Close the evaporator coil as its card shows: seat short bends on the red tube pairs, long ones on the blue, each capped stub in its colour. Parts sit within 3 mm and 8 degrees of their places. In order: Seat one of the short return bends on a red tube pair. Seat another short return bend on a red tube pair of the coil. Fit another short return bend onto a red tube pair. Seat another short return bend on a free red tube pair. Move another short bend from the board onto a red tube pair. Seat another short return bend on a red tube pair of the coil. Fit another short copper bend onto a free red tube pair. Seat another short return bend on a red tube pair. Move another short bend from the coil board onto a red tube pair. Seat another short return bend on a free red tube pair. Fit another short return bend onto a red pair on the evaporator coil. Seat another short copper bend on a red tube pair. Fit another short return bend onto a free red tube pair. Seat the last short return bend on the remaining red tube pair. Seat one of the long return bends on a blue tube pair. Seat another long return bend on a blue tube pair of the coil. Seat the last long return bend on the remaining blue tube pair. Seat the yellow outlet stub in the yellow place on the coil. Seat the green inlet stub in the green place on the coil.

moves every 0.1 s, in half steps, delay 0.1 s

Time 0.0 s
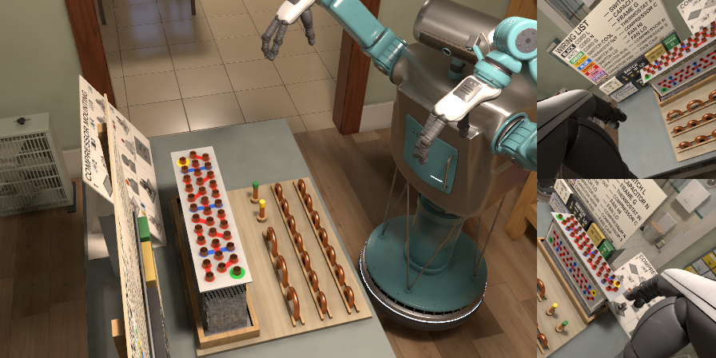C543 R513667541500600500416500446096t515488623i521606624m504606625e537661614 L580665453500600500584500554096t515512623i521394624m504394625e651665451

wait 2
R500502500 L500502500
Re498496504 Le503496497
hold
R500500500e499490508 L500500500e508490497
Re499488508 Le510490496
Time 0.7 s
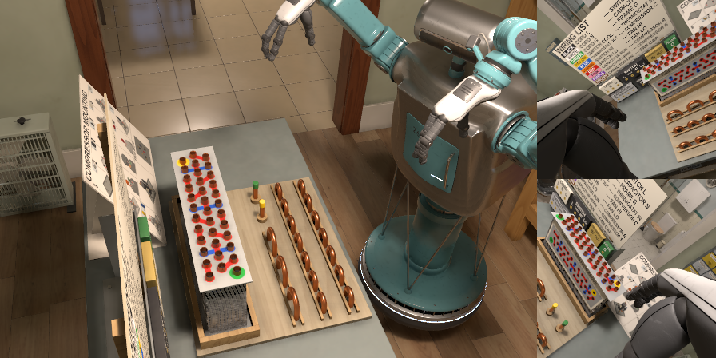C543 R513667542500600500416500446096t515488623i521606624m504606625e537660614 L580665453500600500584500554096t515512623i521394624m504394625e652665450

Re500486511 Le512486496
Re500486511 Le512488496
Re499482513 L498502499e513484495
Re499482513 Le515482495
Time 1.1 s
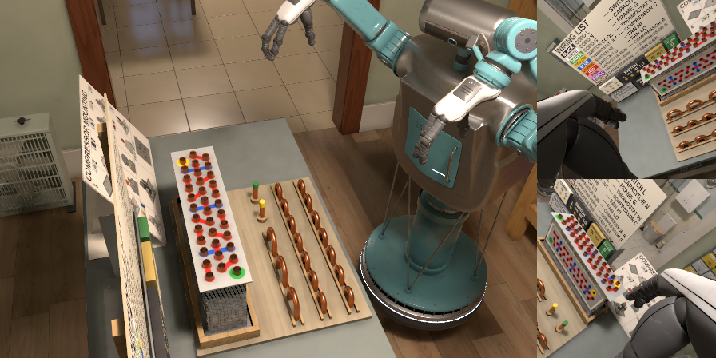C543 R513667541500600500416500446096t515488623i521606624m504606625e537657617 L579665453500600500584500554096t515512623i521394624m504394625e655661449

Re501480513 Le517482496
Re501480513 Le515482495
Re501478513 Le517478496
R500502500e501476513 Le517478496
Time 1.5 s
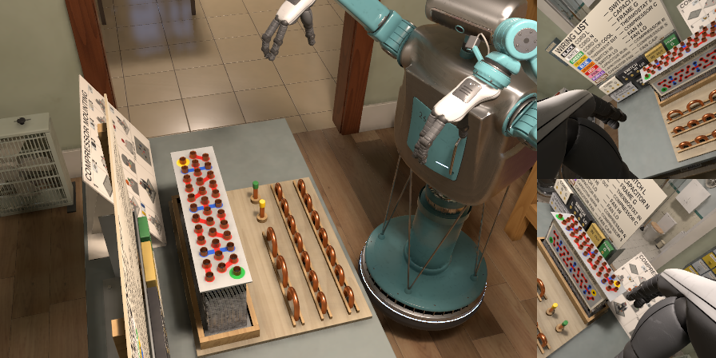C543 R513667541500600500416500446096t515488623i521606624m504606625e537652620 L579665453500600500584500554096t515512623i521394624m504394625e658657449

Re499476513 Le517478496
Re501474513 Le517476496
Re501474513 Le516474498
Re502474512 Le516476498
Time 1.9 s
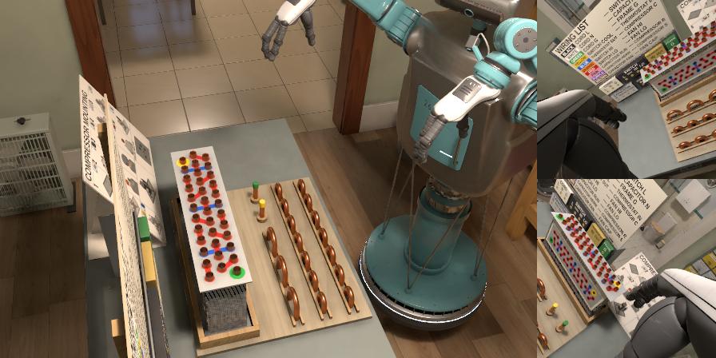C543 R513667541500600500416500446096t515488623i521606624m504606625e537647622 L579665453500600500584500554096t515512623i521394624m504394625e661652448

Re502476512 Le514476497
Re501474509 Le514476497
Re502472510 Le515472500
Re502474510 Le513474499
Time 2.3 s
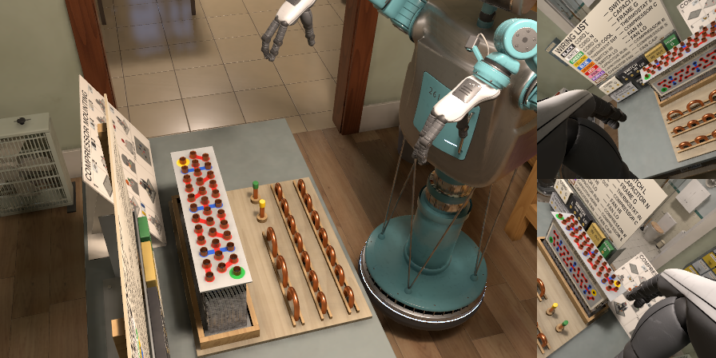C543 R513667541500600500416500446096t515488623i521606624m504606625e537641625 L579665453500600500584500554096t515512623i521394624m504394625e664646448

Re501476509 Le512476498
Re501474509 Le512474498
R500500500e501472507 Le513470499
Re503470508 Le513470501
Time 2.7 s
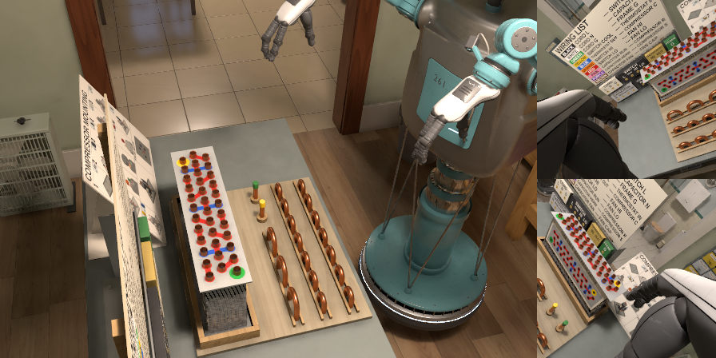C543 R513667541500600500416500446096t515488623i521606624m504606625e538635626 L579665453500600500584500554096t515512623i521394624m504394625e667640448

Re501472507 Le511474500
Re502474505 L500500500e509474499
R500498500e502474505 Le509472499
Re500474504 Le509472499
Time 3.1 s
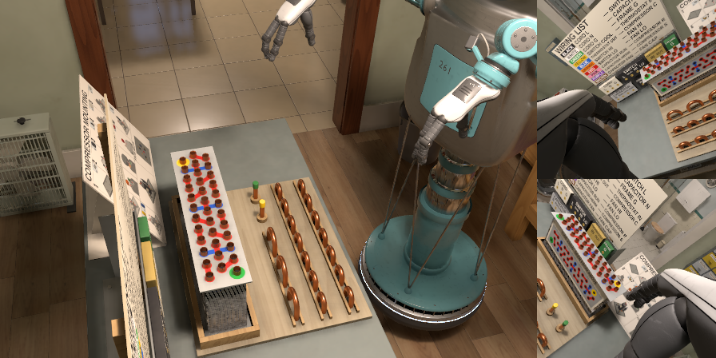C543 R513667541500600500416500446096t515488623i521606624m504606625e538629627 L579665453500600500584500554096t515512623i521394624m504394625e669635448

Re500474504 Le508474501
Re501478503 L500500500e506478500
Re501484503 Le504484500
Re501486503 L500498500e504486500
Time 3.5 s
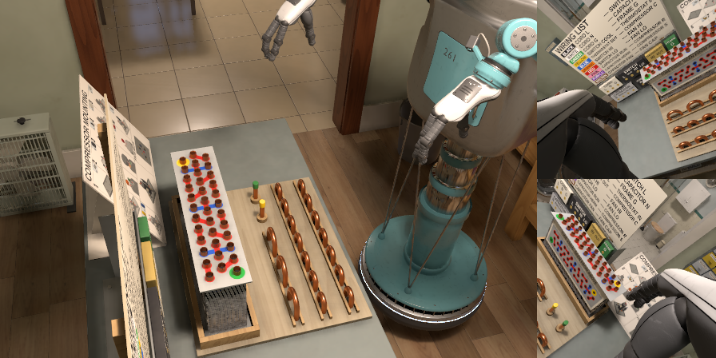C543 R513667541500600500416500446096t515488623i521606624m504606625e538625628 L579665453500600500584500554096t515512623i521394624m504394625e670630448

R500498500e499488502 Le502488501
Re500490500
L500498500
hold
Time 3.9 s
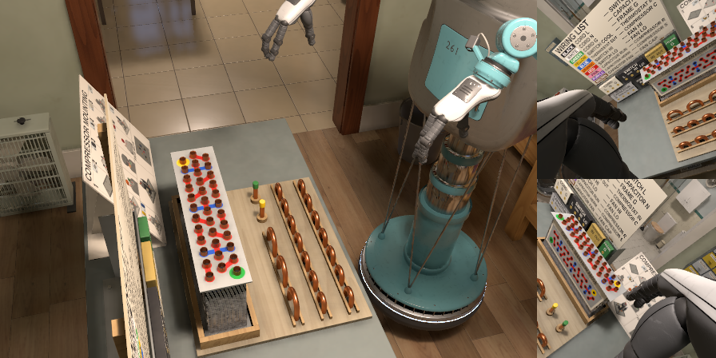C543 R513667541500600500416500446096t515488623i521606624m504606625e538623628 L580665453500600500584500554096t515512623i521394624m504394625e670628448

hold
hold
hold
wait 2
R508516508t500505501i500495501m500495500 L501512513t500496501i500505501m500505500
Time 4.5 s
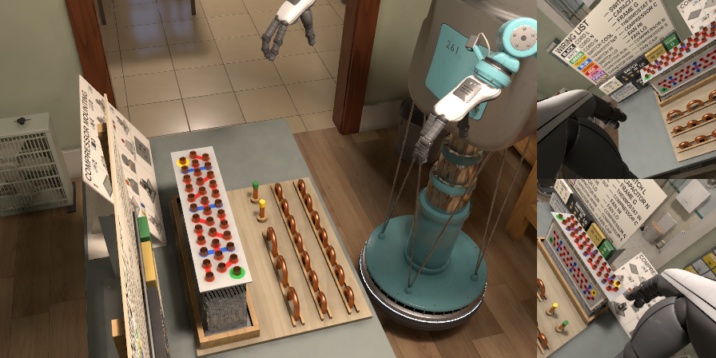C543 R513667541500600500416500446096t515488623i521606624m504606625e538623628 L580665453500600500584500554096t515512623i521394624m504394625e670628448

R515534515t500510501i500490501m500489500 L500528530t500490501i500510501m500511500
R521548522498500499500t500511501i500488501m500488500 L500550552t500489501i500512501m500512500
R523554523t500512500i500488500m500488500 L500566567t500488500i500512500m500512500e481506499
R525560523497500497500t500512500i500489500m500488500 L501574576t500488500i500511500m500512500e472506499
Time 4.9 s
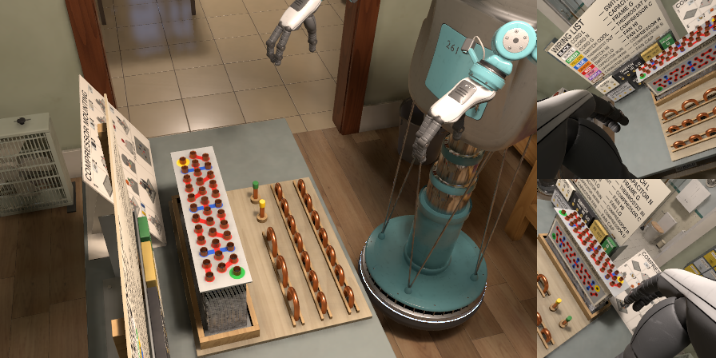C543 R516674545500600499416500446082t515498624i521594626m504596625e537627633 L580673461500600500584500554082t515502624i521406626m504405625e668629447

R526560526495500496500t500512500i500489500m500488500 L501574576t500488500i500511500m500512500e462506502
R526560526495500496500t500513500i500489500m500488500 L501574576t500487500i500512500m500512500
R524560525497500497500t500512500i500489500m500488500 L501572576t500488500i500511500m500512500
R525560523494500498500t500511500i500488500m500488500 L501574576t500489500i500512500m500512500
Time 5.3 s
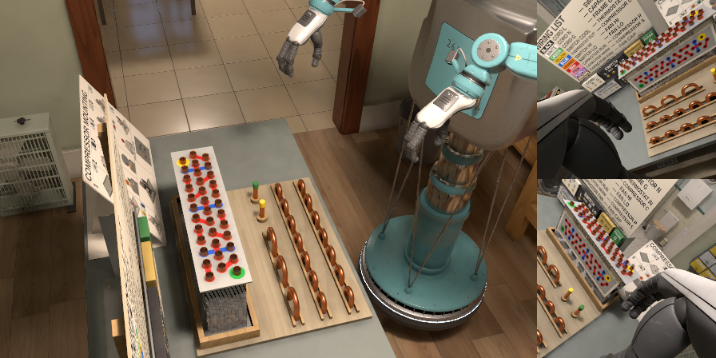C543 R522687550503600496416500446054t515512624i521581626m504581625e537633639 L580688477500600500584500554054t515488624i521420626m504419625e658632448

R525558523494500498500t500510500i500488500m500488500e501526529 L501574576t500490500i500512500m500512500
R526558526495500496500t500509500i500489500m500489500e503524525 L501574576t500491500i500511500m500511500
R526560526495500496500t500509500i500494500m500495500 L501572574t500491500i500506500m500505500
R524560525t500503500i500496500m500496500 L501572574t500497500i500503500m500504500
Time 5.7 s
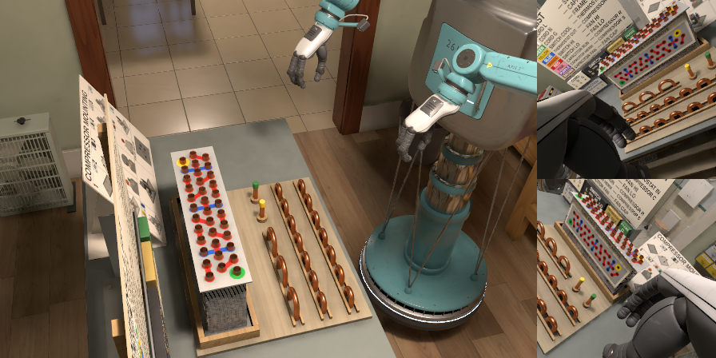C543 R527700555505600492416500446028t515524624i521567626m504567625e537639645 L580704494500600500584500554028t515476624i521433626m504433625e643638451

R524560525497500497500t500504500 L501574576t500496500i500501500e421546534
R525558523495500496500t500502499i500497499m500497499 L499574575t500498499i500503499m500503499e418548546
R527560524495500496500t500502500i500499500m500499500 L501574576t500498500i500501500m500501500e424552548
R526560526494502498500 L501574576
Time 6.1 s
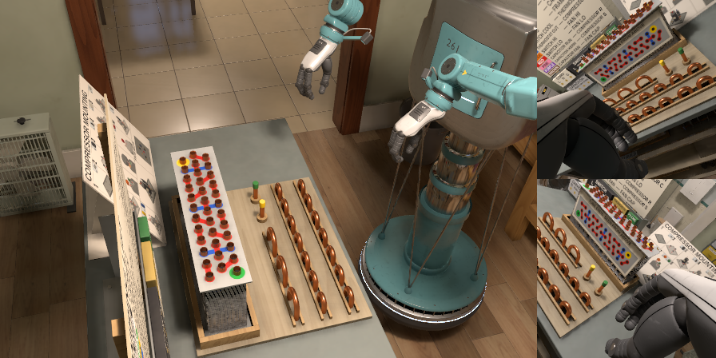C543 R533713560507599489416500446020t515529624i521564625m504564625e538647649 L581720510500600500584500554021t515472624i521436625m504436625e626649461

R524558525494500498500i500501500 L501572576
R526560526495500496500 L501572574
R527558524e506528516 L500570572
R524552521498500499500e504522510 L500556558
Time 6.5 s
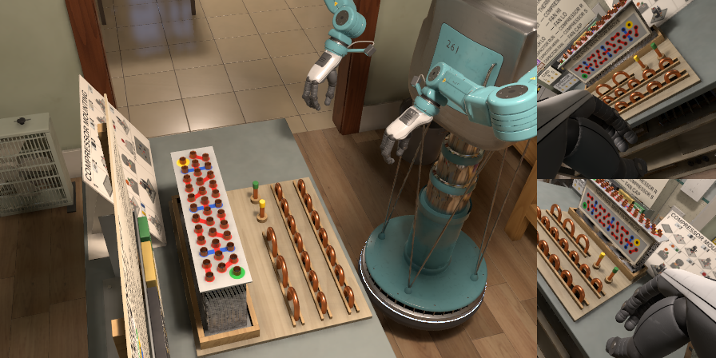C543 R538726565509599486416500446020t515529625i521564625m504565625e540654653 L581736526500600500584500554021t515471624i521436626m504436625e614663474

R517542516 L501538539
R509524510 L500520520
hold
R500500500
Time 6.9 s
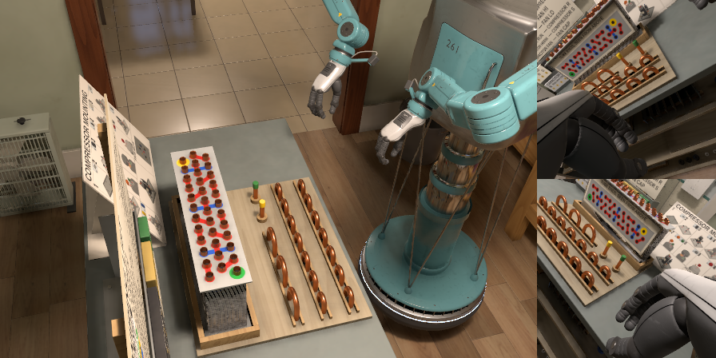C543 R542733568509599485416500446020t515529625i521564625m504564625e540657654 L581743533500600500584500554021t515471624i521436626m504436625e612668480

hold
hold
R500500500 B504504497
B512510491
B521517485
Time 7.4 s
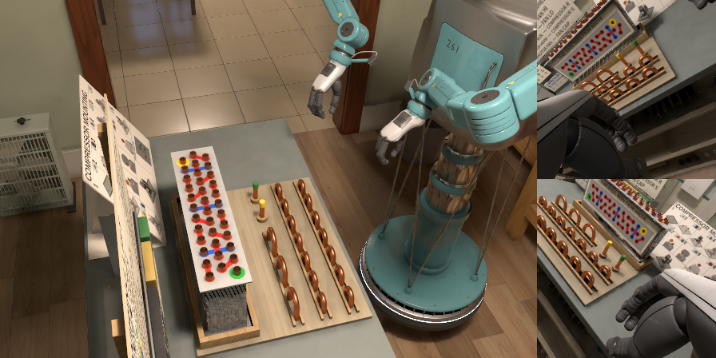C543 R541733568509598485415499447020t515529625i521564625m504564625e541657652 L580743532500600500584500554021t515471624i521436626m504436625e610668477

B529523480
B535529476
B541534472
B546537468
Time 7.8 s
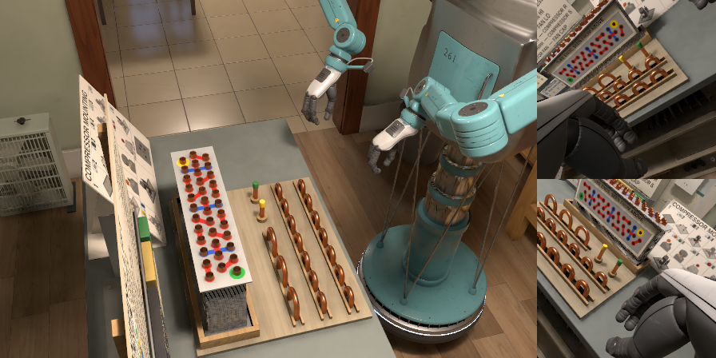C543 R535733558508598485412500453020t515529625i521564625m504564625e540657642 L572743520500600500588500548021t515471624i521436626m504436625e596668462

B549539465
B550540465
B550540465
B549539466
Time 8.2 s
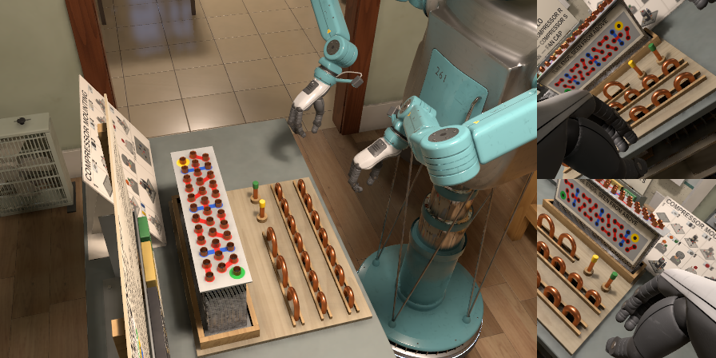C543 R524733544506599484407500462020t515529625i521564625m504564625e538657626 L557743502500600500592500538021t515471624i521436626m504436625e574668441

B546537467
B542534470
B536529474
B529524479
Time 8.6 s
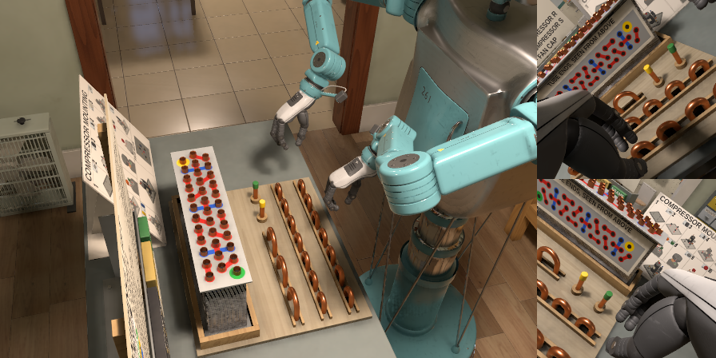C543 R513733532505599484404500472020t515529625i521564625m504564625e535657614 L541743487500600500596500529021t515471624i521436626m504436625e554668426

B522518485
B514512490
B506505496
hold
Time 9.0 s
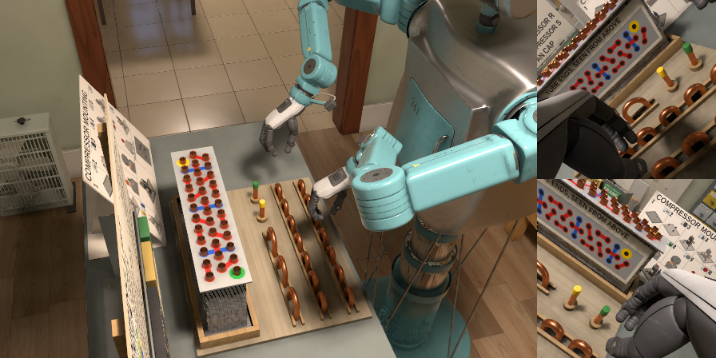C543 R508733527504599484403500476020t515529625i521564625m504564625e534657609 L534743481500600500597500525021t515471624i521436626m504436625e546668421

hold
hold
hold
L500516500e506522496
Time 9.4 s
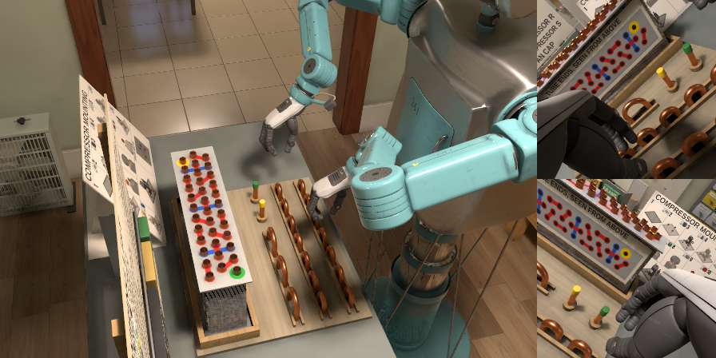C543 R508733527504599483403500476020t515529625i521564625m504564625e534657609 L534743482500600500597500525021t515471624i521436626m504436625e546668421

L501530503e514542493
L500538500e515542495
L500540500e517540496
L500538500500502500500e518542494
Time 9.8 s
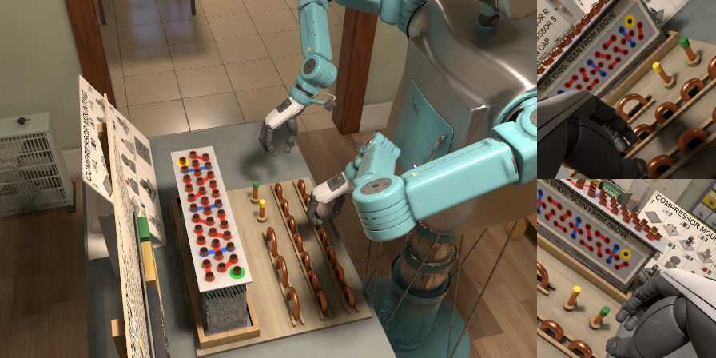C543 R508733527504599483403500476020t515529625i521564625m504564625e534657609 L534749482500600500597500525021t515471624i521436626m504436625e549677420

L499532502e515534495
L499520502e507516499
hold
hold
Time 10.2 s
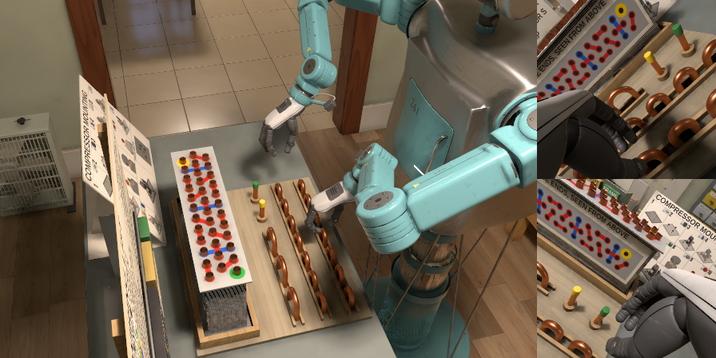C543 R508733527504599483403500476020t515529625i521564625m504564625e534657609 L534755482500600500597500524021t515471624i521436626m504436625e551681420

hold
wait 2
L502504501500502500500
L502508501e509514493
L503510499502502501500e513522490
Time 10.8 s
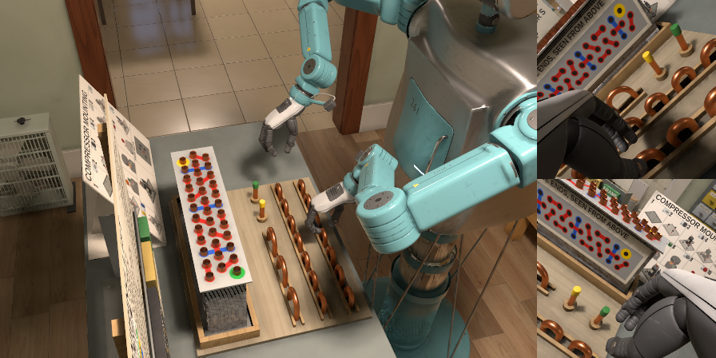C543 R508733527504599483403500476020t515529625i521564625m504564625e534657609 L534755482500600500597500523021t515471624i521436626m504436625e552683420

L501510498e512520492
L500510500e507514499
L498510499
L500512500
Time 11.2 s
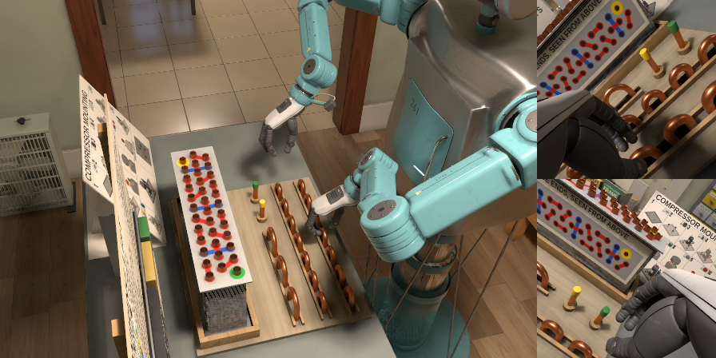C543 R508733527504599483403500476020t515529625i521564625m504564625e534657609 L534758482500600501597500523021t515471624i521436626m504436625e554686418

L500512500
L502510501
L500506500
L500504500
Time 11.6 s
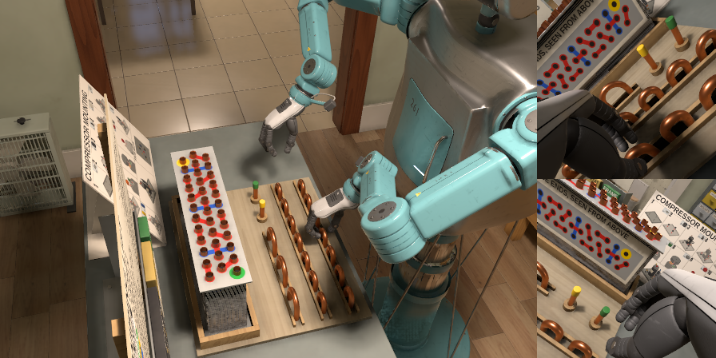C543 R508733527504599483403500476020t515529625i521564625m504564625e534657609 L535760482500600501597500523021t515471624i521436626m504436625e554687419

hold
hold
hold
R504506500 Lt500495500i500506500m500505500
R509512499 L499500502
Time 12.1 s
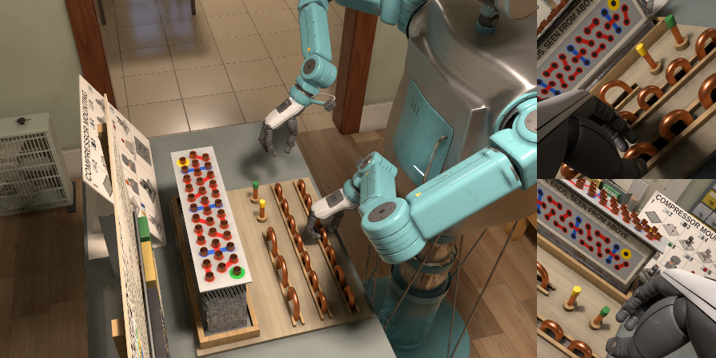C543 R508733527504599483403500476020t515529625i521564625m504564625e534657609 L535760482500600501597500523019t515471625i521436626m504436626e554687419

R512514498 Lt500495500i500506500m500505500
R510514498 Lt500495500i500507500m500506500
R509516499 Lt500497500i500503500m500505500
R511516500 Lt500499499i500503499m500501499
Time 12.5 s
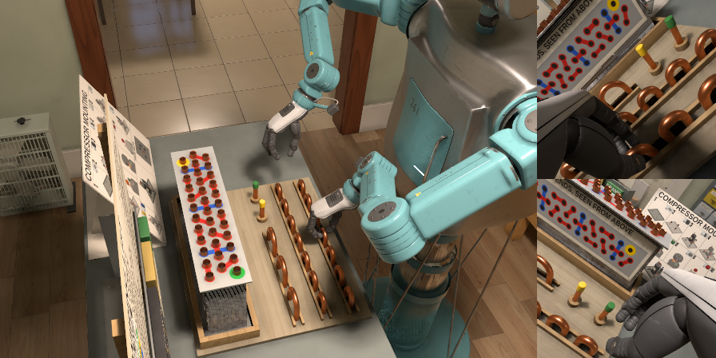C543 R510736527504599483403500476020t515529625i521564625m504564625e533659608 L534760482500600501597500523010t515467625i521442627m504442626e554687419

R511514500 L498492499t500494498i500504498m500501499
R512514498 L496480498t500493498i500505498
R510514498 L488462497t500492498
R511516500 L478450495m500502499
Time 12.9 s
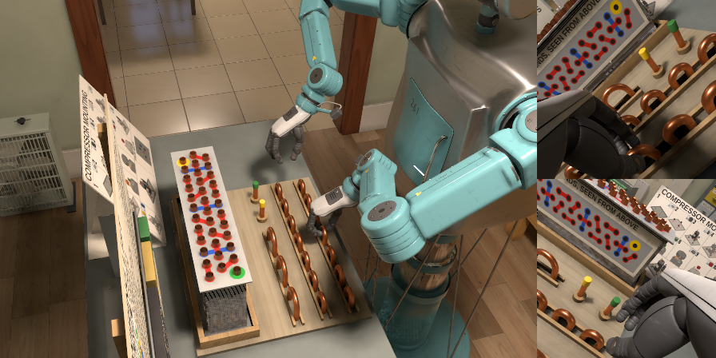C543 R513739527504599483403500476020t515529625i521564625m504564625e533662608 L533756482500600501597500523009t515467625i522443626m504442626e554685418

R509514499 L463438491497500501500t501494499e483456489
R511514500 L451430488e482446486
R512514498 L438426487e485444483
R510514498 L433426485e488444482
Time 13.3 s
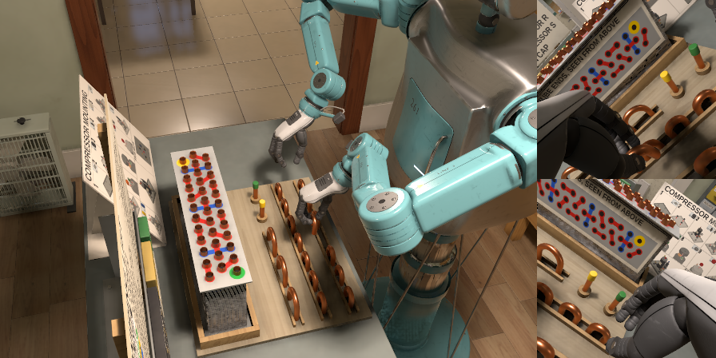C543 R515742527504599483403500476020t515529625i521564625m504564625e533664607 L523741480499600500597501523009t515467625i522443626m504442625e550675415

R510516498 L427428483e490446483
R511516500 L424428484501498503500e493450486
R511514500 L423430483e493452491
R512514498 L421432482
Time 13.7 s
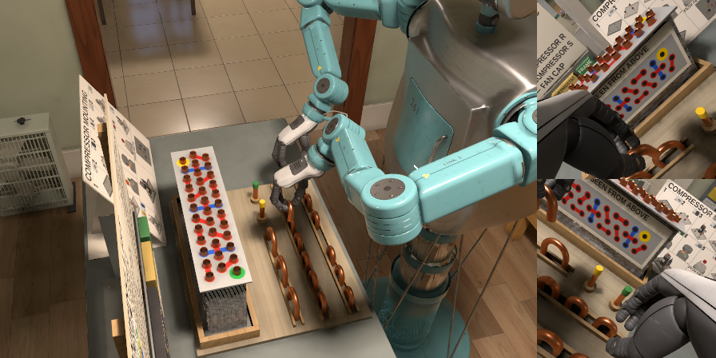C543 R517746526504599483403500476020t515529625i521564625m504564625e533666606 L507726476499600500597501524009t515467625i522443626m504442625e548663412

R510514498 L419434481
R509514499 L419434481
R509514499 L419438481499500502500
R511514500 L417442481e490464518
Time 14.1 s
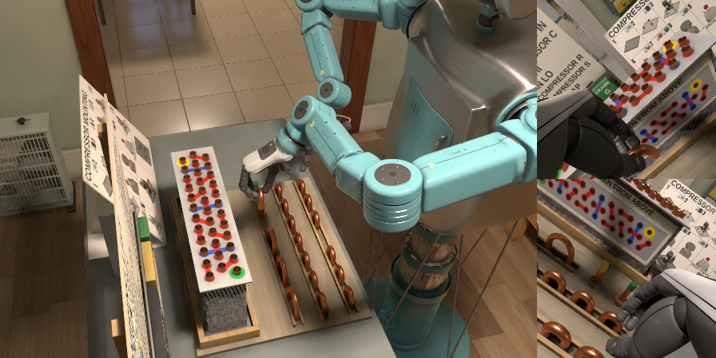C543 R519749526504599483403500476020t515529625i521564625m504564625e533669605 L490712472499600500597501524009t515467625i522443626m504442625e547656413

R511514500 L413448481e490468524
R511514500 L409458479e490480530
R512516498 L417482481e486496538
R510516498 L429504483e489506537
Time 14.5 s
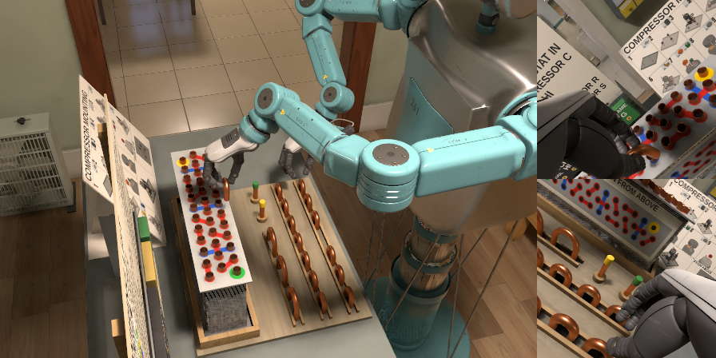C543 R522752526504599483403500476020t515529625i521564625m504564625e533671604 L471704468499600500597501524009t515467625i522443626m504442625e545651419

R510516498 L452520491
R511514500 L476526494
L493518497
L500508500499498502500
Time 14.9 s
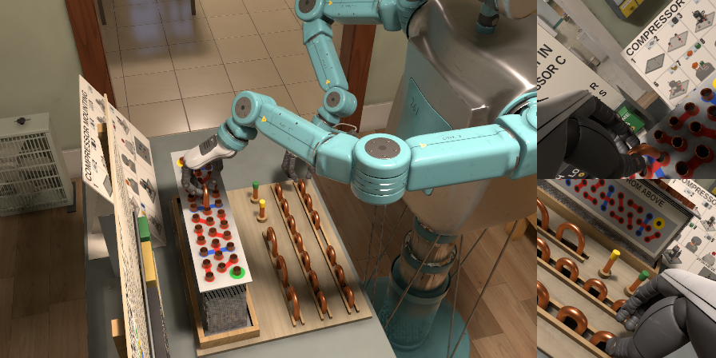C543 R523755526504599483403500476020t515529625i521564625m504564625e533673603 L465708467498600500597502524009t515467625i522443626m504442625e544654423

Lt502493498
hold
hold
hold
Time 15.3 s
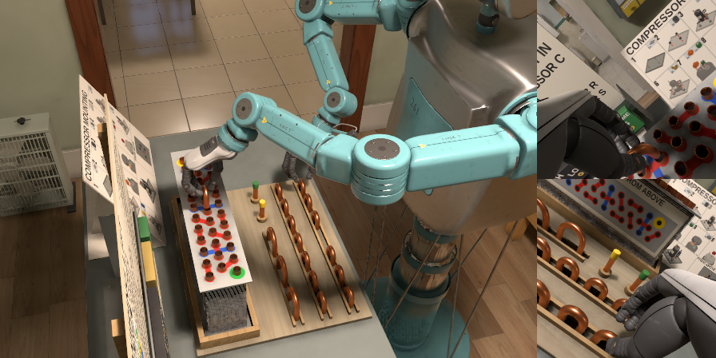C543 R523754526504599483403500476020t515529625i521564625m504564625e533673603 L465708467498600500597502524009t516466625i522443626m504442625e544654423

R500502500 L500500500501500498500
R499506502 L500502500500500496500
R501510503 L500504500498500495500
R500510500e496502494 L498506499
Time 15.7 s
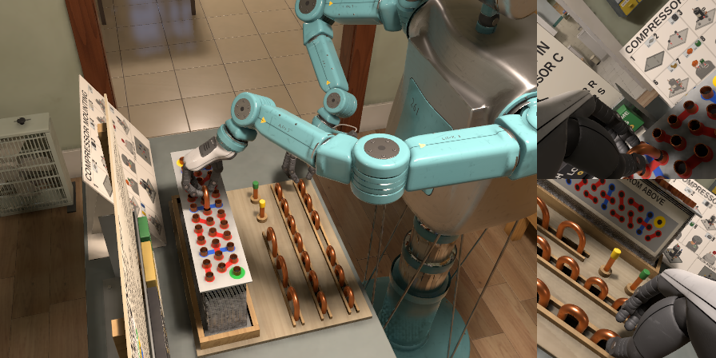C543 R523756526504599483403500476020t515529625i521564625m504564625e533674603 L465708467500600499597500524009t516466625i522443626m504442625e544654424

R500510500e494500493 L498506499
R500510500 L500506500
R500510500 L500504500
R500510500 L500504500
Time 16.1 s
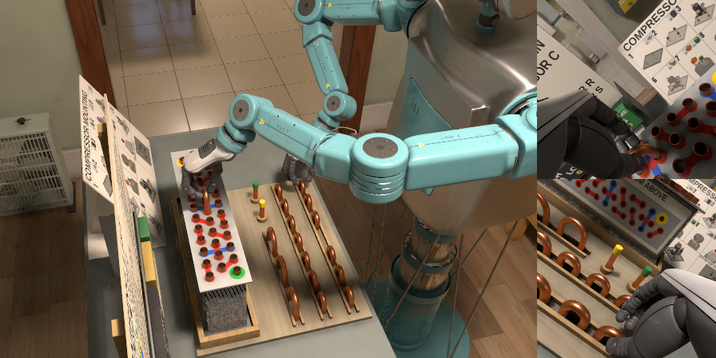C543 R523758526504599483403500476020t515529625i521564625m504564625e532674602 L465710467500600499597500524009t516466625i522443626m504442625e543655425

R500510500 L500506500
R500508500 L500508500
R500506500 L500510500
L500510500
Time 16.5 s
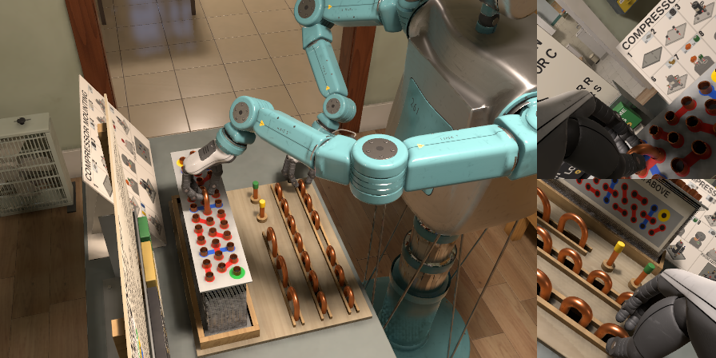C543 R523760526504599483403500476020t515529625i521564625m504564625e532675602 L465711467500600499597500524009t516466625i522443626m504442625e543656425

L500508500
hold
hold
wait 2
R500502500t500503500i500498500m500497500 Lt500495498i499503499m500501499
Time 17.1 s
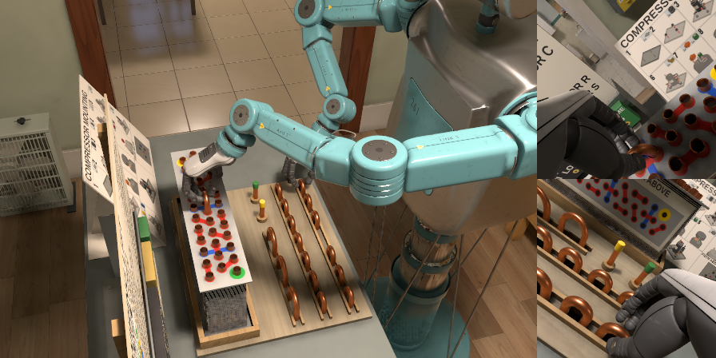C543 R523760526504599483403500476020t515529625i521564625m504564625e532675602 L465712467500600499597500524009t516466625i522443626m504442625e544656425

Rt500506500i500496500m500495500 L500498500t500498500i500501500m500501500
Rm500495500 Lt500501500i500499500m500499500
Rt500505500i500496500m500494500 Lt500501500i500499500m500499500
Rt500505500i500496500m500494500 Lt500502500i500498500m500498500
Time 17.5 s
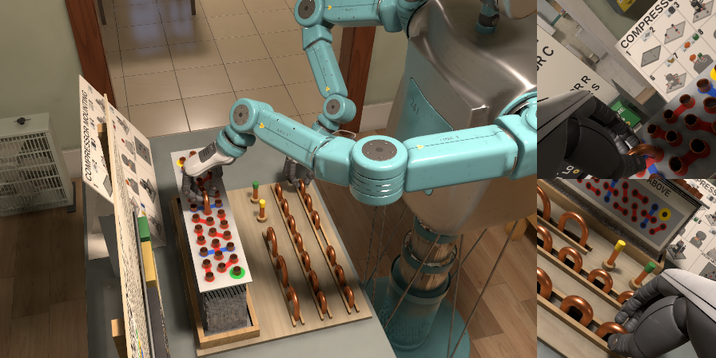C543 R523760526504599483403500476011t515534625i521561625m504560626e532675602 L465712467500600499597500524011t516468625i521441626m504441625e544656425

Rt500500499i500496500m500499499 L500496500t500502500i500497500m500497500
R500490500t500502499i500499500m500498499 L503484499t500505500i500493500m500494500
R498478499499502497500t500506498i500498499m500497498 L508470497t500503500i500494500
R493462495500508500500t500508498 L525456487i500496500m500497500
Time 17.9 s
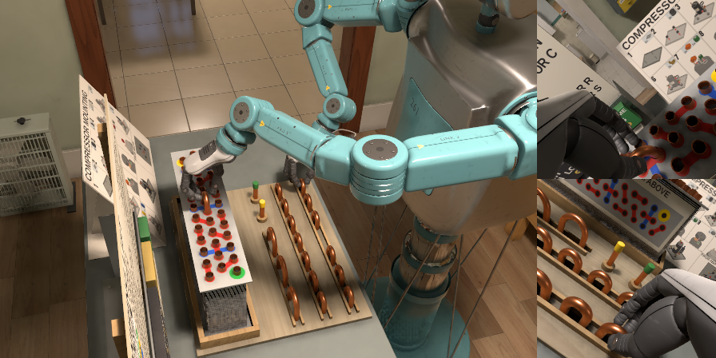C543 R523758526504598483403500476010t515534625i521559625m504558626e532674602 L465709467500600499597500524020t515471625i521436626m504436625e544655424

R487448490500516500500 L545452475
R475434483500522500500i500497499e480476485 L567470463e525476424
R462426476500526500500e470472474 L582494454501500498500e535486417
R450424468502530501500e465474464 L587516452e537500416
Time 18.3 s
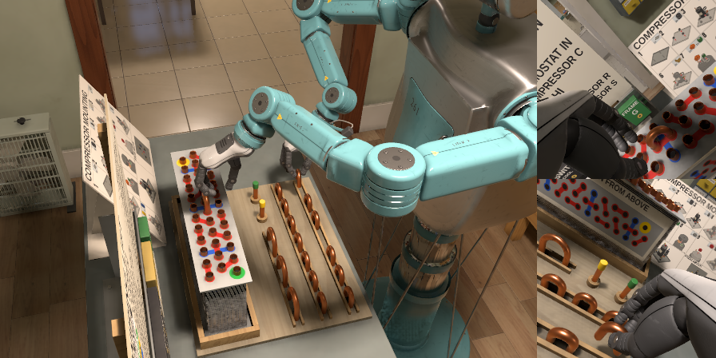C543 R518745523502598482400500491009t515535624i521559625m504558625e529670600 L478702460500600499597500524022t515472625i521435626m504435625e549650409

R442426463502530501500e463474454 L588530456e541512424
R437428459502530501500e461470447 L587544463e541520433
R436428456499530502500e462470441 L584552464e542524442
R440428451499530502500e463470437 L581554467e541526448
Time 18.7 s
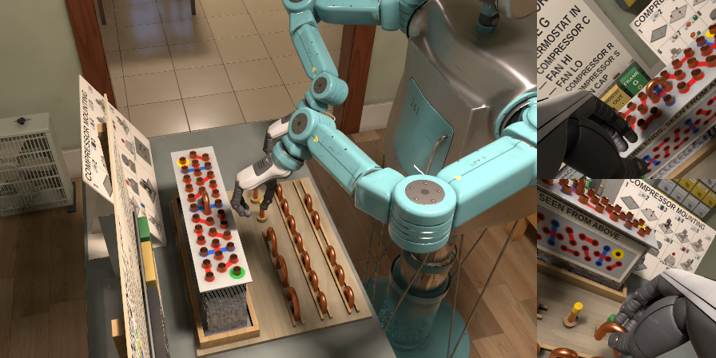C543 R505729514497598483401500513009t515535624i521559625m504558625e521664589 L496710451500600499597500524022t515472625i521435626m504435625e557654394

R442430448502530501500e468472432 L580558469e542528450
R443432444502528501500e471472425 L579558472500500500500e544530458
R441434443499528502500e476470423 L580560475e544532462
R440438440499530502500 L581560477e545536465
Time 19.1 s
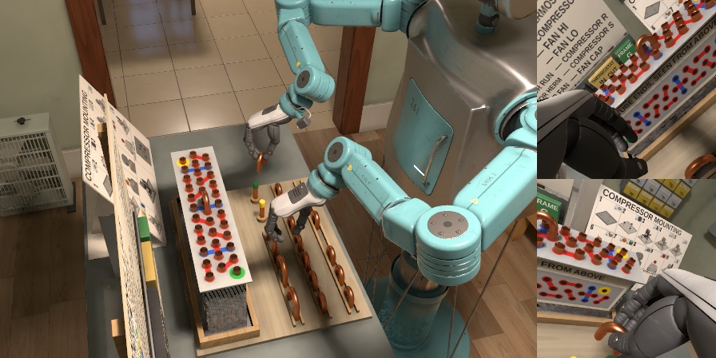C543 R492714503493599484406499534009t515535624i521559625m504558626e514657574 L514723445500600499597500524022t515472625i521435626m504435625e567660385

R437444437501530503500 L580560479e543534470
R432456435501530503500 L579562481e541532474
R426468434499528502500 L578564485
R421482435499528502500 L577566487
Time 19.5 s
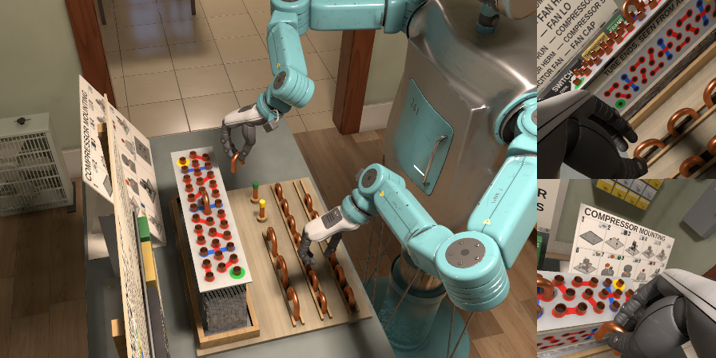C543 R477705489490599487416499554009t515535624i521559625m504558626e512653554 L531736441500600499597500524022t515472625i521435626m504435625e576668379

R419492436499528502500 L573568487
R426504443501528503500 L561566489502500501500
R439514453501524503500 L546562493e525530497
R460522470501516503500 L528550496
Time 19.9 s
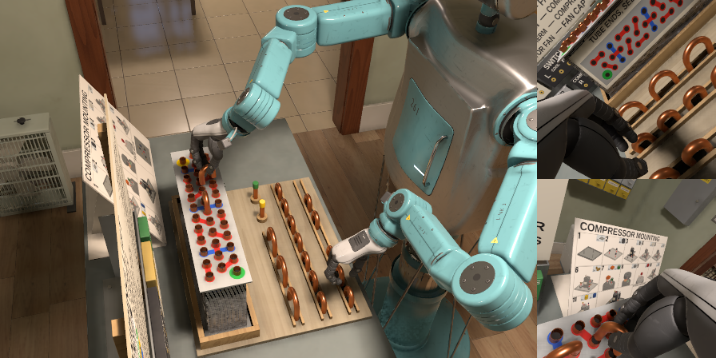C543 R462705477488599489428499570009t515535624i521559625m504558626e516654531 L544750438500600500597500524022t515472625i521435626m504435625e584676377

R476524486 L511536500
R488516497498502504500 L504520500
L500506500
hold
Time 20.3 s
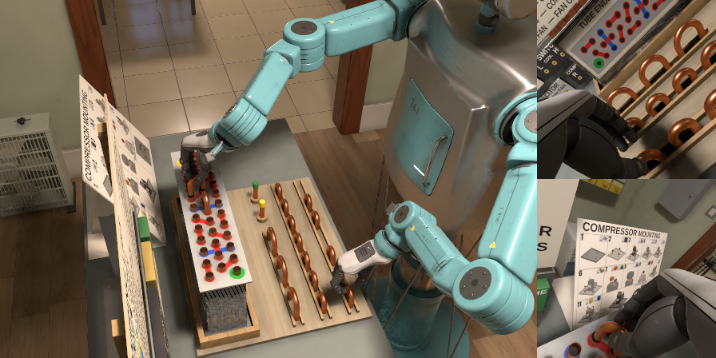C543 R459708475486598490431498572009t515535624i521559625m504558626e518656526 L545755438500600500597500524022t515472625i521435626m504435625e584679378

hold
R498504499503496503500 L500502500
R499506497508488506500 L500506500
R501508498510488506500 L502508501
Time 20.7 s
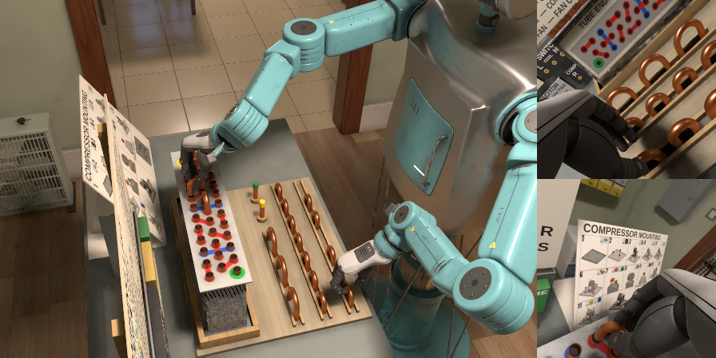C543 R459708475484598492428494569009t515535624i521559625m504558626e518656526 L545755438500600500597500524022t515472625i521435626m504435625e584679378

R501506498 L502510501
R500506500 L500510500
R500506500 L498510499
R500506500 L500510500
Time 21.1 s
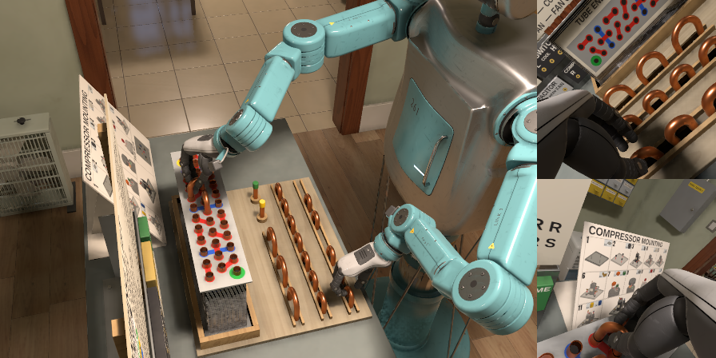C543 R459710475483598494427492567009t515535624i521559625m504558625e518657526 L545757438500600500597500524022t515472625i521435626m504435625e584680378

R500504500 L500512500
R500506500 L500510500
R500508500 L500508500
R500510500 L500506500
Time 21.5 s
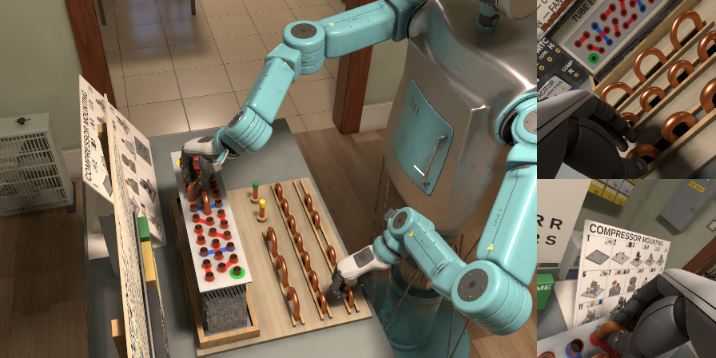C543 R459711475483598494427492567009t515535624i521559625m504558625e519658526 L545759438500600500597500524022t515472625i521435626m504435625e585681379

R500510500 L500504500
R500508500
hold
R500500500
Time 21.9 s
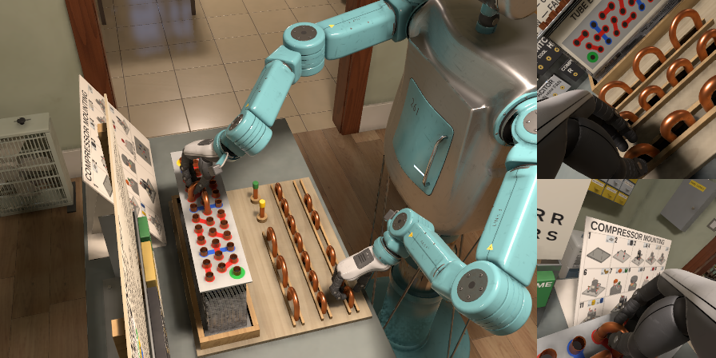C543 R459713475483598494427492567008t515535624i521559625m504558625e519659526 L545760438500600500597500524022t515472625i521435626m504435625e585681379

hold
hold
hold
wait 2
Rt500505499 Lt500497500i500503500m500501500
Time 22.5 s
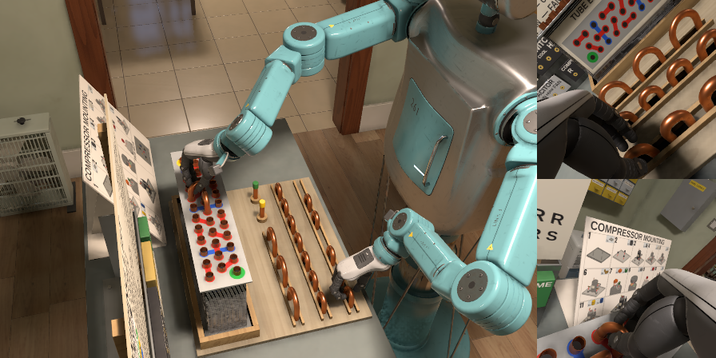C543 R459712475483598494427492567008t515535624i521559625m504558626e519659526 L545760438500600500597500524022t515472625i521435626m504435625e585681379

Rt500502500i500498500m500499500 L500502500t500493500i500507500m500505500
R500498500t500499500i500501500m500501500
Lt500493500i500508500m500505500
Rt500499500i500502500m500502500 Lt500494499i500508499m500506499
Rt500498500i500503500m500502500 Lt500499499i500503499m500506500
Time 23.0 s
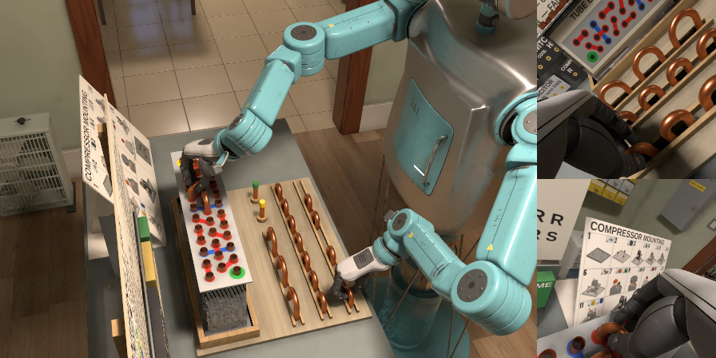C543 R459712475483598494427492567011t515533625i521560625m504559626e519659526 L545760438500600500597500524010t515466625i522441627m504440626e585681379

R502498501t500497500i500504500m500504500 L500498500t500495498i499505498m500501499
R507488505t500496500m500505500 L500490500t500490497i499506498m500500499
R514478514500498500500 L497478501500498500500
R532478533501492498500 L491462501500492500500t501491498
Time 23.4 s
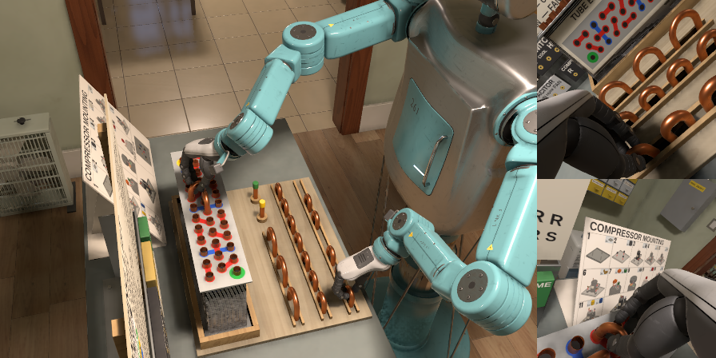C543 R460711476483598494426492567018t515530625i521564625m504564626e517658529 L545759438500600500597500524009t515466625i521443626m504441625e585681379

R548484550502484496500 L483448499500484500500m500502499
R557496561503478497500 L467438497500476500500e474480506
R561508562504472495500 L452430495498470499500e460474512
R558524563505470493500 L436426493498468499500e454472518
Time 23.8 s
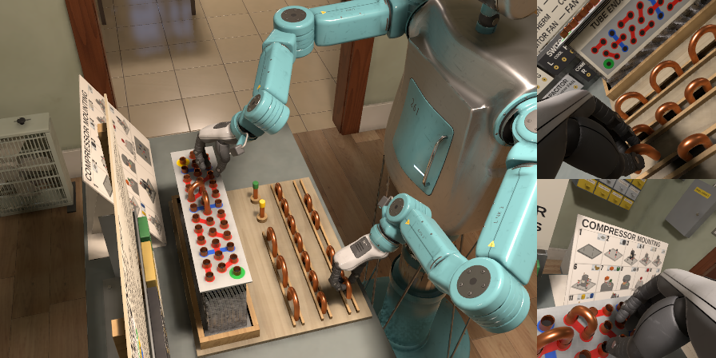C543 R471708486485599493418491557020t515529625i521564625m504565626e513657549 L540747438499600500593500537009t515465625i521442626m504440625e580676379

R554534562507468494500 L425426493499466502500e451472523
R549542559506468496500 L418428494499466502500e447472528
R546548556504470495500 L416428498500468500500e447472534
R545554553505470493500 L415430501498468499500e444472540
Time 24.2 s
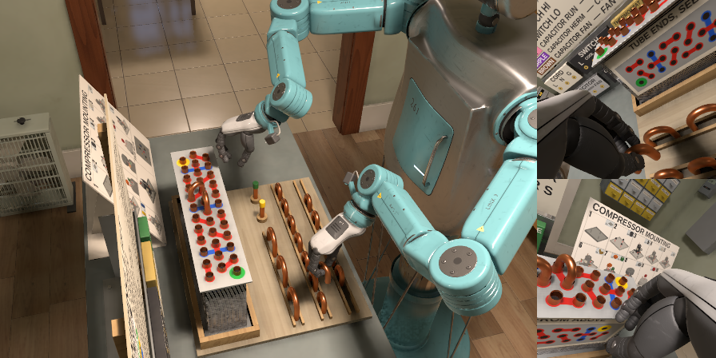C543 R482715499489599494407492536020t515529625i521564625m504565626e513659567 L524732436499600500581501559009t515465625i521442626m504440625e569670385

R544556551505470493500 L416430504497466501500e443472548
R545558549504470495500 L416432508499466502500e444472552
R545560547504470495500 L415434512500468500500e444458557
R547560543506468496500 L412436513500468500500e443438565
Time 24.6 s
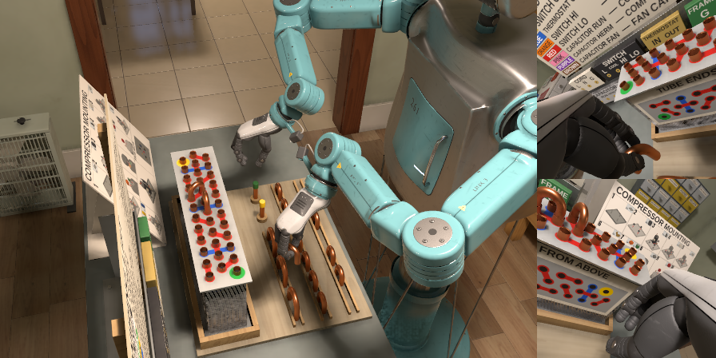C543 R492728510494600495401495514020t515529625i521564625m504565626e517663581 L506717438500600499564501577009t515465625i521442626m504440625e557663396

R548560540506468496500 L411438517497468501500e445432575
R548562535504470495500 L405450521497468503500e446452592
R545564532504470495500e520518536 L403464525499468502500e454476604
R537566526504472495500e517516527 L412484524499470502500e463492610
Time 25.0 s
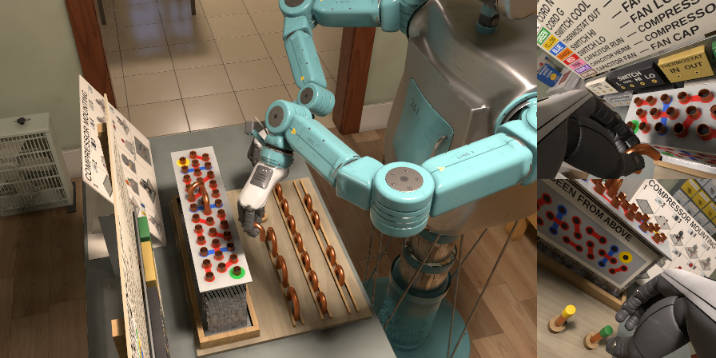C543 R502741518498600498400497491020t515529625i521564625m504565626e522667590 L486705442500600498544502590009t515465625i521442626m504440625e546653415

R531564519503476497500e515518517 L429504520499474502500
R519552512501484498500 L455520514499482502500
R508536506501492498500 L478526506499490502500
R504520502 L492520499
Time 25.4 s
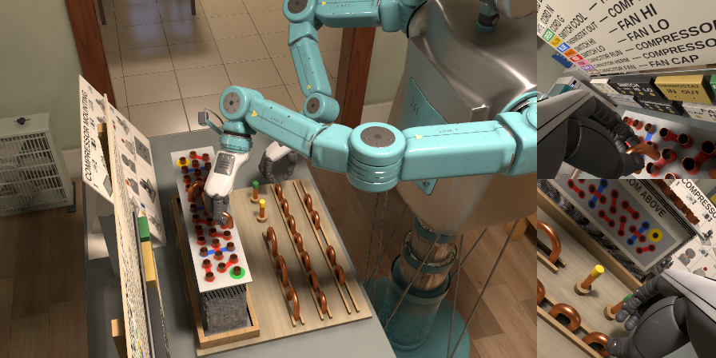C543 R508753522500600500403500476020t515529625i521564625m504565626e524671592 L474706446501600498528501596009t515465625i521442626m504440625e542654433

hold
hold
L500502500499500502500
hold
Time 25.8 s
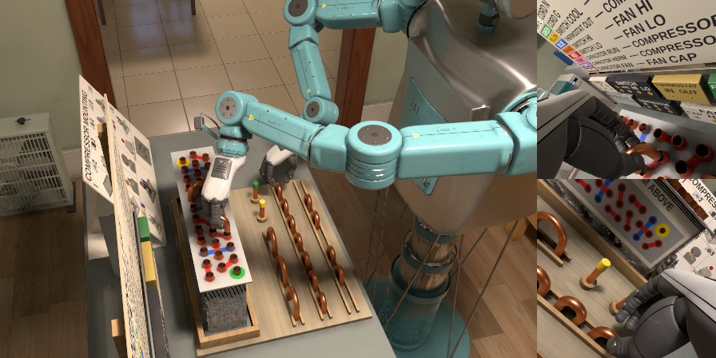C543 R508755522500600500403500476020t515529625i521564625m504565626e524671592 L473708446500600498527502596009t515465625i521442626m504440625e542655433

hold
L500500500
R498504499 L499502502495494502500
R498508499 L501506503491490507500
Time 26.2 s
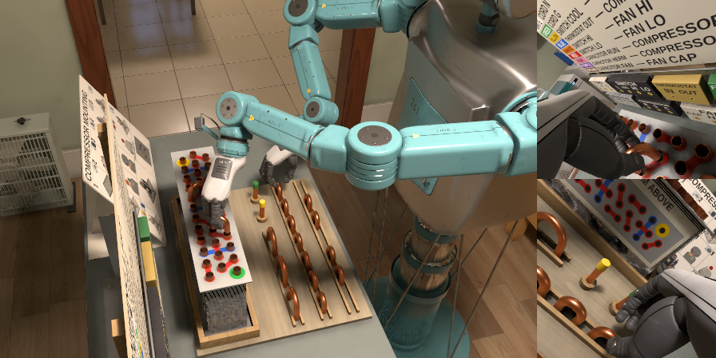C543 R508755522500600500403500476020t515529625i521564625m504565626e524671592 L473708446499600497527503596009t515465625i521442626m504440625e542655434

R497510501 L501508503493492506500
R500510500 L500508500
R500510500 L500506500
R500510500 L500506500t503493498i499507498
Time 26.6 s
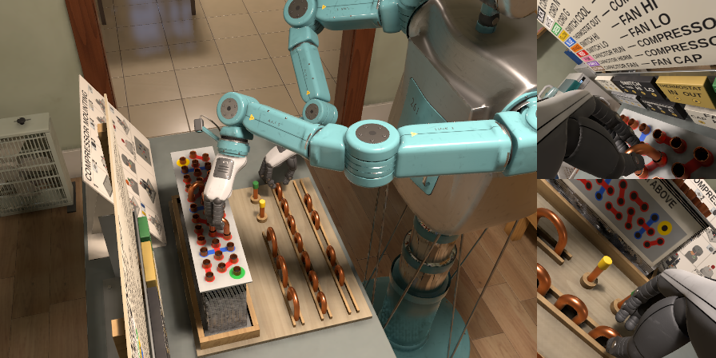C543 R508757521500600500403500476020t515529625i521564625m504565626e524673591 L473710446496600493522507597009t515465625i521442626m504440625e542656436

R500510500 L500504500
R500510500 L500504500
R500508500 L500506500
R500508500 L500510500
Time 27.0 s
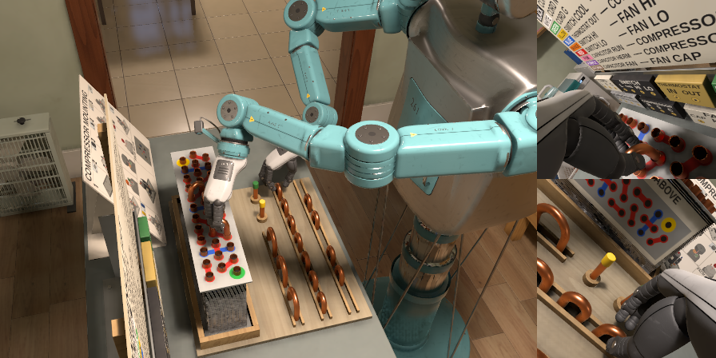C543 R508759522500600500403500476020t515529625i521564625m504565626e525674591 L473711446496600493522507597009t516466625i521443627m504441625e542657436

L500510500
L500510500
hold
hold
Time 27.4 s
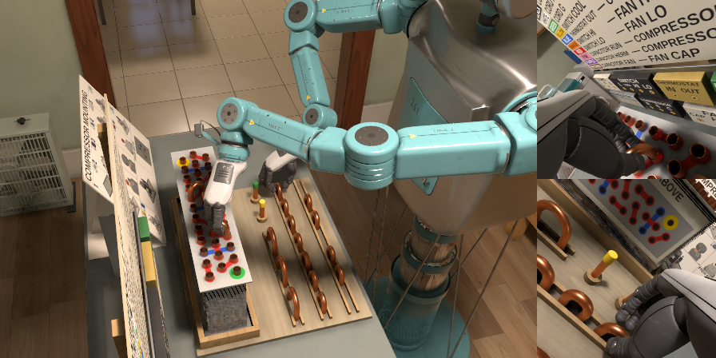C543 R508760522500600500403500476020t515529625i521564625m504565626e525674591 L473713446496600493522507597009t516466625i521443627m504441625e542658436

hold
Rt500507500i500495500m500494500 Lt501496499i500503499m500501500
R499502502 L500498500t500499500i500501500m500501500
Rt500507500i500495500m500494500 Lt500501500i500499500m500499500
Rt500506500i500495500m500493500 Lt500502500i500498500m500498500
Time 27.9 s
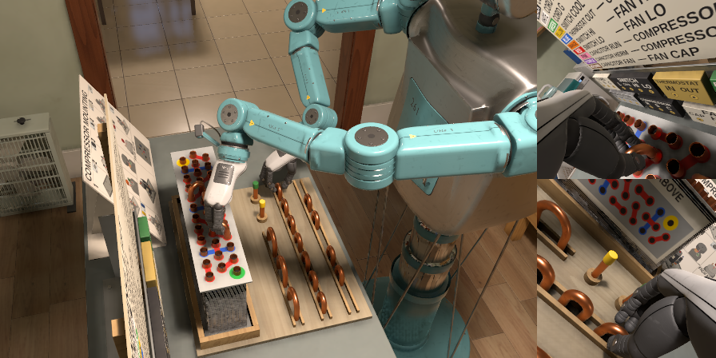C543 R508760522500600500403500476011t515534625i521560625m504560626e525674591 L473712446496600493522507597010t515466625i521442627m504441625e542658436

Rt500502499i500499500m500498499 Lt500502500i500498500m500497500
R500498500t500506498i499497499m500498498 L500498500t500503500i500497500m500497500
R500490500t501507497 L507486499t500504500i500492499m500495500
R500478500t501508498i500496499m500497499 L517476496500502500500i500494499m500497500
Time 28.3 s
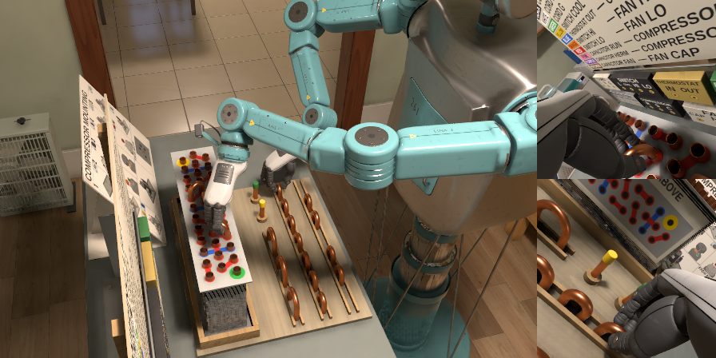C543 R508759522500600500403500476009t515535625i521559626m504559626e525674591 L473712446496600493522507597016t515469625i521439627m504438625e542657435

R498462499500508500500t500507498e493480501 L541478491501510498500t500502499i500496499
R494448500500518500500e490476498 L564490486501518498500i500500499
R484432496500528500500e488474493 L576508480501528498500
R472420495501534503500e486470488 L577524482501534498500e532496403
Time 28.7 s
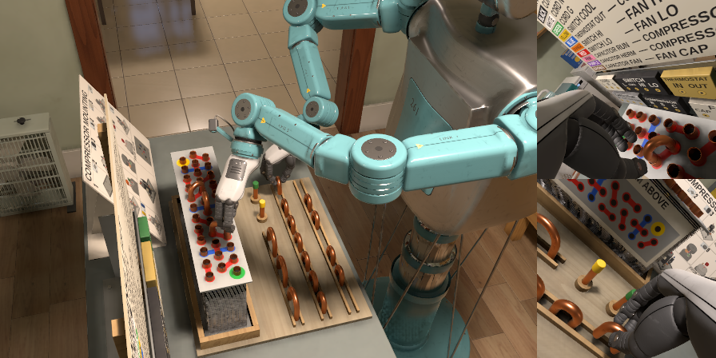C543 R507750522500600500401500484009t515536625i522560626m503559626e523669591 L483709444496600494531507595021t515471624i521435625m504435625e545656417

R456414492502536501500e482464482 L575540486502538496500e532490418
R441412491500538500500e480458476 L571552486502540494500e535498428
R432412482500538500500 L566558488502540494500e535512437
R429414473502536501500 L564560492502538496500t500499500
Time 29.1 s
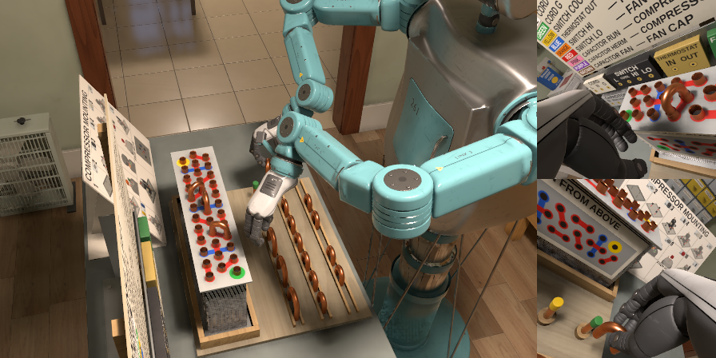C543 R496732520500600500401500512008t515536625i522559626m503559626e519661586 L498718441496600496557506582021t515472624i521435625m504435625e553656401

R432418461502536501500 L561562499502538496500
R436420451501538503500 L560562508502540496500
R439426440501538503500i499495498m501496498 L558562516502540496500
R440432431501536503500e483468402 L556562521502538496500
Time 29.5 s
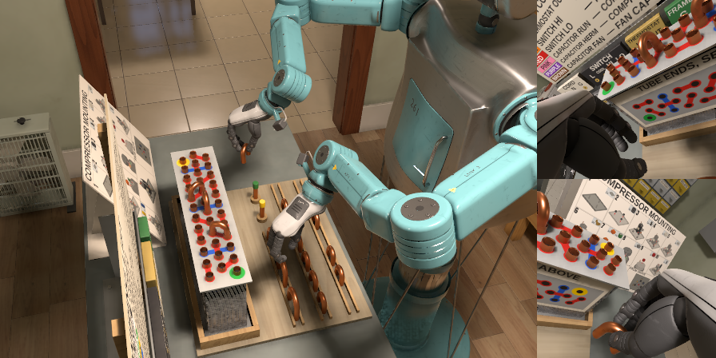C543 R482714511499600501408499538008t515536625i522559626m503559626e513655570 L512731441497600498578504562021t515471624i521435625m504435625e559662393

R438444426501536503500e489472385 L552562526502538496500
R435458423499538502500e499482374 L547562528502538496500
R441482428500534500500 L539566525503536497500
R450502438499530502500 L532566522503532497500
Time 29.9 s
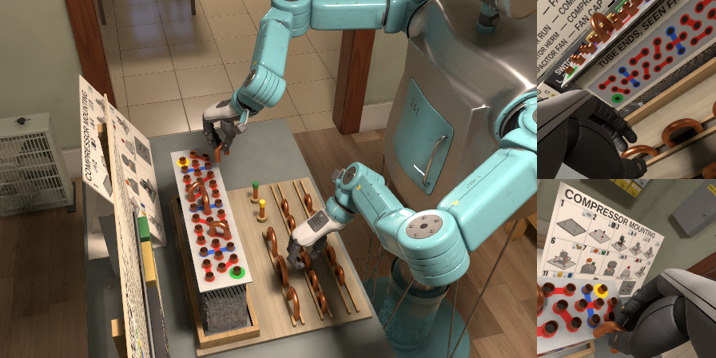C543 R469704495499600501422499562008t515535625i521559625m504559626e513651545 L522744447499600499593501538021t515471624i521435625m504435625e562669391

R467520460501520503500 L521552513501522498500
R482526482501510503500 L508538506500512500500
R491520496 L501520503
R497508501499502502500 L499506502
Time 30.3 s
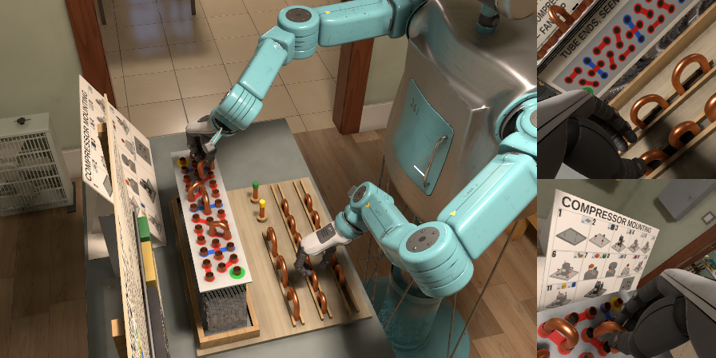C543 R463707488500600502430498571008t515535625i521559625m504559626e516654533 L526754449500600499597500524021t515471624i521435625m504435625e564673391

R500502500499500502500
L500500500
hold
R500504500502496505500 L500504500
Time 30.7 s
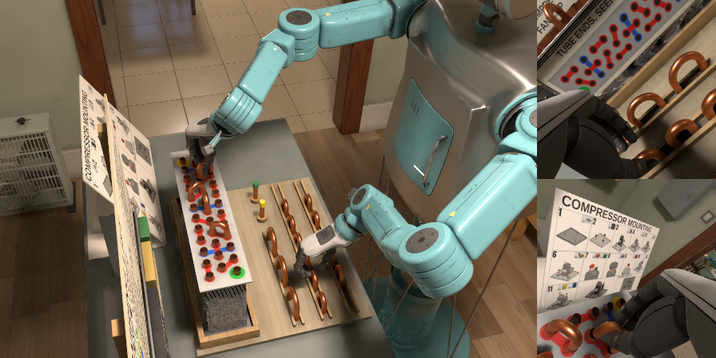C543 R463708488499600502430498572008t515535625i521559625m504559626e516654533 L526755449500600500597500525021t515471624i521435625m504435625e564673391

R501506498503492508500 L500506500
R503506499501492507500 L500510500
R500504500501496503500 L500510500502502501500
R499506502 L500510500
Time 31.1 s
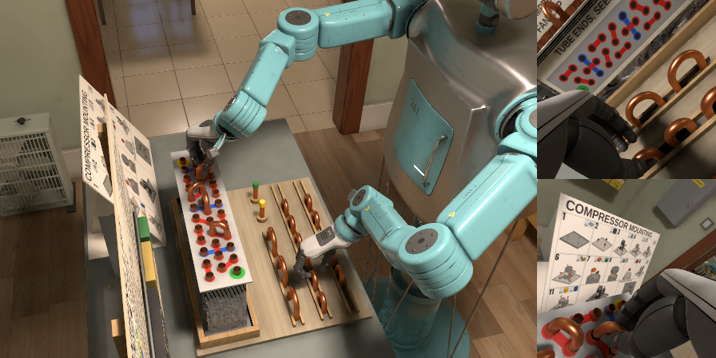C543 R463709488494600503427494568008t515535625i521559625m504559626e515654535 L526756449500600500597500524021t515471624i521435625m504435625e564675392

R500506500 L500510500500500500500
R500506500 L500512500
R500504500 L500512500
R500506500 L500510500
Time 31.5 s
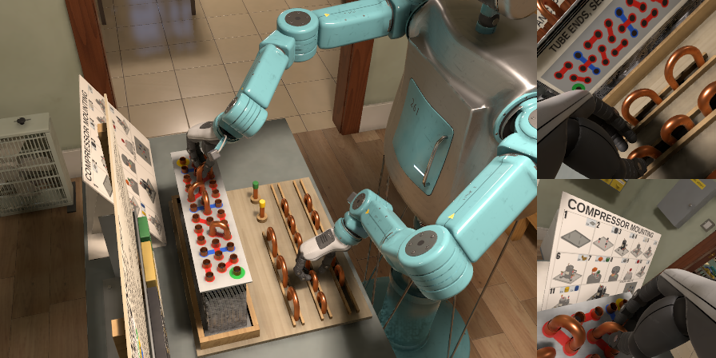C543 R463710488494600503427494568008t515535625i521559625m504559626e515655535 L526758449500600500597500524021t515471624i521435625m504435625e564676392

R500508500 L500508500
R500510500
R500510500
hold
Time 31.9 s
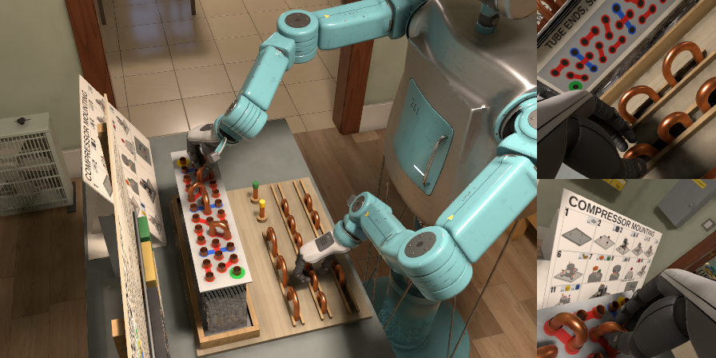C543 R463712488494600503427494568008t515535625i521559625m504559626e515656535 L526760449500600500597500524021t515471624i521435625m504435625e565677392

hold
hold
Rt500504499i500498499m500499499 L500502500t500496500i500504500m500505500
R500498500t500501500i500499500m500499500
Rt500499500i500501500m500501500 L502502501t500496500m500505500
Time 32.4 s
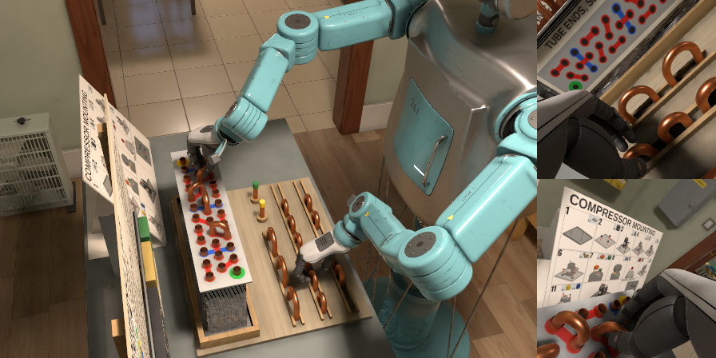C543 R463712488494600503427494568009t515535625i521559625m504559626e515656535 L526760449500600500597500524017t515469624i521437625m504437626e565677392

Rt500498500i500502500m500502500 Lt500496500i500504500m500506500
Rt500498500i500502500m500503500 Li500504500m500505500
R500498500t500497500i500503500m500503500 L500498500t500499500m500501499
R502484501t500495500i500504500m500504500 L498490499t500501500
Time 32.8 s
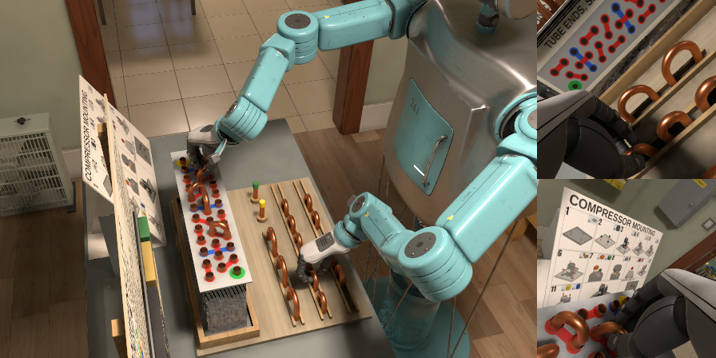C543 R463712488494600503427494568013t515533625i521561626m504561626e515656535 L526760450500600500597500524010t515467625i521441625m504442626e565677392

R509472504i500503500 L499478497t500495499m501503499
R530468512499492502500 L496462494t500493498e498472488
R552474520501484503500e484478558 L490448487e498460484
R565494527503476503500e487488566 L481434477i500503499m500504499e504450476
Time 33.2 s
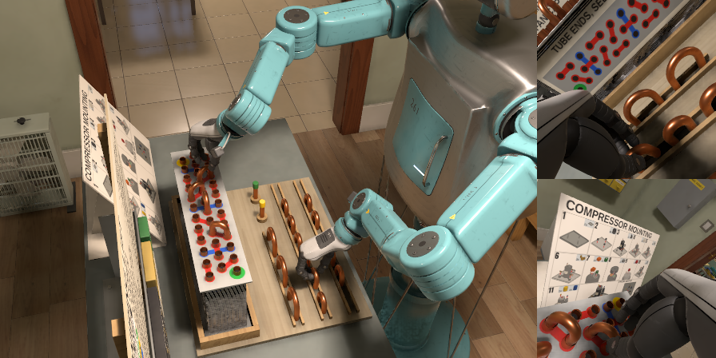C543 R467707489493600503425493565021t515529625i521565626m504565626e513653542 L526754449500600500597500524009t515466624i521441625m504442626e564672390

R568520529503472503500e490502565 L471426466e512442470
R565538525501470503500t500501500 L462424456e518438466
R560548523501468503500 L458424450e521438470
R554554520503468503500 L452424450499500502500
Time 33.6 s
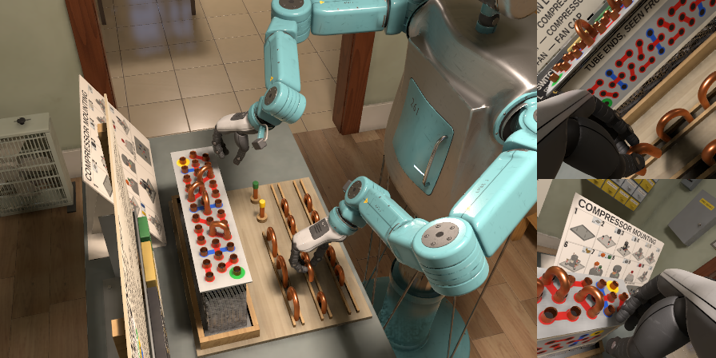C543 R481711495489599502413489548021t515529625i521565626m504565626e512655555 L519739441500600500597500524009t516466624i521441625m504443626e568659383

R553558518503470503500 L448424454
R554558512501470503500 L444424462
R553558507501468503500 L441422469
R554558501503468503500e503524508 L438422478e495452507
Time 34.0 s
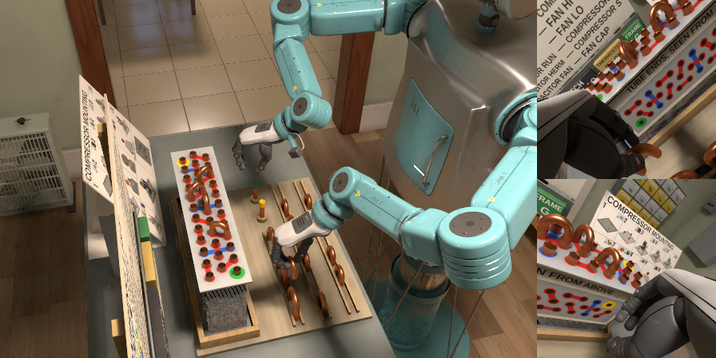C543 R492723498486599501405486527020t515529625i521565626m504565626e513661561 L508722432499600500597501524009t516466624i521441625m504443626e571649380

R554558494503468503500e503524499 L433426483e488454514
R555556488501470503500e503526493 L426434484499500502500e480464522
R556554486501470503500 L418444483
R552554485502468505500 L410462482
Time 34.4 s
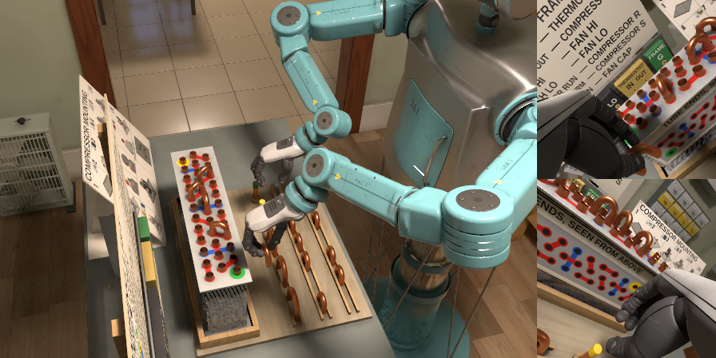C543 R504735496483599499401483504020t515529625i521565626m504565626e514666559 L493707428499600500597501524009t516466624i521441625m504443626e567641384

R550558484502468505500 L406480480
R543562485500472504500e510534482 L413498481499500502500
R536562487501476503500e510530482 L426512484
R523550492502484501500e509526489 L453522489
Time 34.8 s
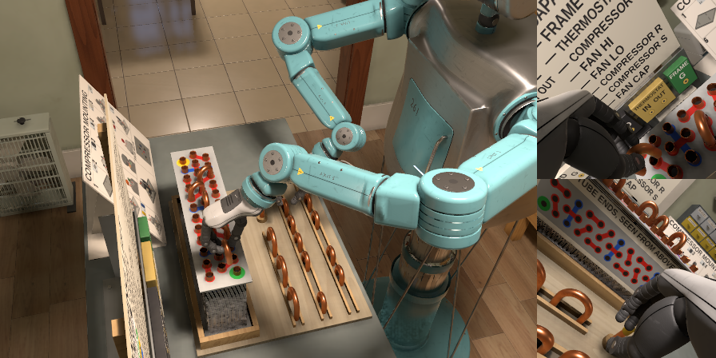C543 R513748493480598496404480482020t515529625i521565626m504565626e516674555 L474704424499600500597501524009t516466624i521441625m504443626e559643393

R512536496500490500500e507520494 L476526494
R503520499 L491518496
hold
hold
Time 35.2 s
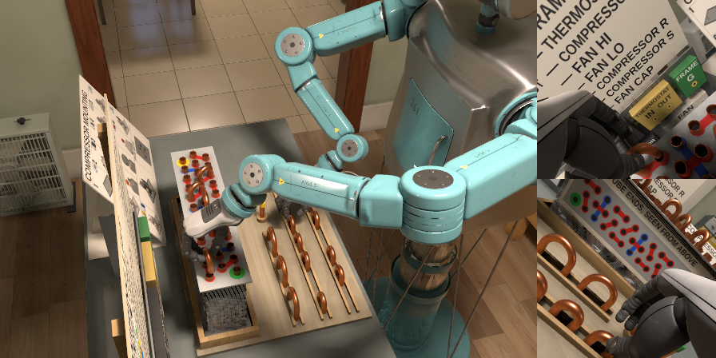C543 R516755492480598495405479476020t515529625i521565626m504565626e516676555 L469708423498600500597502524009t516466624i521441625m504443626e557645395

hold
R500500500 L501500503497502503500
R500504500 L501502503491506505500
R500508500499502502500 L503502503486510507500
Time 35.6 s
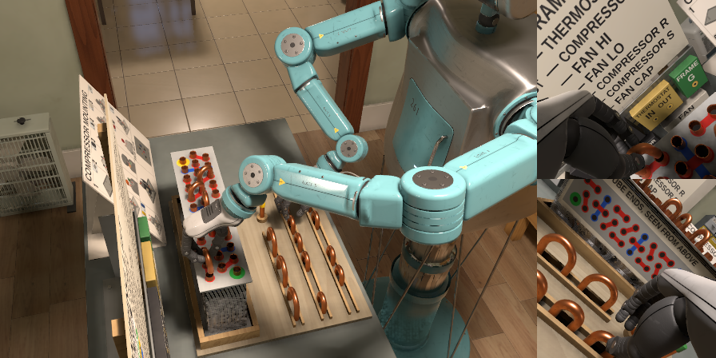C543 R516755492480598495405480476020t515529625i521565626m504565626e517677555 L469708423497600498597504523009t516466624i521441625m504443626e557645395

R500510500 L503504503484510506500
R500512500500500500500 L501504503487508505500
R500512500 L501504503
R500512500e508516508 L500506500
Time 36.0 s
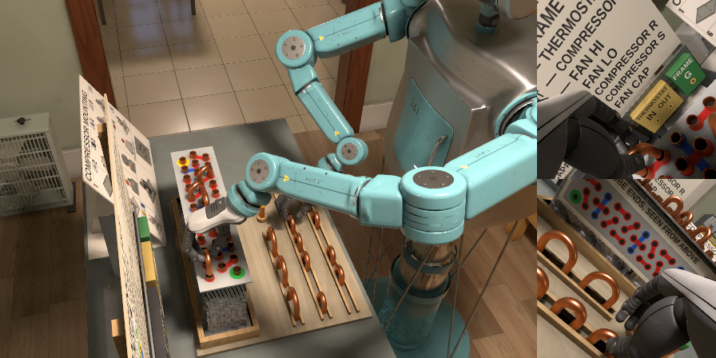C543 R516757492480598495405479476020t515529625i521565626m504565626e517678554 L469709423492599489598510516009t516466624i521441625m504443626e557645395

R500510500e508522512 L500506500
R500510500e507518509 L500506500
R499510502 L500506500
L500506500
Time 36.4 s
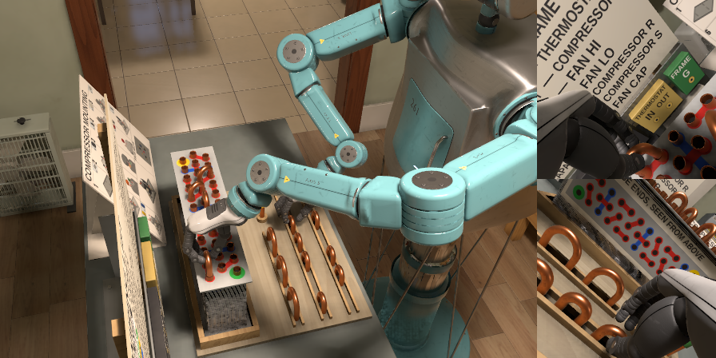C543 R516759492480598495405479476020t515529625i521565626m504565626e519682556 L469710424492599489598510516009t516466624i521441625m504443626e557646395

R500502500 L500508500
L500510500
L500510500
L500508500
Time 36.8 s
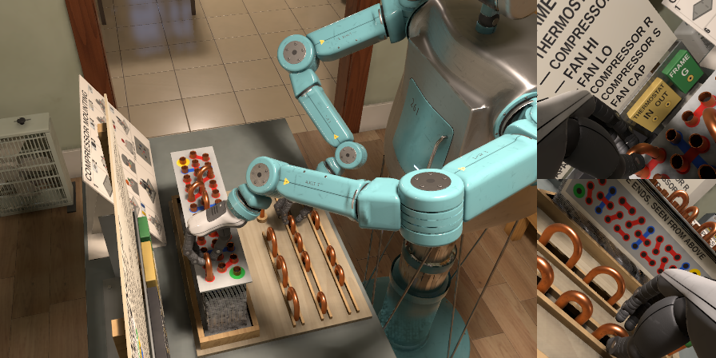C543 R515760492480598495405479476020t515529625i521565626m504565626e519682556 L469712423492599489598510516009t516466624i521441625m504443626e557647395

hold
hold
hold
R500502500t500507500i500494500m500494500 Lt500498500i500501500m500502499
R501504498 L500498500t501500500i500501500m500501500
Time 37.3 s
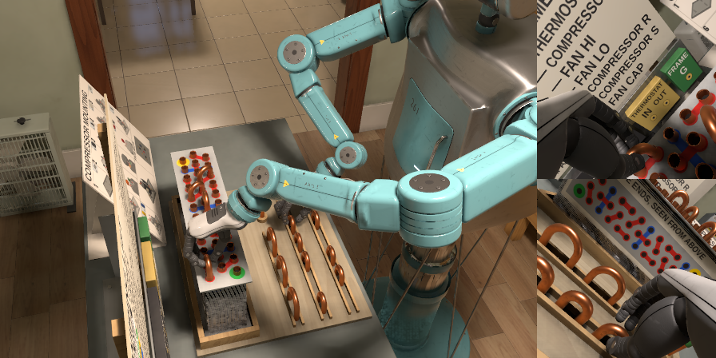C543 R515760492480598495405479476019t515530625i521564626m504564626e519682556 L469712423492599489598510516009t516466624i521441625m504443626e557647395

Ri500494500m500494500 Lt500501500i500499500m500499500e499492502
Rt500506499i500494499m500494499 Lt500501500i500498500m500498500
Rt500504499i500498499m500498499 Lt500502500i500497500m500497500
R500498500t501507498i500496499m500498499 L502498501t500503500i500496500m500497500
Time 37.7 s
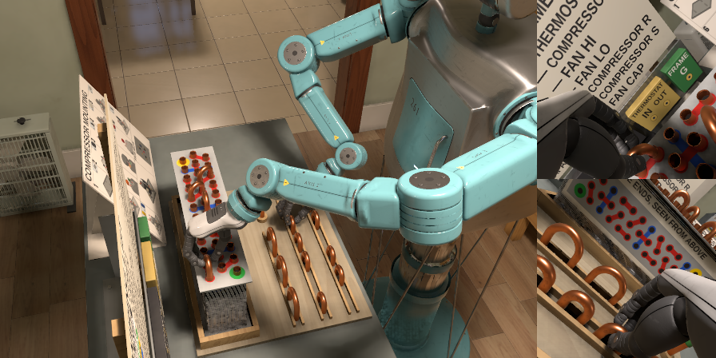C543 R516760492480598495405479476009t515534625i521559626m504558626e519682556 L469712423492599489598510516012t516468625i521440626m504441626e557646395

R500490500 L504484500t499504500i500496500m500493500
R498478499 L513472501t499502500m500495499
R493462495500492500500t500506498m500498499 L537466509
R485448489500484500500 L564472514503498499500
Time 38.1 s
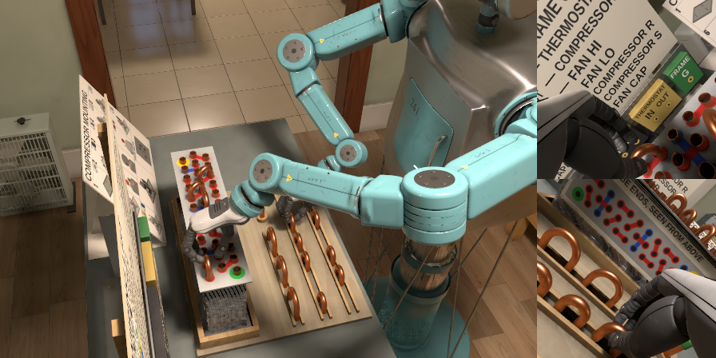C543 R515756491480598494406479474008t515535625i521559626m504559626e518680557 L473707424492599489598510516020t515471625i521436626m504435625e559643392

R476432484500476500500e477434519 L576488515503498497500e534480464
R468422478500470500500e477418523 L581508514503498497500e531490467
R458416472500466500500e481412525 L578524515503498497500e529504471
R454412466499466502500e487412525 L574538514504496495500e523514475
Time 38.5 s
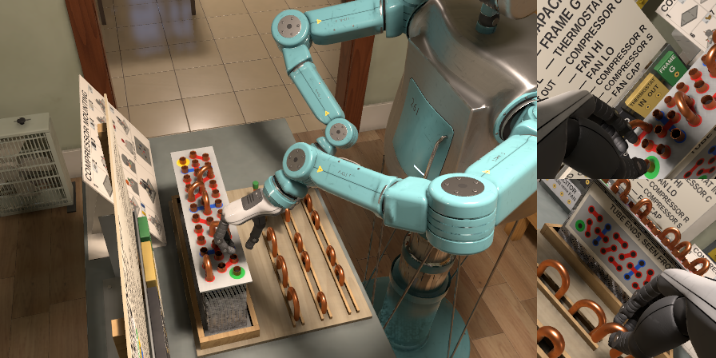C543 R508740487481598490413479455008t515535625i521559626m504559626e513664562 L489708427493599491598509518020t515471625i521436626m504435625e566641385

R451412462499466502500e493414521 L571548512504496495500e519522480
R447412461500466500500e499416519 L566552513503498497500e516526483
R444416462500468500500e502420512 L563556511503498497500e515530485
R443418459498468499500e506422502 L559558509503498497500e514534486
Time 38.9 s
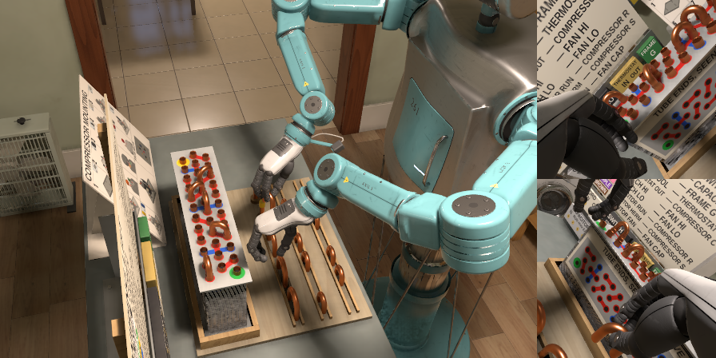C543 R497721478484598486427478435008t515535625i521559626m504559626e513646565 L504719430495600493598506520020t515471625i521436626m504435625e570647381

R442420458498468499500e510422491 L556560510504498495500e510534491
R440422456498466499500 L556564510504498495500e509536493
R435430453500466500500 L555566508503496497500e509540495
R436438451500468500500 L551562508505496498500
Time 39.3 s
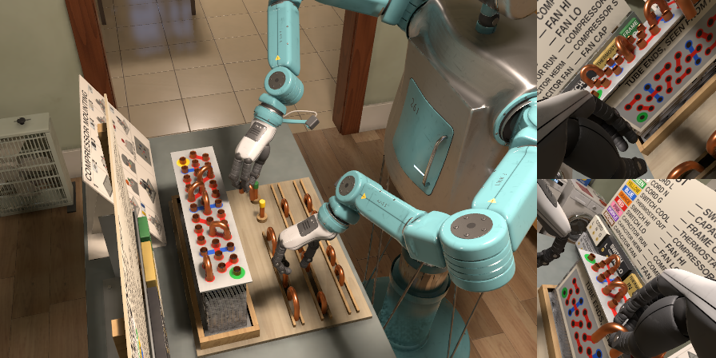C543 R484705469488598482445479419008t515535625i521559626m504559626e515628560 L516732432498600496597503522020t515471625i521436626m504435625e572655379

R451460462498476499500 L538546507
R463476474497486503500 L523528503
R473490482497492503500e512488455 L514518502
R478496486498492499500e504502469 L512518503501500498500
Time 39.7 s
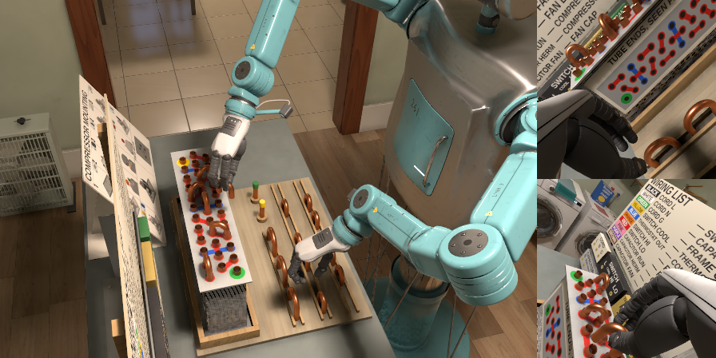C543 R475699463489597479456477413008t515535625i521559626m504559626e521617544 L522739433498600498597502523021t515471625i521436626m504435625e573660379

R480500485501492498500e496516483 L512518503
R479502487501492498500e492522488 L512518503
R478498486500492500500e492522488 L514518504
R473506482499488502500e489534485 L518526503503498499500
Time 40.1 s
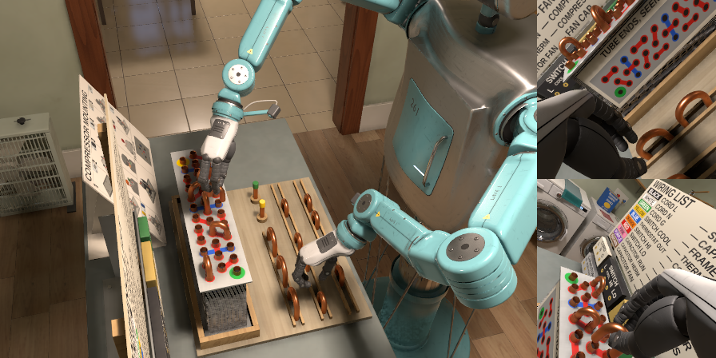C543 R471699460491597479461477411008t515535625i521559626m504559626e520621541 L525743434499600498597502523021t515471625i521436626m504435625e574663379

R466530477499482502500e477570482 L524546504
R467544480500480500500e476586486 L525556502503498499500
R480544490500486500500e483568493 L518548503e502522501
R493528497e492538499 L507528503e498516506
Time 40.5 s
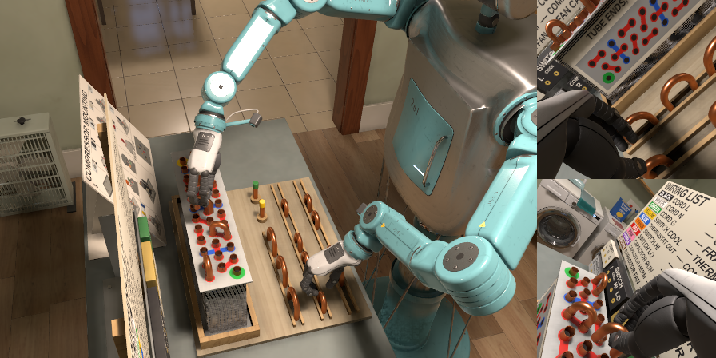C543 R465706456494597478473478406008t515535625i521559626m504559626e516635538 L529753434500600500597500524021t515471625i521436626m504435625e575669380

R500512500 L504512502
R500502500
hold
hold
R502502501497498501500 L500500500
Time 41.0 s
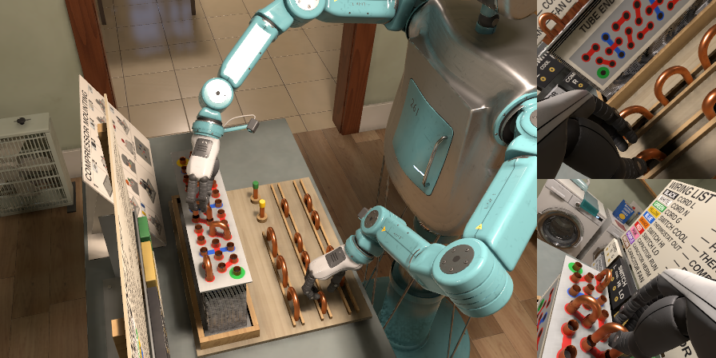C543 R465708456493597478473477406008t515535625i521559626m504559626e515637538 L530755435500600500597500524021t515471625i521436626m504435625e575670380

R501506503493494501500 L500504500501500498500
R500510504490494502500i499495498 L498508499
R498508504 L498510499
R500506500e498512510 L500512500
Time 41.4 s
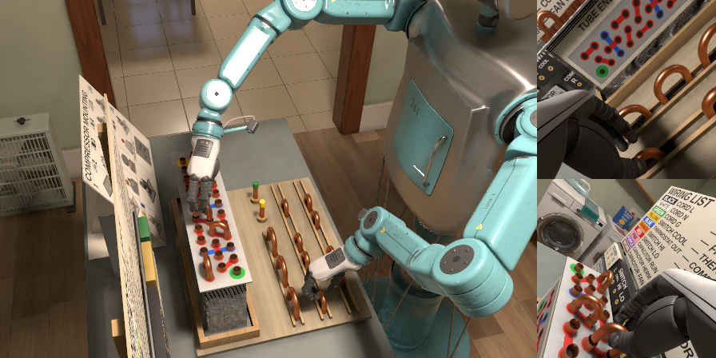C543 R465709456493596473476472407008t515535625i521559626m504559626e514641541 L530756434501600500597499524021t515471625i521436626m504435625e574670381

R501504498e497514507 L502512501
R500506500 L500510500
R500508500 L500512500
R500506500 L500510500
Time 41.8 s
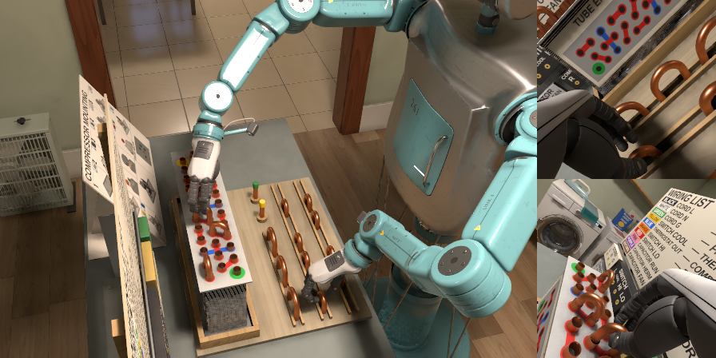C543 R465710456493596473477472407008t515535625i521559625m504559626e514643542 L530758434501600500597499524021t515471625i521436626m504435625e574672381

R500508500 L500508500
R500508500 L500506500
R500510500
R500508500
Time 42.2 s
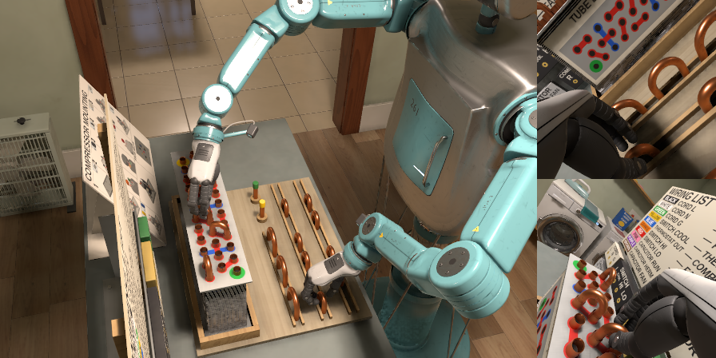C543 R465712456493596473477472407008t515535625i521559625m504559626e514644542 L530760434501600500597499524021t515471625i521436626m504435625e574673381

hold
hold
Rt501504499i500497499 L500502500t500496500i500503500m500502500
R500498500t500502500i500499500m500499500 Lt500493500i500506500m500505500
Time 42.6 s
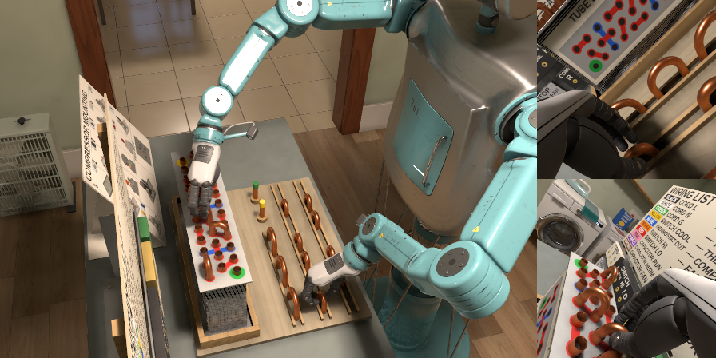C543 R465713456493596473477472407008t515535625i521559625m504559626e513645542 L530760434501600500597499524020t515470625i521436626m504435625e574673381

Rt500499500i500501500m500501500
Rt500499500i500501500 Lt500494500i500506500m500505500
Rt500498500i500502500m500502500 Lt500499500i500501500m500505500
R502498501t500498500i500503500m500503500 Lm500505500
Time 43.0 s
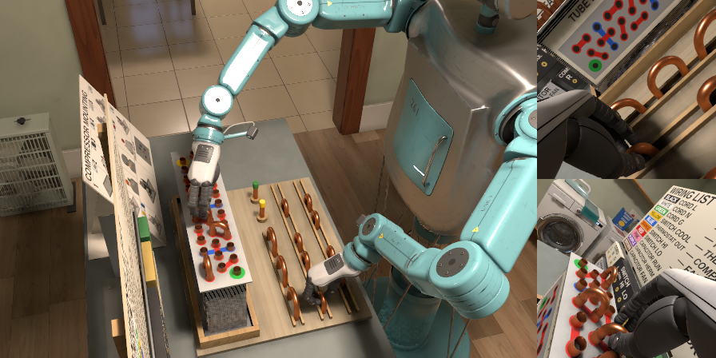C543 R465712456493596473477472407012t515533625i521560626m504560626e513644542 L530760434500600500597499524010t515466625i522441626m504440626e574673382

R507488503t500495500i500505500m500505500 L500490500t501494498i499504498m500501499
R517476507 L497478501500502500500t501491497i499505498
R538476514503508499500 L491462501500508500500
R559486520503518497500 L486448498500516500500i500505499m500502499e504456486
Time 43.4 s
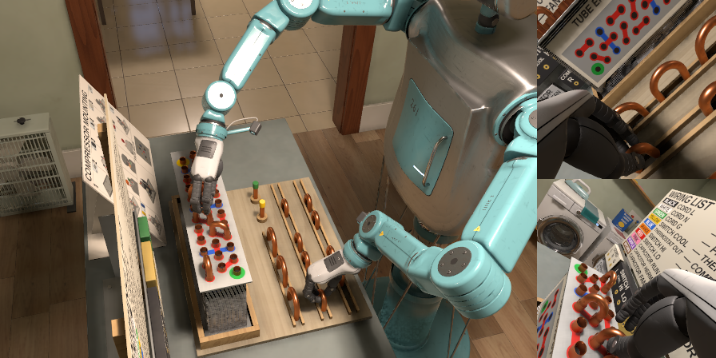C543 R469709458492596474475473407021t514529625i521565626m504565626e514638545 L529756435501600500598499522009t515464624i521441626m504440625e575670380

R570502525505526493500 L478432495499524502500e506438481
R570516525506530492500 L470424494499530502500i500506498
R566530523508532492500 L463424495500532500500
R562538522507534494500 L458424496500534500500
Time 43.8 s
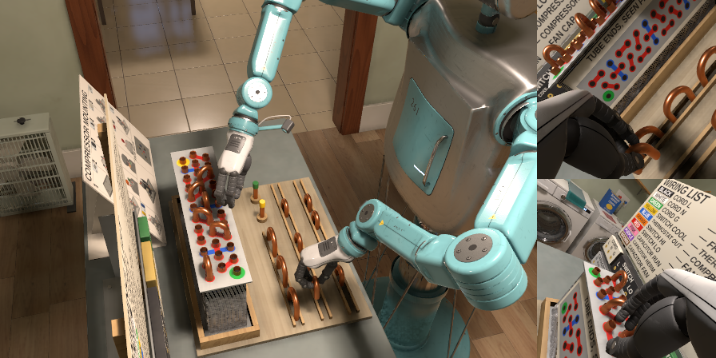C543 R484711463492597479454478414022t514528625i521565626m504565626e517625546 L523741434500600500600500502009t515465624i521441626m504440625e577657376

R558544522507534494500e507492479 L457424495500534500500
R555548523508534492500e499510487 L455426494500532500500e511446494
R554550522508532492500e492526494 L453428493500532500500
R552554520508532492500e486544496 L451430493502534501500e505450504
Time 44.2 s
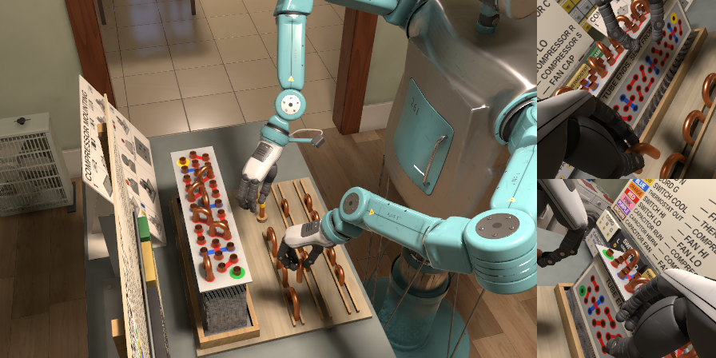C543 R496722468492599486433484427022t514528625i521565626m504565626e517626543 L513725433500600500597500477009t515465624i521441625m504440625e578645375

R551554519507534494500e484558498 L448430494502534501500e498456506
R549554518507534494500e484570498 L445432492500532500500e491468511
R546556519507534494500e486580498 L441438491499532502500e483482515
R544556518508534492500e490588498 L437444491499534502500e478494517
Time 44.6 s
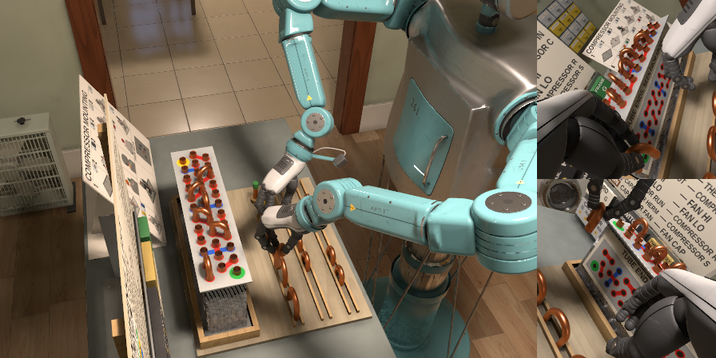C543 R507733472494600492416491446022t514528625i521565626m504565626e514640543 L501710431499600501589501455009t515465624i521441625m504440625e577637377

R545558517508532492500e494594498 L429456488500534500500
R543560516507532494500e502598496 L425470488500534500500
R539564516506530496500e509604499 L425490488502532501500
R531562513506526496500e515598500 L431506489501526503500
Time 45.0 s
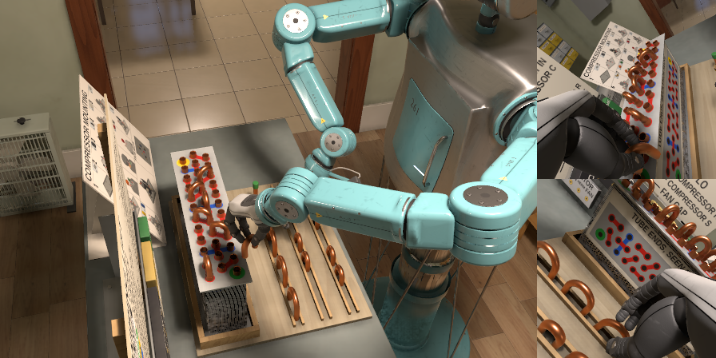C543 R516746476498600498406498467022t514528625i521565626m504565626e514661542 L486704429499600502576502435009t515465624i521441625m504440625e568642383

R522552509504518495500e517582507 L454522492499518502500
R511536505501510498500e513558510 L476524494499510502500
R504520502e508532508 L491516496
hold
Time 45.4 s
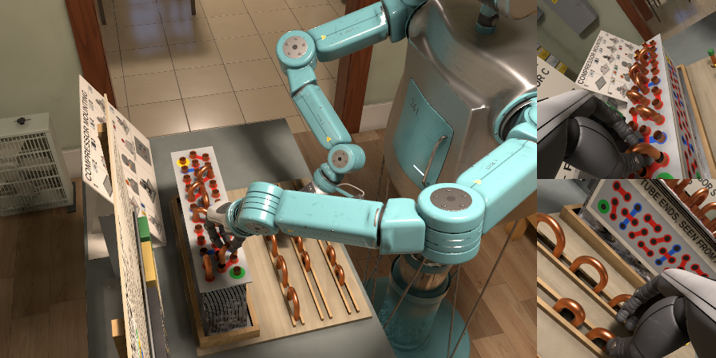C543 R519754477500600500403500476022t514528625i521565626m504565626e517674544 L479708427499600502570502428009t515465624i521441625m504440625e562648388

R500500500 Lt500494499i499505499
hold
hold
R500502500 L503506499501498507500
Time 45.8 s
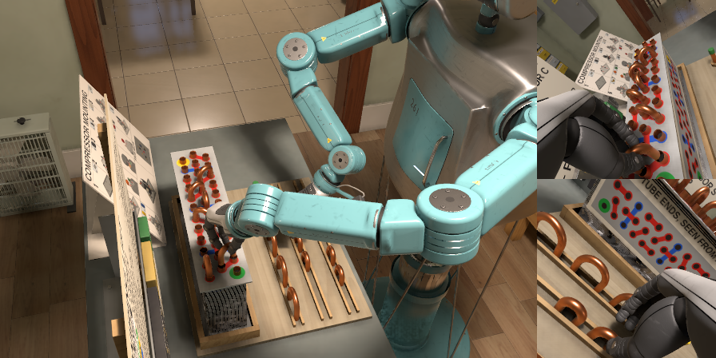C543 R519754477500600500403500475022t514528625i521565626m504565626e517675544 L479708427498600502570502428009t514465625i521441626m504441625e562648388

R500506500e506518507 L505510498504496512500
R500510500e507524509 L505510498
R500512500e508520508 L502506501
R499512502e506514502 L499506502
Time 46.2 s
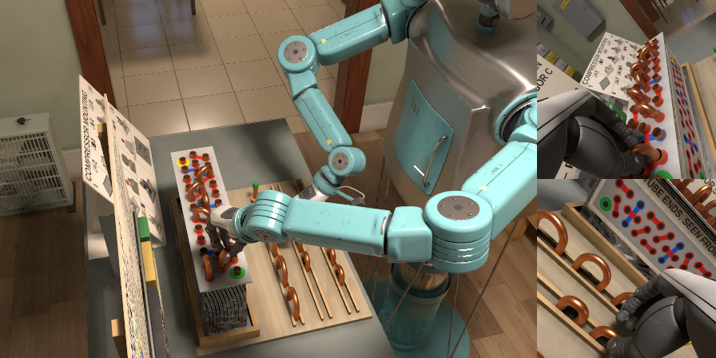C543 R519756477500600500403500475022t514528625i521565626m504565626e518678545 L480710427493600503571507430009t514465625i521441626m504441625e565649386

R500510500
R500510500 L501506498
R500510500 L500506500
R500510500 L500508500
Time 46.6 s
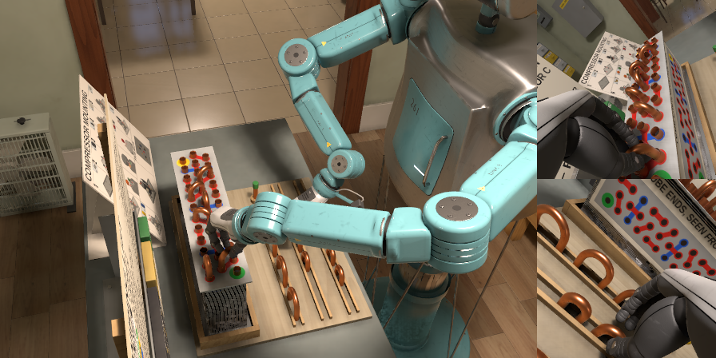C543 R519758477500600500403500475022t514528625i521565626m504565626e519680546 L479711427493600503571507430009t514465625i521441626m504441625e565650386

R500508500 L500508500
L500510500
L500510500
R500500500
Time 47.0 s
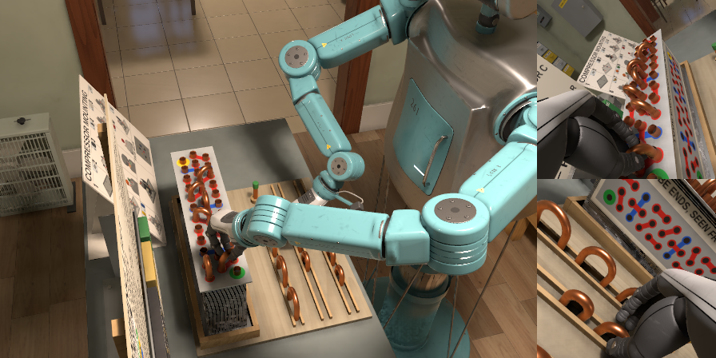C543 R519760477500600500403500475022t514528625i521565626m504565626e519680545 L479713427493600503571507430009t514465625i521441626m504441625e564651386

L500500500
hold
hold
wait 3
R500502500t501504500i500498500m500498500 L500498500
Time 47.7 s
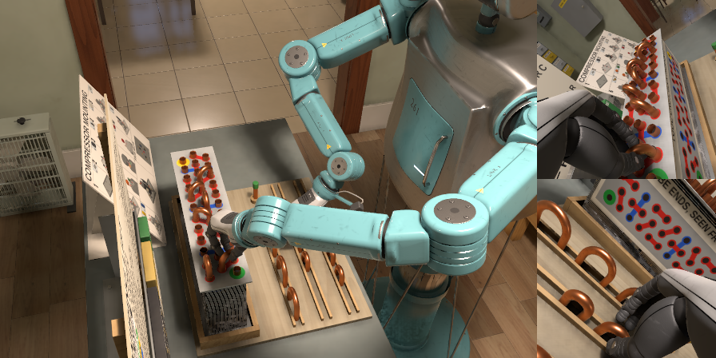C543 R519760477500600500403500475022t514528625i521565626m504565626e519680545 L479713427493600503571507430009t514465625i521441626m504441625e564651386

Rt501508500i500494500m500494500 Lt500497499i500502499m500501499
R500502500 Lt500501500i500499500m500499500
Rt500507499i500494499m500494499
Ri500493499m500494499 Lt500502500i500498500m500498500
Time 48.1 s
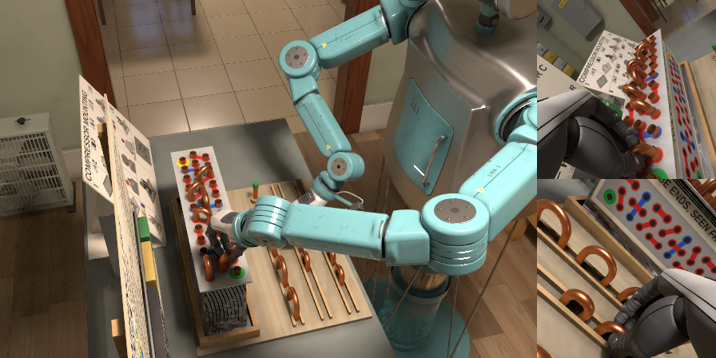C543 R519760477500600500403500475010t515535625i521560626m504560626e519681545 L480712427493600503571507430011t514466625i521440626m504440625e564651386

R500498500i500497499m500498499 L500496500t500502500i500498500m500497500
R498490499t500507498i500496499m500498499 L502484501t500504500i500496500m500496500
R496478498t501509498 L507472503500498500500t501505500i500495500m500496500
R491462501t501508498 L529468514500490500500m500498500
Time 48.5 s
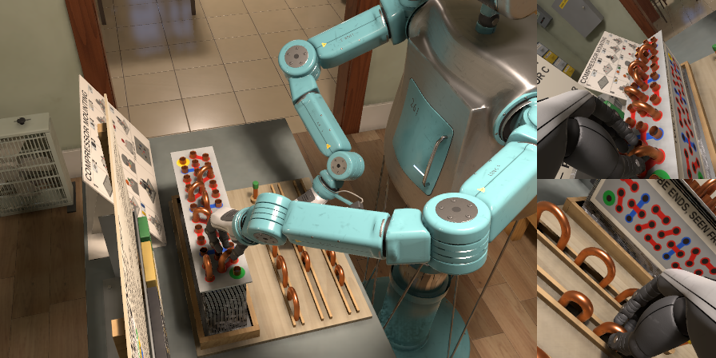C543 R519758477500600500403500475009t515535625i521559626m504559626e518679546 L480709427493600503571507430018t514470625i521437626m504436625e565649385

R484448502 L552474526501482498500t501502499
R474438500e483456510 L566500534501474498500i500500499
R466434499e482450512 L572528535499470497500
R457430499e485450515 L575544533502468496500e524486484
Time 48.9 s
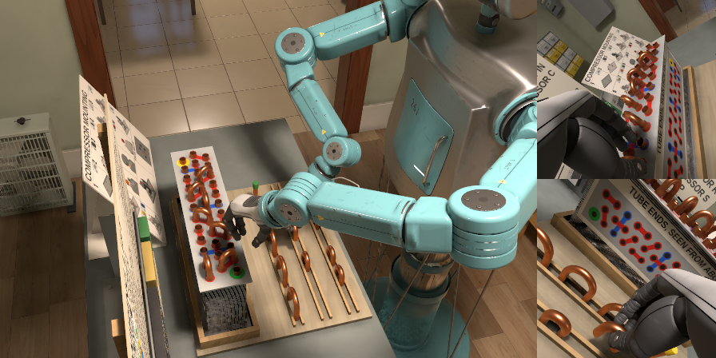C543 R513745477500600500403500475009t515535625i521559626m504559626e515671548 L493709433493600501582506443021t515472624i521435625m504435625e572639381

R452428500e488450519 L575550533502468494500e521522481
R446428499499500502500e490450520 L575556533502466496500t500499500
R442426500e490448518 L573558533501464498500
R438426502 L573560533501462498500
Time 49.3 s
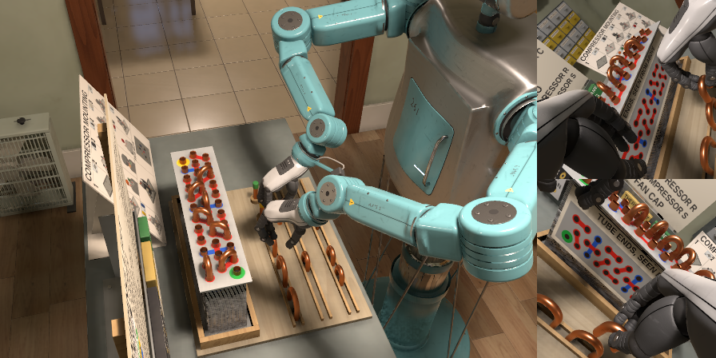C543 R502730477499600499403499475009t515535625i521559626m504559626e513660553 L509721440496600501593504465021t515471624i521435625m504435625e575647377

R436426502 L574562531501462498500
R435428501501500503500 L574564531501462498500
R435428499 L572564530501464498500e483566521
R433432500 L570566529502464496500
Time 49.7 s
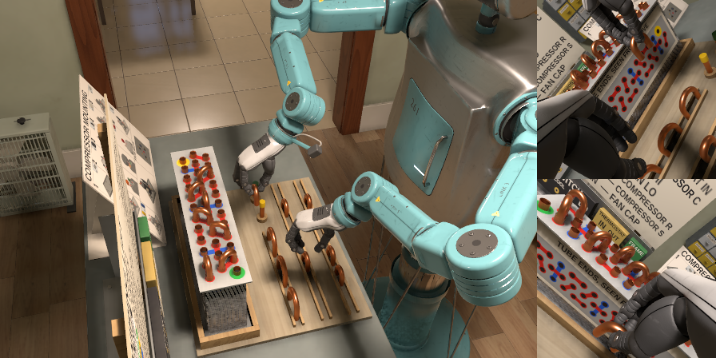C543 R489714477498600500403498475009t515535625i521559626m504559626e512651556 L525734447497600500600503492020t515471624i521435625m504435625e574662379

R428436502 L570570529502462496500
R427452504e501474503 L563570526499464497500
R428476507499502502500e501488498 L552564522499468497500
R443504507e500506496 L535554515499476497500
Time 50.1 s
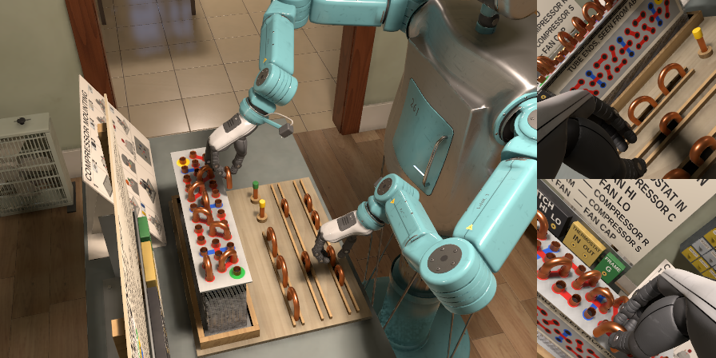C543 R473704479498600500403498476009t515535625i521559626m504559626e512646557 L539748452499600500598501518020t515471624i521435625m504435625e571678387

R468522504e500512496 L520544508501486498500
R488522502 L509528504500494500500
R498510499 L504512502500498500500
hold
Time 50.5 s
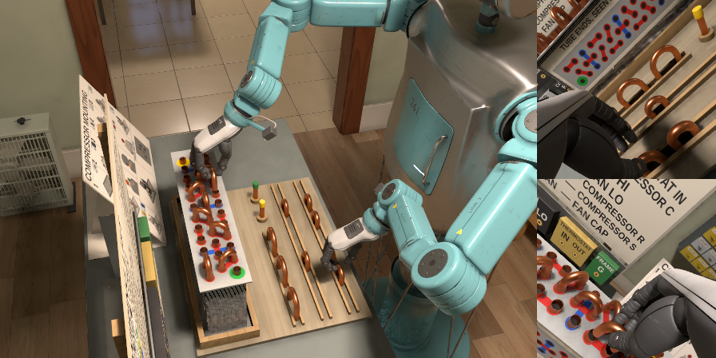C543 R469708479498600500403498476009t515535625i521559626m504559626e512648556 L542755454499600500597501524020t515471624i521435625m504435625e571684390

hold
hold
R500502500501498503500 L501502498
R502506501500496504500 L501504498
R502508501 L500508500
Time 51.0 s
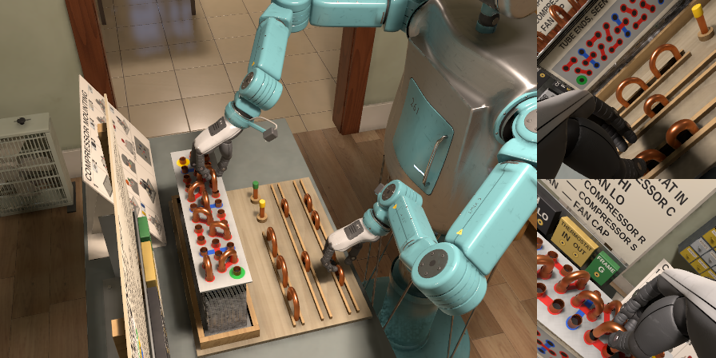C543 R469708479496600500403496475009t515535625i521559626m504559626e512649556 L542755453500600500597500524020t515471624i521435625m504435625e572684390

R500506500501500503500 L500510500
R500506500502500501500 L500512500
R500506500 L500510500
R500506500 L500510500
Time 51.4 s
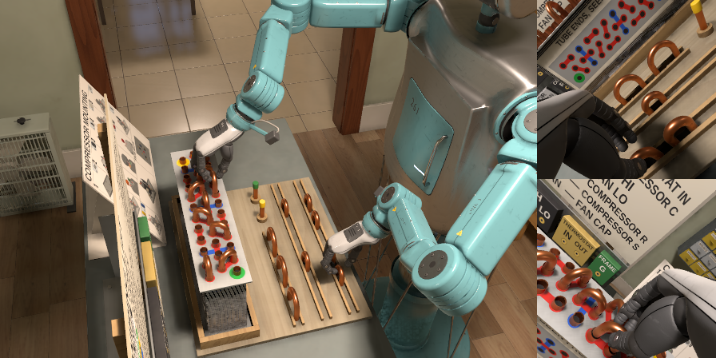C543 R469710479496600500403496474009t515535625i521559626m504559626e512649556 L542757453500600500597500524020t515471624i521435625m504435625e572685390

R500504500 L500510500
R500506500 L500510500
R500508500 L500510500
R500510500 L500508500
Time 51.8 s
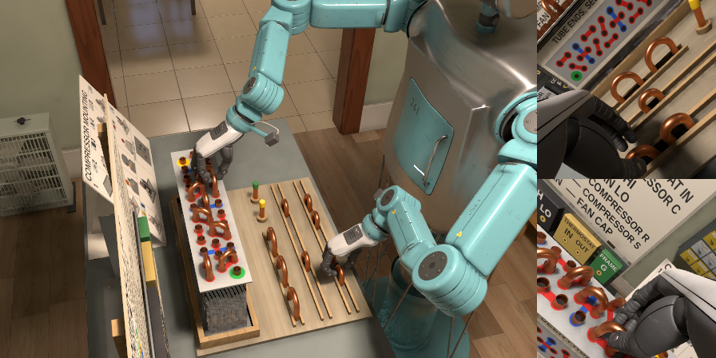C543 R469711479496600500403496474009t515535625i521559626m504559626e512650556 L542760453500600500597500524020t515471624i521435625m504435625e572686391

R500510500
R500508500
hold
hold
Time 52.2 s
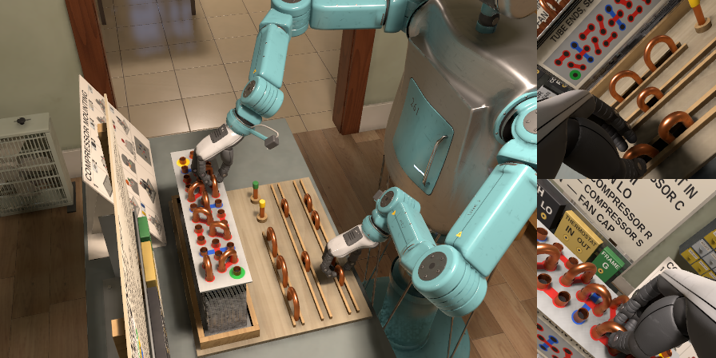C543 R469712479496600500403496474009t515535625i521559626m504559626e512651556 L542760453500600500597500524020t515471624i521435625m504435625e572686391

Rt501505498i500497499m500498499 Lt500498500i500501500m500503500
R500498500t500502500i500499500m500499500 L501500503t500496500i500503500m500505500
Rt500499500i500501500m500501500
Rt500499500i500501500m500502500 Lt500496500i500503500m500505500
Rt500498500i500502500m500502500 Lt500497500i500503500m500505500
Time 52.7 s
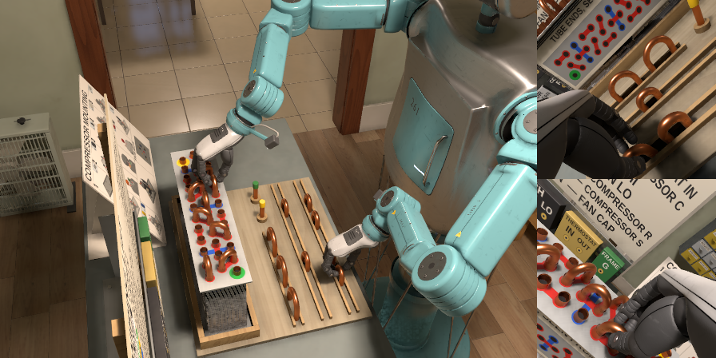C543 R469712479496600500403496474011t515534625i521560626m504560626e512651556 L542760454500600500597500524014t515467624i521438625m504440625e572687391

R500496500t500498500i500503500m500503500 L500498500t500497500i500503500m500505500e493494501
R500484500t500494500i500505500m500505500 L498490499t500501500i500503500m500500499
R504470502m500504500 L499478497i500504500
R516454513t500497499i500502499m500502499 L494462493
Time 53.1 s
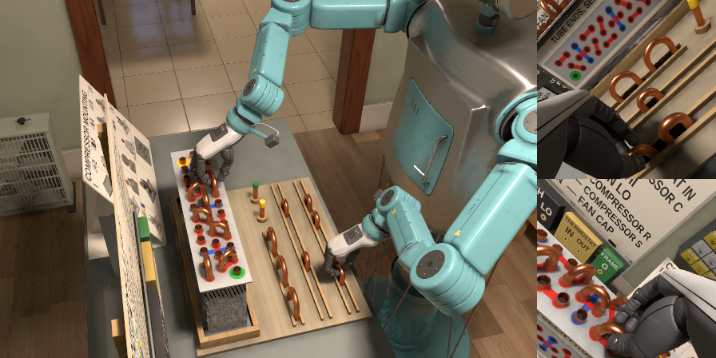C543 R469710479495600500403496474018t515531625i521564626m504564626e512649556 L542758454499600500597500524011t515467625i521441625m504442626e571685391

R531450524 L485450489i500504500m500499500
R546474534e502476542 L473436482i500504500e493454480
R557510539501500498500e504494543 L461428473i500504500e494440474
R562536539e504508538 L449426466i500504500
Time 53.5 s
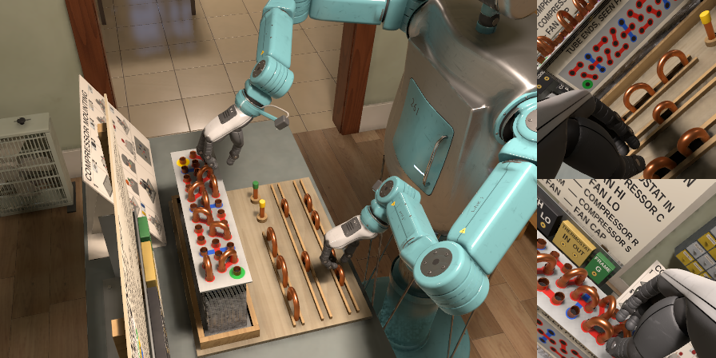C543 R477703485495600500404495474021t515529624i521565625m504565625e513645565 L537747451499600500597501524009t515467624i521446625m504441625e571676386

R561546536499502497500 L443428461t500498500i500501500
R560550532 L438428461t500494499i500502499m501502500
R559552529502500496500 L435430464t500495500i500502500m500504500
R558554526 L431430469499500502500t500496500m500504500
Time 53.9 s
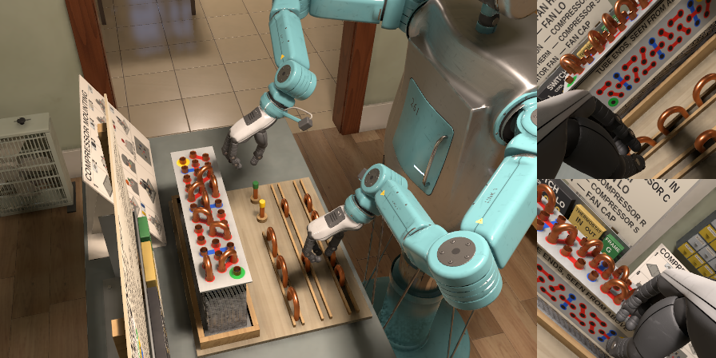C543 R490713492496600500403496475021t515529624i521565625m504565625e513650571 L525731443500600500597500524004t515464624i521449625m504441625e572663381

R558554522501500498500 L429430473t500497501m500504501
R561554519e501530503 L429428479t500496500m500504500e488452504
R564554514 L426428484t500495500m500505500e480452511
R563554509501502498500 L424430490499500502500t500497499i500502499m500501499
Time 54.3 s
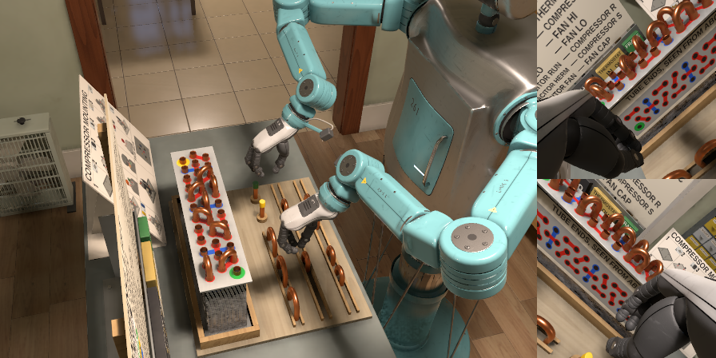C543 R503724496497600500403497475021t515529624i521565625m504565625e514657572 L510716438499600500597501524000t515461625i521449626m504447625e570654381

R563552505 L422434494t500494498i500504498m500502499
R565552501499500497500 L419438497t500495499i500504499
R564554497 L415444497i500503499
R562556496501500498500e508546466 L408462498499500502500t501496499e459482541
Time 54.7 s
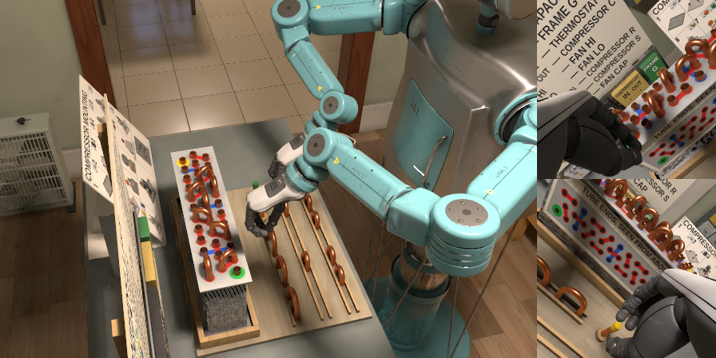C543 R517735497499600500403499475021t515529624i521565625m504565625e515668567 L493702436499600500597501524000t515459624i521449626m504449624e563648387

R559558494501500498500e509546463 L406484497e458492550
R550560495e513550469 L423516498e464510544
R542560498e516550476 L446544499e474524532
R527550498e512536486 L472548499
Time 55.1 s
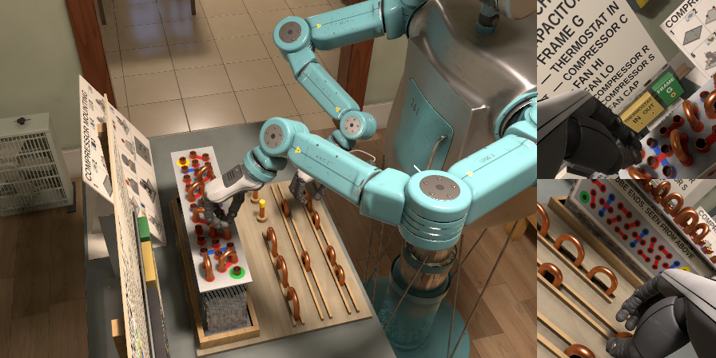C543 R528748496499600500403499475021t515529624i521565625m504565625e517678561 L475701436499600500597501524000t515459624i521449625m504449624e556649396

R513536499 L489538500
R504520500 L500520500
L500508500
hold
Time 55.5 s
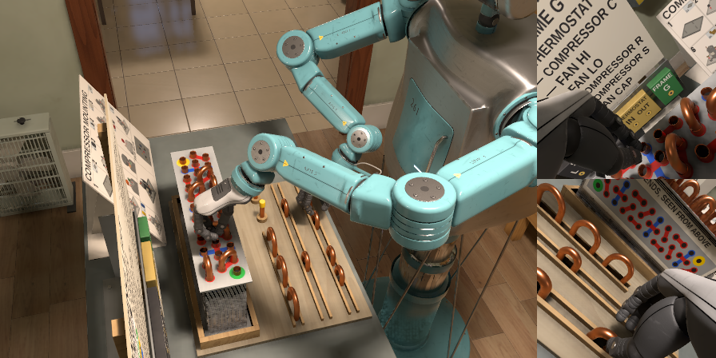C543 R531755496499600500403499475021t515529624i521565625m504565625e519682560 L473708436498600499597502524000t515459624i521449625m504449624e555651397

hold
hold
R497502501501500498500
R497506501
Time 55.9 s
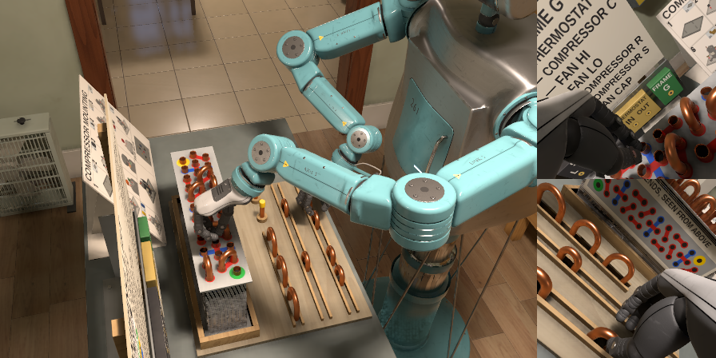C543 R531755496500600500403500475021t515529624i521565625m504565625e519681560 L472708436498600499597502524000t515459624i521449625m504449624e555651397

R498510499 Lt500497499
R500512500
R500510500
R500510500
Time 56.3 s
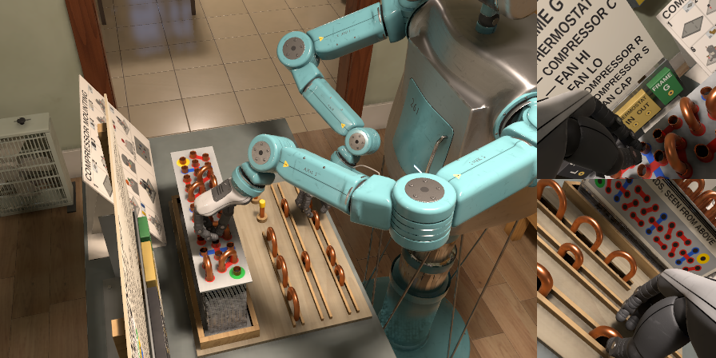C543 R531757496500600500403500475021t515529624i521565625m504565625e519682560 L473708436498600499597502524000t515459624i521449625m504449624e555651397

R500510500
R500510500
R500510500
R502508501
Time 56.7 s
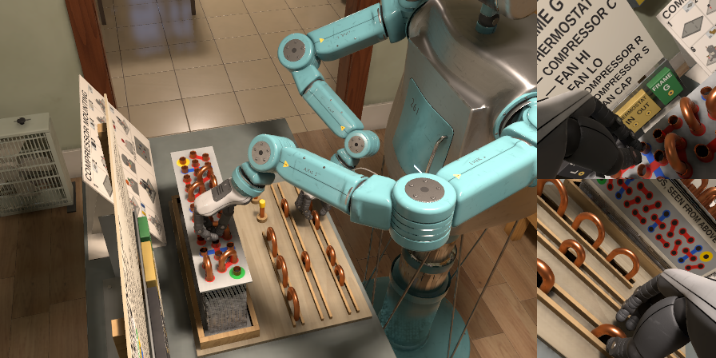C543 R531759496500600500403500475021t515529624i521565625m504565625e520684560 L473708436498600499597502524000t515459624i521449625m504449624e555651397

hold
R500502500
hold
hold
Rt500503500i500499500m500498500 L507486503i500502499
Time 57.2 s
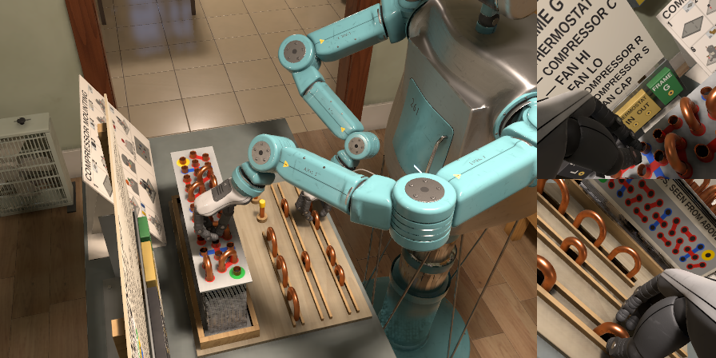C543 R531760496500600500403500475021t515529624i521565625m504565625e520684560 L473708436498600499597502524000t515459624i521449625m504449624e555651397

Rt500505500i500496500m500496500 L517474505t500501499i500499500m500497501
L536476508t500508500i500491501m500491501
Rt500504500i500496500m500496500 L554486512t500512500i500491500m500487501
Rt500504500i500496500m500496500 L561502515i500488500m500489500
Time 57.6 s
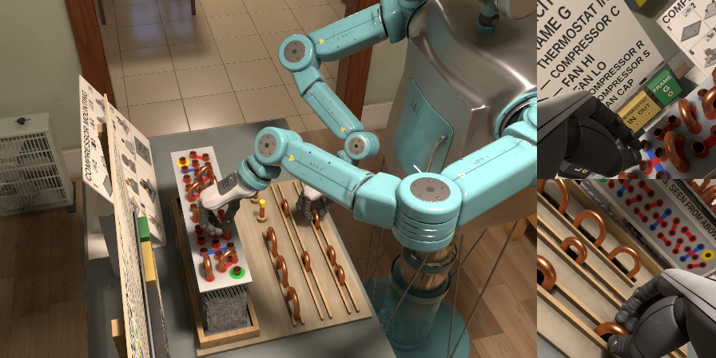C543 R531760496500600500403500475013t515533624i521562625m504562625e520684560 L478704438498600499597502524003t515462624i522445626m504444625e558649393

Ri500496500m500496500 L561516515
R498490499t500499500i500496500m500495500 L560526517e517506481
R496478500t500503499i500499500m501500500 L558530516e512506486
R488464502500492500500t500506498i499499499m501500499e485468511 L555534514
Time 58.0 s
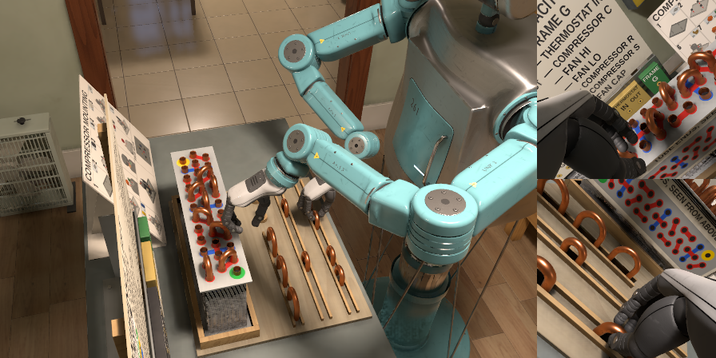C543 R531758496500600500403500475010t515533625i521558625m504558626e519683560 L491707441497600500597503524020t515471624i522435626m504435625e562651389

R479452504500484500500e480450522 L553538513
R465436505500476500500t500507498i500497499m500498499e479430539 L553538513501500498500
R453428509500470500500i500496499m500497499e482418553 L553540513
R440424509497466501500t501505499e489408563 L553540513
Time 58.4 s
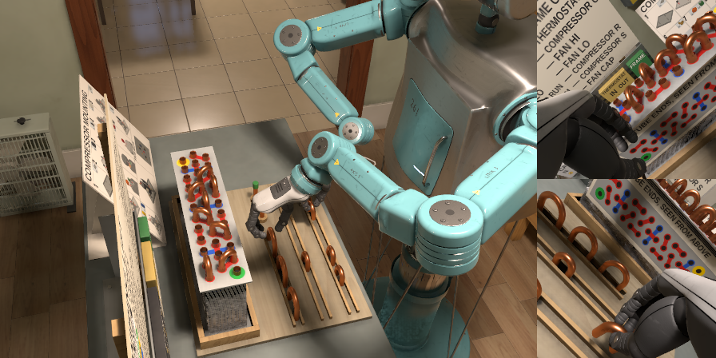C543 R525747497500600500407500463009t515536624i521560625m504560625e515669568 L503715444498600500597502524021t515471624i522435626m504435625e564655386

R431422510498466499500 L553542513
R426422512500468500500 L550540514
R423424513500468500500 L550542514
R421428513500468500500e518422546 L551544513501500498500
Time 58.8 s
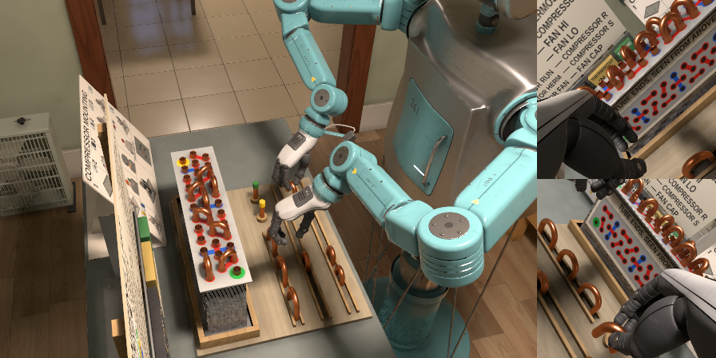C543 R510731499500600500419500441009t516535624i521559625m504559625e516650582 L514724447498600500597502524021t515471624i522435626m504435625e565661386

R421428513500466500500e518418534 L549544512
R418430514499466502500e519426523 L549544512e503520499
R417434513499468502500e518452520 L548544514e502530505
R414438514500468500500e511480515 L547542513
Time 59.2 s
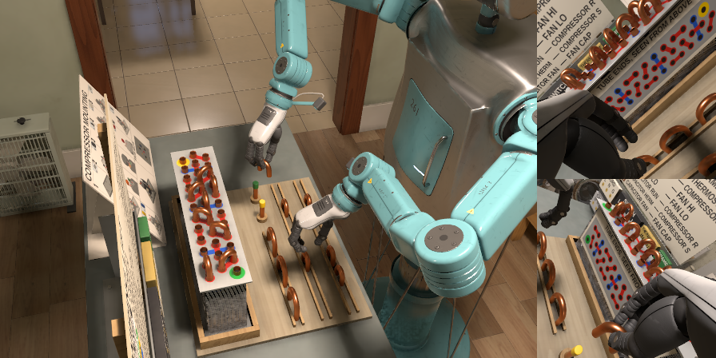C543 R493715502499600499436499423009t516535624i521559625m504559625e520636587 L524733449498600500597502524021t515471624i522435626m504435625e566667386

R412446513500468500500e502502505 L545544512499500497500
R406454513499466502500e494514493 L543546511
R403470514499466502500 L543550511
R413488511499468502500 L541552511
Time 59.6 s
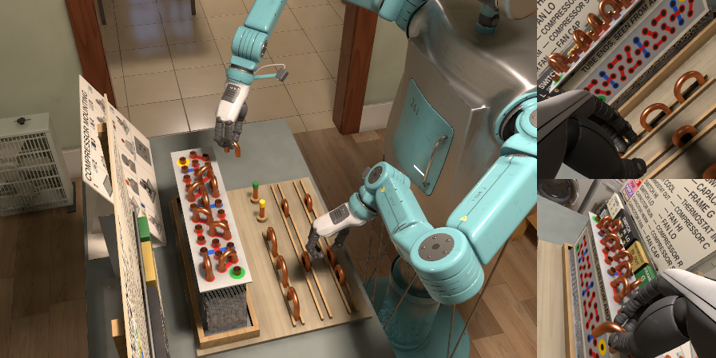C543 R473704505499600499455499411009t516535624i521559625m504559625e519639586 L534743452499600500597501524021t515471624i522435626m504435625e568675388

R426508510500472500500 L537552509
R449520507500480500500 L527546507
R472524504499490502500 L516536504
R488516502 L506520500
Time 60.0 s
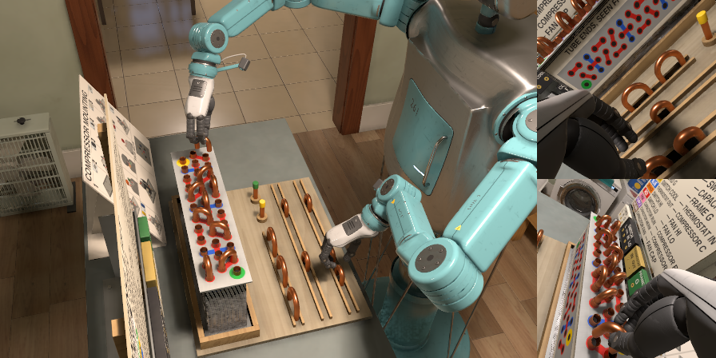C543 R460706507500600498471498404009t516535624i521559625m504559625e516648580 L541753453500600500597501524021t515471624i522435626m504435625e570683390

hold
hold
hold
R499502502497496501500 L500500500500496500500e494496504
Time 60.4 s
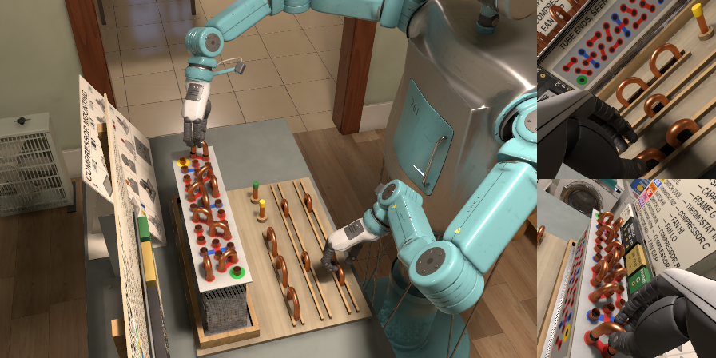C543 R459708507499600498472498404009t516535624i521559625m504559625e516648579 L542755453500600500597500524021t515471624i522435626m504435625e570683390

R500502504493490506500 L500504500501490498500
R500504506491490507500 L500508500501488498500
R500504504494494504500 L502510501
R502506501 L500510500
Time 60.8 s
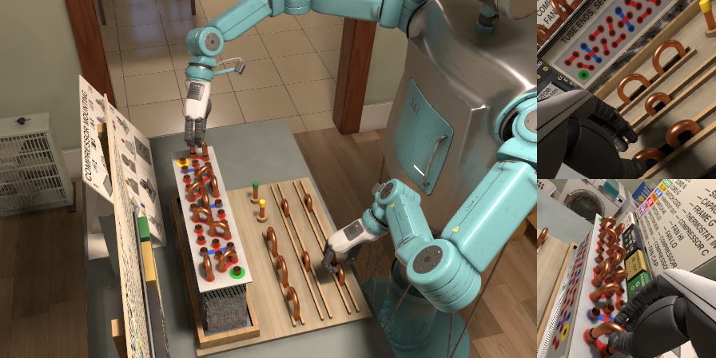C543 R459708508496600493478492403009t516535624i521559625m504559625e516651582 L542756453500600500595500530021t515471624i522435626m504435625e570684392

R501506498 L500512500
R500506500 L500512500
R500506500 L500510500
R500506500 L500510500
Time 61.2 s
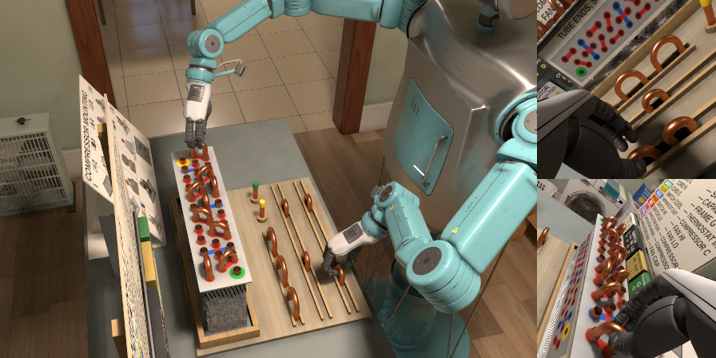C543 R459710508496600493478492403009t516535624i521559625m504559625e516652582 L542758453501600500595499530021t515471624i522435626m504435625e570685392

R500508500 L500510500
R500510500 L500506500
R500510500
R500508500
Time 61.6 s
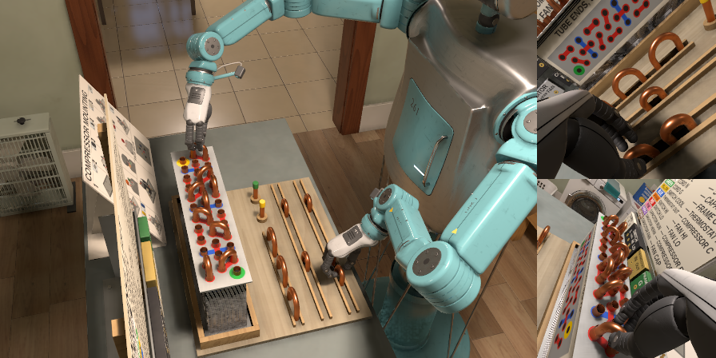C543 R459712508496600493478492403009t516535624i521559625m504559625e516653581 L542760453500600500595500530021t515471624i522435626m504435625e570686392

hold
hold
R500498500t500504499i500497499m500498500 L502502501t500498500i499503500m500502500
Rt500502500i500499500m500499500 Lt500495500i499506500m500505500
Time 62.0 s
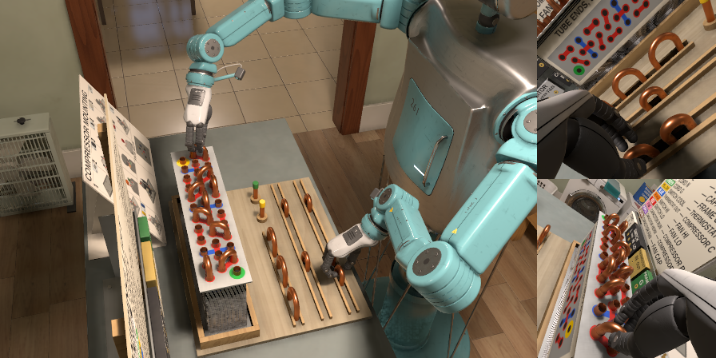C543 R459712508496600493478492403009t516535624i521559625m504559625e516653581 L542760453500600500595500530020t515471624i521435626m504436625e570686392

R500498500t500499500i500501500m500501500 L500502500i500506500
Rt500499500 Lt500496500i500506500m500505500
Rt500498500i500502500m500502500 Lt500496500i500506500m500505500
R500496500t500498500i500503500m500503500 Lt500501500i500503500m500505500
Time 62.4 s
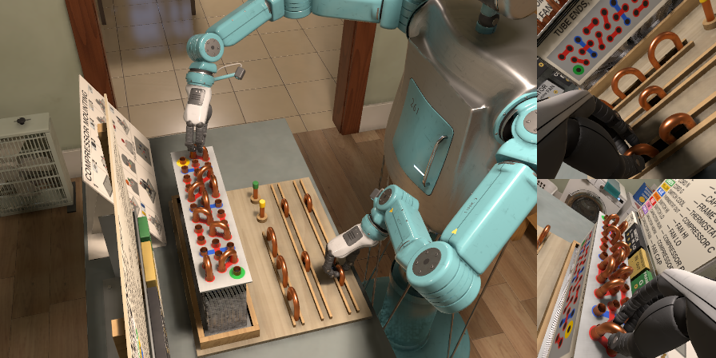C543 R459712508496600493478492403012t515534625i521561625m504560625e516653581 L542760453500600500595500530010t515467624i521442626m504441626e570686392

R503484499t500496500i500504500m500504500 L500490500t501497499i500503499m500500499
R509472499 L498478499t501494498i500503498m500500499
R528468501500508500500t500497500m500502500e511466526 L488462497e493476491
R548476500501516498500m500501500e518456540 L479450493t501492499i500504499m500502500e488466488
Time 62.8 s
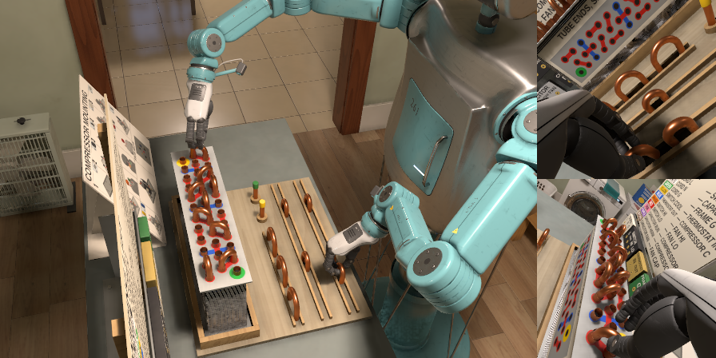C543 R461707508496600493476492403019t515530625i521564625m504564625e517649584 L541756453500600500595499530010t515467624i521443626m504441625e570684391

R558496500501524498500m500501500e520458541 L466436492499502502500e486456486
R561520499501528498500e517462531 L455428488t500494499e487450484
R558532500501530498500e514462519 L443424485e489444485
R558540500502532496500e510480513 L438426483500502500500e491442485
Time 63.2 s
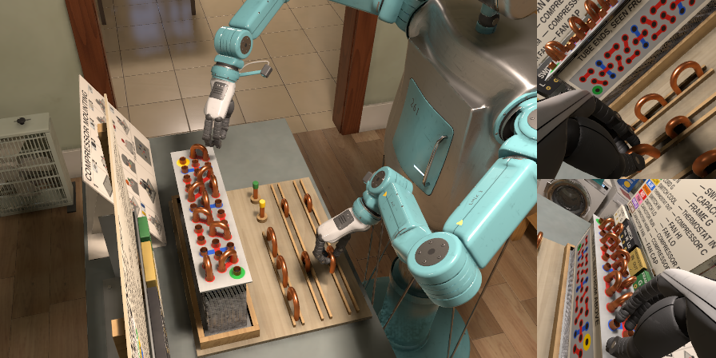C543 R474710508495600495458493410020t515529625i521564625m504565625e521640590 L532741451500600500596500529009t515466625i522442626m504441626e567673388

R554542501500532496500e505506513 L433426483e490442487
R551546502500532496500e504526512 L432428482e491448490
R548548500502532496500 L431428484499502502500e492448494
R546546500501532498500 L429428483
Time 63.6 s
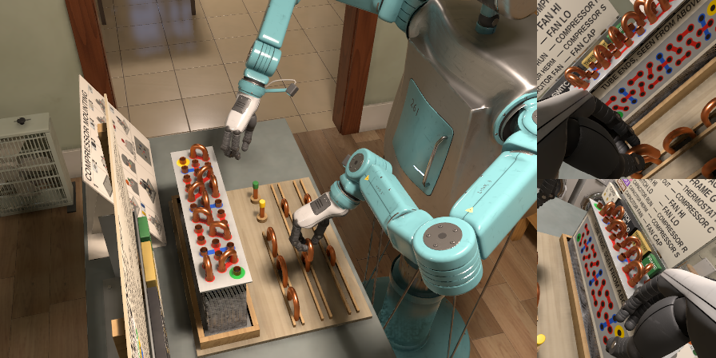C543 R485719508497600497438496422020t515529625i521564625m504565625e522644593 L517726447499600500596501528009t515466625i522442626m504441626e565662386

R546548500501532498500 L430430481499502502500
R545548501501532498500 L430434481
R545550501501532498500 L425436482
R546550500501530498500 L423436481499502502500
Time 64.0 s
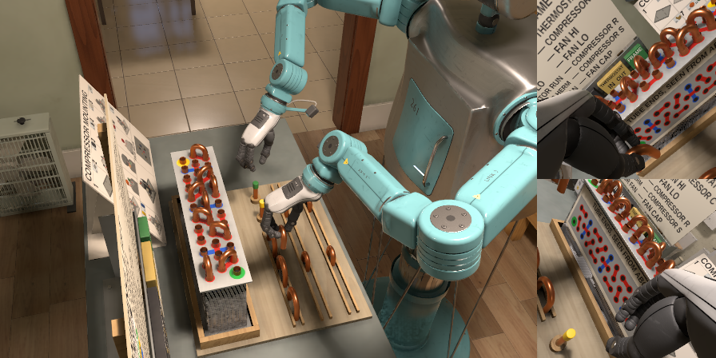C543 R495730508498600498421497438020t515529625i521565625m504565625e521655593 L502711443499600499596501527009t515466625i522443626m504441626e563654387

R544550499501530498500 L423438481e485464515
R543552501501532498500 L422444480501502503500e483468519
R540554502501532498500 L414458477e478480526
R539554501503530499500 L412478476499502502500
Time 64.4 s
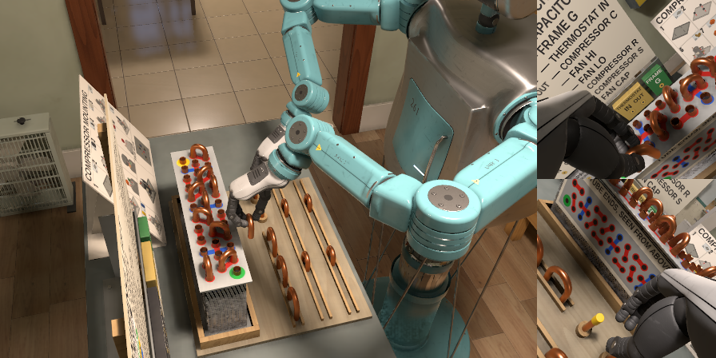C543 R504741508499600499409498458020t515529625i521565625m504565625e520666588 L484700439498600500597502526009t515466625i522443626m504441626e559647392

R537558500503528499500 L428512481
R532558500501524498500e502548468 L449540487499502502500t501494498i499505498m501503498
R523548501501516498500 L474548494
R513534501501508498500 L491538496
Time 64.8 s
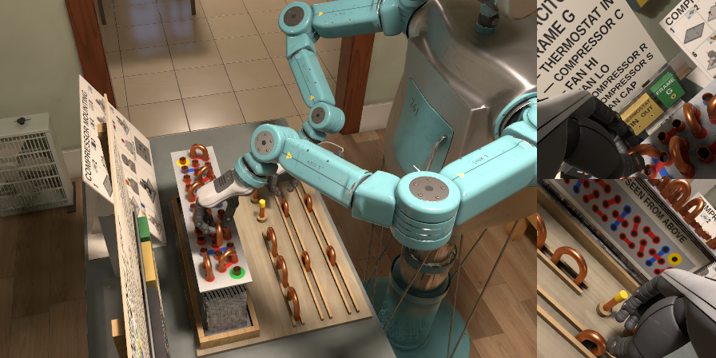C543 R511752508500600500403500474020t515529625i521565625m504565625e521676581 L473705436498600499597502524009t515466625i521443626m504442625e555651397

R504520502 L498520499
hold
R500500500500500500500
hold
R501500498 L502502501
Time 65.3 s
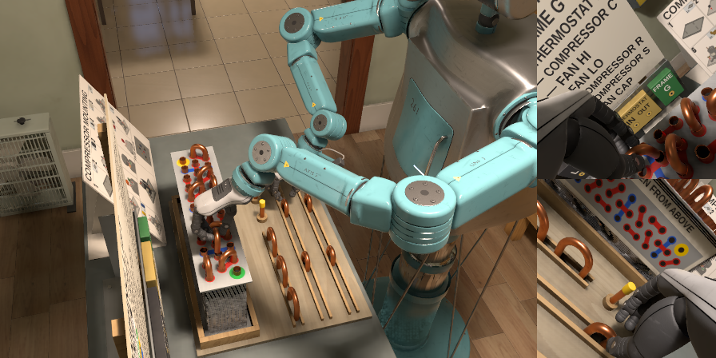C543 R512754509500600500403500476020t515529625i521565625m504565625e521678581 L472708436497600499597503524009t515466625i521443626m505442625e555653397

R500502496500502500500 L500504500500496496500
R499504493500504500500 L497504501499494493500
R499506491500504500500 L497504503499494493500
R500508494 L499504502498496495500
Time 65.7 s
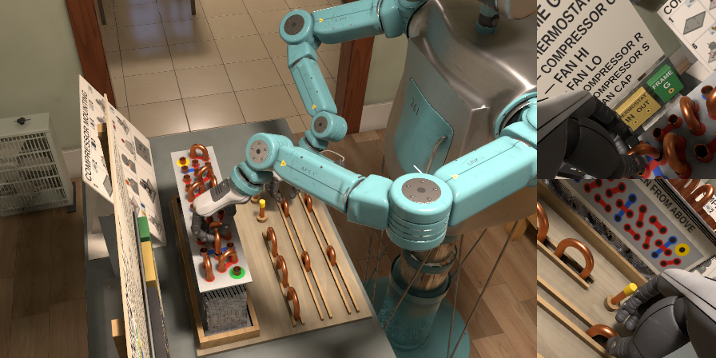C543 R511755507500600500403500478020t515529625i521565625m504565625e521679579 L472709436501600499596499528009t515466625i521443626m505442625e554653399

R501510498 L500506500
R500510500 L500506500
R500510500 L500506500
R500510500 L500506500
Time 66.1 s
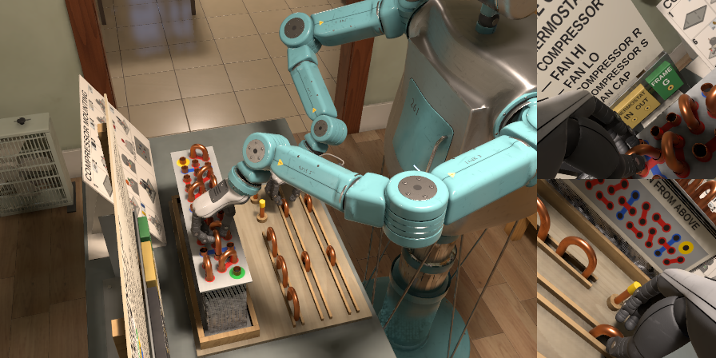C543 R512757507500600500403500478020t515529625i521565625m504565625e521680578 L472710436502600498596498528009t515466625i521443626m505442625e553653400

R500512500 L500506500
R500510500 L500508500
R500508500 L500510500i500504499m500501500
L500510500
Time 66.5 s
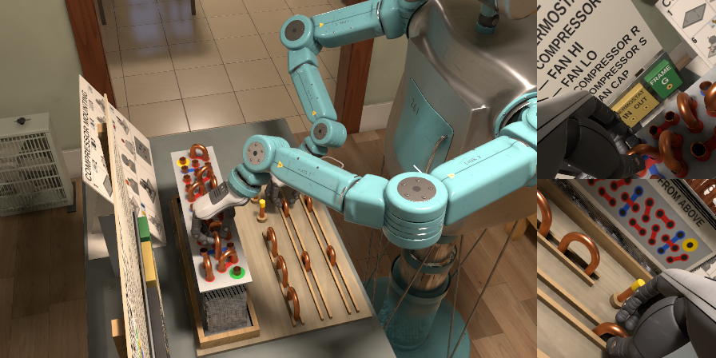C543 R512759507500600500402500478020t515529625i521565625m504565625e522681578 L472711437502600498596498528009t515466625i521443626m505442625e553654400

L500508500
hold
L500502500
hold
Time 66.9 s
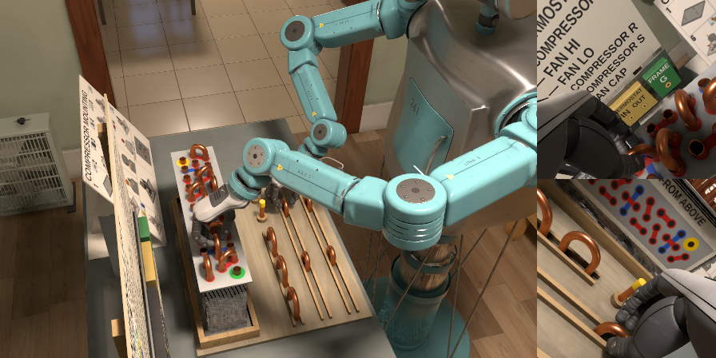C543 R512760507500600500402500478020t515529625i521565625m504565625e522681578 L472713436502600498596498528009t515466624i521443626m505441625e553655400

hold
R500502500t500503500i500497500m500497500 L500498500t501495499i500504499
Rt500506500i500495500m500495500 Lt500498500i500501500m500501500
R500502500i500495500m500495500 Lt500501500i500499500m500499500
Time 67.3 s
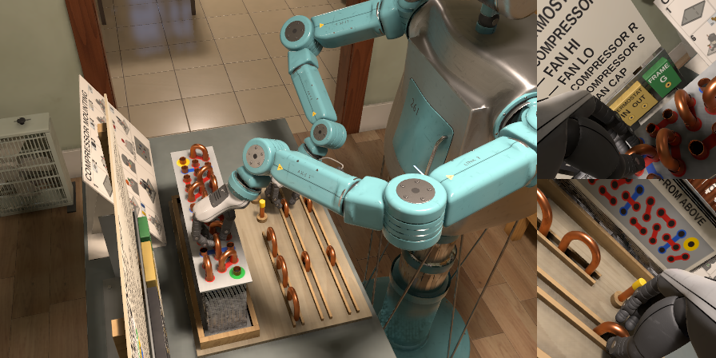C543 R512760507500600500402500478016t515531625i521562625m504563625e522681578 L472712437502600498596498528010t515467625i521442626m505441626e553655400

Rt500505500i500495500m500495500 Lt500501500m500498500
Rt500505500i500495500m500495500 Lt500502500i500498500m500498500
R500498500t500501500i500499500m500499500 L500496500t500502500i500497500m500497500
R500490500t500505498i500497499m500499499 L503484499t500505500i500494500m500495500
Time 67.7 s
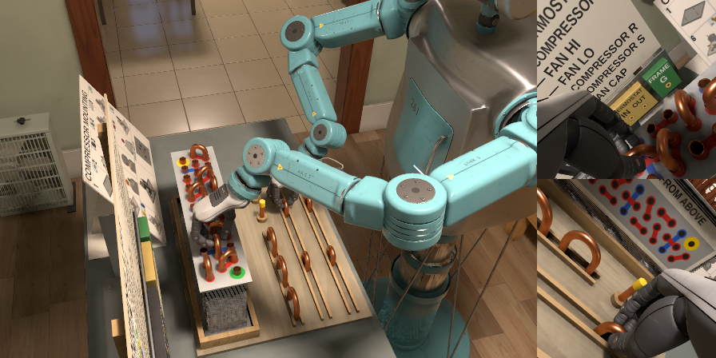C543 R512760507500600500403500478010t515534625i521559626m504559626e522681578 L472712437502600498596498528014t515469625i521440626m505439626e553654400

R497478501t500507497e493484501 L506468500t500503500m500496500e504478495
R493462501t500509498i500495499m500496499e490474504 L524454506e510468487
R487446501m500496499e490466509 L545450512i500499500
R475432503t501507499e489456515 L565472516502500501500i500500499
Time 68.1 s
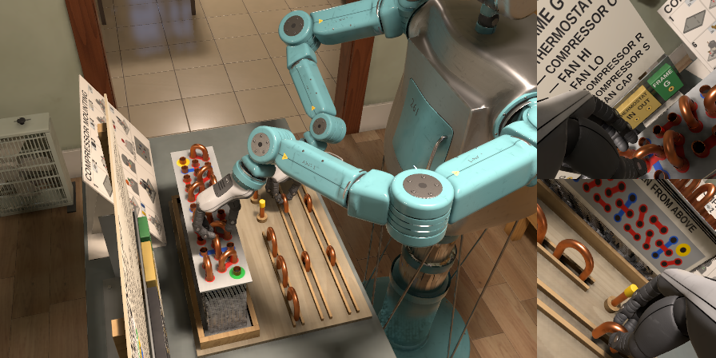C543 R510752507500600500402500478009t515535625i522559626m504559626e520677579 L477704438502600498596499528021t515471625i521435626m504435626e555649397

R464422502t501507498i499495498e490448520 L577500519
R451414503499498502500e493444523 L577530519500502500500
R438408502e493438521 L570548519
R432408497e493438512 L565558516
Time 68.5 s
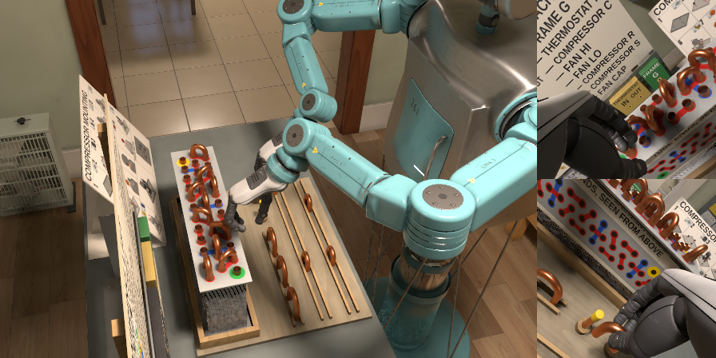C543 R500734508499600499403499477008t515535625i521559626m504559626e519665584 L493708442501600498596500527021t515472625i521436625m504435626e560650390

R433408489e492442499 L560564517
R437408480502500501500 L555568519502502501500
R439408470 L551568523
R438412461 L548566531
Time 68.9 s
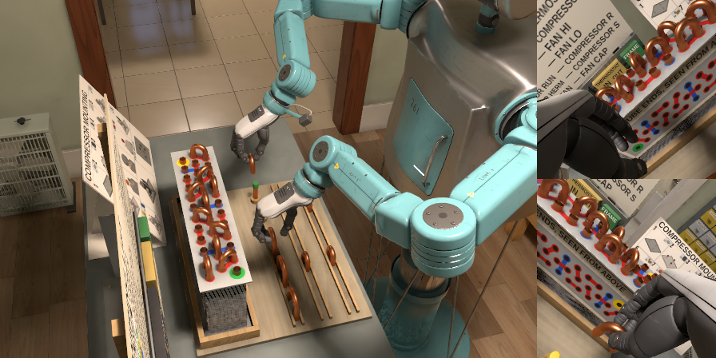C543 R486715504499600500403499477008t515535625i521559626m504559626e517653582 L505722446500600499596500526021t515472625i521436625m504435626e562658388

R436418456499500502500 L547566537
R428432450e487466449 L545566543500502500500
R419446445499498502500e487472438 L541564547
R412470441e487488423 L538564548502502501500
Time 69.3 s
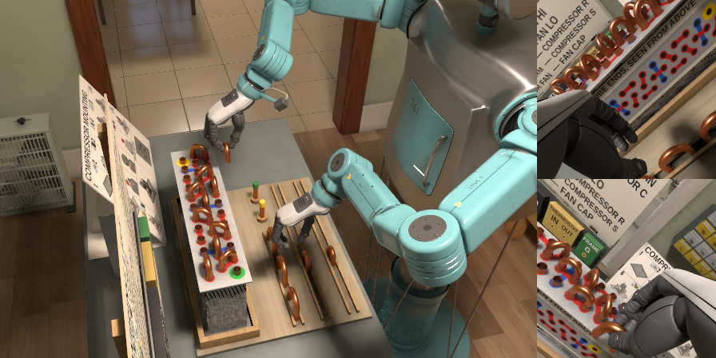C543 R471700494499600500403499476008t515535625i521559626m504559626e513646571 L515736454500600499597500526021t515472625i521436625m504435626e560669393

R408494444e490504420 L535566545
R425524456e494518430 L530566538
R448544470 L524564532
R471546486 L514552519500502500500
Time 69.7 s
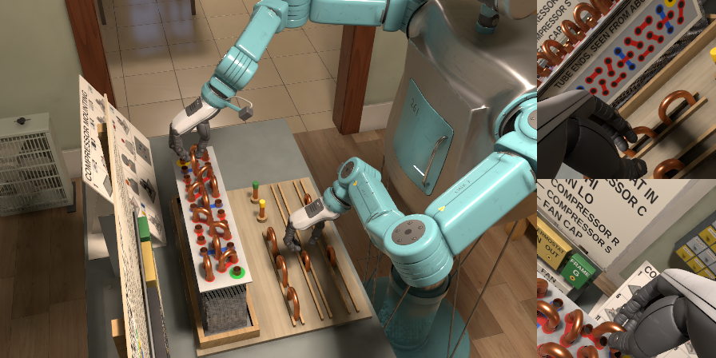C543 R455703484499600500403499476008t515535625i521559626m504559626e512649556 L521750463500600500597500525021t515472625i521436625m504435626e559679401

R489538495 L507536509e502518512
R498522499 L503518503e498504504
R500508500499500502500
hold
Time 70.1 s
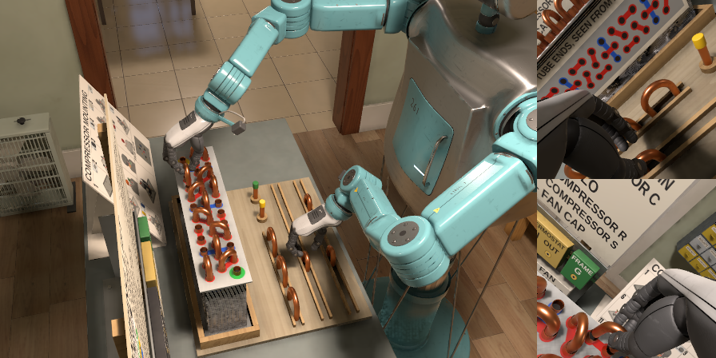C543 R454708483498600500403498476008t515535625i521559626m504559626e512652555 L522755464500600500597500524021t515472625i521436625m504435626e559681402

hold
hold
R502504501500498504500 L501504498
R502506501503496508500 L501508498
R502508501 L501510498
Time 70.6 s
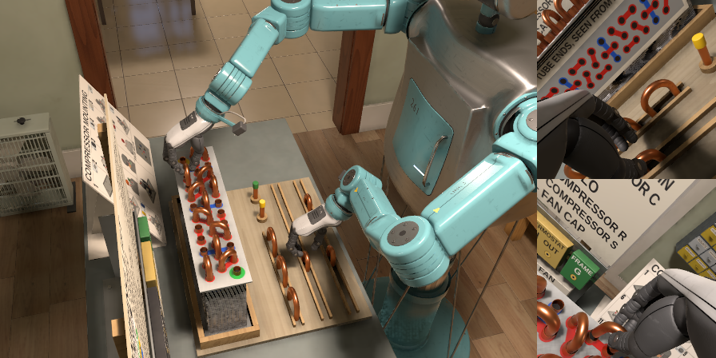C543 R454708483496600500403496475008t515535625i521559626m504559626e512652555 L522755464500600500597500524021t515472625i521436625m504435626e560682402

R500506500 L500510500
R500506500 L500512500
R500506500 L500512500
R500506500 L500510500
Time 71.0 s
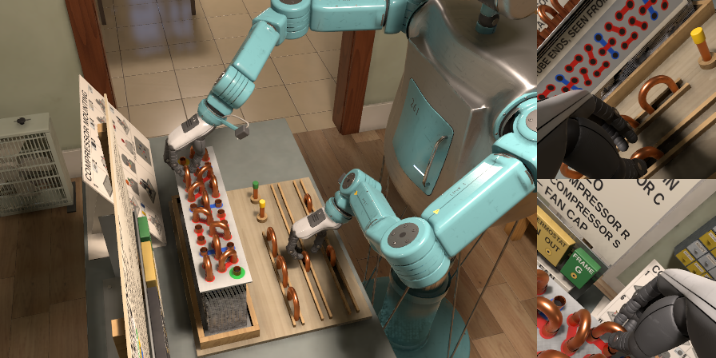C543 R454710483494600501404495474008t515535625i521559626m504559626e512653555 L522757464500600500597500524021t515472625i521436625m504435626e560683403

R500504500 L500510500
R500506500 L500508500
R500508500 L500508500
R500510500
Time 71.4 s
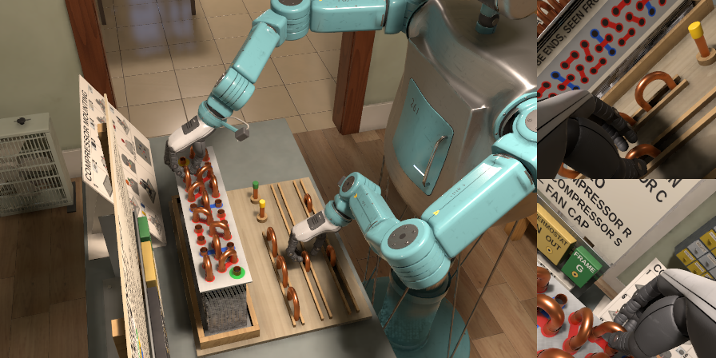C543 R454711484494600501404495474008t515535625i521559626m504559626e512653555 L522759464500600500597500524021t515472625i521436625m504435626e560684403

R500508500
R500506500
hold
hold
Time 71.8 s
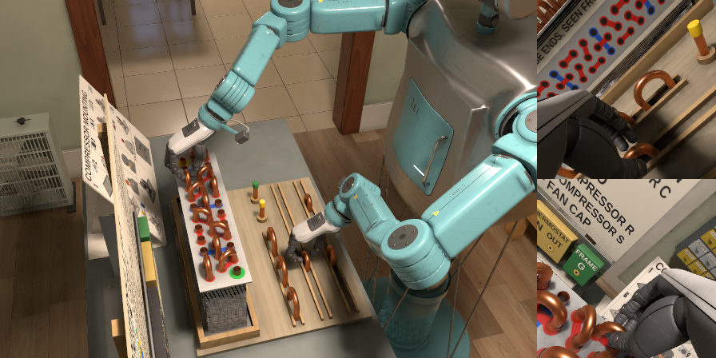C543 R454712484494600501403495474008t515535625i521559626m504559626e512654555 L522760464500600500597500524021t515472625i521436625m504435626e560684403

hold
R500498500t500503499i500498499m500498499 Lt500493499i500504500m500506499
Rt501500500i500499500m500499500 L499502502
Rt500499500i500501500m500501500 Lt500494500i500505500
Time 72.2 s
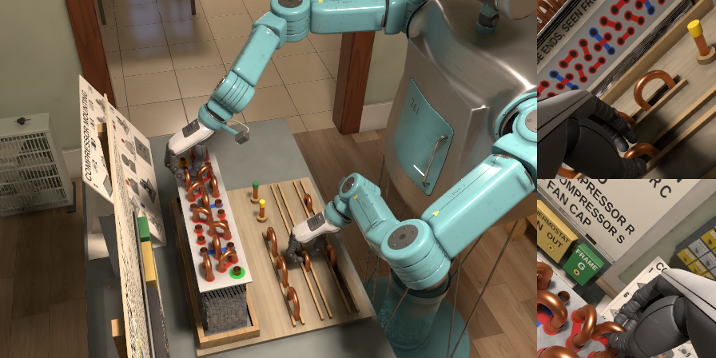C543 R454712483494600501404495474009t515534625i521559626m504559626e512654555 L522760464500600500597500524014t515467624i521438625m504439625e560684403

Rt500499500i500502500m500502500 Lt500496500i500505500m500504500
Rt500498500i500503500m500503500 Lt500502500i500505500m500499500
R500496500t500497500i500503500m500504500 L500498500t500499500i500501500m500499500
R501484503t500495500i500505500m500505500 L500490500t501494498i499502499m500500499
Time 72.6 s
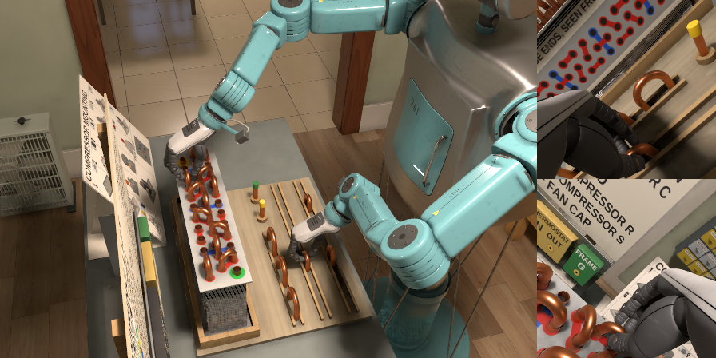C543 R454712484494600501403495474014t515532625i521562626m504562626e512654555 L522760464500600500597500524011t515467625i522442626m504440625e560684403

R505470504 L501478498t501492498m500502500
R515458515t500498499i500502499m500502499 L498460499i499502499e493476491
R526456526 L496446498i500502499e489468489
R537466537e503474551 L492428499t500499500e488460486
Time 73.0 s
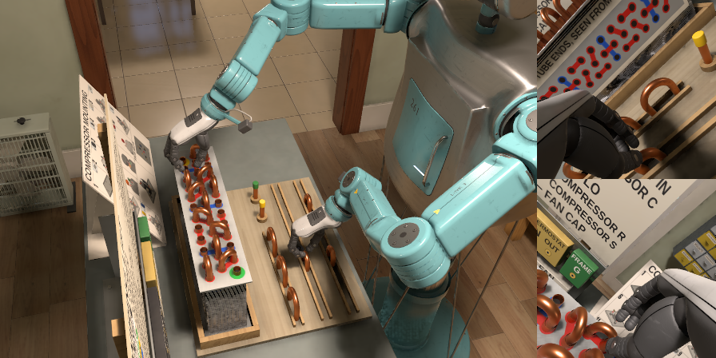C543 R457704487494600501403494474021t515529624i521565625m504565625e512650560 L522752464500600500597500524003t516460623i521443625m504442625e559680401

R541480541499500497500e506480554 L488418497t499503502i501500501m500501501e489452485
R530492528 L491444496t499500501i500502501m500504500
L496480498500500500500t500499501i500502501m500505500
Lt500496500i500505500m500506500
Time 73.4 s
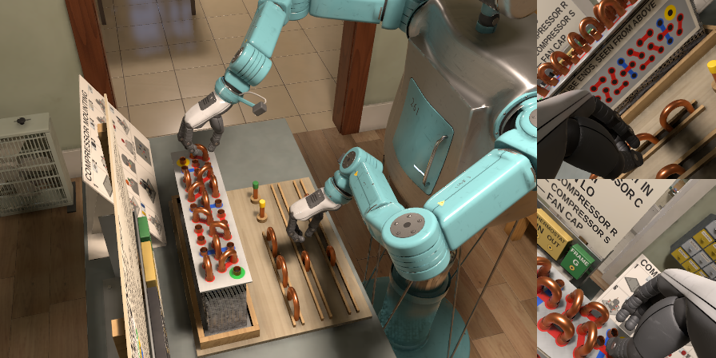C543 R463701492495600500403495474021t515529624i521565625m504565625e513647568 L520741463500600500597500524001t515461624i521445625m504445625e558674399

R498502499 Lt500496500i500505500m500505500
Lt500498499i500503499m500501499
Lt500494498i500505498m500502499
R502496501 L500502500t501495498
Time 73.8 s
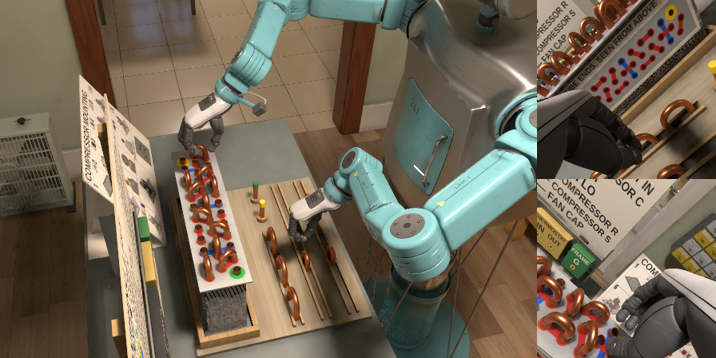C543 R463702492495600500403495474021t515529624i521565625m504565625e513647568 L520741463500600500597500524000t515459624i521448625m504449625e558674399

R504484506 L502508501t501500500i500499500m500497500
R512476518 L504514502t500509500i500491500m500491500
R528478542 L504516502t500513500i500489500m500487500
R541490563 L502516501i500489500
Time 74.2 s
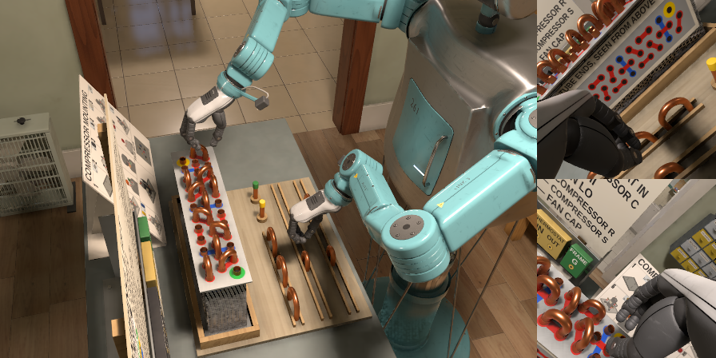C543 R466698496495600500403495474021t515529624i521565625m504565625e514645573 L521743463500600500597500524007t515464624i521442625m504442625e558675400

R547506574499500497500 L502516501
R549518575500502496500 L504516502
R549526575e531508576 L504516502
R547530574502500496500e535506571 L502516501
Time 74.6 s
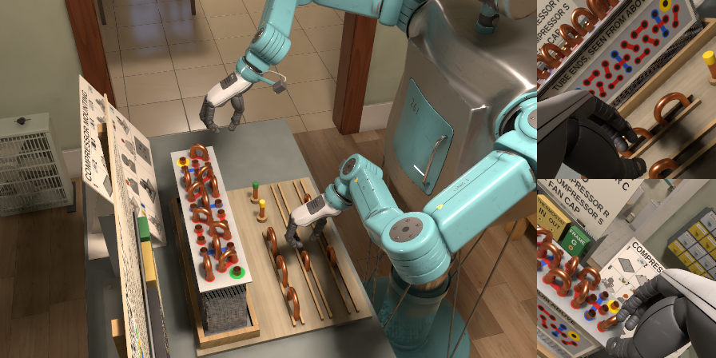C543 R476701512496600500403496475021t515529624i521565625m504565625e520647590 L521747463500600500597500524020t515471624i521435625m504436625e559677400

R547530574 L502516501
R547530574500500496500 L504514502
R547534574 L504516502
R543534572 L502516501
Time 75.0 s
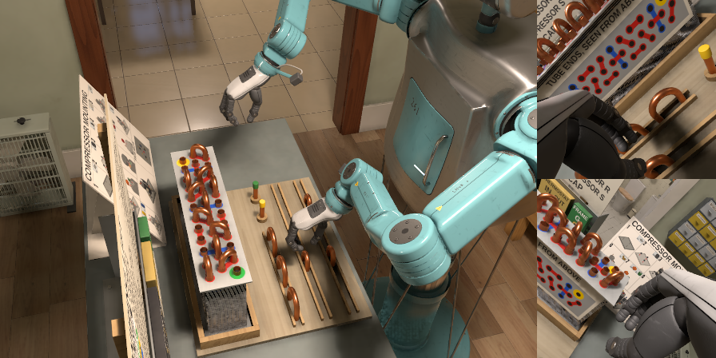C543 R487707528498600500403498475021t515529624i521565625m504565625e530650605 L522750464500600500597500524020t515471624i521435625m504436625e559679401

R541530567501502498500 L502518501
R537526557502502496500 L504516502
R526520541 L504514502
R516514528 L502514501
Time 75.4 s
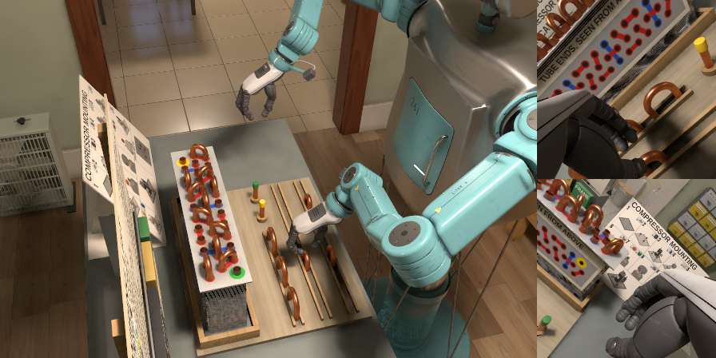C543 R494713540500600500403500476021t515529624i521565625m504565625e540652615 L523753464500600500597500524020t515471624i521435625m504436625e560681402

hold
hold
R500500500
hold
L500500500500498500500
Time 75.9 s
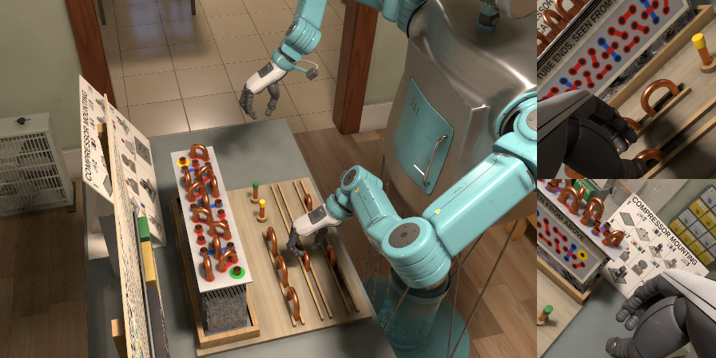C543 R495714542500600500403500476021t515529624i521565625m504565625e542653617 L523754464500600500597500524020t515471624i521435625m504436625e560682402

L500504500501494498500
L500508500501492498500e495502507
L500510500
L498510499
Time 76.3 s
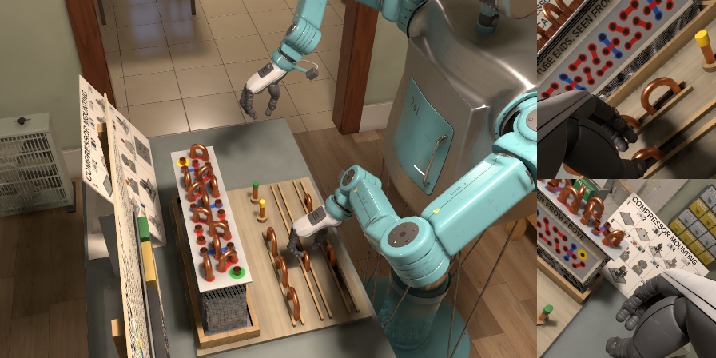C543 R495714542500600500403500476021t515529624i521565625m504565625e542653617 L523756464500600500596499528020t515471624i521435625m504436625e559682403

L501510498
L501510498
L500512500
L500512500
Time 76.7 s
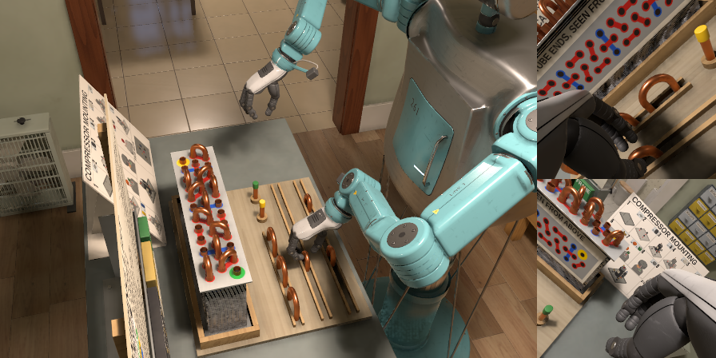C543 R495714542500600500403500476021t515529624i521565625m504565625e542653617 L523758464500600500596500528020t515471624i521435625m504436625e560684403

L500510500
L500506500
L500504500
hold
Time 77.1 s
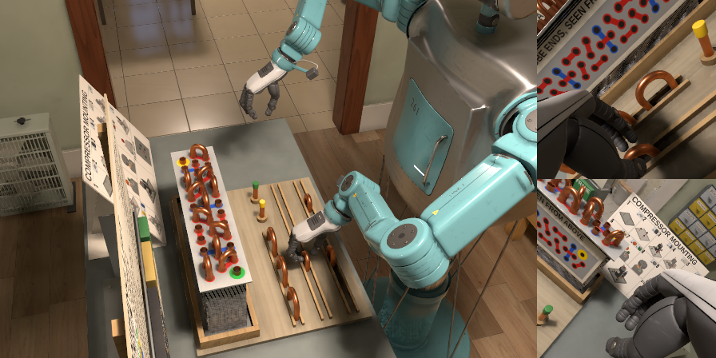C543 R495714542500600500403500476021t515529624i521565625m504565625e542653617 L523760464500600500596499528020t515471624i521435625m504436625e560684404

hold
R508510490 Li500501500
R518518484 L500502500t500496500i500505500m500504500
R522522479
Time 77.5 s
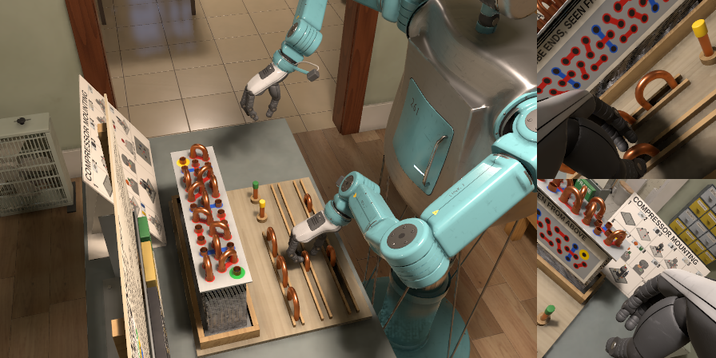C543 R497716540500600500403500476021t515529624i521565625m504565625e541654616 L523760464500600500596500528019t515471624i521436625m504436625e560685404

R522524479e483504489 Li500505500m500504500
R524524480 Lt500497500i500505500m500504500
R522522479 L500498500i500505500m500504500
R522524479 L500488500t500500501i500505500m500505500
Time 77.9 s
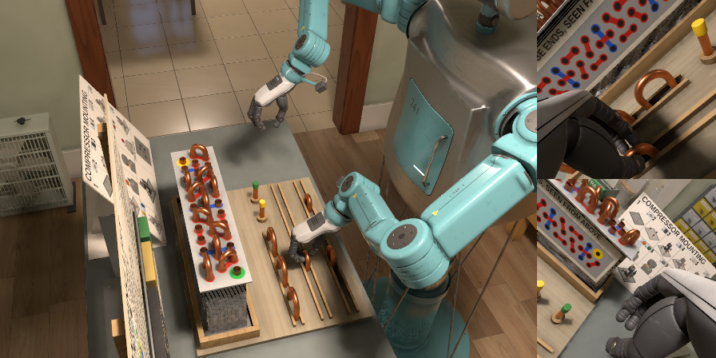C543 R502720536500600500403500476021t515529624i521565625m504565625e537655612 L523760464500600500596500528011t515467624i522442626m504441625e560685404

R524524480 L500476500t500499500i499502499m499500500
R524524480 L498460499t501494498i499502498m500500499
R521524481 L496446498m500499499e489468491
R522524479 L490428498t500492498i500504499m500502499e486456488
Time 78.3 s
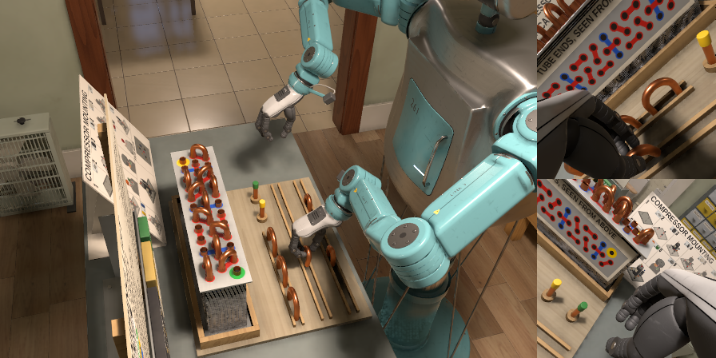C543 R507726531500600500403500476021t515529624i521565625m504565625e533659608 L522752464500600500596500528010t515467624i521442625m504441625e559681402

R522524479 L486416496t500494499m500503499e488452486
R522524479 L479408493499502502500t500495499e489446485
R521524481 L472408490e491444485
R521524481 L462410488e492444488
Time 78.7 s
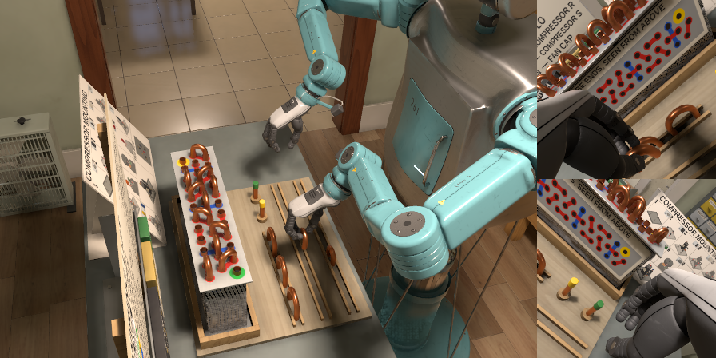C543 R511731527500600500403500476021t515529624i521565625m504565625e530663603 L518733462499600500596501527009t515467624i521443626m504442625e557670399

R521524481 L453414487e494446489
R521524481 L444420483500502500500e495450491
R521524481 L439426481e496454494
R521524481 L431432478e496458498
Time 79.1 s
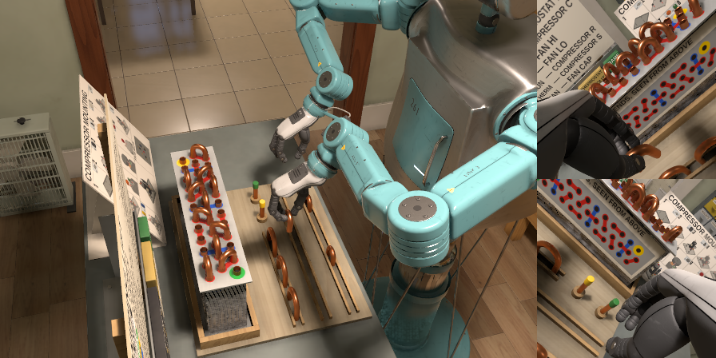C543 R516736522500600500403500476021t515529624i521565625m504565625e527668598 L506716459499600500596501526009t515467624i521443626m504442625e556659397

R521526481 L428438476499502502500e494460504
R521526481 L423442477
R521526481 L419448475
R519526480 L416454473
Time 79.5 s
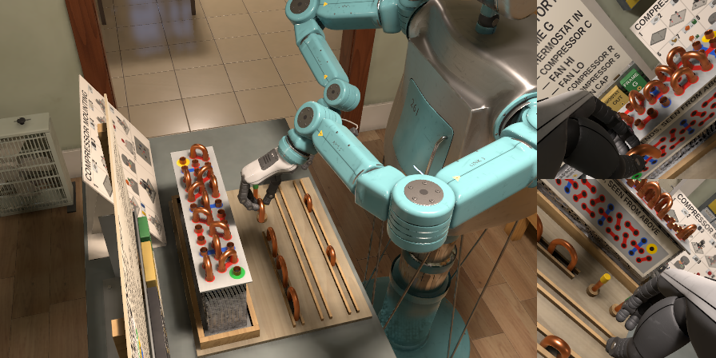C543 R520741518500600500403500476021t515529624i521565625m504565625e525674592 L490703454499600500597501526009t515467624i521443626m504442625e554652398

R519526480 L413464475
R520528482e496520474 L409480473499502502500
R520528484 L409498473
R518528484 L425524477
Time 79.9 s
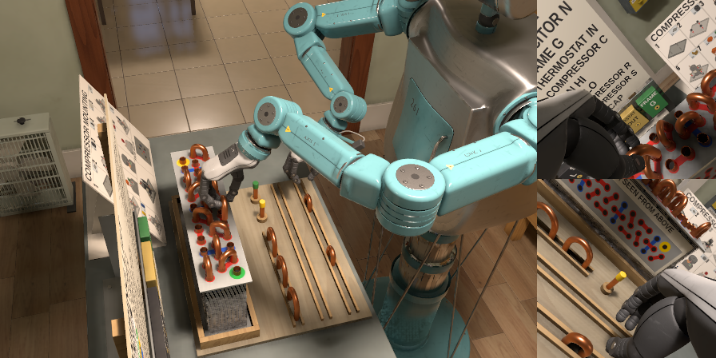C543 R524747514500600500403500476021t515529624i521565625m504565625e524679586 L471698448499600500597501525009t515467624i521443626m504442625e550650405

R515530485 L446544484
R514530488 L472546490
R510528491 L489538495
R507518494 L498522499
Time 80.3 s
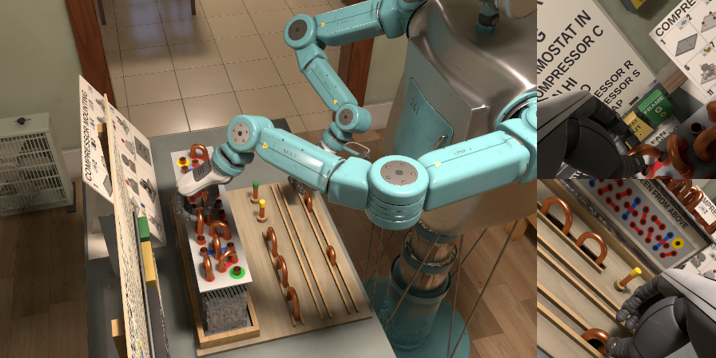C543 R527754512500600500403500476021t515529624i521565625m504565625e525684583 L463707446499600500597501525009t515467624i521443626m504442625e548655410

L500508500499500502500
R500500500
hold
Lm500501500
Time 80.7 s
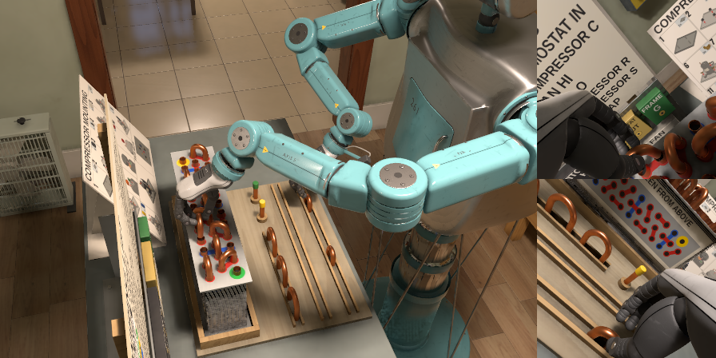C543 R527755511500600500403500476021t515529624i521565625m504565625e525685582 L463708446498600499597502525009t515467624i521443626m504442625e548656410

R498502499 L497502501498496495500
R497506501 L496504500496492490500
R497510501 L497504503497492492500
R500512500 L499504502
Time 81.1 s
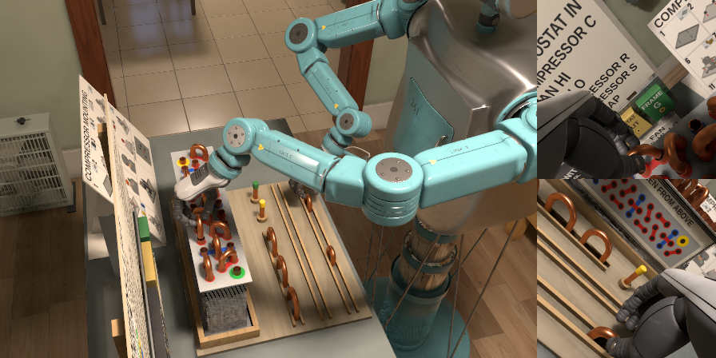C543 R527756512500600500403500476021t515529624i521565625m504565625e526685582 L463708446503600497596498529009t515467624i521443626m504441625e547655414

R501510498 L500506500
R500510500 L501506498
R500510500498500499500 L500506500
R500510500e499500497 L500506500
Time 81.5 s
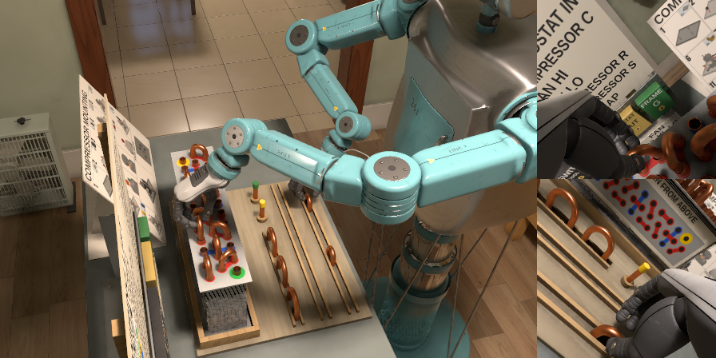C543 R527758511500600500403500476021t515529624i521565625m504565625e526686582 L463710446503600497596498529009t515467624i521443626m504441625e547656414

R500510500e497500497 L500508500
R500508500 L500510500e500498500
L500510500
L500506500
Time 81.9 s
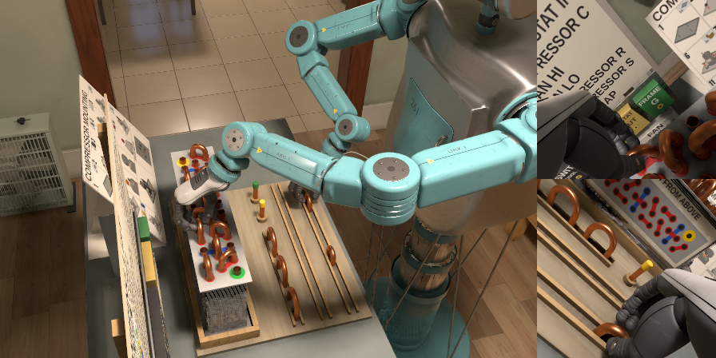C543 R527759511500600500403500476021t515529624i521565625m504565625e526686582 L463711446503600497596498529009t515467624i521443626m504442625e546656414

L500506500
hold
hold
hold
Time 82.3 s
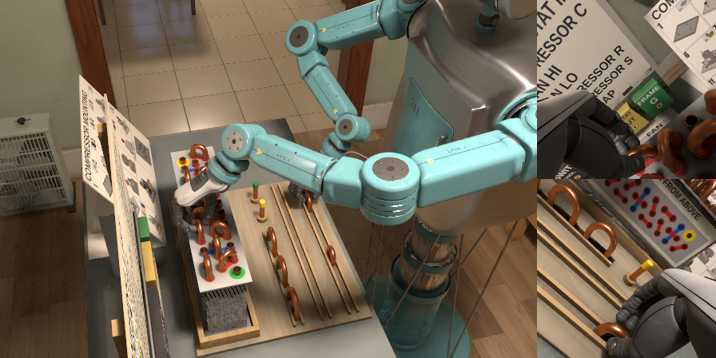C543 R527760511500600500403500476021t515529624i521565625m504565625e526686582 L463712446503600497596498529009t515467624i521443626m504442625e546656415

R500502500t500505500i500497500m500495500 L500498500t501497500i500502500m500501500
R500504500 L500496500t500499500i500501500m500501500
Lt500501500i500499500m500499500
Rt500504500i500497500m500495500 Lt500502500i500498500m500498500
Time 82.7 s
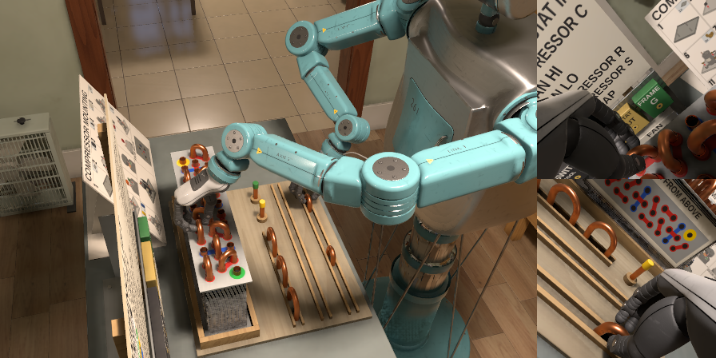C543 R527760511500600500403500476013t516533624i521562625m504561625e526686582 L463712446503600497596498529011t515468625i521442626m504441626e546656415

Rt500503500i500497500m500495500 Lt500502500i500497500m500497500
R500498500t500504500m500495500 L500498500t500503500i500497500m500496500
R498490499t500499500i500497501m500501500 L502486501i500494500m500495500
R497478501i500496500m500501499 L508470501
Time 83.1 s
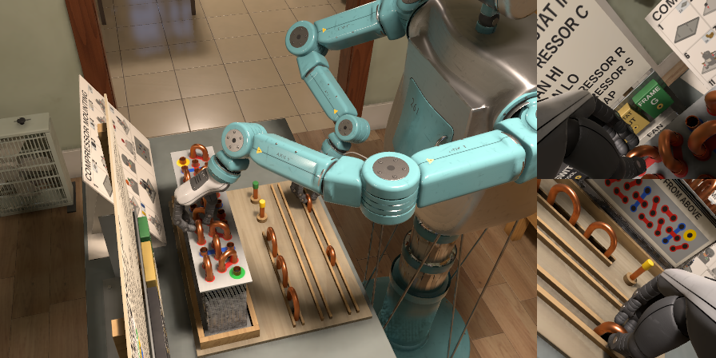C543 R527759511500600500403500476010t516534625i521560625m504559626e526686582 L463711446503600497596498529017t515470625i521439626m504437626e546656414

R492462499i500495500 L528456505
R483448499t500505499i500499499m500497499 L552452511
R468434498t500508498i500499499m500496499e483456510 L572468515500502500500
R455428499e480446511 L586492517e528488449
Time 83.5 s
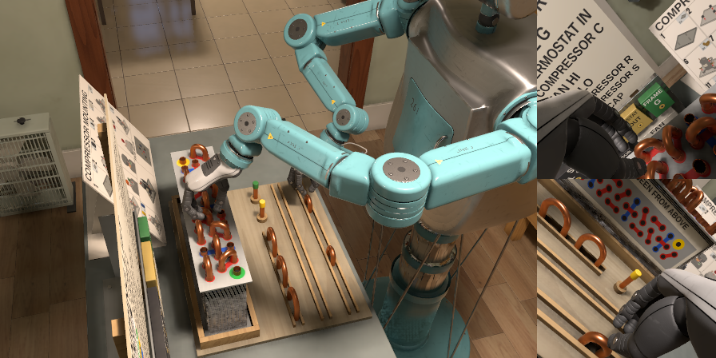C543 R523749511500600499403500476005t516536624i521556625m504557625e524680584 L473702448502600497596499529021t515471625i521435626m504435626e550651407

R441426497t500503501i500497501m500497501e483442515 L590514518e528498453
R432426497501500503500m500497501e489442517 L590528518503502499500e523510460
R428428496t500501501i500497500m500496500e490444513 L586542517e522520468
R427430493t500504500i500495500m500496500e492446510 L583550515e517524475
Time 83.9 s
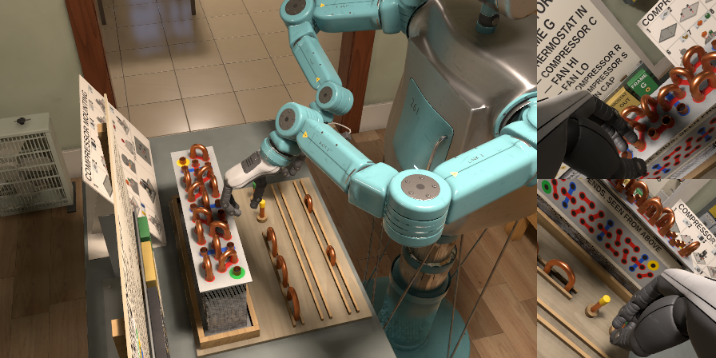C543 R509733511499600500403499476000t515539625i521554626m504553625e521668587 L491707452502600498596499527021t515471625i521435626m504435626e555653398

R427430489t500505499i500496499m500498500e491450507 L576556515
R427430489t500506498i500495498m500499499e492454499 L574560516500502500500
R428430485t500506498i499494498m500498499e492458494 L570562519
R430430481499500502500t501505499i500498499e490458487 L571560521502502501500
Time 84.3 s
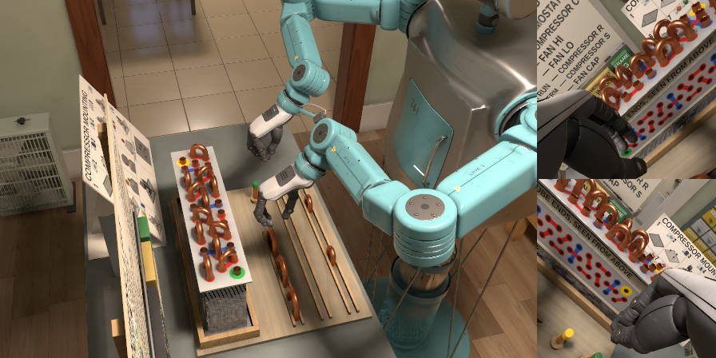C543 R494718508499600500403499476000t514541624i521549625m504551625e519658587 L507719455501600498596499527021t515471625i521435626m504435626e557660395

R429430479t501505499 L571562523
R428432476 L568562524
R424438475t501504499i500500499 L566562528500502500500
R420446473i500501500 L567562532e500546522
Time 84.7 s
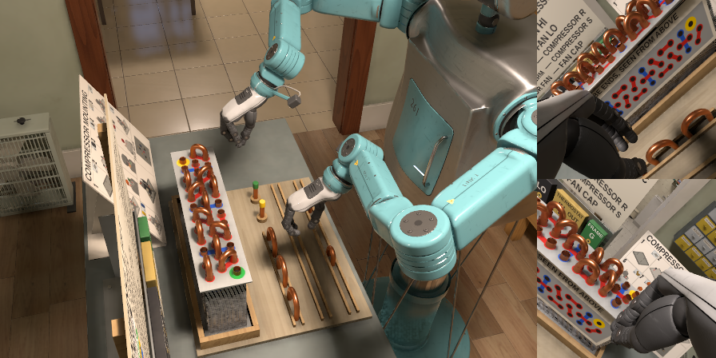C543 R478704504499600500403499476000t514540625i521549625m504550625e516650582 L522732460501600499597500526021t515471625i521435626m504435626e559670396

R414462473499500502500t501503499 L564564533e499550528
R413484470 L559564531e502552527
R428516476 L550566525502502501500e507550525
R450542484 L538562518
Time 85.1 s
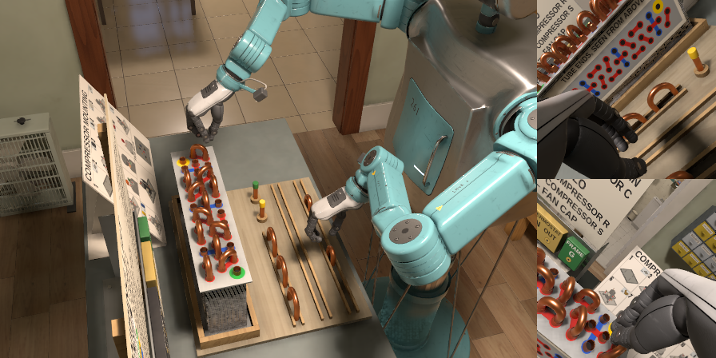C543 R461700498499600499403499476000t514540625i521549625m504550625e514649572 L535746467500600500597500525021t515471625i521435626m504435626e559681402

R475548492 L523550512
R491538496 L512536507
R498522499 L504520502
hold
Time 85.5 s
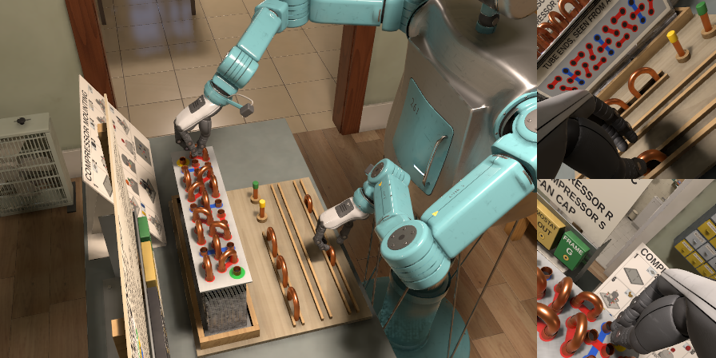C543 R457708497498600499403498476000t514540625i521549625m504550625e513653569 L538754468500600500597500524021t515471625i521435626m504435626e561686404

hold
Rt500504498
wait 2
Rt501505498
hold
L500504500
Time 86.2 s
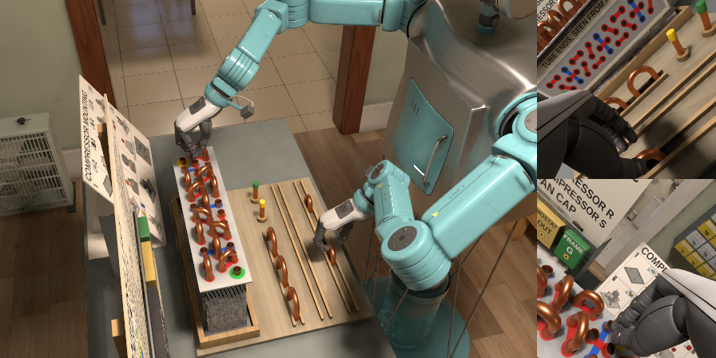C543 R458708497498600499403498476000t514540624i521549625m504550625e513653570 L538754468500600500597500524021t515471625i521435626m504435626e561686404

L500508500
L500510500
L500512500
Rt500504499 L502512501
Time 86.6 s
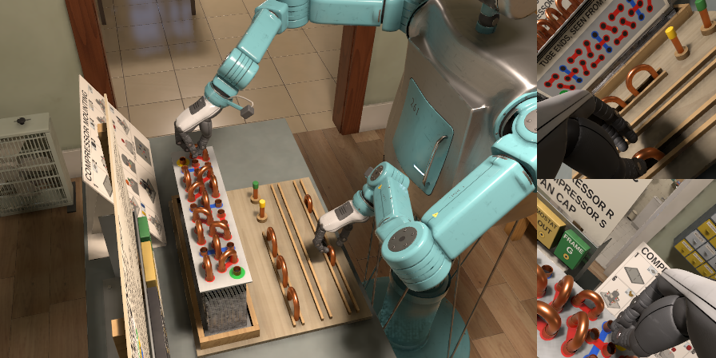C543 R457708497498600499403498476000t514540624i521549625m504550625e513653570 L538756468500600500597500524021t515471625i521435626m504435626e562687404

Ri501501500 L502510501
L500510500
L498510499
Ri500501500 L500510500
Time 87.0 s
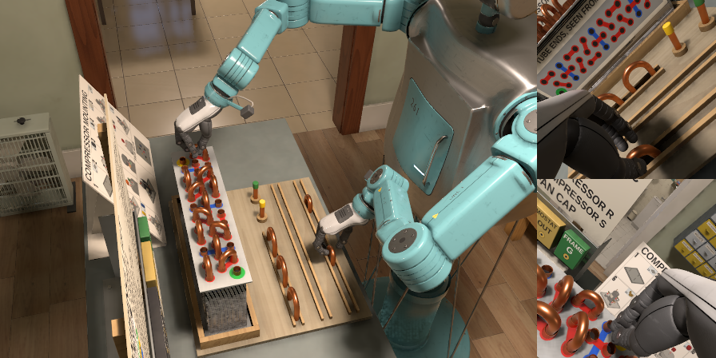C543 R457708497498600499403498476000t514540624i522549625m504550625e513653570 L538759468500600500597500524021t515471625i521435626m504435626e562688404

L500508500
Le497498503
hold
hold
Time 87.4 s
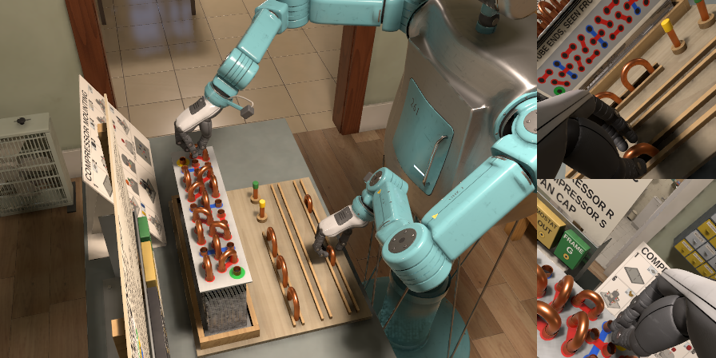C543 R457708497498600499403498476000t514540624i522549625m504550625e513653570 L538760468500600500597500524021t515471625i521435626m504435626e562688405

R506486502 L501502503t500498500i500503500m500502500
R514476508t500502499i501504501m500502500 Lt500494500i500507500m500506500
R534476516t500494500i501507501m500508501 Li500508500
R550486525t500488500i501514501m500508500e509484541 Lt500494500i500508500m500506500
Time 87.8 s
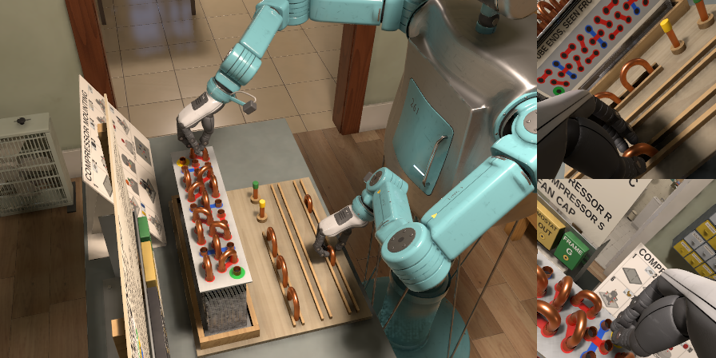C543 R461704498498600499403498476000t514539624i522550625m504552625e514652573 L538760468500600500597500524012t515467625i521440626m504439626e562688405

R559498529t500487500i501517502m500513501 Lt500495499i500506499m500506499
R561512530i500514500 L500498500t500500499i500502499m500506500
R558522526t501496500i499508499 L498490499t501495498i499506498m500502499
R556530526i499502499 L496478498t501492498i499506498
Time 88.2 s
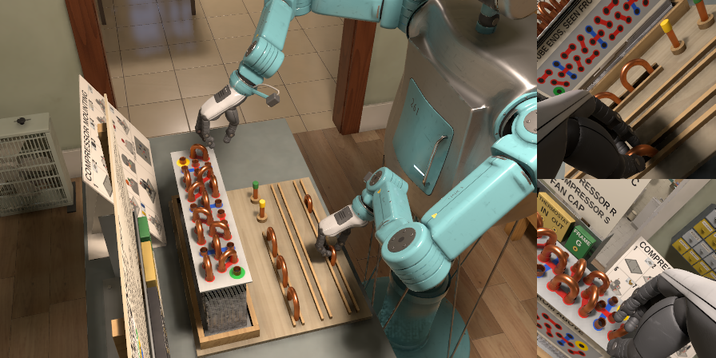C543 R474706504498600499403498476023t514527624i522566626m504564626e517652582 L538759468500600500597500524010t515468625i522443626m504443626e562688405

R555534525t501501500 L493462495
R553538524501500498500 L485450489e489468485
R552542522e510514522 L471438481t501493498e488454478
R550542521i500499499 L456430475e490446472
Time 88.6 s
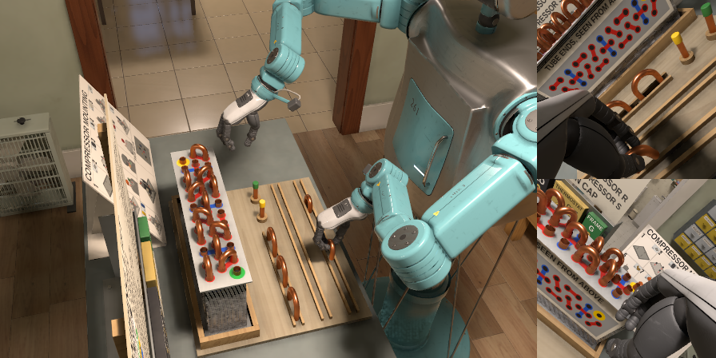C543 R485714509498600499403498476022t515528624i522566626m504565626e519655588 L535749466500600500597500524009t515467625i521443626m504442626e560682401

R551542519t501501501 L447428467e496442468
R551544517501500498500i499499500 L441432465499500502500e500442468
R551544513t500501500 L435434464e501442472
R553542509 L430436466
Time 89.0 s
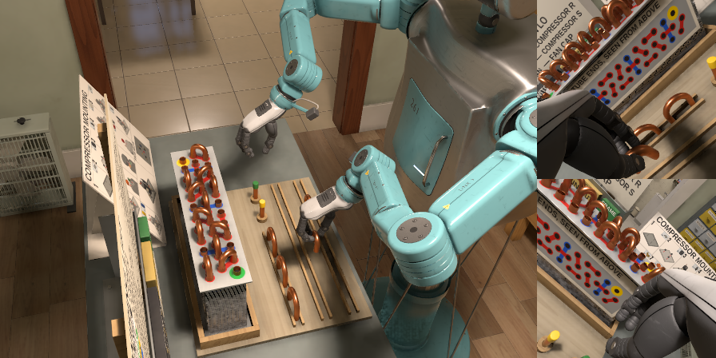C543 R496723513499600500403499476021t515529625i521565626m504565626e521660592 L522734459499600500597501524009t515467625i521443626m504442626e560669395

R553544507 L426436474
R553542503 L426434480
R554542501501500498500 L426434486499500502500
R554542496 L426436491e485456511
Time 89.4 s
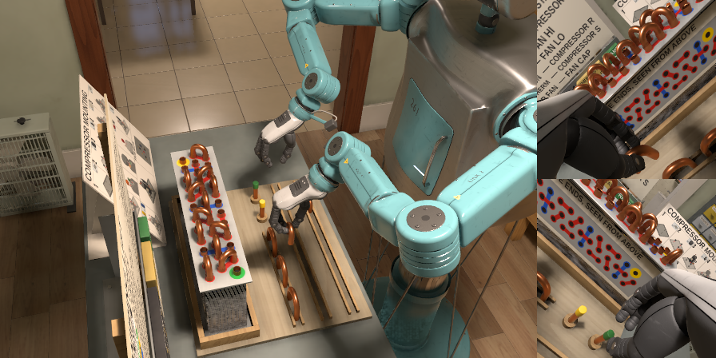C543 R508732514499600500403499476021t515529624i521565626m504565626e522667591 L506720455499600500597501524009t515467625i521443626m504442626e558660393

R554544494 L424436496
R554544494e500534478 L419438501
R552544494 L418444505
R548546494 L417452507501500503500
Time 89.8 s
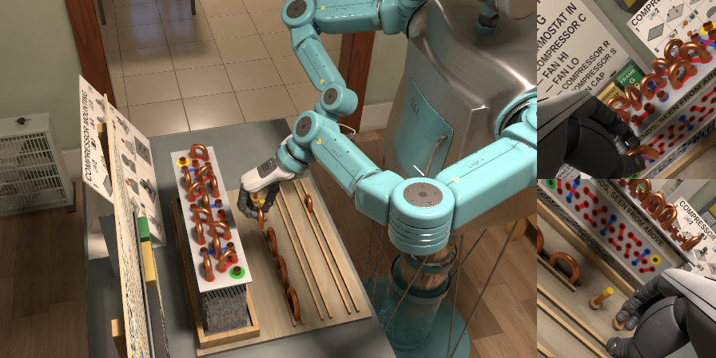C543 R519741512499600500403499476021t515529624i521565626m504565626e523675587 L489707455499600499597501524009t515467625i521443626m504442626e554652399

R544552494 L422474511
R536554496 L431496515
R523546497 L456516512499500502500
R512536498e504516491 L478524506
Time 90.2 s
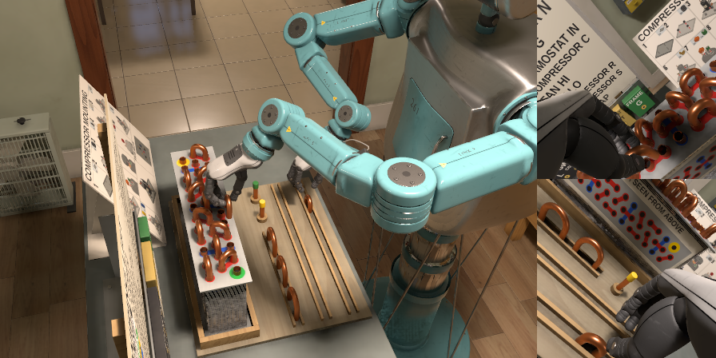C543 R527752511499600500403499476021t515529624i521565626m504565626e525684583 L475705457498600500597502524009t515467625i521443626m504442626e549653408

R504520500 L493518501
hold
L503502499
hold
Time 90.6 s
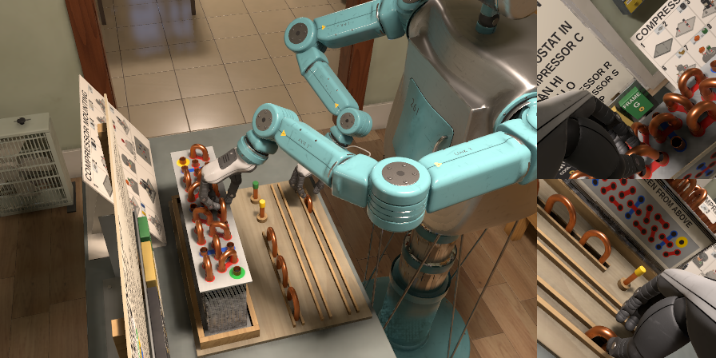C543 R527755511499600500403499476021t515529624i521565626m504565626e525685582 L474708457498600500597502524009t515467625i521443626m504442626e549654409

R501500498 L500502500
R502502496501500498500 L498504499502498496500
R502506496 L497506501505496493500
R499510497 L497504501
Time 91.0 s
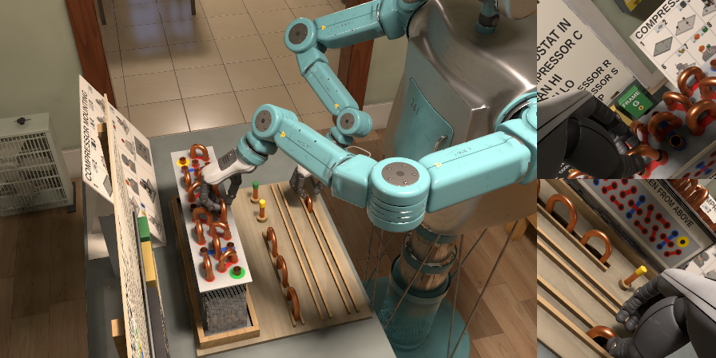C543 R528755511500600500403500476021t515529624i521565626m504565626e525685582 L474708457500600501597500526009t515467625i521443626m504442626e548654409

R498510499 L500504500
R500510500 L500504500
R500512500 L500506500
R500512500 L500506500501500498500
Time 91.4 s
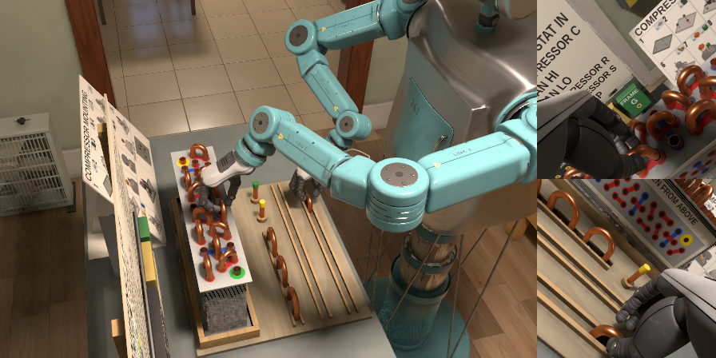C543 R527757511500600500403500476021t515529624i521565626m504565626e526686581 L474709457501600502596499526009t515467625i521443626m504442626e548655409

R500510500 L500506500
R500508500 L500506500500500500500e500496500
R500508500 L500510500
L500510500
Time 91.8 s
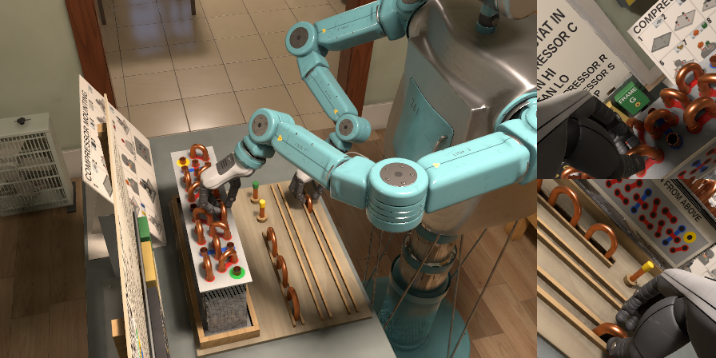C543 R527759511500600500403500476021t515529624i521565626m504565626e526687581 L474711457501600502597498526009t515467625i521443626m504442626e548655410

L500510500
hold
hold
hold
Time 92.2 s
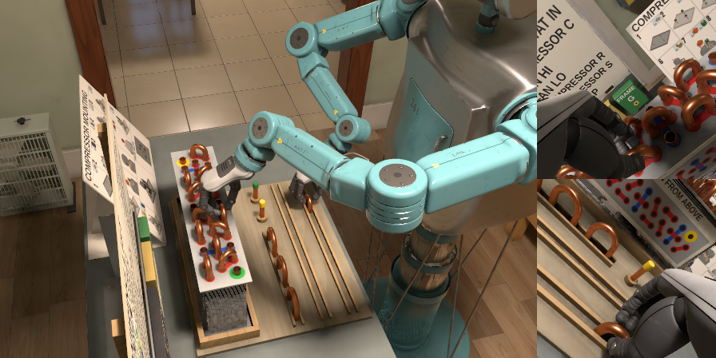C543 R527760511500600500403500476021t515529624i521565626m504565626e526687581 L474712457501600502596499526009t515467625i521443626m504442626e548656410

R500502500t500504500i500494499m500494499 Lt500497499i500502499
L500498500t500499500i500501500m500501500
Rt500504500i500494500m500494500 Lt500501500i500499500m500499500
Rt500504500i500496500m500495500 Lt500502500i500498500m500498500
Rt500504500i500496500m500496500 Lt500502500i500498500m500497500
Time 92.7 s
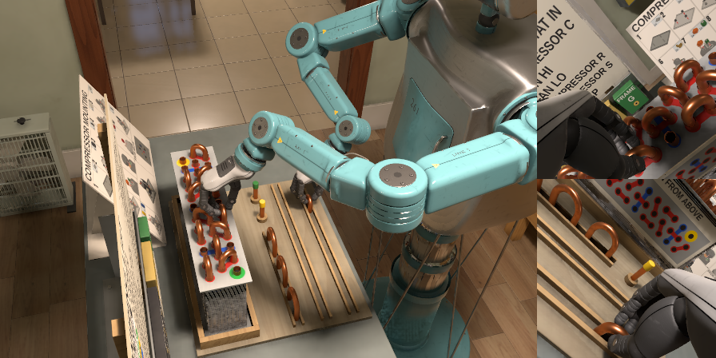C543 R527760511500600500403500476011t515533624i521559626m504559625e526687581 L474712457501600502596498526012t514468625i521442626m504441626e548656410

Rt500499500i500498500m500499500 L500496500t500503500i500497500m500496500
Rt501504499i500498499m500499499 L500484500t500504500i500493500m500495500
Rt501505498i500497499 L503470497t501502500
R500492500t501507498i500496499m500497499 L513458495498500499500i500496499
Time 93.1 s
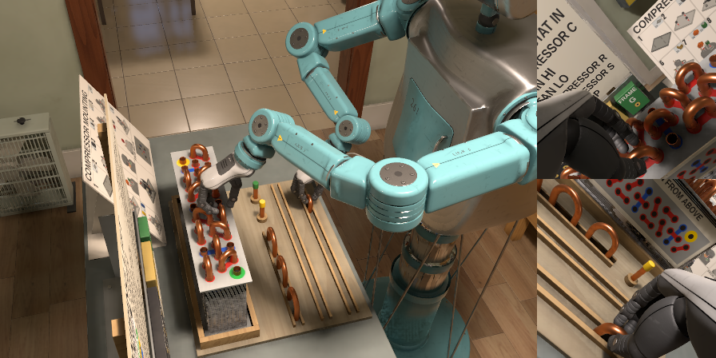C543 R527760511500600500403500476010t515533624i521558625m504558625e526687581 L474709457501600502596499526021t514472625i521436626m504436626e548654409

R496478498 L524454490
R488462497 L536468482496500498500
R480450496e483466504 L544488477496500500500
R466436492e481456505 L548510474494500498500
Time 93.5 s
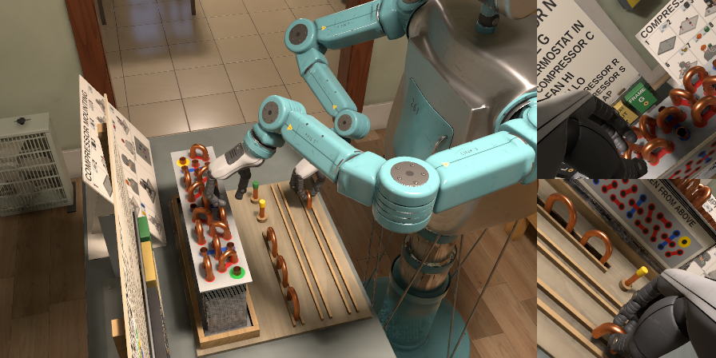C543 R525753510500600500403500476009t515533624i521557626m504557626e524683582 L482702454501600499596499526021t515472625i521435625m504435626e551650403

R453428489e480450507 L545526475494502498500
R444426490500500500500e482446508 L540536478
R438424487e482444508 L537540479496500498500
R434424486499500502500e485446505 L537542479494500498500e516510478
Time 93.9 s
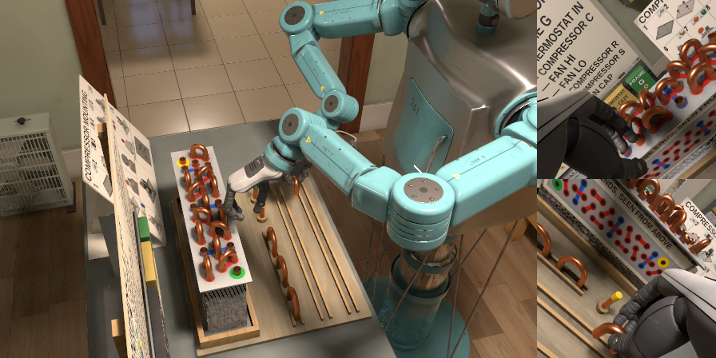C543 R514737508500600500403500476009t515533624i521557626m504557626e520672584 L490709449502600496597499526021t515472625i521435625m504435626e556653396

R430428486e488450504 L534544480494500498500
R430430486e489452500 L532544481494500498500
R430430486e491454496 L532548481
R428432485e492456494 L532546481496502500500
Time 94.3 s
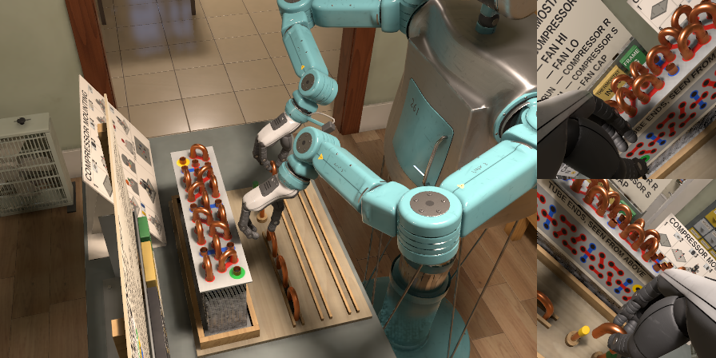C543 R499722505500600500403500476009t515533624i521557626m504557626e518661584 L498718444503600492597499526021t515472625i521435625m504435626e559656393

R426434484499500502500 L532548481494502500500
R426434484 L531548483
R424436484 L529548482496500498500
R423440483499500502500t499505499 L529548482494500498500
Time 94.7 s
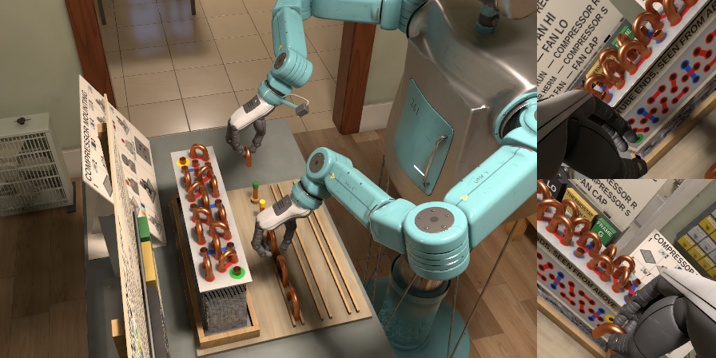C543 R483708502499600500403499476009t515533624i521557626m504557626e516654581 L504729440503599489597500525021t515472625i521435625m504435626e562661389

R419444481e491470475 L528550484494500500500
R414460483e489476463 L526550485496500500500
R412480483 L526552485496500498500
R428512485 L523554486496500498500e507520499
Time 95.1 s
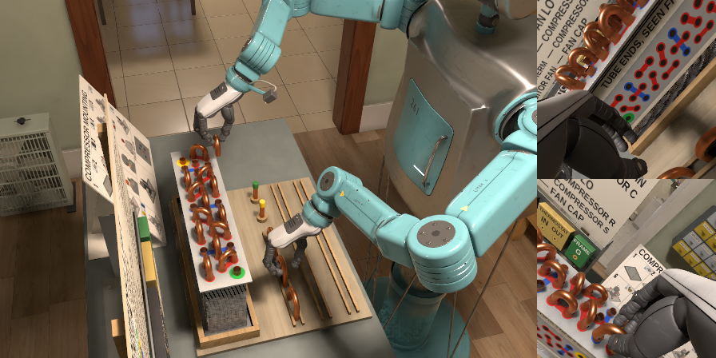C543 R465699498499600499403499476009t515533624i521557626m504557626e514649574 L510739436504599485597500525021t515472625i521435625m504435626e565667388

R448540489 L520552489496500498500
R472548495500500504500 L514544493
R489538500 L508534497
R500520500 L503520497
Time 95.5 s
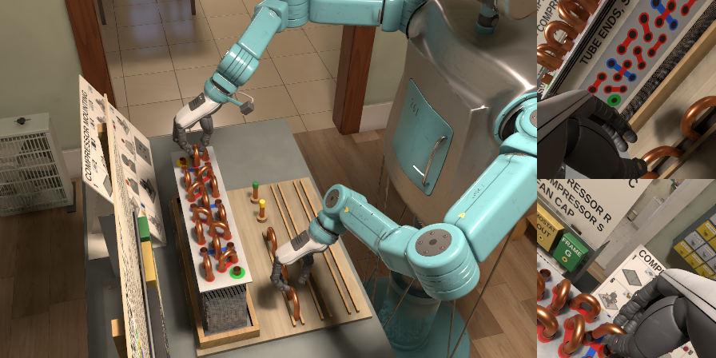C543 R457707497497600500403497475009t515533624i521557626m504557626e513654570 L513749434505599484597500525021t515472625i521435625m504435626e566671388

hold
hold
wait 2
R498502499501502498500 L499502502497500501500
R496504498503502497500 L499506502
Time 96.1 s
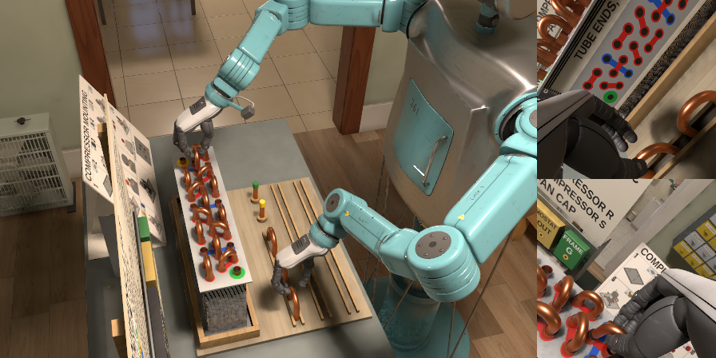C543 R457708497497600500403497476009t515533624i521557626m504557626e513655569 L513750434504599484597500525021t515472625i521435625m504435626e566672389

R496506498 L500510500
R500506500 L500512500
R500506500 L500512500
R500506500 L500512500
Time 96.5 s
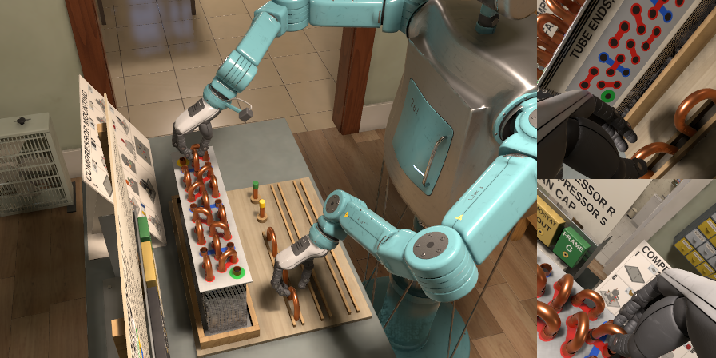C543 R457709496498600501403499476009t515533624i521557626m504557626e513655568 L513752435504598483597500525021t515472625i521435625m504435626e566673390

R500506500 L500512500
R501506498 L500510500
R500506500t501506499m501498499 L500508500
R500508500 L500508500
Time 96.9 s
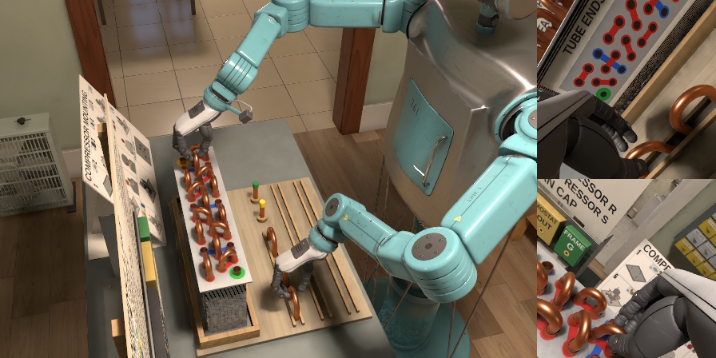C543 R457710496498600501403499476009t515533624i521557626m504557626e513656568 L513754434504598483597500525021t515472625i521435625m504435626e566675390

R500510500
R500510500 L500502500
R500506500
hold
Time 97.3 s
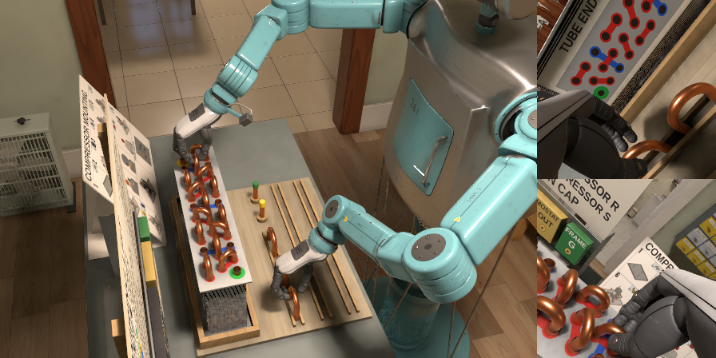C543 R457712496498600501403499476009t515533625i521557626m504558626e513657568 L513755434504598483597500525021t515472625i521435625m504435626e566675390

hold
Rt500503499i500498499m500499499 L500502500t500493499i500505500m500506499
R500498500t500499500i500499500m500499500
Ri500501500m500501500 Lt500494500m500506500
Rt500498500i500502500m500502500 Lt500496500i500505500m500505500
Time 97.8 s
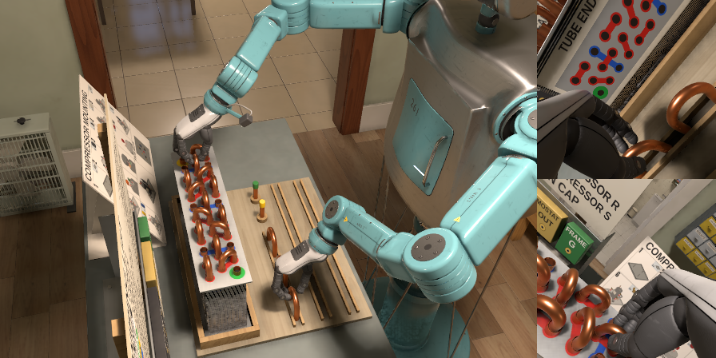C543 R457712496499600501403499476010t515532625i521558626m504558626e513657568 L513755434504598483597500525012t515466624i521439625m504440625e566675390

Rt500498500i500503500m500503500 Lt500502500i500505500m501500500
R500496500t500497500i500503500m500503500 Li500505500
R504484500t500497500i500506500m500506500 Lt500496499i500501499m500502499
R510472498e499478502 Lt501491498i500501499m500503499
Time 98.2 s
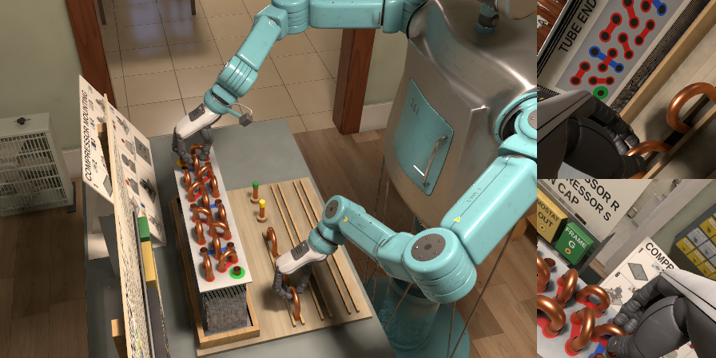C543 R457711496498600501403499476016t515530625i521561626m504561626e513656568 L513755434504598483597500525012t515468624i521443626m504441625e566675390

R522470494503500499500t500499500m500503500 L500490500
R536474491 L500478500500502500500t500493498i499502499
R546486489 L498460499500510500500t500495499i499503499m500503499e502470484
R548494490502500501500t500501500 L498446499500518500500e506458476
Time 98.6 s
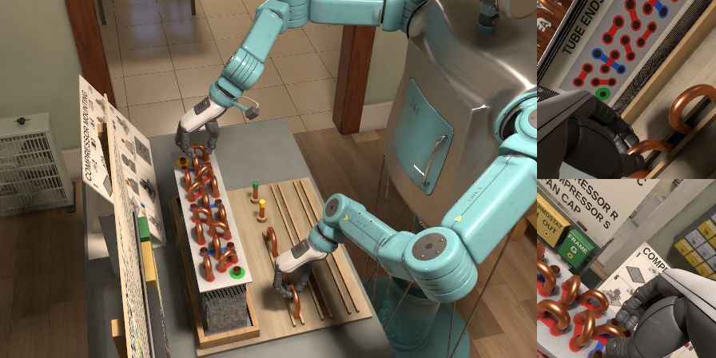C543 R463706495499600502403499476022t515528625i521565626m504565626e513652569 L513752434504598483597500523009t515465624i521441625m504441625e566672389

R548502488504500502500 L497438501500528500500e512452470
R548508483504500500500 L496436500500534500500e518450468
R547516481504500500500 L494434500500536500500e521448470
R544522482504500500500 L491434501502536501500e522450474
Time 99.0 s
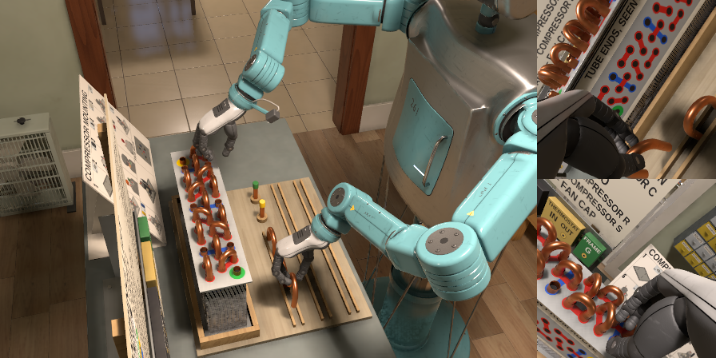C543 R473706492498600504403499476021t515529625i521565626m504565626e513653567 L512739434500598482600501502009t515466624i521441625m504442625e569662383

R543524481 L488434502502536501500
R543526481504500500500 L487434501500536500500
R539528479 L482434501500536500500
R537530479504500502500 L480438502500538500500
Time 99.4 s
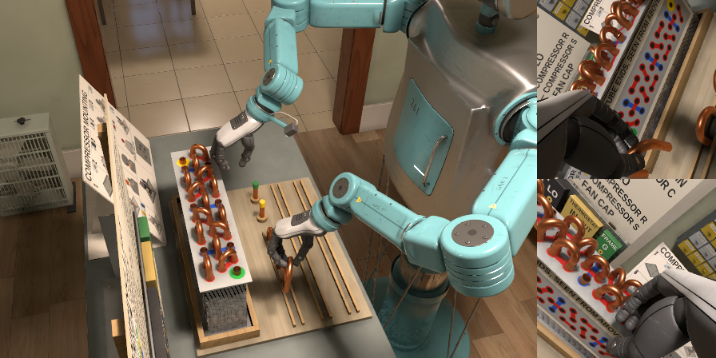C543 R482712488498600507403500476021t515529625i521565626m504565626e512655563 L509725435495598483597501475009t515466624i521441625m504442625e574652378

R537530479 L476440501500538500500
R535532478504500500500 L473440502500536500500e504450502
R533532479 L469442502500536500500
R533534479504498502500 L464444502500536500500
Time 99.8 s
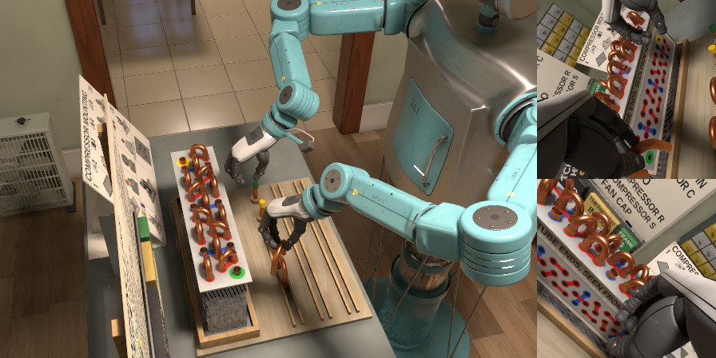C543 R490718483497599510403500476021t515529625i521565626m504565626e512659557 L504712435490598485587501450009t515466624i521441625m504442625e575642378

R532538481e503516471 L462446502500536500500
R529538482502500501500 L460446503500538500500
R527540483504500500500 L458450502502538501500
R524544484 L455454503502538501500
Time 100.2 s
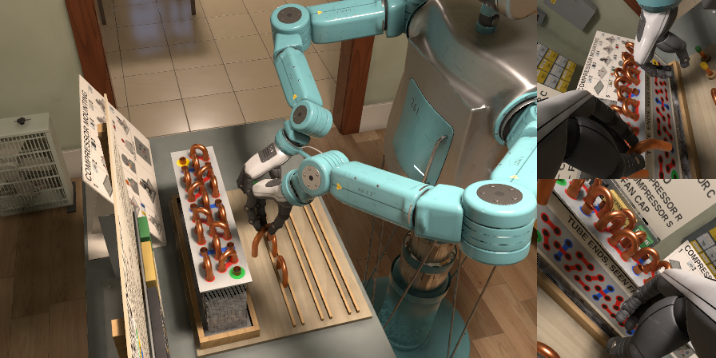C543 R496726479497599512403499476021t515529625i521565626m504565626e513663550 L495700436487598489570501429009t515466624i521441625m504442625e572637381

R523546486502500501500 L450460501500536500500
R520546489504500502500 L445468501500536500500
R517548490 L442484500499538502500
R513548490503500499500e509522478 L441504497499538502500
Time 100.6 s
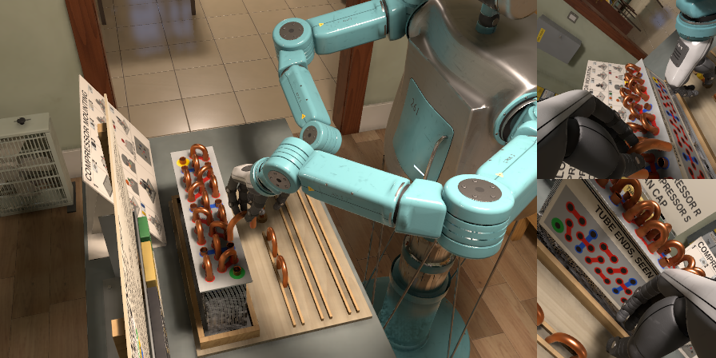C543 R501736476496599515403500476021t515529625i521565626m504565626e515670545 L484692437484599493549502413009t515466624i521441625m504442625e564642387

R509550493502500501500 L453530498499534502500
R506548496504500502500 L468548498499530502500
R505544498 L482548497499520502500
R503534497 L493536497499510502500t499495498
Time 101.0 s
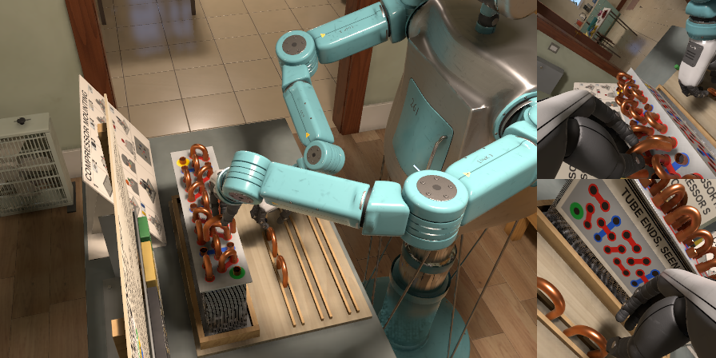C543 R503746475496598517403500476021t515529625i521565626m504565626e517675541 L476699436483598498527502404009t515466624i521441625m504442625e555650397

R503518499 L498520499
R500506500
hold
hold
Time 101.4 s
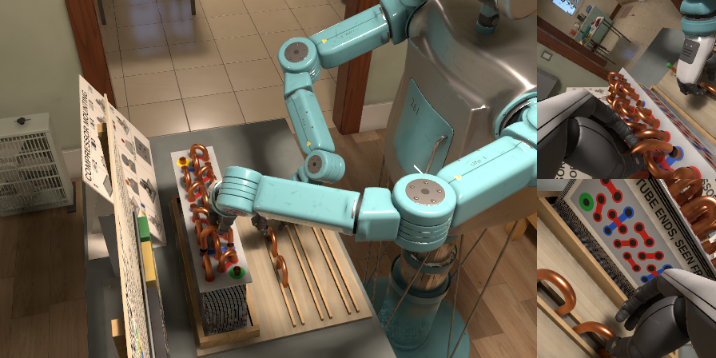C543 R503750475496598517403500476021t515529625i521565626m504565626e518677541 L475703436482598498524502403009t515466624i521441625m504442625e555652397

hold
R500502500 L501502498497506501500
R500506500500498500500 L501504498495510502500
R500510500 L501506498
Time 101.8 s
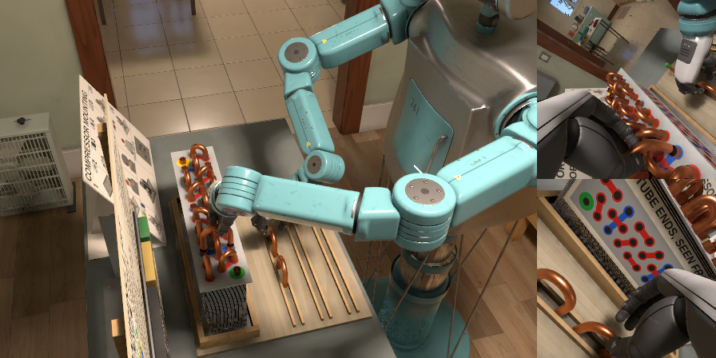C543 R503750475496598517403500475021t515529625i521565626m504565626e518677541 L475704436481598497520501402009t515466624i521441625m504442625e554652398

R500512500 L501506498497502501500
R500512500 L501506498
R500510500 L500506500
R500510500 L500506500
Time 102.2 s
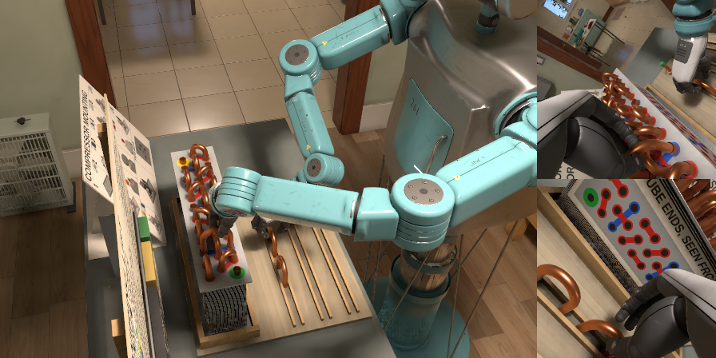C543 R503753475496598517403500475021t515529625i521565626m504565626e519678541 L475705436481598496520500402009t515466624i521441625m504442625e554653398

R500510500 L500506500
R500510500 L500506500
R500508500 L500508500
L502510501
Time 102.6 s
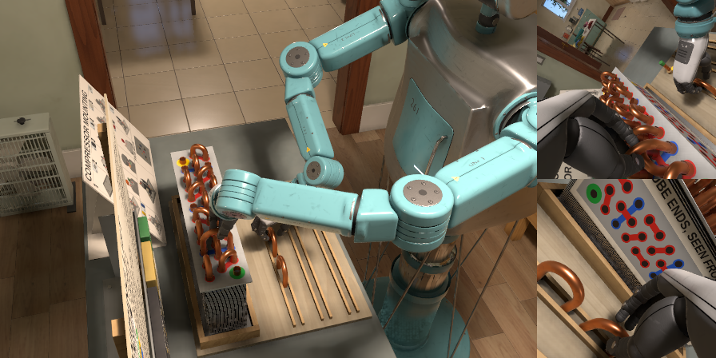C543 R503755475496598517403500475021t515529625i521565626m504565626e519680541 L475706436481598496520500402009t515466624i521441625m504442625e554654398

L500510500
Le499496502
R500500500
L500498500
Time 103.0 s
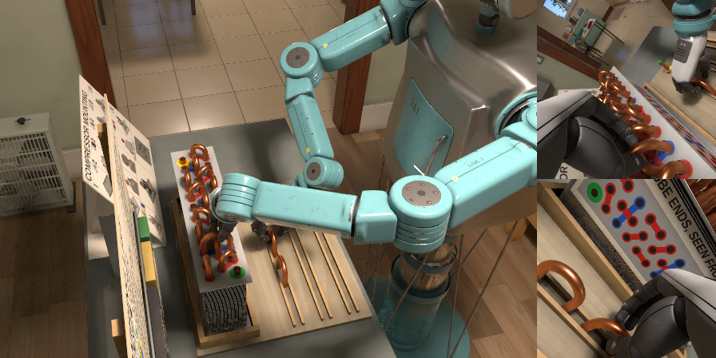C543 R503755475496598517403500475021t515529625i521565626m504565626e519679541 L475708436481598496520500402009t515466624i521441625m504442625e554653398

hold
Rt500504500i500496500m500497500 Lt499496499i500502499
Rt500507500i500494500m500494500 Lt500499500i500501500m500501500
R501502498i500494500 L500498500t500501500i500499500m500499500
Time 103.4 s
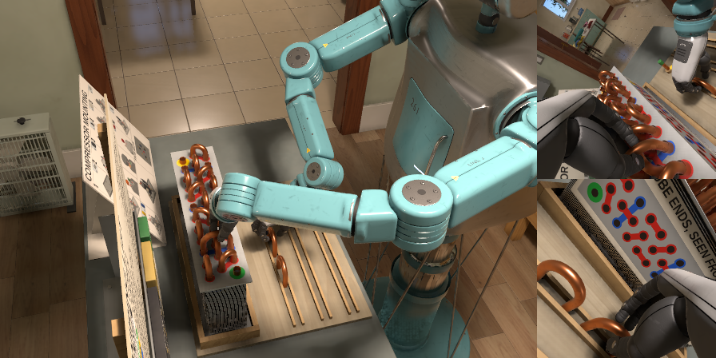C543 R503755475496598517403500475015t515532625i521562626m504562626e520680541 L475708436481598496520500402010t515466624i521441625m504442625e554653398

Rt500506500i500493500m500494500 Lt500501500i500498500m500498500
Rt500501500 Lt500502500i500498500m500498500
Rt501505498i500496499m500498499 Lt500503500i500497500m500497500
Rt501508497i500497498 L502498501t500504500i500496500m500495500
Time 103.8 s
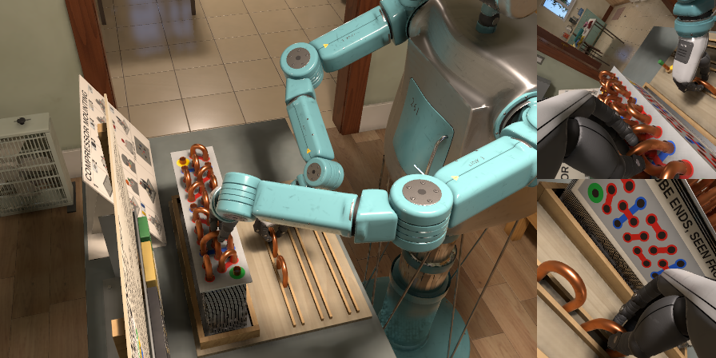C543 R503755475496598517403500475010t515533625i521558626m504558626e520680540 L475707436481598496520500402014t515468624i521439625m504440626e554653398

L505486504
R500498500t501507498 L512476507
R499490502 L523478512500492500500
R497478501e491482507 L532486518497482501500
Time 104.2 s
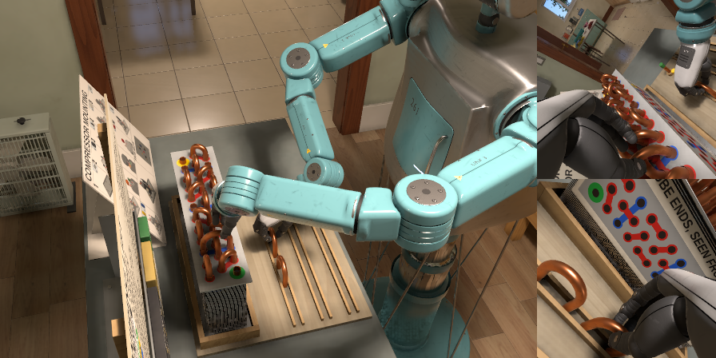C543 R503755475496598517403500475009t515535624i522559626m504559626e519679541 L478704437481598495522499402020t515471624i521436625m504435625e557651395

R494460504500492500500e483468515 L536496522497474501500
R492446508500482500500e480460528 L538504524497468501500e528464468
R490438513500472500500e478452543 L536514524497466501500
R487434516500466500500e478448552 L534522523497466501500
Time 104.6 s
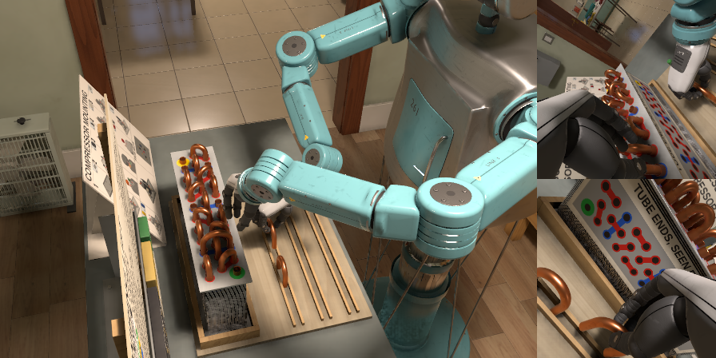C543 R501744477493598516407500464009t515535624i522559626m504559626e515671546 L485704442481598488543497410021t515471624i521436625m504435625e562644388

R484434517500464500500e481444555 L530528521499464502500
R482434518500464500500 L526530520499464502500
R481434520500464500500 L525532519497466501500
R480434522498464499500 L523534518497466501500
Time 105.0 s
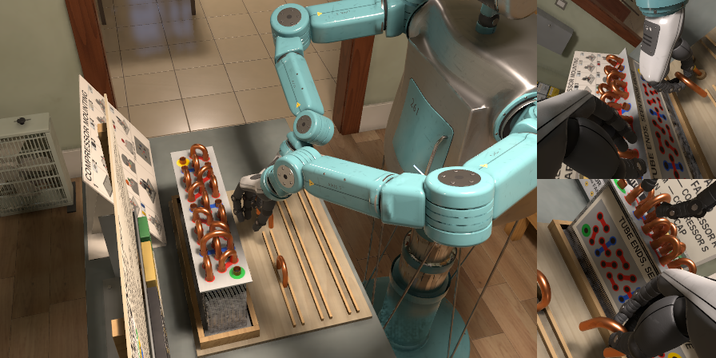C543 R498730480489598514420499440009t515535624i522559626m504559626e513660558 L492711446484597482564497423021t515471624i521436625m504435625e563638389

R477434523498464499500 L521536517497464501500
R477436523500464500500e504442558 L519538517497464501500
R477438523500462500500 L517536516497464503500
R475438524500462500500 L517536516497464503500
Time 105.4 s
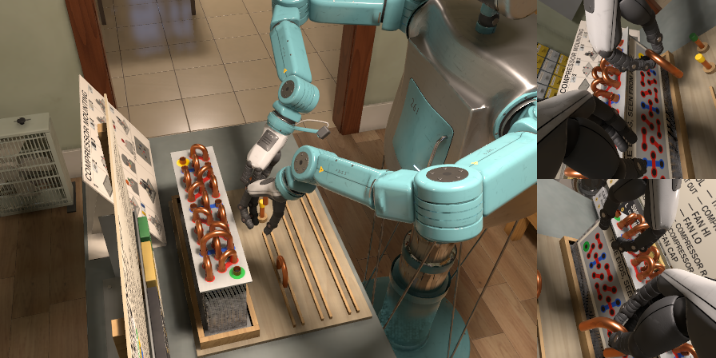C543 R493716485486599509439499421009t515535624i522559626m504559626e513649571 L496719449488596476581496442021t515471624i521436625m504435625e560642392

R472438525501464498500 L517536516498464504500
R470438524501464498500 L515538515498464504500e475530529
R467440523500464500500 L515538515497466501500
R462444523499464502500 L515538515497466501500
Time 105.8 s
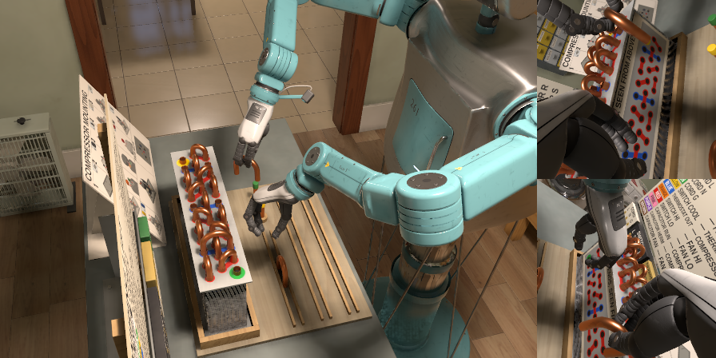C543 R486703490484599505462499407009t515535624i522559626m504559626e516641580 L500727452493596472594497465021t515471624i521436625m504435625e555648397

R458448524500464500500 L515538515497466503500
R452454521500462500500 L515540515497464503500
R444464520500462500500 L514540512497464503500
R437478517500462500500 L512540512497466501500
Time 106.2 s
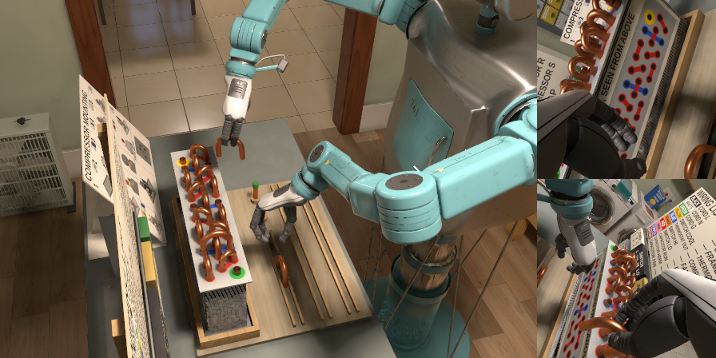C543 R476693495483599500488498401009t515535624i522559626m504559626e517641582 L503735455499595469600498491021t515471624i521436625m504435625e551657405

R434496513500462500500 L512540512497466501500
R435512510499462502500 L513542510496466500500e487538547
R444532509499466502500 L511542509495468502500e490534546
R458548508499470502500 L510542508497474503500e492534540
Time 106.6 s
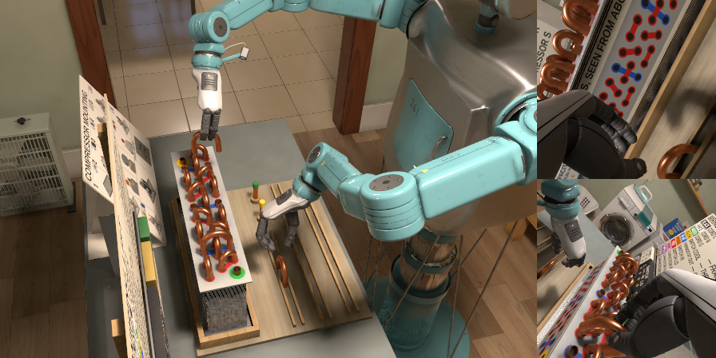C543 R463695497484599495515497401009t515535624i522559626m504559626e514648573 L506743457506594467599499516021t515471624i521436625m504435625e548665414

R476550505501480503500 L508540508499482502500
R488536502501490503500 L503532503500490500500
R496518500 L502518501
hold
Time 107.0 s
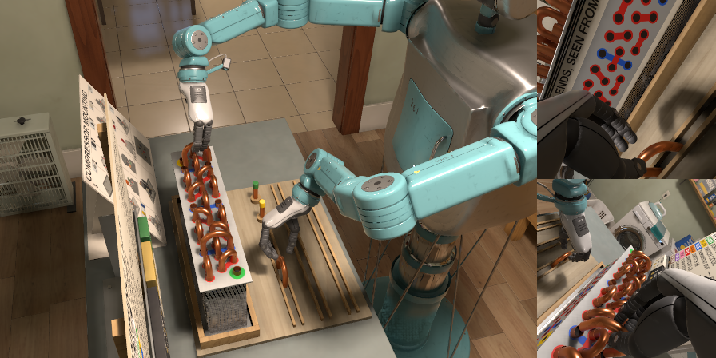C543 R459703498484598493525498403009t515535624i522559626m504559626e513653568 L507750458509594467597500525021t515471624i521436625m504435625e548670418

hold
hold
R499500502499498502500 L500502500
R498504504498496504500 L500504500
R499506502498496504500 L500508500
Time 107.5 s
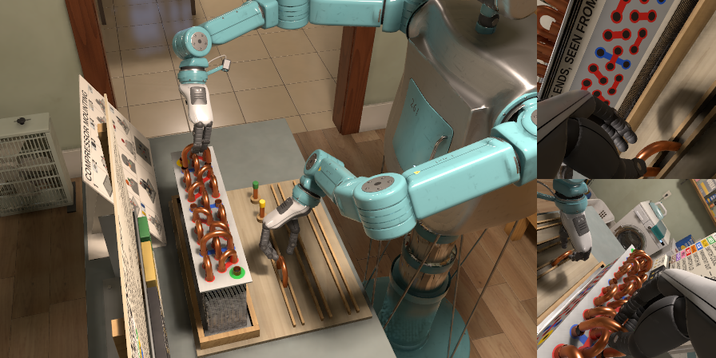C543 R459703498483598493526498403009t515535624i522559626m504559626e513654568 L507751458508594467597500524021t515471624i521436625m504435625e548671418

R499506502t500505499i499496499m500497499 L499510502
R500504500 L500512500
R500504500 L500512500
R500506500 L498510499
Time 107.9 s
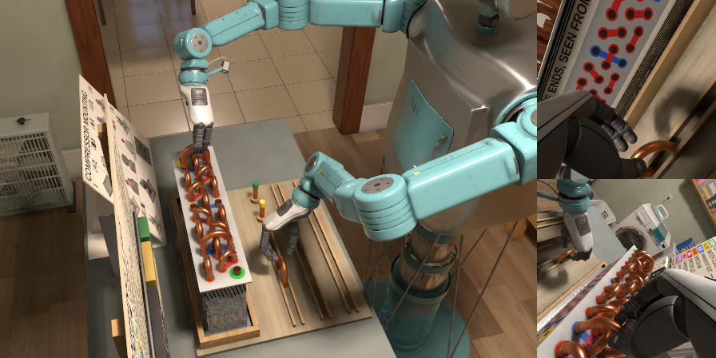C543 R459704498482598492527497404009t515535625i521559626m504559626e513654568 L507753458509594467597500524021t515471624i521436625m504435625e548672419

R500506500 L500510500
R500506500 L500510500
R500508500 L500510500
R500510500 L500506500
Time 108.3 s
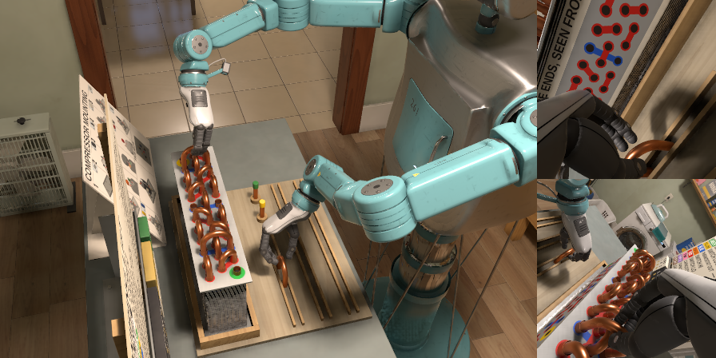C543 R459706498482598492527497404009t515535625i521559626m504559626e513655568 L507755458508594467597500524021t515471624i521436625m504435625e548674419

R500510500
R500508500 L500500500
hold
hold
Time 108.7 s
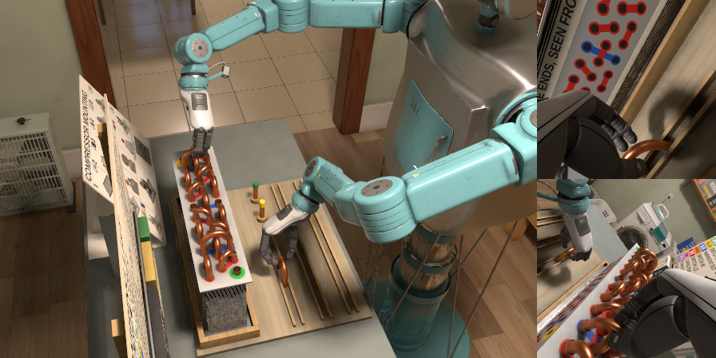C543 R459708498482598492527497404009t515535625i521559626m504559626e513656568 L507756458508594467597500524021t515471624i521436625m504435625e548674419

hold
R500498500t500503499i500498499m500499499 L500502500t500495500i500505500m500505500
R500496500t500499500i500499500m500499500 L500504500
Ri500501500m500501500 Li500505500m500506500
Rt500498500i500502500m500502500 Lt500496500i500505500m500506500
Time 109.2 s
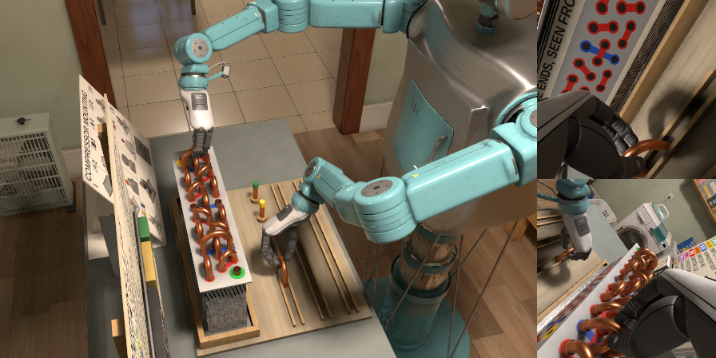C543 R459707498482598492527497404011t515533625i521559626m504559626e513656568 L507756458508594467597500524012t515467624i521440625m504440626e548674419

Rt500498500i500503500m500503500 Lt500496500i500505500m500506500
R500498500t500497500i500503500m500504500 Lt500501500i500504500m500501500
R506488500t500493500i500507500m500507500 Lt501496499i500502499m500501499
R514476502t500495500i500505500m500505500e503480519 L501500498t501493497i500502498m500501498
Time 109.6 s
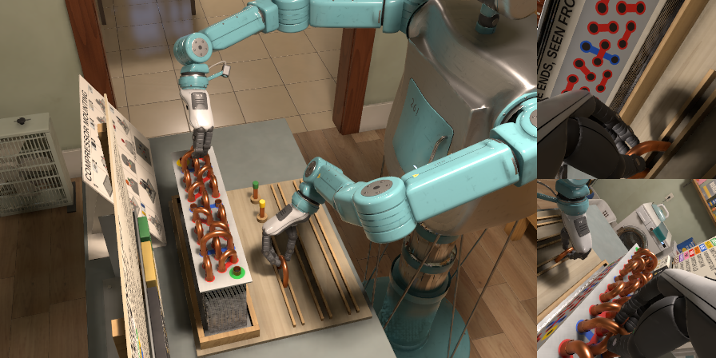C543 R459706498482598492527498404018t515530625i521563626m504564626e513655569 L507756458508594467597500524010t515468625i521443626m504442626e548674419

R526478504498508499500 L500490500t501491498i500503499m500503499
R534486506499518497500 L498476499500502500500i500504499
R541496506499526497500 L497460503500510500500t500494499
R540502504497530497500 L494448504500518500500e494458482
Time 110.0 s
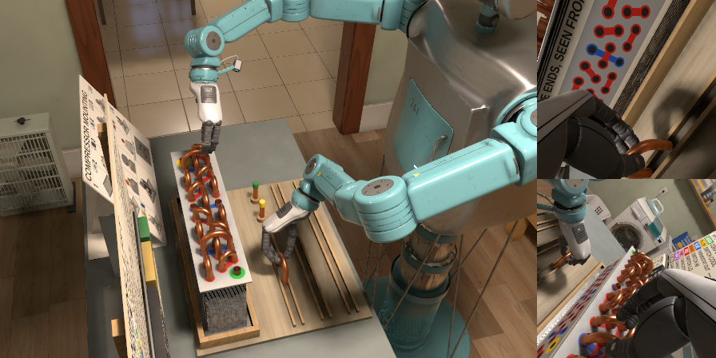C543 R466703499482598494516497401025t515527625i521567626m504567626e515651578 L507751458507594467598500521009t515466625i521442626m504442626e548671418

R540512502498534495500 L491438505500528500500e495446476
R538520503498534495500 L489434506500534500500e499444471
R533524503498534495500 L488432508500536500500e503448471
R532528502498534495500 L485432509500536500500e505446472
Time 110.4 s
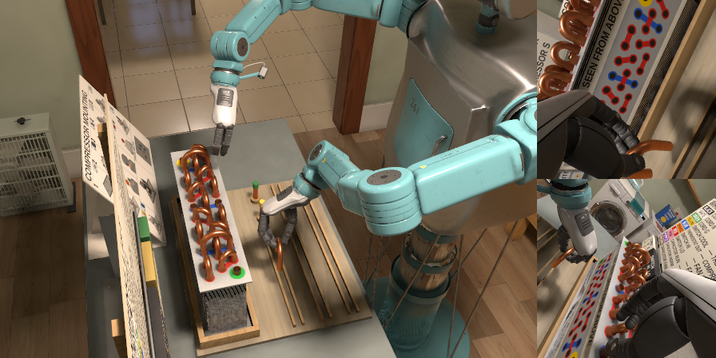C543 R474707500483599497491495401025t515527625i521567626m504567626e518648586 L504738460499594466600500498009t515466625i521442626m504442626e548660412

R530532502498534495500 L485434509500536500500e507446473
R528532501498534495500e504486506 L485434511500536500500e510448472
R526532500498534495500 L483434510500536500500e513450473
R526534500498536495500 L483434510500536500500e515452474
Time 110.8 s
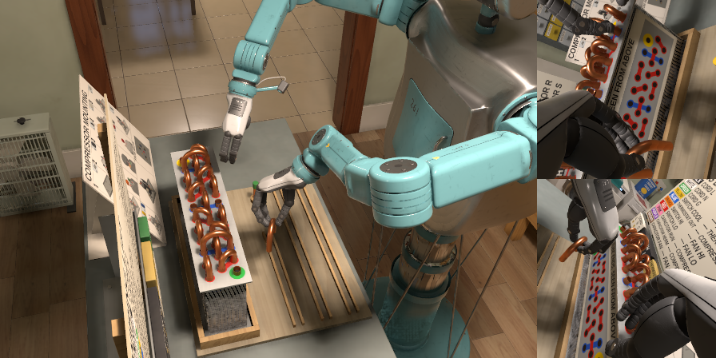C543 R480714500486599499467495406025t515527625i521567626m504567626e519646588 L501724462490594467596500472009t515466625i521442626m504442626e550649406

R526536500498536495500 L481434509502538501500e516454476
R523538501498534495500 L481436509502538501500e517454479
R519534501498534495500 L476436510500536500500
R520534500498536495500 L475436509500536500500
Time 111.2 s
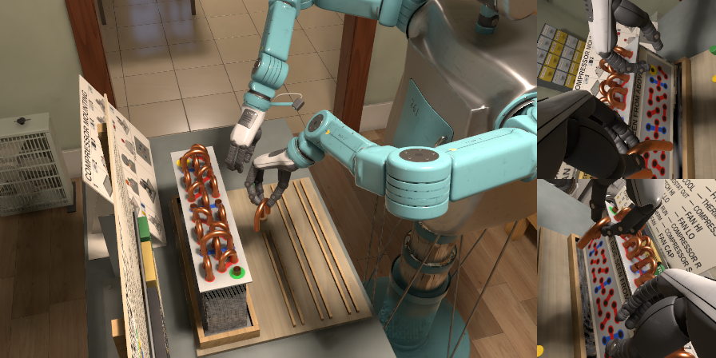C543 R485721500490600501444495417025t515527625i521567626m504567626e519652588 L496710464481594472585501447009t515466625i521442626m504442626e553638402

R520538500498536495500 L473438508500536500500
R520538500497534497500 L468442508500536500500
R520538500497534497500 L462446508500536500500
R519536501497534497500 L456450508502536501500
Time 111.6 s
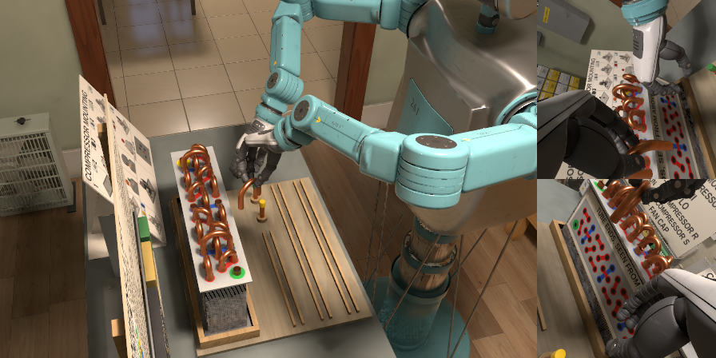C543 R490729500494600501424496435025t515527625i521567626m504567626e519660586 L489697466475594478567501426009t515466625i521442626m504442626e556632401

R517536501498534495500 L446460504502538501500
R517538501498534495500 L439476501501538503500
R517540501500534496500e497532475 L437498500499538502500
R515540500499534497500e498530473 L440518499499536502500
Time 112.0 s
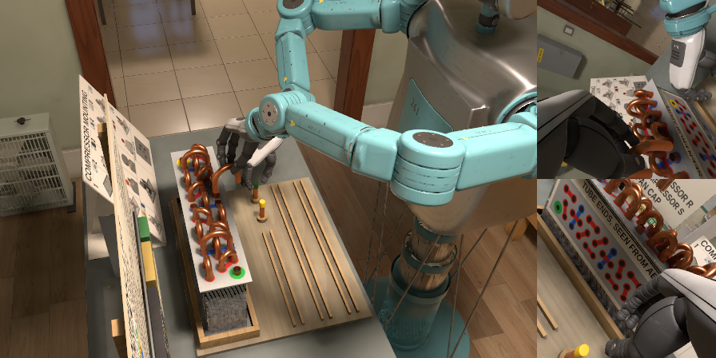C543 R494737500497600501410498456025t515527625i521567626m504567626e518668582 L476692467469594486545502411009t515466625i521442626m504442626e553636404

R513540499499532497500 L452540500499534502500
R513542501500528496500 L468554498499530502500
R510538502499518497500 L484550498500522500500
R506532500498508499500 L492536499499512502500
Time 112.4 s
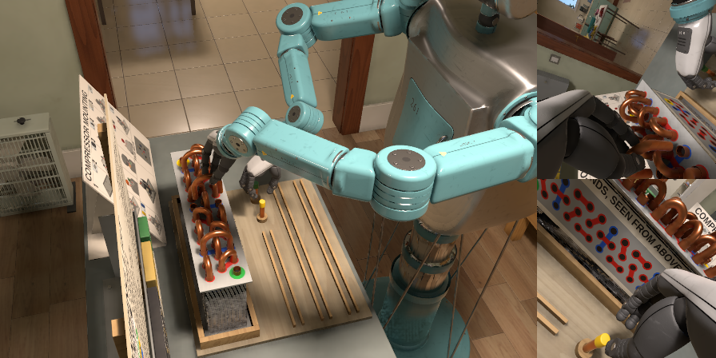C543 R496746500500600500403500475025t515527625i521567626m504567626e519675577 L469701467467594493525502403009t515466625i521442626m504442626e548649409

R503518499 L497520501
hold
R500500500
hold
hold
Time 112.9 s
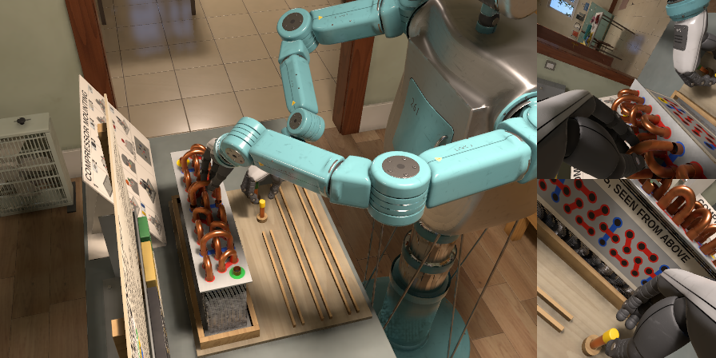C543 R497748500500600500403500475025t515527625i521567626m504567626e519676577 L469704467466594494524502403009t515466625i521442626m504442626e548651410

R500504500 L501502498498504499500
R500508500503500499500 L501504498496506498500
R500510500 L500504500
R500510500 L500504500498502499500
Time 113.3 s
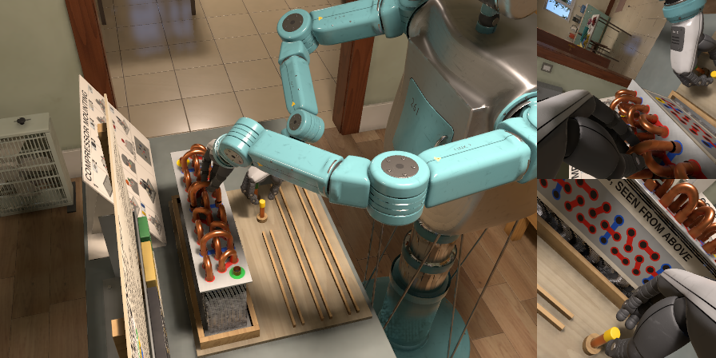C543 R497750500500600501403500475025t515527625i521567626m504567626e519677576 L469704467467594493521500402009t515466625i521442626m504442626e548652410

R500510500 L501506498
R500512500 L500506500
R500512500 L500504500
R500510500 L500504500
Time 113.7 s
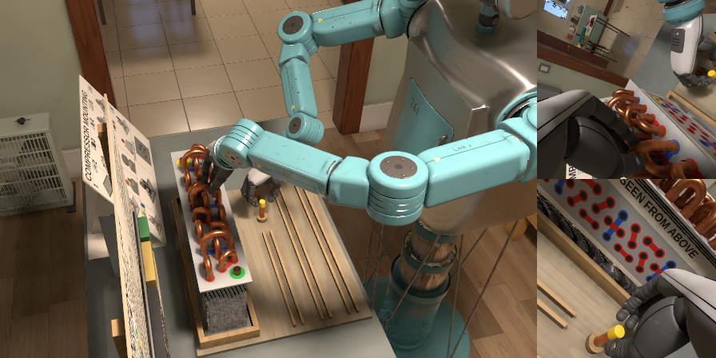C543 R497752500500600501403501475025t515527625i521567626m504567626e520678575 L469706467467594493520500402009t515466625i521442626m504442626e548652411

R500508500 L500506500
R500508500 L500510500
R500506500 L500510500
L501510498
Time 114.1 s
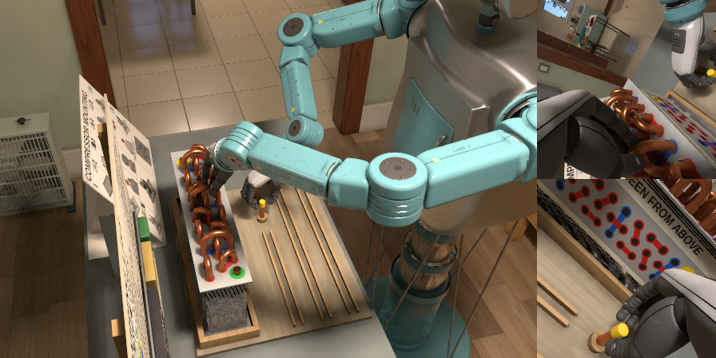C543 R497754500500600501403501475025t515527625i521567626m504567626e520679575 L469707467467594493520500402009t515466625i521442626m504442626e548653411

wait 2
L500500500
hold
Rt501506500i500496500m500497500 Lt499495499i500503499
Rt501508500i500493500m500494500 Lt500498500i500501500m500501500
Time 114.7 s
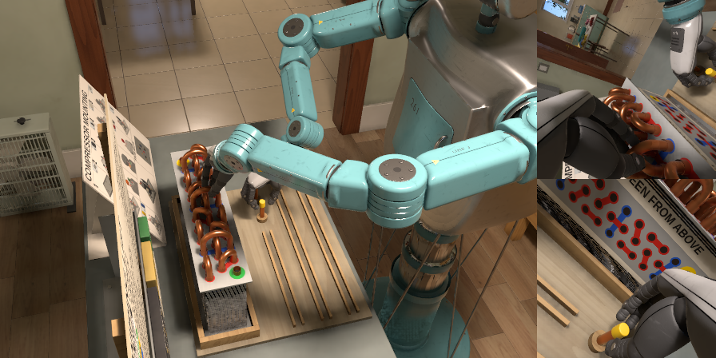C543 R497754500500600501403500475025t515527625i521567626m504567626e520679575 L469708467467594493521500402009t515466625i521442626m504443626e548654411

R500502500 L500498500t500501500i500499500m500499500
Rt500507499i500493499m500494499 Lt500501500i500498500m500498500
Rt500506499i500493499m500494499 Lt500502500i500498500m500498500
Rt500501500i500498500m500495500 Lt500502500i500497500m500497500
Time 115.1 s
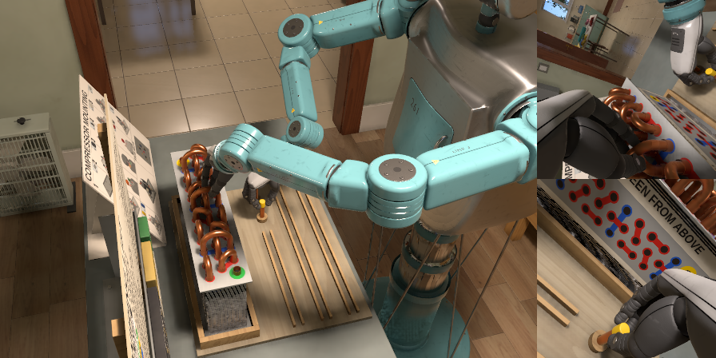C543 R497754500500600501403500475010t515534625i521560626m504560625e520679575 L469708467467594493521500402012t515468625i521441626m504441626e548654411

Rt500502499m500501500 L502496501t500505500i500494500m500493500e501490498
Rt500507498i500497499m500500499e496494498 L505486504t500505499i500493499m500492499
Rt501511497i500494498m500499499 L512476507m500494499
R500490500t501509497m500498499 L530478517503494499500
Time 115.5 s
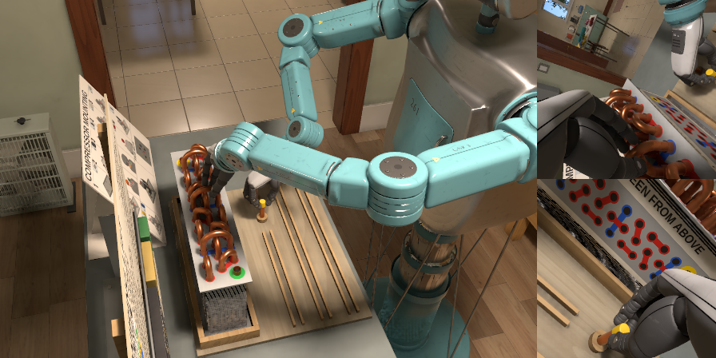C543 R497754500500600501403500475009t515535625i521559626m504559625e520679575 L469706468467594493521500402023t515472625i521435625m504434626e548651410

R499476502m500497499 L545488527503486497500i500499500
R495460507i499494498 L550504532504480495500
R490448513 L550520532505474493500e508462490
R481436525t501508498i499493498 L544534529508472492500m501501500
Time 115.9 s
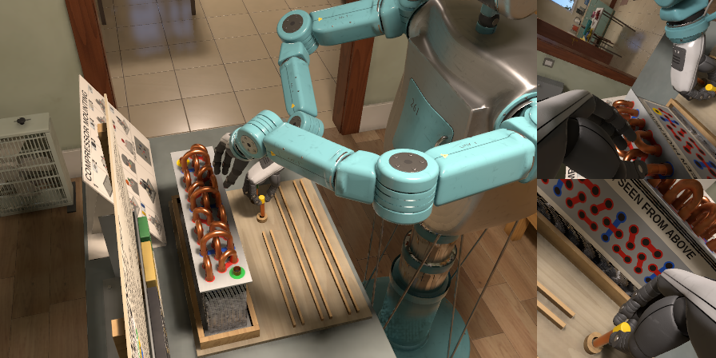C543 R496748501500600501403500475007t515536624i521558626m504559625e519675578 L479705473470595491531501405026t515473624i521433625m504433625e550644406

R473426534e499448543 L536540528508472492500
R464422544m500496499e504444547 L530546528508472492500
R460424548e510446554 L527550529508472492500
R458424548t501509497e513450551 L523552533508472492500
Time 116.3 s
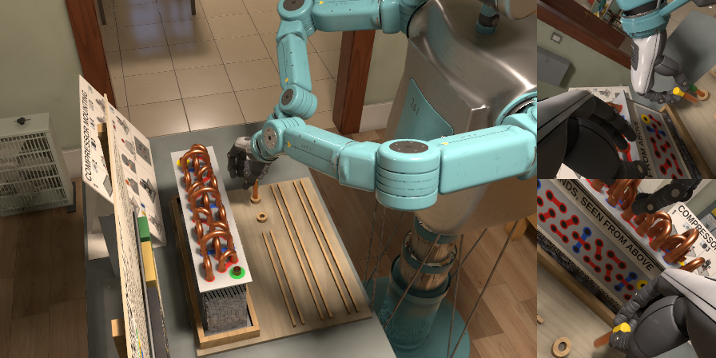C543 R490732509500600501403500475007t515536624i521558626m504559625e520664588 L486714479476597490550504414025t515473624i521433625m504433625e549642409

R456422544t501510497e515454543 L516546539508472492500
R458416534i499493497e512454533 L512542544508472492500
R458412522e507454520 L510538548508472492500
R461410505m501497498e498456499 L507536551507472494500
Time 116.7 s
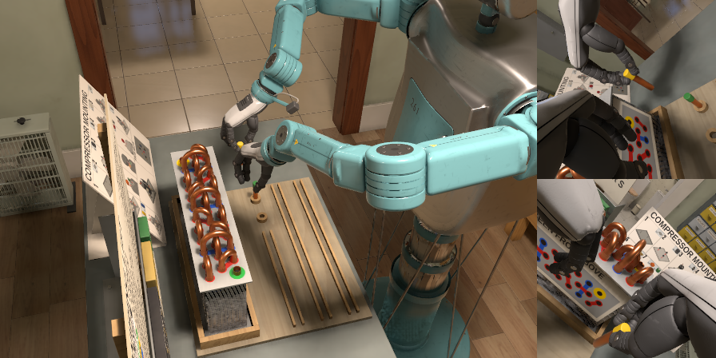C543 R481715518500600500403500475007t515536624i521558626m503558625e523654595 L490724487484598492567505426025t515473624i521433625m504434625e546651415

R463410491500502500500e493458491 L504534552507472494500
R460412477e486462472 L504532554507472494500
R452422469e482464460 L503530555507472494500
R438438461 L501528555507472494500e496544557
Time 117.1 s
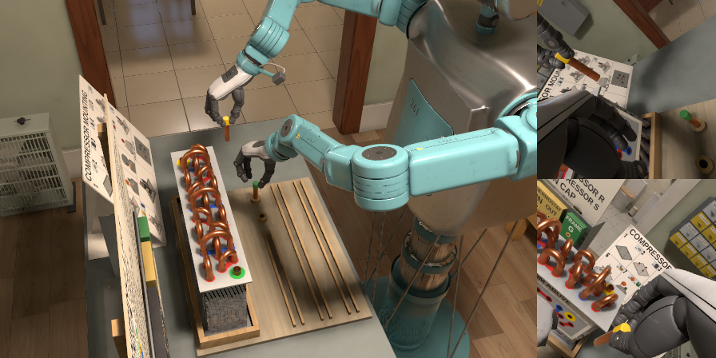C543 R472696515500600500403500476007t515536624i521558625m504559625e520645589 L492731499490599494581504442025t515473624i521433625m504434625e544659426

R424460458 L501532555507474494500e502562553
R416490456 L502536553507474494500e508574553
R419514460 L501536550507474494500e516572556
R441542471 L502542546505474493500e523572559
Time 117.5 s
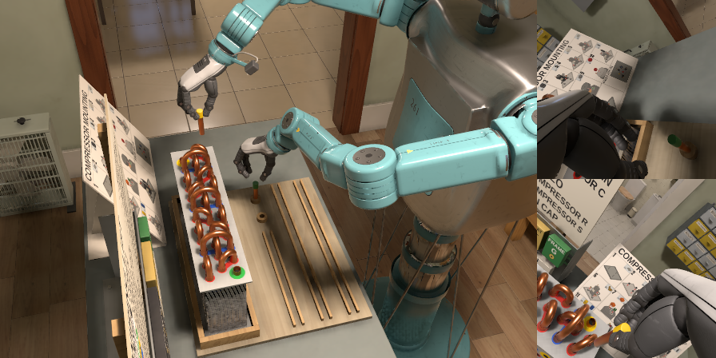C543 R456690506501600501403501476007t515536624i521558625m504559625e515644575 L492738510496600497591502459025t515473624i521433625m504434625e545673438

R462558482 L503544540504478495500e528568557
R482556492 L502542527503486497500e526554541
R493540497 L501534513503492499500e522540526
R500520500 L500520504e512522512
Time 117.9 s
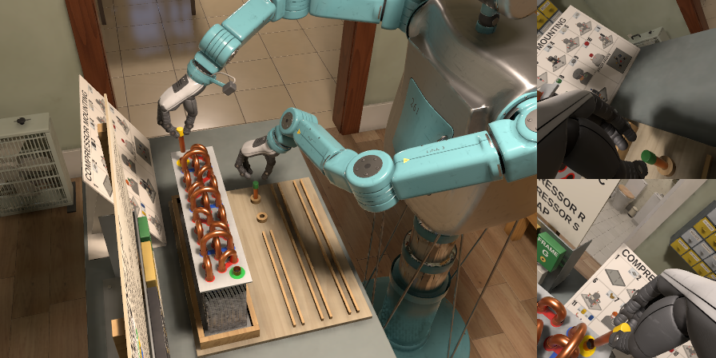C543 R449700503501600501403501476007t515536624i521558625m504559625e513649570 L493747518500600500596499472025t515473624i521433625m505434625e551685448

R502508501499500502500
hold
R500500500
hold
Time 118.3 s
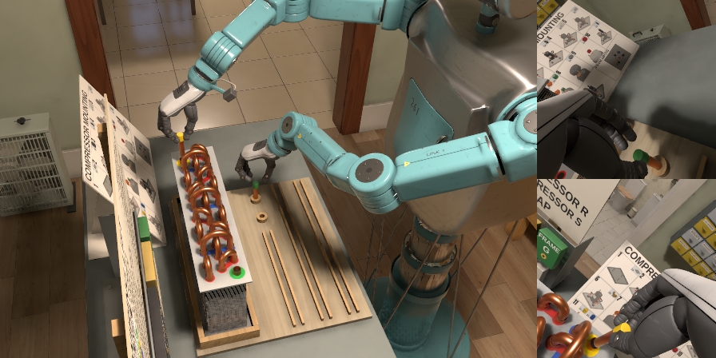C543 R449702503500600500403500476007t515536624i521558625m504559625e513650570 L493748518500600500596500473025t515473624i521433625m505434625e551686448

R501502498 L498502499
R499508497502500501500 L499506497
R499510497 L499510497500502500500
R501506498 L499512497
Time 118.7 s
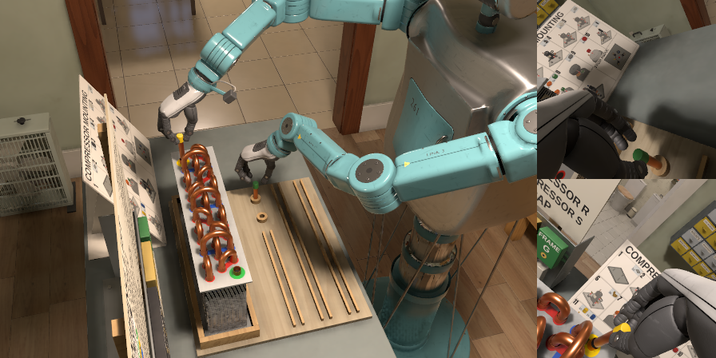C543 R449703503499600501403500476007t515536624i521558625m504559625e513651570 L493749518500600500596500472025t515473624i521433625m505434625e551686448

R500504500 L500512500
R500506500 L500512500
R500506500 L500510500
R500506500 L500510500
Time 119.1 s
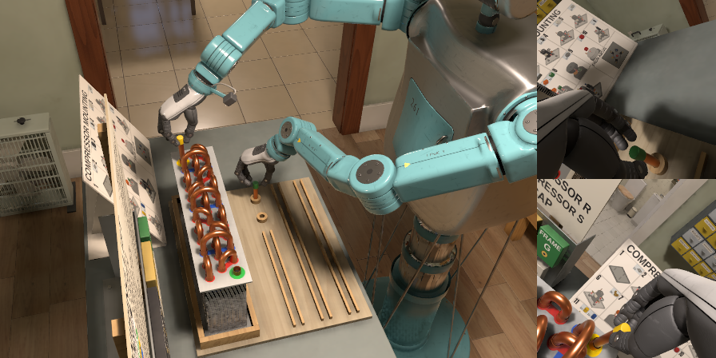C543 R449704503499600501403500476007t515536624i521558625m504559625e513651570 L493752518500600500596500472025t515473624i521433625m505434625e552687449

R500508500 L502510501
R500510500 L500508500
R500510500 L500504500
R500508500
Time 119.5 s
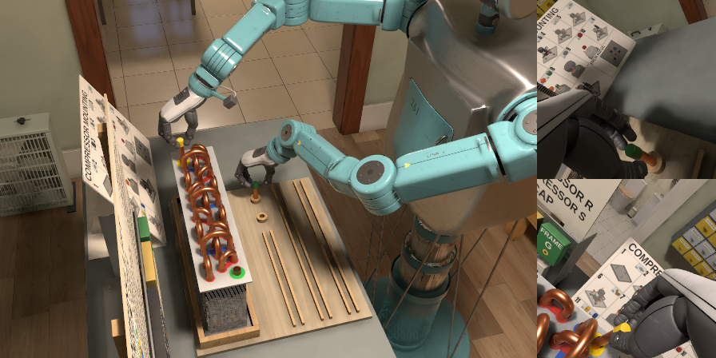C543 R449706503499600501403500476007t515536624i521558625m504559625e513652570 L493754518500600500596500472025t515473624i521433625m505434625e553688449

R500506500
hold
hold
R499500502t500505499i500496499m500498500 L499502502t500496500i500504500m500505500
R499498502t500501500i500500501m500500501 L499504502
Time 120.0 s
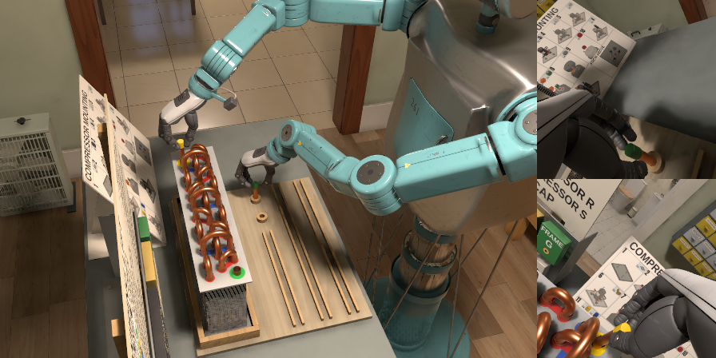C543 R449707503499600501403500476007t515536624i521558625m504559625e513652570 L493754518500600500596500472024t515473624i521433625m505434625e553688449

Rt500499500i500501500m500501500 Li500504500m500505500
Rt500498500i500502500m500502500 Lt500496500i500504500m500505500
Rt500498500i500502499m500502499 Li500504500m500505500
R500498500t500497499i500503499m500503499 Lt500497500i500504500m500505500
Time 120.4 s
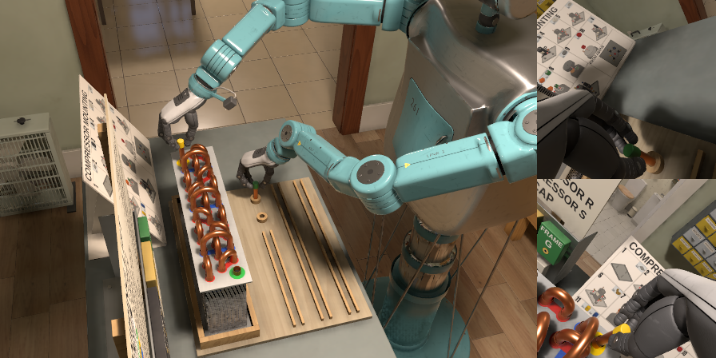C543 R449706503499600501403500476012t515533625i521560626m504561625e513652570 L493754518500600500596500472013t515468624i521439625m505441625e553688450

R502484501t500493500i500507500m500507500 Lt500497500i500504500m500505500
R504468502m500505500 L501498498t500499500i500504500m500503500
R507458503 L501490498t500501500i500505500m500500499
R512454507m500501500 L500478494t500497499i500501499m500502499
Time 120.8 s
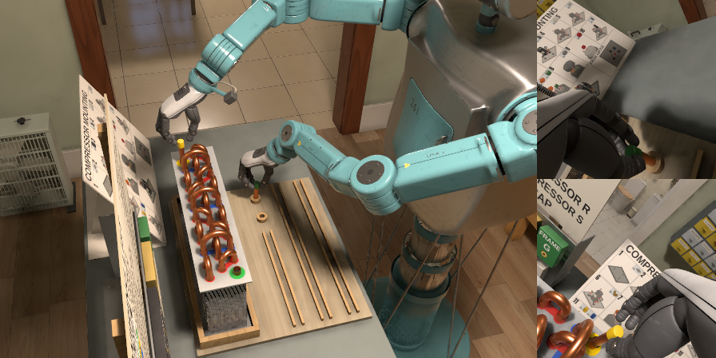C543 R450701503499600501403500476024t515527625i521566626m504566625e513650571 L493753518500600500596500472010t515468625i521442626m504444626e552688449

R519454512 L502464486t501492498i499502499m500503499
R527460518e507474529 L504452476t501490498m500503499
R536472522 L506442459t501492498i499503499
R541484526 L508434445i500505498m500504498e489472428
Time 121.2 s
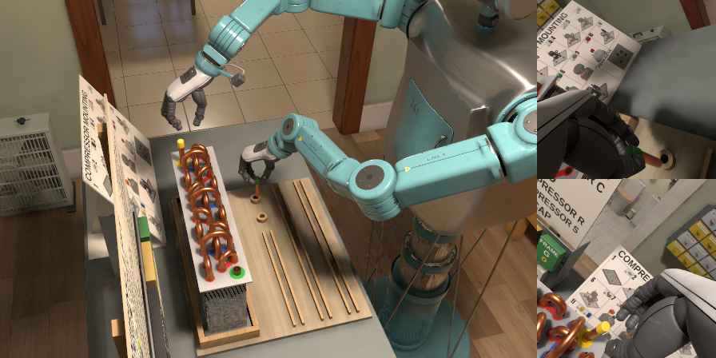C543 R455693507499600501403499476025t515527625i521567626m504567625e515645577 L494744512500600500596500472008t516466624i521441625m504444626e550686440

R542494528 L511430433t500492498i500506498e493466419
R543502531 L515430424t500491497i500506498e497466414
R542510530 L514432419t500490497m500504498e504468413
R539514531 L513432417e509466415
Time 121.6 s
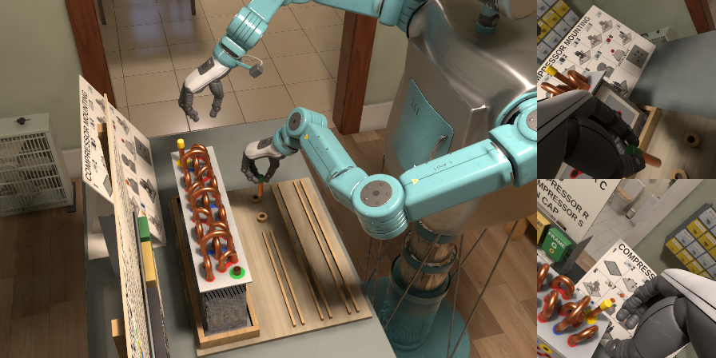C543 R465693513499600501403499476025t515527625i521567626m504567625e518645586 L496729497500600500596500472008t515466624i521442625m504444625e549679422

R539518531 L514434415e515466417
R538520533 L515438413e521466420
R536520532 L511440411e526464422
R536522532499500497500 L509440411
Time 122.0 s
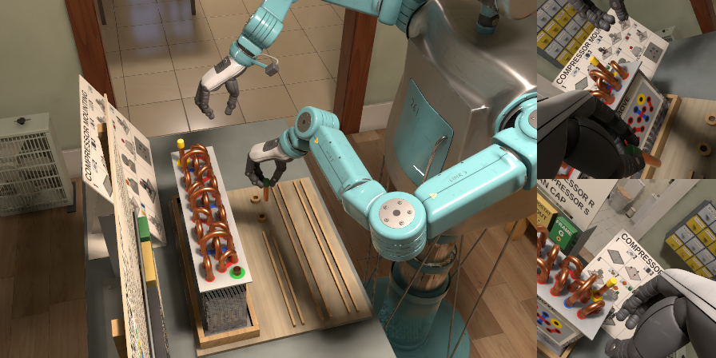C543 R473696520499600501403499476025t515527625i521567626m504567625e523647595 L499715478500600500596500472008t515466624i521442625m504445625e554671405

R536524532 L505442409
R534524534 L502446408
R534524534 L494450404t500492498
R534524532 L489456402t500494499i500504499
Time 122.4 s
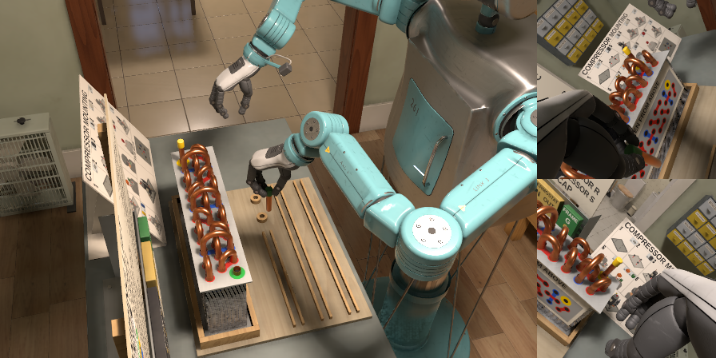C543 R480702527500600500403500476025t515527625i521567626m504567625e528649603 L499703459500600500596500472008t515466624i521442625m504445625e562665390

R533524531 L480464403
R532526533 L469472403t500493498e534476464
R531528535 L458484402t500492497i499505498e526482474
R532528533 L452496406t500490497i499506498e518490484
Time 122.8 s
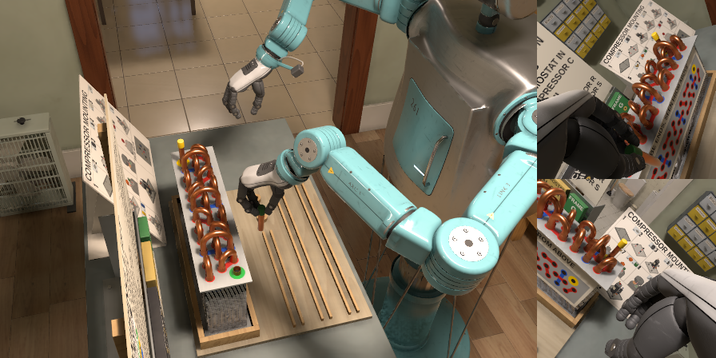C543 R487707534500600500403500476025t515527625i521567626m504567625e534652610 L493697438500600500596500472008t515466624i522442625m504445625e569660382

R532528533 L456508419500498500500
R530526532 L461514434
R527524529 L475520457
R521518522 L486522477
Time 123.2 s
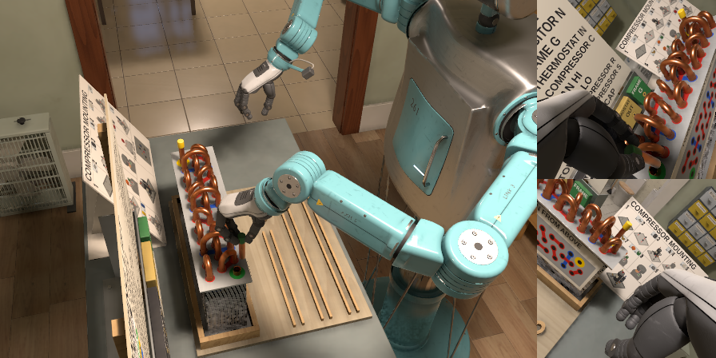C543 R494712540500600500403500476025t515527625i521567626m504567625e541654616 L485700423500600500596500473007t515466624i521442625m504445625e570661381

R510510513 L493514491t500492498i500505498
Lt500494498i500504498
R500500500 L500500500
Li499504499m500503499
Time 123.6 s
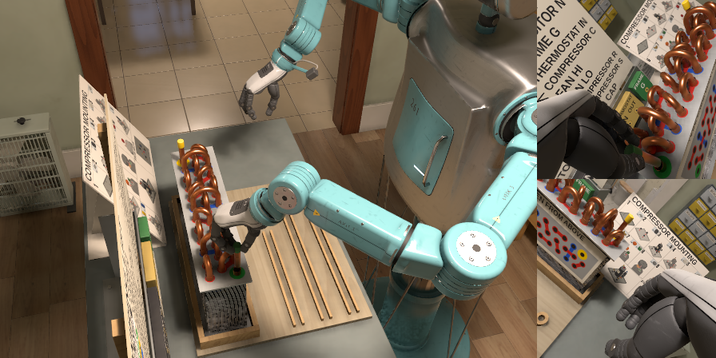C543 R495714542500600500403500476025t515527625i521567626m504567625e542654617 L484702422500600500596500473008t515466624i522442625m504445625e570662382

hold
L499504502496500500500
L497508501491500501500
L497508501
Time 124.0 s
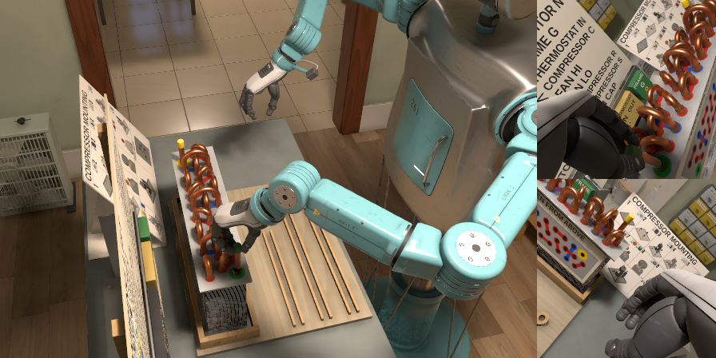C543 R495714542500600500403500476025t515527625i521567626m504567625e542654617 L484702422500600497596499473008t515466624i521442625m504445625e570662382

L500506500
L500506500
L500506500
L500506500
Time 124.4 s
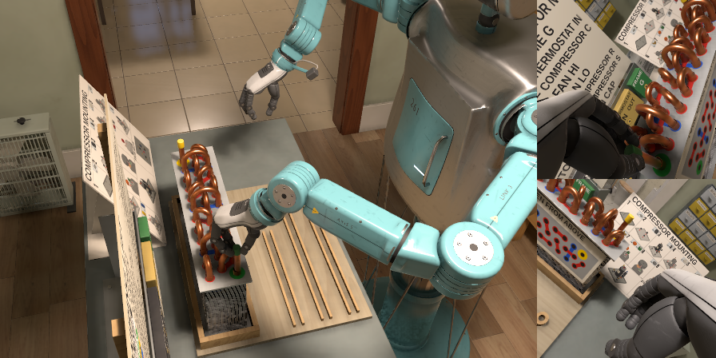C543 R495714542500600500403500476025t515527625i521567626m504567625e542654617 L484704422500600496596499473008t515466624i521442625m504445625e570662382

L500506500
L500508500
L500508500
L500508500
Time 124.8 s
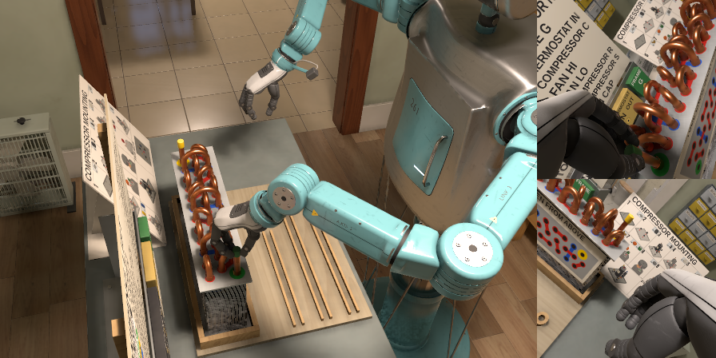C543 R495714542500600500403500476025t515527625i521567626m504567625e542654617 L484705422500600496596499473008t515466624i521442625m504445625e570663382

L500508500
L500506500
hold
hold
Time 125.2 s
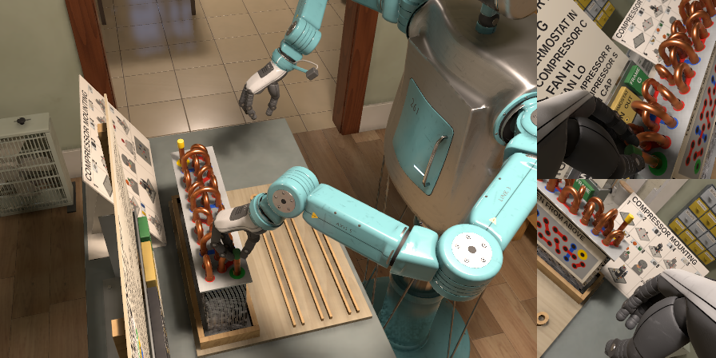C543 R495714542500600500403500476025t515527625i521567626m504567625e542654617 L483706422500600496596499473008t515466624i521442625m504445625e570664382

Lt499497499i500502499m500502499
L500498500t500499500i500501500m500501500
Lt500501500i500499500m500499500
Lt500502500i500498500m500498500
Lt500502500i500497500m500497500
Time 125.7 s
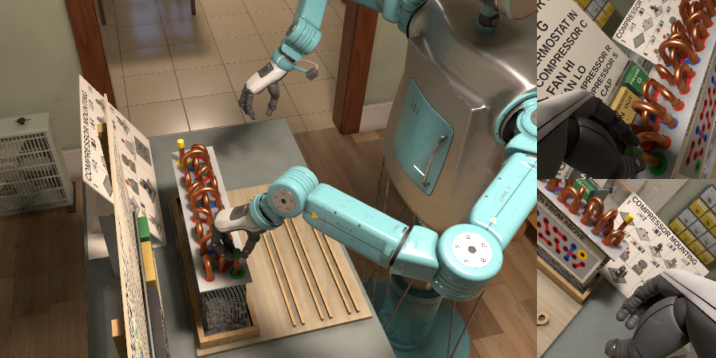C543 R495714542500600500403500476025t515527625i521567626m504567625e542654617 L484706422500600496596499473011t515468624i521441625m503444625e570663382

L500496500t500503500i500497500m500497500
L503484499t500506500i500493500m500490500
L504468500t500504500
L513446501
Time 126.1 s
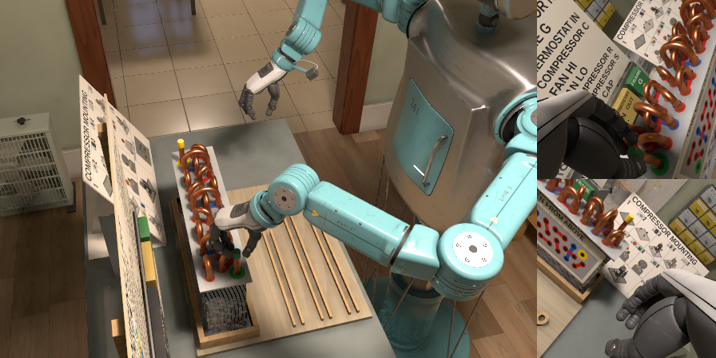C543 R495714542500600500403500476025t515527625i521567626m504567625e542654617 L484703422500600496596499473023t515473624i521435625m503436625e570662382

L525434502m501497500
L551446502
L574470500e547480465
L585486494
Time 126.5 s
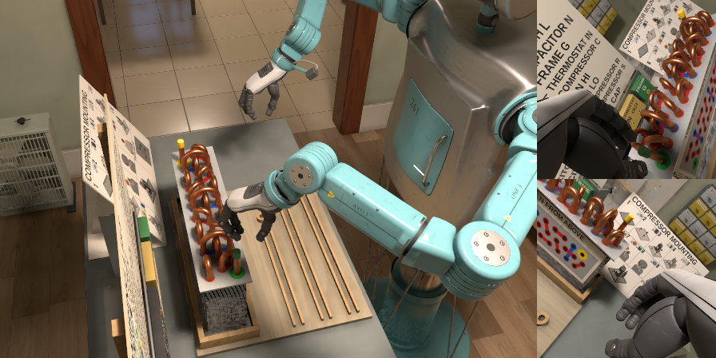C543 R495714542500600500403500476025t515527625i521567626m504567625e542654617 L494692422499600496596499473025t515473624i521433625m504433625e576657377

L587496489
L582502485
L572500483
L554498484
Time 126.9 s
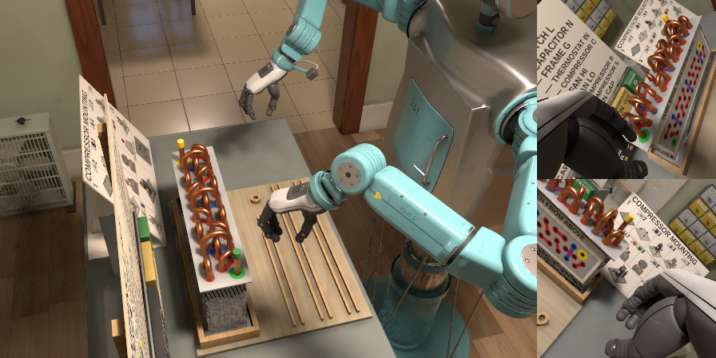C543 R495714542500600500403500476025t515527625i521567626m504567625e542654617 L511691419499600496596500473025t515473624i521433625m504433625e590656369

L538500488
L518500492
hold
hold
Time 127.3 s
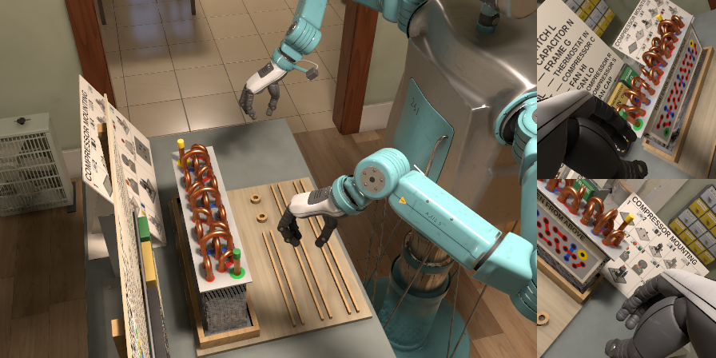C543 R495714542500600500403500476025t515527625i521567626m504567625e542654617 L516691417500600496596499473025t515473624i521433625m504433625e596656368

hold
hold
hold
hold
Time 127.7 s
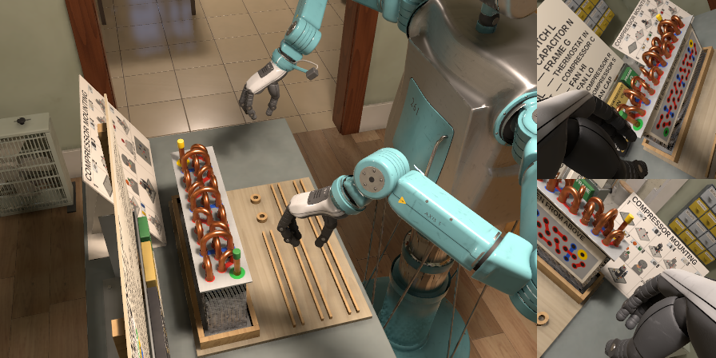C543 R495714542500600500403500476025t515527625i521567626m504567625e542654617 L516691417500600496596499473025t515473624i521433625m504433625e595656368

hold
hold
hold
hold
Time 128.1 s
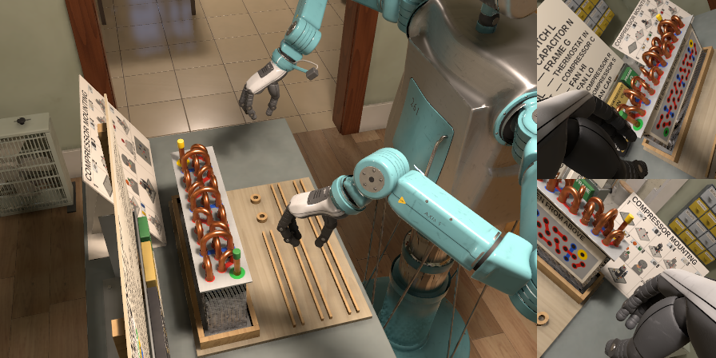C543 R495714542500600500403500476025t515527625i521567626m504567625e542654617 L516691417500600496596499473025t515473624i521433625m504433625e595656368

done
